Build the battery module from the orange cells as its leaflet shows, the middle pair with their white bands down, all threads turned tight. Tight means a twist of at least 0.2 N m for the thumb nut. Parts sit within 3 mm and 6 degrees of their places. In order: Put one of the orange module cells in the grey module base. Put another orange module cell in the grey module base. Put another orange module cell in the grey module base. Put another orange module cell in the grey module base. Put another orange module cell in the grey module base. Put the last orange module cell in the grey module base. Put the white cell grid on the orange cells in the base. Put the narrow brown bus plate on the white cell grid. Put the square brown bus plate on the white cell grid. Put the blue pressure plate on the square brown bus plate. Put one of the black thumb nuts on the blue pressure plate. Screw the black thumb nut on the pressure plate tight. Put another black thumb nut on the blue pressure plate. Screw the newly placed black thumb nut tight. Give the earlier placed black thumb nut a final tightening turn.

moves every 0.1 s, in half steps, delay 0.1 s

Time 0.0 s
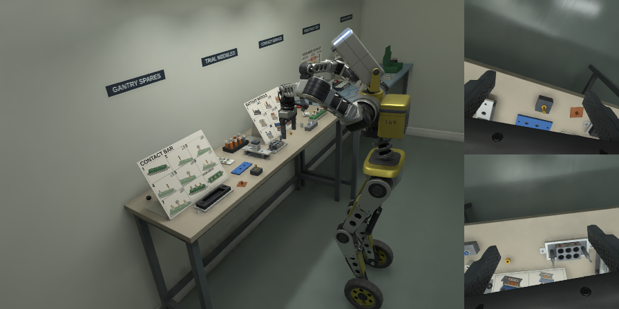C525 R588645687500600500447500415110e645602730 L552652614500600500447500415110e570581546

hold
E491500
E468500
E436501
E403501
E378502
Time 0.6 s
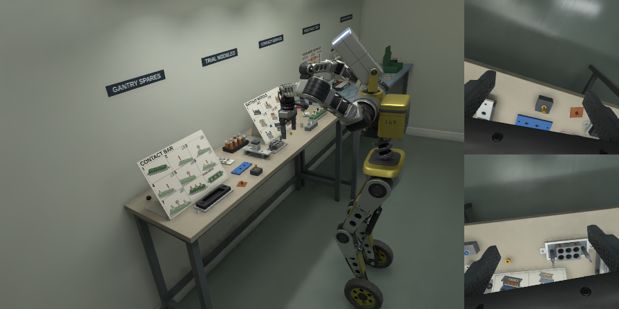C525 R588645687500600500447500415110e645602730 L552652614500600500447500415110e570581546

E363502
E363502
E375502
E401501
E436501
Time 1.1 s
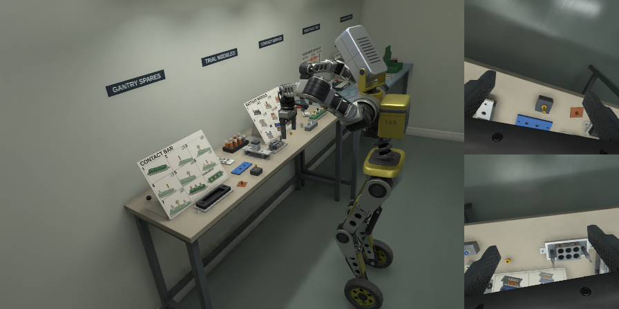C525 R588645687500600500447500415110e645602730 L552652614500600500447500415110e570581546

hold
hold
hold
hold
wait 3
L499500497
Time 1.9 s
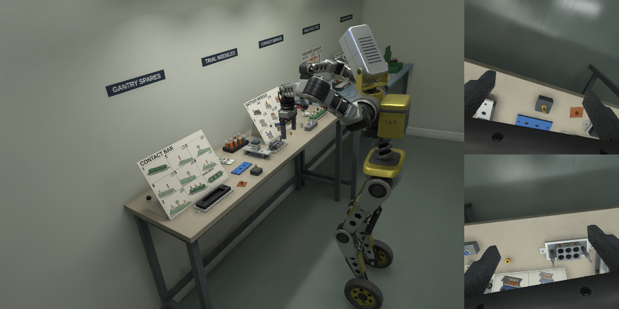C525 R588645687500600500447500415110e645602730 L552652614500600500447500415110e570581546

L494498487499500502500
L487496470499498504500e516498478
L483494452497498503500e526494469
L481492439497498503500e531498458
L482494430497498503500e536502451
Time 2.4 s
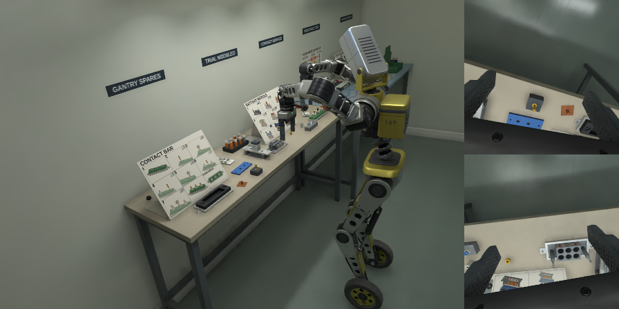C525 R588645687500600500447500415110e645602730 L549651606498600498448498415110e573581541

L487496426497498501500e537508447
L495500428e537514447
L499504436501500498500e536518451
L502508446501502496500e529520457
L504510457501502496500e524518466
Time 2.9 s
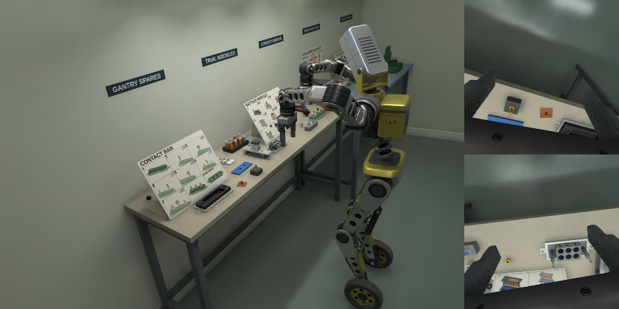C525 R588645687500600500447500415110e645602730 L547651587498600499449498414110e583584527

L506510470501502496500e517514476
L506506483501502498500
L503502492
hold
hold
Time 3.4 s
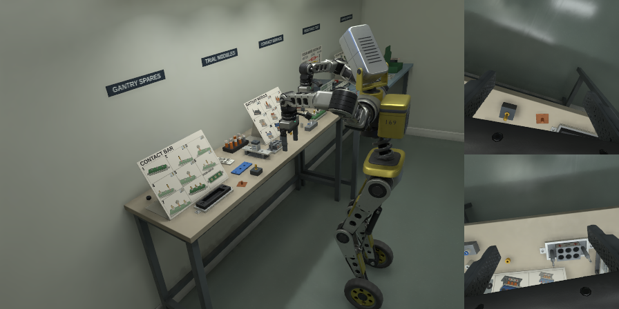C525 R588645687500600500447500415110e645602730 L548653581500600500447500415110e587588521

hold
hold
Le497508497
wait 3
L499500502500502500500
L494502504501506503500
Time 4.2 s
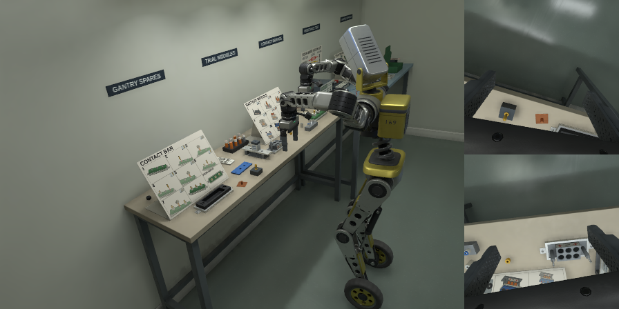C525 R588645687500600500447500415110e645602730 L548653581500600500447500415110e587589521

L487504506502510507500
L480508510504516512500
L471510516505522516500e496502501
L466510520506528521500e497498503
L459510526506534525500e495502502
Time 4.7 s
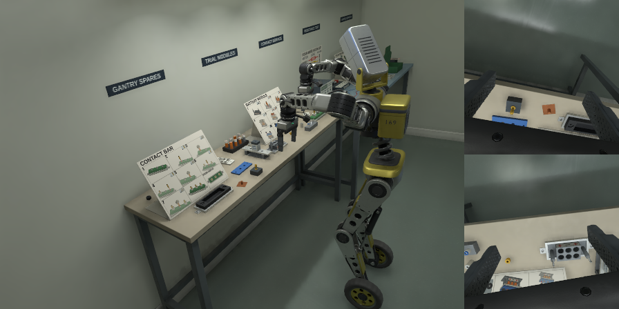C525 R588645687500600500447500415110e645602730 L544654584492600503437497422110e585590521

L455508533507542530500e492508499
L453504539507548534500e492510499
L452500547506554538500e492508499
L455498557504562544500e489510501
L461492565503568547500e487512500
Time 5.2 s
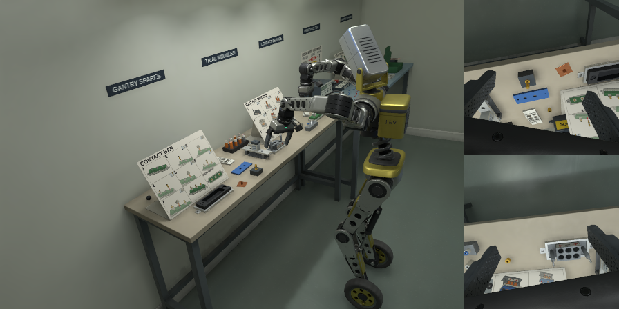C525 R588645687500600500447500415110e645602730 L531656593467593517414478453110e583592521

L469484572503574554500e490514499
L481478580501582558500e490516499
L497474588500586563500e488516498
L515468592500588568500e485520499
L535468590505586567500e488520498
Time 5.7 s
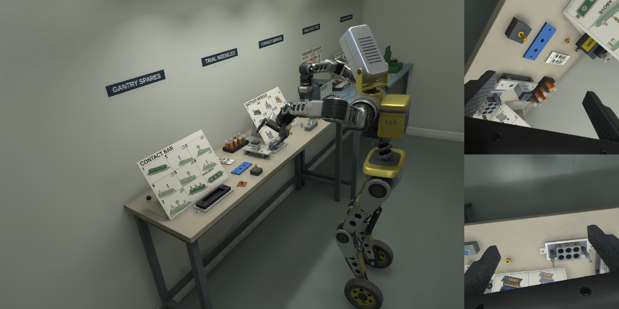C525 R588645687500600500447500415110e645602730 L524651613448570550426434516110e580595522

L548470582512580559500e488520498
L551474566521566545500e488522498
L545478549530550523500e489524496
L534482531536538500500e489526496
L520480515537530485500e491522497
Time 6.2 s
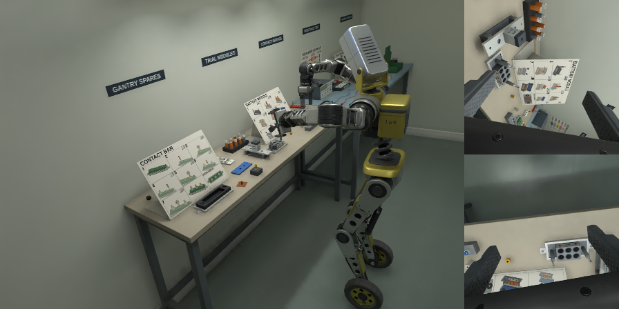C525 R588645687500600500447500415110e645602730 L535644634468538587485407535110e576600522

L520472505534534495500e492516497
L545468498522550529500e498506499
L569468496510560569500e504494499
L582478490502564594500e508484501
L580494481499564603500
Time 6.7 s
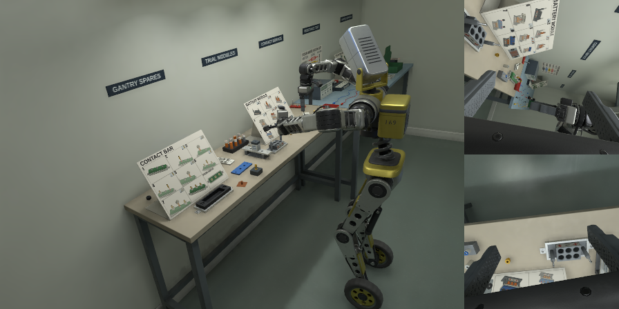C525 R588645687500600500447500415110e645602730 L546637635504516599515402515110e575603521

L573510472497566602500
L562526462494566597500
L548536453492566592500
L534542444490566585500
L517544438487566580500
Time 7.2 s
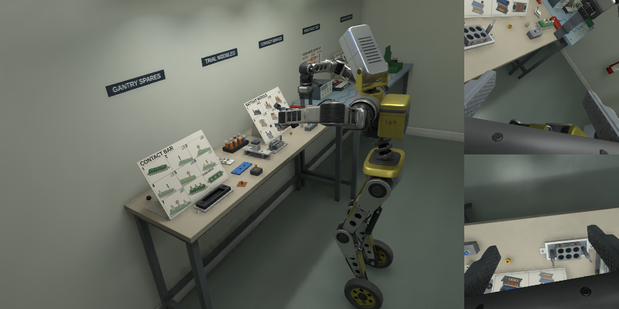C525 R588645687500600500447500415110e645602730 L564641627537542583588456483110e579597521

L502542433484564573500e510484501
L490540429480560565500e511486499
L480534430479556561500e513484500
L471526431477552555500e512484502
L466520431475548549500e512486502
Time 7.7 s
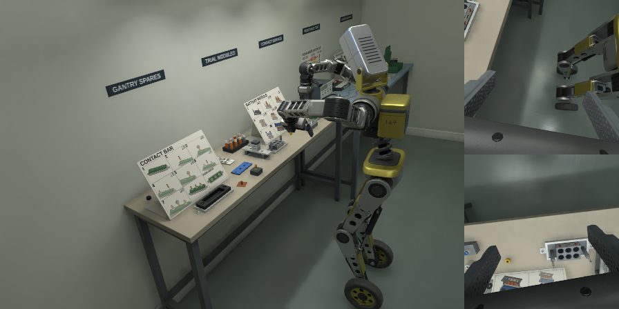C525 R588645687500600500447500415110e645602730 L565652608535580549575507435110e582593521

L461512436475544542500e512486502
L461506440475538536500e510486501
L463500447476532532500e510488501
L466496452478528526500e508490501
L470494458480524523500e508492501
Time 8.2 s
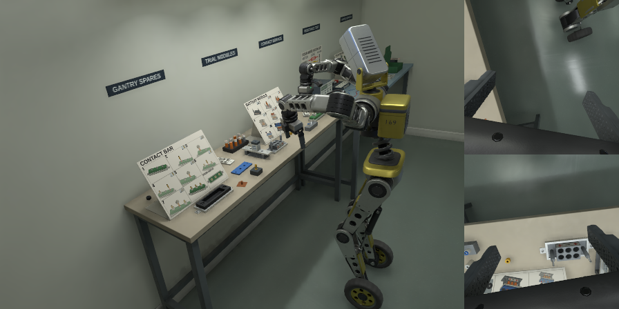C525 R588645687500600500447500415110e645602730 L555655591514597517540510409110e585590521

L474492466483518518500e506494500
L481492475487514513500e504494501
L486494480490510509500e504494501
L491496489494506506500e502498501
L496498494497502503500
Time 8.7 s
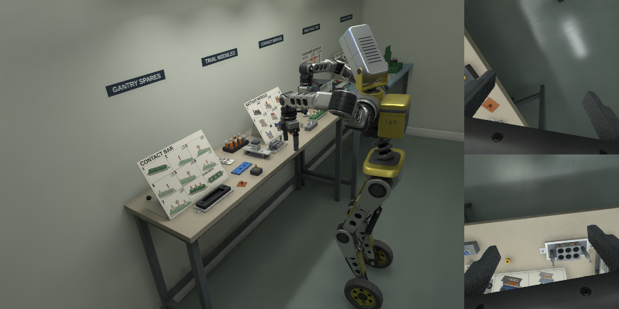C525 R588645687500600500447500415110e645601730 L549653582501600502523501403110e587589521

hold
hold
hold
L499488502
L496456501
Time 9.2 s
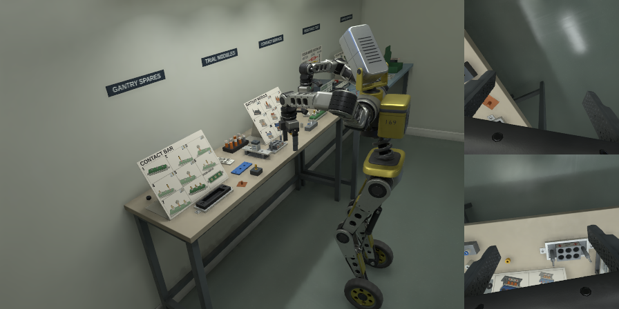C525 R588645687500600500447500415110e645602730 L548652581500600500522500403110e587589521

L496418499
L502410501e514478509
L506440502e508488507
L504476501e503496503
L500496500
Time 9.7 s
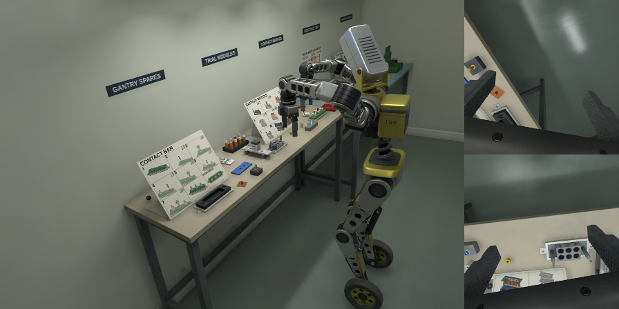C525 R589645687500600500447500415110e645602730 L548635581500600500522500403110e590585522

hold
hold
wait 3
L501502504502498501500
L501502509504494501500
L502504513506492502500e503492503
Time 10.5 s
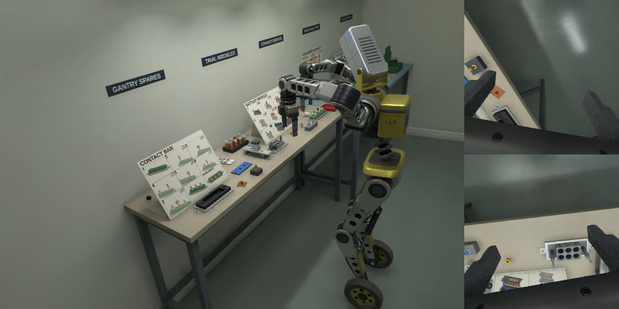C525 R588645687500600500447500415110e645602730 L548635582500600501524501403110e590585522

L504506520508488503500e507490504
L504506527510484501500e507490504
L504506531514480503500e509490503
L505508534516476503500e510490501
L506508538518474502500e511490504
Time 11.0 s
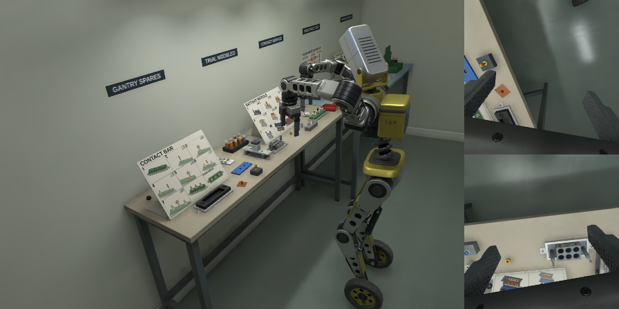C525 R588645687500600500447500415110e645602730 L549637589496599510538511408110e591582523

L507508542522470499500e513486505
L508508545524466498500e515486505
L509506548526464498500e517484506
L508504549529460495500e519484506
L508502551532454492500e519484506
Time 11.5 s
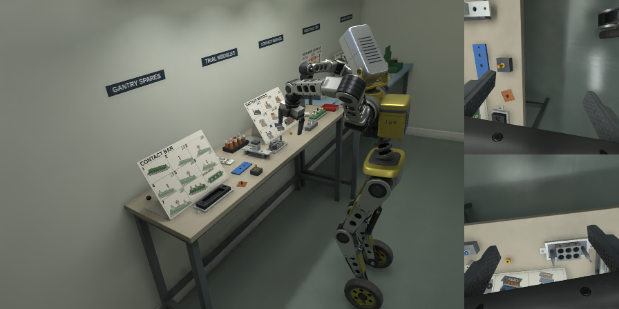C525 R588645687500600500447500415110e645602730 L551639601491595529564528429110e595578525

L506502551533452490500e521484507
L505498548536450487500e523484508
L503494546539446484500
L502490545542442483500
L497484546548442478500
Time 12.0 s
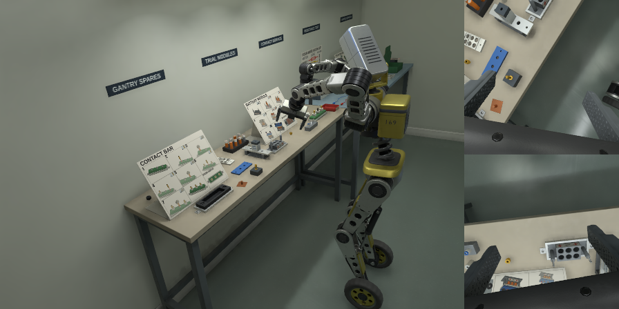C525 R588645687500600500447500415110e645602730 L552639614480582553591535479110e601574527

L496472547555442474500
L493458552564442467500
L489440557575444460500
L482422559584448453500
L472408550591448444500
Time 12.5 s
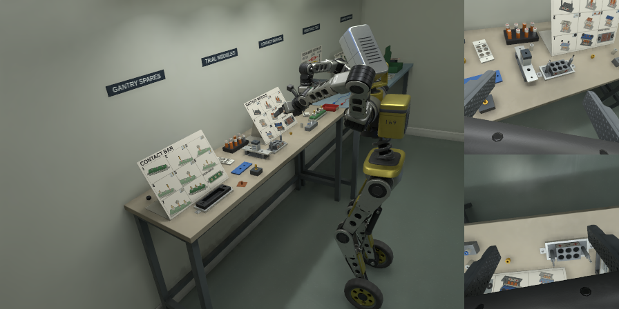C525 R589645687500600500447500415110e645602730 L550627629464550579590497543110e604572528

L461410529590448440500e454544474
L448424503587446437500e450552472
L439444479583444431500e451556475
L437468462576444427500e455556476
L440498448570444425500e458558479
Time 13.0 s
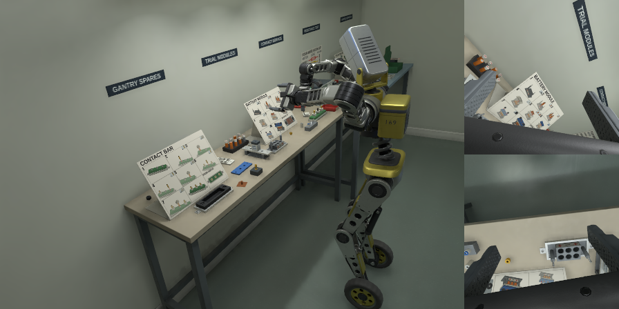C525 R588645687500600500447500415110e645602730 L536607631437511577536416541110e593583522

L446526435562442424500e462560483
L459550429554442423500e467560485
L474566428545444424500e472554488
L486576430534446425500e479542493
L495578433522448429500e486524497
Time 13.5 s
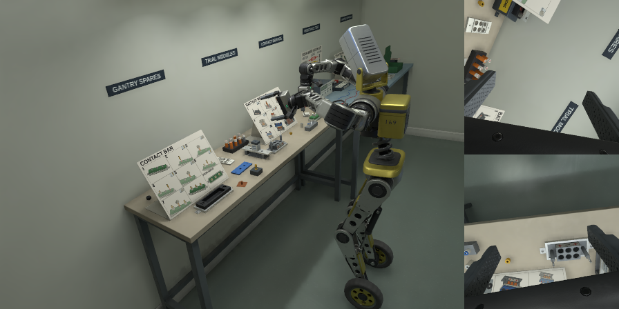C525 R588645687500600500447500415110e645602730 L526619612416532545459410488110e583599517

L501572435511452436500
L505560436503456442500
L509548437497460446500
L515540444496462450500e514462509
L522532448497464453500e517456512
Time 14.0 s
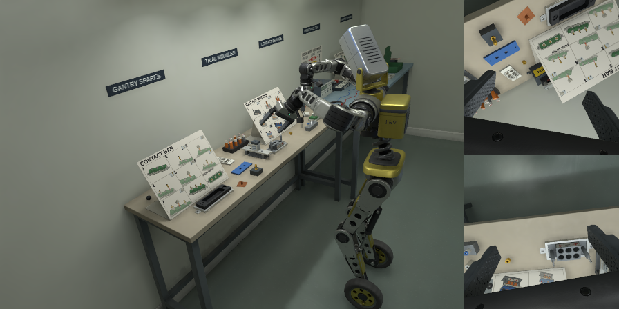C525 R588645687500600500447500415110e645602730 L527636595434573515429445456110e582601517

L528522455498464457500e515460511
L532514462499466460500e513466511
L534508469500470462500e513470511
L534500474502474465500e514474509
L534496480502476469500e514474509
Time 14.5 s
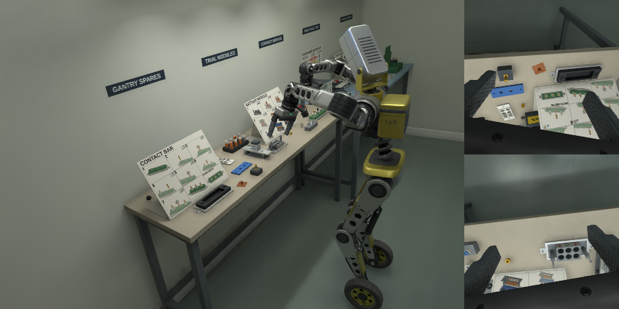C525 R588645687500600500447500415110e645602730 L536640585465594500431474433110e586591520

L532494486501478471500e511476510
L531490489503480473500e509480511
L528490493503482478500e510482508
L523488495502484482500e508484507
L520488496501488484500e506486508
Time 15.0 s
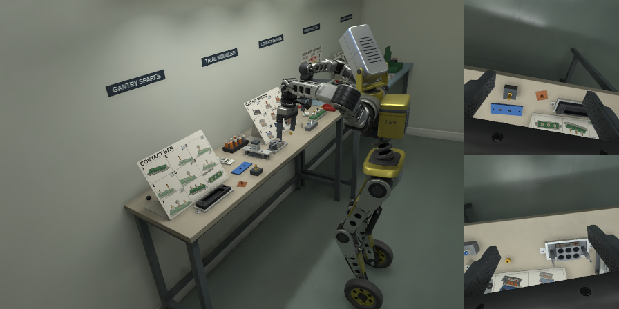C525 R588645687500600500447500415110e645602730 L544638581489599498441492420110e590585522

L517490499503490486500e506490506
L513492500503492491500e505492504
L509494499503494492500e503494503
L504496499e501498503
hold
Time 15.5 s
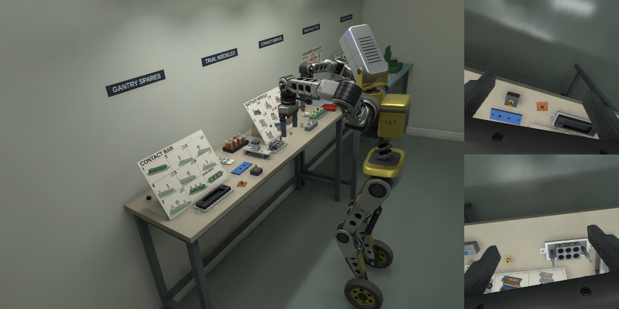C525 R588645687500600500447500415110e645601730 L548635581500600500447500415110e591583523

hold
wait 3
L499500502
L496500505501500503500
L490500509504500506500
L489498513508502509500e504496499
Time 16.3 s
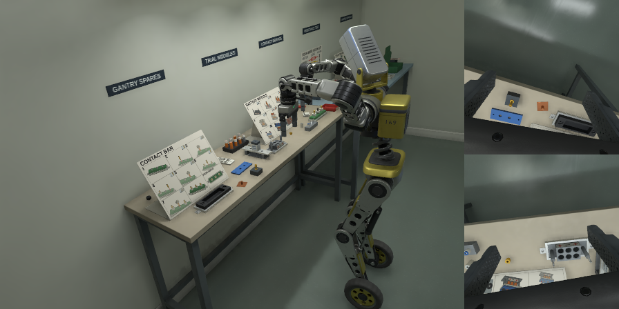C525 R588645687500600500447500415110e645602730 L548635582499600501447500415110e591582523

L485496518509502511500e508492501
L481494523512502515500e508494501
L476494526514502515500e508496501
L473490529515504518500e510494501
L471486535516504520500e508494501
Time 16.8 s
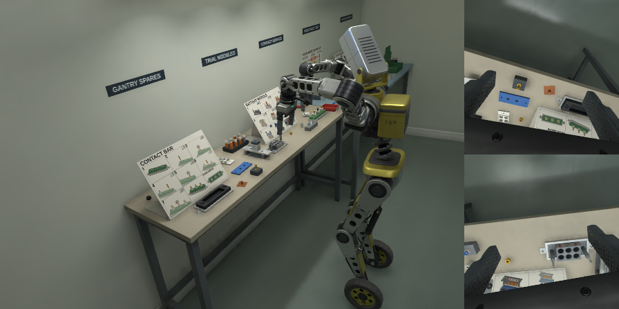C525 R588645687500600500447500415110e645602730 L543634587488599510446502416110e593581524

L472482539519504524500e511492499
L471476541521506526500e515492499
L468470544522508529500e517492499
L467464546525508532500e517492499
L471458549527510532500e517492499
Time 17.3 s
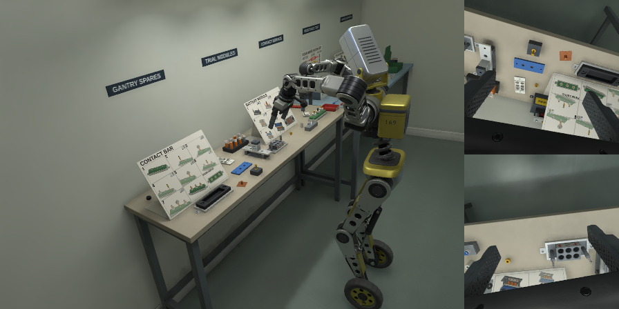C525 R589645687500600500447500415110e645602730 L535629598466590528441503420110e596579524

L474450550526512534500e517492499
L478442552528512537500e519492500
L482434553529514538500e521490501
L487430550529518539500e521492501
L490432547522524548500e515496499
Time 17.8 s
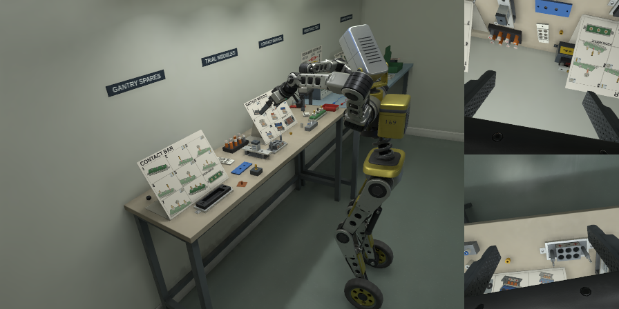C525 R588645687500600500447500415110e645602730 L528614612445565553431500427110e601576525

L494448542510530556500e503502497
L498472537497534558500e491506497
L502498532486534552500e482510498
L505518527479534548500e477512499
L513532524478534545500e477512499
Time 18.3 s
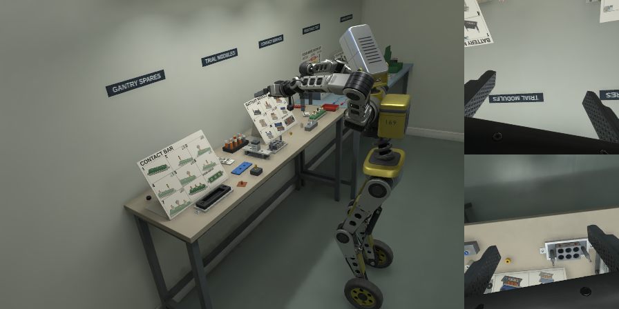C525 R588645687500600500447500415110e645602730 L526603623439533572421466449110e601577524

L519538524476534545500e475514498
L528544524476538545500
L536548525477542543500
L545552524476544540500e478510501
L552556520476544540500e478512501
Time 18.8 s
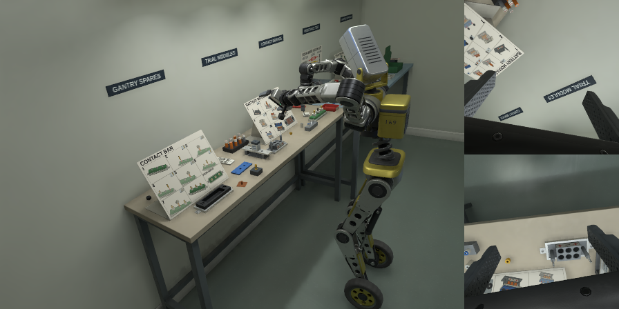C525 R588645687500600500447500415110e645602730 L532614630455528585433427489110e594581523

L563554519474554552500e479514499
L564528518475564572500e487508500
L560502510477572592500e499498504
L554492502480576603500e505492504
L549496493482576604500e507490504
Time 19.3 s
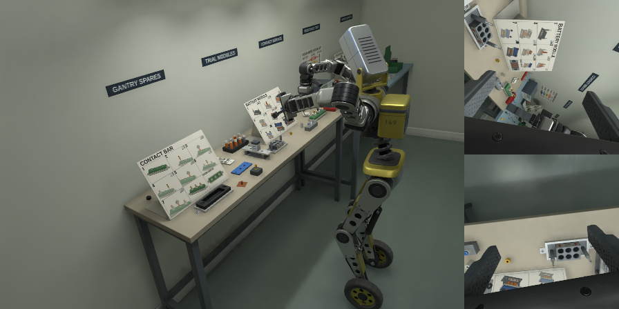C525 R588645687500600500447500415110e645602730 L548623635485533593493406532110e590583523

L544508483481574599500e507492504
L539518473480574595500e505492504
L529524464478574588500e505492504
L519530456479572581500e505492504
L511532449479570575500e505492504
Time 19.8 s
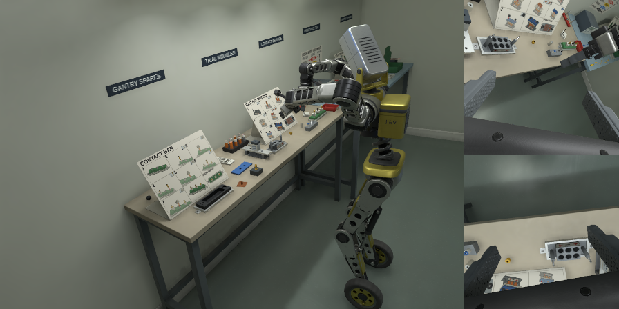C525 R588645687500600500447500415110e645602730 L559626629513552584587453516110e592581524

L504532444477570568500e505492504
L495530439475568561500e504492506
L488528437473564554500e504492506
L484522435472560550500e505492504
L480516434472556543500e507492504
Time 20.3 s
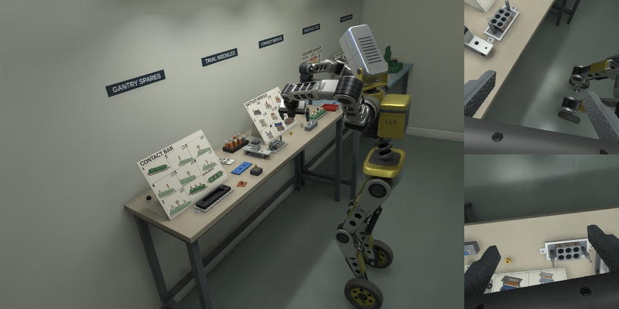C525 R588645687500600500447500415110e645602730 L560635613519580557590509458110e593579525

L478512435473552535500e504494506
L476508439473548529500
L475504443473544524500
L476500445473538523500
L478496452477534518500
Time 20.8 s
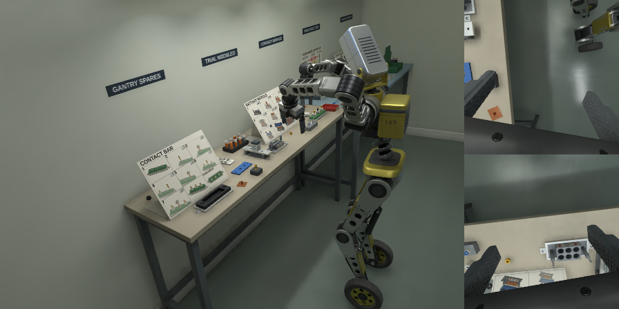C525 R588645687500600500447500415110e645602730 L554637596510596526554517417110e594578526

L481494457478530514500
L483496463482524511500
L486494468484518509500
L490494473487516506500
L493494483490512505500
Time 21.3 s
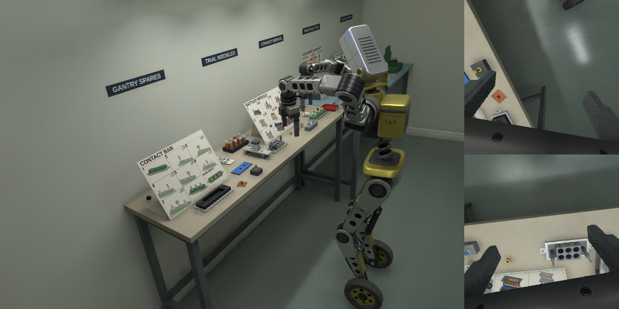C525 R588645687500600500447500415110e645602730 L549636584502600506529505404110e595577526

L495496490493506502500
L498498495496502501500
L499500497
hold
hold
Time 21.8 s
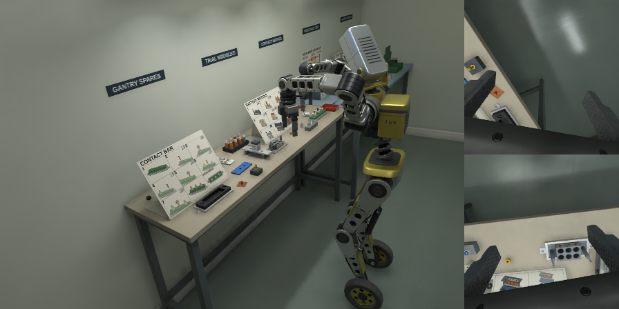C525 R588645687500600500447500415110e645602730 L548635581500600500523500403110e595577527

hold
L499488502
L497462501e497500501
L497436501e494504500
L500428500e492506499
L503446499e494504500
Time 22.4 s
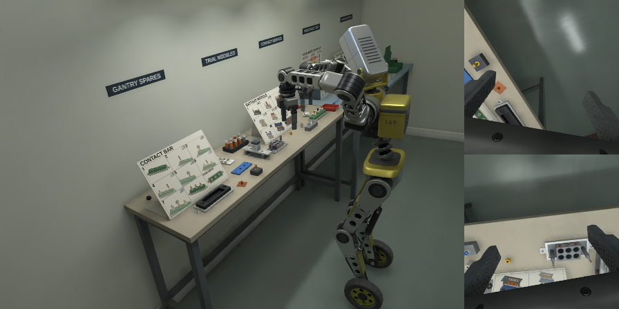C525 R588645687500600500447500415110e645602730 L548625581500600500523500403110e594577527

L503474499e496502499
hold
hold
hold
hold
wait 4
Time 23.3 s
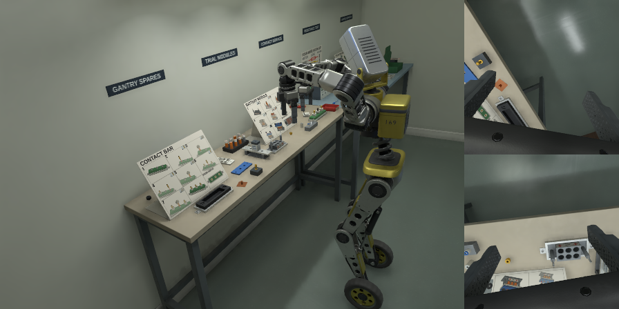C525 R588645687500600500447500415110e645602730 L548620581500600500523500403110e594578527

L499502496500498500500
L496508486503494499500
L495514477504490499500
L494522468505488498500
L493530464508484496500
L494538462508482494500
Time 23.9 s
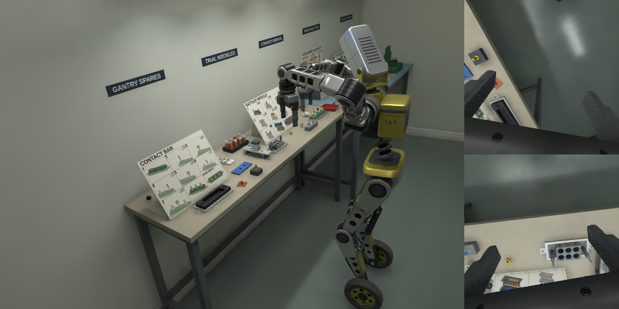C525 R588645687500600500447500415110e645602730 L547623577501600503529502404110e594582522

L495548465508482494500
L497558472509482492500e494566462
L498566480510482491500e484578465
L501572492508486488500e477580473
L504574508508492488500e472580484
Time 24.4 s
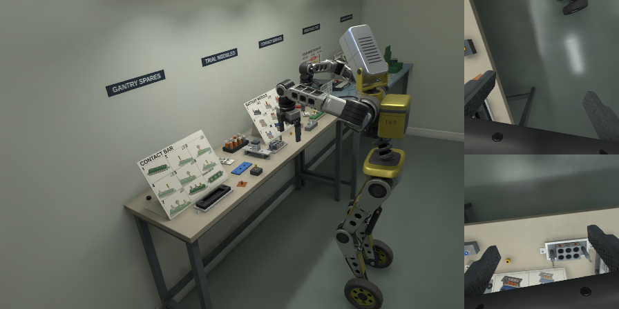C525 R588645687500600500447500415110e645602730 L546637568506599513546509411110e593599512

L506574525506496489500e464580494
L507572541503500491500e456578504
L509566554502504494500e448574516
L512558563499508496500e442566527
L515550568496512499500e441556537
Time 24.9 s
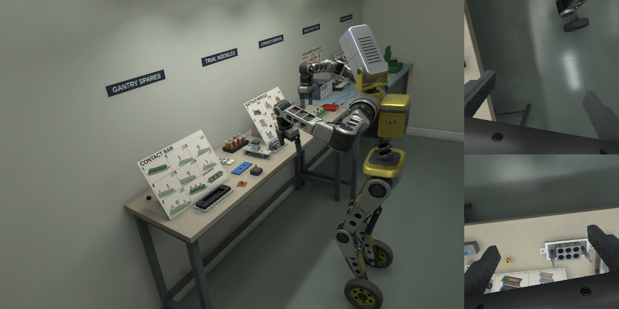C525 R588645687500600500447500415110e645602730 L548657576515597518549509413110e583620511

Re502500501 L516542571495514502500e443542544
L517532569494516506500e444530546
L517522567492518510500e444516553
L515518560492516512500e451504551
L514512551492514512500e459498545
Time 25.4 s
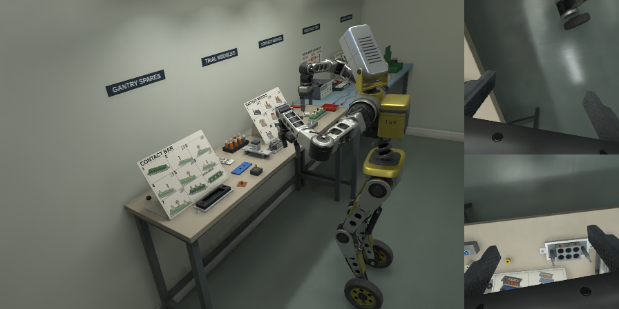C525 R588645687500600500447500415110e645602730 L552668595514598510536505407110e567631523

L513508542492514512500e464494543
L510506533494512513500e473488535
L506504525494508513500e480490529
L506502519495506509500e483492524
L504502512498504506500e490494516
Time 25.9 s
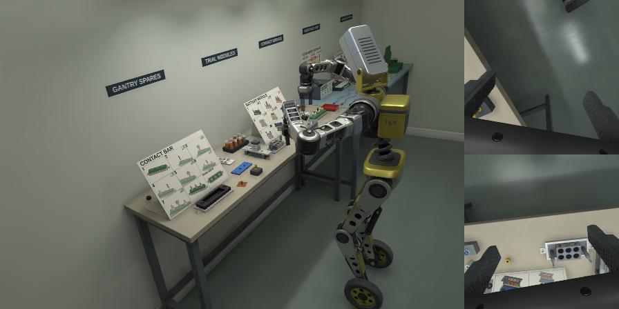C525 R588645687500600500447500415110e645602730 L554670606503600501525501403110e558629534

L500500506499502504500
hold
hold
hold
B502500496
B506500488
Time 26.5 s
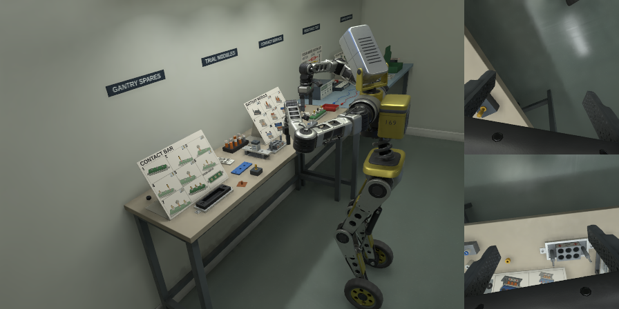C525 R588645687500600500447500415110e645602730 L555670608500600500523500403110e556628537

B510500478
B515500468
L501500502 B520499458
R501500502 B524499450
B527498442
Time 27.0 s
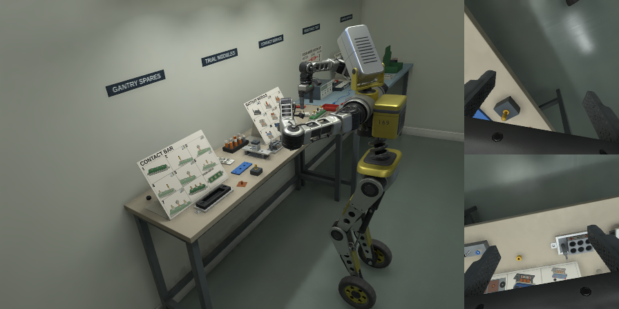C525 R590645697500600500439500421110e651602735 L549670621500600500514500401110e544628551

L500500502500502500500 B530498436
B533498430
B535498426
B536497423
B537497421
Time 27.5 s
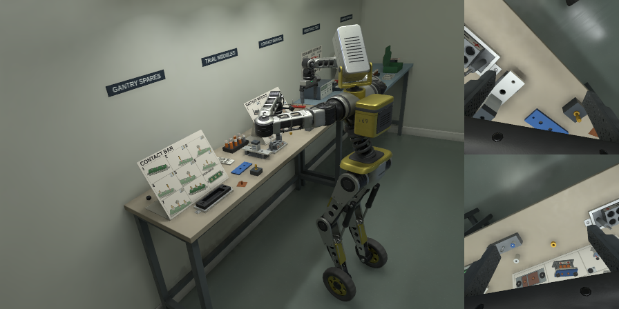C525 R600645723500600500421500439110e668602744 L541670660500600500488500401110e518628593

B537497421
B537498421
L500500500 B536498423
B534498427
B532498432
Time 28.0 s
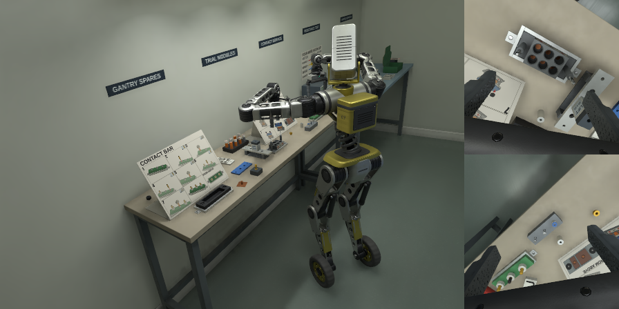C525 R619645749500600500406500465110e690602749 L544670707500600500459500409110e502628650

B530498437
B526498444
B522499452
B518499461
R499500498 B514500470
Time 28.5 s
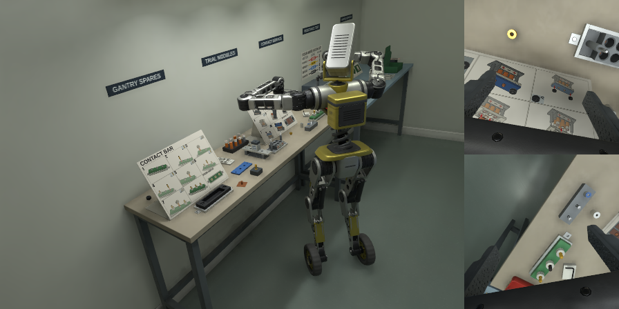C525 R639645765500600500401500487110e708602749 L556670741500600500439500421110e502628694

L499500498 B510500480
R497500499 B505500490
L498500497 B502500500
B501500509
B502500518
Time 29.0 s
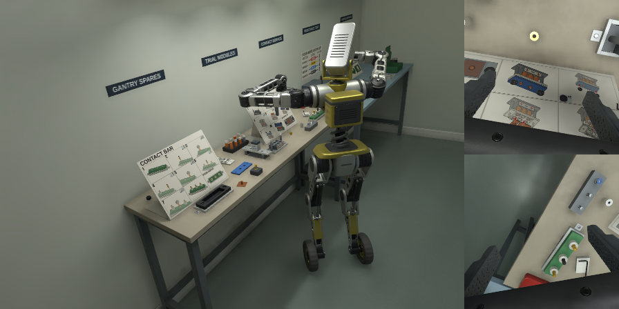C525 R644645769500600500400500494110e713602748 L561670749500600500434500425110e504628707

L499500503500498500500 B503500527
R498500501 L498500501 B504500536
L499500498 B506500544
L499500498 B507501551
B507501558
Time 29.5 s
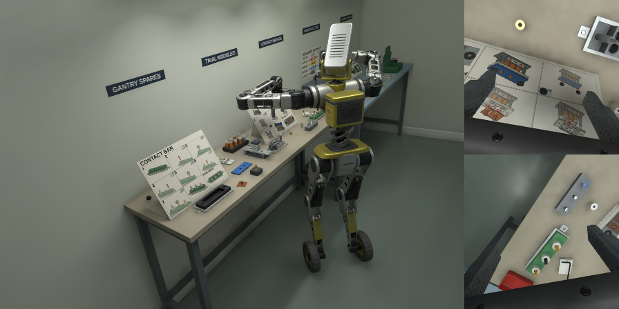C525 R632645771500600500402500482110e703602759 L551670743500600500444500417110e500628694

R497500499 B508500564
L499500498 B509500570
B509501574
B509501577
B509501579
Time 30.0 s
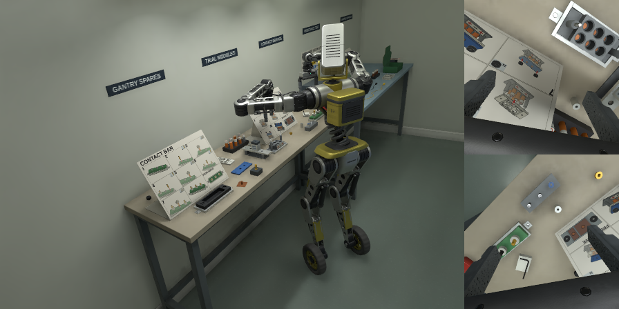C525 R606645774500600500409500458110e676602779 L534670726500600500466500406110e497628665

B510501580
B510500581
B510500580
B509501578
B509501575
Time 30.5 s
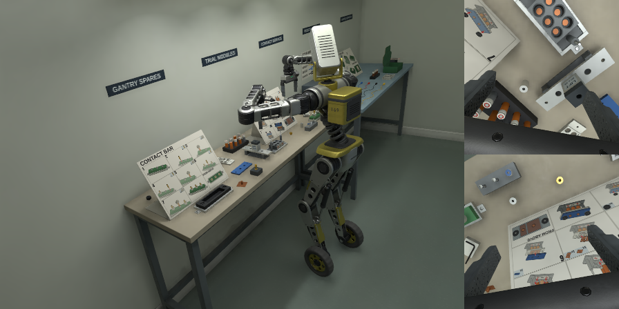C525 R574645767500600500426500433110e639602794 L520670700500600500496500400110e503628631

B509501572
B508500567
B507500561
B507500554
B506501547
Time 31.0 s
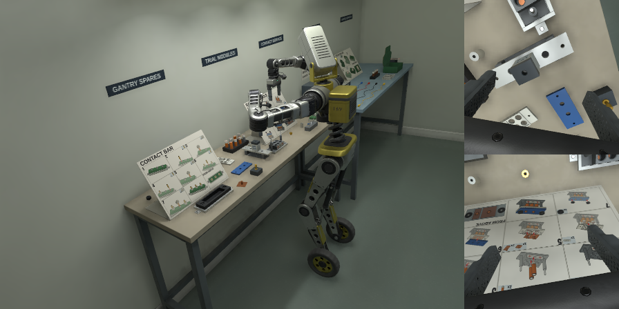C525 R549645753500600500446500416110e605602797 L515670674500600500523500403110e516628603

B505501540
R502500501 B504500532
B503500523
R501500503 L501500503 B501500513
L499500502
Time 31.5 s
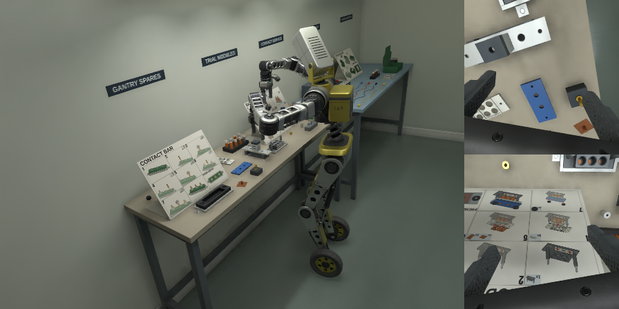C525 R537645744500600500459500409110e587602795 L515670661500600500536500407110e526628591

R502500501
hold
hold
L500500500
hold
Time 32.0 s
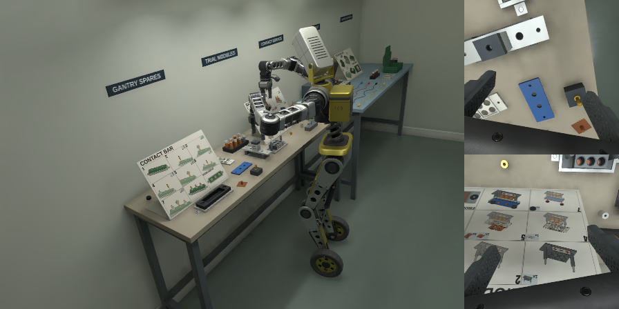C525 R537645743500600500460500409110e586602795 L515670660500600500537500407110e527628590

hold
E503501
E520507
E549517
E583529
E611539
E626545
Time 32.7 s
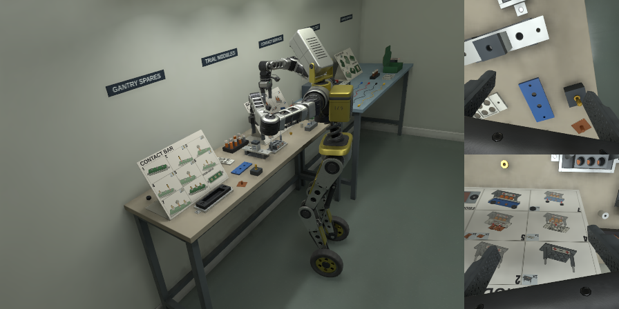C525 R537645743500600500460500409110e586602795 L515670660500600500537500407110e527628590

E624544
E606537
E574526
hold
hold
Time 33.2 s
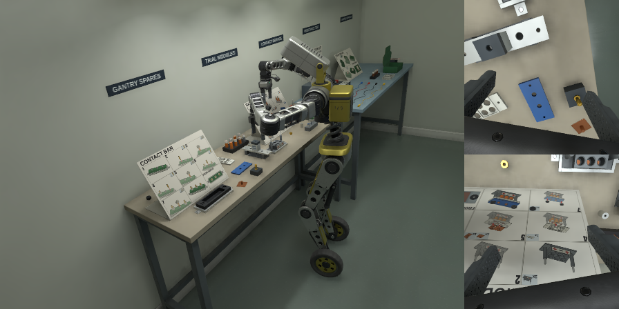C525 R537645743500600500460500409110e586602795 L515670660500600500537500407110e527628590

hold
hold
hold
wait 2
R521500511500518500500 L485502514500504500460
R543502522500538500500 L469506533500510500460
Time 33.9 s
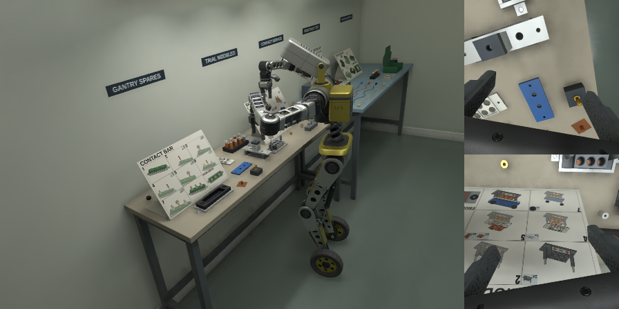C525 R537645743500600500460500409110e586602795 L515670660500600500537500407110e527628590

R567502536500560500500 L454508553500518500460
R586502545500578500500 L439510568500522500460
R595502547500584500500e601502544 L433510574500524500500
R598502549499586498500e607506538 L433510574500526500500
R598502549499586498500e610516531 L433510574501526502500
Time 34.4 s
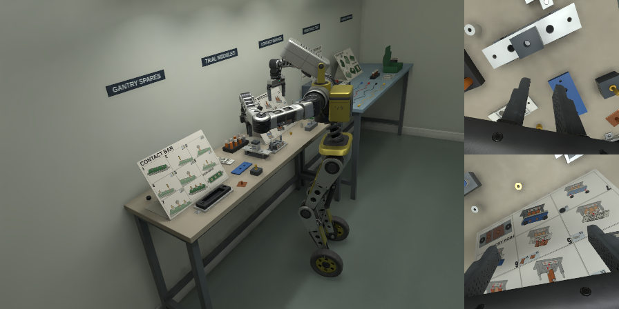C525 R556646753499600500416499446110e605602805 L501672675500600500521499402030e517630605

R598502549499586498500e612526524 L431512574501524502500
R596502549499586498500e612536516 L429510577501524502500
R590502553499586498500e610546508 L431512576501524502500
R578502560499586498500 L433514574501524502500
R564502570499586498500 L435518569502524501500
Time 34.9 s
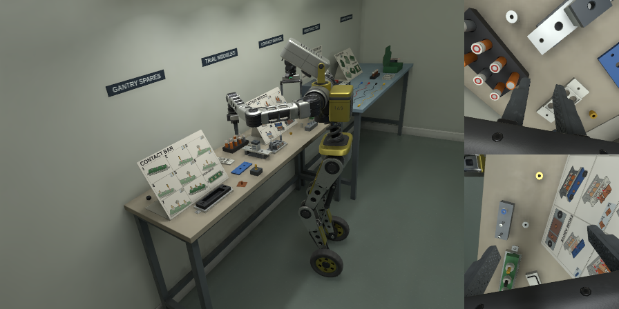C525 R581646767499600500403499525110e636610811 L482675695501600499498499400030e510630629

R542502582501586498500 L456528545502516501500
R523502593501588498500 L480534520501506502500
R506502600500588500500 L491526506501502502500
R497502604502584499500 L497512503
R494502588501568498500
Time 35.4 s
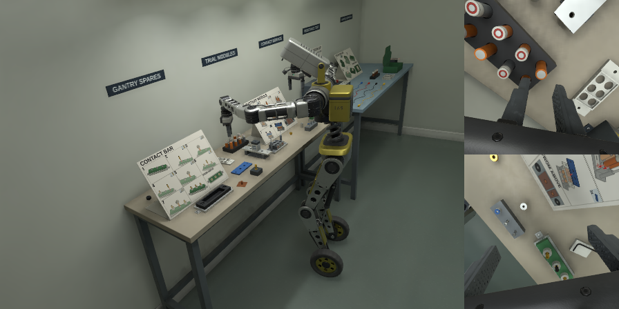C525 R591647790499600499453500588110e653624810 L472682705500600500486500401030e510632644

R495502567501552498500
R495500559502544499500
R495500561502546499500
R494500580500562500500
R493502599500578500500e486490504
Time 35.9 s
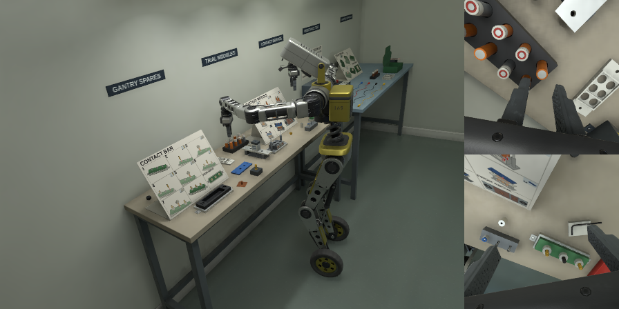C525 R589647810500600500504500600110e654624810 L472683705500600500486500401030e510632644

R491502608502584499500
R491502608502586499500e472480505
R491502606502586499500e470468504
R492500601502580501500e469454502
R495498582502562501500
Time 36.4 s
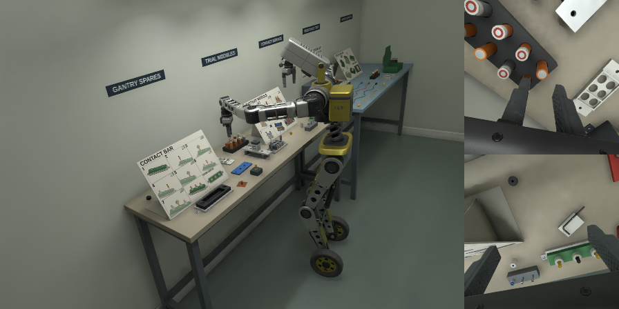C525 R586648838500600499574501568110e647619811 L472683705500600500486500401030e510632643

R498500554502542499500
R497502530502524499500
R497500513502510499500
hold
hold
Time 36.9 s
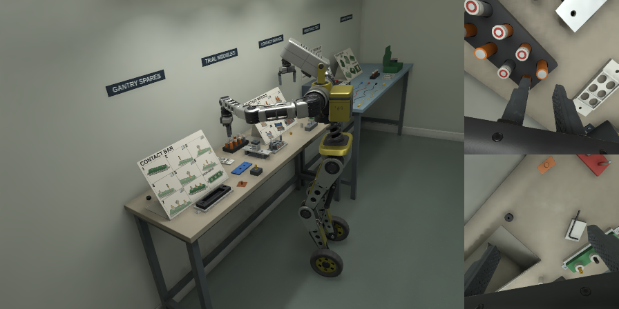C525 R585648851500600499593500537110e642613811 L472683705500600500486500401030e510632643

L500530500
L499558498
L499566498
L500554500
L500534500
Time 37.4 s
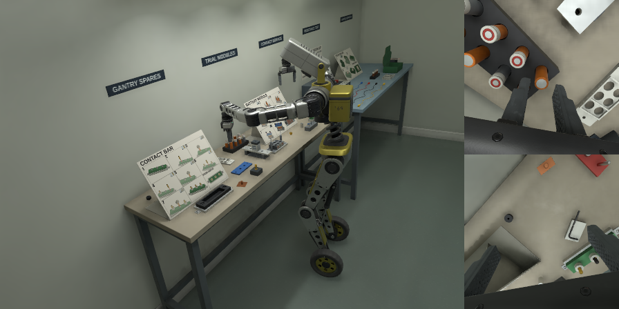C525 R585648851500600500593500537110e642613811 L472692705500600500486500401030e511636643

L500516500
hold
hold
L500500500500500500482
hold
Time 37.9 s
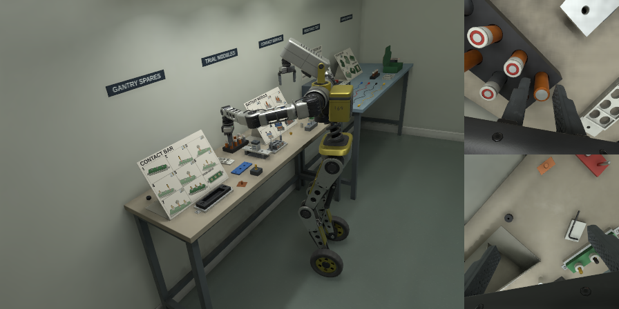C525 R585648851500600500593500537110e642613811 L472697705500600500486500401030e511639644

hold
hold
L500500500500500500494
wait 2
L500476500
L500450500
L500420500
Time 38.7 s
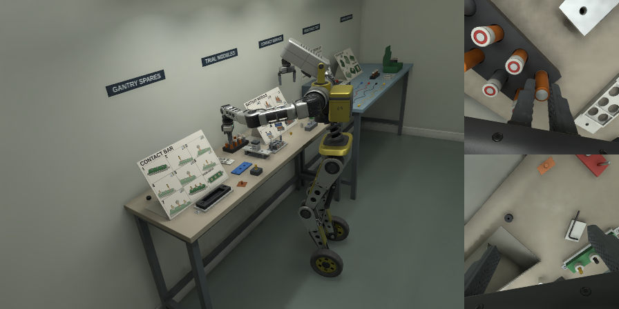C525 R585648851500600500593500537110e642613811 L472694705500600500486500401017e511638644

L504404499
L525404500500506500500
L551420497500512500500
L580454496500518500500
L600486494499522498500
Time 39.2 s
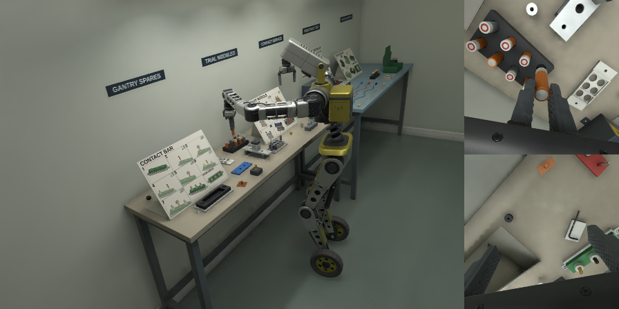C525 R585648851500600500593500537110e642613811 L480671704499600500480500402017e510628640

L608500492498524499500
L608500494499524498500
L610502494499524498500
L610502494499524498500
L610502494499524498500
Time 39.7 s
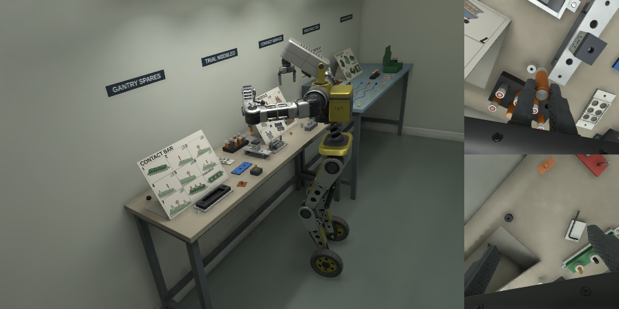C525 R585648851500600500593500537110e642613811 L509670703499600500458499409017e510628632

L610502494499524498500
L608506494499524498500
L602512496499524498500e498498525
Re499504502 L570526498499516498500e499506521
L535536499
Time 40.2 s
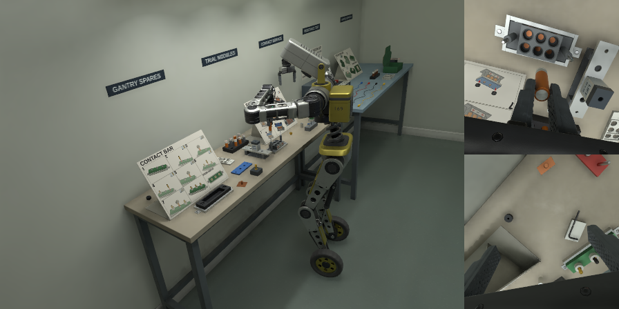C525 R585648851500600500593500537110e642613811 L537672702499600500439499421017e510629636

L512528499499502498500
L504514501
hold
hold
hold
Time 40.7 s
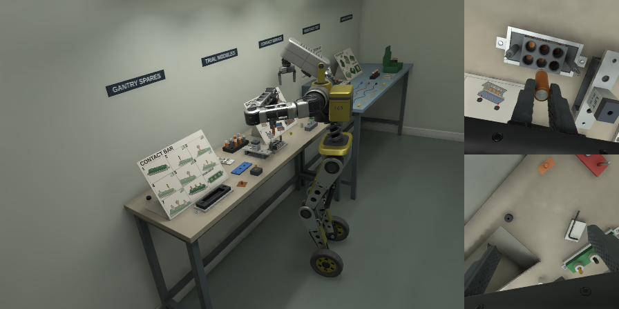C525 R585648851500600500593500537110e642614811 L540677702500600500438500421017e510632637

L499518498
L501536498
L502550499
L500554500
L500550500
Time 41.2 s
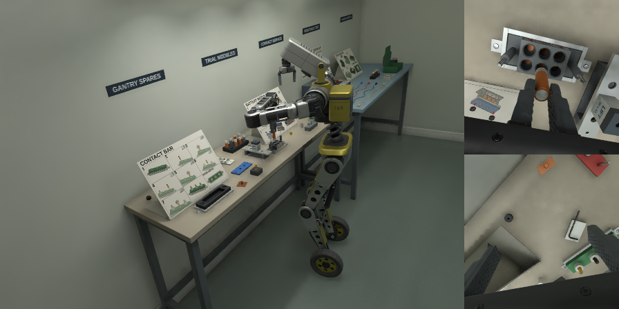C525 R585648851500600500593500537110e642614811 L540685702500600500438500421017e510635637

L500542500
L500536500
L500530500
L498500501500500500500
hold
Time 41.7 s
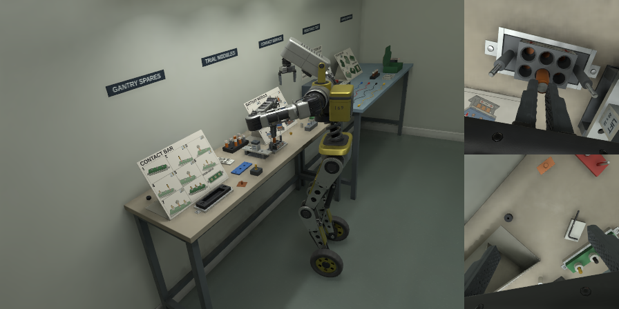C525 R586648851500600500593500537110e642614811 L540692702499600500438500421011e511640636

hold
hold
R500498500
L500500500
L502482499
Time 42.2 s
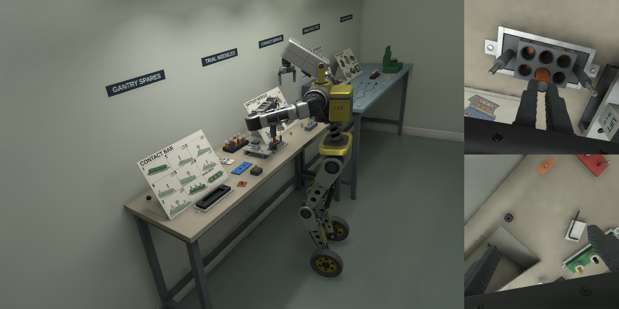C525 R585648851500600500593500537110e642614811 L540692702499600500438500421011e511640636

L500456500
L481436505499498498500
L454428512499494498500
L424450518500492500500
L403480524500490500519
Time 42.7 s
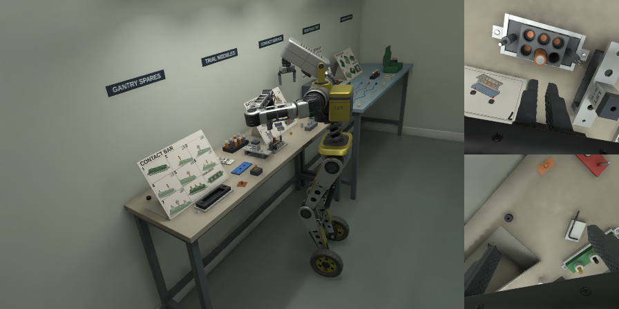C525 R585648851500600500593500537110e642614811 L533678704500600500440500420011e510633636

L391498527498488501500
L390500529500488500500
L393500532501488502500
L394500538501486502500
L399502549501486502500
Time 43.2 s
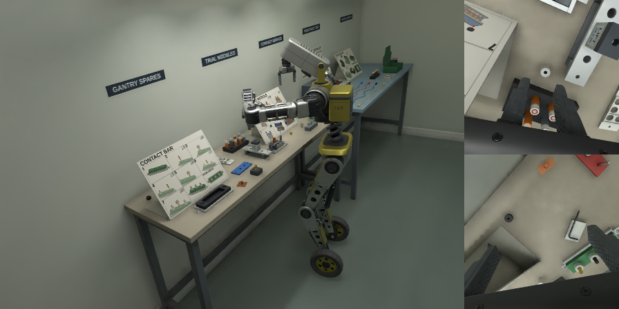C525 R585648851500600500593500537110e642614811 L504677711501600500450500413030e510631639

L406504558501488502500
L416512559501490502500
L428522558501490502500
L446532547501492502500
L474544526
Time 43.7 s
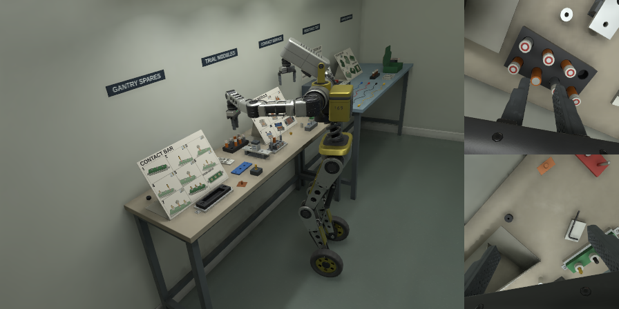C525 R585648851500600500593500537110e642614811 L481680725501600500460500408030e513629660

L490542509
L497526503
L501510502
L501504502
hold
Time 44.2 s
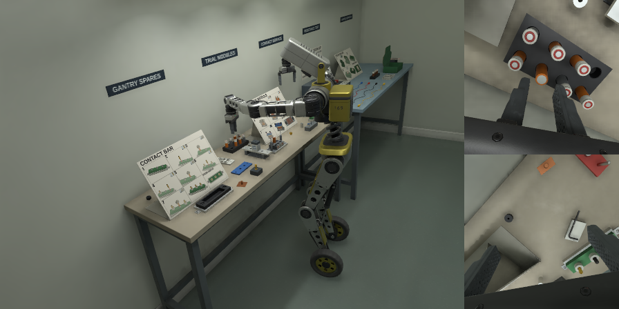C525 R585648851500600500593500537110e642614811 L478687727501600500460500408030e516632666

hold
hold
L502518499501500502500
L502538499
L500544500
L500538500
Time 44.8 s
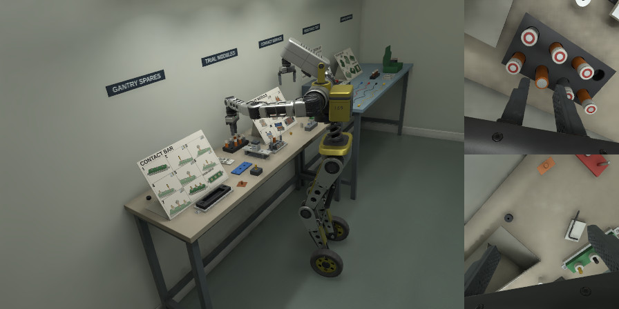C525 R585648851500600500593500537110e642614811 L478691727500600500460500408030e516635665

L500524500
L500512500
hold
hold
L500500500500500500482
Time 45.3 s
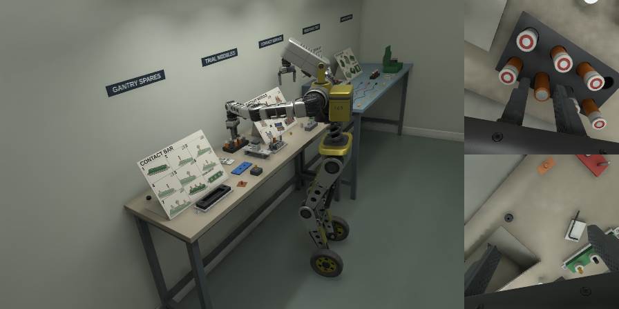C525 R585648851500600500593500537110e642614811 L478697727500600500460500408030e516637666

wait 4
L500500500500500500494
hold
hold
L500478500
L500454500
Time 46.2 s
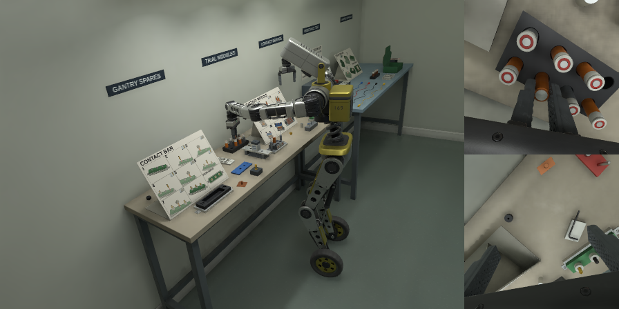C525 R585648851500600500593500537110e642614811 L478697727500600500460500408017e516637666

L498426501
L501408498
L515404488
L531416475500504500500
L551448458500508500500
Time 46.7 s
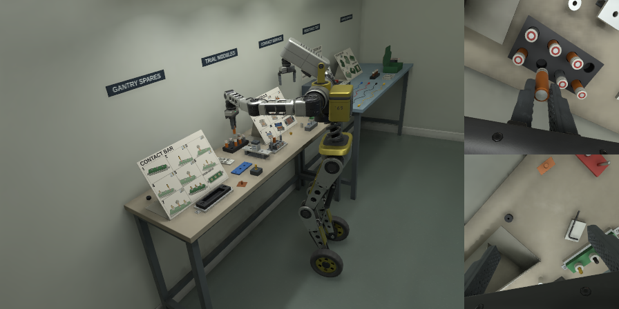C525 R585648851500600500593500537110e642614811 L480677727499600500460500408017e514628663

L572480442499510498500
L583496439499510498500
L589500444499510498500
L593502453498510499500
L597502460498510499500
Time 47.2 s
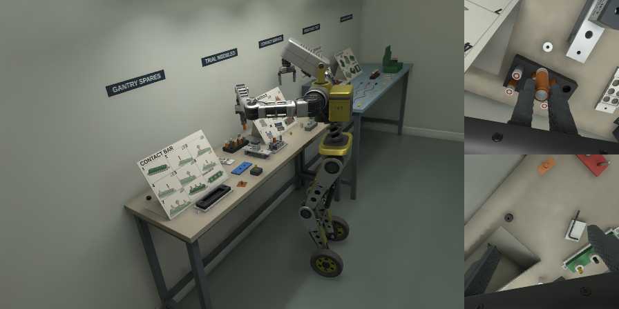C525 R585648851500600500593500537110e642614811 L499670713498600501452500412017e510627642

L599502466499510498500
L601502467499510498500
L601502467499510498500
L600502470499510498500
L600506470499510496500
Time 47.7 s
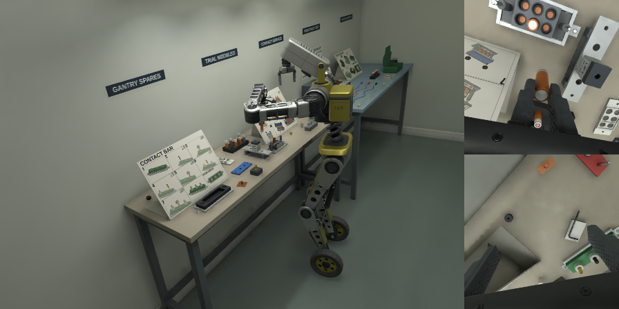C525 R585648851500600500593500537110e642614811 L526670704498600500444499417017e510628634

L592514472499510496500
L563526481499508498500
L531534492
L510526499
L504514501
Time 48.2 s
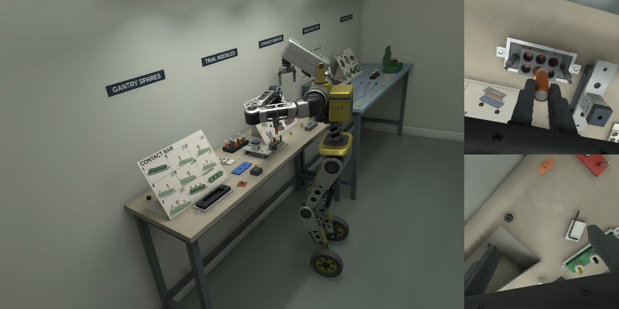C525 R585648851500600500593500537110e642614811 L545675698499600500438500421017e510631636

hold
L500500500
hold
hold
L500518500
L500536500
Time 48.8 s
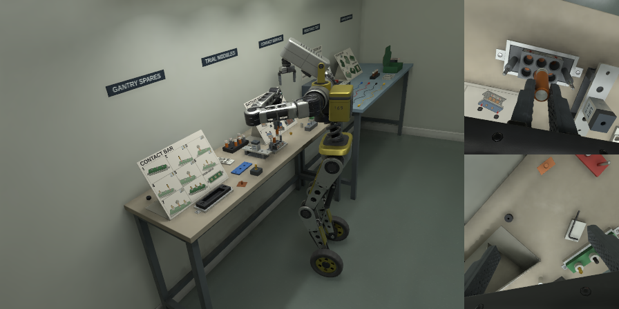C525 R585648851500600500593500537110e642614811 L545677698499600500438500421017e510632636

L500552500
L500556500
L500552500
L500544500
L500536500
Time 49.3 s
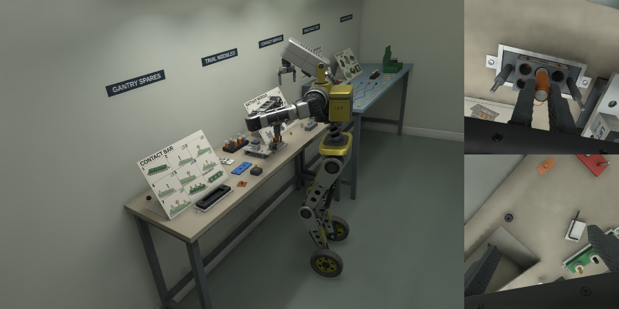C525 R585648851500600500593500537110e642614811 L545690698500600500438500421017e511639635

L500528500
L500516500
L500506500
hold
hold
L500500500500500500510
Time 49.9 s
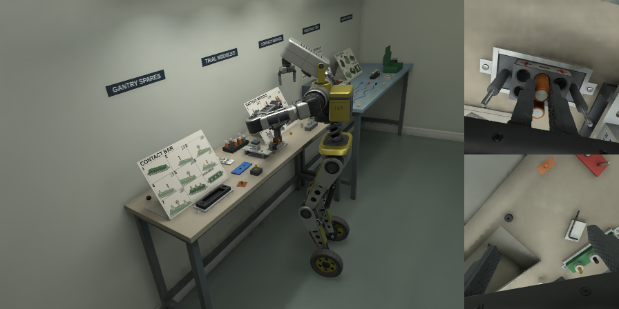C525 R585648851500600500593500537110e642614811 L545696698500600500438500421017e511642634

L500500500500500500505
hold
hold
L500490500
L500470500
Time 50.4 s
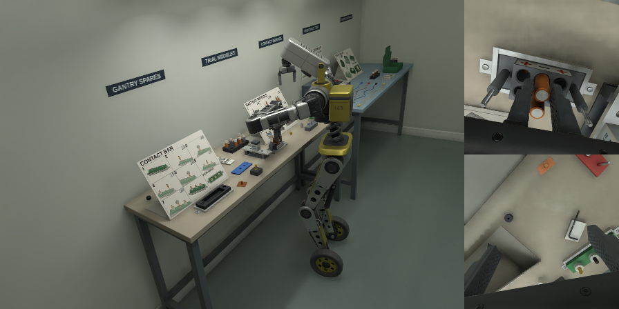C525 R585648851500600500593500537110e642614811 L545695698500600500438500421022e511642634

L500444500
L498418501
L479422508498498499500
L445448519498494499500
L418476526500490500508
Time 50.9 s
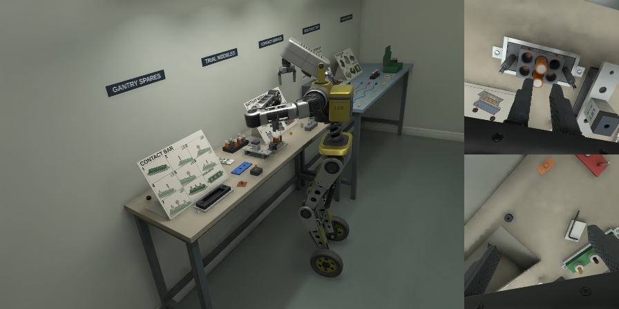C525 R585648851500600500593500537110e642614811 L542678699500600500439500421022e510634635

L406492529500488500500
L404498529500488500500
L403500532501488502500
L403502532501488502500
L403502532501488502500
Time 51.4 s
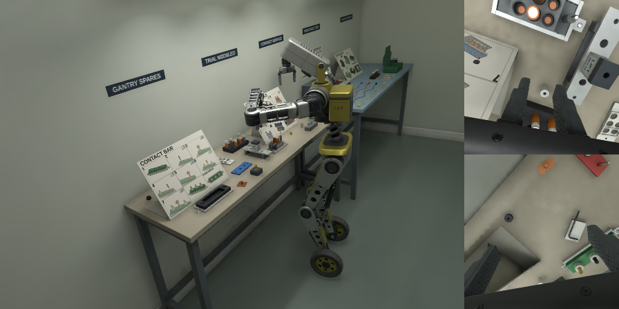C525 R585648851500600500593500537110e642614811 L516676707500600500449500414030e510632635

L403500534501488502500
L407500539501488502500
L417512545501488502500
L430530547501490502500
L452544537501494502500
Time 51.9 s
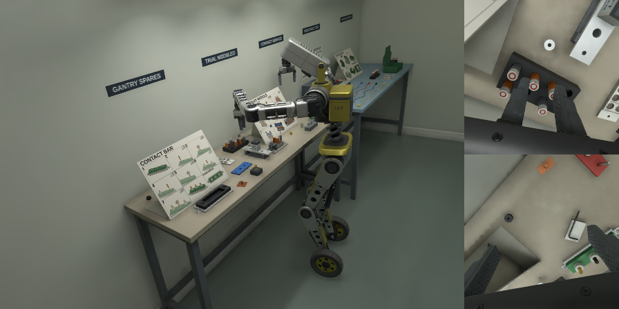C525 R585648851500600500593500537110e642614811 L491678717501600500459500409030e510630646

L478546520
L495536505
L500520500
L500508500
hold
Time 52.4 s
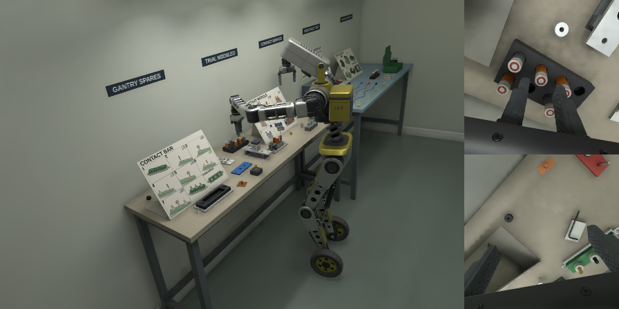C525 R585648851500600500593500537110e642614811 L487687720500600500460500408030e512634653

hold
L502520499
L502540499
L499544498
L500538500
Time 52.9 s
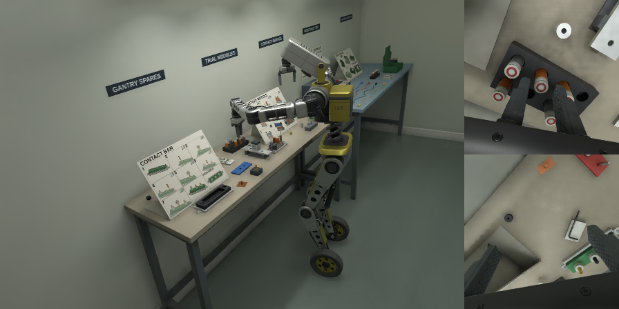C525 R585648851500600500593500537110e642614811 L487692720500600500460500408030e512636653

L500524500
L500512500
hold
hold
L500500500500500500482
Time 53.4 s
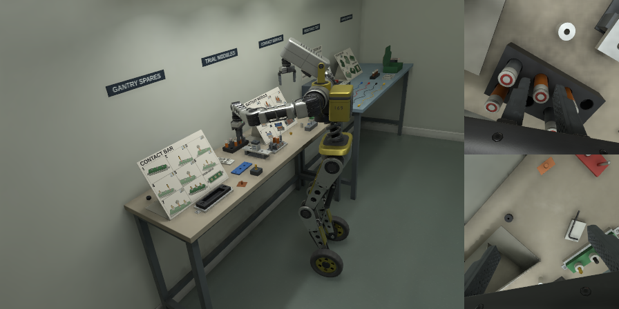C525 R585648851500600500593500537110e642614811 L487697720500600500460500408030e512639653

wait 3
L500500500500500500494
hold
hold
L500478500
L500454500
L500426500
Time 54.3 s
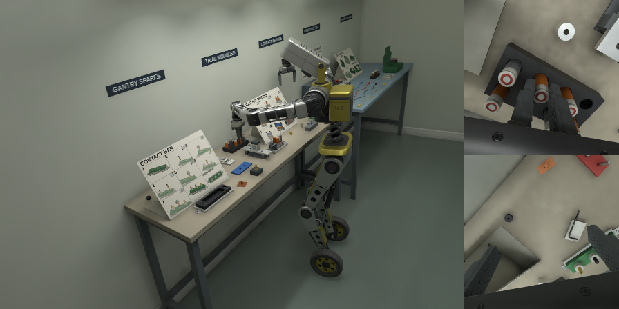C525 R585648851500600500593500537110e642614811 L487695720500600500460500408017e512638653

L502410499500498500500
L511404493500496500500
L524414481499492498500
L551446466499484498500
L575480455500478500500
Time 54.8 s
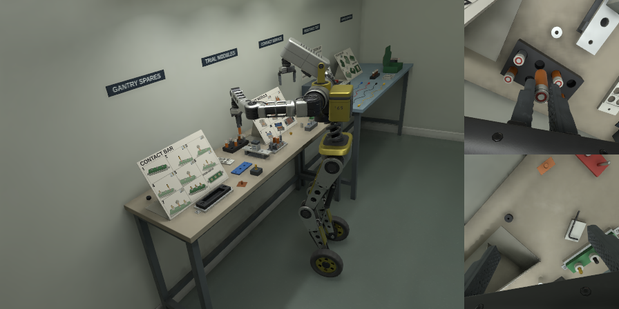C525 R585648851500600500593500537110e642614811 L489672718500600500463500407017e511627650

L592498463500476500500
L599502476499474498500
L602502486499474498500
L602502488499474498500
L604502487499474498500
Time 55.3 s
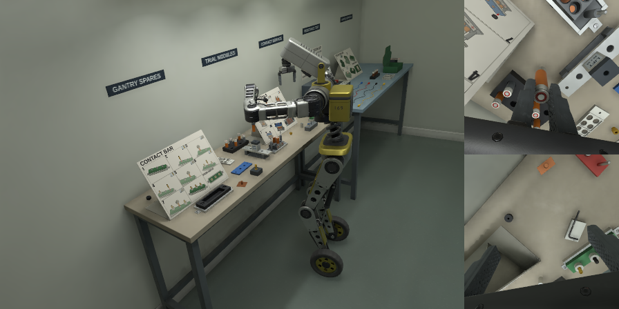C525 R585648851500600500593500537110e642614811 L514670711499600500485500401017e510628640

L604502487499474498500
L603506489499474498500e502498522
L594514490499476498500e503498528
L562524492499486498500
L528532497499494498500
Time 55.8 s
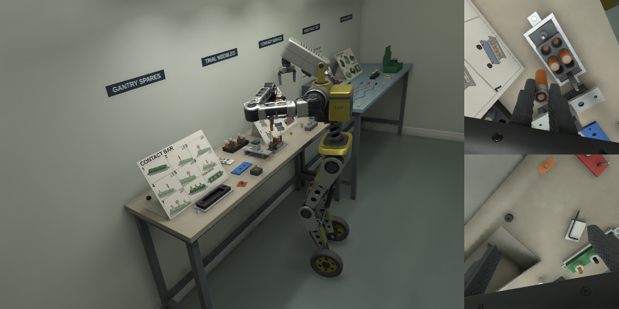C525 R585648851500600500593500537110e642613811 L541671708499600500509500400017e510628644

L508526500
L504514501
hold
hold
hold
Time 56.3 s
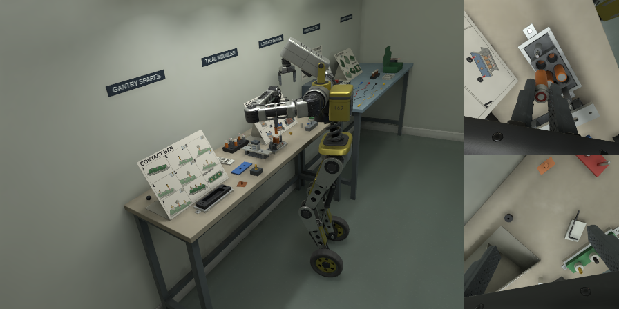C525 R585648851500600500593500537110e642614811 L545676707500600500512500401017e510631645

L498516501
L498536501502500501500
L499550498
L499556498
L500550500
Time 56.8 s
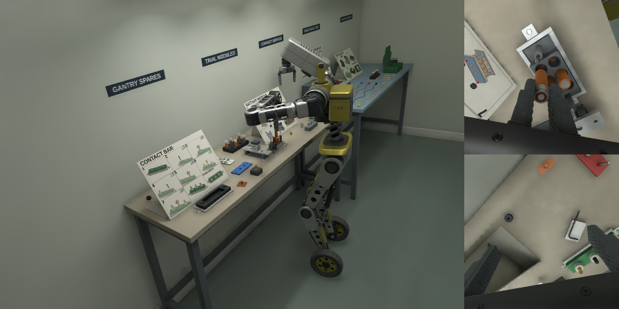C525 R585648851500600500593500537110e642614811 L545685707499600501512501401017e510635644

L500542500
L500536500
L500530500
L500516500
hold
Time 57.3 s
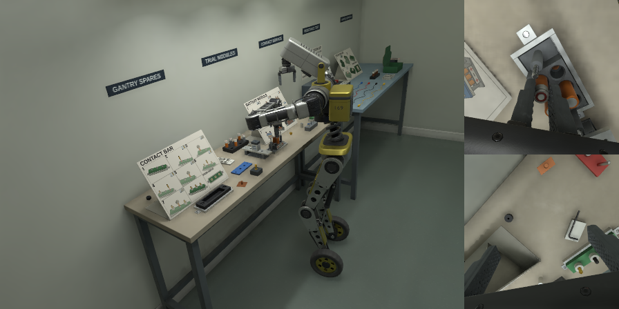C525 R585648851500600500593500537110e642614811 L545695707500600501512501401017e511641643

hold
L500500500500500500510
L500500500500500500505
L500496500
L500480500
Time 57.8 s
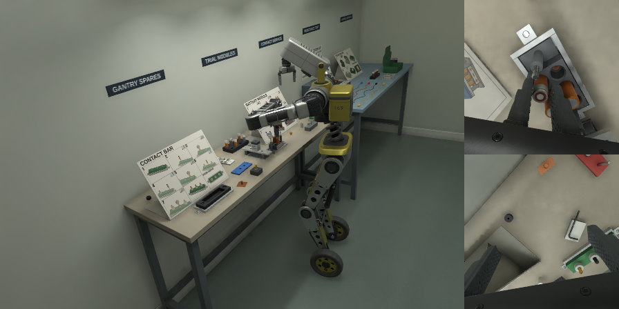C525 R585648851500600500593500537110e642614811 L545695707500600501512501401022e511641643

L500458500
L498430501
L490414501
L458434505
L423466508498500499508
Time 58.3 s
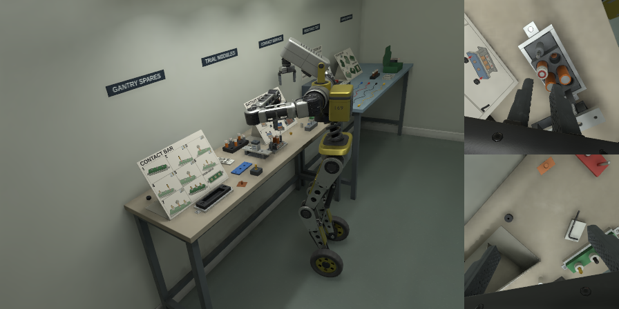C525 R585648851500600500593500537110e642614811 L543679707499600501512501401022e510634643

L403488509
L397496511500500500500
L398500512
L398500512
L399500510
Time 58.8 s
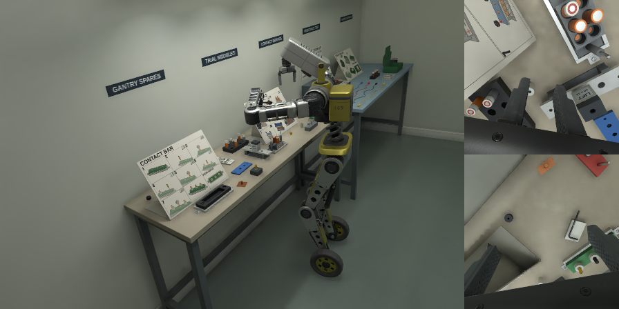C525 R585648851500600500593500537110e642614811 L516676710500600500512500401030e510631638

L399502510
L399502510
L400504512
L408520512
L420538509
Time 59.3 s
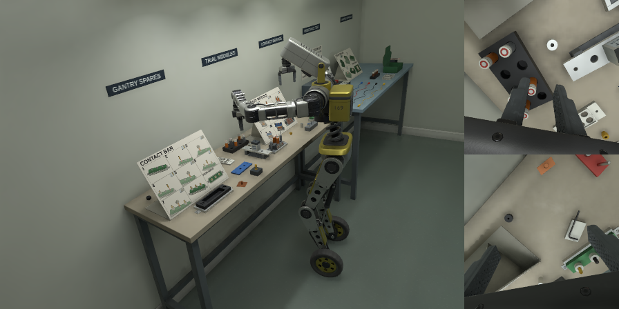C525 R585648851500600500593500537110e642614811 L489677712501600500512500401030e510630642

L452546505
L482542503
L499528502
L501514502
hold
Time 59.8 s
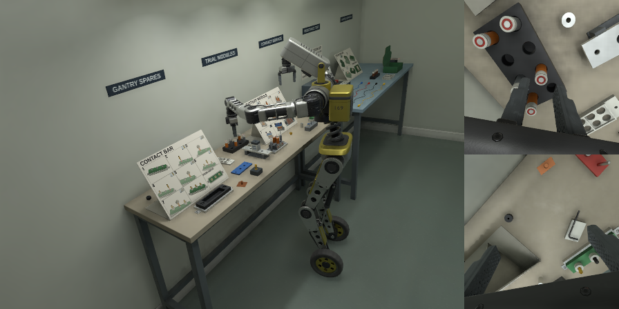C525 R585648851500600500593500537110e642614811 L480686713500600500512500401030e511633647

hold
hold
L502518499
L502534499
L502540499
L502534501
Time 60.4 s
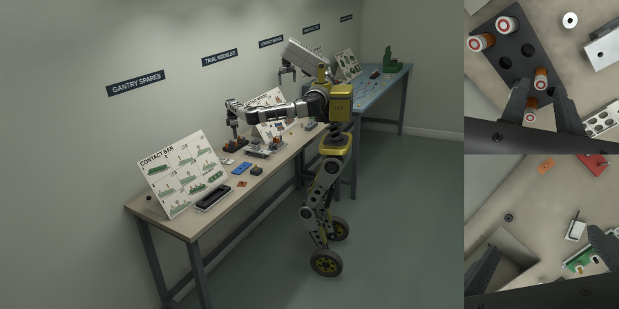C525 R585648851500600500593500537110e642614811 L480690713500600500512500401030e511635647

L501522502
L500510500
hold
hold
hold
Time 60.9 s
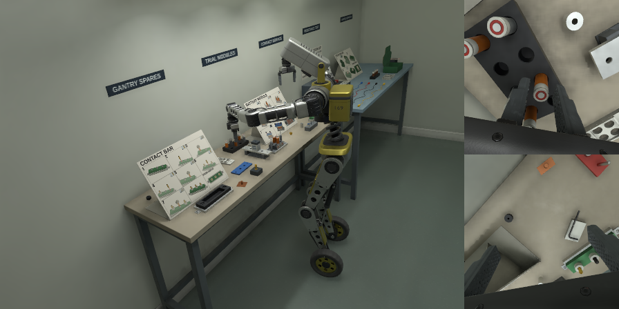C525 R585648851500600500593500537110e642614811 L480696713500600500512500401030e511638647

L500500500500500500482
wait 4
L500500500500500500494
hold
hold
L500476500
L500448500
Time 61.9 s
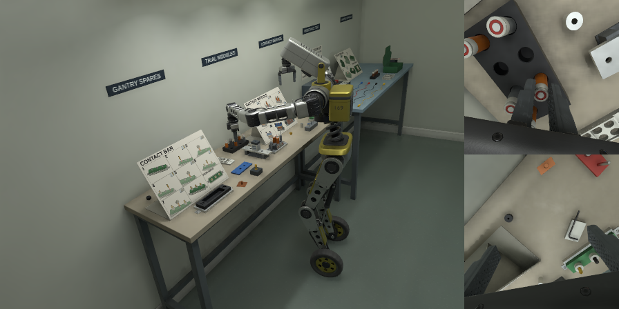C525 R585648851500600500593500537110e642614811 L480696713500600500512500401017e511638647

L498416501
L504400501
L528404497
L556422492
L581454487
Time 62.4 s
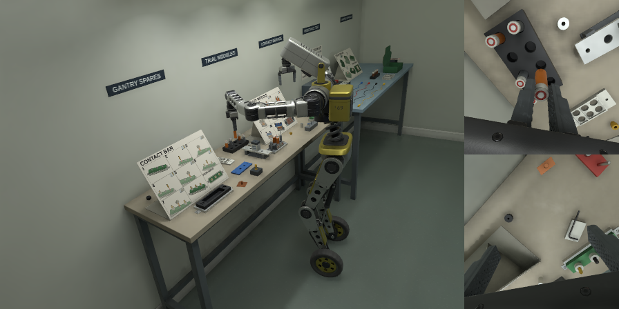C525 R585648851500600500593500537110e642614811 L483674712500600500512500401017e510628646

L601486484
L611500481
L611502483
L611502483
L613502483
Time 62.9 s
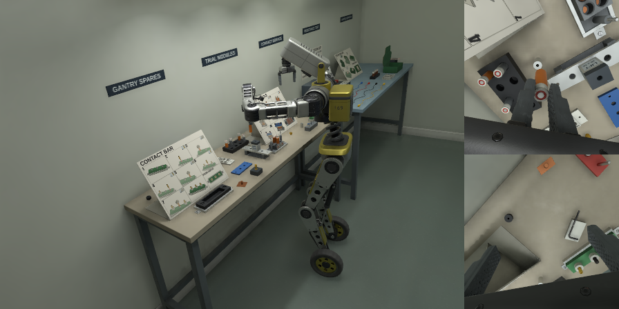C525 R585648851500600500593500537110e642614811 L509668709499600500512501401017e510627638

L611500483
L611502483
L611504483
L606510485
L572524489
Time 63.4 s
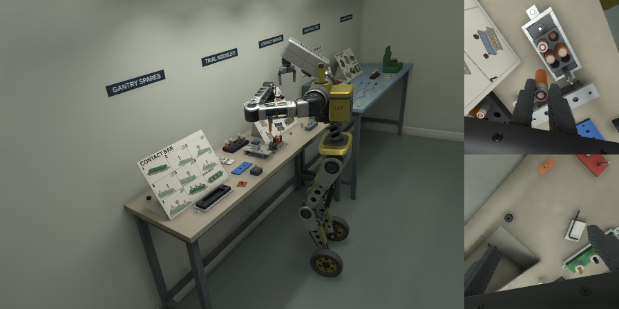C525 R585648851500600500593500537110e642614811 L540669704499600500512500401017e510627640

L536536495
L515530500
L506514500
hold
hold
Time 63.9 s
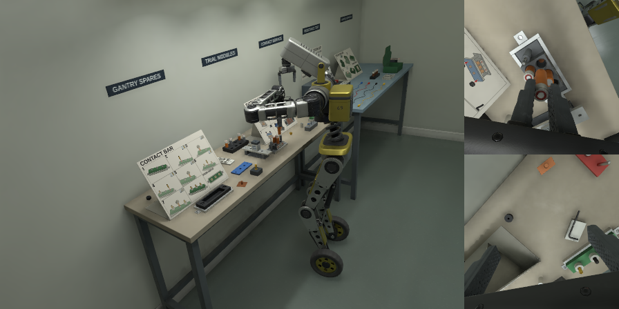C525 R585648851500600500593500537110e642614811 L550675703500600500512500401017e510631644

hold
L500518500e499502496
L500538500
L500552500
L500556500
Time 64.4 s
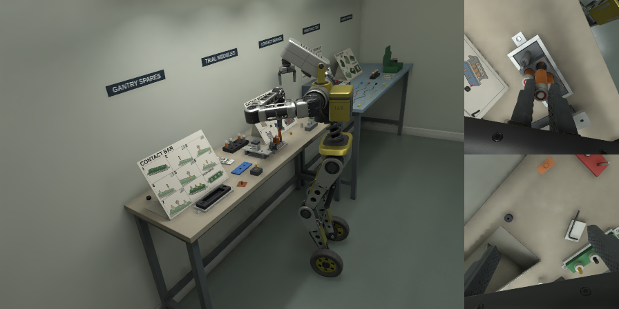C525 R585648851500600500593500537110e642614811 L550680703500600500512500401017e510632644

L500552500
L500544500
L500536500
L500528500
L500516500
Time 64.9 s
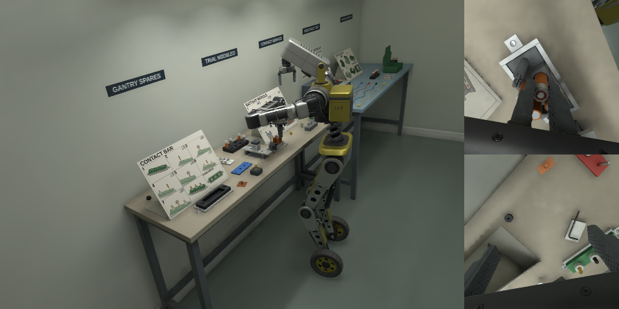C525 R585648851500600500593500537110e642614811 L550693703500600500512500401017e511639643

hold
hold
L500502500500500500510
L500502500500500500505
hold
L500500500
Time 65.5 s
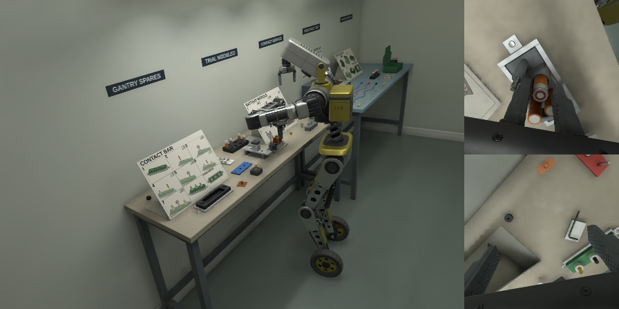C525 R585648851500600500593500537110e642614811 L550694703500600500512500401022e511640643

L500496500
L500476500
L500454500
L502426501
L505404503500498500500
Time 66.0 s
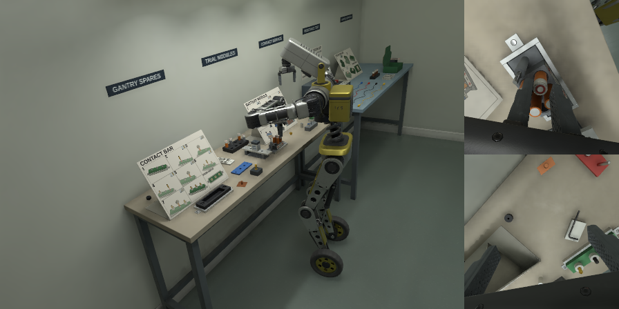C525 R585648851500600500593500537110e642614811 L550689703500600500512500401022e511638643

L513396509498494501500
L519398516498490501508e505426536
L510402522500486500500e508410523
L493410527500484500500e513408511
L454438531499484498500
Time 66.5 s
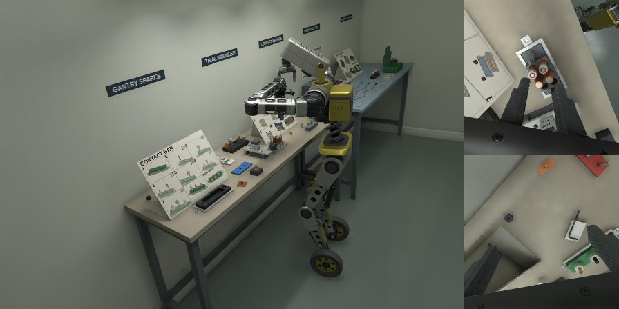C525 R585648851500600500593500537110e642614811 L553662706499600500519500402030e511619649

L420468534499484498500
L400490530500484500500e500490484
L398498529501486502500e502480485
L396500529501488502500e500492494
L396502529500488500500e500504506
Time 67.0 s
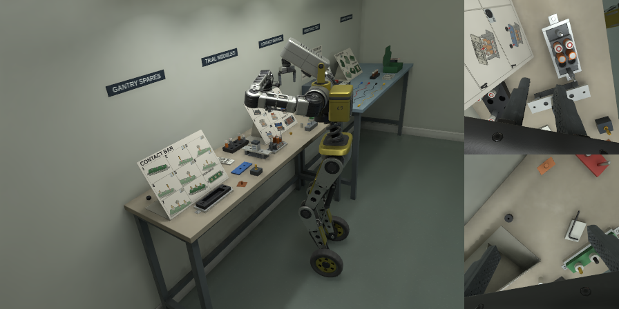C525 R585648851500600500593500537110e642614811 L532653714500600500533500406030e512610647

L396504529500486500500
L396504529501486502500
L396504529501488502500
L399508531501488502500
L406526535501486502500
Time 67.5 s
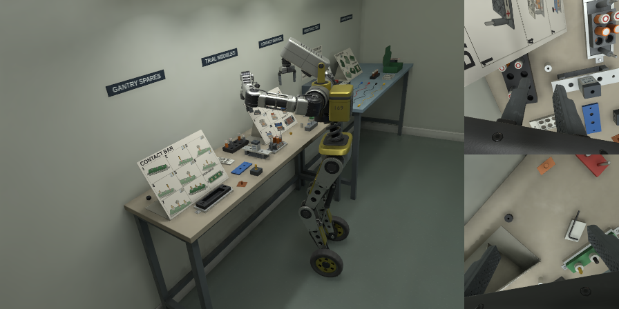C525 R585648851500600500593500537110e642614811 L504653722501600500545499410030e513611652

L419550538501484502500
L444576540501484504500
L468592537501486504500
L483602531501490502500
L490602525501492502500
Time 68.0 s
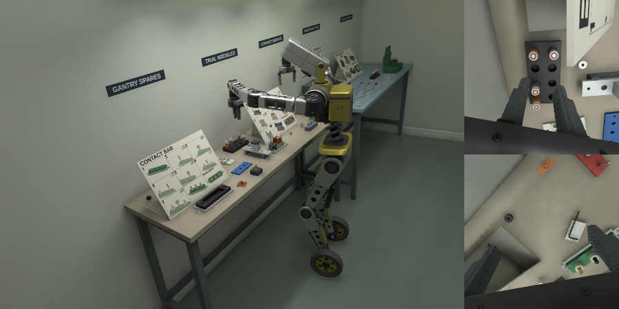C525 R585648851500600500593500537110e642614811 L486668731500600500557500418030e516619666

L495584514
L497556505
L499530502
L500514500
hold
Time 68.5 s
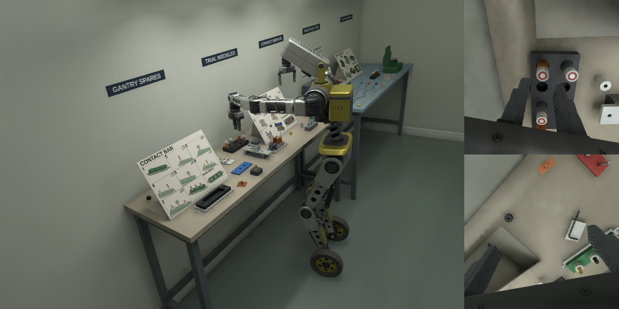C525 R585648851500600500593500537110e642614811 L484686735500600500560500420030e518629671

L500502500
hold
hold
L502518499
L502536499499500498500
L500544500
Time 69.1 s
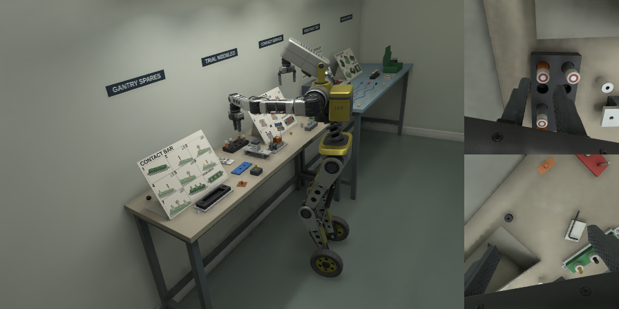C525 R585648851500600500593500537110e642614811 L484689735499600500560501420030e518630671

L500538500
L502524499
L500510500
hold
hold
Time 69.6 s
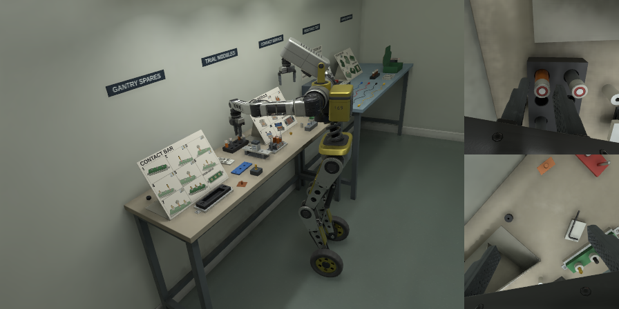C525 R585648851500600500593500537110e642614811 L484697735500600500560500420030e518634672

L500500500500500500482
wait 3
L500500500500500500494
hold
hold
L500478500
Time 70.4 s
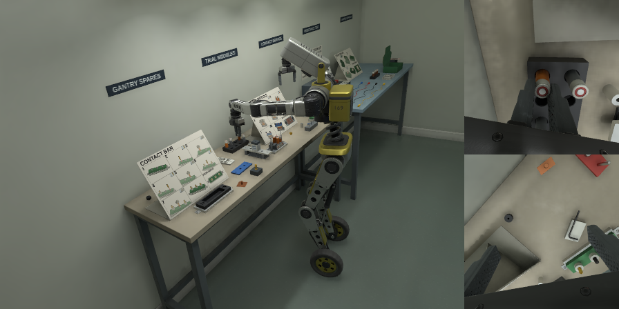C525 R585648851500600500593500537110e642614811 L484697735500600500560500420017e518634672

L500454500
L500426500
L502408499
L506402492
L512412482498504501500
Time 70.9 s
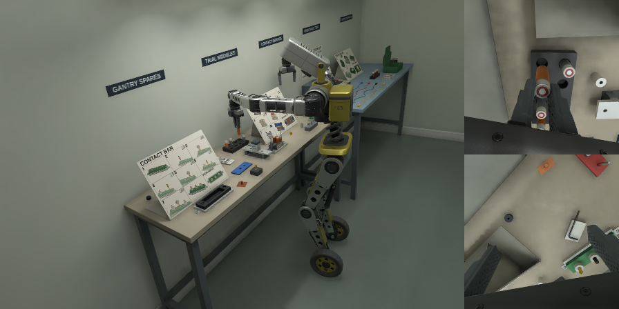C525 R585648851500600500593500537110e642614811 L485679735500600500560500420017e517626670

L529446459500510500500
L544482439500516500500
L554498424499520498500
L562500420499522498500
L569500426499522498500
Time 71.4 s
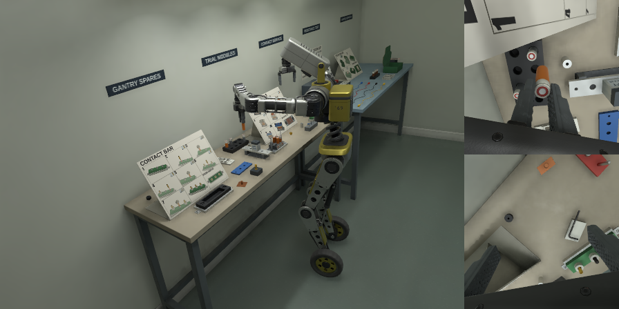C525 R585648851500600500593500537110e642614811 L495670720499600500549500413017e512620653

L577502432498522499500
L586502440498522499500
L590502447499522498500e500496454
L591502451499520498500e502494460
L593502453499520498500e503498470
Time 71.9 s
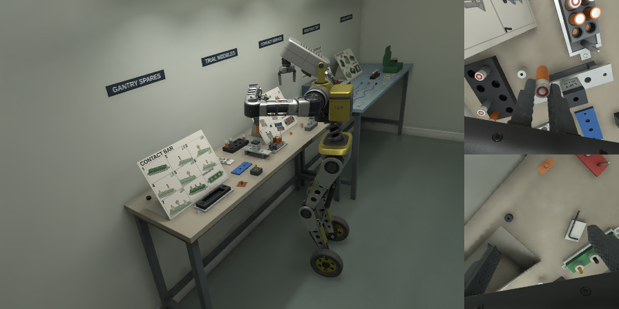C525 R585648851500600500593500537110e642613811 L518669704499600500530500404017e510620633

L593504453499522498500e503502479
L589508454499522498500e502502483
L566522466499516498500e502504491
L535534485e499512496
L513530494499502498500e498520499
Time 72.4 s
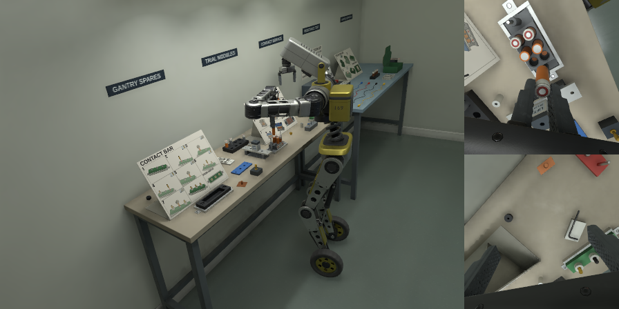C525 R585648851500600500593500537110e642614811 L539673693499600500513500401017e511620627

L504516499499502498500e498514499
L502506499e500502500
hold
hold
hold
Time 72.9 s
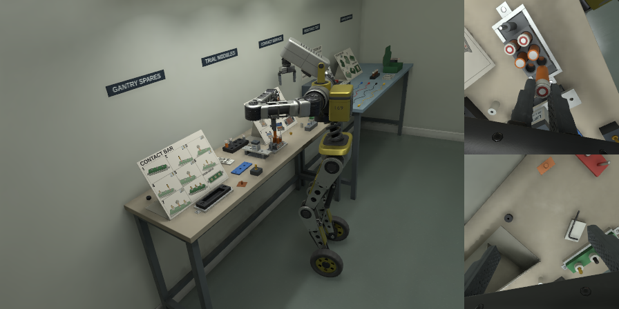C525 R585648851500600500593500537110e642614811 L540676693500600500512500401017e511622627

L501518502
L501538502
L500550500
L500556500
L500552500
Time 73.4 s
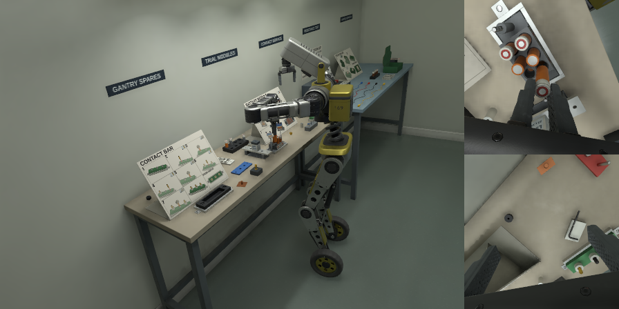C525 R585648851500600500593500537110e642614811 L540685693500600500512500401017e510626627

L500542500
L500536500
L500530500
L500516500
L500504500
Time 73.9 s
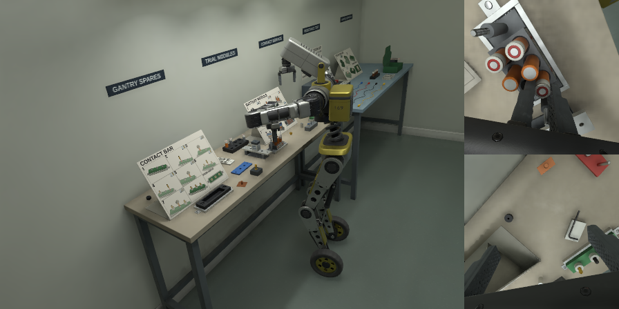C525 R585648851500600500593500537110e642614811 L540695693500600500512500401017e511633628

hold
hold
L500500500500500500510
L500500500500500500505
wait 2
L500488500
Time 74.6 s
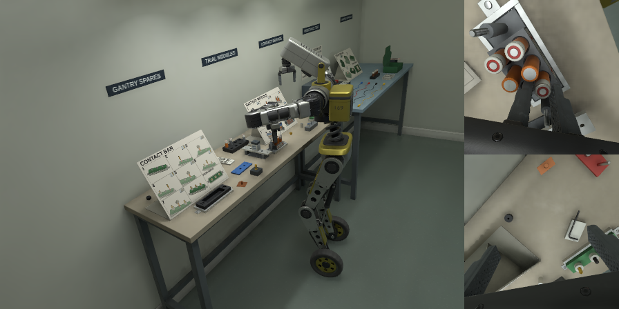C525 R585648851500600500593500537110e642614811 L540695693500600500512500401022e511633628

L500468500
L498442501
L494416502
L473420507
L436452517
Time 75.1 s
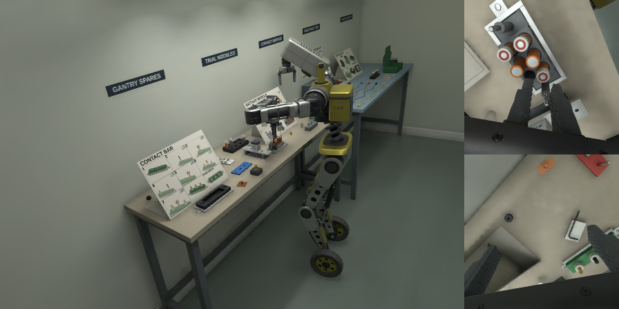C525 R585648851500600500593500537110e642614811 L540683693500600500512500401022e511627627

L409482524500500500508e502486493
L399496527
L399498527
L399500527
L399502527
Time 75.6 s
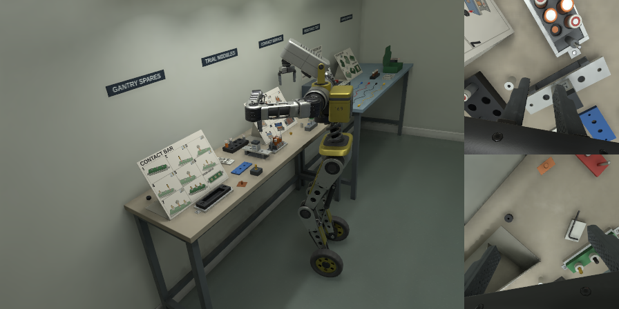C525 R585648851500600500593500537110e641614811 L517676699500600500512500401030e511623627

L398502527
L400502528
L400502528
L398502527
L398502527
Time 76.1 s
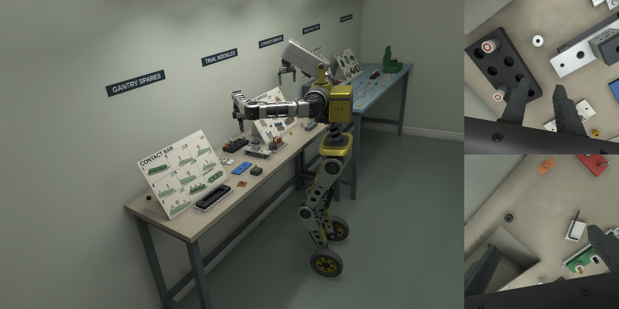C525 R585648851500600500593500537110e641614811 L489676705501600500512500401030e510624637

L406510527
L417526524
L434538517
L463544510
L487542506
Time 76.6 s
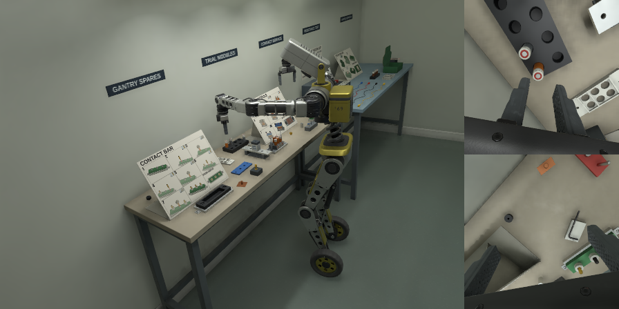C525 R585648851500600500593500537110e641614811 L465681711501600500512500401030e512627656

L496528501
L499512502
hold
hold
hold
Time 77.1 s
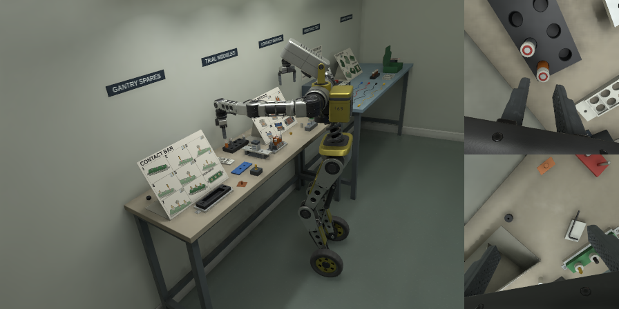C525 R585648851500600500593500537110e641614811 L463687712500600500512500401030e513630659

L501518498
L501536496
L501540498
L500534500
L500522500
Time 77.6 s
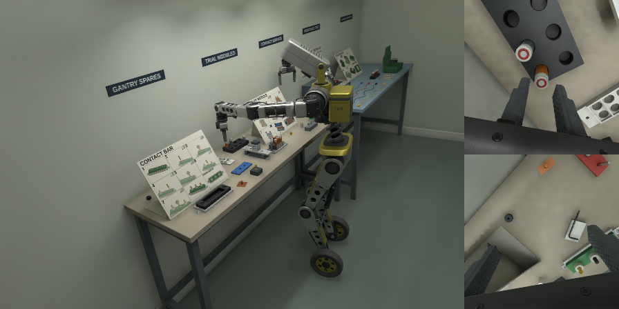C525 R585648851500600500593500537110e641614811 L464693711500600500512500401030e513633659

L500510500
hold
hold
L498500501498500501482
hold
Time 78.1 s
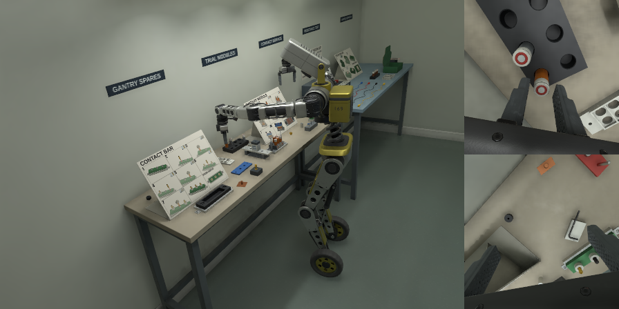C525 R585648851500600500593500537110e641614811 L464696711500600500512500401030e513634659

hold
hold
L500500500502500499494
hold
hold
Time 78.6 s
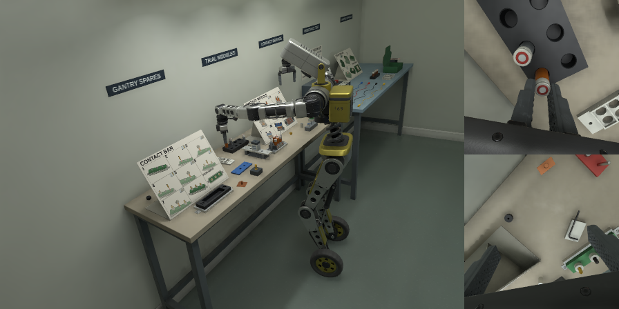C525 R585648851500600500593500537110e641614811 L463696711500600500512500401017e513634660

L502480499
L502454499
L500426500
L502408499
L515404496
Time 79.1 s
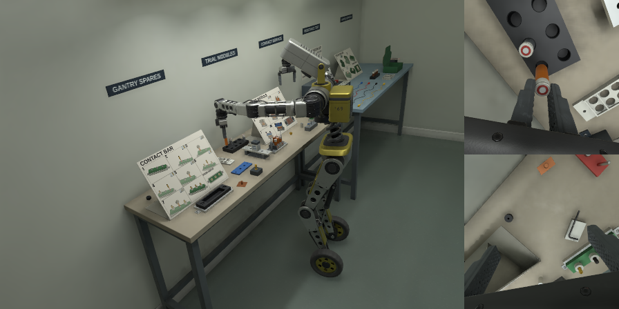C525 R585648851500600500593500537110e641614811 L464684711500600500512500401017e513630658

L537416492
L560448486
L580478481
L593496477499500498500
L600500478
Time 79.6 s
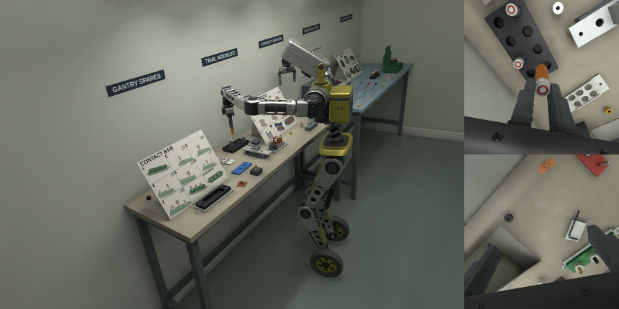C525 R585648851500600500593500537110e641614811 L478669708499600500512500401017e511621645

L602502477
L602502477
L602502477
L602500477
L602500477
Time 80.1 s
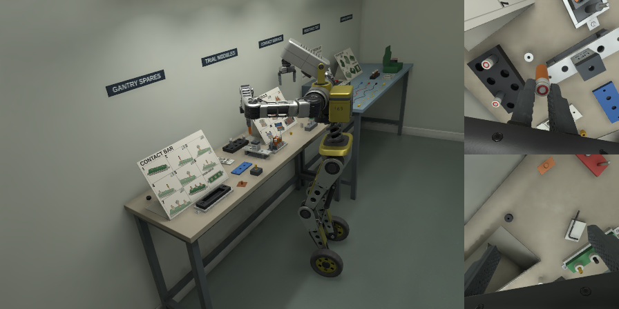C525 R585648851500600500593500537110e641614811 L506669702499600500512500401017e510621631

L602502477e502492485
L600506480
L596512481
L569524486
L535534493
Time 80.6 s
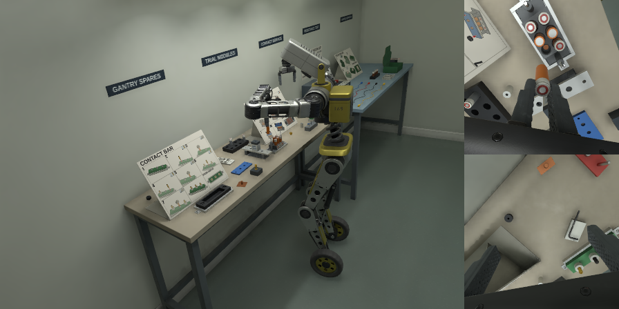C525 R585648851500600500593500537110e641614811 L532670697499600500512500401017e511620628

L512528499
L504514501
hold
L500502500
hold
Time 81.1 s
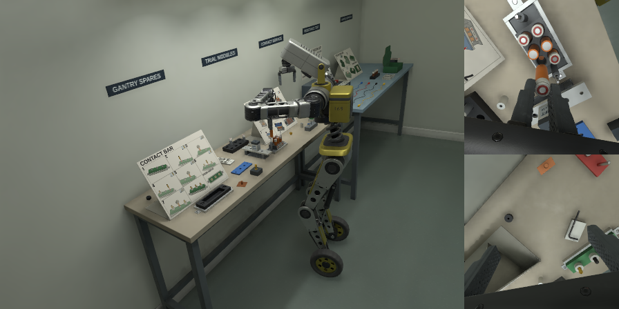C525 R585648851500600500593500537110e641614811 L535675697500600500512500401017e510623629

hold
L500516500
L500536500
L500550500
L500556500
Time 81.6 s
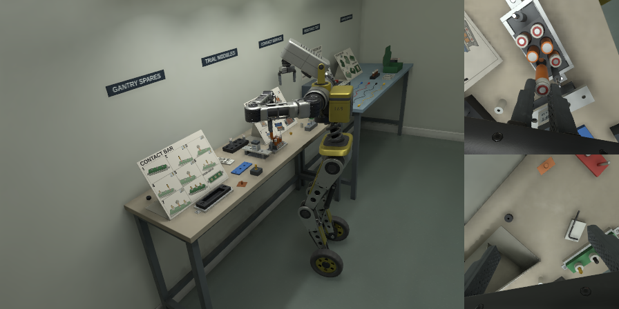C525 R585648851500600500593500537110e641614811 L535681697500600500512500401017e510625629

L500552500
L500542500
L500534500
L500530500
L500518500
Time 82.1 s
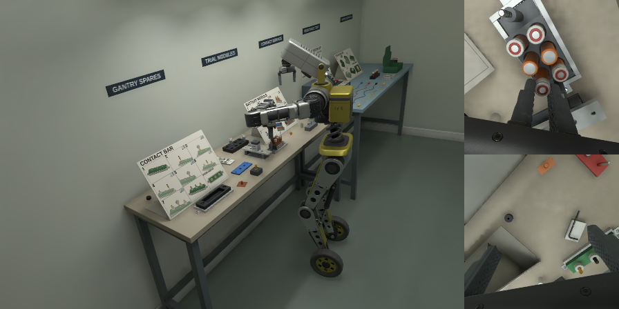C525 R585648851500600500593500537110e641614811 L535693697500600500512500401017e510632629

hold
hold
L500500500500500500510
L500500500500500500505
hold
hold
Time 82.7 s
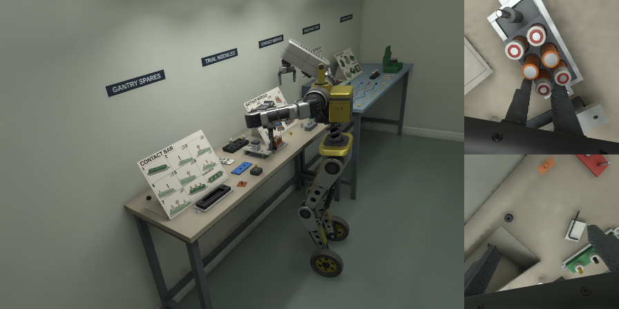C525 R585648851500600500593500537110e641614811 L535694697500600500512500401022e510633629

L500488500
L500468500
L496442499500498500500e498462499
L493418498500494500500
L473422493500474500500
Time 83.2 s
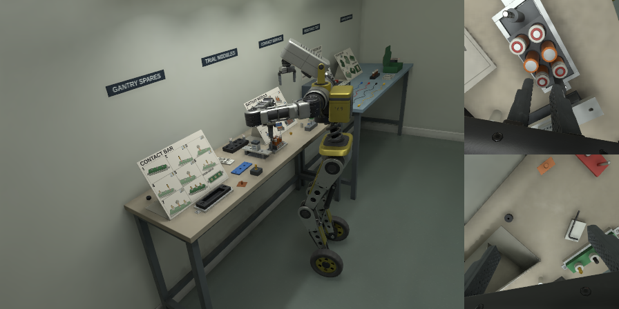C525 R585648851500600500593500537110e641614811 L535688696500600500512500401022e510629629

L440456483498444501500
L415486477500422500540
L408498475500416500540
L408500473500414500530
L410500474500414500500
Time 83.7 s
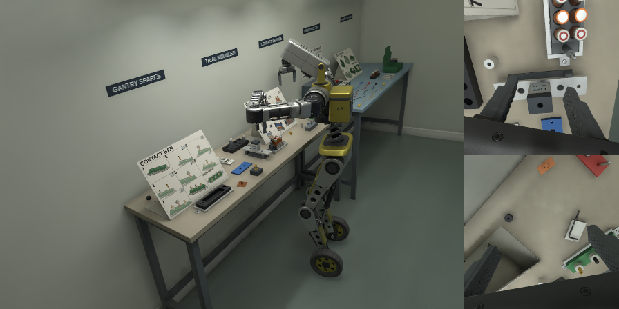C525 R585648851500600500593500537110e641614811 L518676692500600500561500421062e512624620

L410502474500416500500
L410502474499418502500e504496484
L410500474499416502500e502494493
L408498475501416502500e501494498
L410500474501416502500
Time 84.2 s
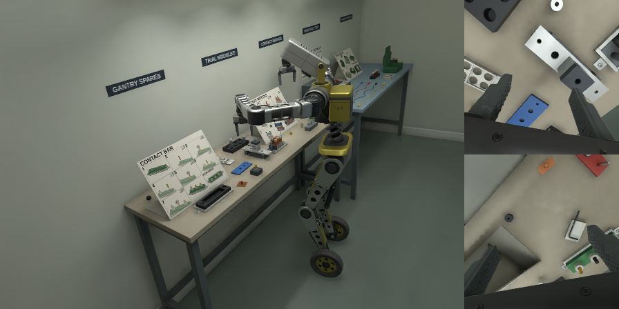C525 R585648851500600500593500537110e641614811 L494677684500600499600500490073e513624615

L411498476501416502500
L411500476500416500500
L410502474500416500500
L417518476499424502500
L431544481499436502500
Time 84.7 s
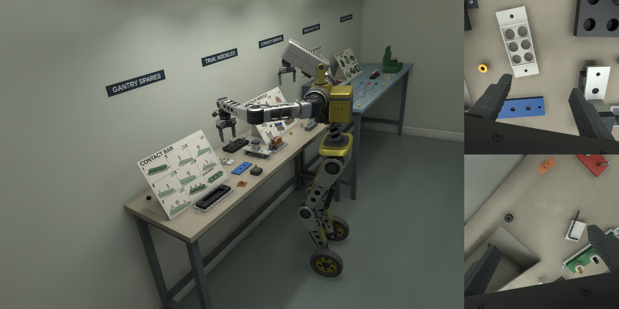C525 R585648851500600500593500537110e641614811 L469677676501600500576499565073e512624619

L453572488501458502500
L480594495501482502500
L496590501
L501568502
L501540502
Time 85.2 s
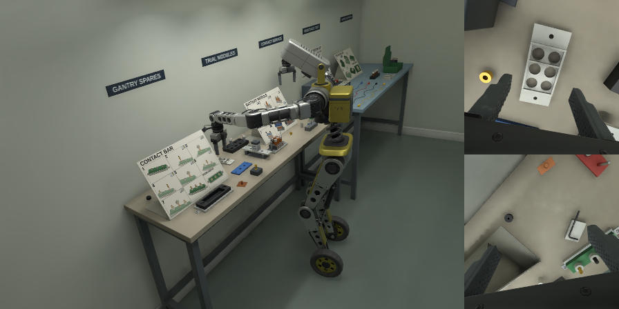C525 R585648851500600500593500537110e641614811 L459696673500600500549500587073e511633624

L502520499
L500508500
L500502500
hold
hold
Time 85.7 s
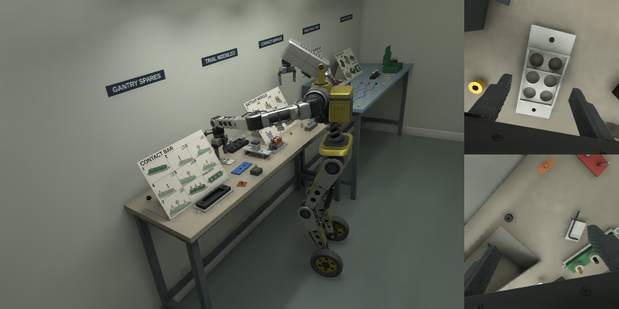C525 R585648851500600500593500537110e641614811 L459701673500600500550500587073e511635625

hold
L500516500
L502532499
L502538499
L500532500
L500520500
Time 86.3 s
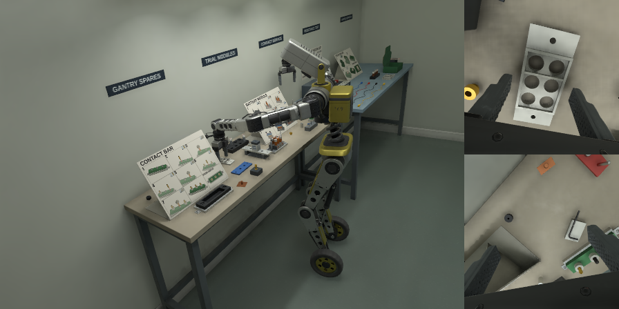C525 R585648851500600500593500537110e641614811 L459707673500600500550500587073e511638625

L500510500
hold
hold
L500500500500500500473
hold
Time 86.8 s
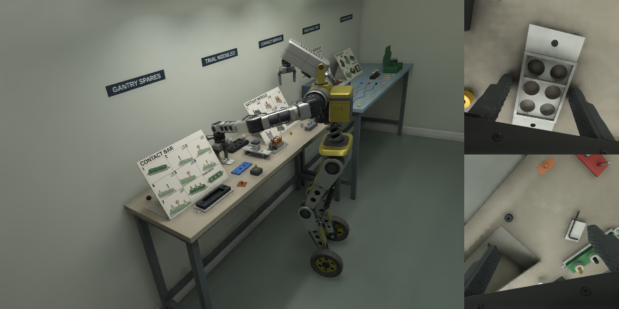C525 R585648851500600500593500537110e641614811 L459710673500600500550500587073e511639626

hold
hold
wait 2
R500518515507500502460 L500474500
R500540531514500507460 L500446500
R503564549523500508460 L501414502
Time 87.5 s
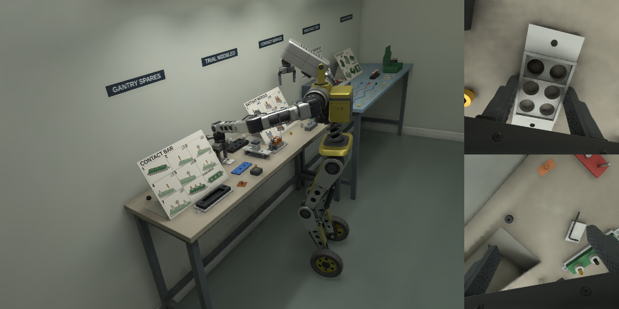C525 R585649852499600502593500537093e642615811 L459708673500600500550500587055e511638626

R504580561530500511460 L504396501500502500500
R503586565532500512473 L519396508500514500500
R502586564530500513500 L541408514499532498500e502456483
R501592551525500510500 L569440525499558498500e506466476
R501598537519500508500 L594472535499580498500
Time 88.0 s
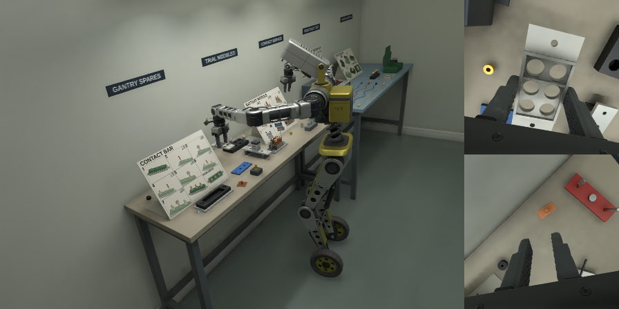C525 R585670868490596526593500537025e649624811 L463682675500600500560500580055e512627621

R501604520 L605490536499588498500
R500600506505500503500 L605490538499590498500
R500580500502500501500 L608492540499590498500
R500556500 L608492540501590498500
R500532500 L608492540501590498500
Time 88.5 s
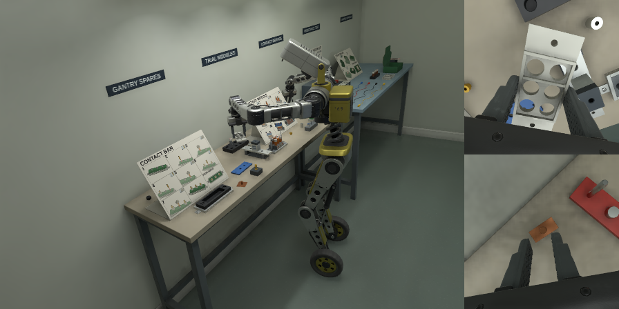C525 R585696873486593535593500537025e648627811 L490677685500600499599501512055e513624617

R499514498 L608494540499588498500
L605496547500578500500e491494546
R500500500e502506499 L599500554500564500500e489492559
L590510565499538498500e491496575
L579518572499516498500
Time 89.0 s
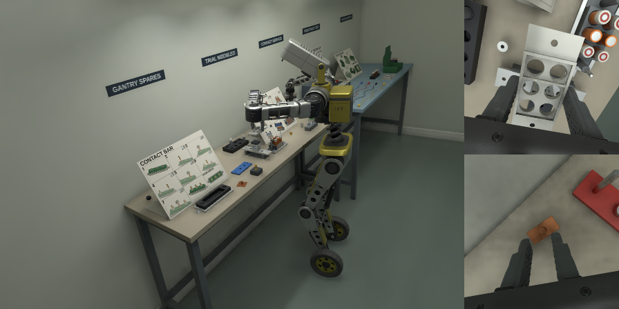C525 R585700873486593535593500537025e647628812 L519676698499600500580500440055e511623626

L558518563502500499500
L537516546502492499500
L519510526
L507504511500496500500
L501500504
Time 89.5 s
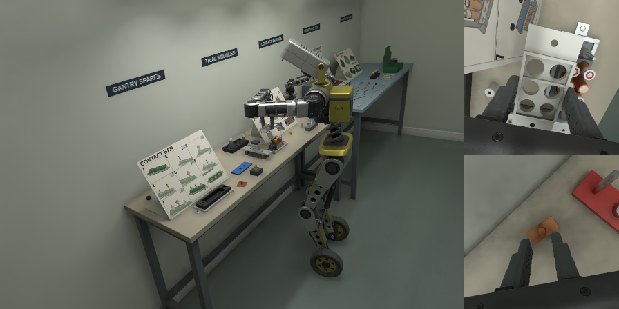C525 R585700873486593535593500537025e647628811 L533680712500600500578500437055e510624644

hold
hold
L513500480
L529502459
L540506442
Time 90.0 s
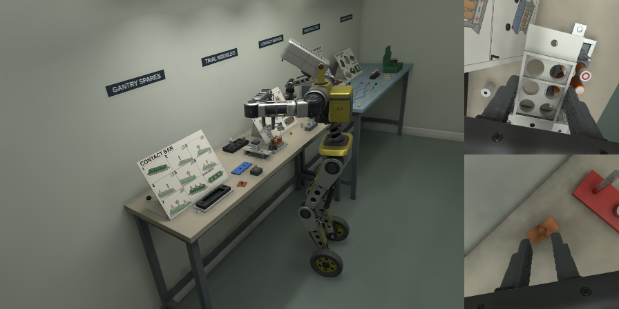C525 R585701873486593535593500537025e647628812 L535680710500600500579500438055e510624643

R500500500 L545512436
L530520457499500498500
L512524484
L502524499
L500522500
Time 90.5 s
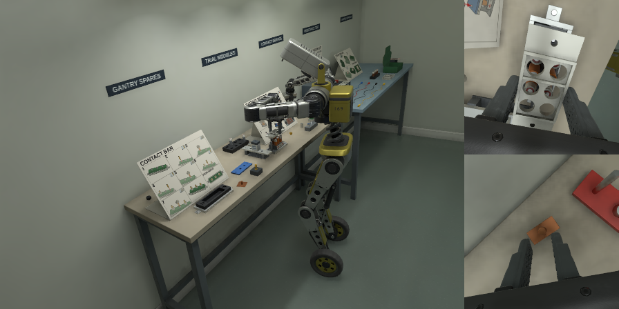C525 R585700873486593535593500537025e647628812 L542685700500600500579500438055e510627635

L500522500
L500526500
L500530500
L500526500
L500514500
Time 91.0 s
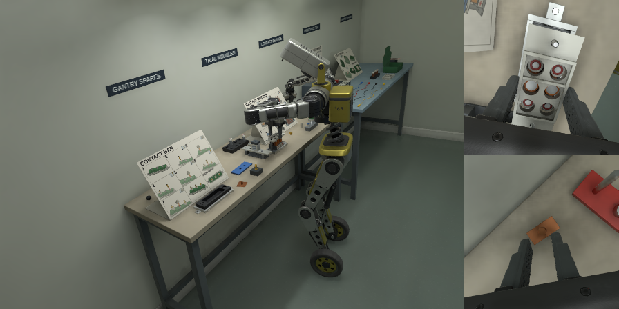C525 R585700873486593535593500537025e647628812 L542692700500600500579500438055e510631636

L500504500
hold
hold
L500502500500500500510
L500502500500500500509
hold
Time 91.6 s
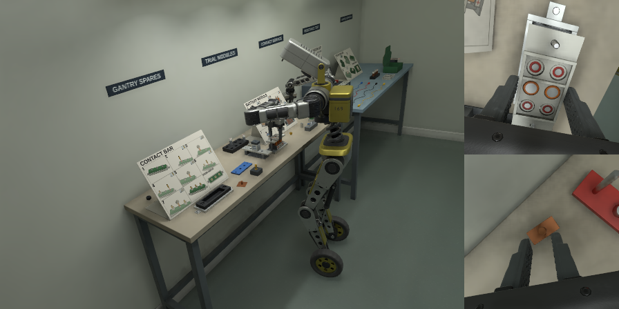C525 R585700873486593535593500537025e647628812 L542693700500600500579500438066e510632636

hold
R499508504 L500486500
R499520511 L500462500
R499530513 L495438495500502500500
R497532511 L487420483500504500500
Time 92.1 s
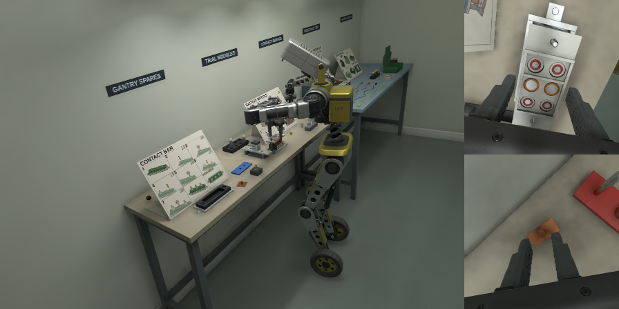C525 R585702874486593535593500537025e646628812 L542690700500600500579500438064e510630635

R496524509 L474430457500506500500e505458441
R497512505 L458466426500510500500
R500504500500500500481 L444492407500514500462
L442500404500516500500
R500500500 L442500404498516501500
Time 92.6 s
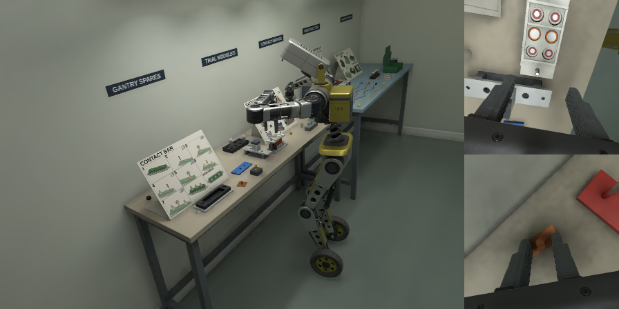C525 R585708876486593535593500537017e642628813 L534676685500600501573500432064e513623615

L443502403498514501500
L443502403498514501500
L442500406500516500500
L440498406500516500500
L442500404498516501500
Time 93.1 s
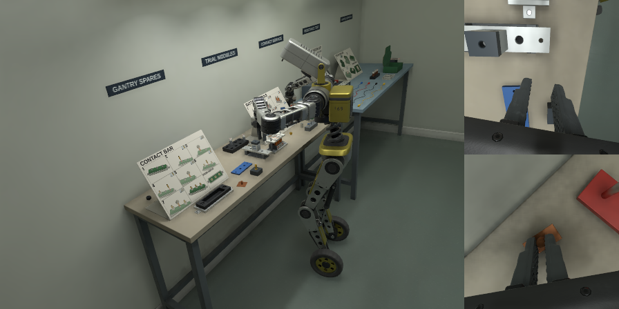C525 R585708876486593535593500537011e642628813 L518676658500600501563501422026e530627587

L443500403498514501500
L442500406498514501500
L442500406498516501500
L442500406498516501500
L442500404500516500500
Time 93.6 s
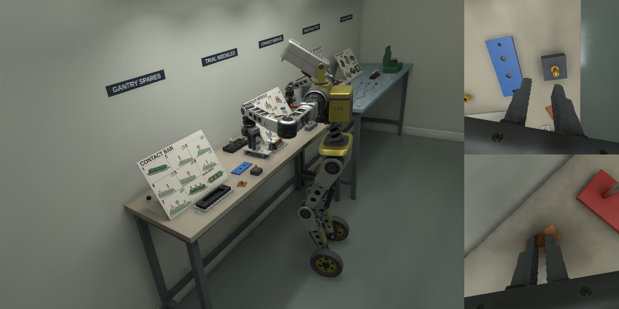C525 R585708876486593535593500537011e642628813 L503676632500600500551500414026e546628574

L442500404500516500500
L445510409499514502500
L448526414499514502500
L460554436498510501500
L480588470
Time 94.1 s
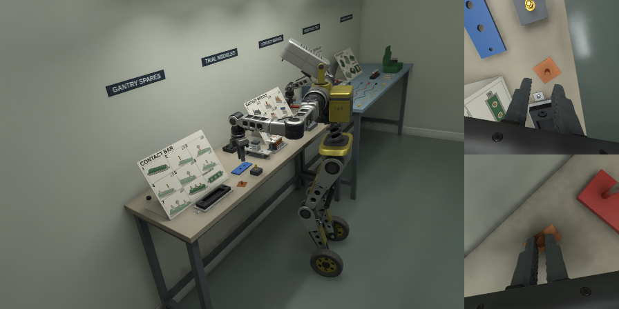C525 R585708876486593535593500537011e642628813 L488679606500600501539500408026e551628571

L494594493501502502500
L500574500501502502500
L501546502
L501522502
L501508502
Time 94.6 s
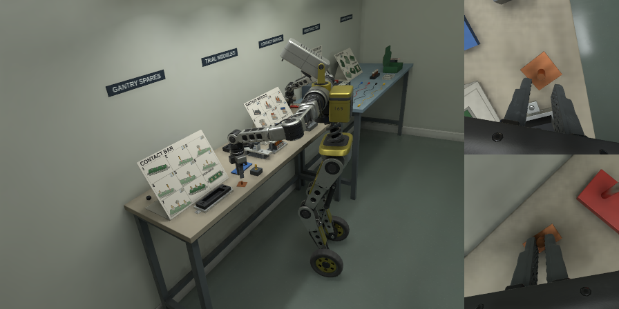C525 R585708876486593535593500537011e642628813 L486699601500600500537500407026e550629571

hold
hold
hold
R500476500
R500448500
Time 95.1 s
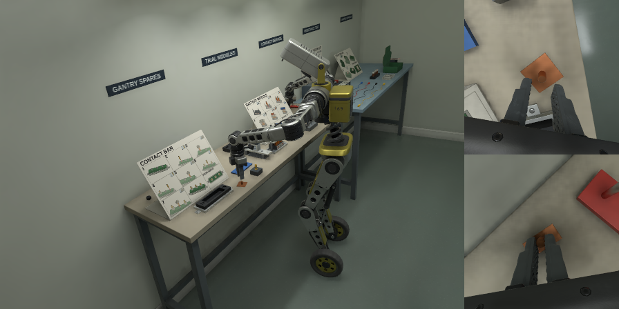C525 R585707876486593534593500537011e642628813 L486700602500600500537500407026e550629571

R500418500
R499402498
R500398484498496499500
R502408462497490495500
R504438431493482489500
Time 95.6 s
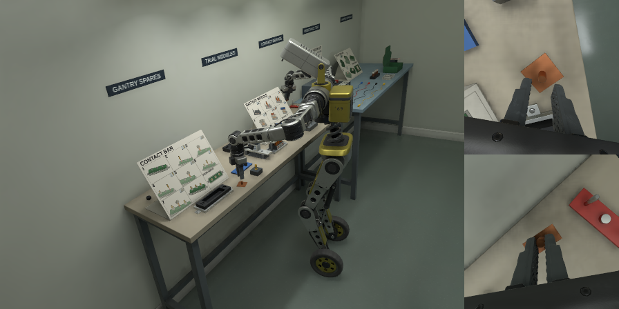C525 R585684873486593533592500539011e648627811 L486700602500600500537500407026e550629571

R506472403490476486500
R504490389490472486500
R505494385488470487500
R505496385486470487500
R504496383486470487500
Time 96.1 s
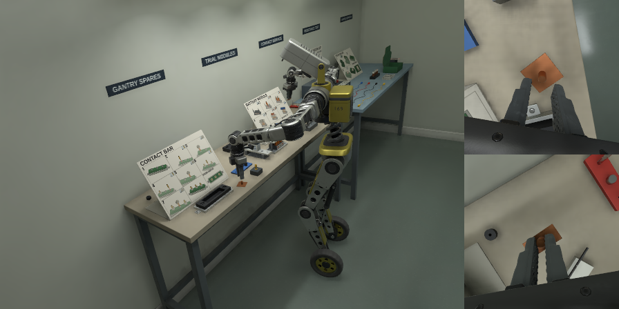C525 R587676846491597523579493561011e658630808 L486700602500600500537500407026e550629571

R504496383487470489500
R506496383487468489500
R507496384485468490500
R505496385485470490500
R502496384485470491500
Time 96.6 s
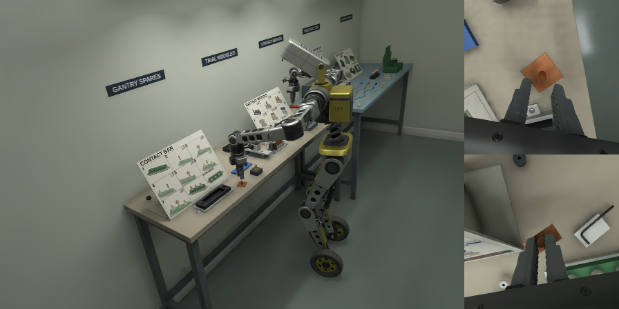C525 R589675815495599511558494581011e662631806 L486700602500600500537500407026e550629571

R498496383486468493500
R490496385488468493500
R479498388490468494500
R467500391493468498500
R459500393496468499500e407454524
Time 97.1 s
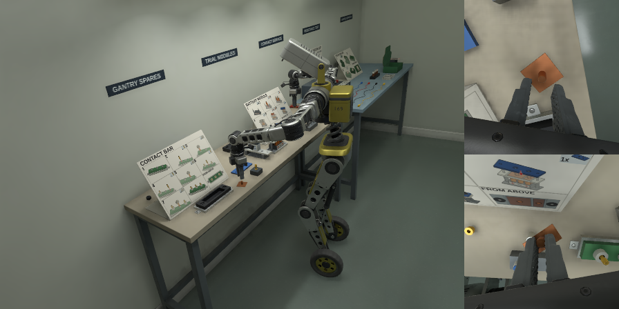C525 R586673785500600502532498595011e655628809 L486700602500600500537500407026e550629571

R454500394496468499500
R452500397496470499500
R452502395496470499500
R452502395498468501500
R450502397498468501500e361456468
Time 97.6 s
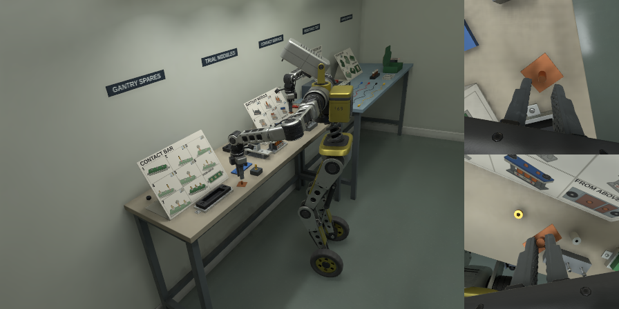C525 R574673757500600501503499600011e625615812 L486700602500600500537500407026e550629571

R452502397498470501500e368462456
R450502395496470501500e376474444
R450504395495468503500e386486437
R448508396491470515500e405498438
R443516395486470526500e423506444
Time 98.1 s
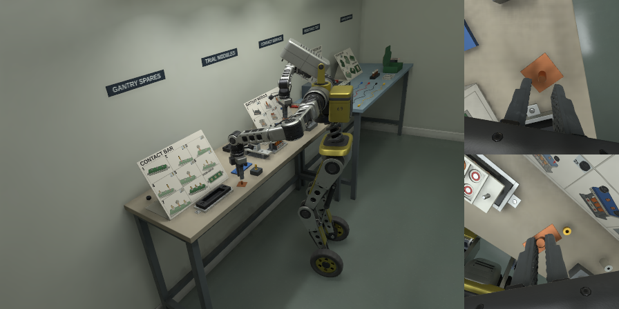C525 R561673730497600499473500596011e590606799 L486700602500600500537500407026e550629571

R439520396483470538500e437512450
R441524402482472542500e448520458
R460530428483480531500e463526470
R479534458491488519500
R491526480494494510500
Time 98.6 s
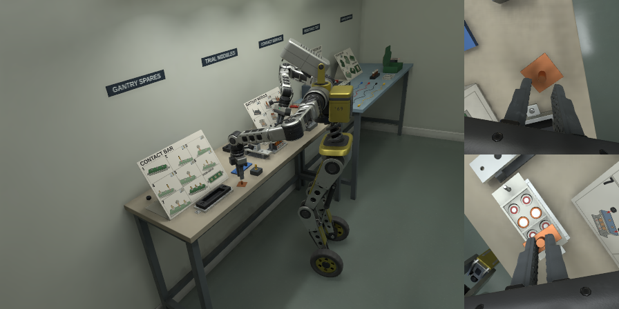C525 R548680707470594483452500588011e574609786 L486700602500600500537500407026e550629571

R497514490
hold
hold
hold
R498510501
R496522501
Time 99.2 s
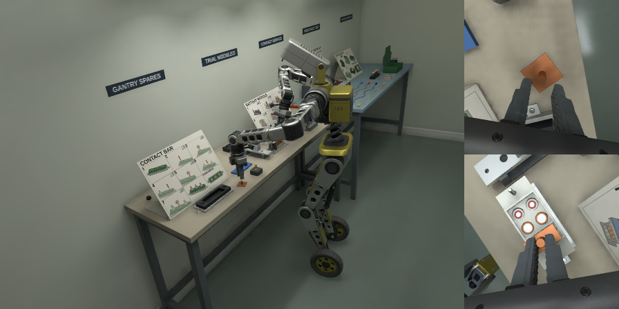C525 R547682705468593481450500587011e572612785 L486700602500600500537500407026e550629571

R498524501
R500522500
R500518500
R500516500
hold
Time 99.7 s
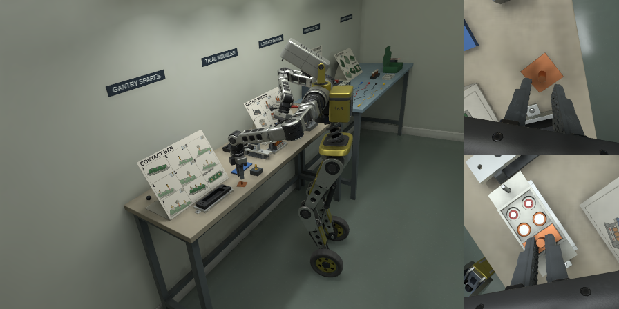C525 R547688705468593481450501587011e571616784 L486700602500600500537500407026e550629571

hold
hold
R500500500500500500510
R500500500500500500508
hold
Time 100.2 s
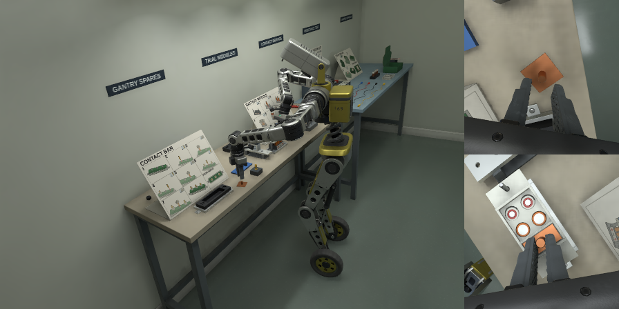C525 R547689705468593481450500587021e571617784 L486700602500600500537500407026e550629571

hold
R500498500 L500502500
R500480500 L502518499
R501458504 L502534499
R505442519503500497500 L502538499
R513436540505500495500 L502536499
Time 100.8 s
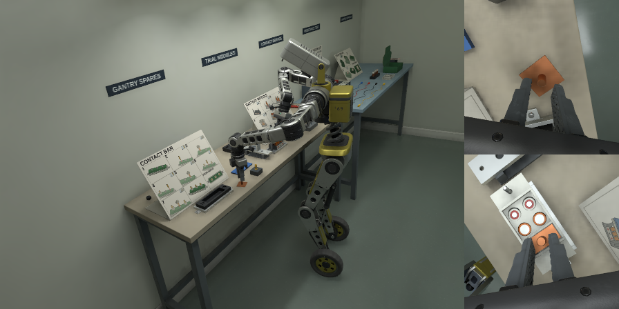C525 R547685706468593481450500587019e572614785 L486703602500600500537500407026e549630572

R522456569506500490500e563466550 L500522500
R530482589507500486500e576486561 L500510500500500500481
R530496600508500483500e582500561
R533498601509500485500
R533496601509500485500
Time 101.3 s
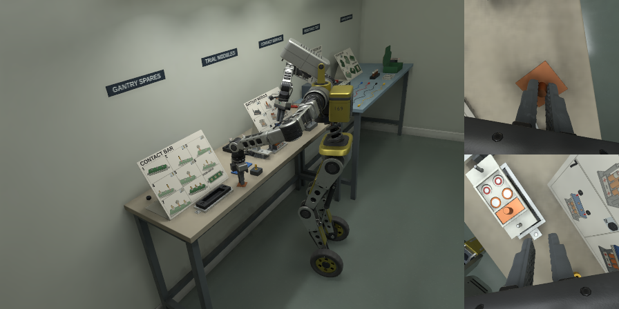C525 R553675725477596487450500587019e589608799 L486709602500600500537500407011e548631572

R533496603510500483500
R531496601510500483500 L500500500500500500496
R531496601509500485500
R533496601510500485500e580512520
R532496597510502485500e567510511
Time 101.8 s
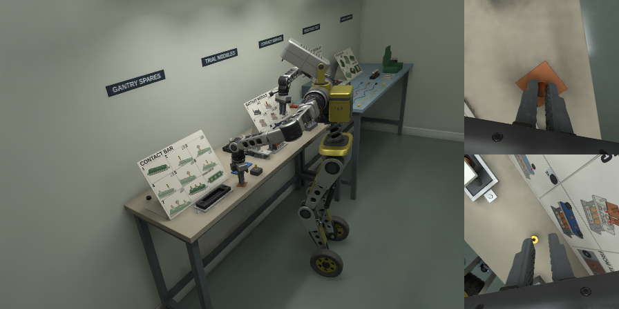C525 R561674753490599494450501587019e613613810 L486709602500600500537500407011e548631572

R522496577507502488500e550512508
R516498554506500490500e530508504
R508500531e513504501
R502500514e506500500
hold
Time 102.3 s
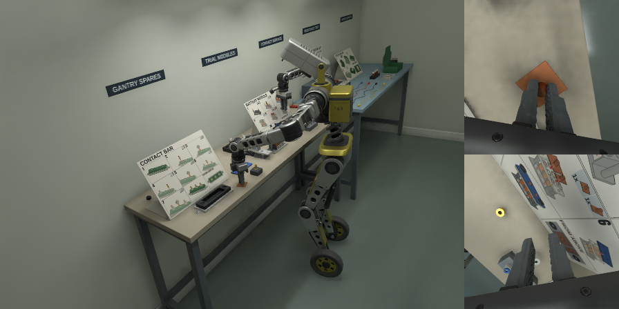C525 R567673771500600499450500587019e626615813 L486709602500600500537500407011e548631572

R500500500
hold
hold
L500478500
L500452500
L500422500
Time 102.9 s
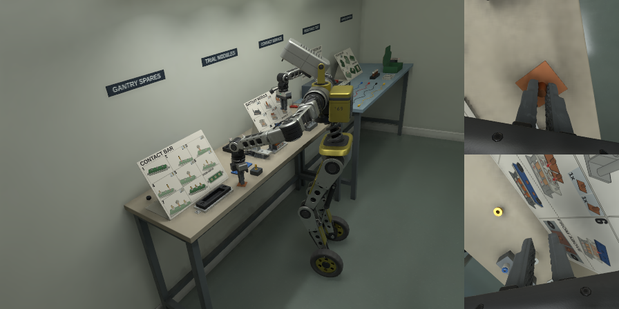C525 R567673771500600500451500587019e626615813 L486707602500600500537500407011e549630572

L501402502
L509398510
L523410523499502498500
L543442546500506500500
L563474566500510500500
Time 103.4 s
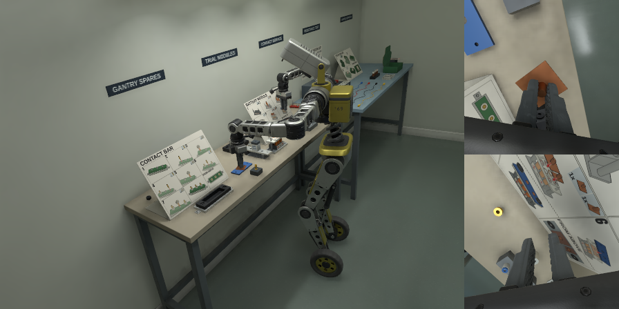C525 R567673771500600500451500587019e626615813 L488683604500600500536500407011e552628570

L573492574499510498500
L574498578499510498500
L574502578500510500500
L575502580502510499500
L573502582501510498500
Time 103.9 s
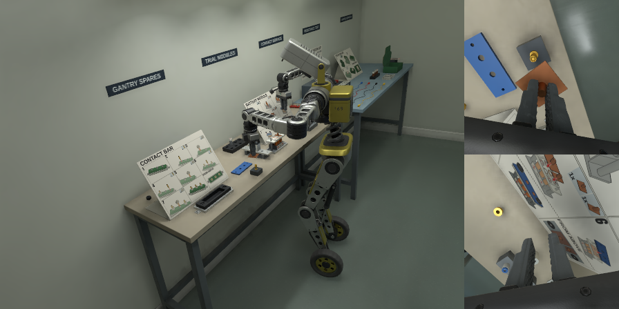C525 R567673771500600500451500587019e626615813 L507679624499600499527499404011e554627569

L568502584501510498500
L560502588502510499500
Re500502500 L556500593500510500500e425504553
L548500597499510498500
L539500599501510498500
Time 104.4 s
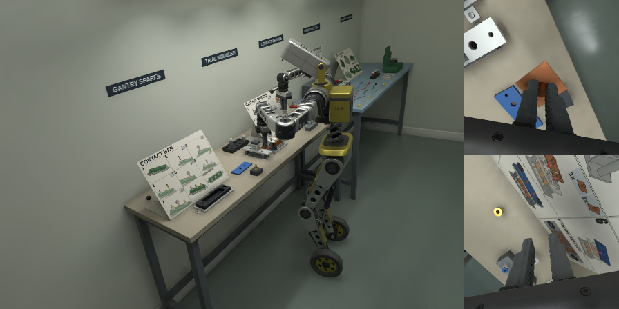C525 R567673771500600500451500587019e626615813 L524679648500600499518500402011e540629578

L537502600502512499500
L533500601502510499500
L533500603502510499500
L535500602500510500500e445500622
L535500600500510500500e460496622
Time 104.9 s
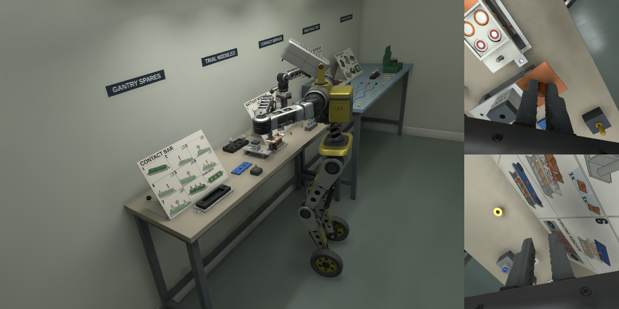C525 R567673771500600500451500587019e626615813 L534679675500600500508500400011e517631606

L531500595502510499500
L522514569502508499500
L512526536
L506520515
L503510505
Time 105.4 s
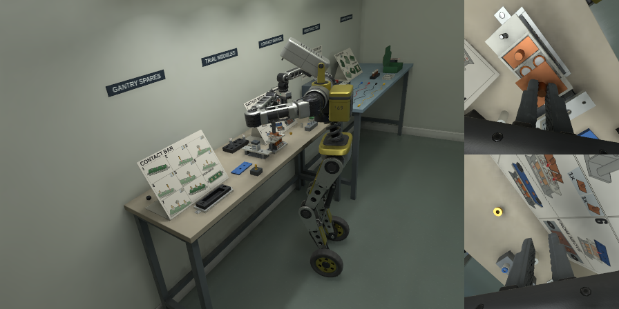C525 R567673771500600500451500587019e626614813 L540682696500600499501499400011e510632631

hold
hold
hold
L498514501
L496528501
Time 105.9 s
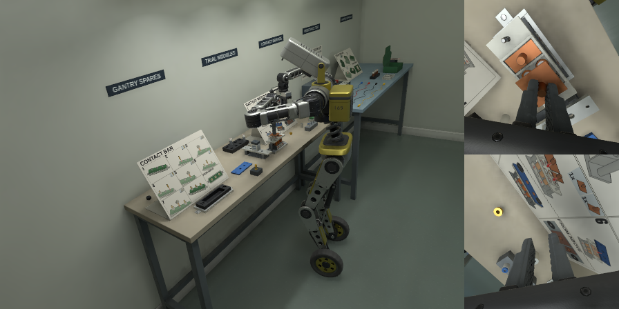C525 R567673771500600500451500587019e626614813 L541684697500600500501500400011e510633632

L498532499
L500524500
L500512500
L502504499
hold
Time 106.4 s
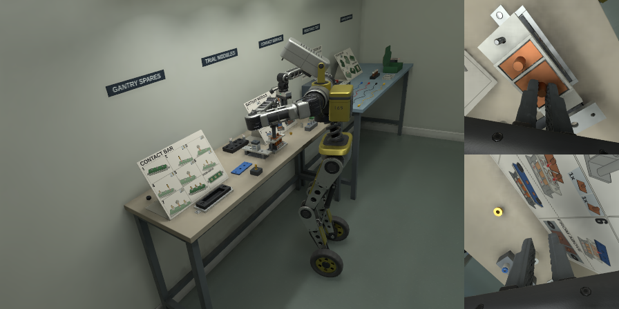C525 R567673771500600500451500587019e626614813 L540690697500600500501500400011e511637631

hold
L500502500500502500510
L500502500500502500508
hold
hold
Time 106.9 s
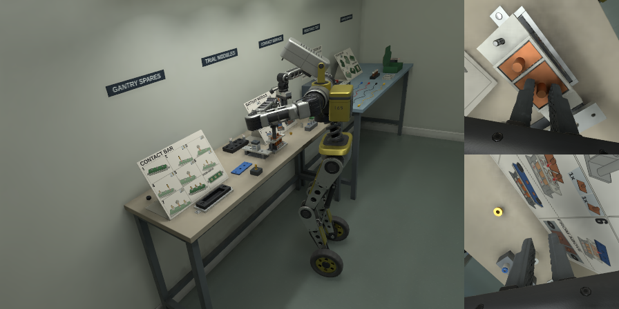C525 R567673771500600500451500587019e626614813 L540690697500600500500500400019e511637631

L500496500
L500476500
L497452497500498500500
L481438484500490500500
L462440465500480500500
R500500500 L442462445500472500500
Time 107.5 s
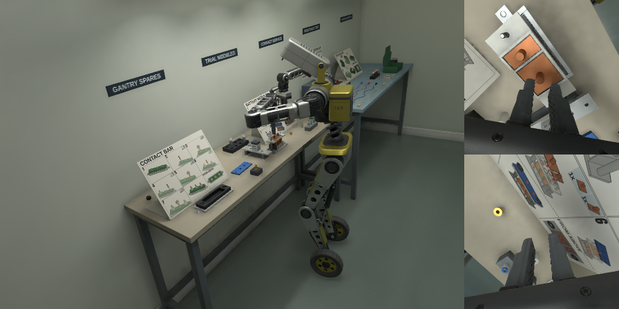C525 R567673771500600500451500587019e626614813 L539681696500600500504500400019e510632629

L426488431500464500540
L420500424500462500540
L420502424498460501540
L420500426498460501500
L420500426500462500500
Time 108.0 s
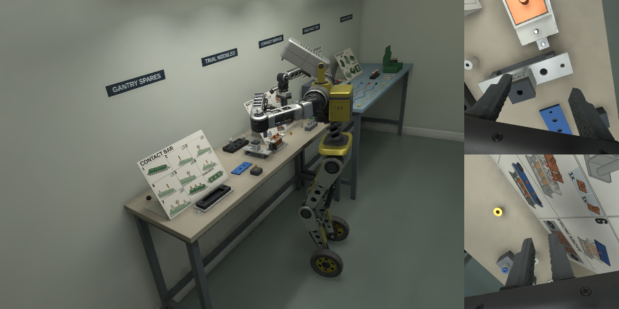C525 R567673771500600500451500587019e626615813 L520677677500600500536500407073e517630605

L420500424500462500500
L422500423498460501500
L420500424499460502500
L422504425501462502500
L431524435500466500500
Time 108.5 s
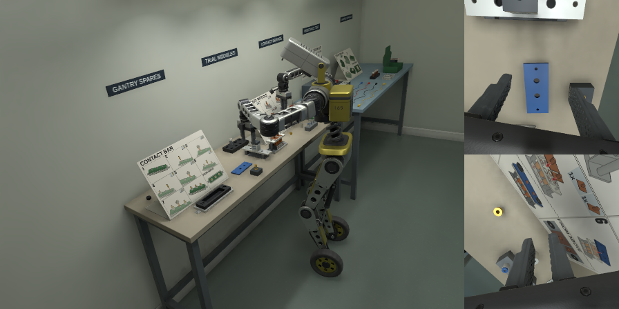C525 R567673771500600500451500587019e626615813 L498677656500600500568500426073e527630590

L443552447500472500500
L467582469498484501500
L489596490
L500582500
L502558501501500502500e500510500
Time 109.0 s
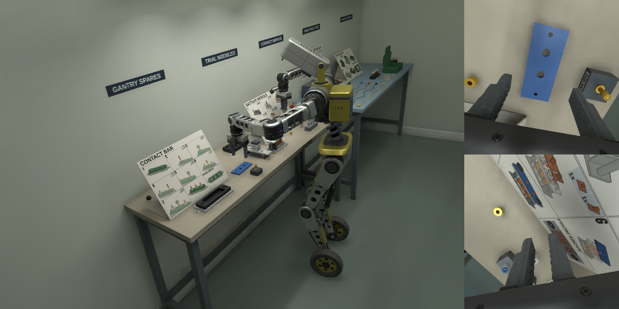C525 R567673771500600500451500587019e626615813 L486693644501600500581499442073e530634587

L501532502e498498501
L501512502
L500502500
hold
hold
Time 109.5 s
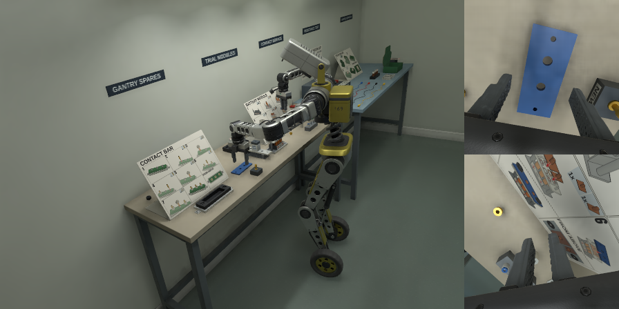C525 R567673771500600500451500587019e626615813 L486701644500600500581500442073e530635587

hold
L502518499
L502534499
L502538499
L500532500
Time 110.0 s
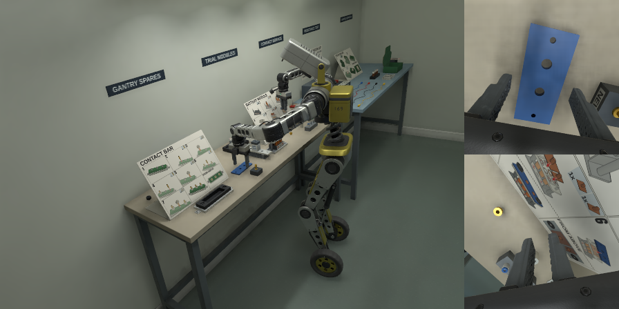C525 R567673771500600500451500587019e626615813 L487706644500600500581500442073e530636587

L501522502
hold
L500502500
L500500500500500500473
hold
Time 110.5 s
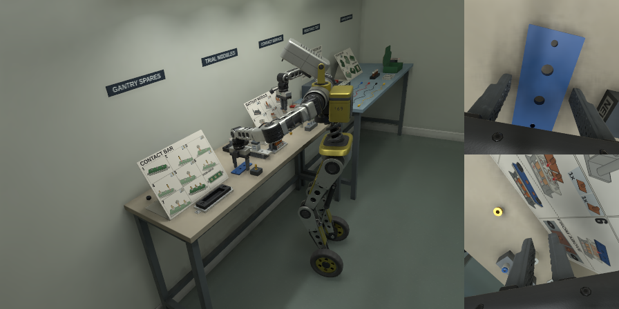C525 R567673771500600500451500587019e626615813 L487710644500600500581500442073e529637588

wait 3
L500500500
hold
hold
R500480508500496500520 L500476500
R499456521500492500500 L500448500
R498430533500488500500 L500418500
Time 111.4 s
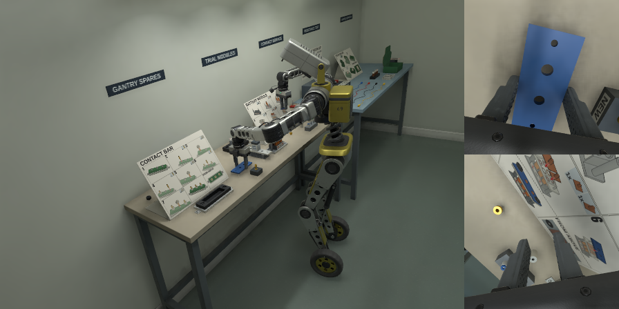C525 R566670772500600500449500586039e626615813 L487706644500600500581500442055e529637588

R498412540500484500500 L502400501
R497404544502484499500e511474495 L511396511
R498406546502484499500e504472493 L524406527
R497408550499482498500e498476494 L545436552
R496414557499480498500e495480495 L564466572499502498500
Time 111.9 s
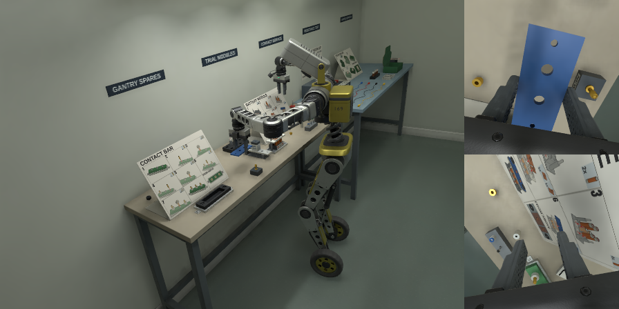C525 R566645784500600500437500577039e630610811 L491681648499600500582501442055e530631587

R494430572502480499500e497482495 L571482581
R494450586502480499500 L571488583500502500500
R495474599500482500500 L572492584
R495496605500482500500 L569494587502502499500
R494506609502482499500 L565498588501502498500
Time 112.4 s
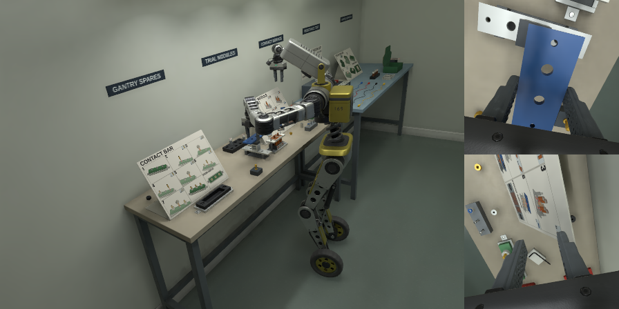C525 R564631806500600499424501565039e629607811 L510677671499600499581500441055e521630598

R493512607502482499500 L559502592499502498500e462496591
R492528601502482499500 L556508595500502500500e467494602
R493546593502480501500 L553510598502502499500
R495572567502480501500 L550512596502502499500
R498594538502480501500e513526509 L547510593500502500500
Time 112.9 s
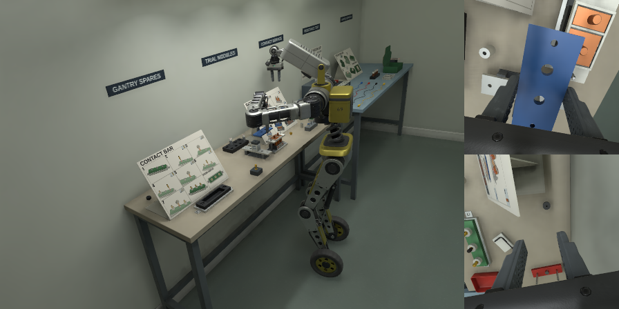C525 R562638833500600499413500550039e625609811 L525678697500600500579500439055e511630624

R498606517502480499500 L538510575500502500500
R500608506502482499500 L528506551
R500608500502484499500 L515504527
R499606498501484502500 L506500513
R499606498501486502500
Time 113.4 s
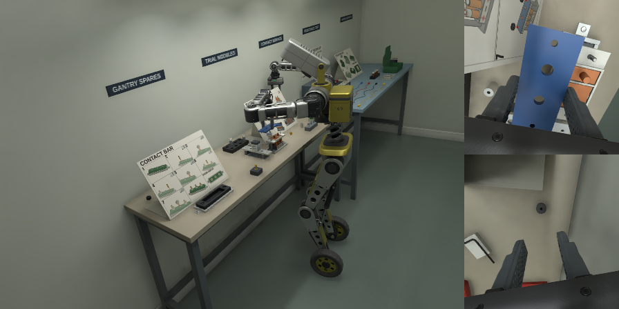C525 R561667836501600500406500534039e629618813 L532680712500600499579500438055e510631644

R502606499500492500500
R500606500500496500500
R500600500e492516500
R500580500e490512501 L500500500
R500552500
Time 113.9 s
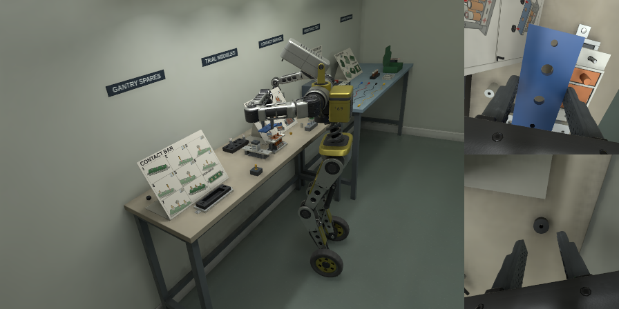C525 R562696836501600500404501528039e629625814 L532680713500600500579500438055e510631644

R502530499
R500512500
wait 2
R500500500
hold
L503500497
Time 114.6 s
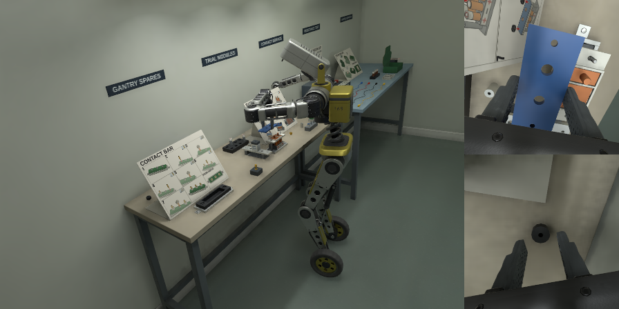C525 R561701836500600500404500528039e627627814 L532680713500600500579500438055e510631644

L515500479
L531502459500502500500
L543508443
L546514438
L531520459500500500500
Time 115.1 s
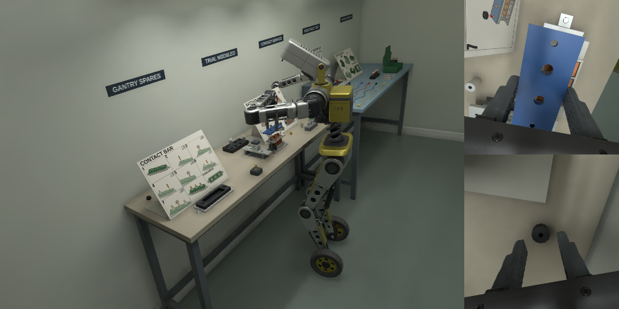C525 R562701836500600500404500528039e627627814 L540682703500600500578500438055e510631639

L511524487
L502522499
L500522500
L500524500
L498524501
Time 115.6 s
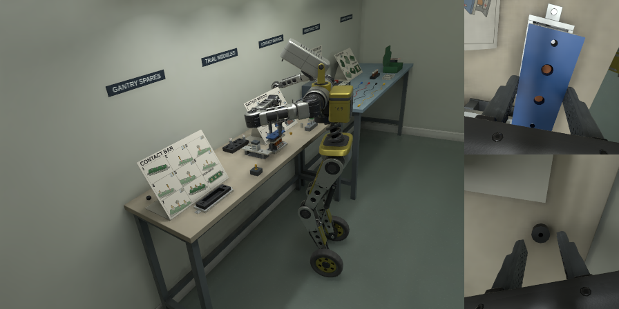C525 R562701836500600500404500528039e627627814 L543688700500600500578500438056e510635635

L500516500
hold
hold
L500502500500500500510
L500502500500500500509
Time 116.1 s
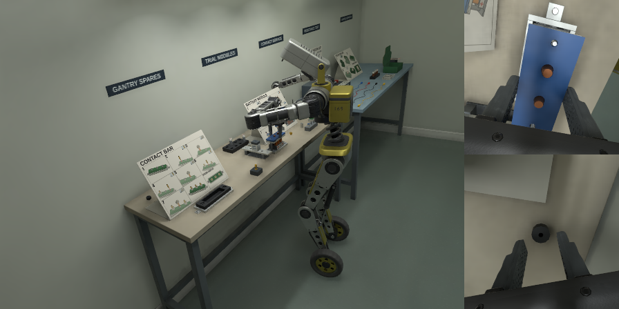C525 R562701836500600500404500528039e627627814 L543690700500600500578500438056e510637635

L500500500
hold
R500508500 L500486500
R501522498 L500462500
R501530498 L489438497
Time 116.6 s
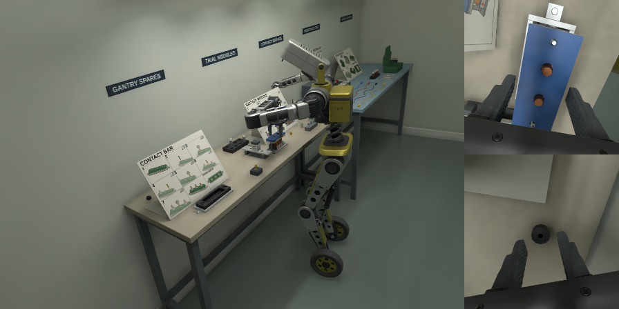C525 R561702836500600500404500528039e627627814 L542688700500600500578500438064e510636635

R502530499 L472422487499504502500
R500522500 L450424474497506505500
R500512500 L426438462495508505500
R500504500500502500476 L409450454496510507491
R500502500 L407456452496510507500e513466439
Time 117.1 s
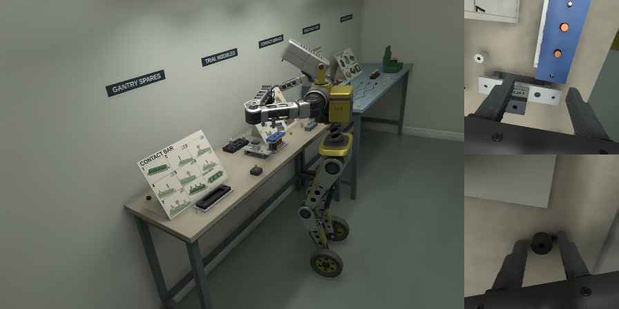C525 R562708836500600500404500528039e626629814 L529670693496600498575501434064e510626628

L409456452494510508500e516456442
L407454454494510510500e516466450
L407454454494512510500e516468460
L407454452494512508500e516468467
L407454452494510508500e514476474
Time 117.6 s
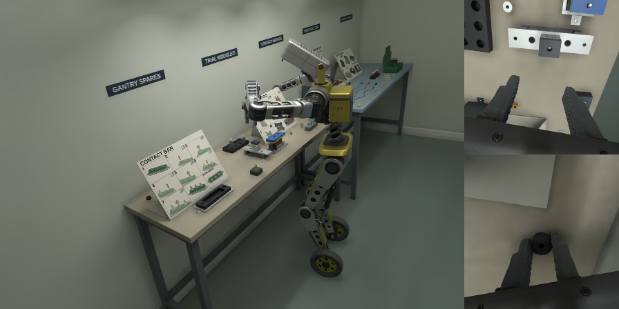C525 R562708836500600500404500529025e626629814 L504657679488599494567503426055e515617613

L407454452494510508500e514470482
L407454454494510508500e513470486
L407454454494510510500
L407454452492510508500
L407454452492510508500
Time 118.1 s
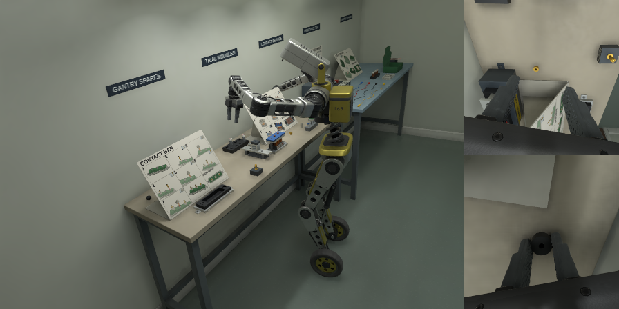C525 R562708836500600500404500529025e626629814 L479645666481598490560503420055e518610608

L407454454492510508500
L408454456492512508500
L408454456494512508500
L407454454494510510500
L419460459492508508500
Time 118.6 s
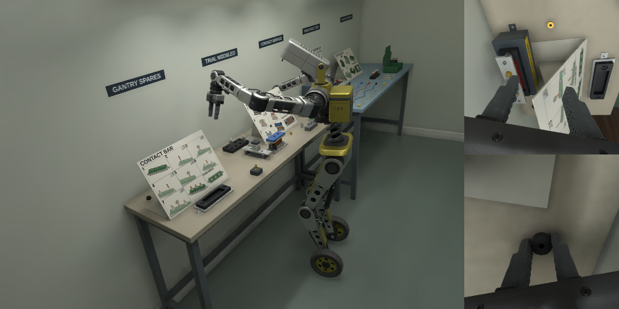C525 R562708836500600500404500529025e626629814 L454632652474596486552502414055e518606613

L437470473493506506500
L461480485497504505500
L480490493499504504500
L491498498499502502500
hold
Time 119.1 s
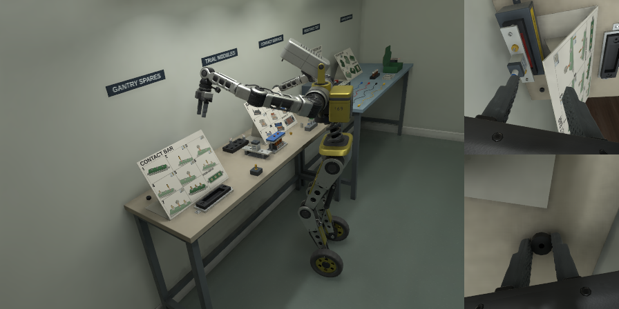C525 R562708836500600500404500529025e626629814 L442626645470594484547500412055e516602622

hold
hold
hold
R503476503
R511452511500502500500
R532444535501512502500 L500498500
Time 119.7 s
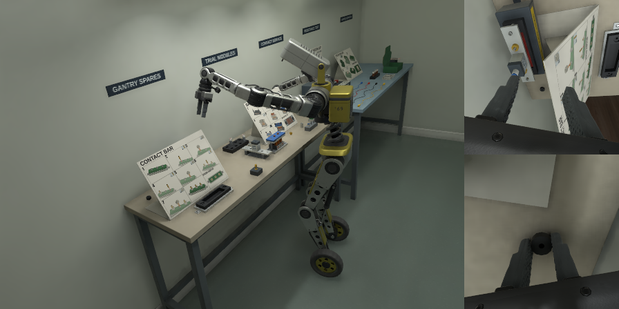C525 R562707836500600500404500529025e627629814 L442626646470594484548500412055e516602622

R555450560500520500500
R568454571500520500500
R573456566500514500500
R580456529500494500500
R583454486500468500500
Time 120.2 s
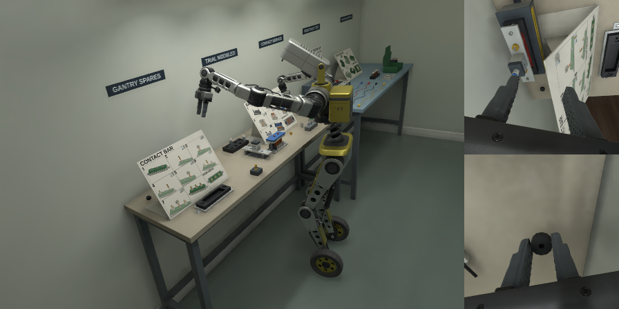C525 R576693851499600500409500542025e637627813 L442626646470594484547500412055e516602622

R575458447502446499500
R562464420499434498500
R547470405499430498500
R535474398499430498500
R515480393499436498500e543518474
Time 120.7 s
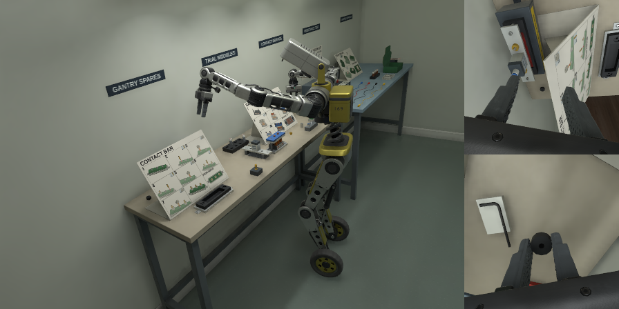C525 R595682837499600501400499495025e661630806 L442626646470594484548500412055e516602622

R496486389498442499500e519516487
R475492391498450499500
R463498392498456499500
R457500393498458499500
R455498394498458501500
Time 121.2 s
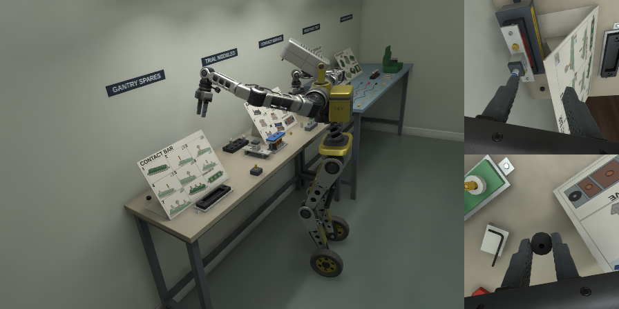C525 R594678808500600501416500446025e665632804 L442626646470594484548500412055e516602622

R455498394498460501500
R457500391498460501500
R455500392498458501500
R455500394498458501500
R455500394498452501500e378462516
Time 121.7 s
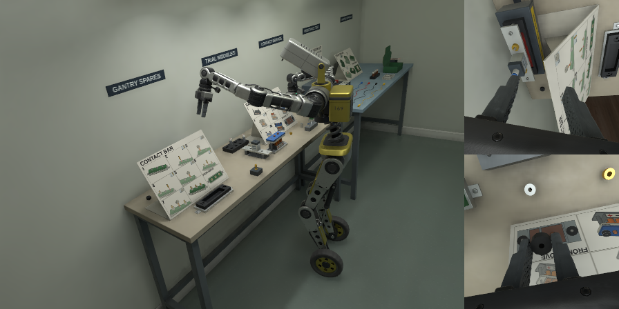C525 R583678779500600501443500418025e647625812 L442626646470594484548500412055e516602622

R454500394498444501500
R452500395500436500500
R450502395498428499500
R448502396498424499500e357476459
R448502396498420501500e366480446
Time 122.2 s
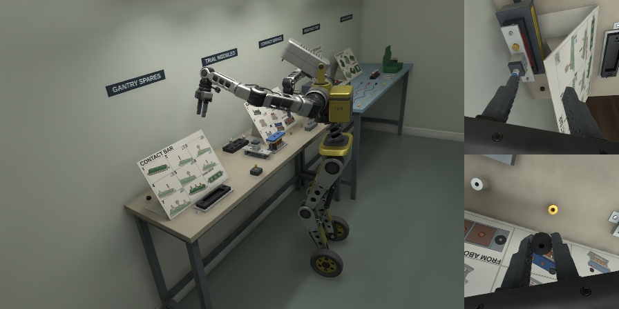C525 R571678751500600501495501400025e610616810 L442626646470594484548500412055e516602622

R448502396498418501500e373492432
R450502395498420501500e386498427
R450504395498420501500e395502416
R451504399498424501500e412502418
R463510423498442501500e437512432
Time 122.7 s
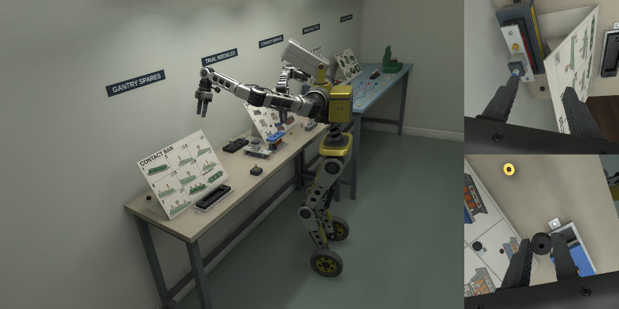C525 R557678723500600501564500424025e578614791 L442626646470594484548500412055e516602622

R477516452498462501500e464512458
R488514476499480502500e482508478
R495506489
R499502496500498500500
hold
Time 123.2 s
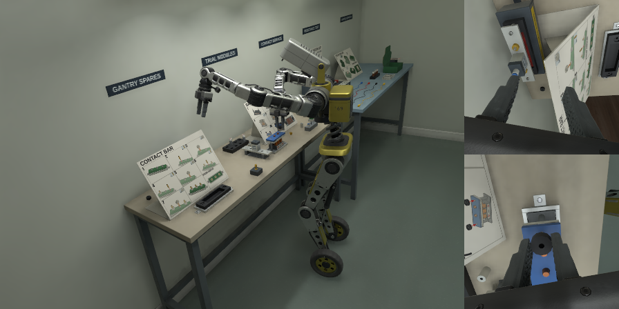C525 R552681711499600500585500448025e568616781 L442626646470594484548500412055e516602622

hold
hold
R498510499
R498520499
R498524501
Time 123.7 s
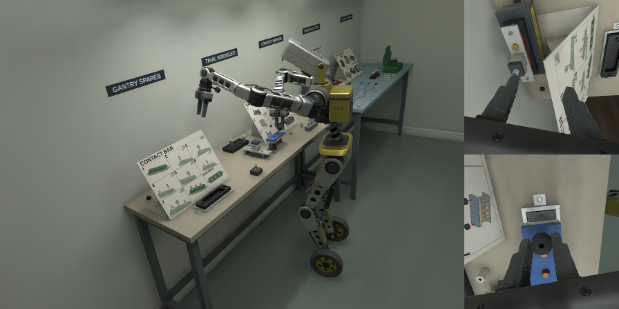C525 R551683711500600500586500448025e568616780 L442626646470594484548500412055e516602622

R500520500
hold
R500504500
R500502500
hold
R500502500500508500500
R500502500500546500500
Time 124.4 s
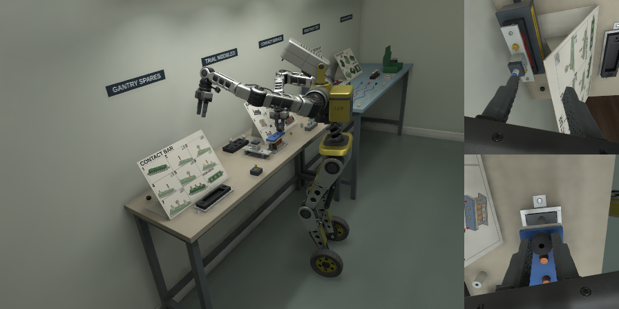C525 R551686711500600500586500448025e567618780 L442626646470594484548500412055e516602622

R500502500500584500500
R500502500500602500500
R500502500498608501500
R500502500498608501500e502490499
R500502500500608500500
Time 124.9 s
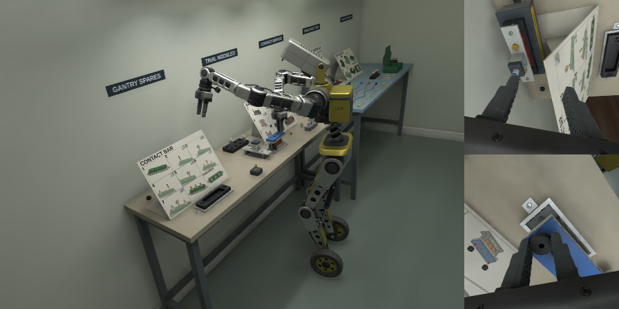C525 R551686711500600500530500405025e567618780 L442626646470594484548500412055e516602622

R500502500499608498500
R499502498498608499500
R499502498500608500500
R499502498500606500500e499492498
R499502498498606501500
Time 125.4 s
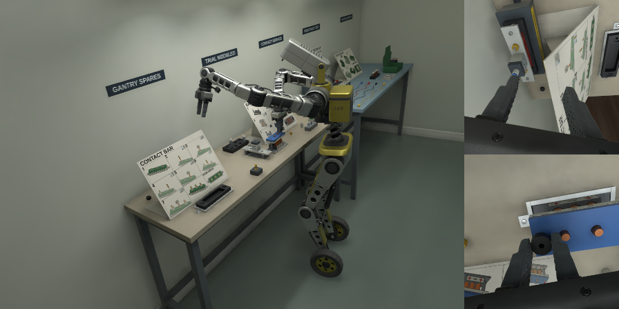C525 R551686711500600500435500424025e567616780 L442626646470594484548500412055e516602622

R499502498498608501500
R499502498498608501500e501490498
R499502498498606501500
R499502498500606500500
R499502498500606500500
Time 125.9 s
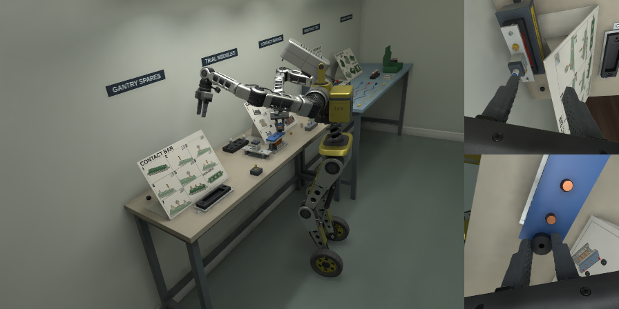C525 R551686711500600500401500515025e568614779 L442626646470594484548500412055e516602622

R499502498498606501500
R499502498498608501500e501486496
R499500498500608500500
R499500498500606500500
R498500499500606500500
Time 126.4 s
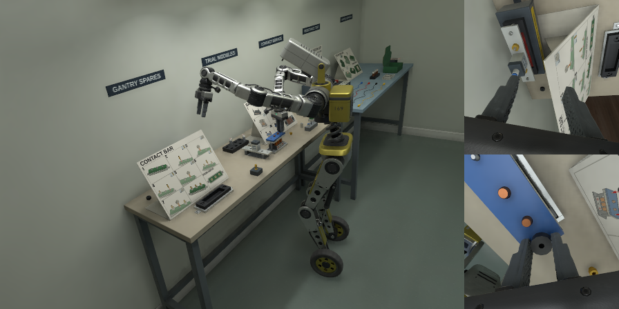C525 R551686711500600500460500592025e568611778 L442626646470594484548500412055e516602622

R498500499500606500500
R498500499498606501500e503486495
R498500501498606501500
R498500501500606500500
R498500501500608500500
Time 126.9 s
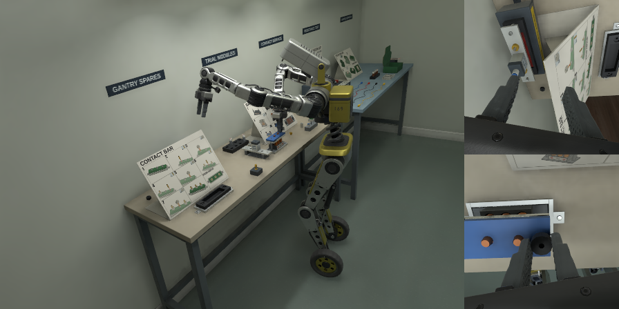C525 R551686711500600500555500583025e568608777 L442626646470594484548500412055e516602622

R498500501500608500500
R500500500500598500500
R500500500500562500500
hold
hold
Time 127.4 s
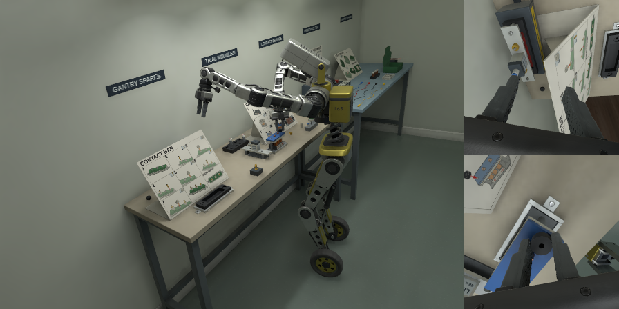C525 R551686711500600500599500511025e568605776 L442626646470594484548500412055e516602622

hold
R500500500500500500510
R500500500500500500507
hold
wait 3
R500500500500476500500
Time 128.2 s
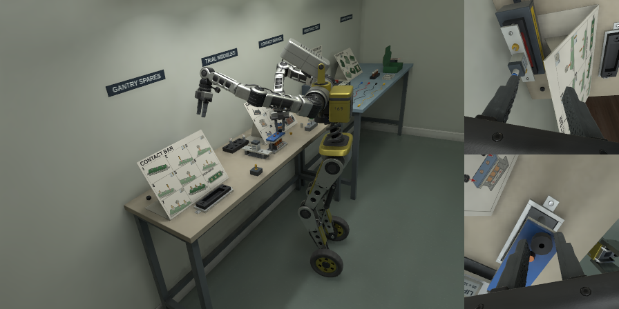C525 R551686711500600500599500510032e568605776 L442626646470594484548500412055e516602622

R500500500500432500500e499506502
R500500500500402500500
R500500500500394500500
R500500500500394500500
R500500500498392501500
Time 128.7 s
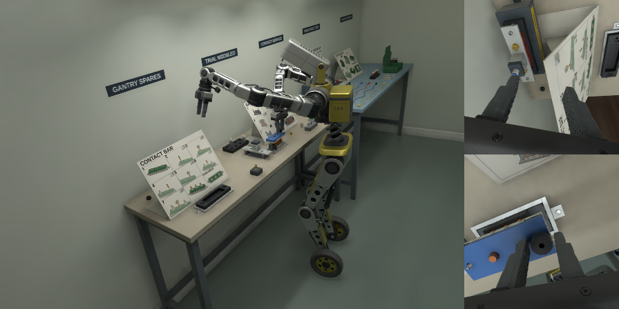C525 R551686711500600500567500574032e568607777 L442626646470594484548500412055e516602622

R500500500498392501500e501508504
R500500500501392502500
R500500500501392502500
R500500500500392500500
R500500500500392500500
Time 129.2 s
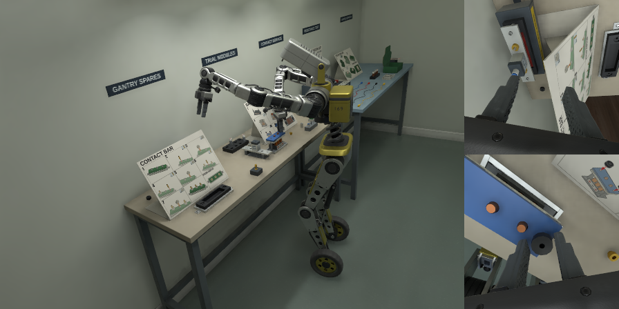C525 R551686711500600500471500596032e568610778 L442626646470594484548500412055e516602622

R500502500500392500500
R500500500500392500500e498508499
R498500501500394500500
R500500500500394500500
R500500500500392500500
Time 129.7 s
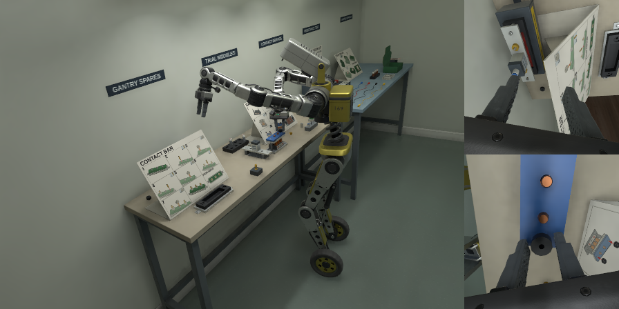C525 R551686711500600500403500526032e568613779 L442626646470594484548500412055e516602622

R500500500500392500500e501504502
R500500500500392500500
R500500500500392500500
R500500500498392501500
R500500500500392500500
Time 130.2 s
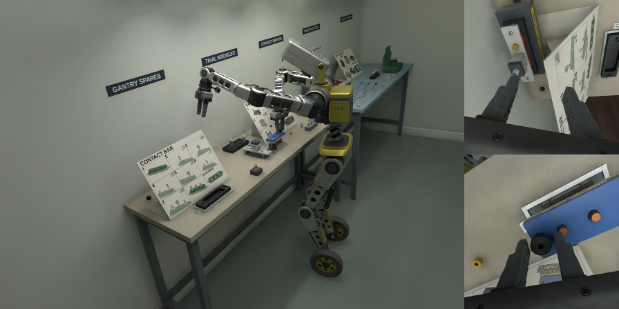C525 R551686711500600500427500431032e567616779 L442626646470594484548500412055e516602622

R500500500501394502500e500500500
R499500498500394500500
R500500500500392500500
R500500500500392500500
R500500500500392500500
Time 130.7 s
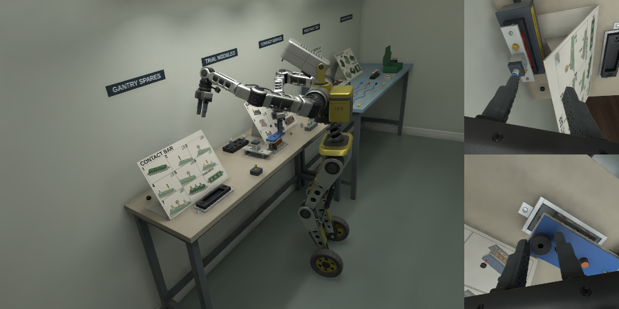C525 R551686711500600500520500402032e567618780 L442626646470594484548500412055e516602622

R500500500500392500500e500502500
R500500500500392500500
R500500500500414500500
R500500500500452500500
R500500500500480500500
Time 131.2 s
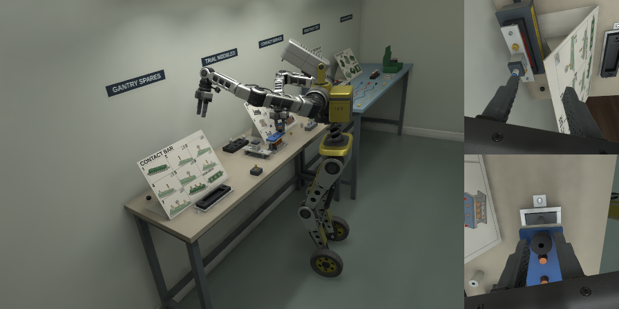C525 R551686711500600500589500455032e567619780 L442626646470594484548500412055e516602622

hold
hold
R500500500500500500478
hold
hold
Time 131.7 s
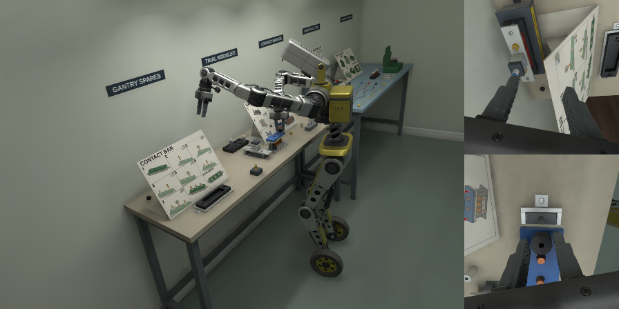C525 R551686711500600500591500459024e567619780 L442626646470594484548500412055e516602622

hold
R500500500500508500500
R500500500500546500500
R500500500500588500500
R500500500500606500500e501486498
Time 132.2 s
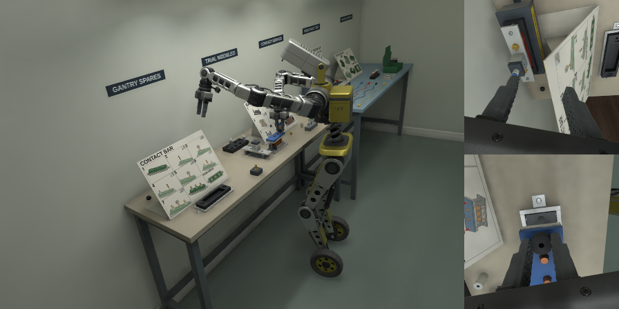C525 R551686711500600500579500439024e567619780 L442626646470594484548500412055e516602622

R500500500500608500500
R500500500500608500500
R500500500500608500500
R500500500500608500500
R500500500500610500500
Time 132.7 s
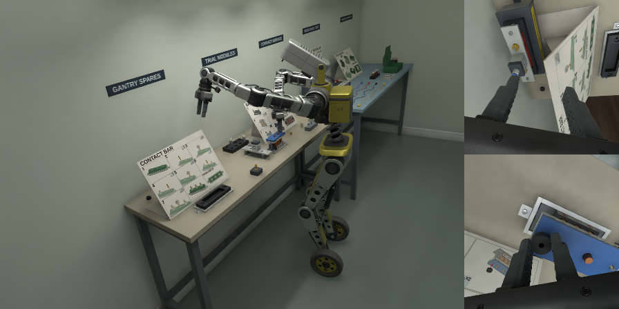C525 R551686711500600500489500401024e568617780 L442626646470594484548500412055e516602622

R500500500500610500500
R499500498499608498500
R499500498499608498500e499488496
R499500498500610500500
R499500498500610500500
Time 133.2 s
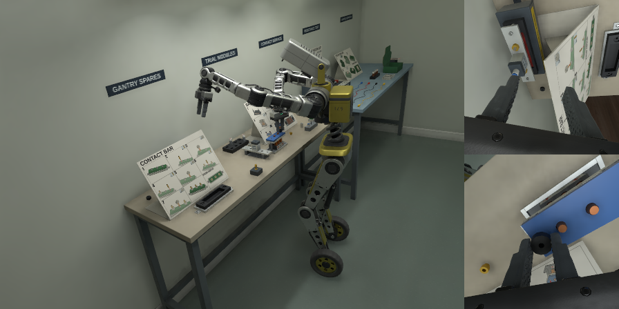C525 R551686711500600500409500458024e568615779 L442626646470594484547500412055e516602622

R499500498500608500500
R499500498500608500500
R498500499500608500500
R498500499498608501500e501486498
R498500499498610501500
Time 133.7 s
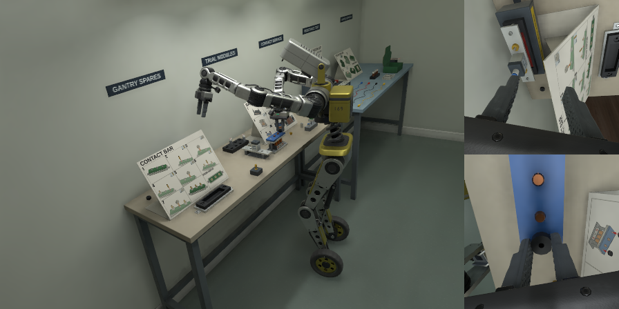C525 R551686711500600500417500556024e568614779 L442626646470594484548500412055e516602622

R498500499500610500500
R498500499500608500500
R498498499500608500500
R498498499500610500500e500486494
R498500499500610500500
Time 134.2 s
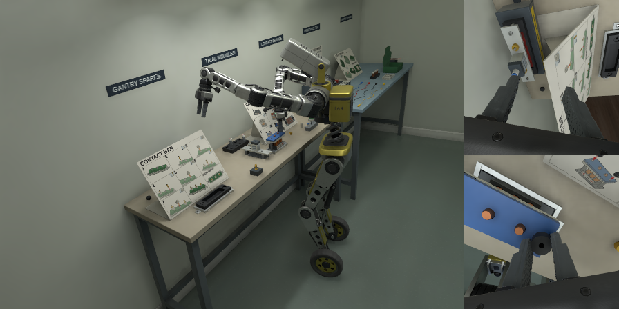C525 R551686711500600500506500600024e568611778 L442626646470594484548500412055e516602622

R498500499500608500500
R498498501500608500500e502482493
R498498501500608500500
R500498500500608500500
R499498498500602500500
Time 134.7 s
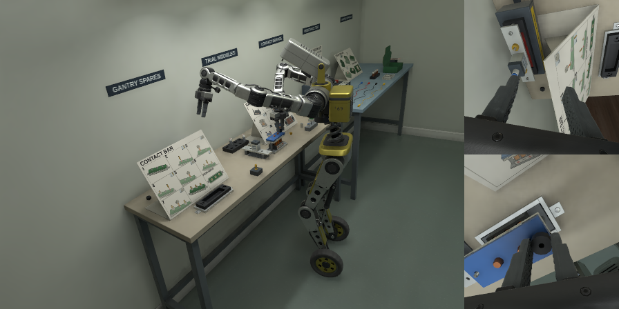C525 R551686711500600500588500547024e568606777 L442626646470594484548500412055e516602622

R500498500500564500500
R500498500500522500500
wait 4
R500496500
hold
hold
hold
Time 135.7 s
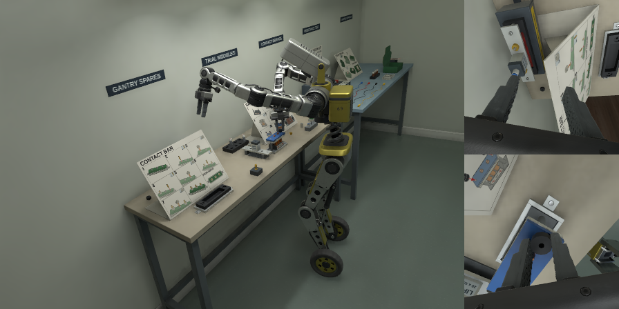C525 R551686711500600500599500511024e568605776 L442626646470594484548500412055e516602622

R500498500500502500510
R500498500500502500508
R500498500500500500500
hold
R500500500500476500500
R500500500500432500500
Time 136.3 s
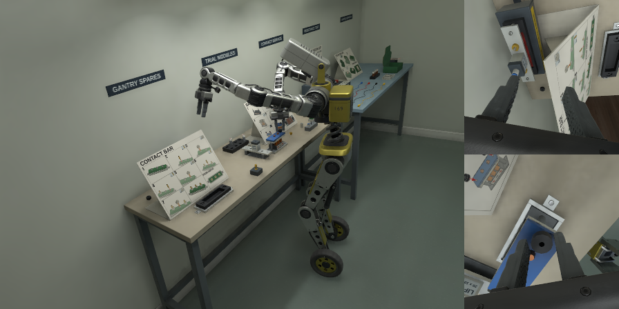C525 R551686711500600500599500510032e568605776 L442626646470594484548500412055e516602622

R501500502500402500500
R500500500500394500500
R500500500500392500500e499508502
R500500500501392502500
R500500500501392502500
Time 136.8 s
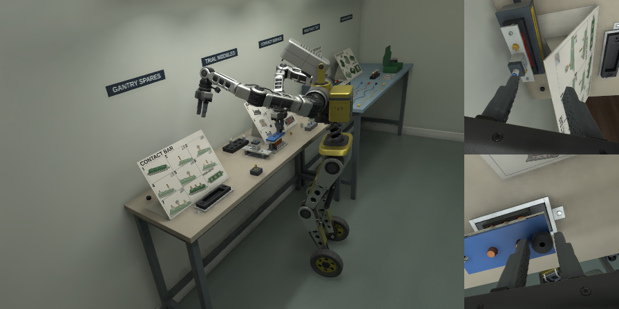C525 R551686711500600500559500581032e568608777 L442626646470594484548500412055e516602622

R500502500500392500500
R500500500500394500500
R500500500500394500500
R500500500500392500500
R500500500500392500500e501506502
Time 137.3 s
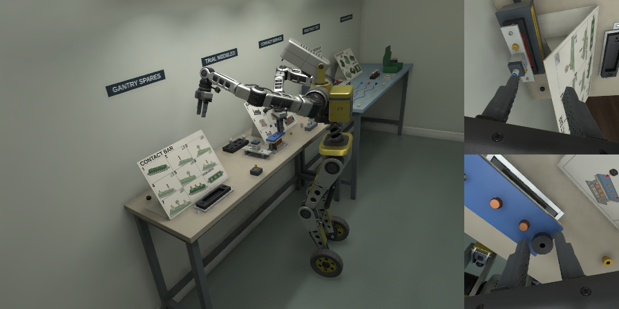C525 R551686711500600500462500593032e568612778 L442626646470594484548500412055e516602622

R500500500500392500500
R500500500500392500500
R500500500500392500500
R500500500500392500500
R500500500500392500500e501502504
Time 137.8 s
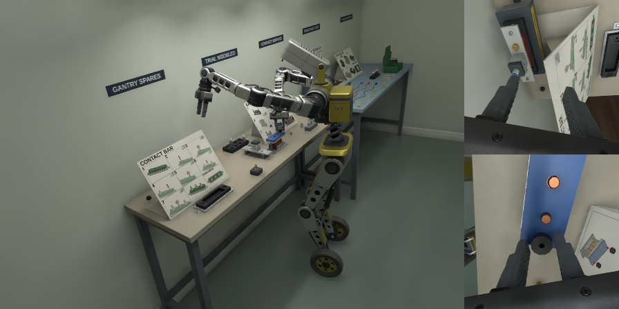C525 R551686711500600500401500516032e568614779 L442626646470594484548500412055e516602622

R500500500500394500500
R500500500500392500500
R500500500500392500500
R500500500500392500500
R500500500500392500500e501500504
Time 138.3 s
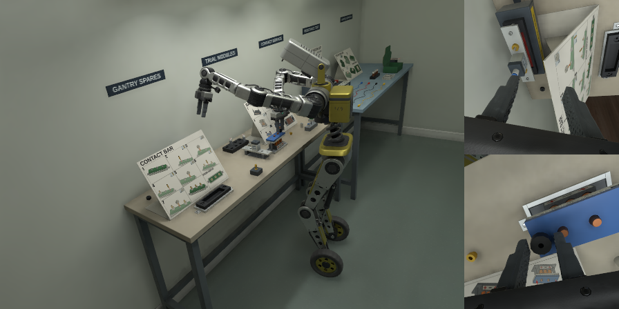C525 R551686711500600500435500424032e567616780 L442626646470594484548500412055e516602622

R500500500500394500500
R500500500500394500500
R500500500500392500500
R500500500500392500500
R500500500500392500500
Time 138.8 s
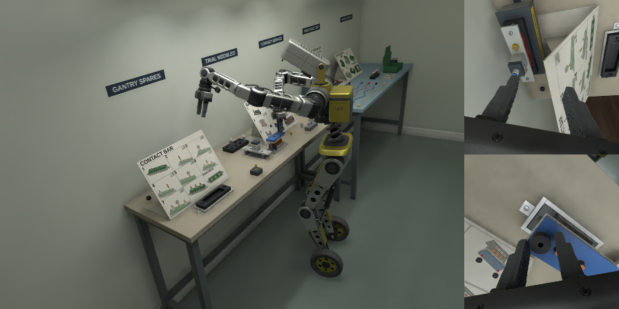C525 R551686711500600500530500405032e567618780 L442626646470594484548500412055e516602622

R500500500500392500500e501498502
R500500500500414500500
R500500500500452500500
R500500500500480500500
hold
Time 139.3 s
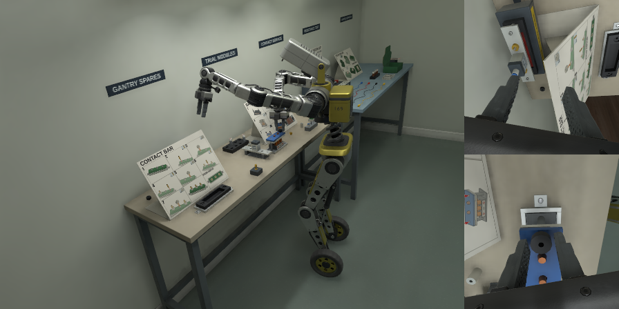C525 R551686711500600500590500457032e567619780 L442626646470594484548500412055e516602622

hold
R500500500500500500478
hold
hold
hold
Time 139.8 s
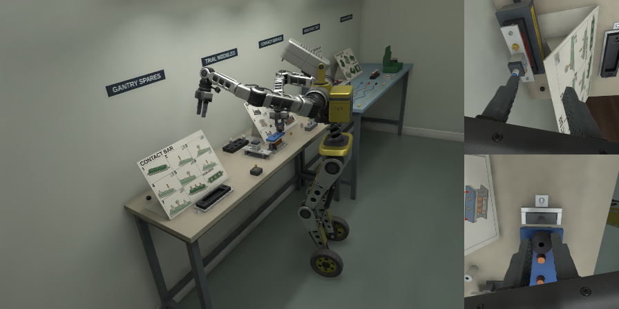C525 R551686711500600500591500459024e567619780 L442626646470594484548500412055e516602622

R500500500500508500500
R500500500500546500500
R500500500500588500500
R500500500500606500500
R500500500500608500500
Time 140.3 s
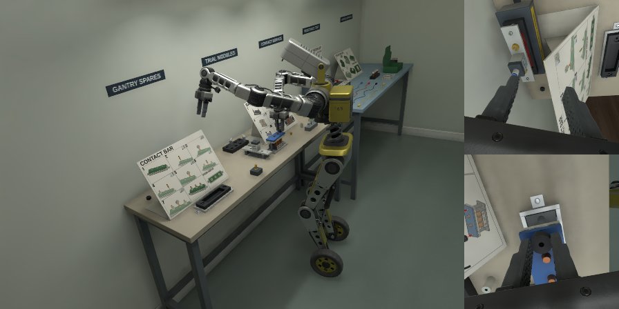C525 R551686711500600500572500431024e567619780 L442626646470594484548500412055e516602622

R502500499500608500500e499492496
R502500499500608500500
R500500500500608500500
R500500500500610500500e501490498
R499500498500610500500
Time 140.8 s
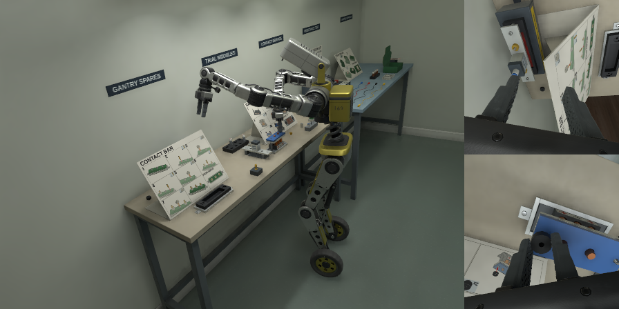C525 R551686711500600500479500402024e567617780 L442626646470594484548500412055e516602622

R499500498500608500500
R499500498500608500500
R499500498500608500500
R499500498500608500500e499490498
R499500498498610501500
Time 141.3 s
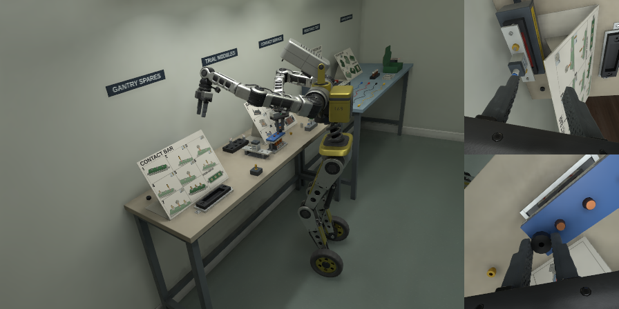C525 R551686711500600500405500468024e568615779 L442626646470594484547500412055e516602622

R498500499498610501500
R498500499500608500500e502486499
R498500499500608500500
R498500499500610500500
R498500499500610500500
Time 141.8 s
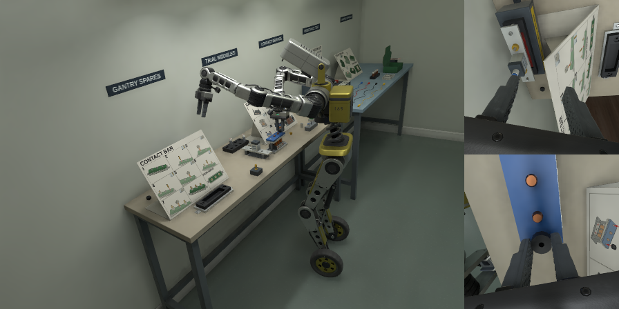C525 R551686711500600500423500564024e568612779 L442626646470594484548500412055e516602622

R500500500500608500500
R500500500500608500500
R500500500500608500500e501484496
R500500500500608500500
R500500500500610500500
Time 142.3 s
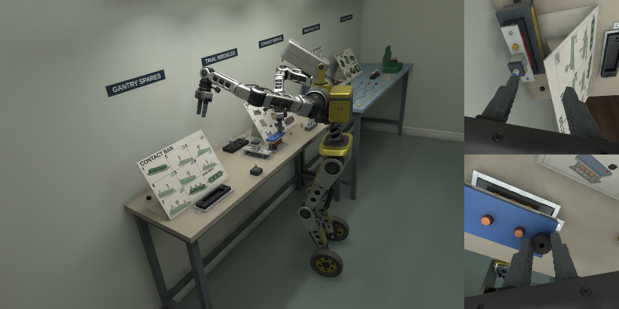C525 R551686711500600500516500599023e568610778 L442626646470594484547500412055e516602622

R500500500500610500500
R500500500500608500500e503482495
R500500500500608500500
R499500498500602500500
R499500498500564500500
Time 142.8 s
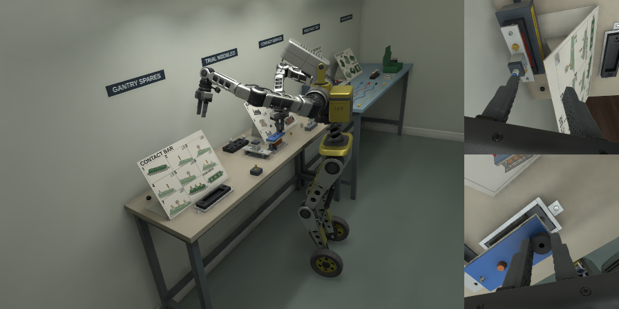C525 R551686711500600500593500538023e568606776 L442626646470594484548500412055e516602622

hold
hold
hold
R499500498498500501510
R499500498498500501509
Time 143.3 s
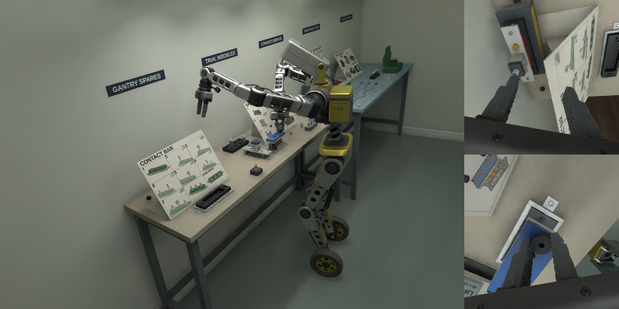C525 R551686711500600500600500510023e568605776 L442626646470594484548500412055e516602622

hold
hold
R501500502500474500500
R501500502500432500500
R500500500500402500500
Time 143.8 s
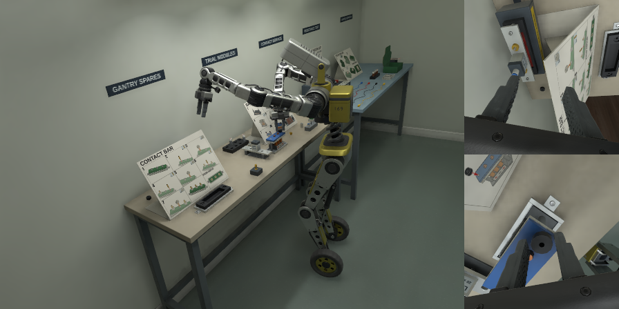C525 R551686711500600499597500524032e569605776 L442626646470594484548500412055e516602622

R498500501500394500500
R498500501501394502500
R500500500501392502500e499508502
R502500499500392500500
R500500500500392500500
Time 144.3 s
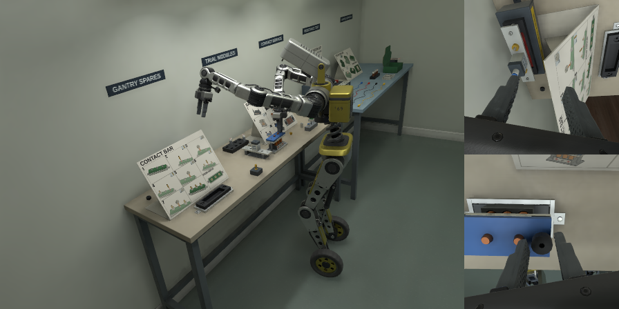C525 R551686711500600500532500595032e568609778 L442626646470594484548500412055e516602622

R498500501500392500500
R500500500500392500500
R500500500501392502500e501504502
R500500500501392502500
R500500500500392500500
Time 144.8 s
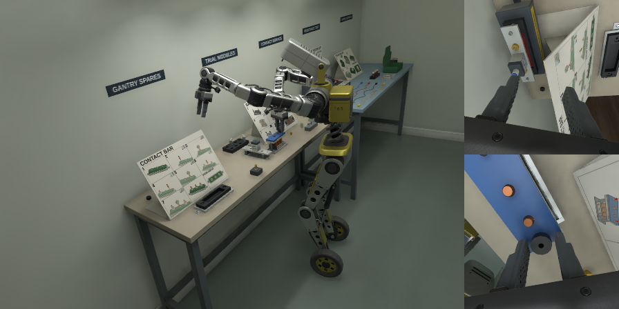C525 R551686711500600500436500577032e568612779 L442626646470594484548500412055e516602622

R500500500500394500500
R500500500500394500500
R500500500500392500500
R500500500500392500500e501500504
R500500500500392500500
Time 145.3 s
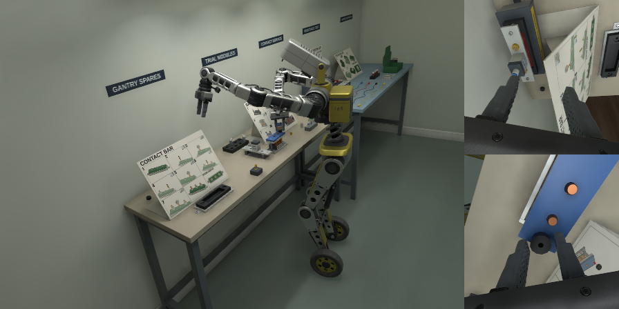C525 R551686711500600500401500486032e568615779 L442626646470594484548500412055e516602622

R500500500500392500500
R500500500500392500500
R500500500500392500500
R500500500500392500500
R500500500500394500500
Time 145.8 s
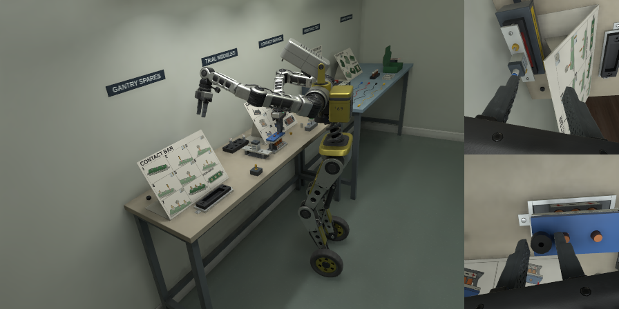C525 R551686711500600500461500408032e567617780 L442626646470594484548500412055e516602622

R500500500500394500500e500500500
R500500500500392500500
R500500500501392502500
R500500500501392502500
R500500500500392500500
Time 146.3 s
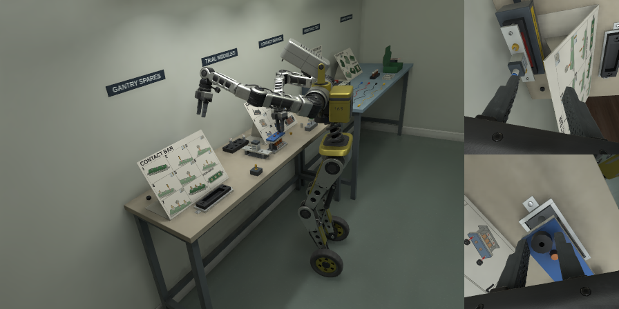C525 R551686711500600500557500418032e567619780 L442626646470594484548500412055e516602622

R500500500500414500500
R500500500500452500500
R500500500500480500500
hold
hold
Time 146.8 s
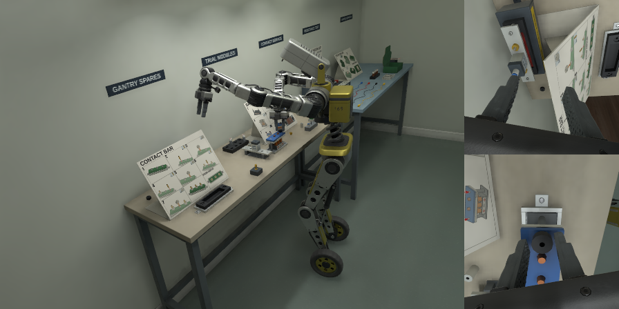C525 R551686711500600500591500459032e567620781 L442626646470594484548500412055e516602622

R500500500500500500478
hold
hold
hold
R500500500500508500500
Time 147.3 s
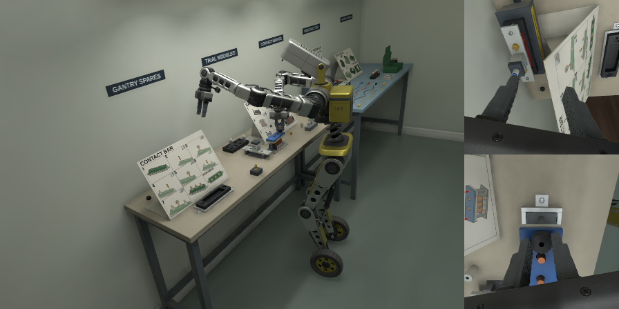C525 R551686711500600500591500459025e567620781 L442626646470594484548500412055e516602622

R500500500500546500500e499492496
R500500500500588500500
R500500500500606500500
R500500500499608498500
R500500500499608498500e501488498
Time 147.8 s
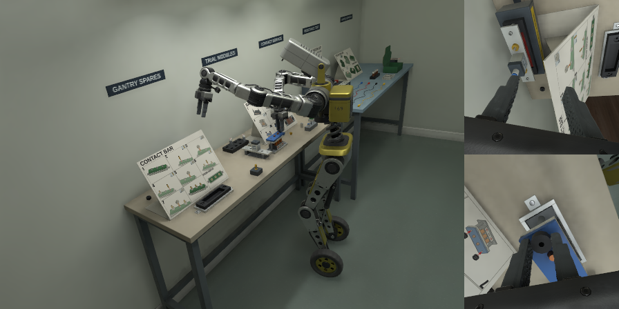C525 R551686711500600500548500412025e567619780 L442626646470594484548500412055e516602622

R502500499500608500500
R502500499500608500500
R500500500500608500500
R499500498500610500500
R499500498500610500500
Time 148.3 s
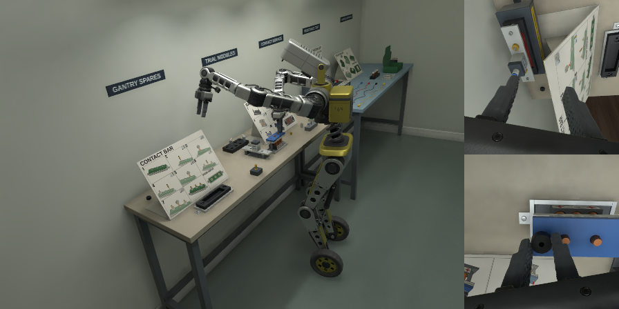C525 R551686711500600500450500413025e568617780 L442626646470594484548500412055e516602622

R499500498500608500500
R499500498498608501500e502488499
R499500498498610501500
R499500498500610500500
R498500499500608500500
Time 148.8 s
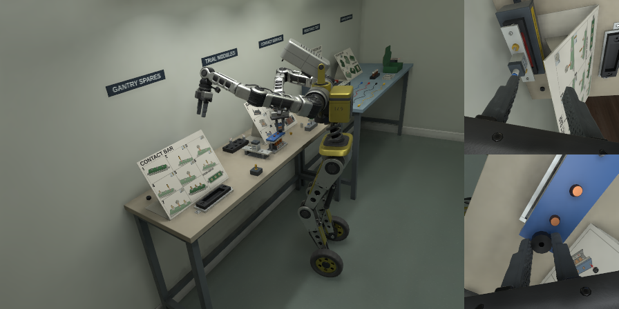C525 R551686711500600500400500499025e568615779 L442626646470594484548500412055e516602622

R498500499500608500500
R498500499498608501500
R498500499498608501500e501486498
R498500499500610500500
R498500499500610500500
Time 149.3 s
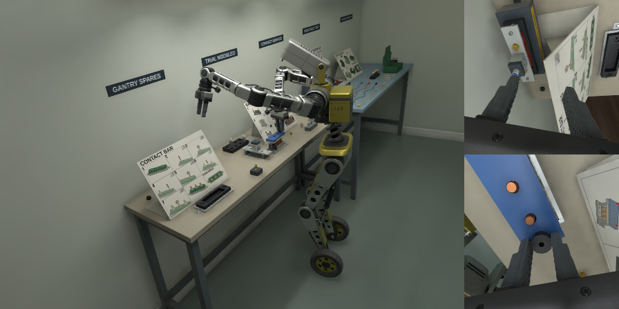C525 R551686711500600500447500585025e568612779 L442626646470594484548500412055e516602622

R498500499500608500500
R498500499500608500500
R498500499500610500500
R498498501500610500500e503482495
R498498501500608500500
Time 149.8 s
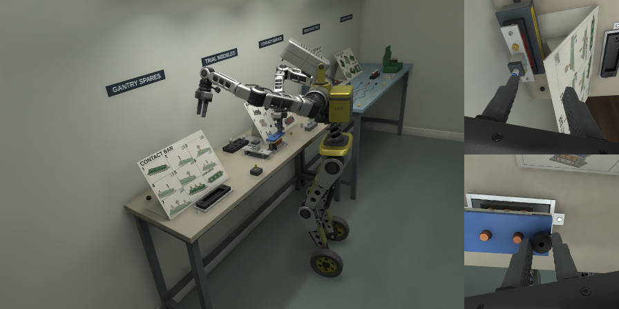C525 R551686711500600500545500589025e568610778 L442626646470594484548500412055e516602622

R498498501500608500500
R499498498500608500500
R500498500500602500500
R500498500500564500500
R500498500500522500500
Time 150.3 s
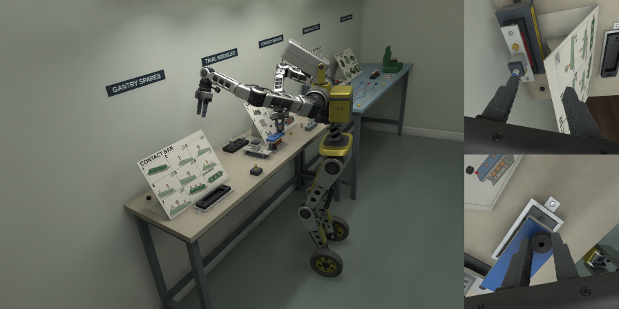C525 R551686711500600500599500514025e568606776 L442626646470594484548500412055e516602622

hold
hold
R500498500500500500510
R500498500500500500507
hold
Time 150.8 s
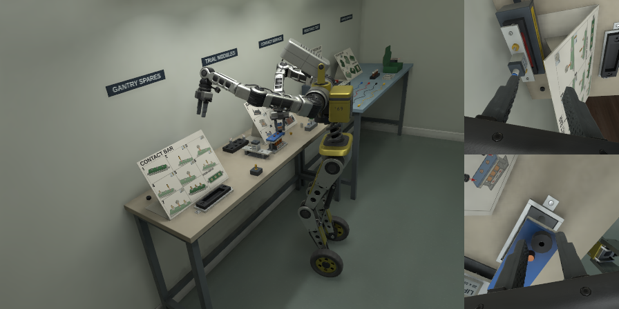C525 R551686711500600500600500510035e568606776 L442626646470594484548500412055e516602622

hold
R500488500 L511506493504488501500
R500466500 L526516483511468501500
R502446516500492500500 L544528470519448503500
R506434546500480500500 L560536461524430504500
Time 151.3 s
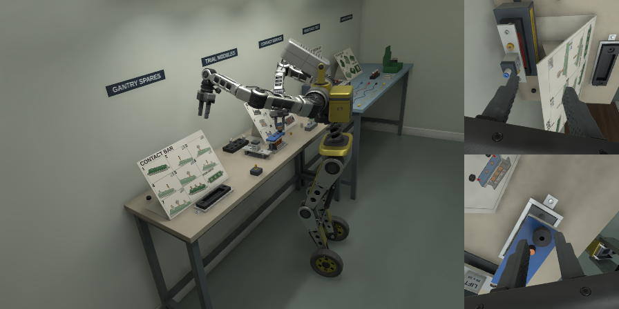C525 R551681711500600500599500511032e569604777 L446628643471595484561505421055e517603618

R508432570500468500507 L569540457526418504500
R510440586500462500500 L571542456528414503500e534528417
R510446593500460500500 L571542456528414503500
R510448594502458499500 L573542454525414502500
R510448594502458499500 L573542454523414500500
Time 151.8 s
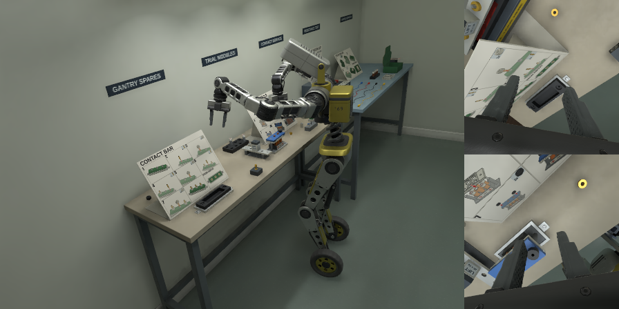C525 R553664732500600499591501542039e586600794 L464639632477597488597522489055e525612595

R510448594502458499500 L571542454522412498500
R510448594502458499500e574508536 L571542456522412498500
R509448595502458499500e570508529 L571542456520412499500
R509448595500458500500e562512523 L571542454518412497500
R509448595500458500500e555514519 L569542455515412496500
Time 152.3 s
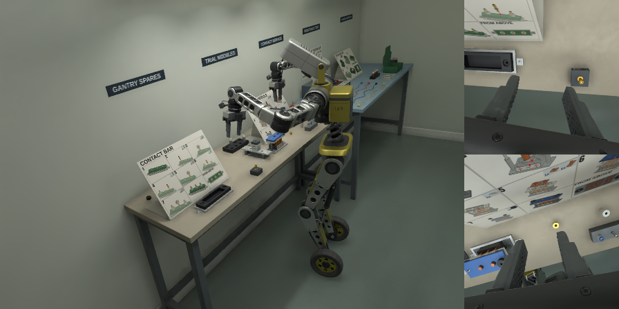C525 R555649758499600499567501574039e607603806 L484651620485599492572516568055e539621578

R510448594502458499500e547510512 L569542455515412496500
R510448594502458499500e537508509 L571542454514412496500
R509454580502464499500e526504505 L571542454511412495500
R506466561502474499500 L569542457511410495500
R502480539502482499500 L569542457511410493500
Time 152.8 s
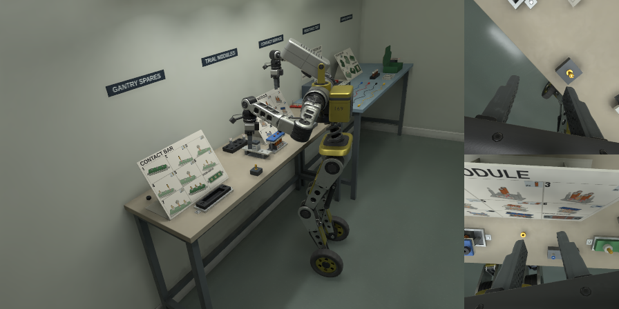C525 R558636782500600499536501593039e619606810 L504662608493600496497504600055e559630567

R499490521 L571542454508412492500
L562536461506422492500e581502485
L548528469505438495500e570482490
R500500500 L532518479501458496500e548480494
L516508490499480498500
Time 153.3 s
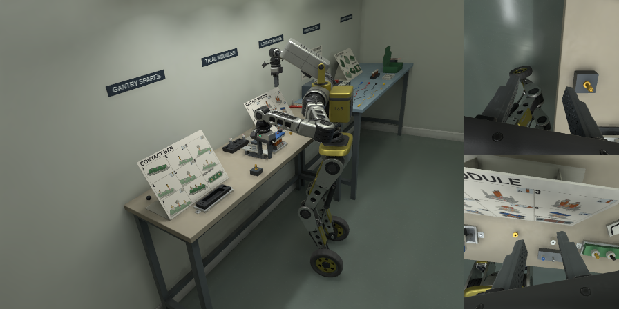C525 R558634786500600500531500595039e620606810 L520672598499600500433500574055e581632563

R500500500500498500500 L505502497500492500500
hold
R500500500500500500500
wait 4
R500502500
hold
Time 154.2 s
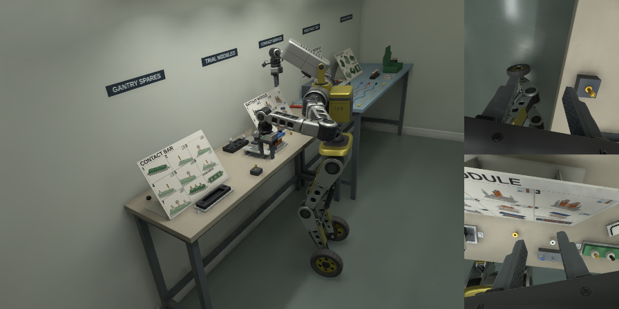C525 R558634786500600500530500595039e620606810 L522673597499600500428500570055e584631563

hold
hold
B500500502
B498500507
B496500515
B493500524
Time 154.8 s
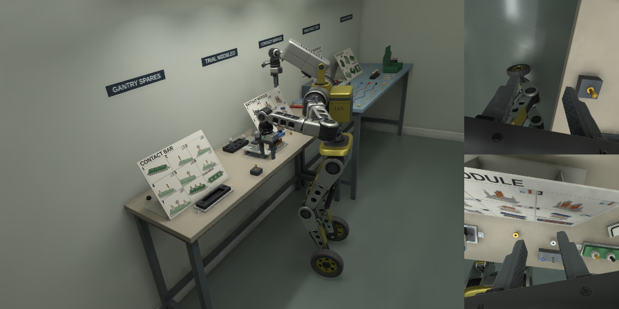C525 R557634785500600500529500596039e620606810 L523673596500600500427500569055e585631563

R498500499 L501500498 B491500532
B489500540
R500500498 B488499547
B486499553
L502500500 B484499559
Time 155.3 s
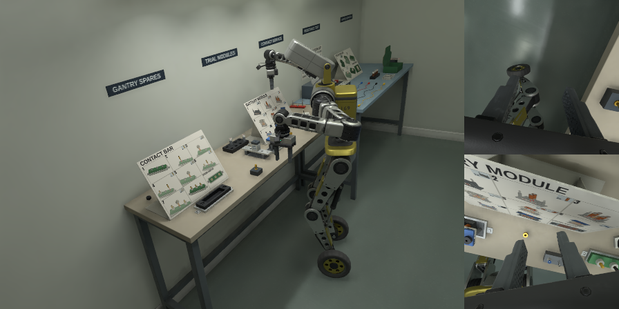C525 R548634773500600500515500599039e607606807 L542673581500600500418500557055e606631558

B482499565
R500498498 B481499570
B481499573
B480498576
L500500500 B479498579
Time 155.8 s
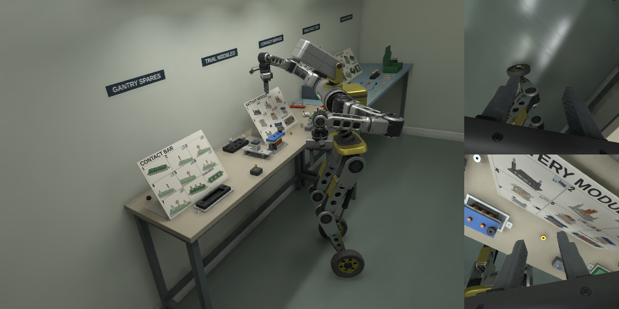C525 R536634748500600500489500599039e586606797 L582673562499600500406500534055e648631556

L502500500 B478498581
R500500500 B478499582
B478499582
B478498581
B479498579
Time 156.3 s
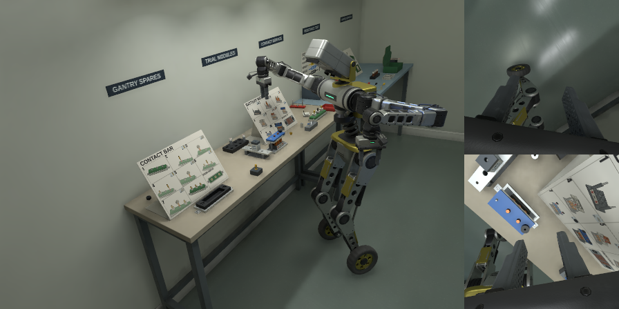C525 R532634717500600500459500591039e564606779 L633673553500600500400500503055e697631568

B480499577
B480499574
B481499569
B483499564
B484499559
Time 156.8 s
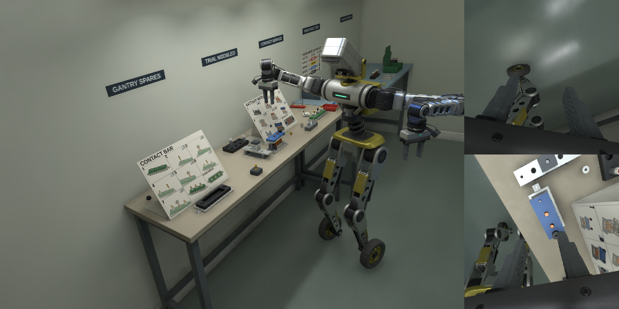C525 R537634689500600500435500576039e550606757 L679673560500600500403499475055e737631593

B486499553
B488499546
R500500503 B490500539
L497500500 B491500532
B493500524
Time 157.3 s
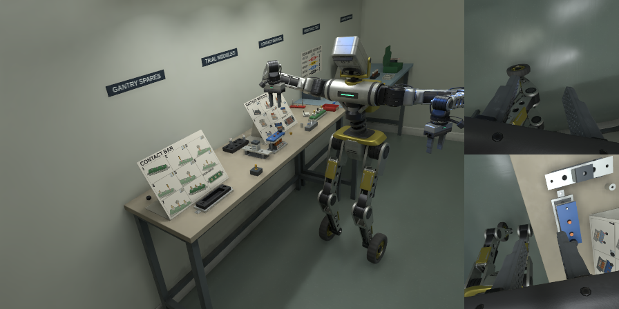C525 R543634672500600500422500563039e544606740 L707673570500600499409499458055e760631615

B496500516
R498500501 L496500498 B498500507
hold
hold
hold
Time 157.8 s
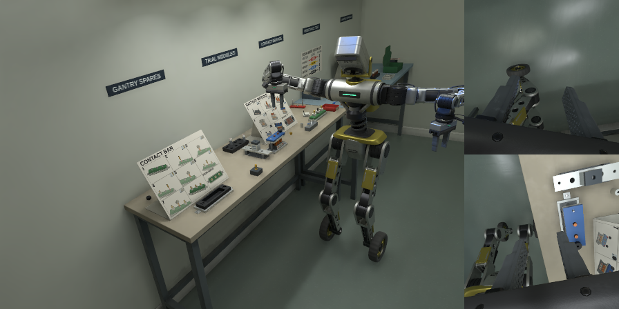C525 R545634669500600500420500560039e543606736 L712673573500600499411500455055e765631621

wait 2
B503500500
B508500500
B514500501
B520500501
B525500501
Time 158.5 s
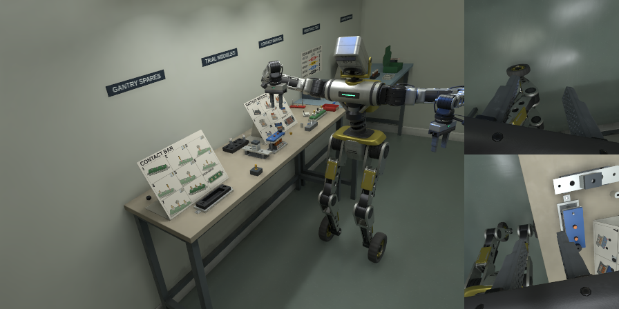C525 R543634667500600500420500560039e541606733 L710673571500600499411500455055e763631619

B529500501
B533500501
B538500501
B543500502
B547500502
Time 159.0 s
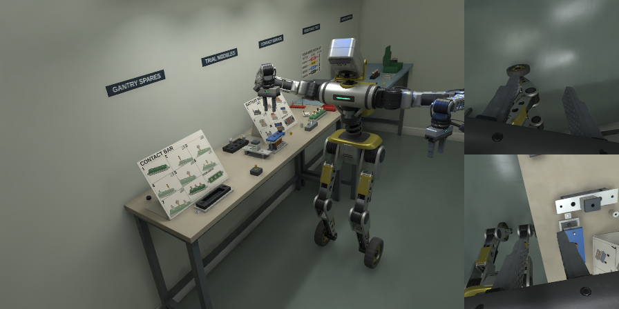C525 R532634654500600500420500559039e529606720 L699673559500600499411500454055e751631607

B551500502
B554500502
B558500503
B561500503
B564500502
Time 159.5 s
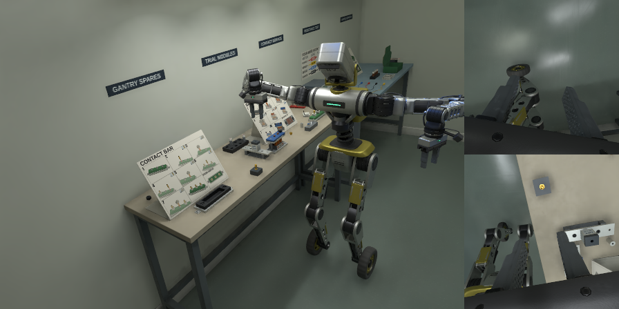C525 R513634631500600500419500559039e510606698 L681673538500600499411500454055e733631586

B566500502
B568501503
B570501503
B572500503
B573500503
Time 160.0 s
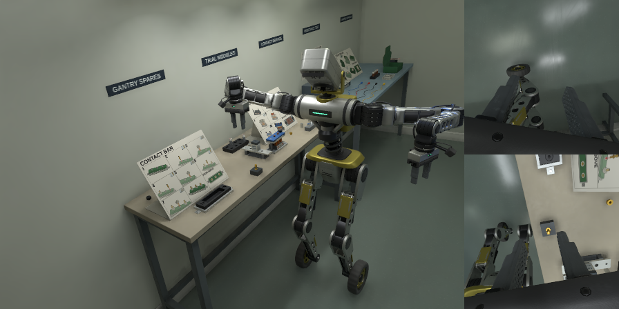C525 R489634603500600500418500558039e485606669 L658673511500600499412500453055e709631560

B573500503
B574500503
B574500503
B573500503
B572500502
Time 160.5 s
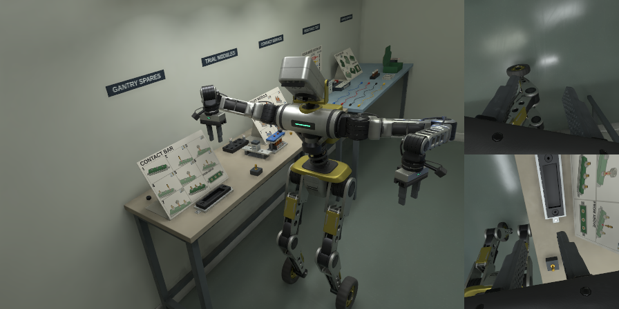C525 R462634571500600500418500557039e458606637 L632673481500600499412500452055e683631530

B571500502
B570500503
B568501503
B566501503
B563500502
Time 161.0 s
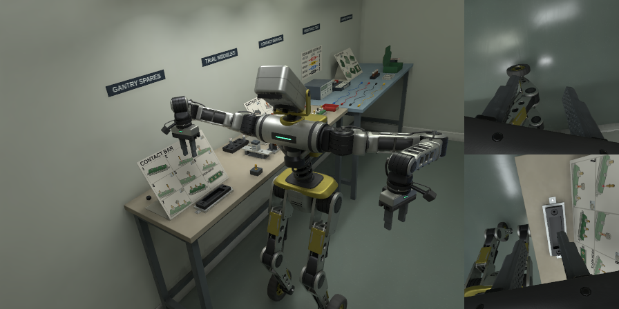C525 R437634540500600500417500556039e432606606 L608673452500600500413500451055e659631502

B560500502
B556500502
B553500503
B550500502
B546500502
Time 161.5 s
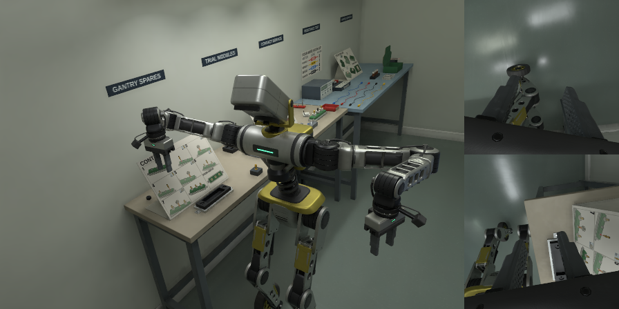C525 R417634514500600500417500555039e411606580 L589673427500600500413500450055e639631478

B541500502
B536500501
B532500501
B527500501
B522500501
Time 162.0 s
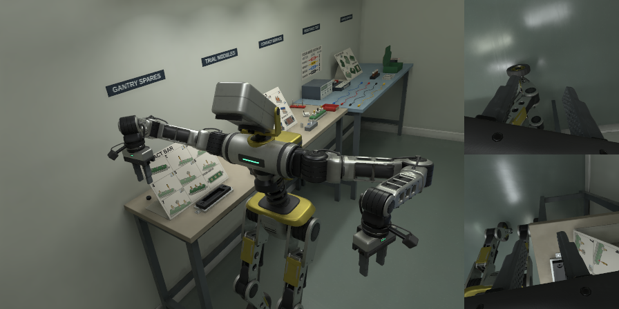C525 R403634496500600500416500555039e397606563 L575673411500600500414500449055e625631462

B517500501
B512500501
B507500500
hold
hold
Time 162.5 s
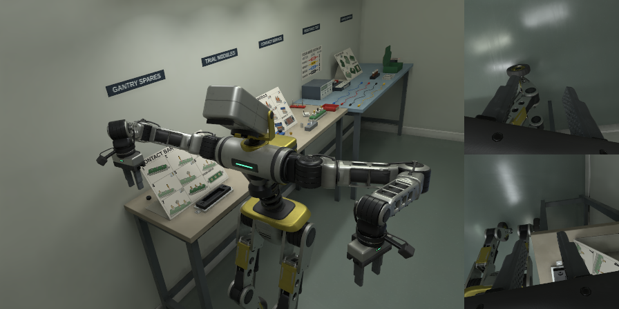C525 R398634489500600500416500555039e391606556 L570673404500600500414500449055e620631455

hold
R500492500e500492500 L500492500e500492500
R500478500e500478500 L500478500e500476500
R500464500e500464500 L500464500e500464500
R500460500e500458500 L500460500e500460500
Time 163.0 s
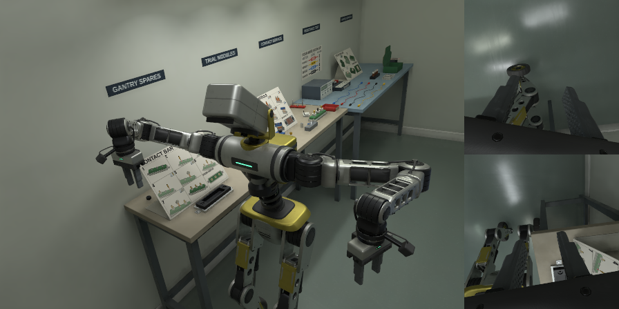C525 R398632489500600500416500555039e392604556 L570670404500600500414500449055e620629455

R500466500e500464500 L500466500e500464500
R500480500e500480500 L500480500e498478501
hold
hold
hold
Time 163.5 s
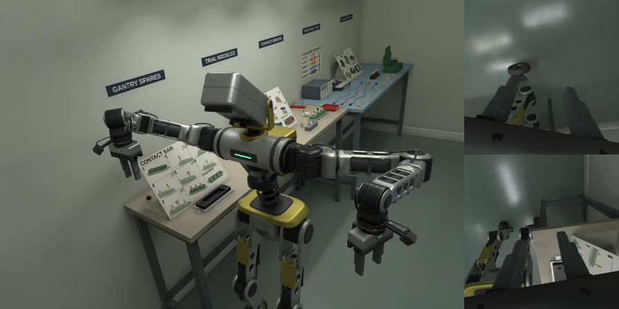C525 R398624489500600500416500555039e391597556 L570663404500600500414500449055e620621455

hold
R491520508500496500500
R481544516500492500500
R468568525500490500500
R461584532500486500500
R458594536500486500500
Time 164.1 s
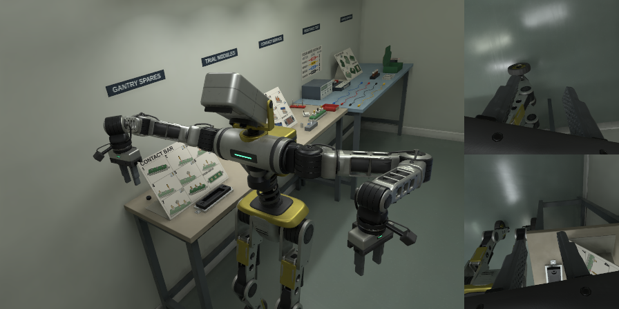C525 R394633492500600500414500550039e391602561 L570663404500600500414500449055e620622455

R458594536500486500500
R458592536500484500500
R457590537500484500500
R453582546498484501500
R449574555499484503500
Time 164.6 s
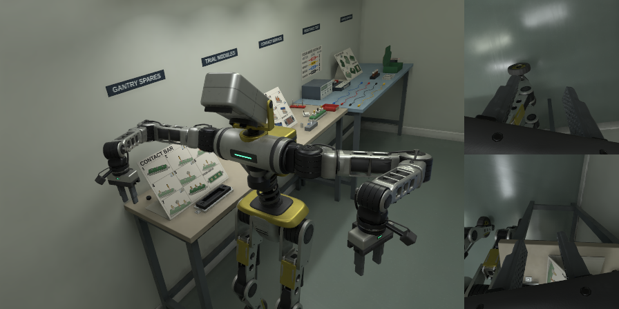C525 R382659502501600500407501537039e393613573 L570663404500600499414500449055e620622455

R444560567501484502500
R442548575500484500500
R442530583500484500500
R441516590500486500500
R441506590500486500500
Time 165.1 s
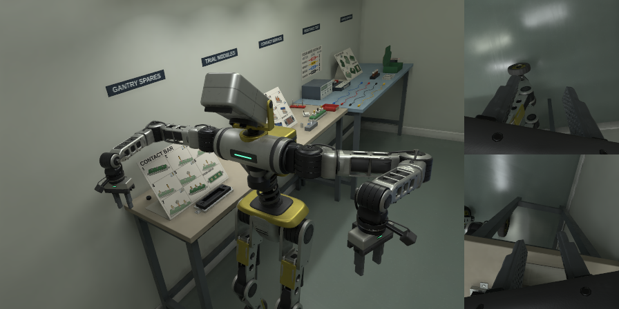C525 R367674521500600500403500522039e399619585 L570663404500600499414500449055e620622455

R444502590501486502500
R448502593501486502500
R454502596500486500500
R478500601500488500500
R503500600501490502500
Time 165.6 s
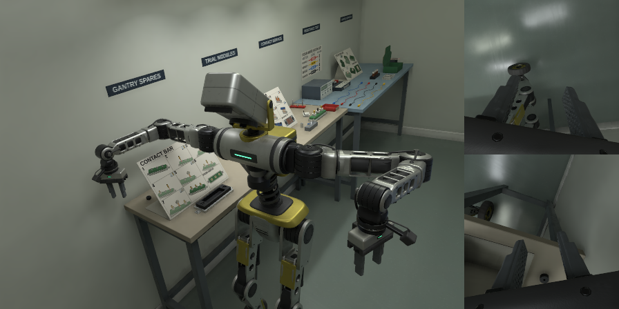C525 R351675546500600500400500510039e405620594 L570663404500600499414500449055e620622455

R517500578501492502500e544524539 Le498500501
R520500551
R513500527
R507500512
hold
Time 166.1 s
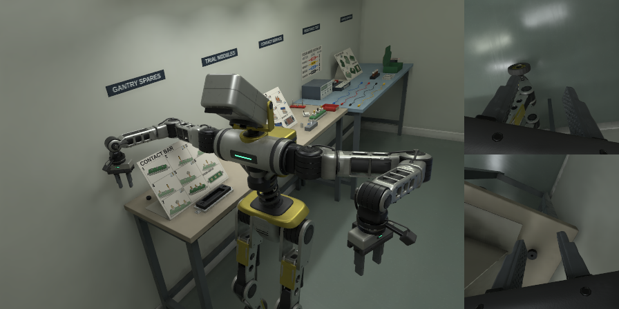C525 R354675564500600500400500504039e415624603 L570663404500600499414500449055e620622455

hold
hold
hold
hold
Re500490500
Re501478502 Le499500498
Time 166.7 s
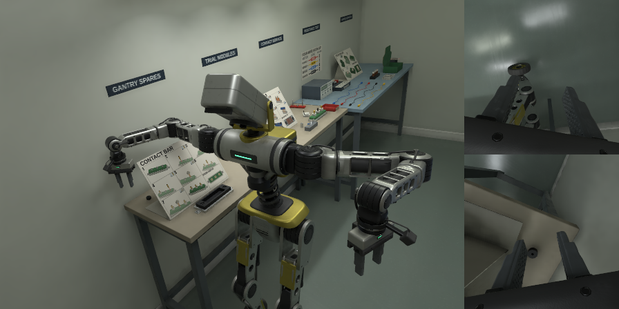C525 R354675565500600500400500504039e415624603 L570663404500600499414500449055e620622455

hold
Re500480500 Le498504497
Re500472500 Le499500498
Re499474498
Re501474497
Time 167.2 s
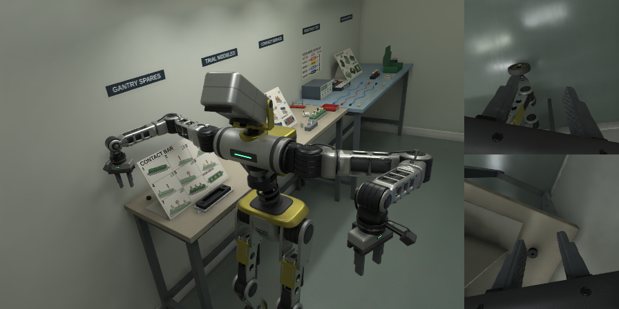C525 R354675565500600500400500504039e415618603 L570663404500600500414500449055e620622455

Re498476497
Re501476497
Re501474497
Re501478497
Re500474496
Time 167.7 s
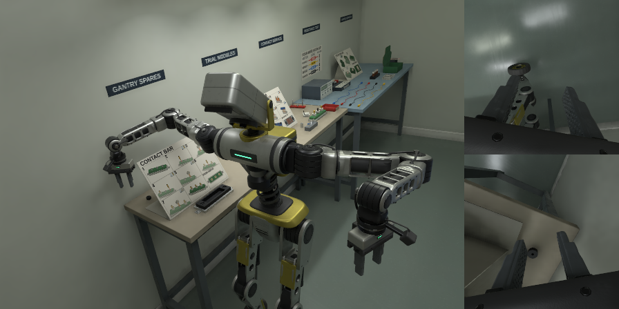C525 R354675565500600500400500504039e415611603 L570663404500600499414500449055e620622455

Re499472494
Re498472492
Re497472490
Re498468489
Re497466488
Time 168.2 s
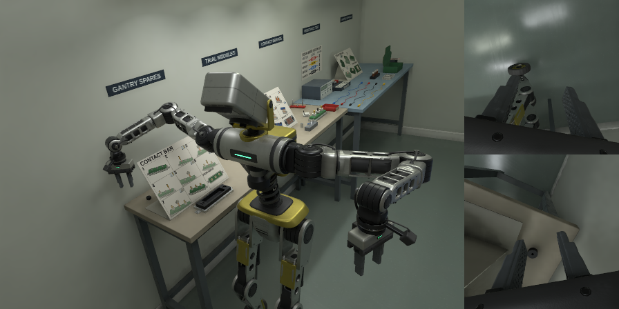C525 R354675565500600500400500504039e414604601 L570663404500600499414500449055e620622455

Re496468486
Re495470484
Re496474486
hold
hold
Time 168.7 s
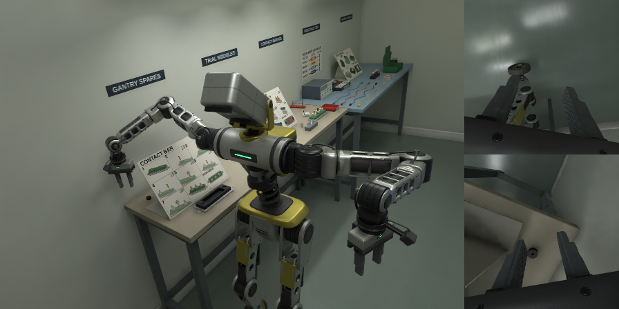C525 R354675565500600500400500504039e413595597 L570663404500600499414500449055e620622455

hold
R506512522499498498500
R512526544
R523546563
R537564571
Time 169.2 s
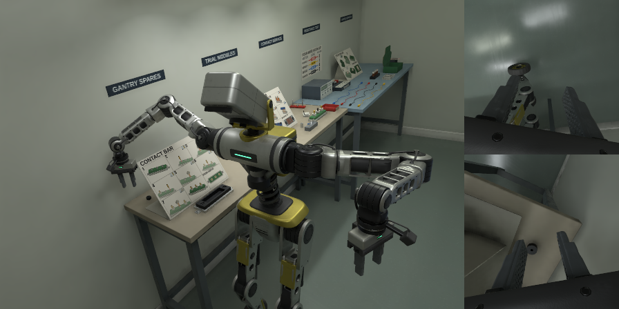C525 R356679571500600500400500503039e415594598 L570663404500600499414500449055e620622455

R546572571
R546576563
R533576545
R519574524
R508562509
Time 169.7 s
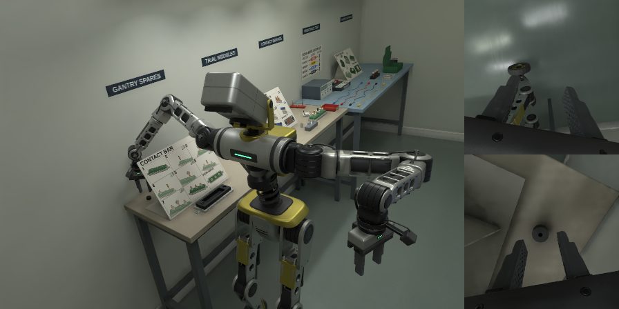C525 R366699587501600500400501503039e417595600 L570663404500600499414500449055e620622455

R504548502
R501528502
R498510501
R500502500
hold
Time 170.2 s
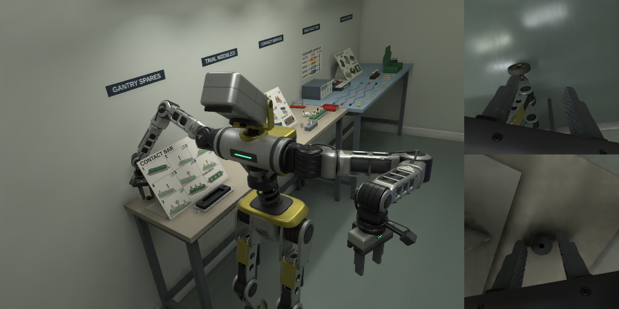C525 R366708588501600500400501503039e414600599 L570663404500600499414500449055e620622455

R500500500500500500476
hold
hold
hold
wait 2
R500476500
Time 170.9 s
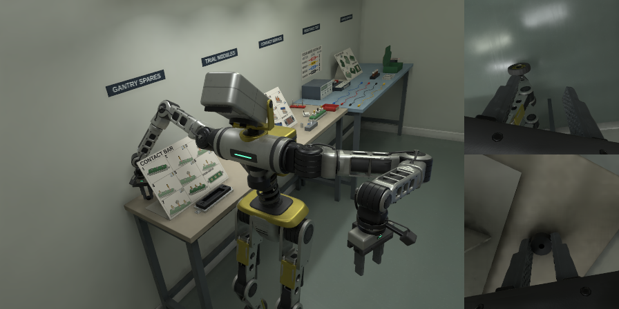C525 R366708588501600500400501503024e414600599 L570663404500600499414500449055e620622455

R500450500
R502422499
R502402499
R500392500
R500392500
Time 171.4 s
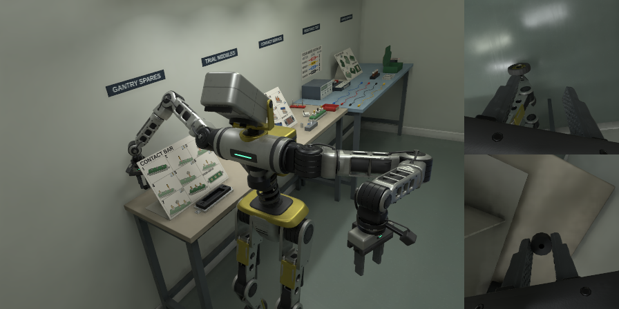C525 R366689588500600500400500503024e420591601 L570663404500600499414500449055e620622455

R500394500e545464506
R500394500
R500394500
R500392500
R500392500
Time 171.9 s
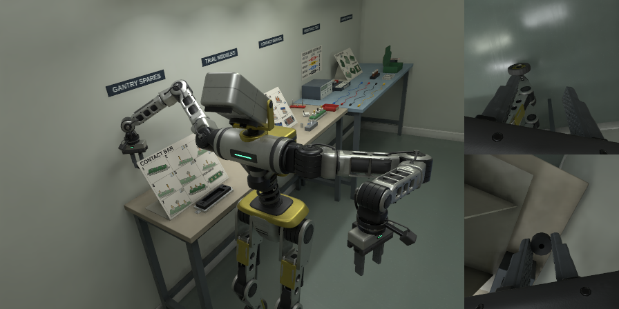C525 R366660588500600500400500503024e432580602 L570663404500600499414500449055e620622455

R499396498500496500500
R499406487500478500500
R501422474500456500500
R502452460500434500500
R501478453500422500500
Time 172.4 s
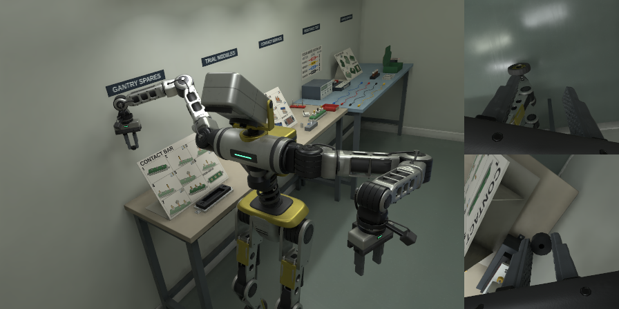C525 R367634584500600500402500480024e437574600 L570663404500600499414500449055e620622455

R500494456499426498500
R499498463499440498500
R500500477498462501500
R501500490498482501500
R501500497
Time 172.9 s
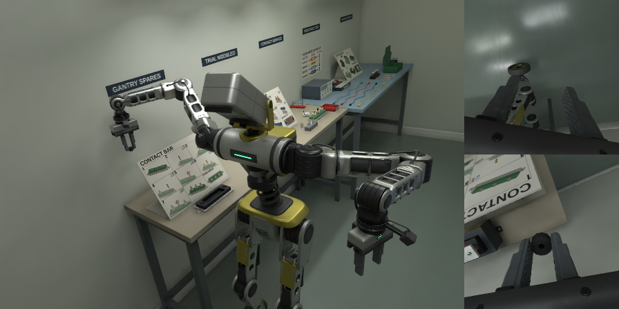C525 R367633575500600499426500432024e434578601 L570663404500600500414500449055e620622455

hold
hold
hold
R500500500 B500500498
B498500493
B495500485
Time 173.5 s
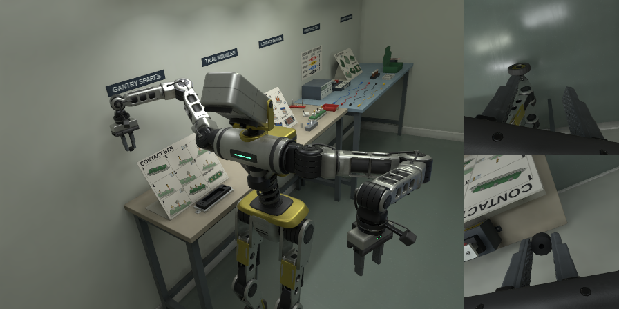C525 R367633575500600499427500432024e434578602 L570663404500600500414500450055e620622455

B492500476
R502500503 L500500500 B490500469
B488501462
B485501454
L500500500 B483501447
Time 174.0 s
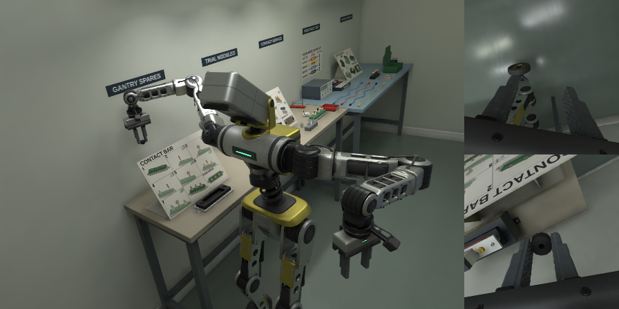C525 R378633595500600499420500441024e446578612 L560663402500600500408500460055e616622448

B481501442
R501500502 L498500501 B479501437
B478501432
B477501427
B476502424
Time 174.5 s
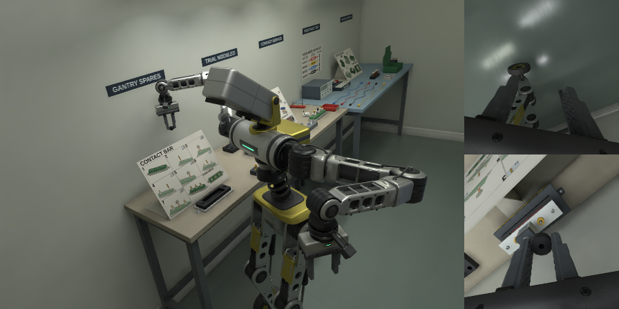C525 R408633633500600499408500462024e476578633 L538663402500600500402500483055e604622434

B475502421
R502498501 L500500500 B474502419
B473502418
B473502418
B474502419
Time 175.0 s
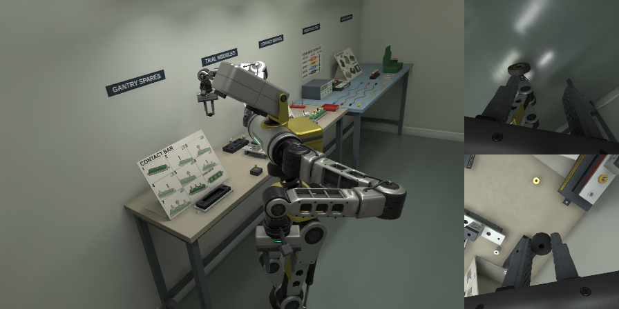C525 R458633669500600499400499491024e522578648 L511663410500600500401500513055e584622420

B475502420
B475502422
B476502425
B477501429
B478501433
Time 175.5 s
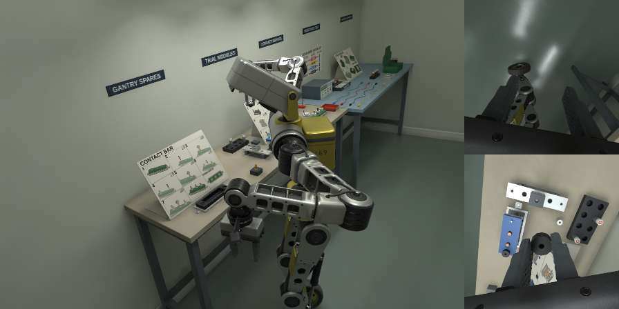C525 R515633688499600499402499521024e570578649 L489663424500600500409500542055e561622412

R498500500 B480501438
L500500498 B482501444
B484501450
B486501457
R498500500500500498500 B488500464
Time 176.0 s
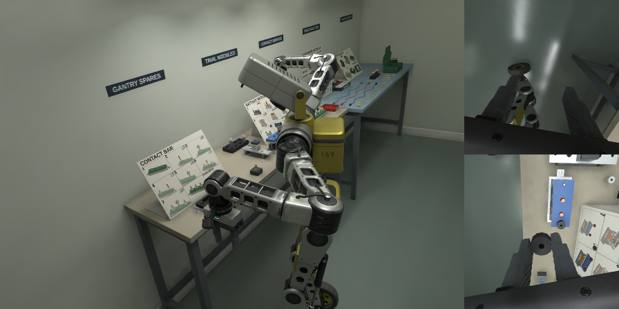C525 R558633691499600499409499542024e606578640 L476663439500600500421500561055e543622412

L500500500 B491500471
R498502500 L500500500 B493500479
B496500487
R496500499 L502500498
hold
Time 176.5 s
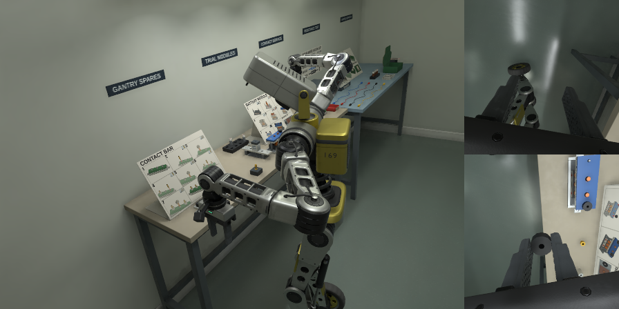C525 R575633689500600499413500549024e620578634 L472663445499600500426500567055e535622413

R498500500
hold
hold
R500500500 E492498
E470493
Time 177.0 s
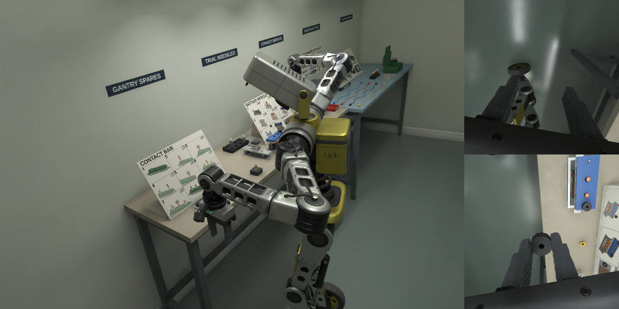C525 R574633689500600499413500549024e620578634 L472663445499600500426500567055e536622413

E438485
E405477
E379471
E366469
E368469
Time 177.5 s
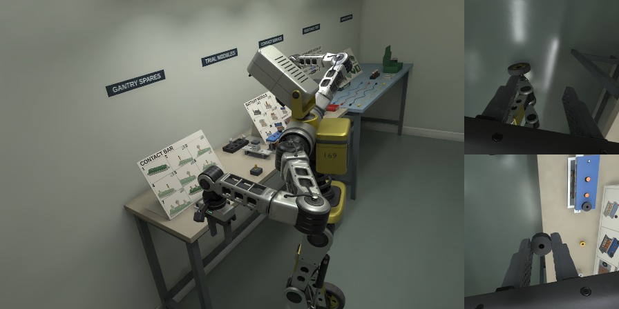C525 R574633689500600499413500549024e620578634 L472663445499600500426500567055e536622413

E384473
E413479
E449488
hold
hold
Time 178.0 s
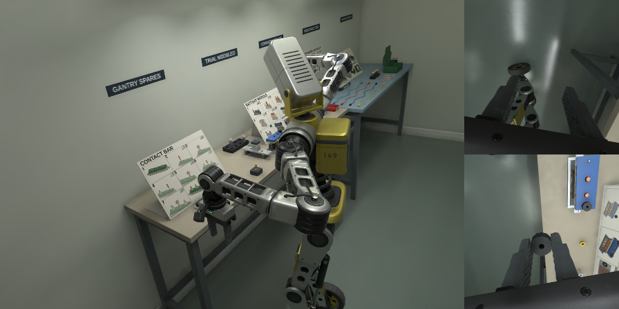C525 R574633689500600499413500549024e620578634 L472663445499600500426500567055e536622413

hold
hold
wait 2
R487514501500488500500
R470530501500474500500
R452550500500460500500
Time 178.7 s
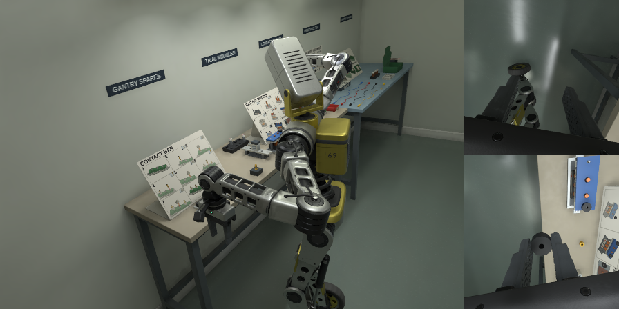C525 R573634689500600499411500546024e619579634 L472663445499600500426500567055e536622413

R437564500500448500500
R433570501500442500500
R430572502502442501500
R431572500501442503500
R431570500501442503500
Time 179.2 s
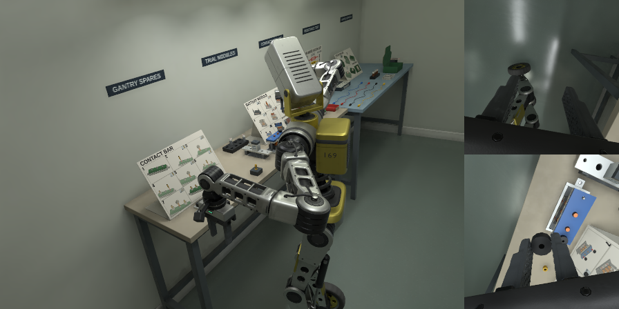C525 R557651689500600500400500500024e614588646 L472663445499600500426500567055e536622413

R432570503502442501500
R433570501500444500500
R437574500500448500500
R445574502502454501500
R467562502502470501500
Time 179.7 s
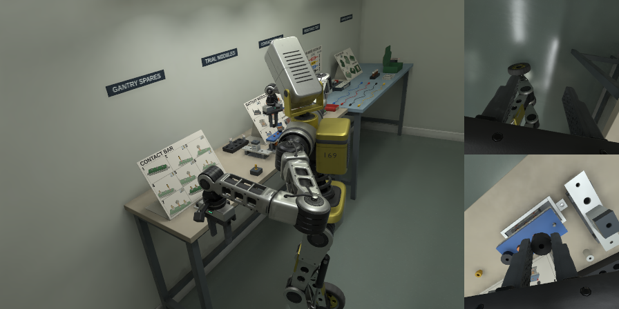C525 R538671689500600499414500449024e603607658 L472663445499600500426500567055e536622413

R487544501
R498524499500498500500
R501512498
R500504500
hold
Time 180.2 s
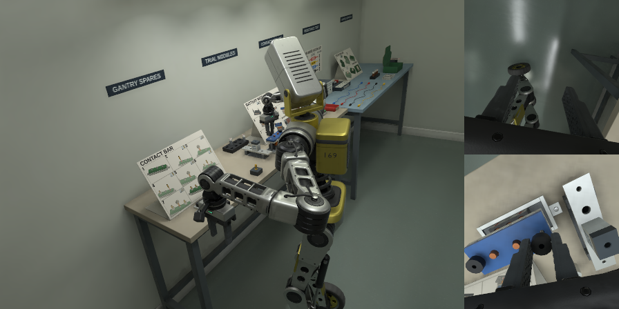C525 R534681689500600500422500437024e599616661 L472663445499600500426500567055e536622413

hold
R500508500
R499520497
R499524497
R500518500
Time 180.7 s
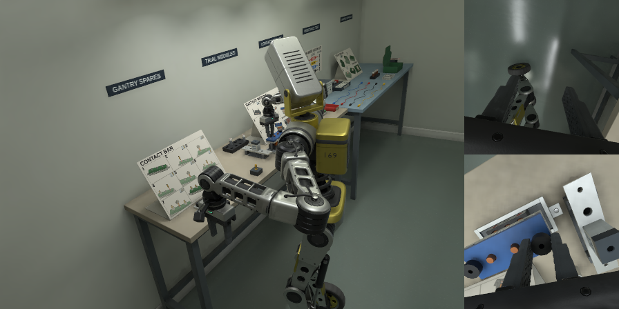C525 R534684689500600500422500437024e599616661 L472663445499600500426500567055e536622413

R502510501
hold
hold
R500502500499544502500
R500502500499586502500
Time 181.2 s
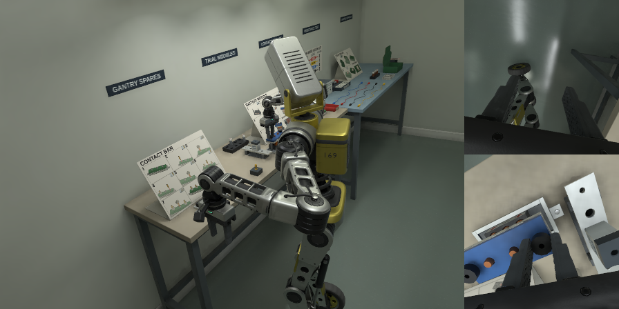C525 R534686689500600500419500441024e599617661 L472663445499600500426500567055e536622413

R498500499500602500500
R498500499500602500500
R498500499500602500500
R498500499500604500500
R498500499499604502500
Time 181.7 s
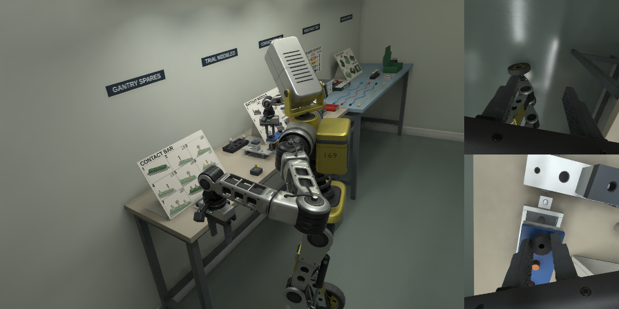C525 R534686689500600500405500532023e599617661 L472663445499600500426500567055e536622413

R498500499499602502500
R498500499499602502500
R498500499499604502500
R498500499499604502500
R498500499499604502500
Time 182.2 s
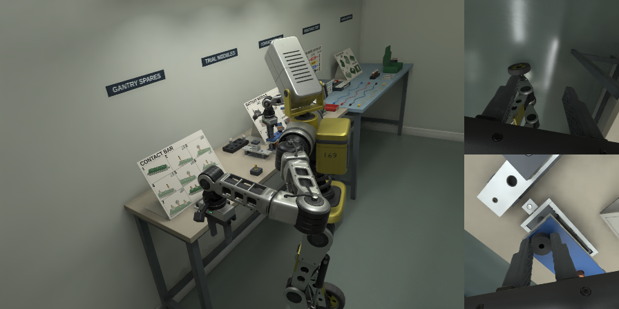C525 R534686689500600500473500596023e599617661 L472663445499600500426500567055e536622413

R498500499499604502500
R498500499499602502500
R498500499500602500500
R498500499500604500500
R498500499499604502500
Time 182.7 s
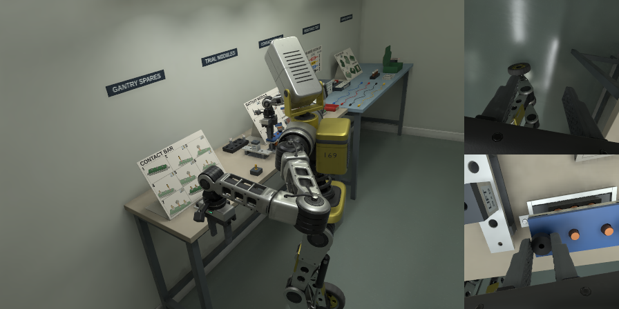C525 R534686689500600500565500576023e599617661 L472663445499600500426500567055e536622413

R498500499499602502500
R498500499499602502500
R497500501499604502500
R499500502499604502500
R500500500499604502500
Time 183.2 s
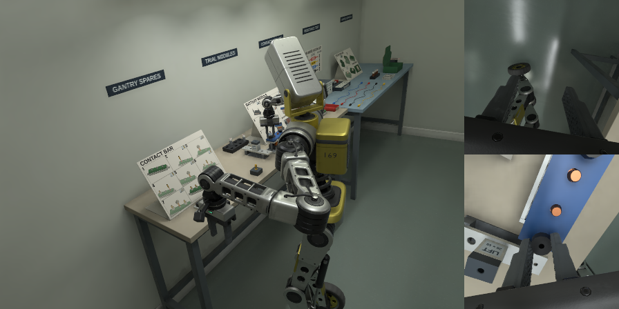C525 R534686689500600500599500489023e599617661 L472663445499600500426500567055e536622413

R500500500499604502500
R500500500499602502500
R499500502499602502500
R499500502499602502500
R500500500499604502500
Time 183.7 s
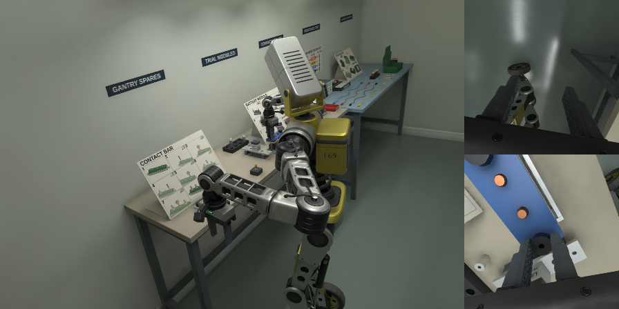C525 R534686689500600500547500412023e599616661 L472663445499600500426500567055e536622413

R500500500499596502500
R500500500499560502500
hold
R500500500500504500500
hold
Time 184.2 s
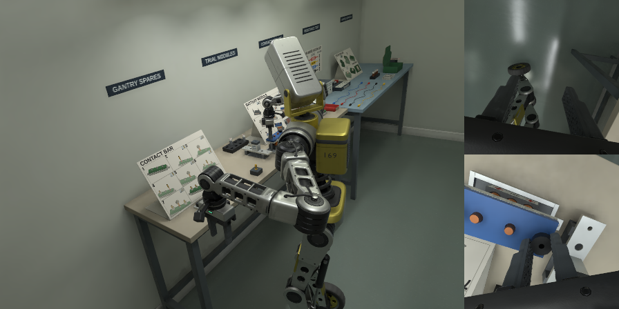C525 R534686689499600500493500400023e599616661 L472663445499600500426500567055e536622413

hold
R500500500500500500510
R500500500500500500509
hold
hold
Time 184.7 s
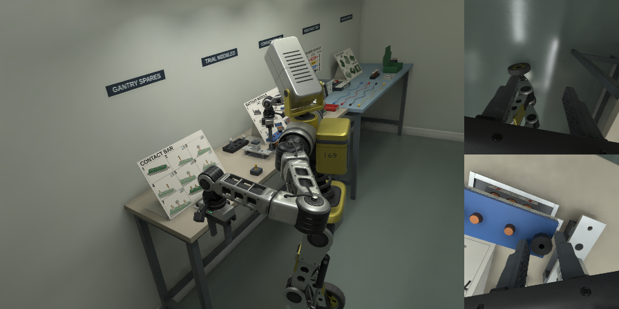C525 R534686689499600500492500400032e599616661 L472663445499600500426500567055e536622413

R500500500500492500500
R500500500501454498500
R500500500501414498500
R498500499500396500500
R500500500500392500500
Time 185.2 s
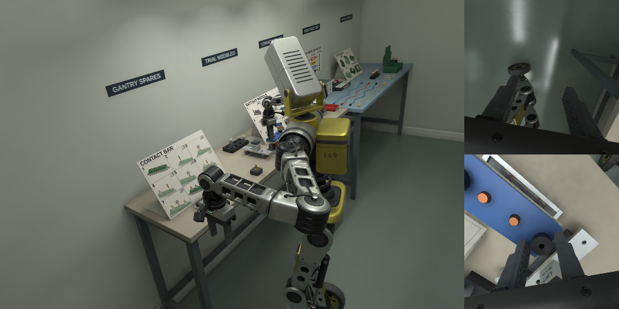C525 R534686689500600500535500406032e599617661 L472663445499600500426500567055e536622413

R500500500500392500500
R500500500500392500500
R500500500500392500500
R500500500500394500500
R500500500500394500500
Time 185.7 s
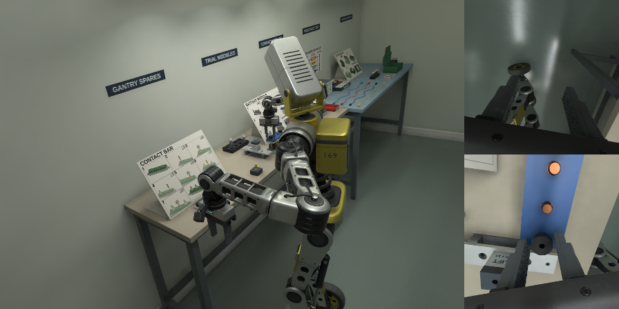C525 R534686689500600500598500481032e599617661 L472663445499600500426500567055e536622413

R500500500502392501500
R500500500502392501500
R500500500500392500500
R500500500500392500500
R500500500500392500500
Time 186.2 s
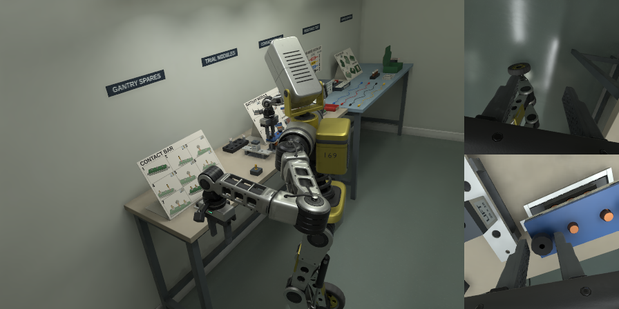C525 R534686689500600500568500574032e599617661 L472663445499600500426500567055e536622413

R500500500500392500500
R500500500500392500500
R500500500502392501500
R500500500502394501500
R500500500500394500500
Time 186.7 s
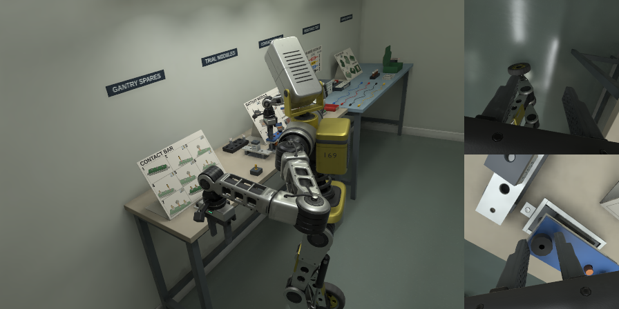C525 R534686689499600500473499596032e599616661 L472663445499600500426500567055e536622413

R500500500500392500500
R500500500500392500500
R500500500501392498500
R500500500501392498500
R500500500500392500500
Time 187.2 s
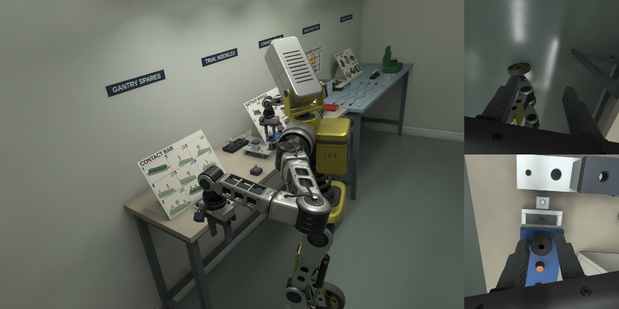C525 R534686689500600500404500527032e599617661 L472663445499600500426500567055e536622413

R500500500500392500500
R500500500500392500500
R500500500500392500500
R500500500500400500500
R500500500500432500500
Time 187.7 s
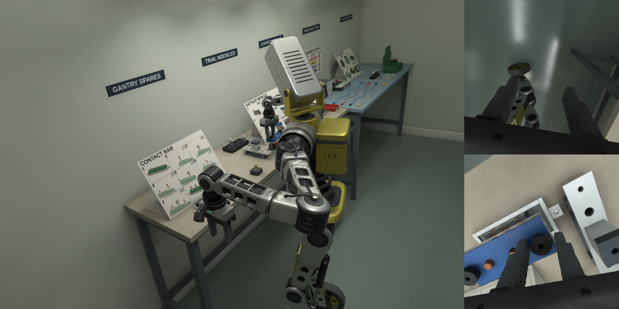C525 R534686689500600500426500433032e599617661 L472663445499600500426500567055e536622413

R500500500500468500500
R500500500500490500500
hold
hold
R500500500500500500478
hold
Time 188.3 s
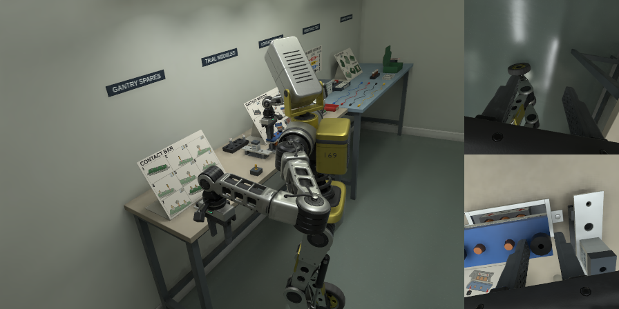C525 R534686689500600500444500417032e599617661 L472663445499600500426500567055e536622413

hold
hold
R500500500500524500500
R500500500500568500500
R500500500500598500500
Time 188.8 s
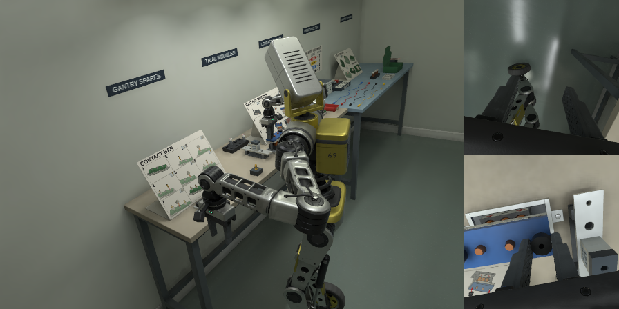C525 R534686689500600500438500421025e599617661 L472663445499600500426500567055e536622413

R500500500500608500500
R500500500500610500500
R498500499500608500500
R498500499500608500500
R498500499500610500500
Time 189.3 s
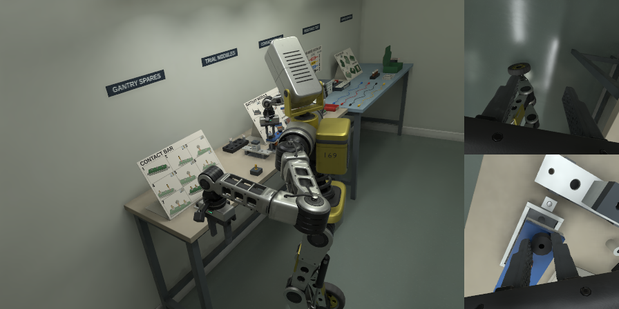C525 R534686689500600500400500508025e599616661 L472663445499600500426500567055e536622413

R498500499500610500500
R498500499499608502500
R498500499499608502500
R498500499499608502500
R498500499499608502500
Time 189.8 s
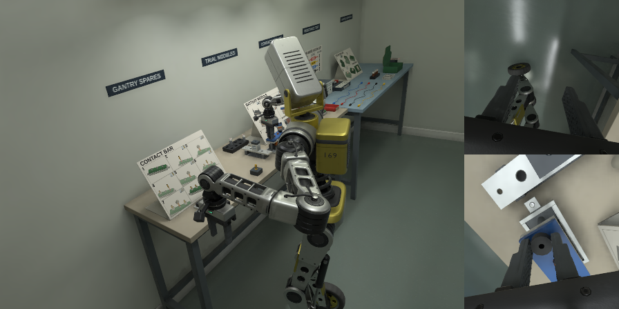C525 R534686689500600500456500590025e599616661 L472663445499600500426500567055e536622413

R498500499500610500500
R498500499500610500500
R498500499499608502500
R498500499499608502500
R498500499499610502500
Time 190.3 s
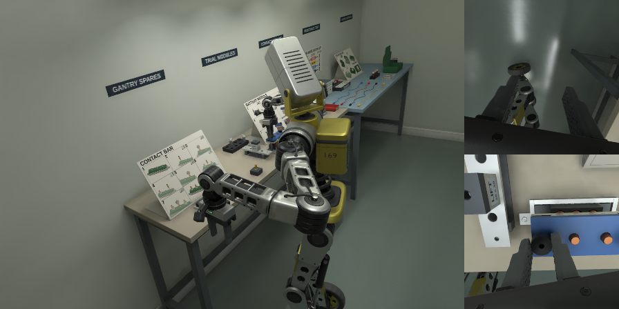C525 R534686689500600500554500584025e599616661 L472663445499600500426500567055e536622413

R498500499499610502500
R498500499497608501500
R498500499497608501500
R500500500499608502500
R500500500500608500500
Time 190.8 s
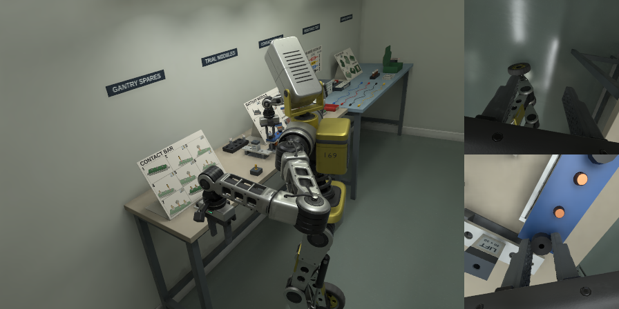C525 R534686689500600500600500497025e599616661 L472663445499600500426500567055e536622413

R500500500500610500500
R500500500499610502500
R500500500499608502500
R500500500500608500500
R500500500500610500500
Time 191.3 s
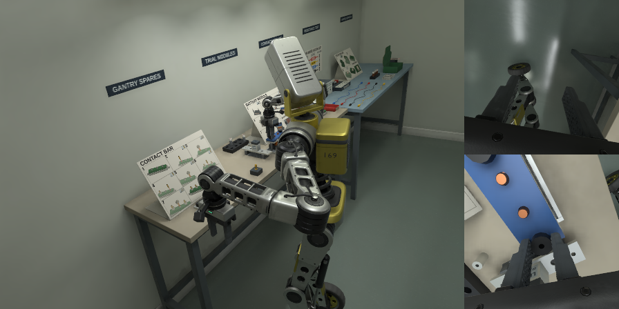C525 R534686689499600500550500413025e599616661 L472663445499600500426500567055e536622413

R500500500500584500500
R500498500500540500500
hold
hold
hold
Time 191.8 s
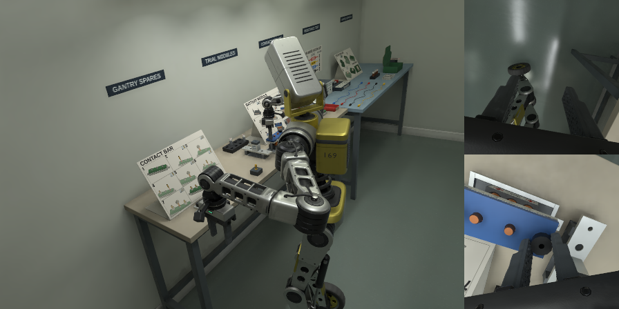C525 R534686689500600500493500400025e599616661 L472663445499600500426500567055e536622413

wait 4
R500496500500500500510
R500496500500500500507
hold
hold
R500502500500476500500
R500502500500432500500
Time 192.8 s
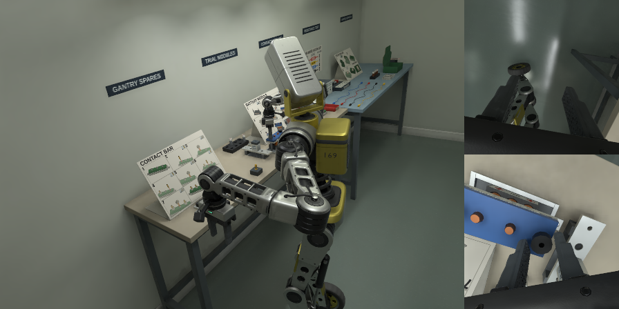C525 R534686689500600500493500400032e599616661 L472663445499600500426500567055e536622413

R500500500500402500500
R500500500500394500500
R500500500500394500500
R500500500500392500500
R498500499502392501500
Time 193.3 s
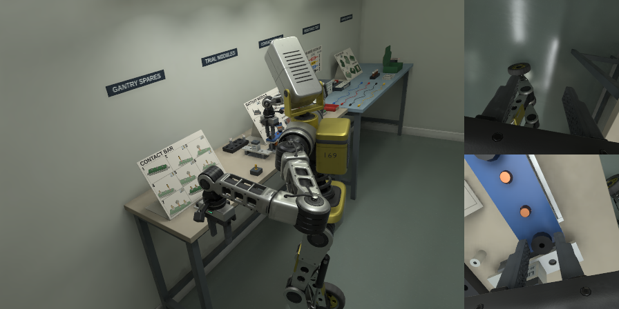C525 R534686689500600500569500428032e599616661 L472663445499600500426500567055e536622413

R500500500502392501500
R500500500500392500500
R500500500500392500500
R500500500502392501500
R500500500502394501500
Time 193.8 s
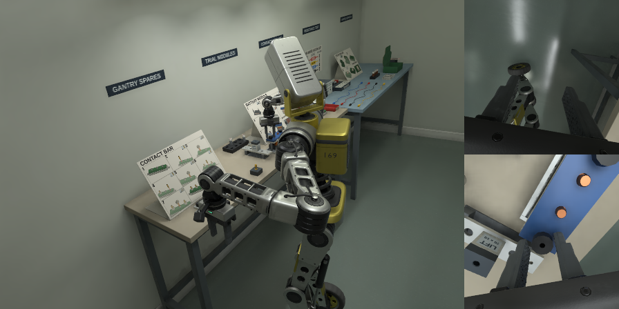C525 R534686689499600500598501522032e599616661 L472663445499600500426500567055e536622413

R500500500501394498500
R500500500501392498500
R500500500500392500500
R500500500500392500500
R500500500500392500500
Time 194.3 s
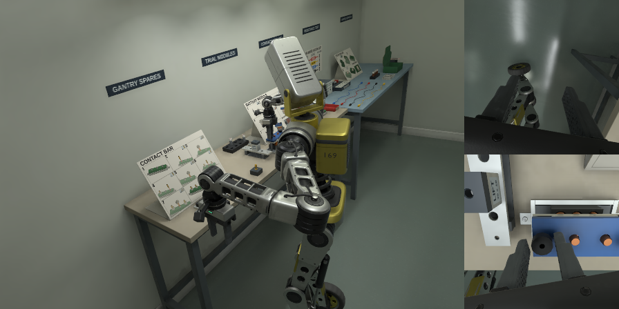C525 R534686689500600500533500594032e599616661 L472663445499600500426500567055e536622413

R500500500500392500500
R500500500500392500500
R500500500500392500500
R500500500500394500500
R500500500500394500500
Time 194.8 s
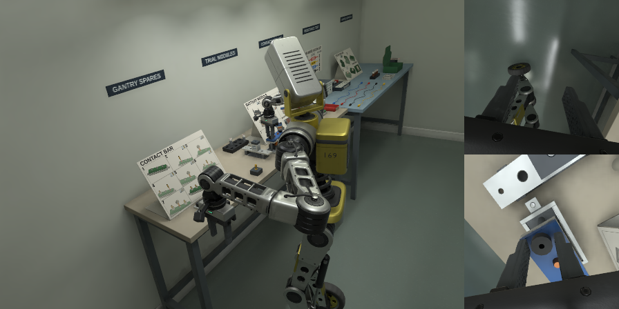C525 R534686689500600500437500577032e599616661 L472663445499600500426500567055e536622413

R500500500500392500500
R500500500500392500500
R500500500500392500500
R500500500500392500500
R500500500500392500500
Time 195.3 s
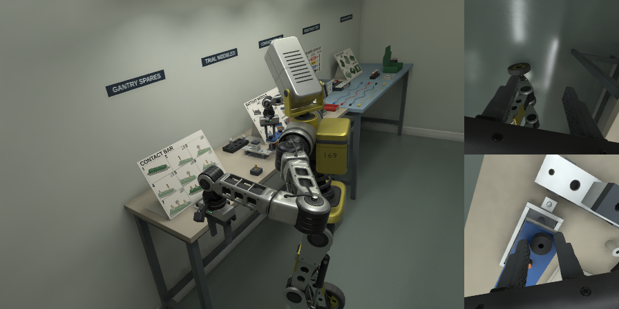C525 R534686689500600500401500487032e599616661 L472663445499600500426500567055e536622413

R500500500500392500500
R500500500500414500500
R500502500500452500500
R500502500500480500500
hold
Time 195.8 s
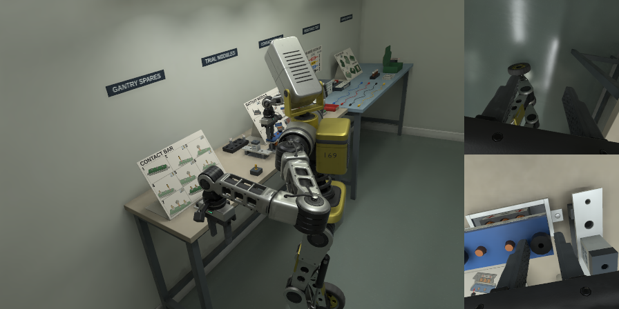C525 R534686689500600500442500419032e599616661 L472663445499600500426500567055e536622413

hold
R500500500500500500478
hold
hold
hold
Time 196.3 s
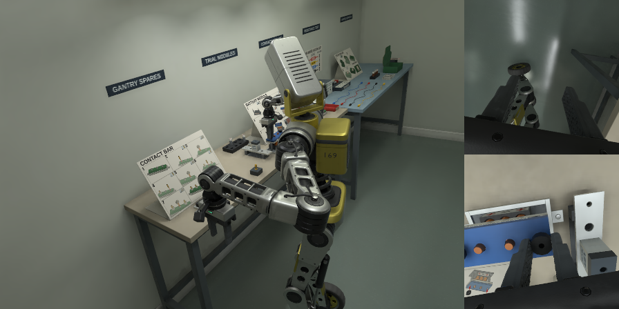C525 R534686689500600500444500417025e599616661 L472663445499600500426500567055e536622413

R500500500500508500500
R500500500500546500500
R500500500500588500500
R500500500500606500500
R498500499500608500500
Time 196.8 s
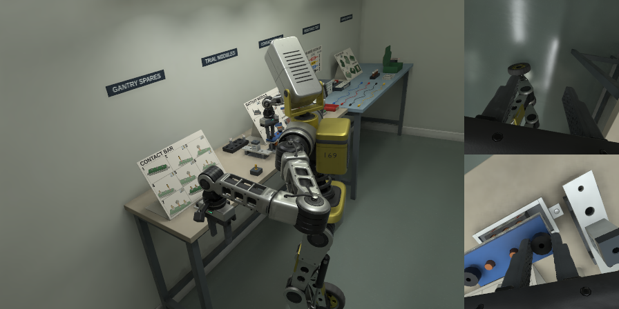C525 R534686689500600500414500449024e599616661 L472663445499600500426500567055e536622413

R498500499500608500500
R498500499500608500500
R498500499500608500500
R498500499500610500500
R498500499499610502500
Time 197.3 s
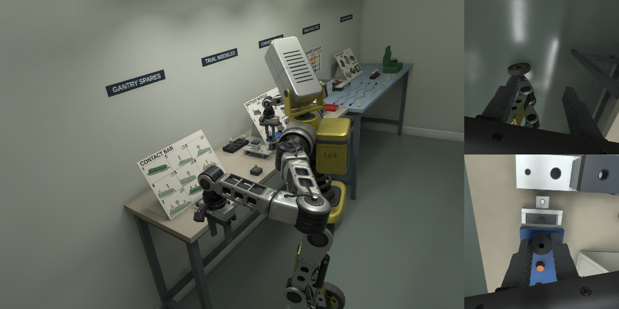C525 R534686689500600500412500547024e599616661 L472663445499600500426500567055e536622413

R498500499499608502500
R498500499499608502500
R498500499500608500500
R498500499500610500500
R498500499499610502500
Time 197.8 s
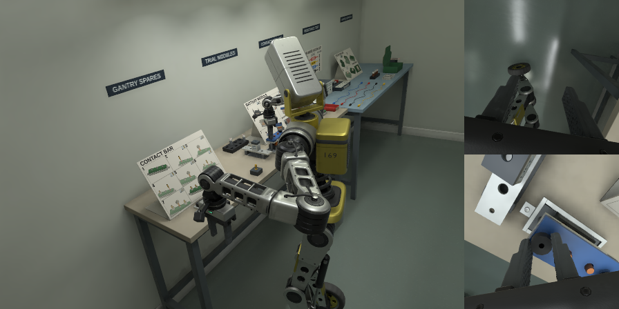C525 R534686689500600500495500600024e599616661 L472663445499600500426500567055e536622413

R498500499499608502500
R497498501499608502500
R497498501499610502500
R498498499499610502500
R498498499497608501500
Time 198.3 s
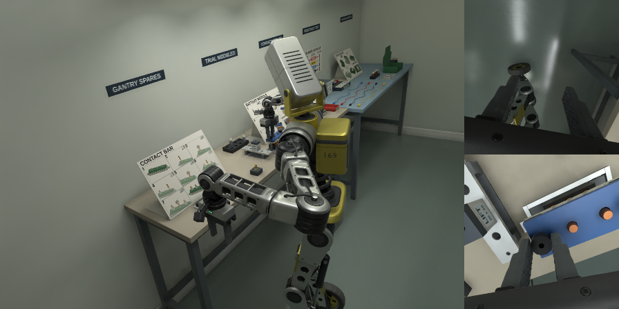C525 R534686689500600501583500555024e599616661 L472663445499600500426500567055e536622413

R498498499497608501500
R500498500500608500500
R500498500500608500500
R500498500500610500500
R500498500500610500500
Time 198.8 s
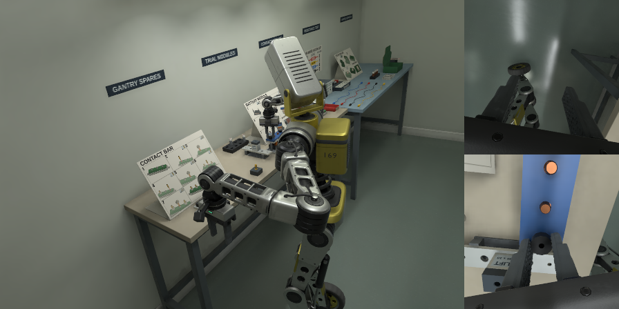C525 R534686689500600500591500458024e599616661 L472663445499600500426500567055e536622413

R500498500500608500500
R500498500500608500500
R501498498500610500500
R501498498500602500500
R501498498500562500500
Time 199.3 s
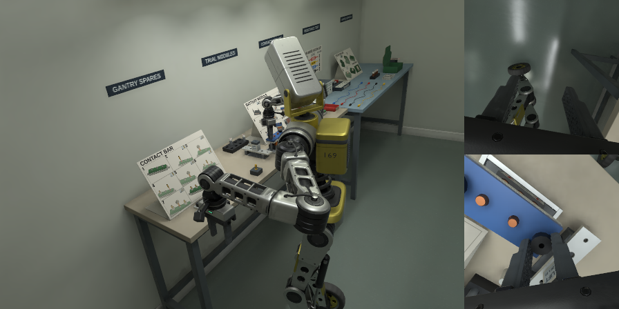C525 R534686689500600500511500401024e599616661 L472663445499600500426500567055e536622413

R501498498500522500500
hold
hold
R500498500500500500510
R500498500500500500507
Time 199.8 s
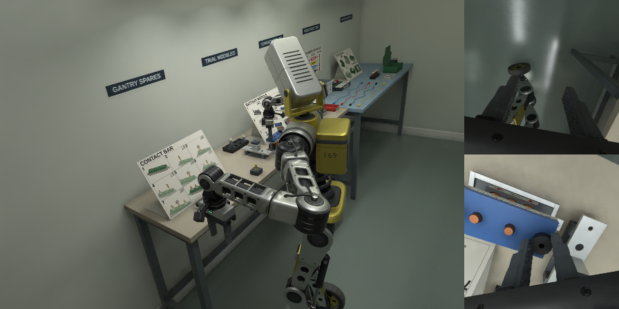C525 R534686689500600500492500400024e599616661 L472663445499600500426500567055e536622413

hold
hold
R500502500500492500500
R500500500500454500500
R500500500500414500500
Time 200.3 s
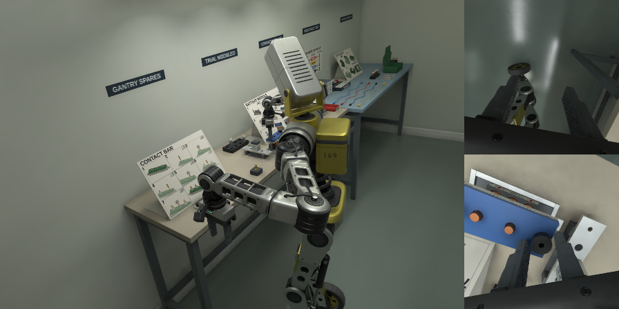C525 R534686689500600500499500400031e599616661 L472663445499600500426500567055e536622413

R500500500500396500500
R500500500500394500500
R500500500500392500500
R500500500500392500500
R500500500502392501500
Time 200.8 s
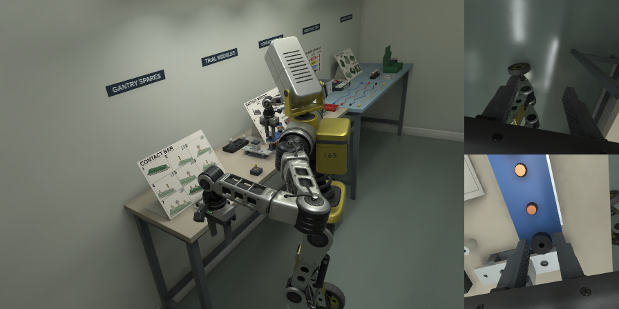C525 R534686689500600500583500444031e599616661 L472663445499600500426500567055e536622413

R500500500502392501500
R500500500501392498500
R500500500500392500500
R500500500500394500500
R500500500502394501500
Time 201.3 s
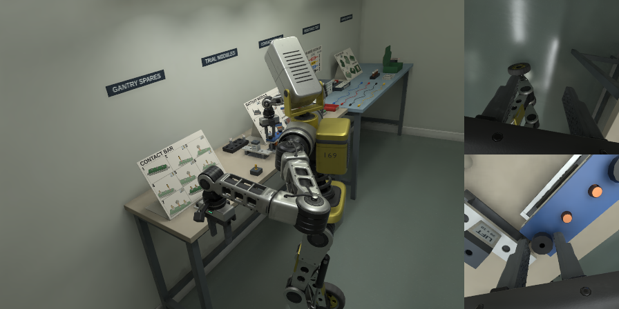C525 R534686689500600500591500541031e599616661 L472663445499600500426500567055e536622413

R500500500502392501500
R500500500500392500500
R500500500500392500500
R500500500500392500500
R500500500500392500500
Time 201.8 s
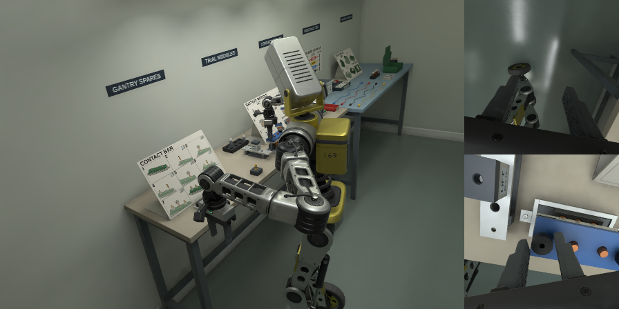C525 R534686689499600500513500599031e599616661 L472663445499600500426500567055e536622413

R500500500500392500500
R500500500502392501500
R500500500502392501500
R500500500501394498500
R500500500501394498500
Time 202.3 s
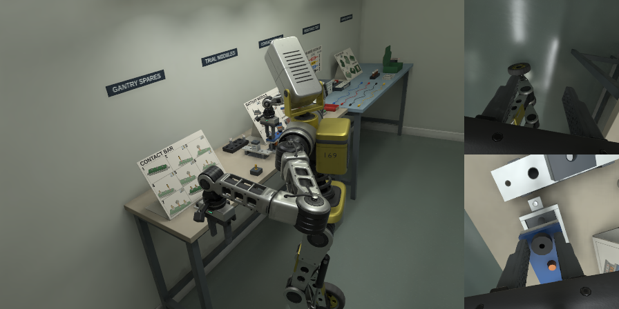C525 R534686689499600500422499563031e599615661 L472663445499600500426500567055e536622413

R500500500500392500500
R500500500500392500500
R500500500500392500500
R500500500500392500500
R500500500500392500500
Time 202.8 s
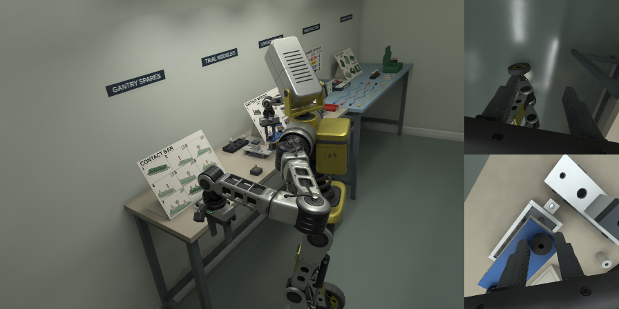C525 R534686689499600500406500467031e599616661 L472663445499600500426500567055e536622413

R500500500500400500500
R500500500500432500500
R500502500500468500500
R500502500500490500500
hold
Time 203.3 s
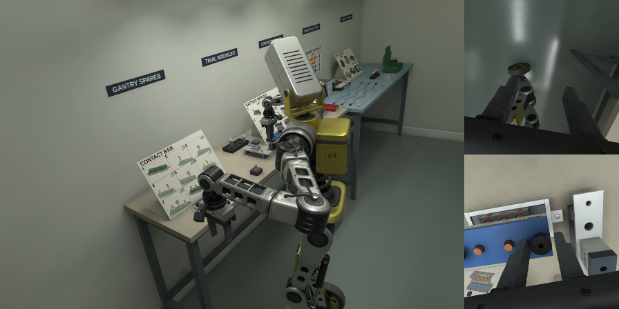C525 R534686689499600500443499418031e599616661 L472663445499600500426500567055e536622413

hold
R500500500500500500478
hold
hold
hold
R500500500500524500500
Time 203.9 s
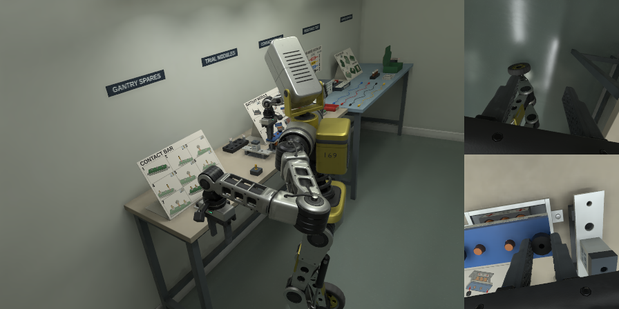C525 R534687689499600500444499417023e599616661 L472663445499600500426500567055e536622413

R500500500500568500500
R500500500500598500500
R500500500500608500500
R500500500500608500500
R500500500500608500500
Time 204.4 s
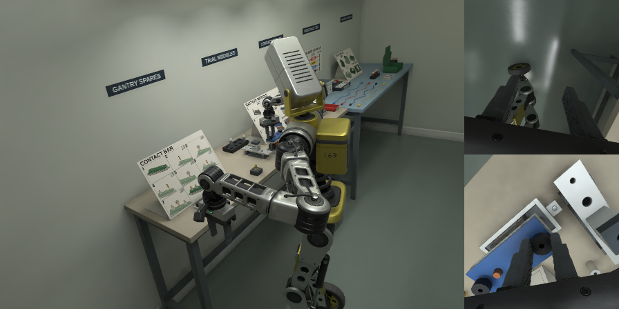C525 R534687689499600500405499468023e599616661 L472663445499600500426500567055e536622413

R500500500498610499500
R500500500498610499500
R501500498500608500500
R501500498500608500500
R498498499498608499500
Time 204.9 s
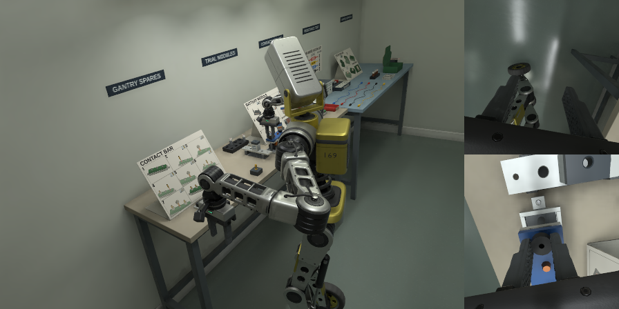C525 R534687689500600500423499564023e599616661 L472663445499600500426500567055e536622413

R498498499497610501500
R500498500499610502500
R501498498500608500500
R500498500500608500500
R498498499500608500500
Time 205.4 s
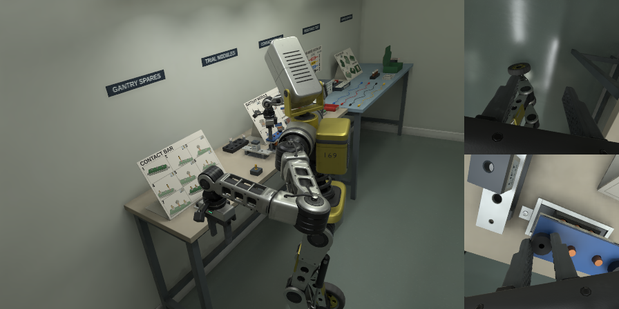C525 R534687689500600500516500599023e599616661 L472663445499600500426500567055e536622413

R498498499499610502500
R500498500499610502500
R500498500497608501500
R500498500497608501500
R498500499500608500500
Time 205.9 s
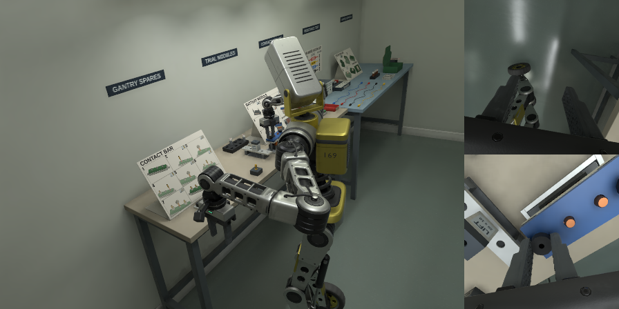C525 R534687689500600500593500538023e599616661 L472663445499600500426500567055e536622413

R498500499500610500500
R500498500499610502500
R500498500499608502500
R500498500499608502500e502504501
R500498500499610502500
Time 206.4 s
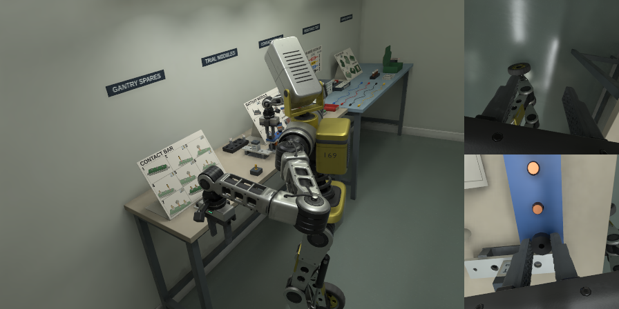C525 R534687689500600500580500440023e599616661 L472663445499600500426500567055e536622413

R500498500499610502500
R500498500500608500500
R498498499500584500500
R500498500500540500500
R500498500500510500500
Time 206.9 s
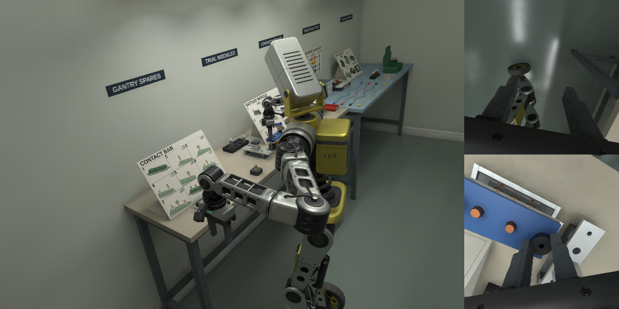C525 R534687689500600500497500400023e599617661 L472663445500600500426500567055e535623413

hold
hold
R500498500499500502510
R500498500499500502509
hold
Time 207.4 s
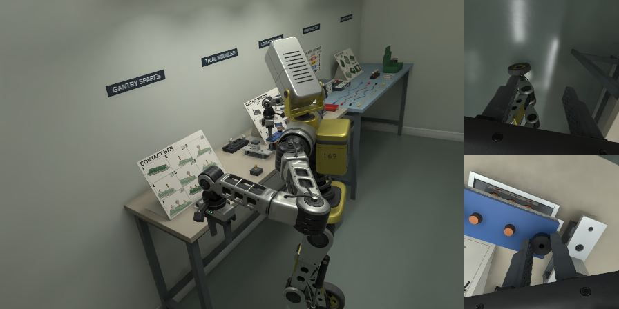C525 R534687689500600500492500400028e599617661 L472663445499600500426500567055e535623413

hold
R500500500500476500500
R500500500501434498500
R500500500502404501500
R500500500502396501500
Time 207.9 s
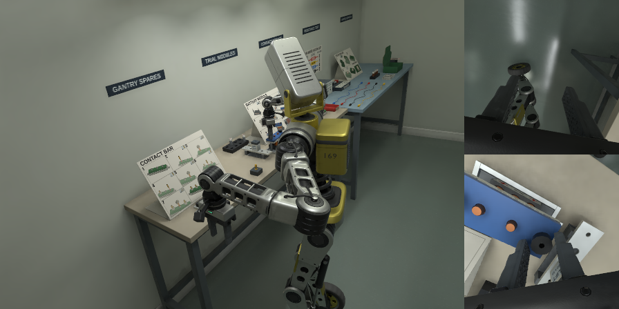C525 R534686689500600500515500401032e599617661 L472663445499600500426500567055e535623413

R501500498500394500500
R499502497500394500500
R500500500500396500500
R500500500501396498500
R499500502502394501500
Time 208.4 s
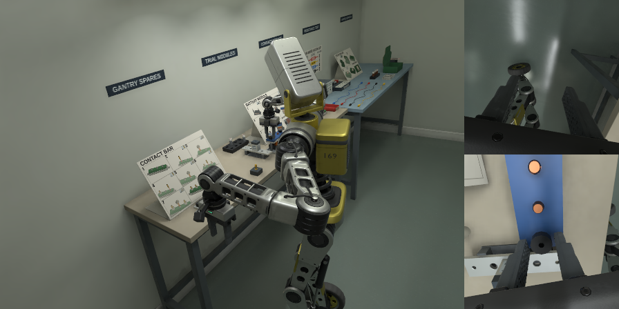C525 R534687689500600500591500459032e599617661 L472663445499600500426500567055e536623413

R500500500502394501500
R500500500500394500500
R500500500500394500500
R500500500500396500500
R500500500500396500500
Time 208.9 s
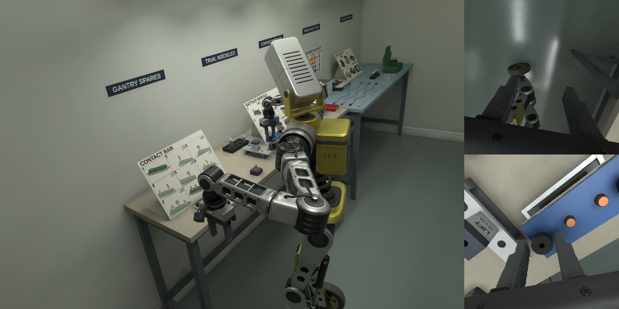C525 R534687689499600500584500555032e599617661 L472663445499600500426500567055e536623413

R500500500500394500500
R500500500502394501500
R500500500502396501500
R500500500500396500500
R500500500500394500500
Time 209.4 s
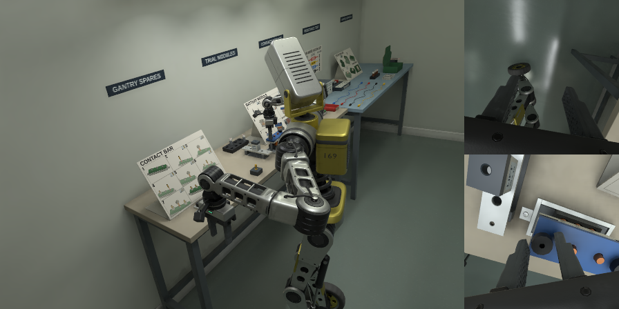C525 R534687689499600500500500600032e599616661 L472663445499600500426500567055e536623413

R500500500500394500500
R500500500501394498500
R500500500500394500500
R500500500500396500500
R502500501500396500500
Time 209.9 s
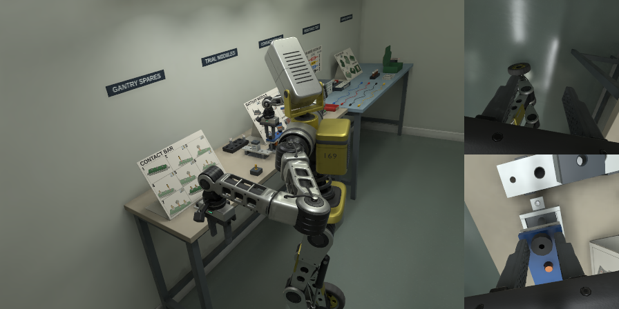C525 R534687689500600500416500554032e599617661 L472663445499600500426500567055e535623413

R500500500500394500500
R500500500502394501500
R500500500502416501500
R500500500500452500500
R500502500498480499500
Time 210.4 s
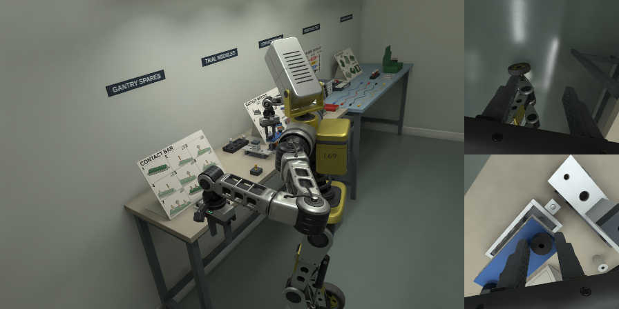C525 R534686689499600500406499465032e599616661 L472663445499600500426500567055e535623413

hold
hold
hold
R500500500502500501478
hold
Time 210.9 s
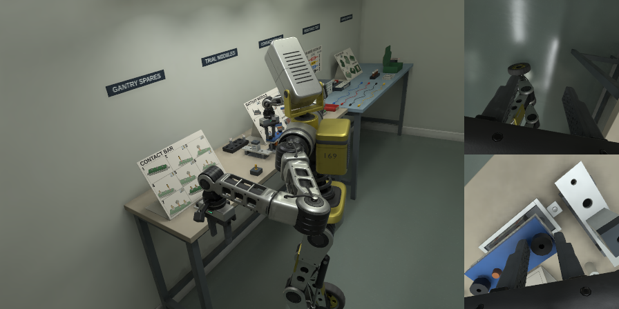C525 R534687689500600500410499456032e599617661 L472663445499600500426500567055e535623413

hold
hold
R500500500498526499500
R500500500498570499500
R500500500500600500500
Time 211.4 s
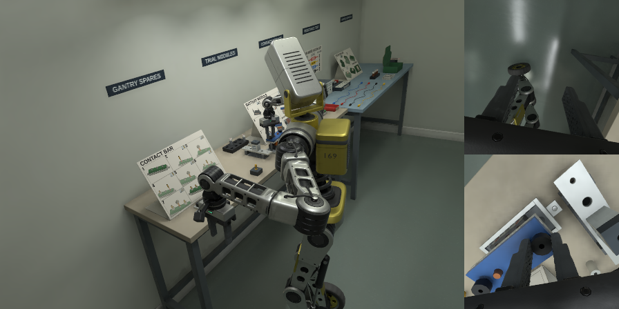C525 R534687689499600500407499463024e599617661 L472663445499600500426500567055e536623413

R500500500500608500500
R500500500500610500500
R500500500500610500500
R500500500500610500500
R500500500498610499500
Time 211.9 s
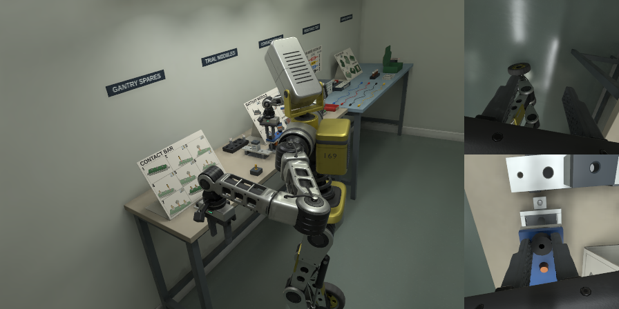C525 R534687689500600500419499558024e599617661 L472663445499600500426500567055e536623413

R500500500498610499500
R500500500500610500500
R500500500500610500500
R500500500499610502500
R500500500499610502500
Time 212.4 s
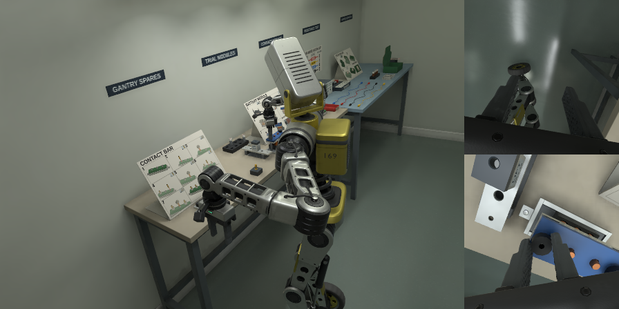C525 R534687689500600500509500600024e599617661 L472663445499600500426500567055e536623413

R500500500498610499500
R501500498498610499500
R501498498499610502500
R500500500499610502500
R498500499499612502500
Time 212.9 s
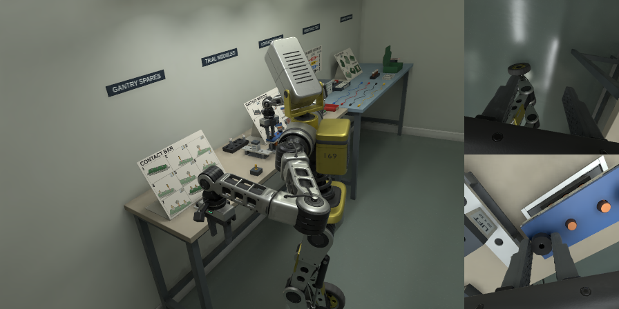C525 R534687689500600500590500544024e599616661 L472663445499600500426500567055e536623413

R500498500498612499500
R500498500498612499500
R500500500500612500500
R500500500500612500500
R502500501500586500500
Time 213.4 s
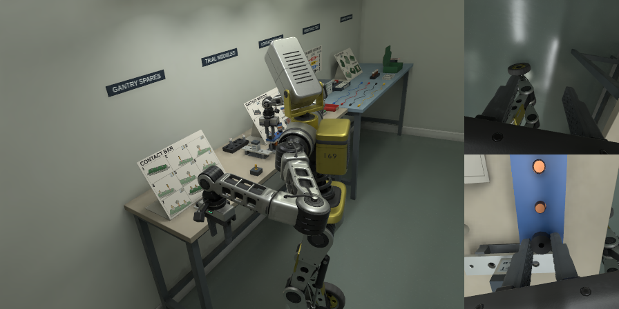C525 R534687689500600500583500445024e599617661 L472663445499600500426500567055e536623413

R503500499500544500500
hold
R501500498
hold
R501500498498516499500
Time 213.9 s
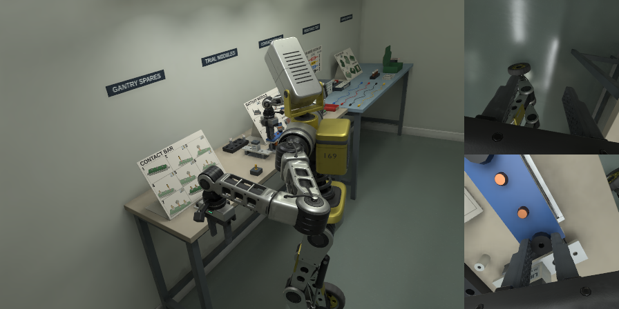C525 R534687689500600501556501417025e599617661 L472663445499600500426500567055e536623413

R501500498498546499500
R500500500500552500500
R500500500500528500500
hold
hold
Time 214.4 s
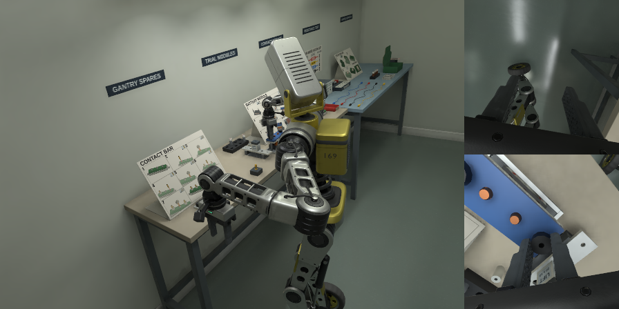C525 R534687689500600500530500405023e599617661 L472663445499600500426500567055e535623413

hold
hold
R500500500
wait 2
R500502500500532500500
R500502500500560500500
R501502498500548500500
hold
R501500498498506499500
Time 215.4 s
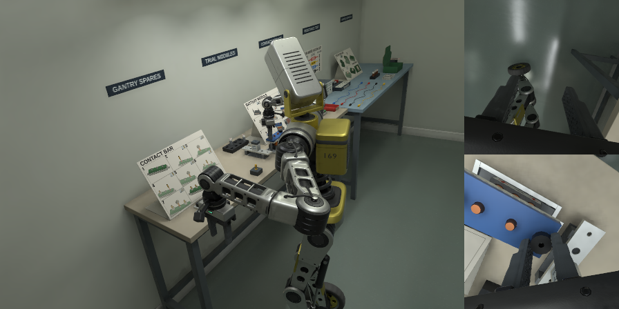C525 R534687689500600501504501400024e599617661 L472663445499600500426500567055e536623413

hold
hold
R501500498500502500510
R501500498500502500508
hold
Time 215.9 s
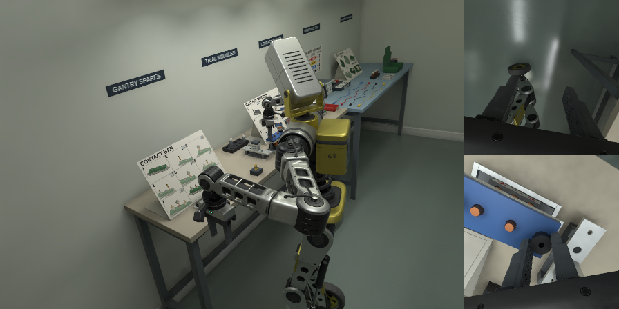C525 R534687689500600501502501400026e599617661 L472663445499600500426500567055e535623413

hold
R502498501498496499500
R500488500500466500500
R500476500500434500500
R501470503500410500500
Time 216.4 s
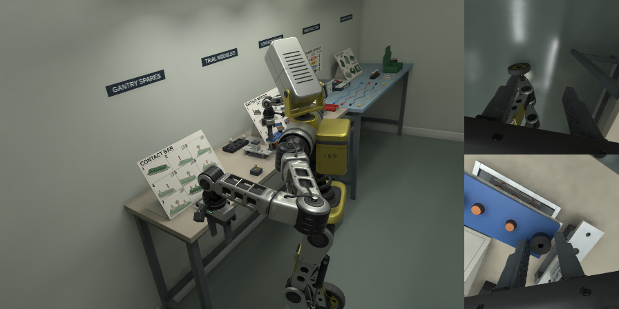C525 R534686689500600500512500401032e599617661 L472663445499600500426500567055e535623413

R506472507500398500500
R510482513500392500500
R515492517500390500500
R518498520500390500500e505494498
R517500522502390501500e504500500
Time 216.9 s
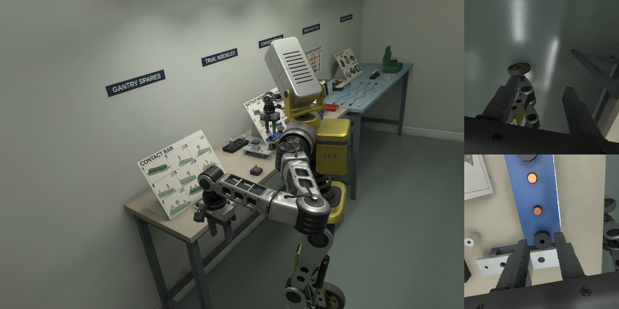C525 R536680691500600500588500452032e600613660 L472663445499600500426500567055e535623413

R517500522502390501500e503496499
R517500522500390500500
R519502523501390498500
R519500523502390501500
R519500523500390500500
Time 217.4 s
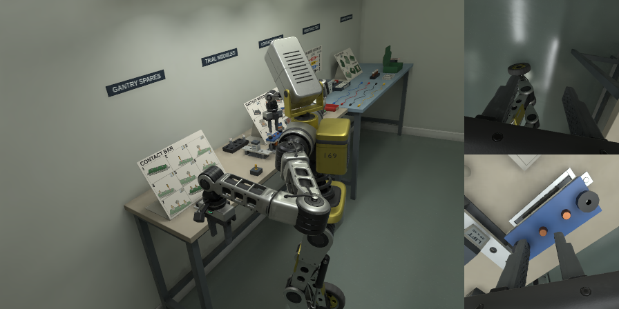C525 R540680698500600500586500551032e601612660 L472663445500600500426500567055e536622413

R517500522500390500500
R517502522500390500500
R519500523502390501500
R519500523502388501500
R519500523500390500500
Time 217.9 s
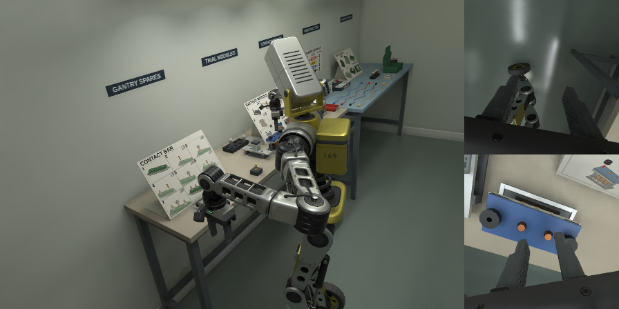C525 R545680704499600500500500600032e601612660 L472663445499600500426500567055e536622413

R517502522501390498500
R515502521502392501500
R514500519500406500500
R513498516500426500500
R507500509500454500500
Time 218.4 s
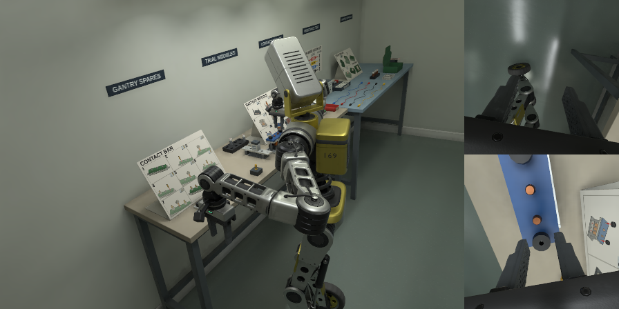C525 R550680710499600500416500554032e601613660 L472663445499600500426500567055e536622413

R505500504501478498500
hold
R500500500500498500500
hold
hold
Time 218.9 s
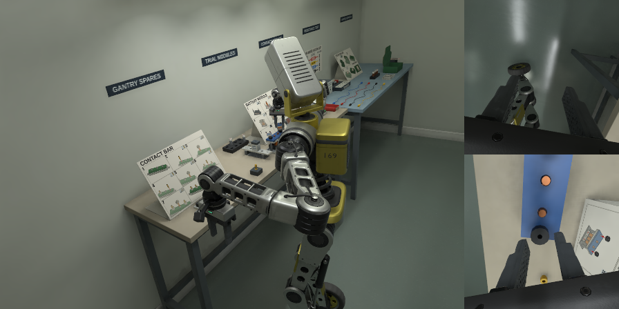C525 R551680711500600500406500534032e601613660 L472663445499600500426500567055e536622413

R503512499502502501500
R504524500
R504526500
R503522499
R500514500
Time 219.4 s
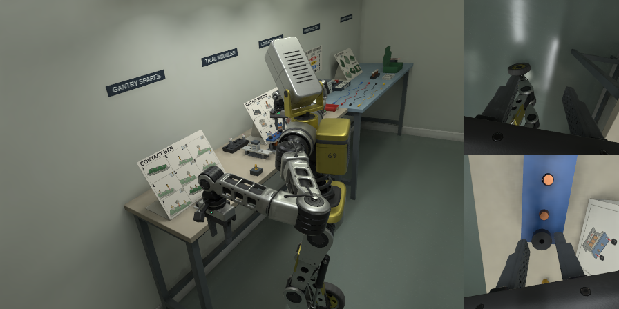C525 R552685711500600500406499535032e601613660 L472663445499600500426500567055e536622413

R498506499
R500502500
hold
R500500500
R500500500500500500478
hold
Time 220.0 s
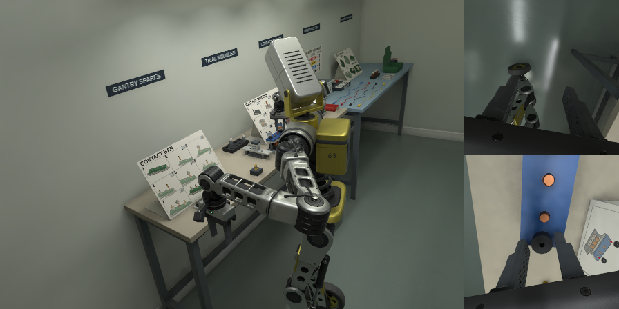C525 R552686711500600501406499535032e600614660 L472663445499600500426500567055e536622413

hold
hold
R500500500500508500500
R500500500500544500500
R500500500500582500500
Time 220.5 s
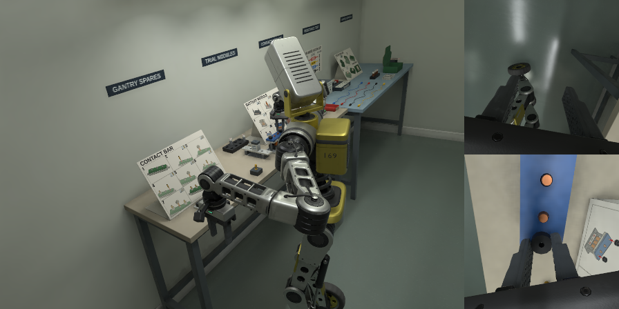C525 R552686711500600500409499541024e600614660 L472663445499600500426500567055e536622413

R500500500500598500500
R500500500500602500500
R500500500499604502500
R500500500499602502500
R500500500500602500500
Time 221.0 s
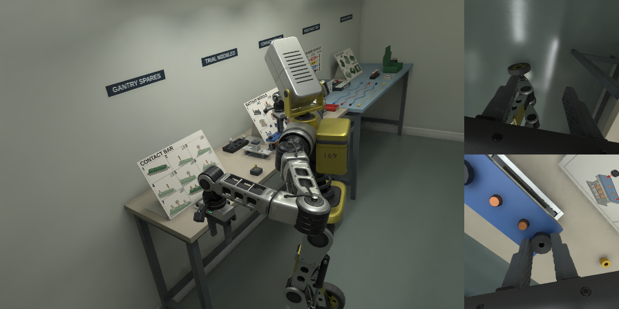C525 R552686711500600501478499598024e600614660 L472663445499600500426500567055e536622413

R500500500498604499500
R500500500499604502500
R500500500499602502500
R500500500499602502500
R500500500500604500500
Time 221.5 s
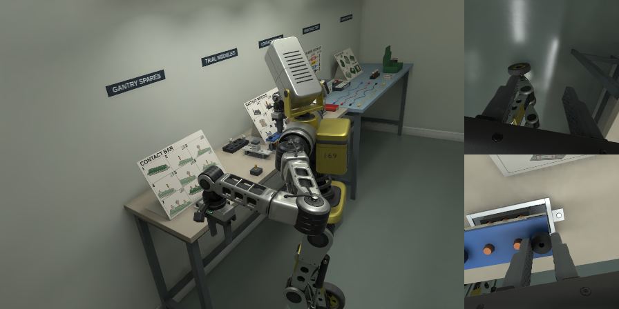C525 R552686711500600501568500574024e600613660 L472663445499600500426500567055e536622413

R499500502500604500500
R499500502499604502500
R500500500499604502500
R500500500500604500500
R500500500500604500500
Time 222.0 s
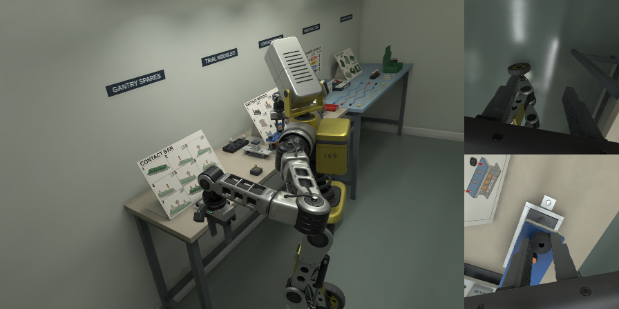C525 R552686711500600500599500486024e600613660 L472663445499600500426500567055e536622413

R500500500499606502500
R502500501499606502500
R502500501500596500500
R500500500500560500500
R500500500500524500500
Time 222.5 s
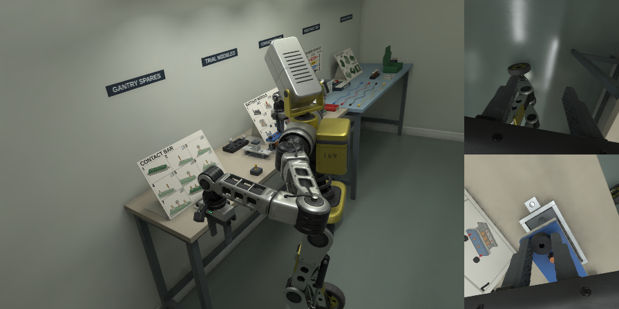C525 R552686711500600501551501414025e600613660 L472663445499600500426500567055e536622413

hold
hold
R500500500500532500500
R500500500500558500500
R500500500500544500500e502508501
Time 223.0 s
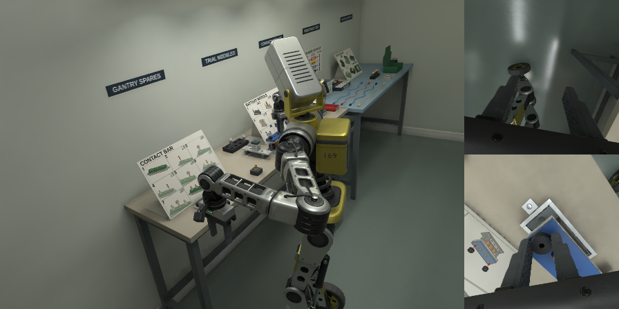C525 R552686711500600501533501406025e600613660 L472663445499600500426500567055e536622413

hold
R500500500500504500500
hold
hold
R500500500499530502500
R500500500499562502500
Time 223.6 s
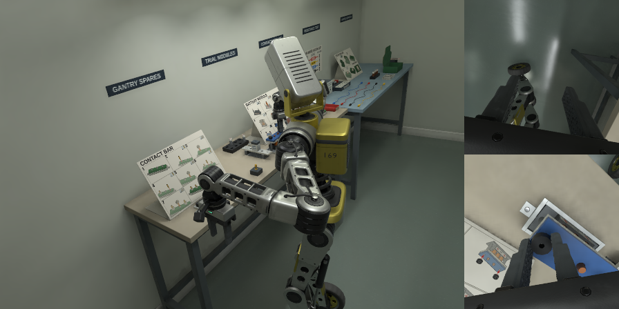C525 R552686711500600501520501402025e600613660 L472663445499600500426500567055e536622413

R500500500500572500500
R498500499500566500500
R497500501500542500500
R500500500500518500500
hold
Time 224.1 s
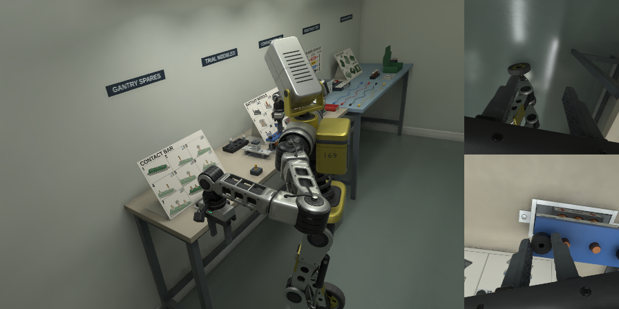C525 R552686711500600501469501405025e600613660 L472663445499600500426500567055e536622413

hold
R500500500498502499510
R500500500498502499508
R500496500
R500480500
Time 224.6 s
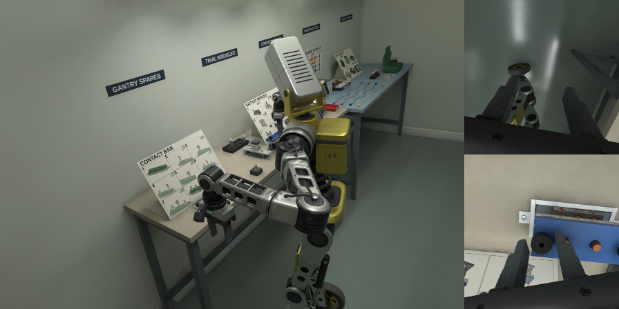C525 R552686711500600500467500406032e600614660 L472663445499600500426500567055e536622413

R505460498
R523444486502494501500
R546438471500486500540
R566446460500482500540
R577458454500480500540
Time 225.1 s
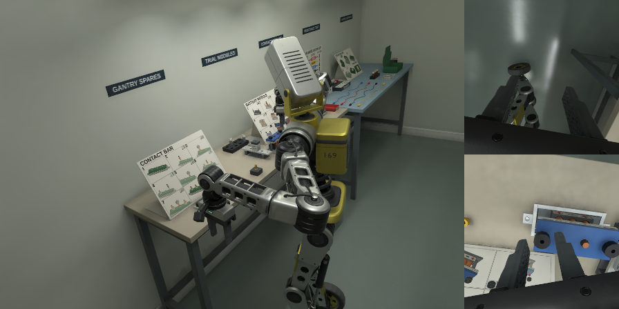C525 R557675708500600501471501404037e604601656 L472663445499600500426500567055e536622413

R582464453498478499512e552440441
R577466454498480499500e550456441
R560474464498484499500
R540482475500488500500
R521492487
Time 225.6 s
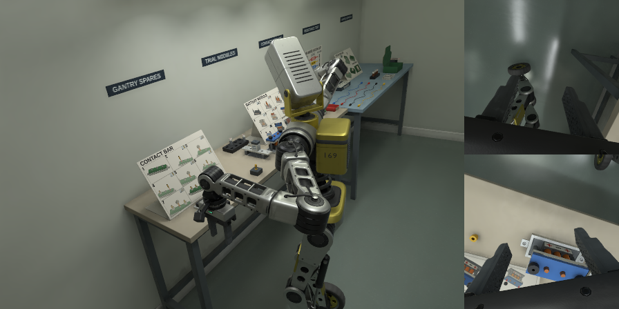C525 R577665696500600501489501401080e617585642 L472663445499600500426500567055e536622413

R509498495498498499500
hold
hold
hold
R500498500
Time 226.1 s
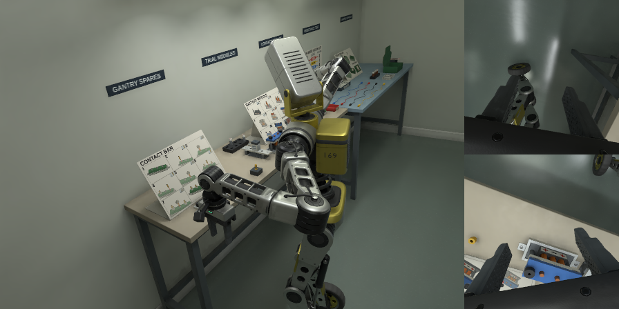C525 R580664695500600500492500400080e619584639 L472663445499600500426500567055e536622413

hold
hold
hold
hold
hold
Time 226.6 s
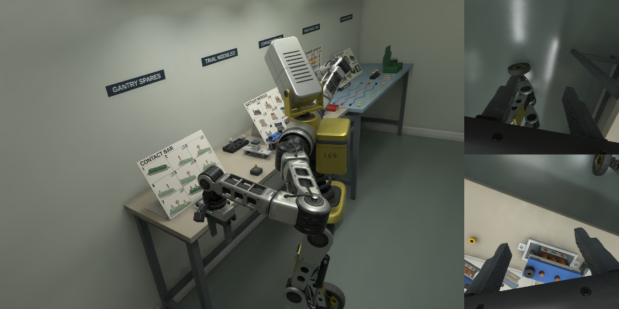C525 R580664695500600500492500400080e619584639 L472663445499600500426500567055e536622413

hold
hold
hold
hold
hold
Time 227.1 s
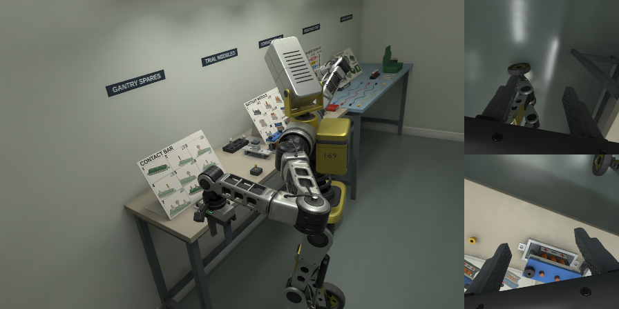C525 R580664695500600500492500400080e619584639 L472663445499600500426500567055e536622413

done
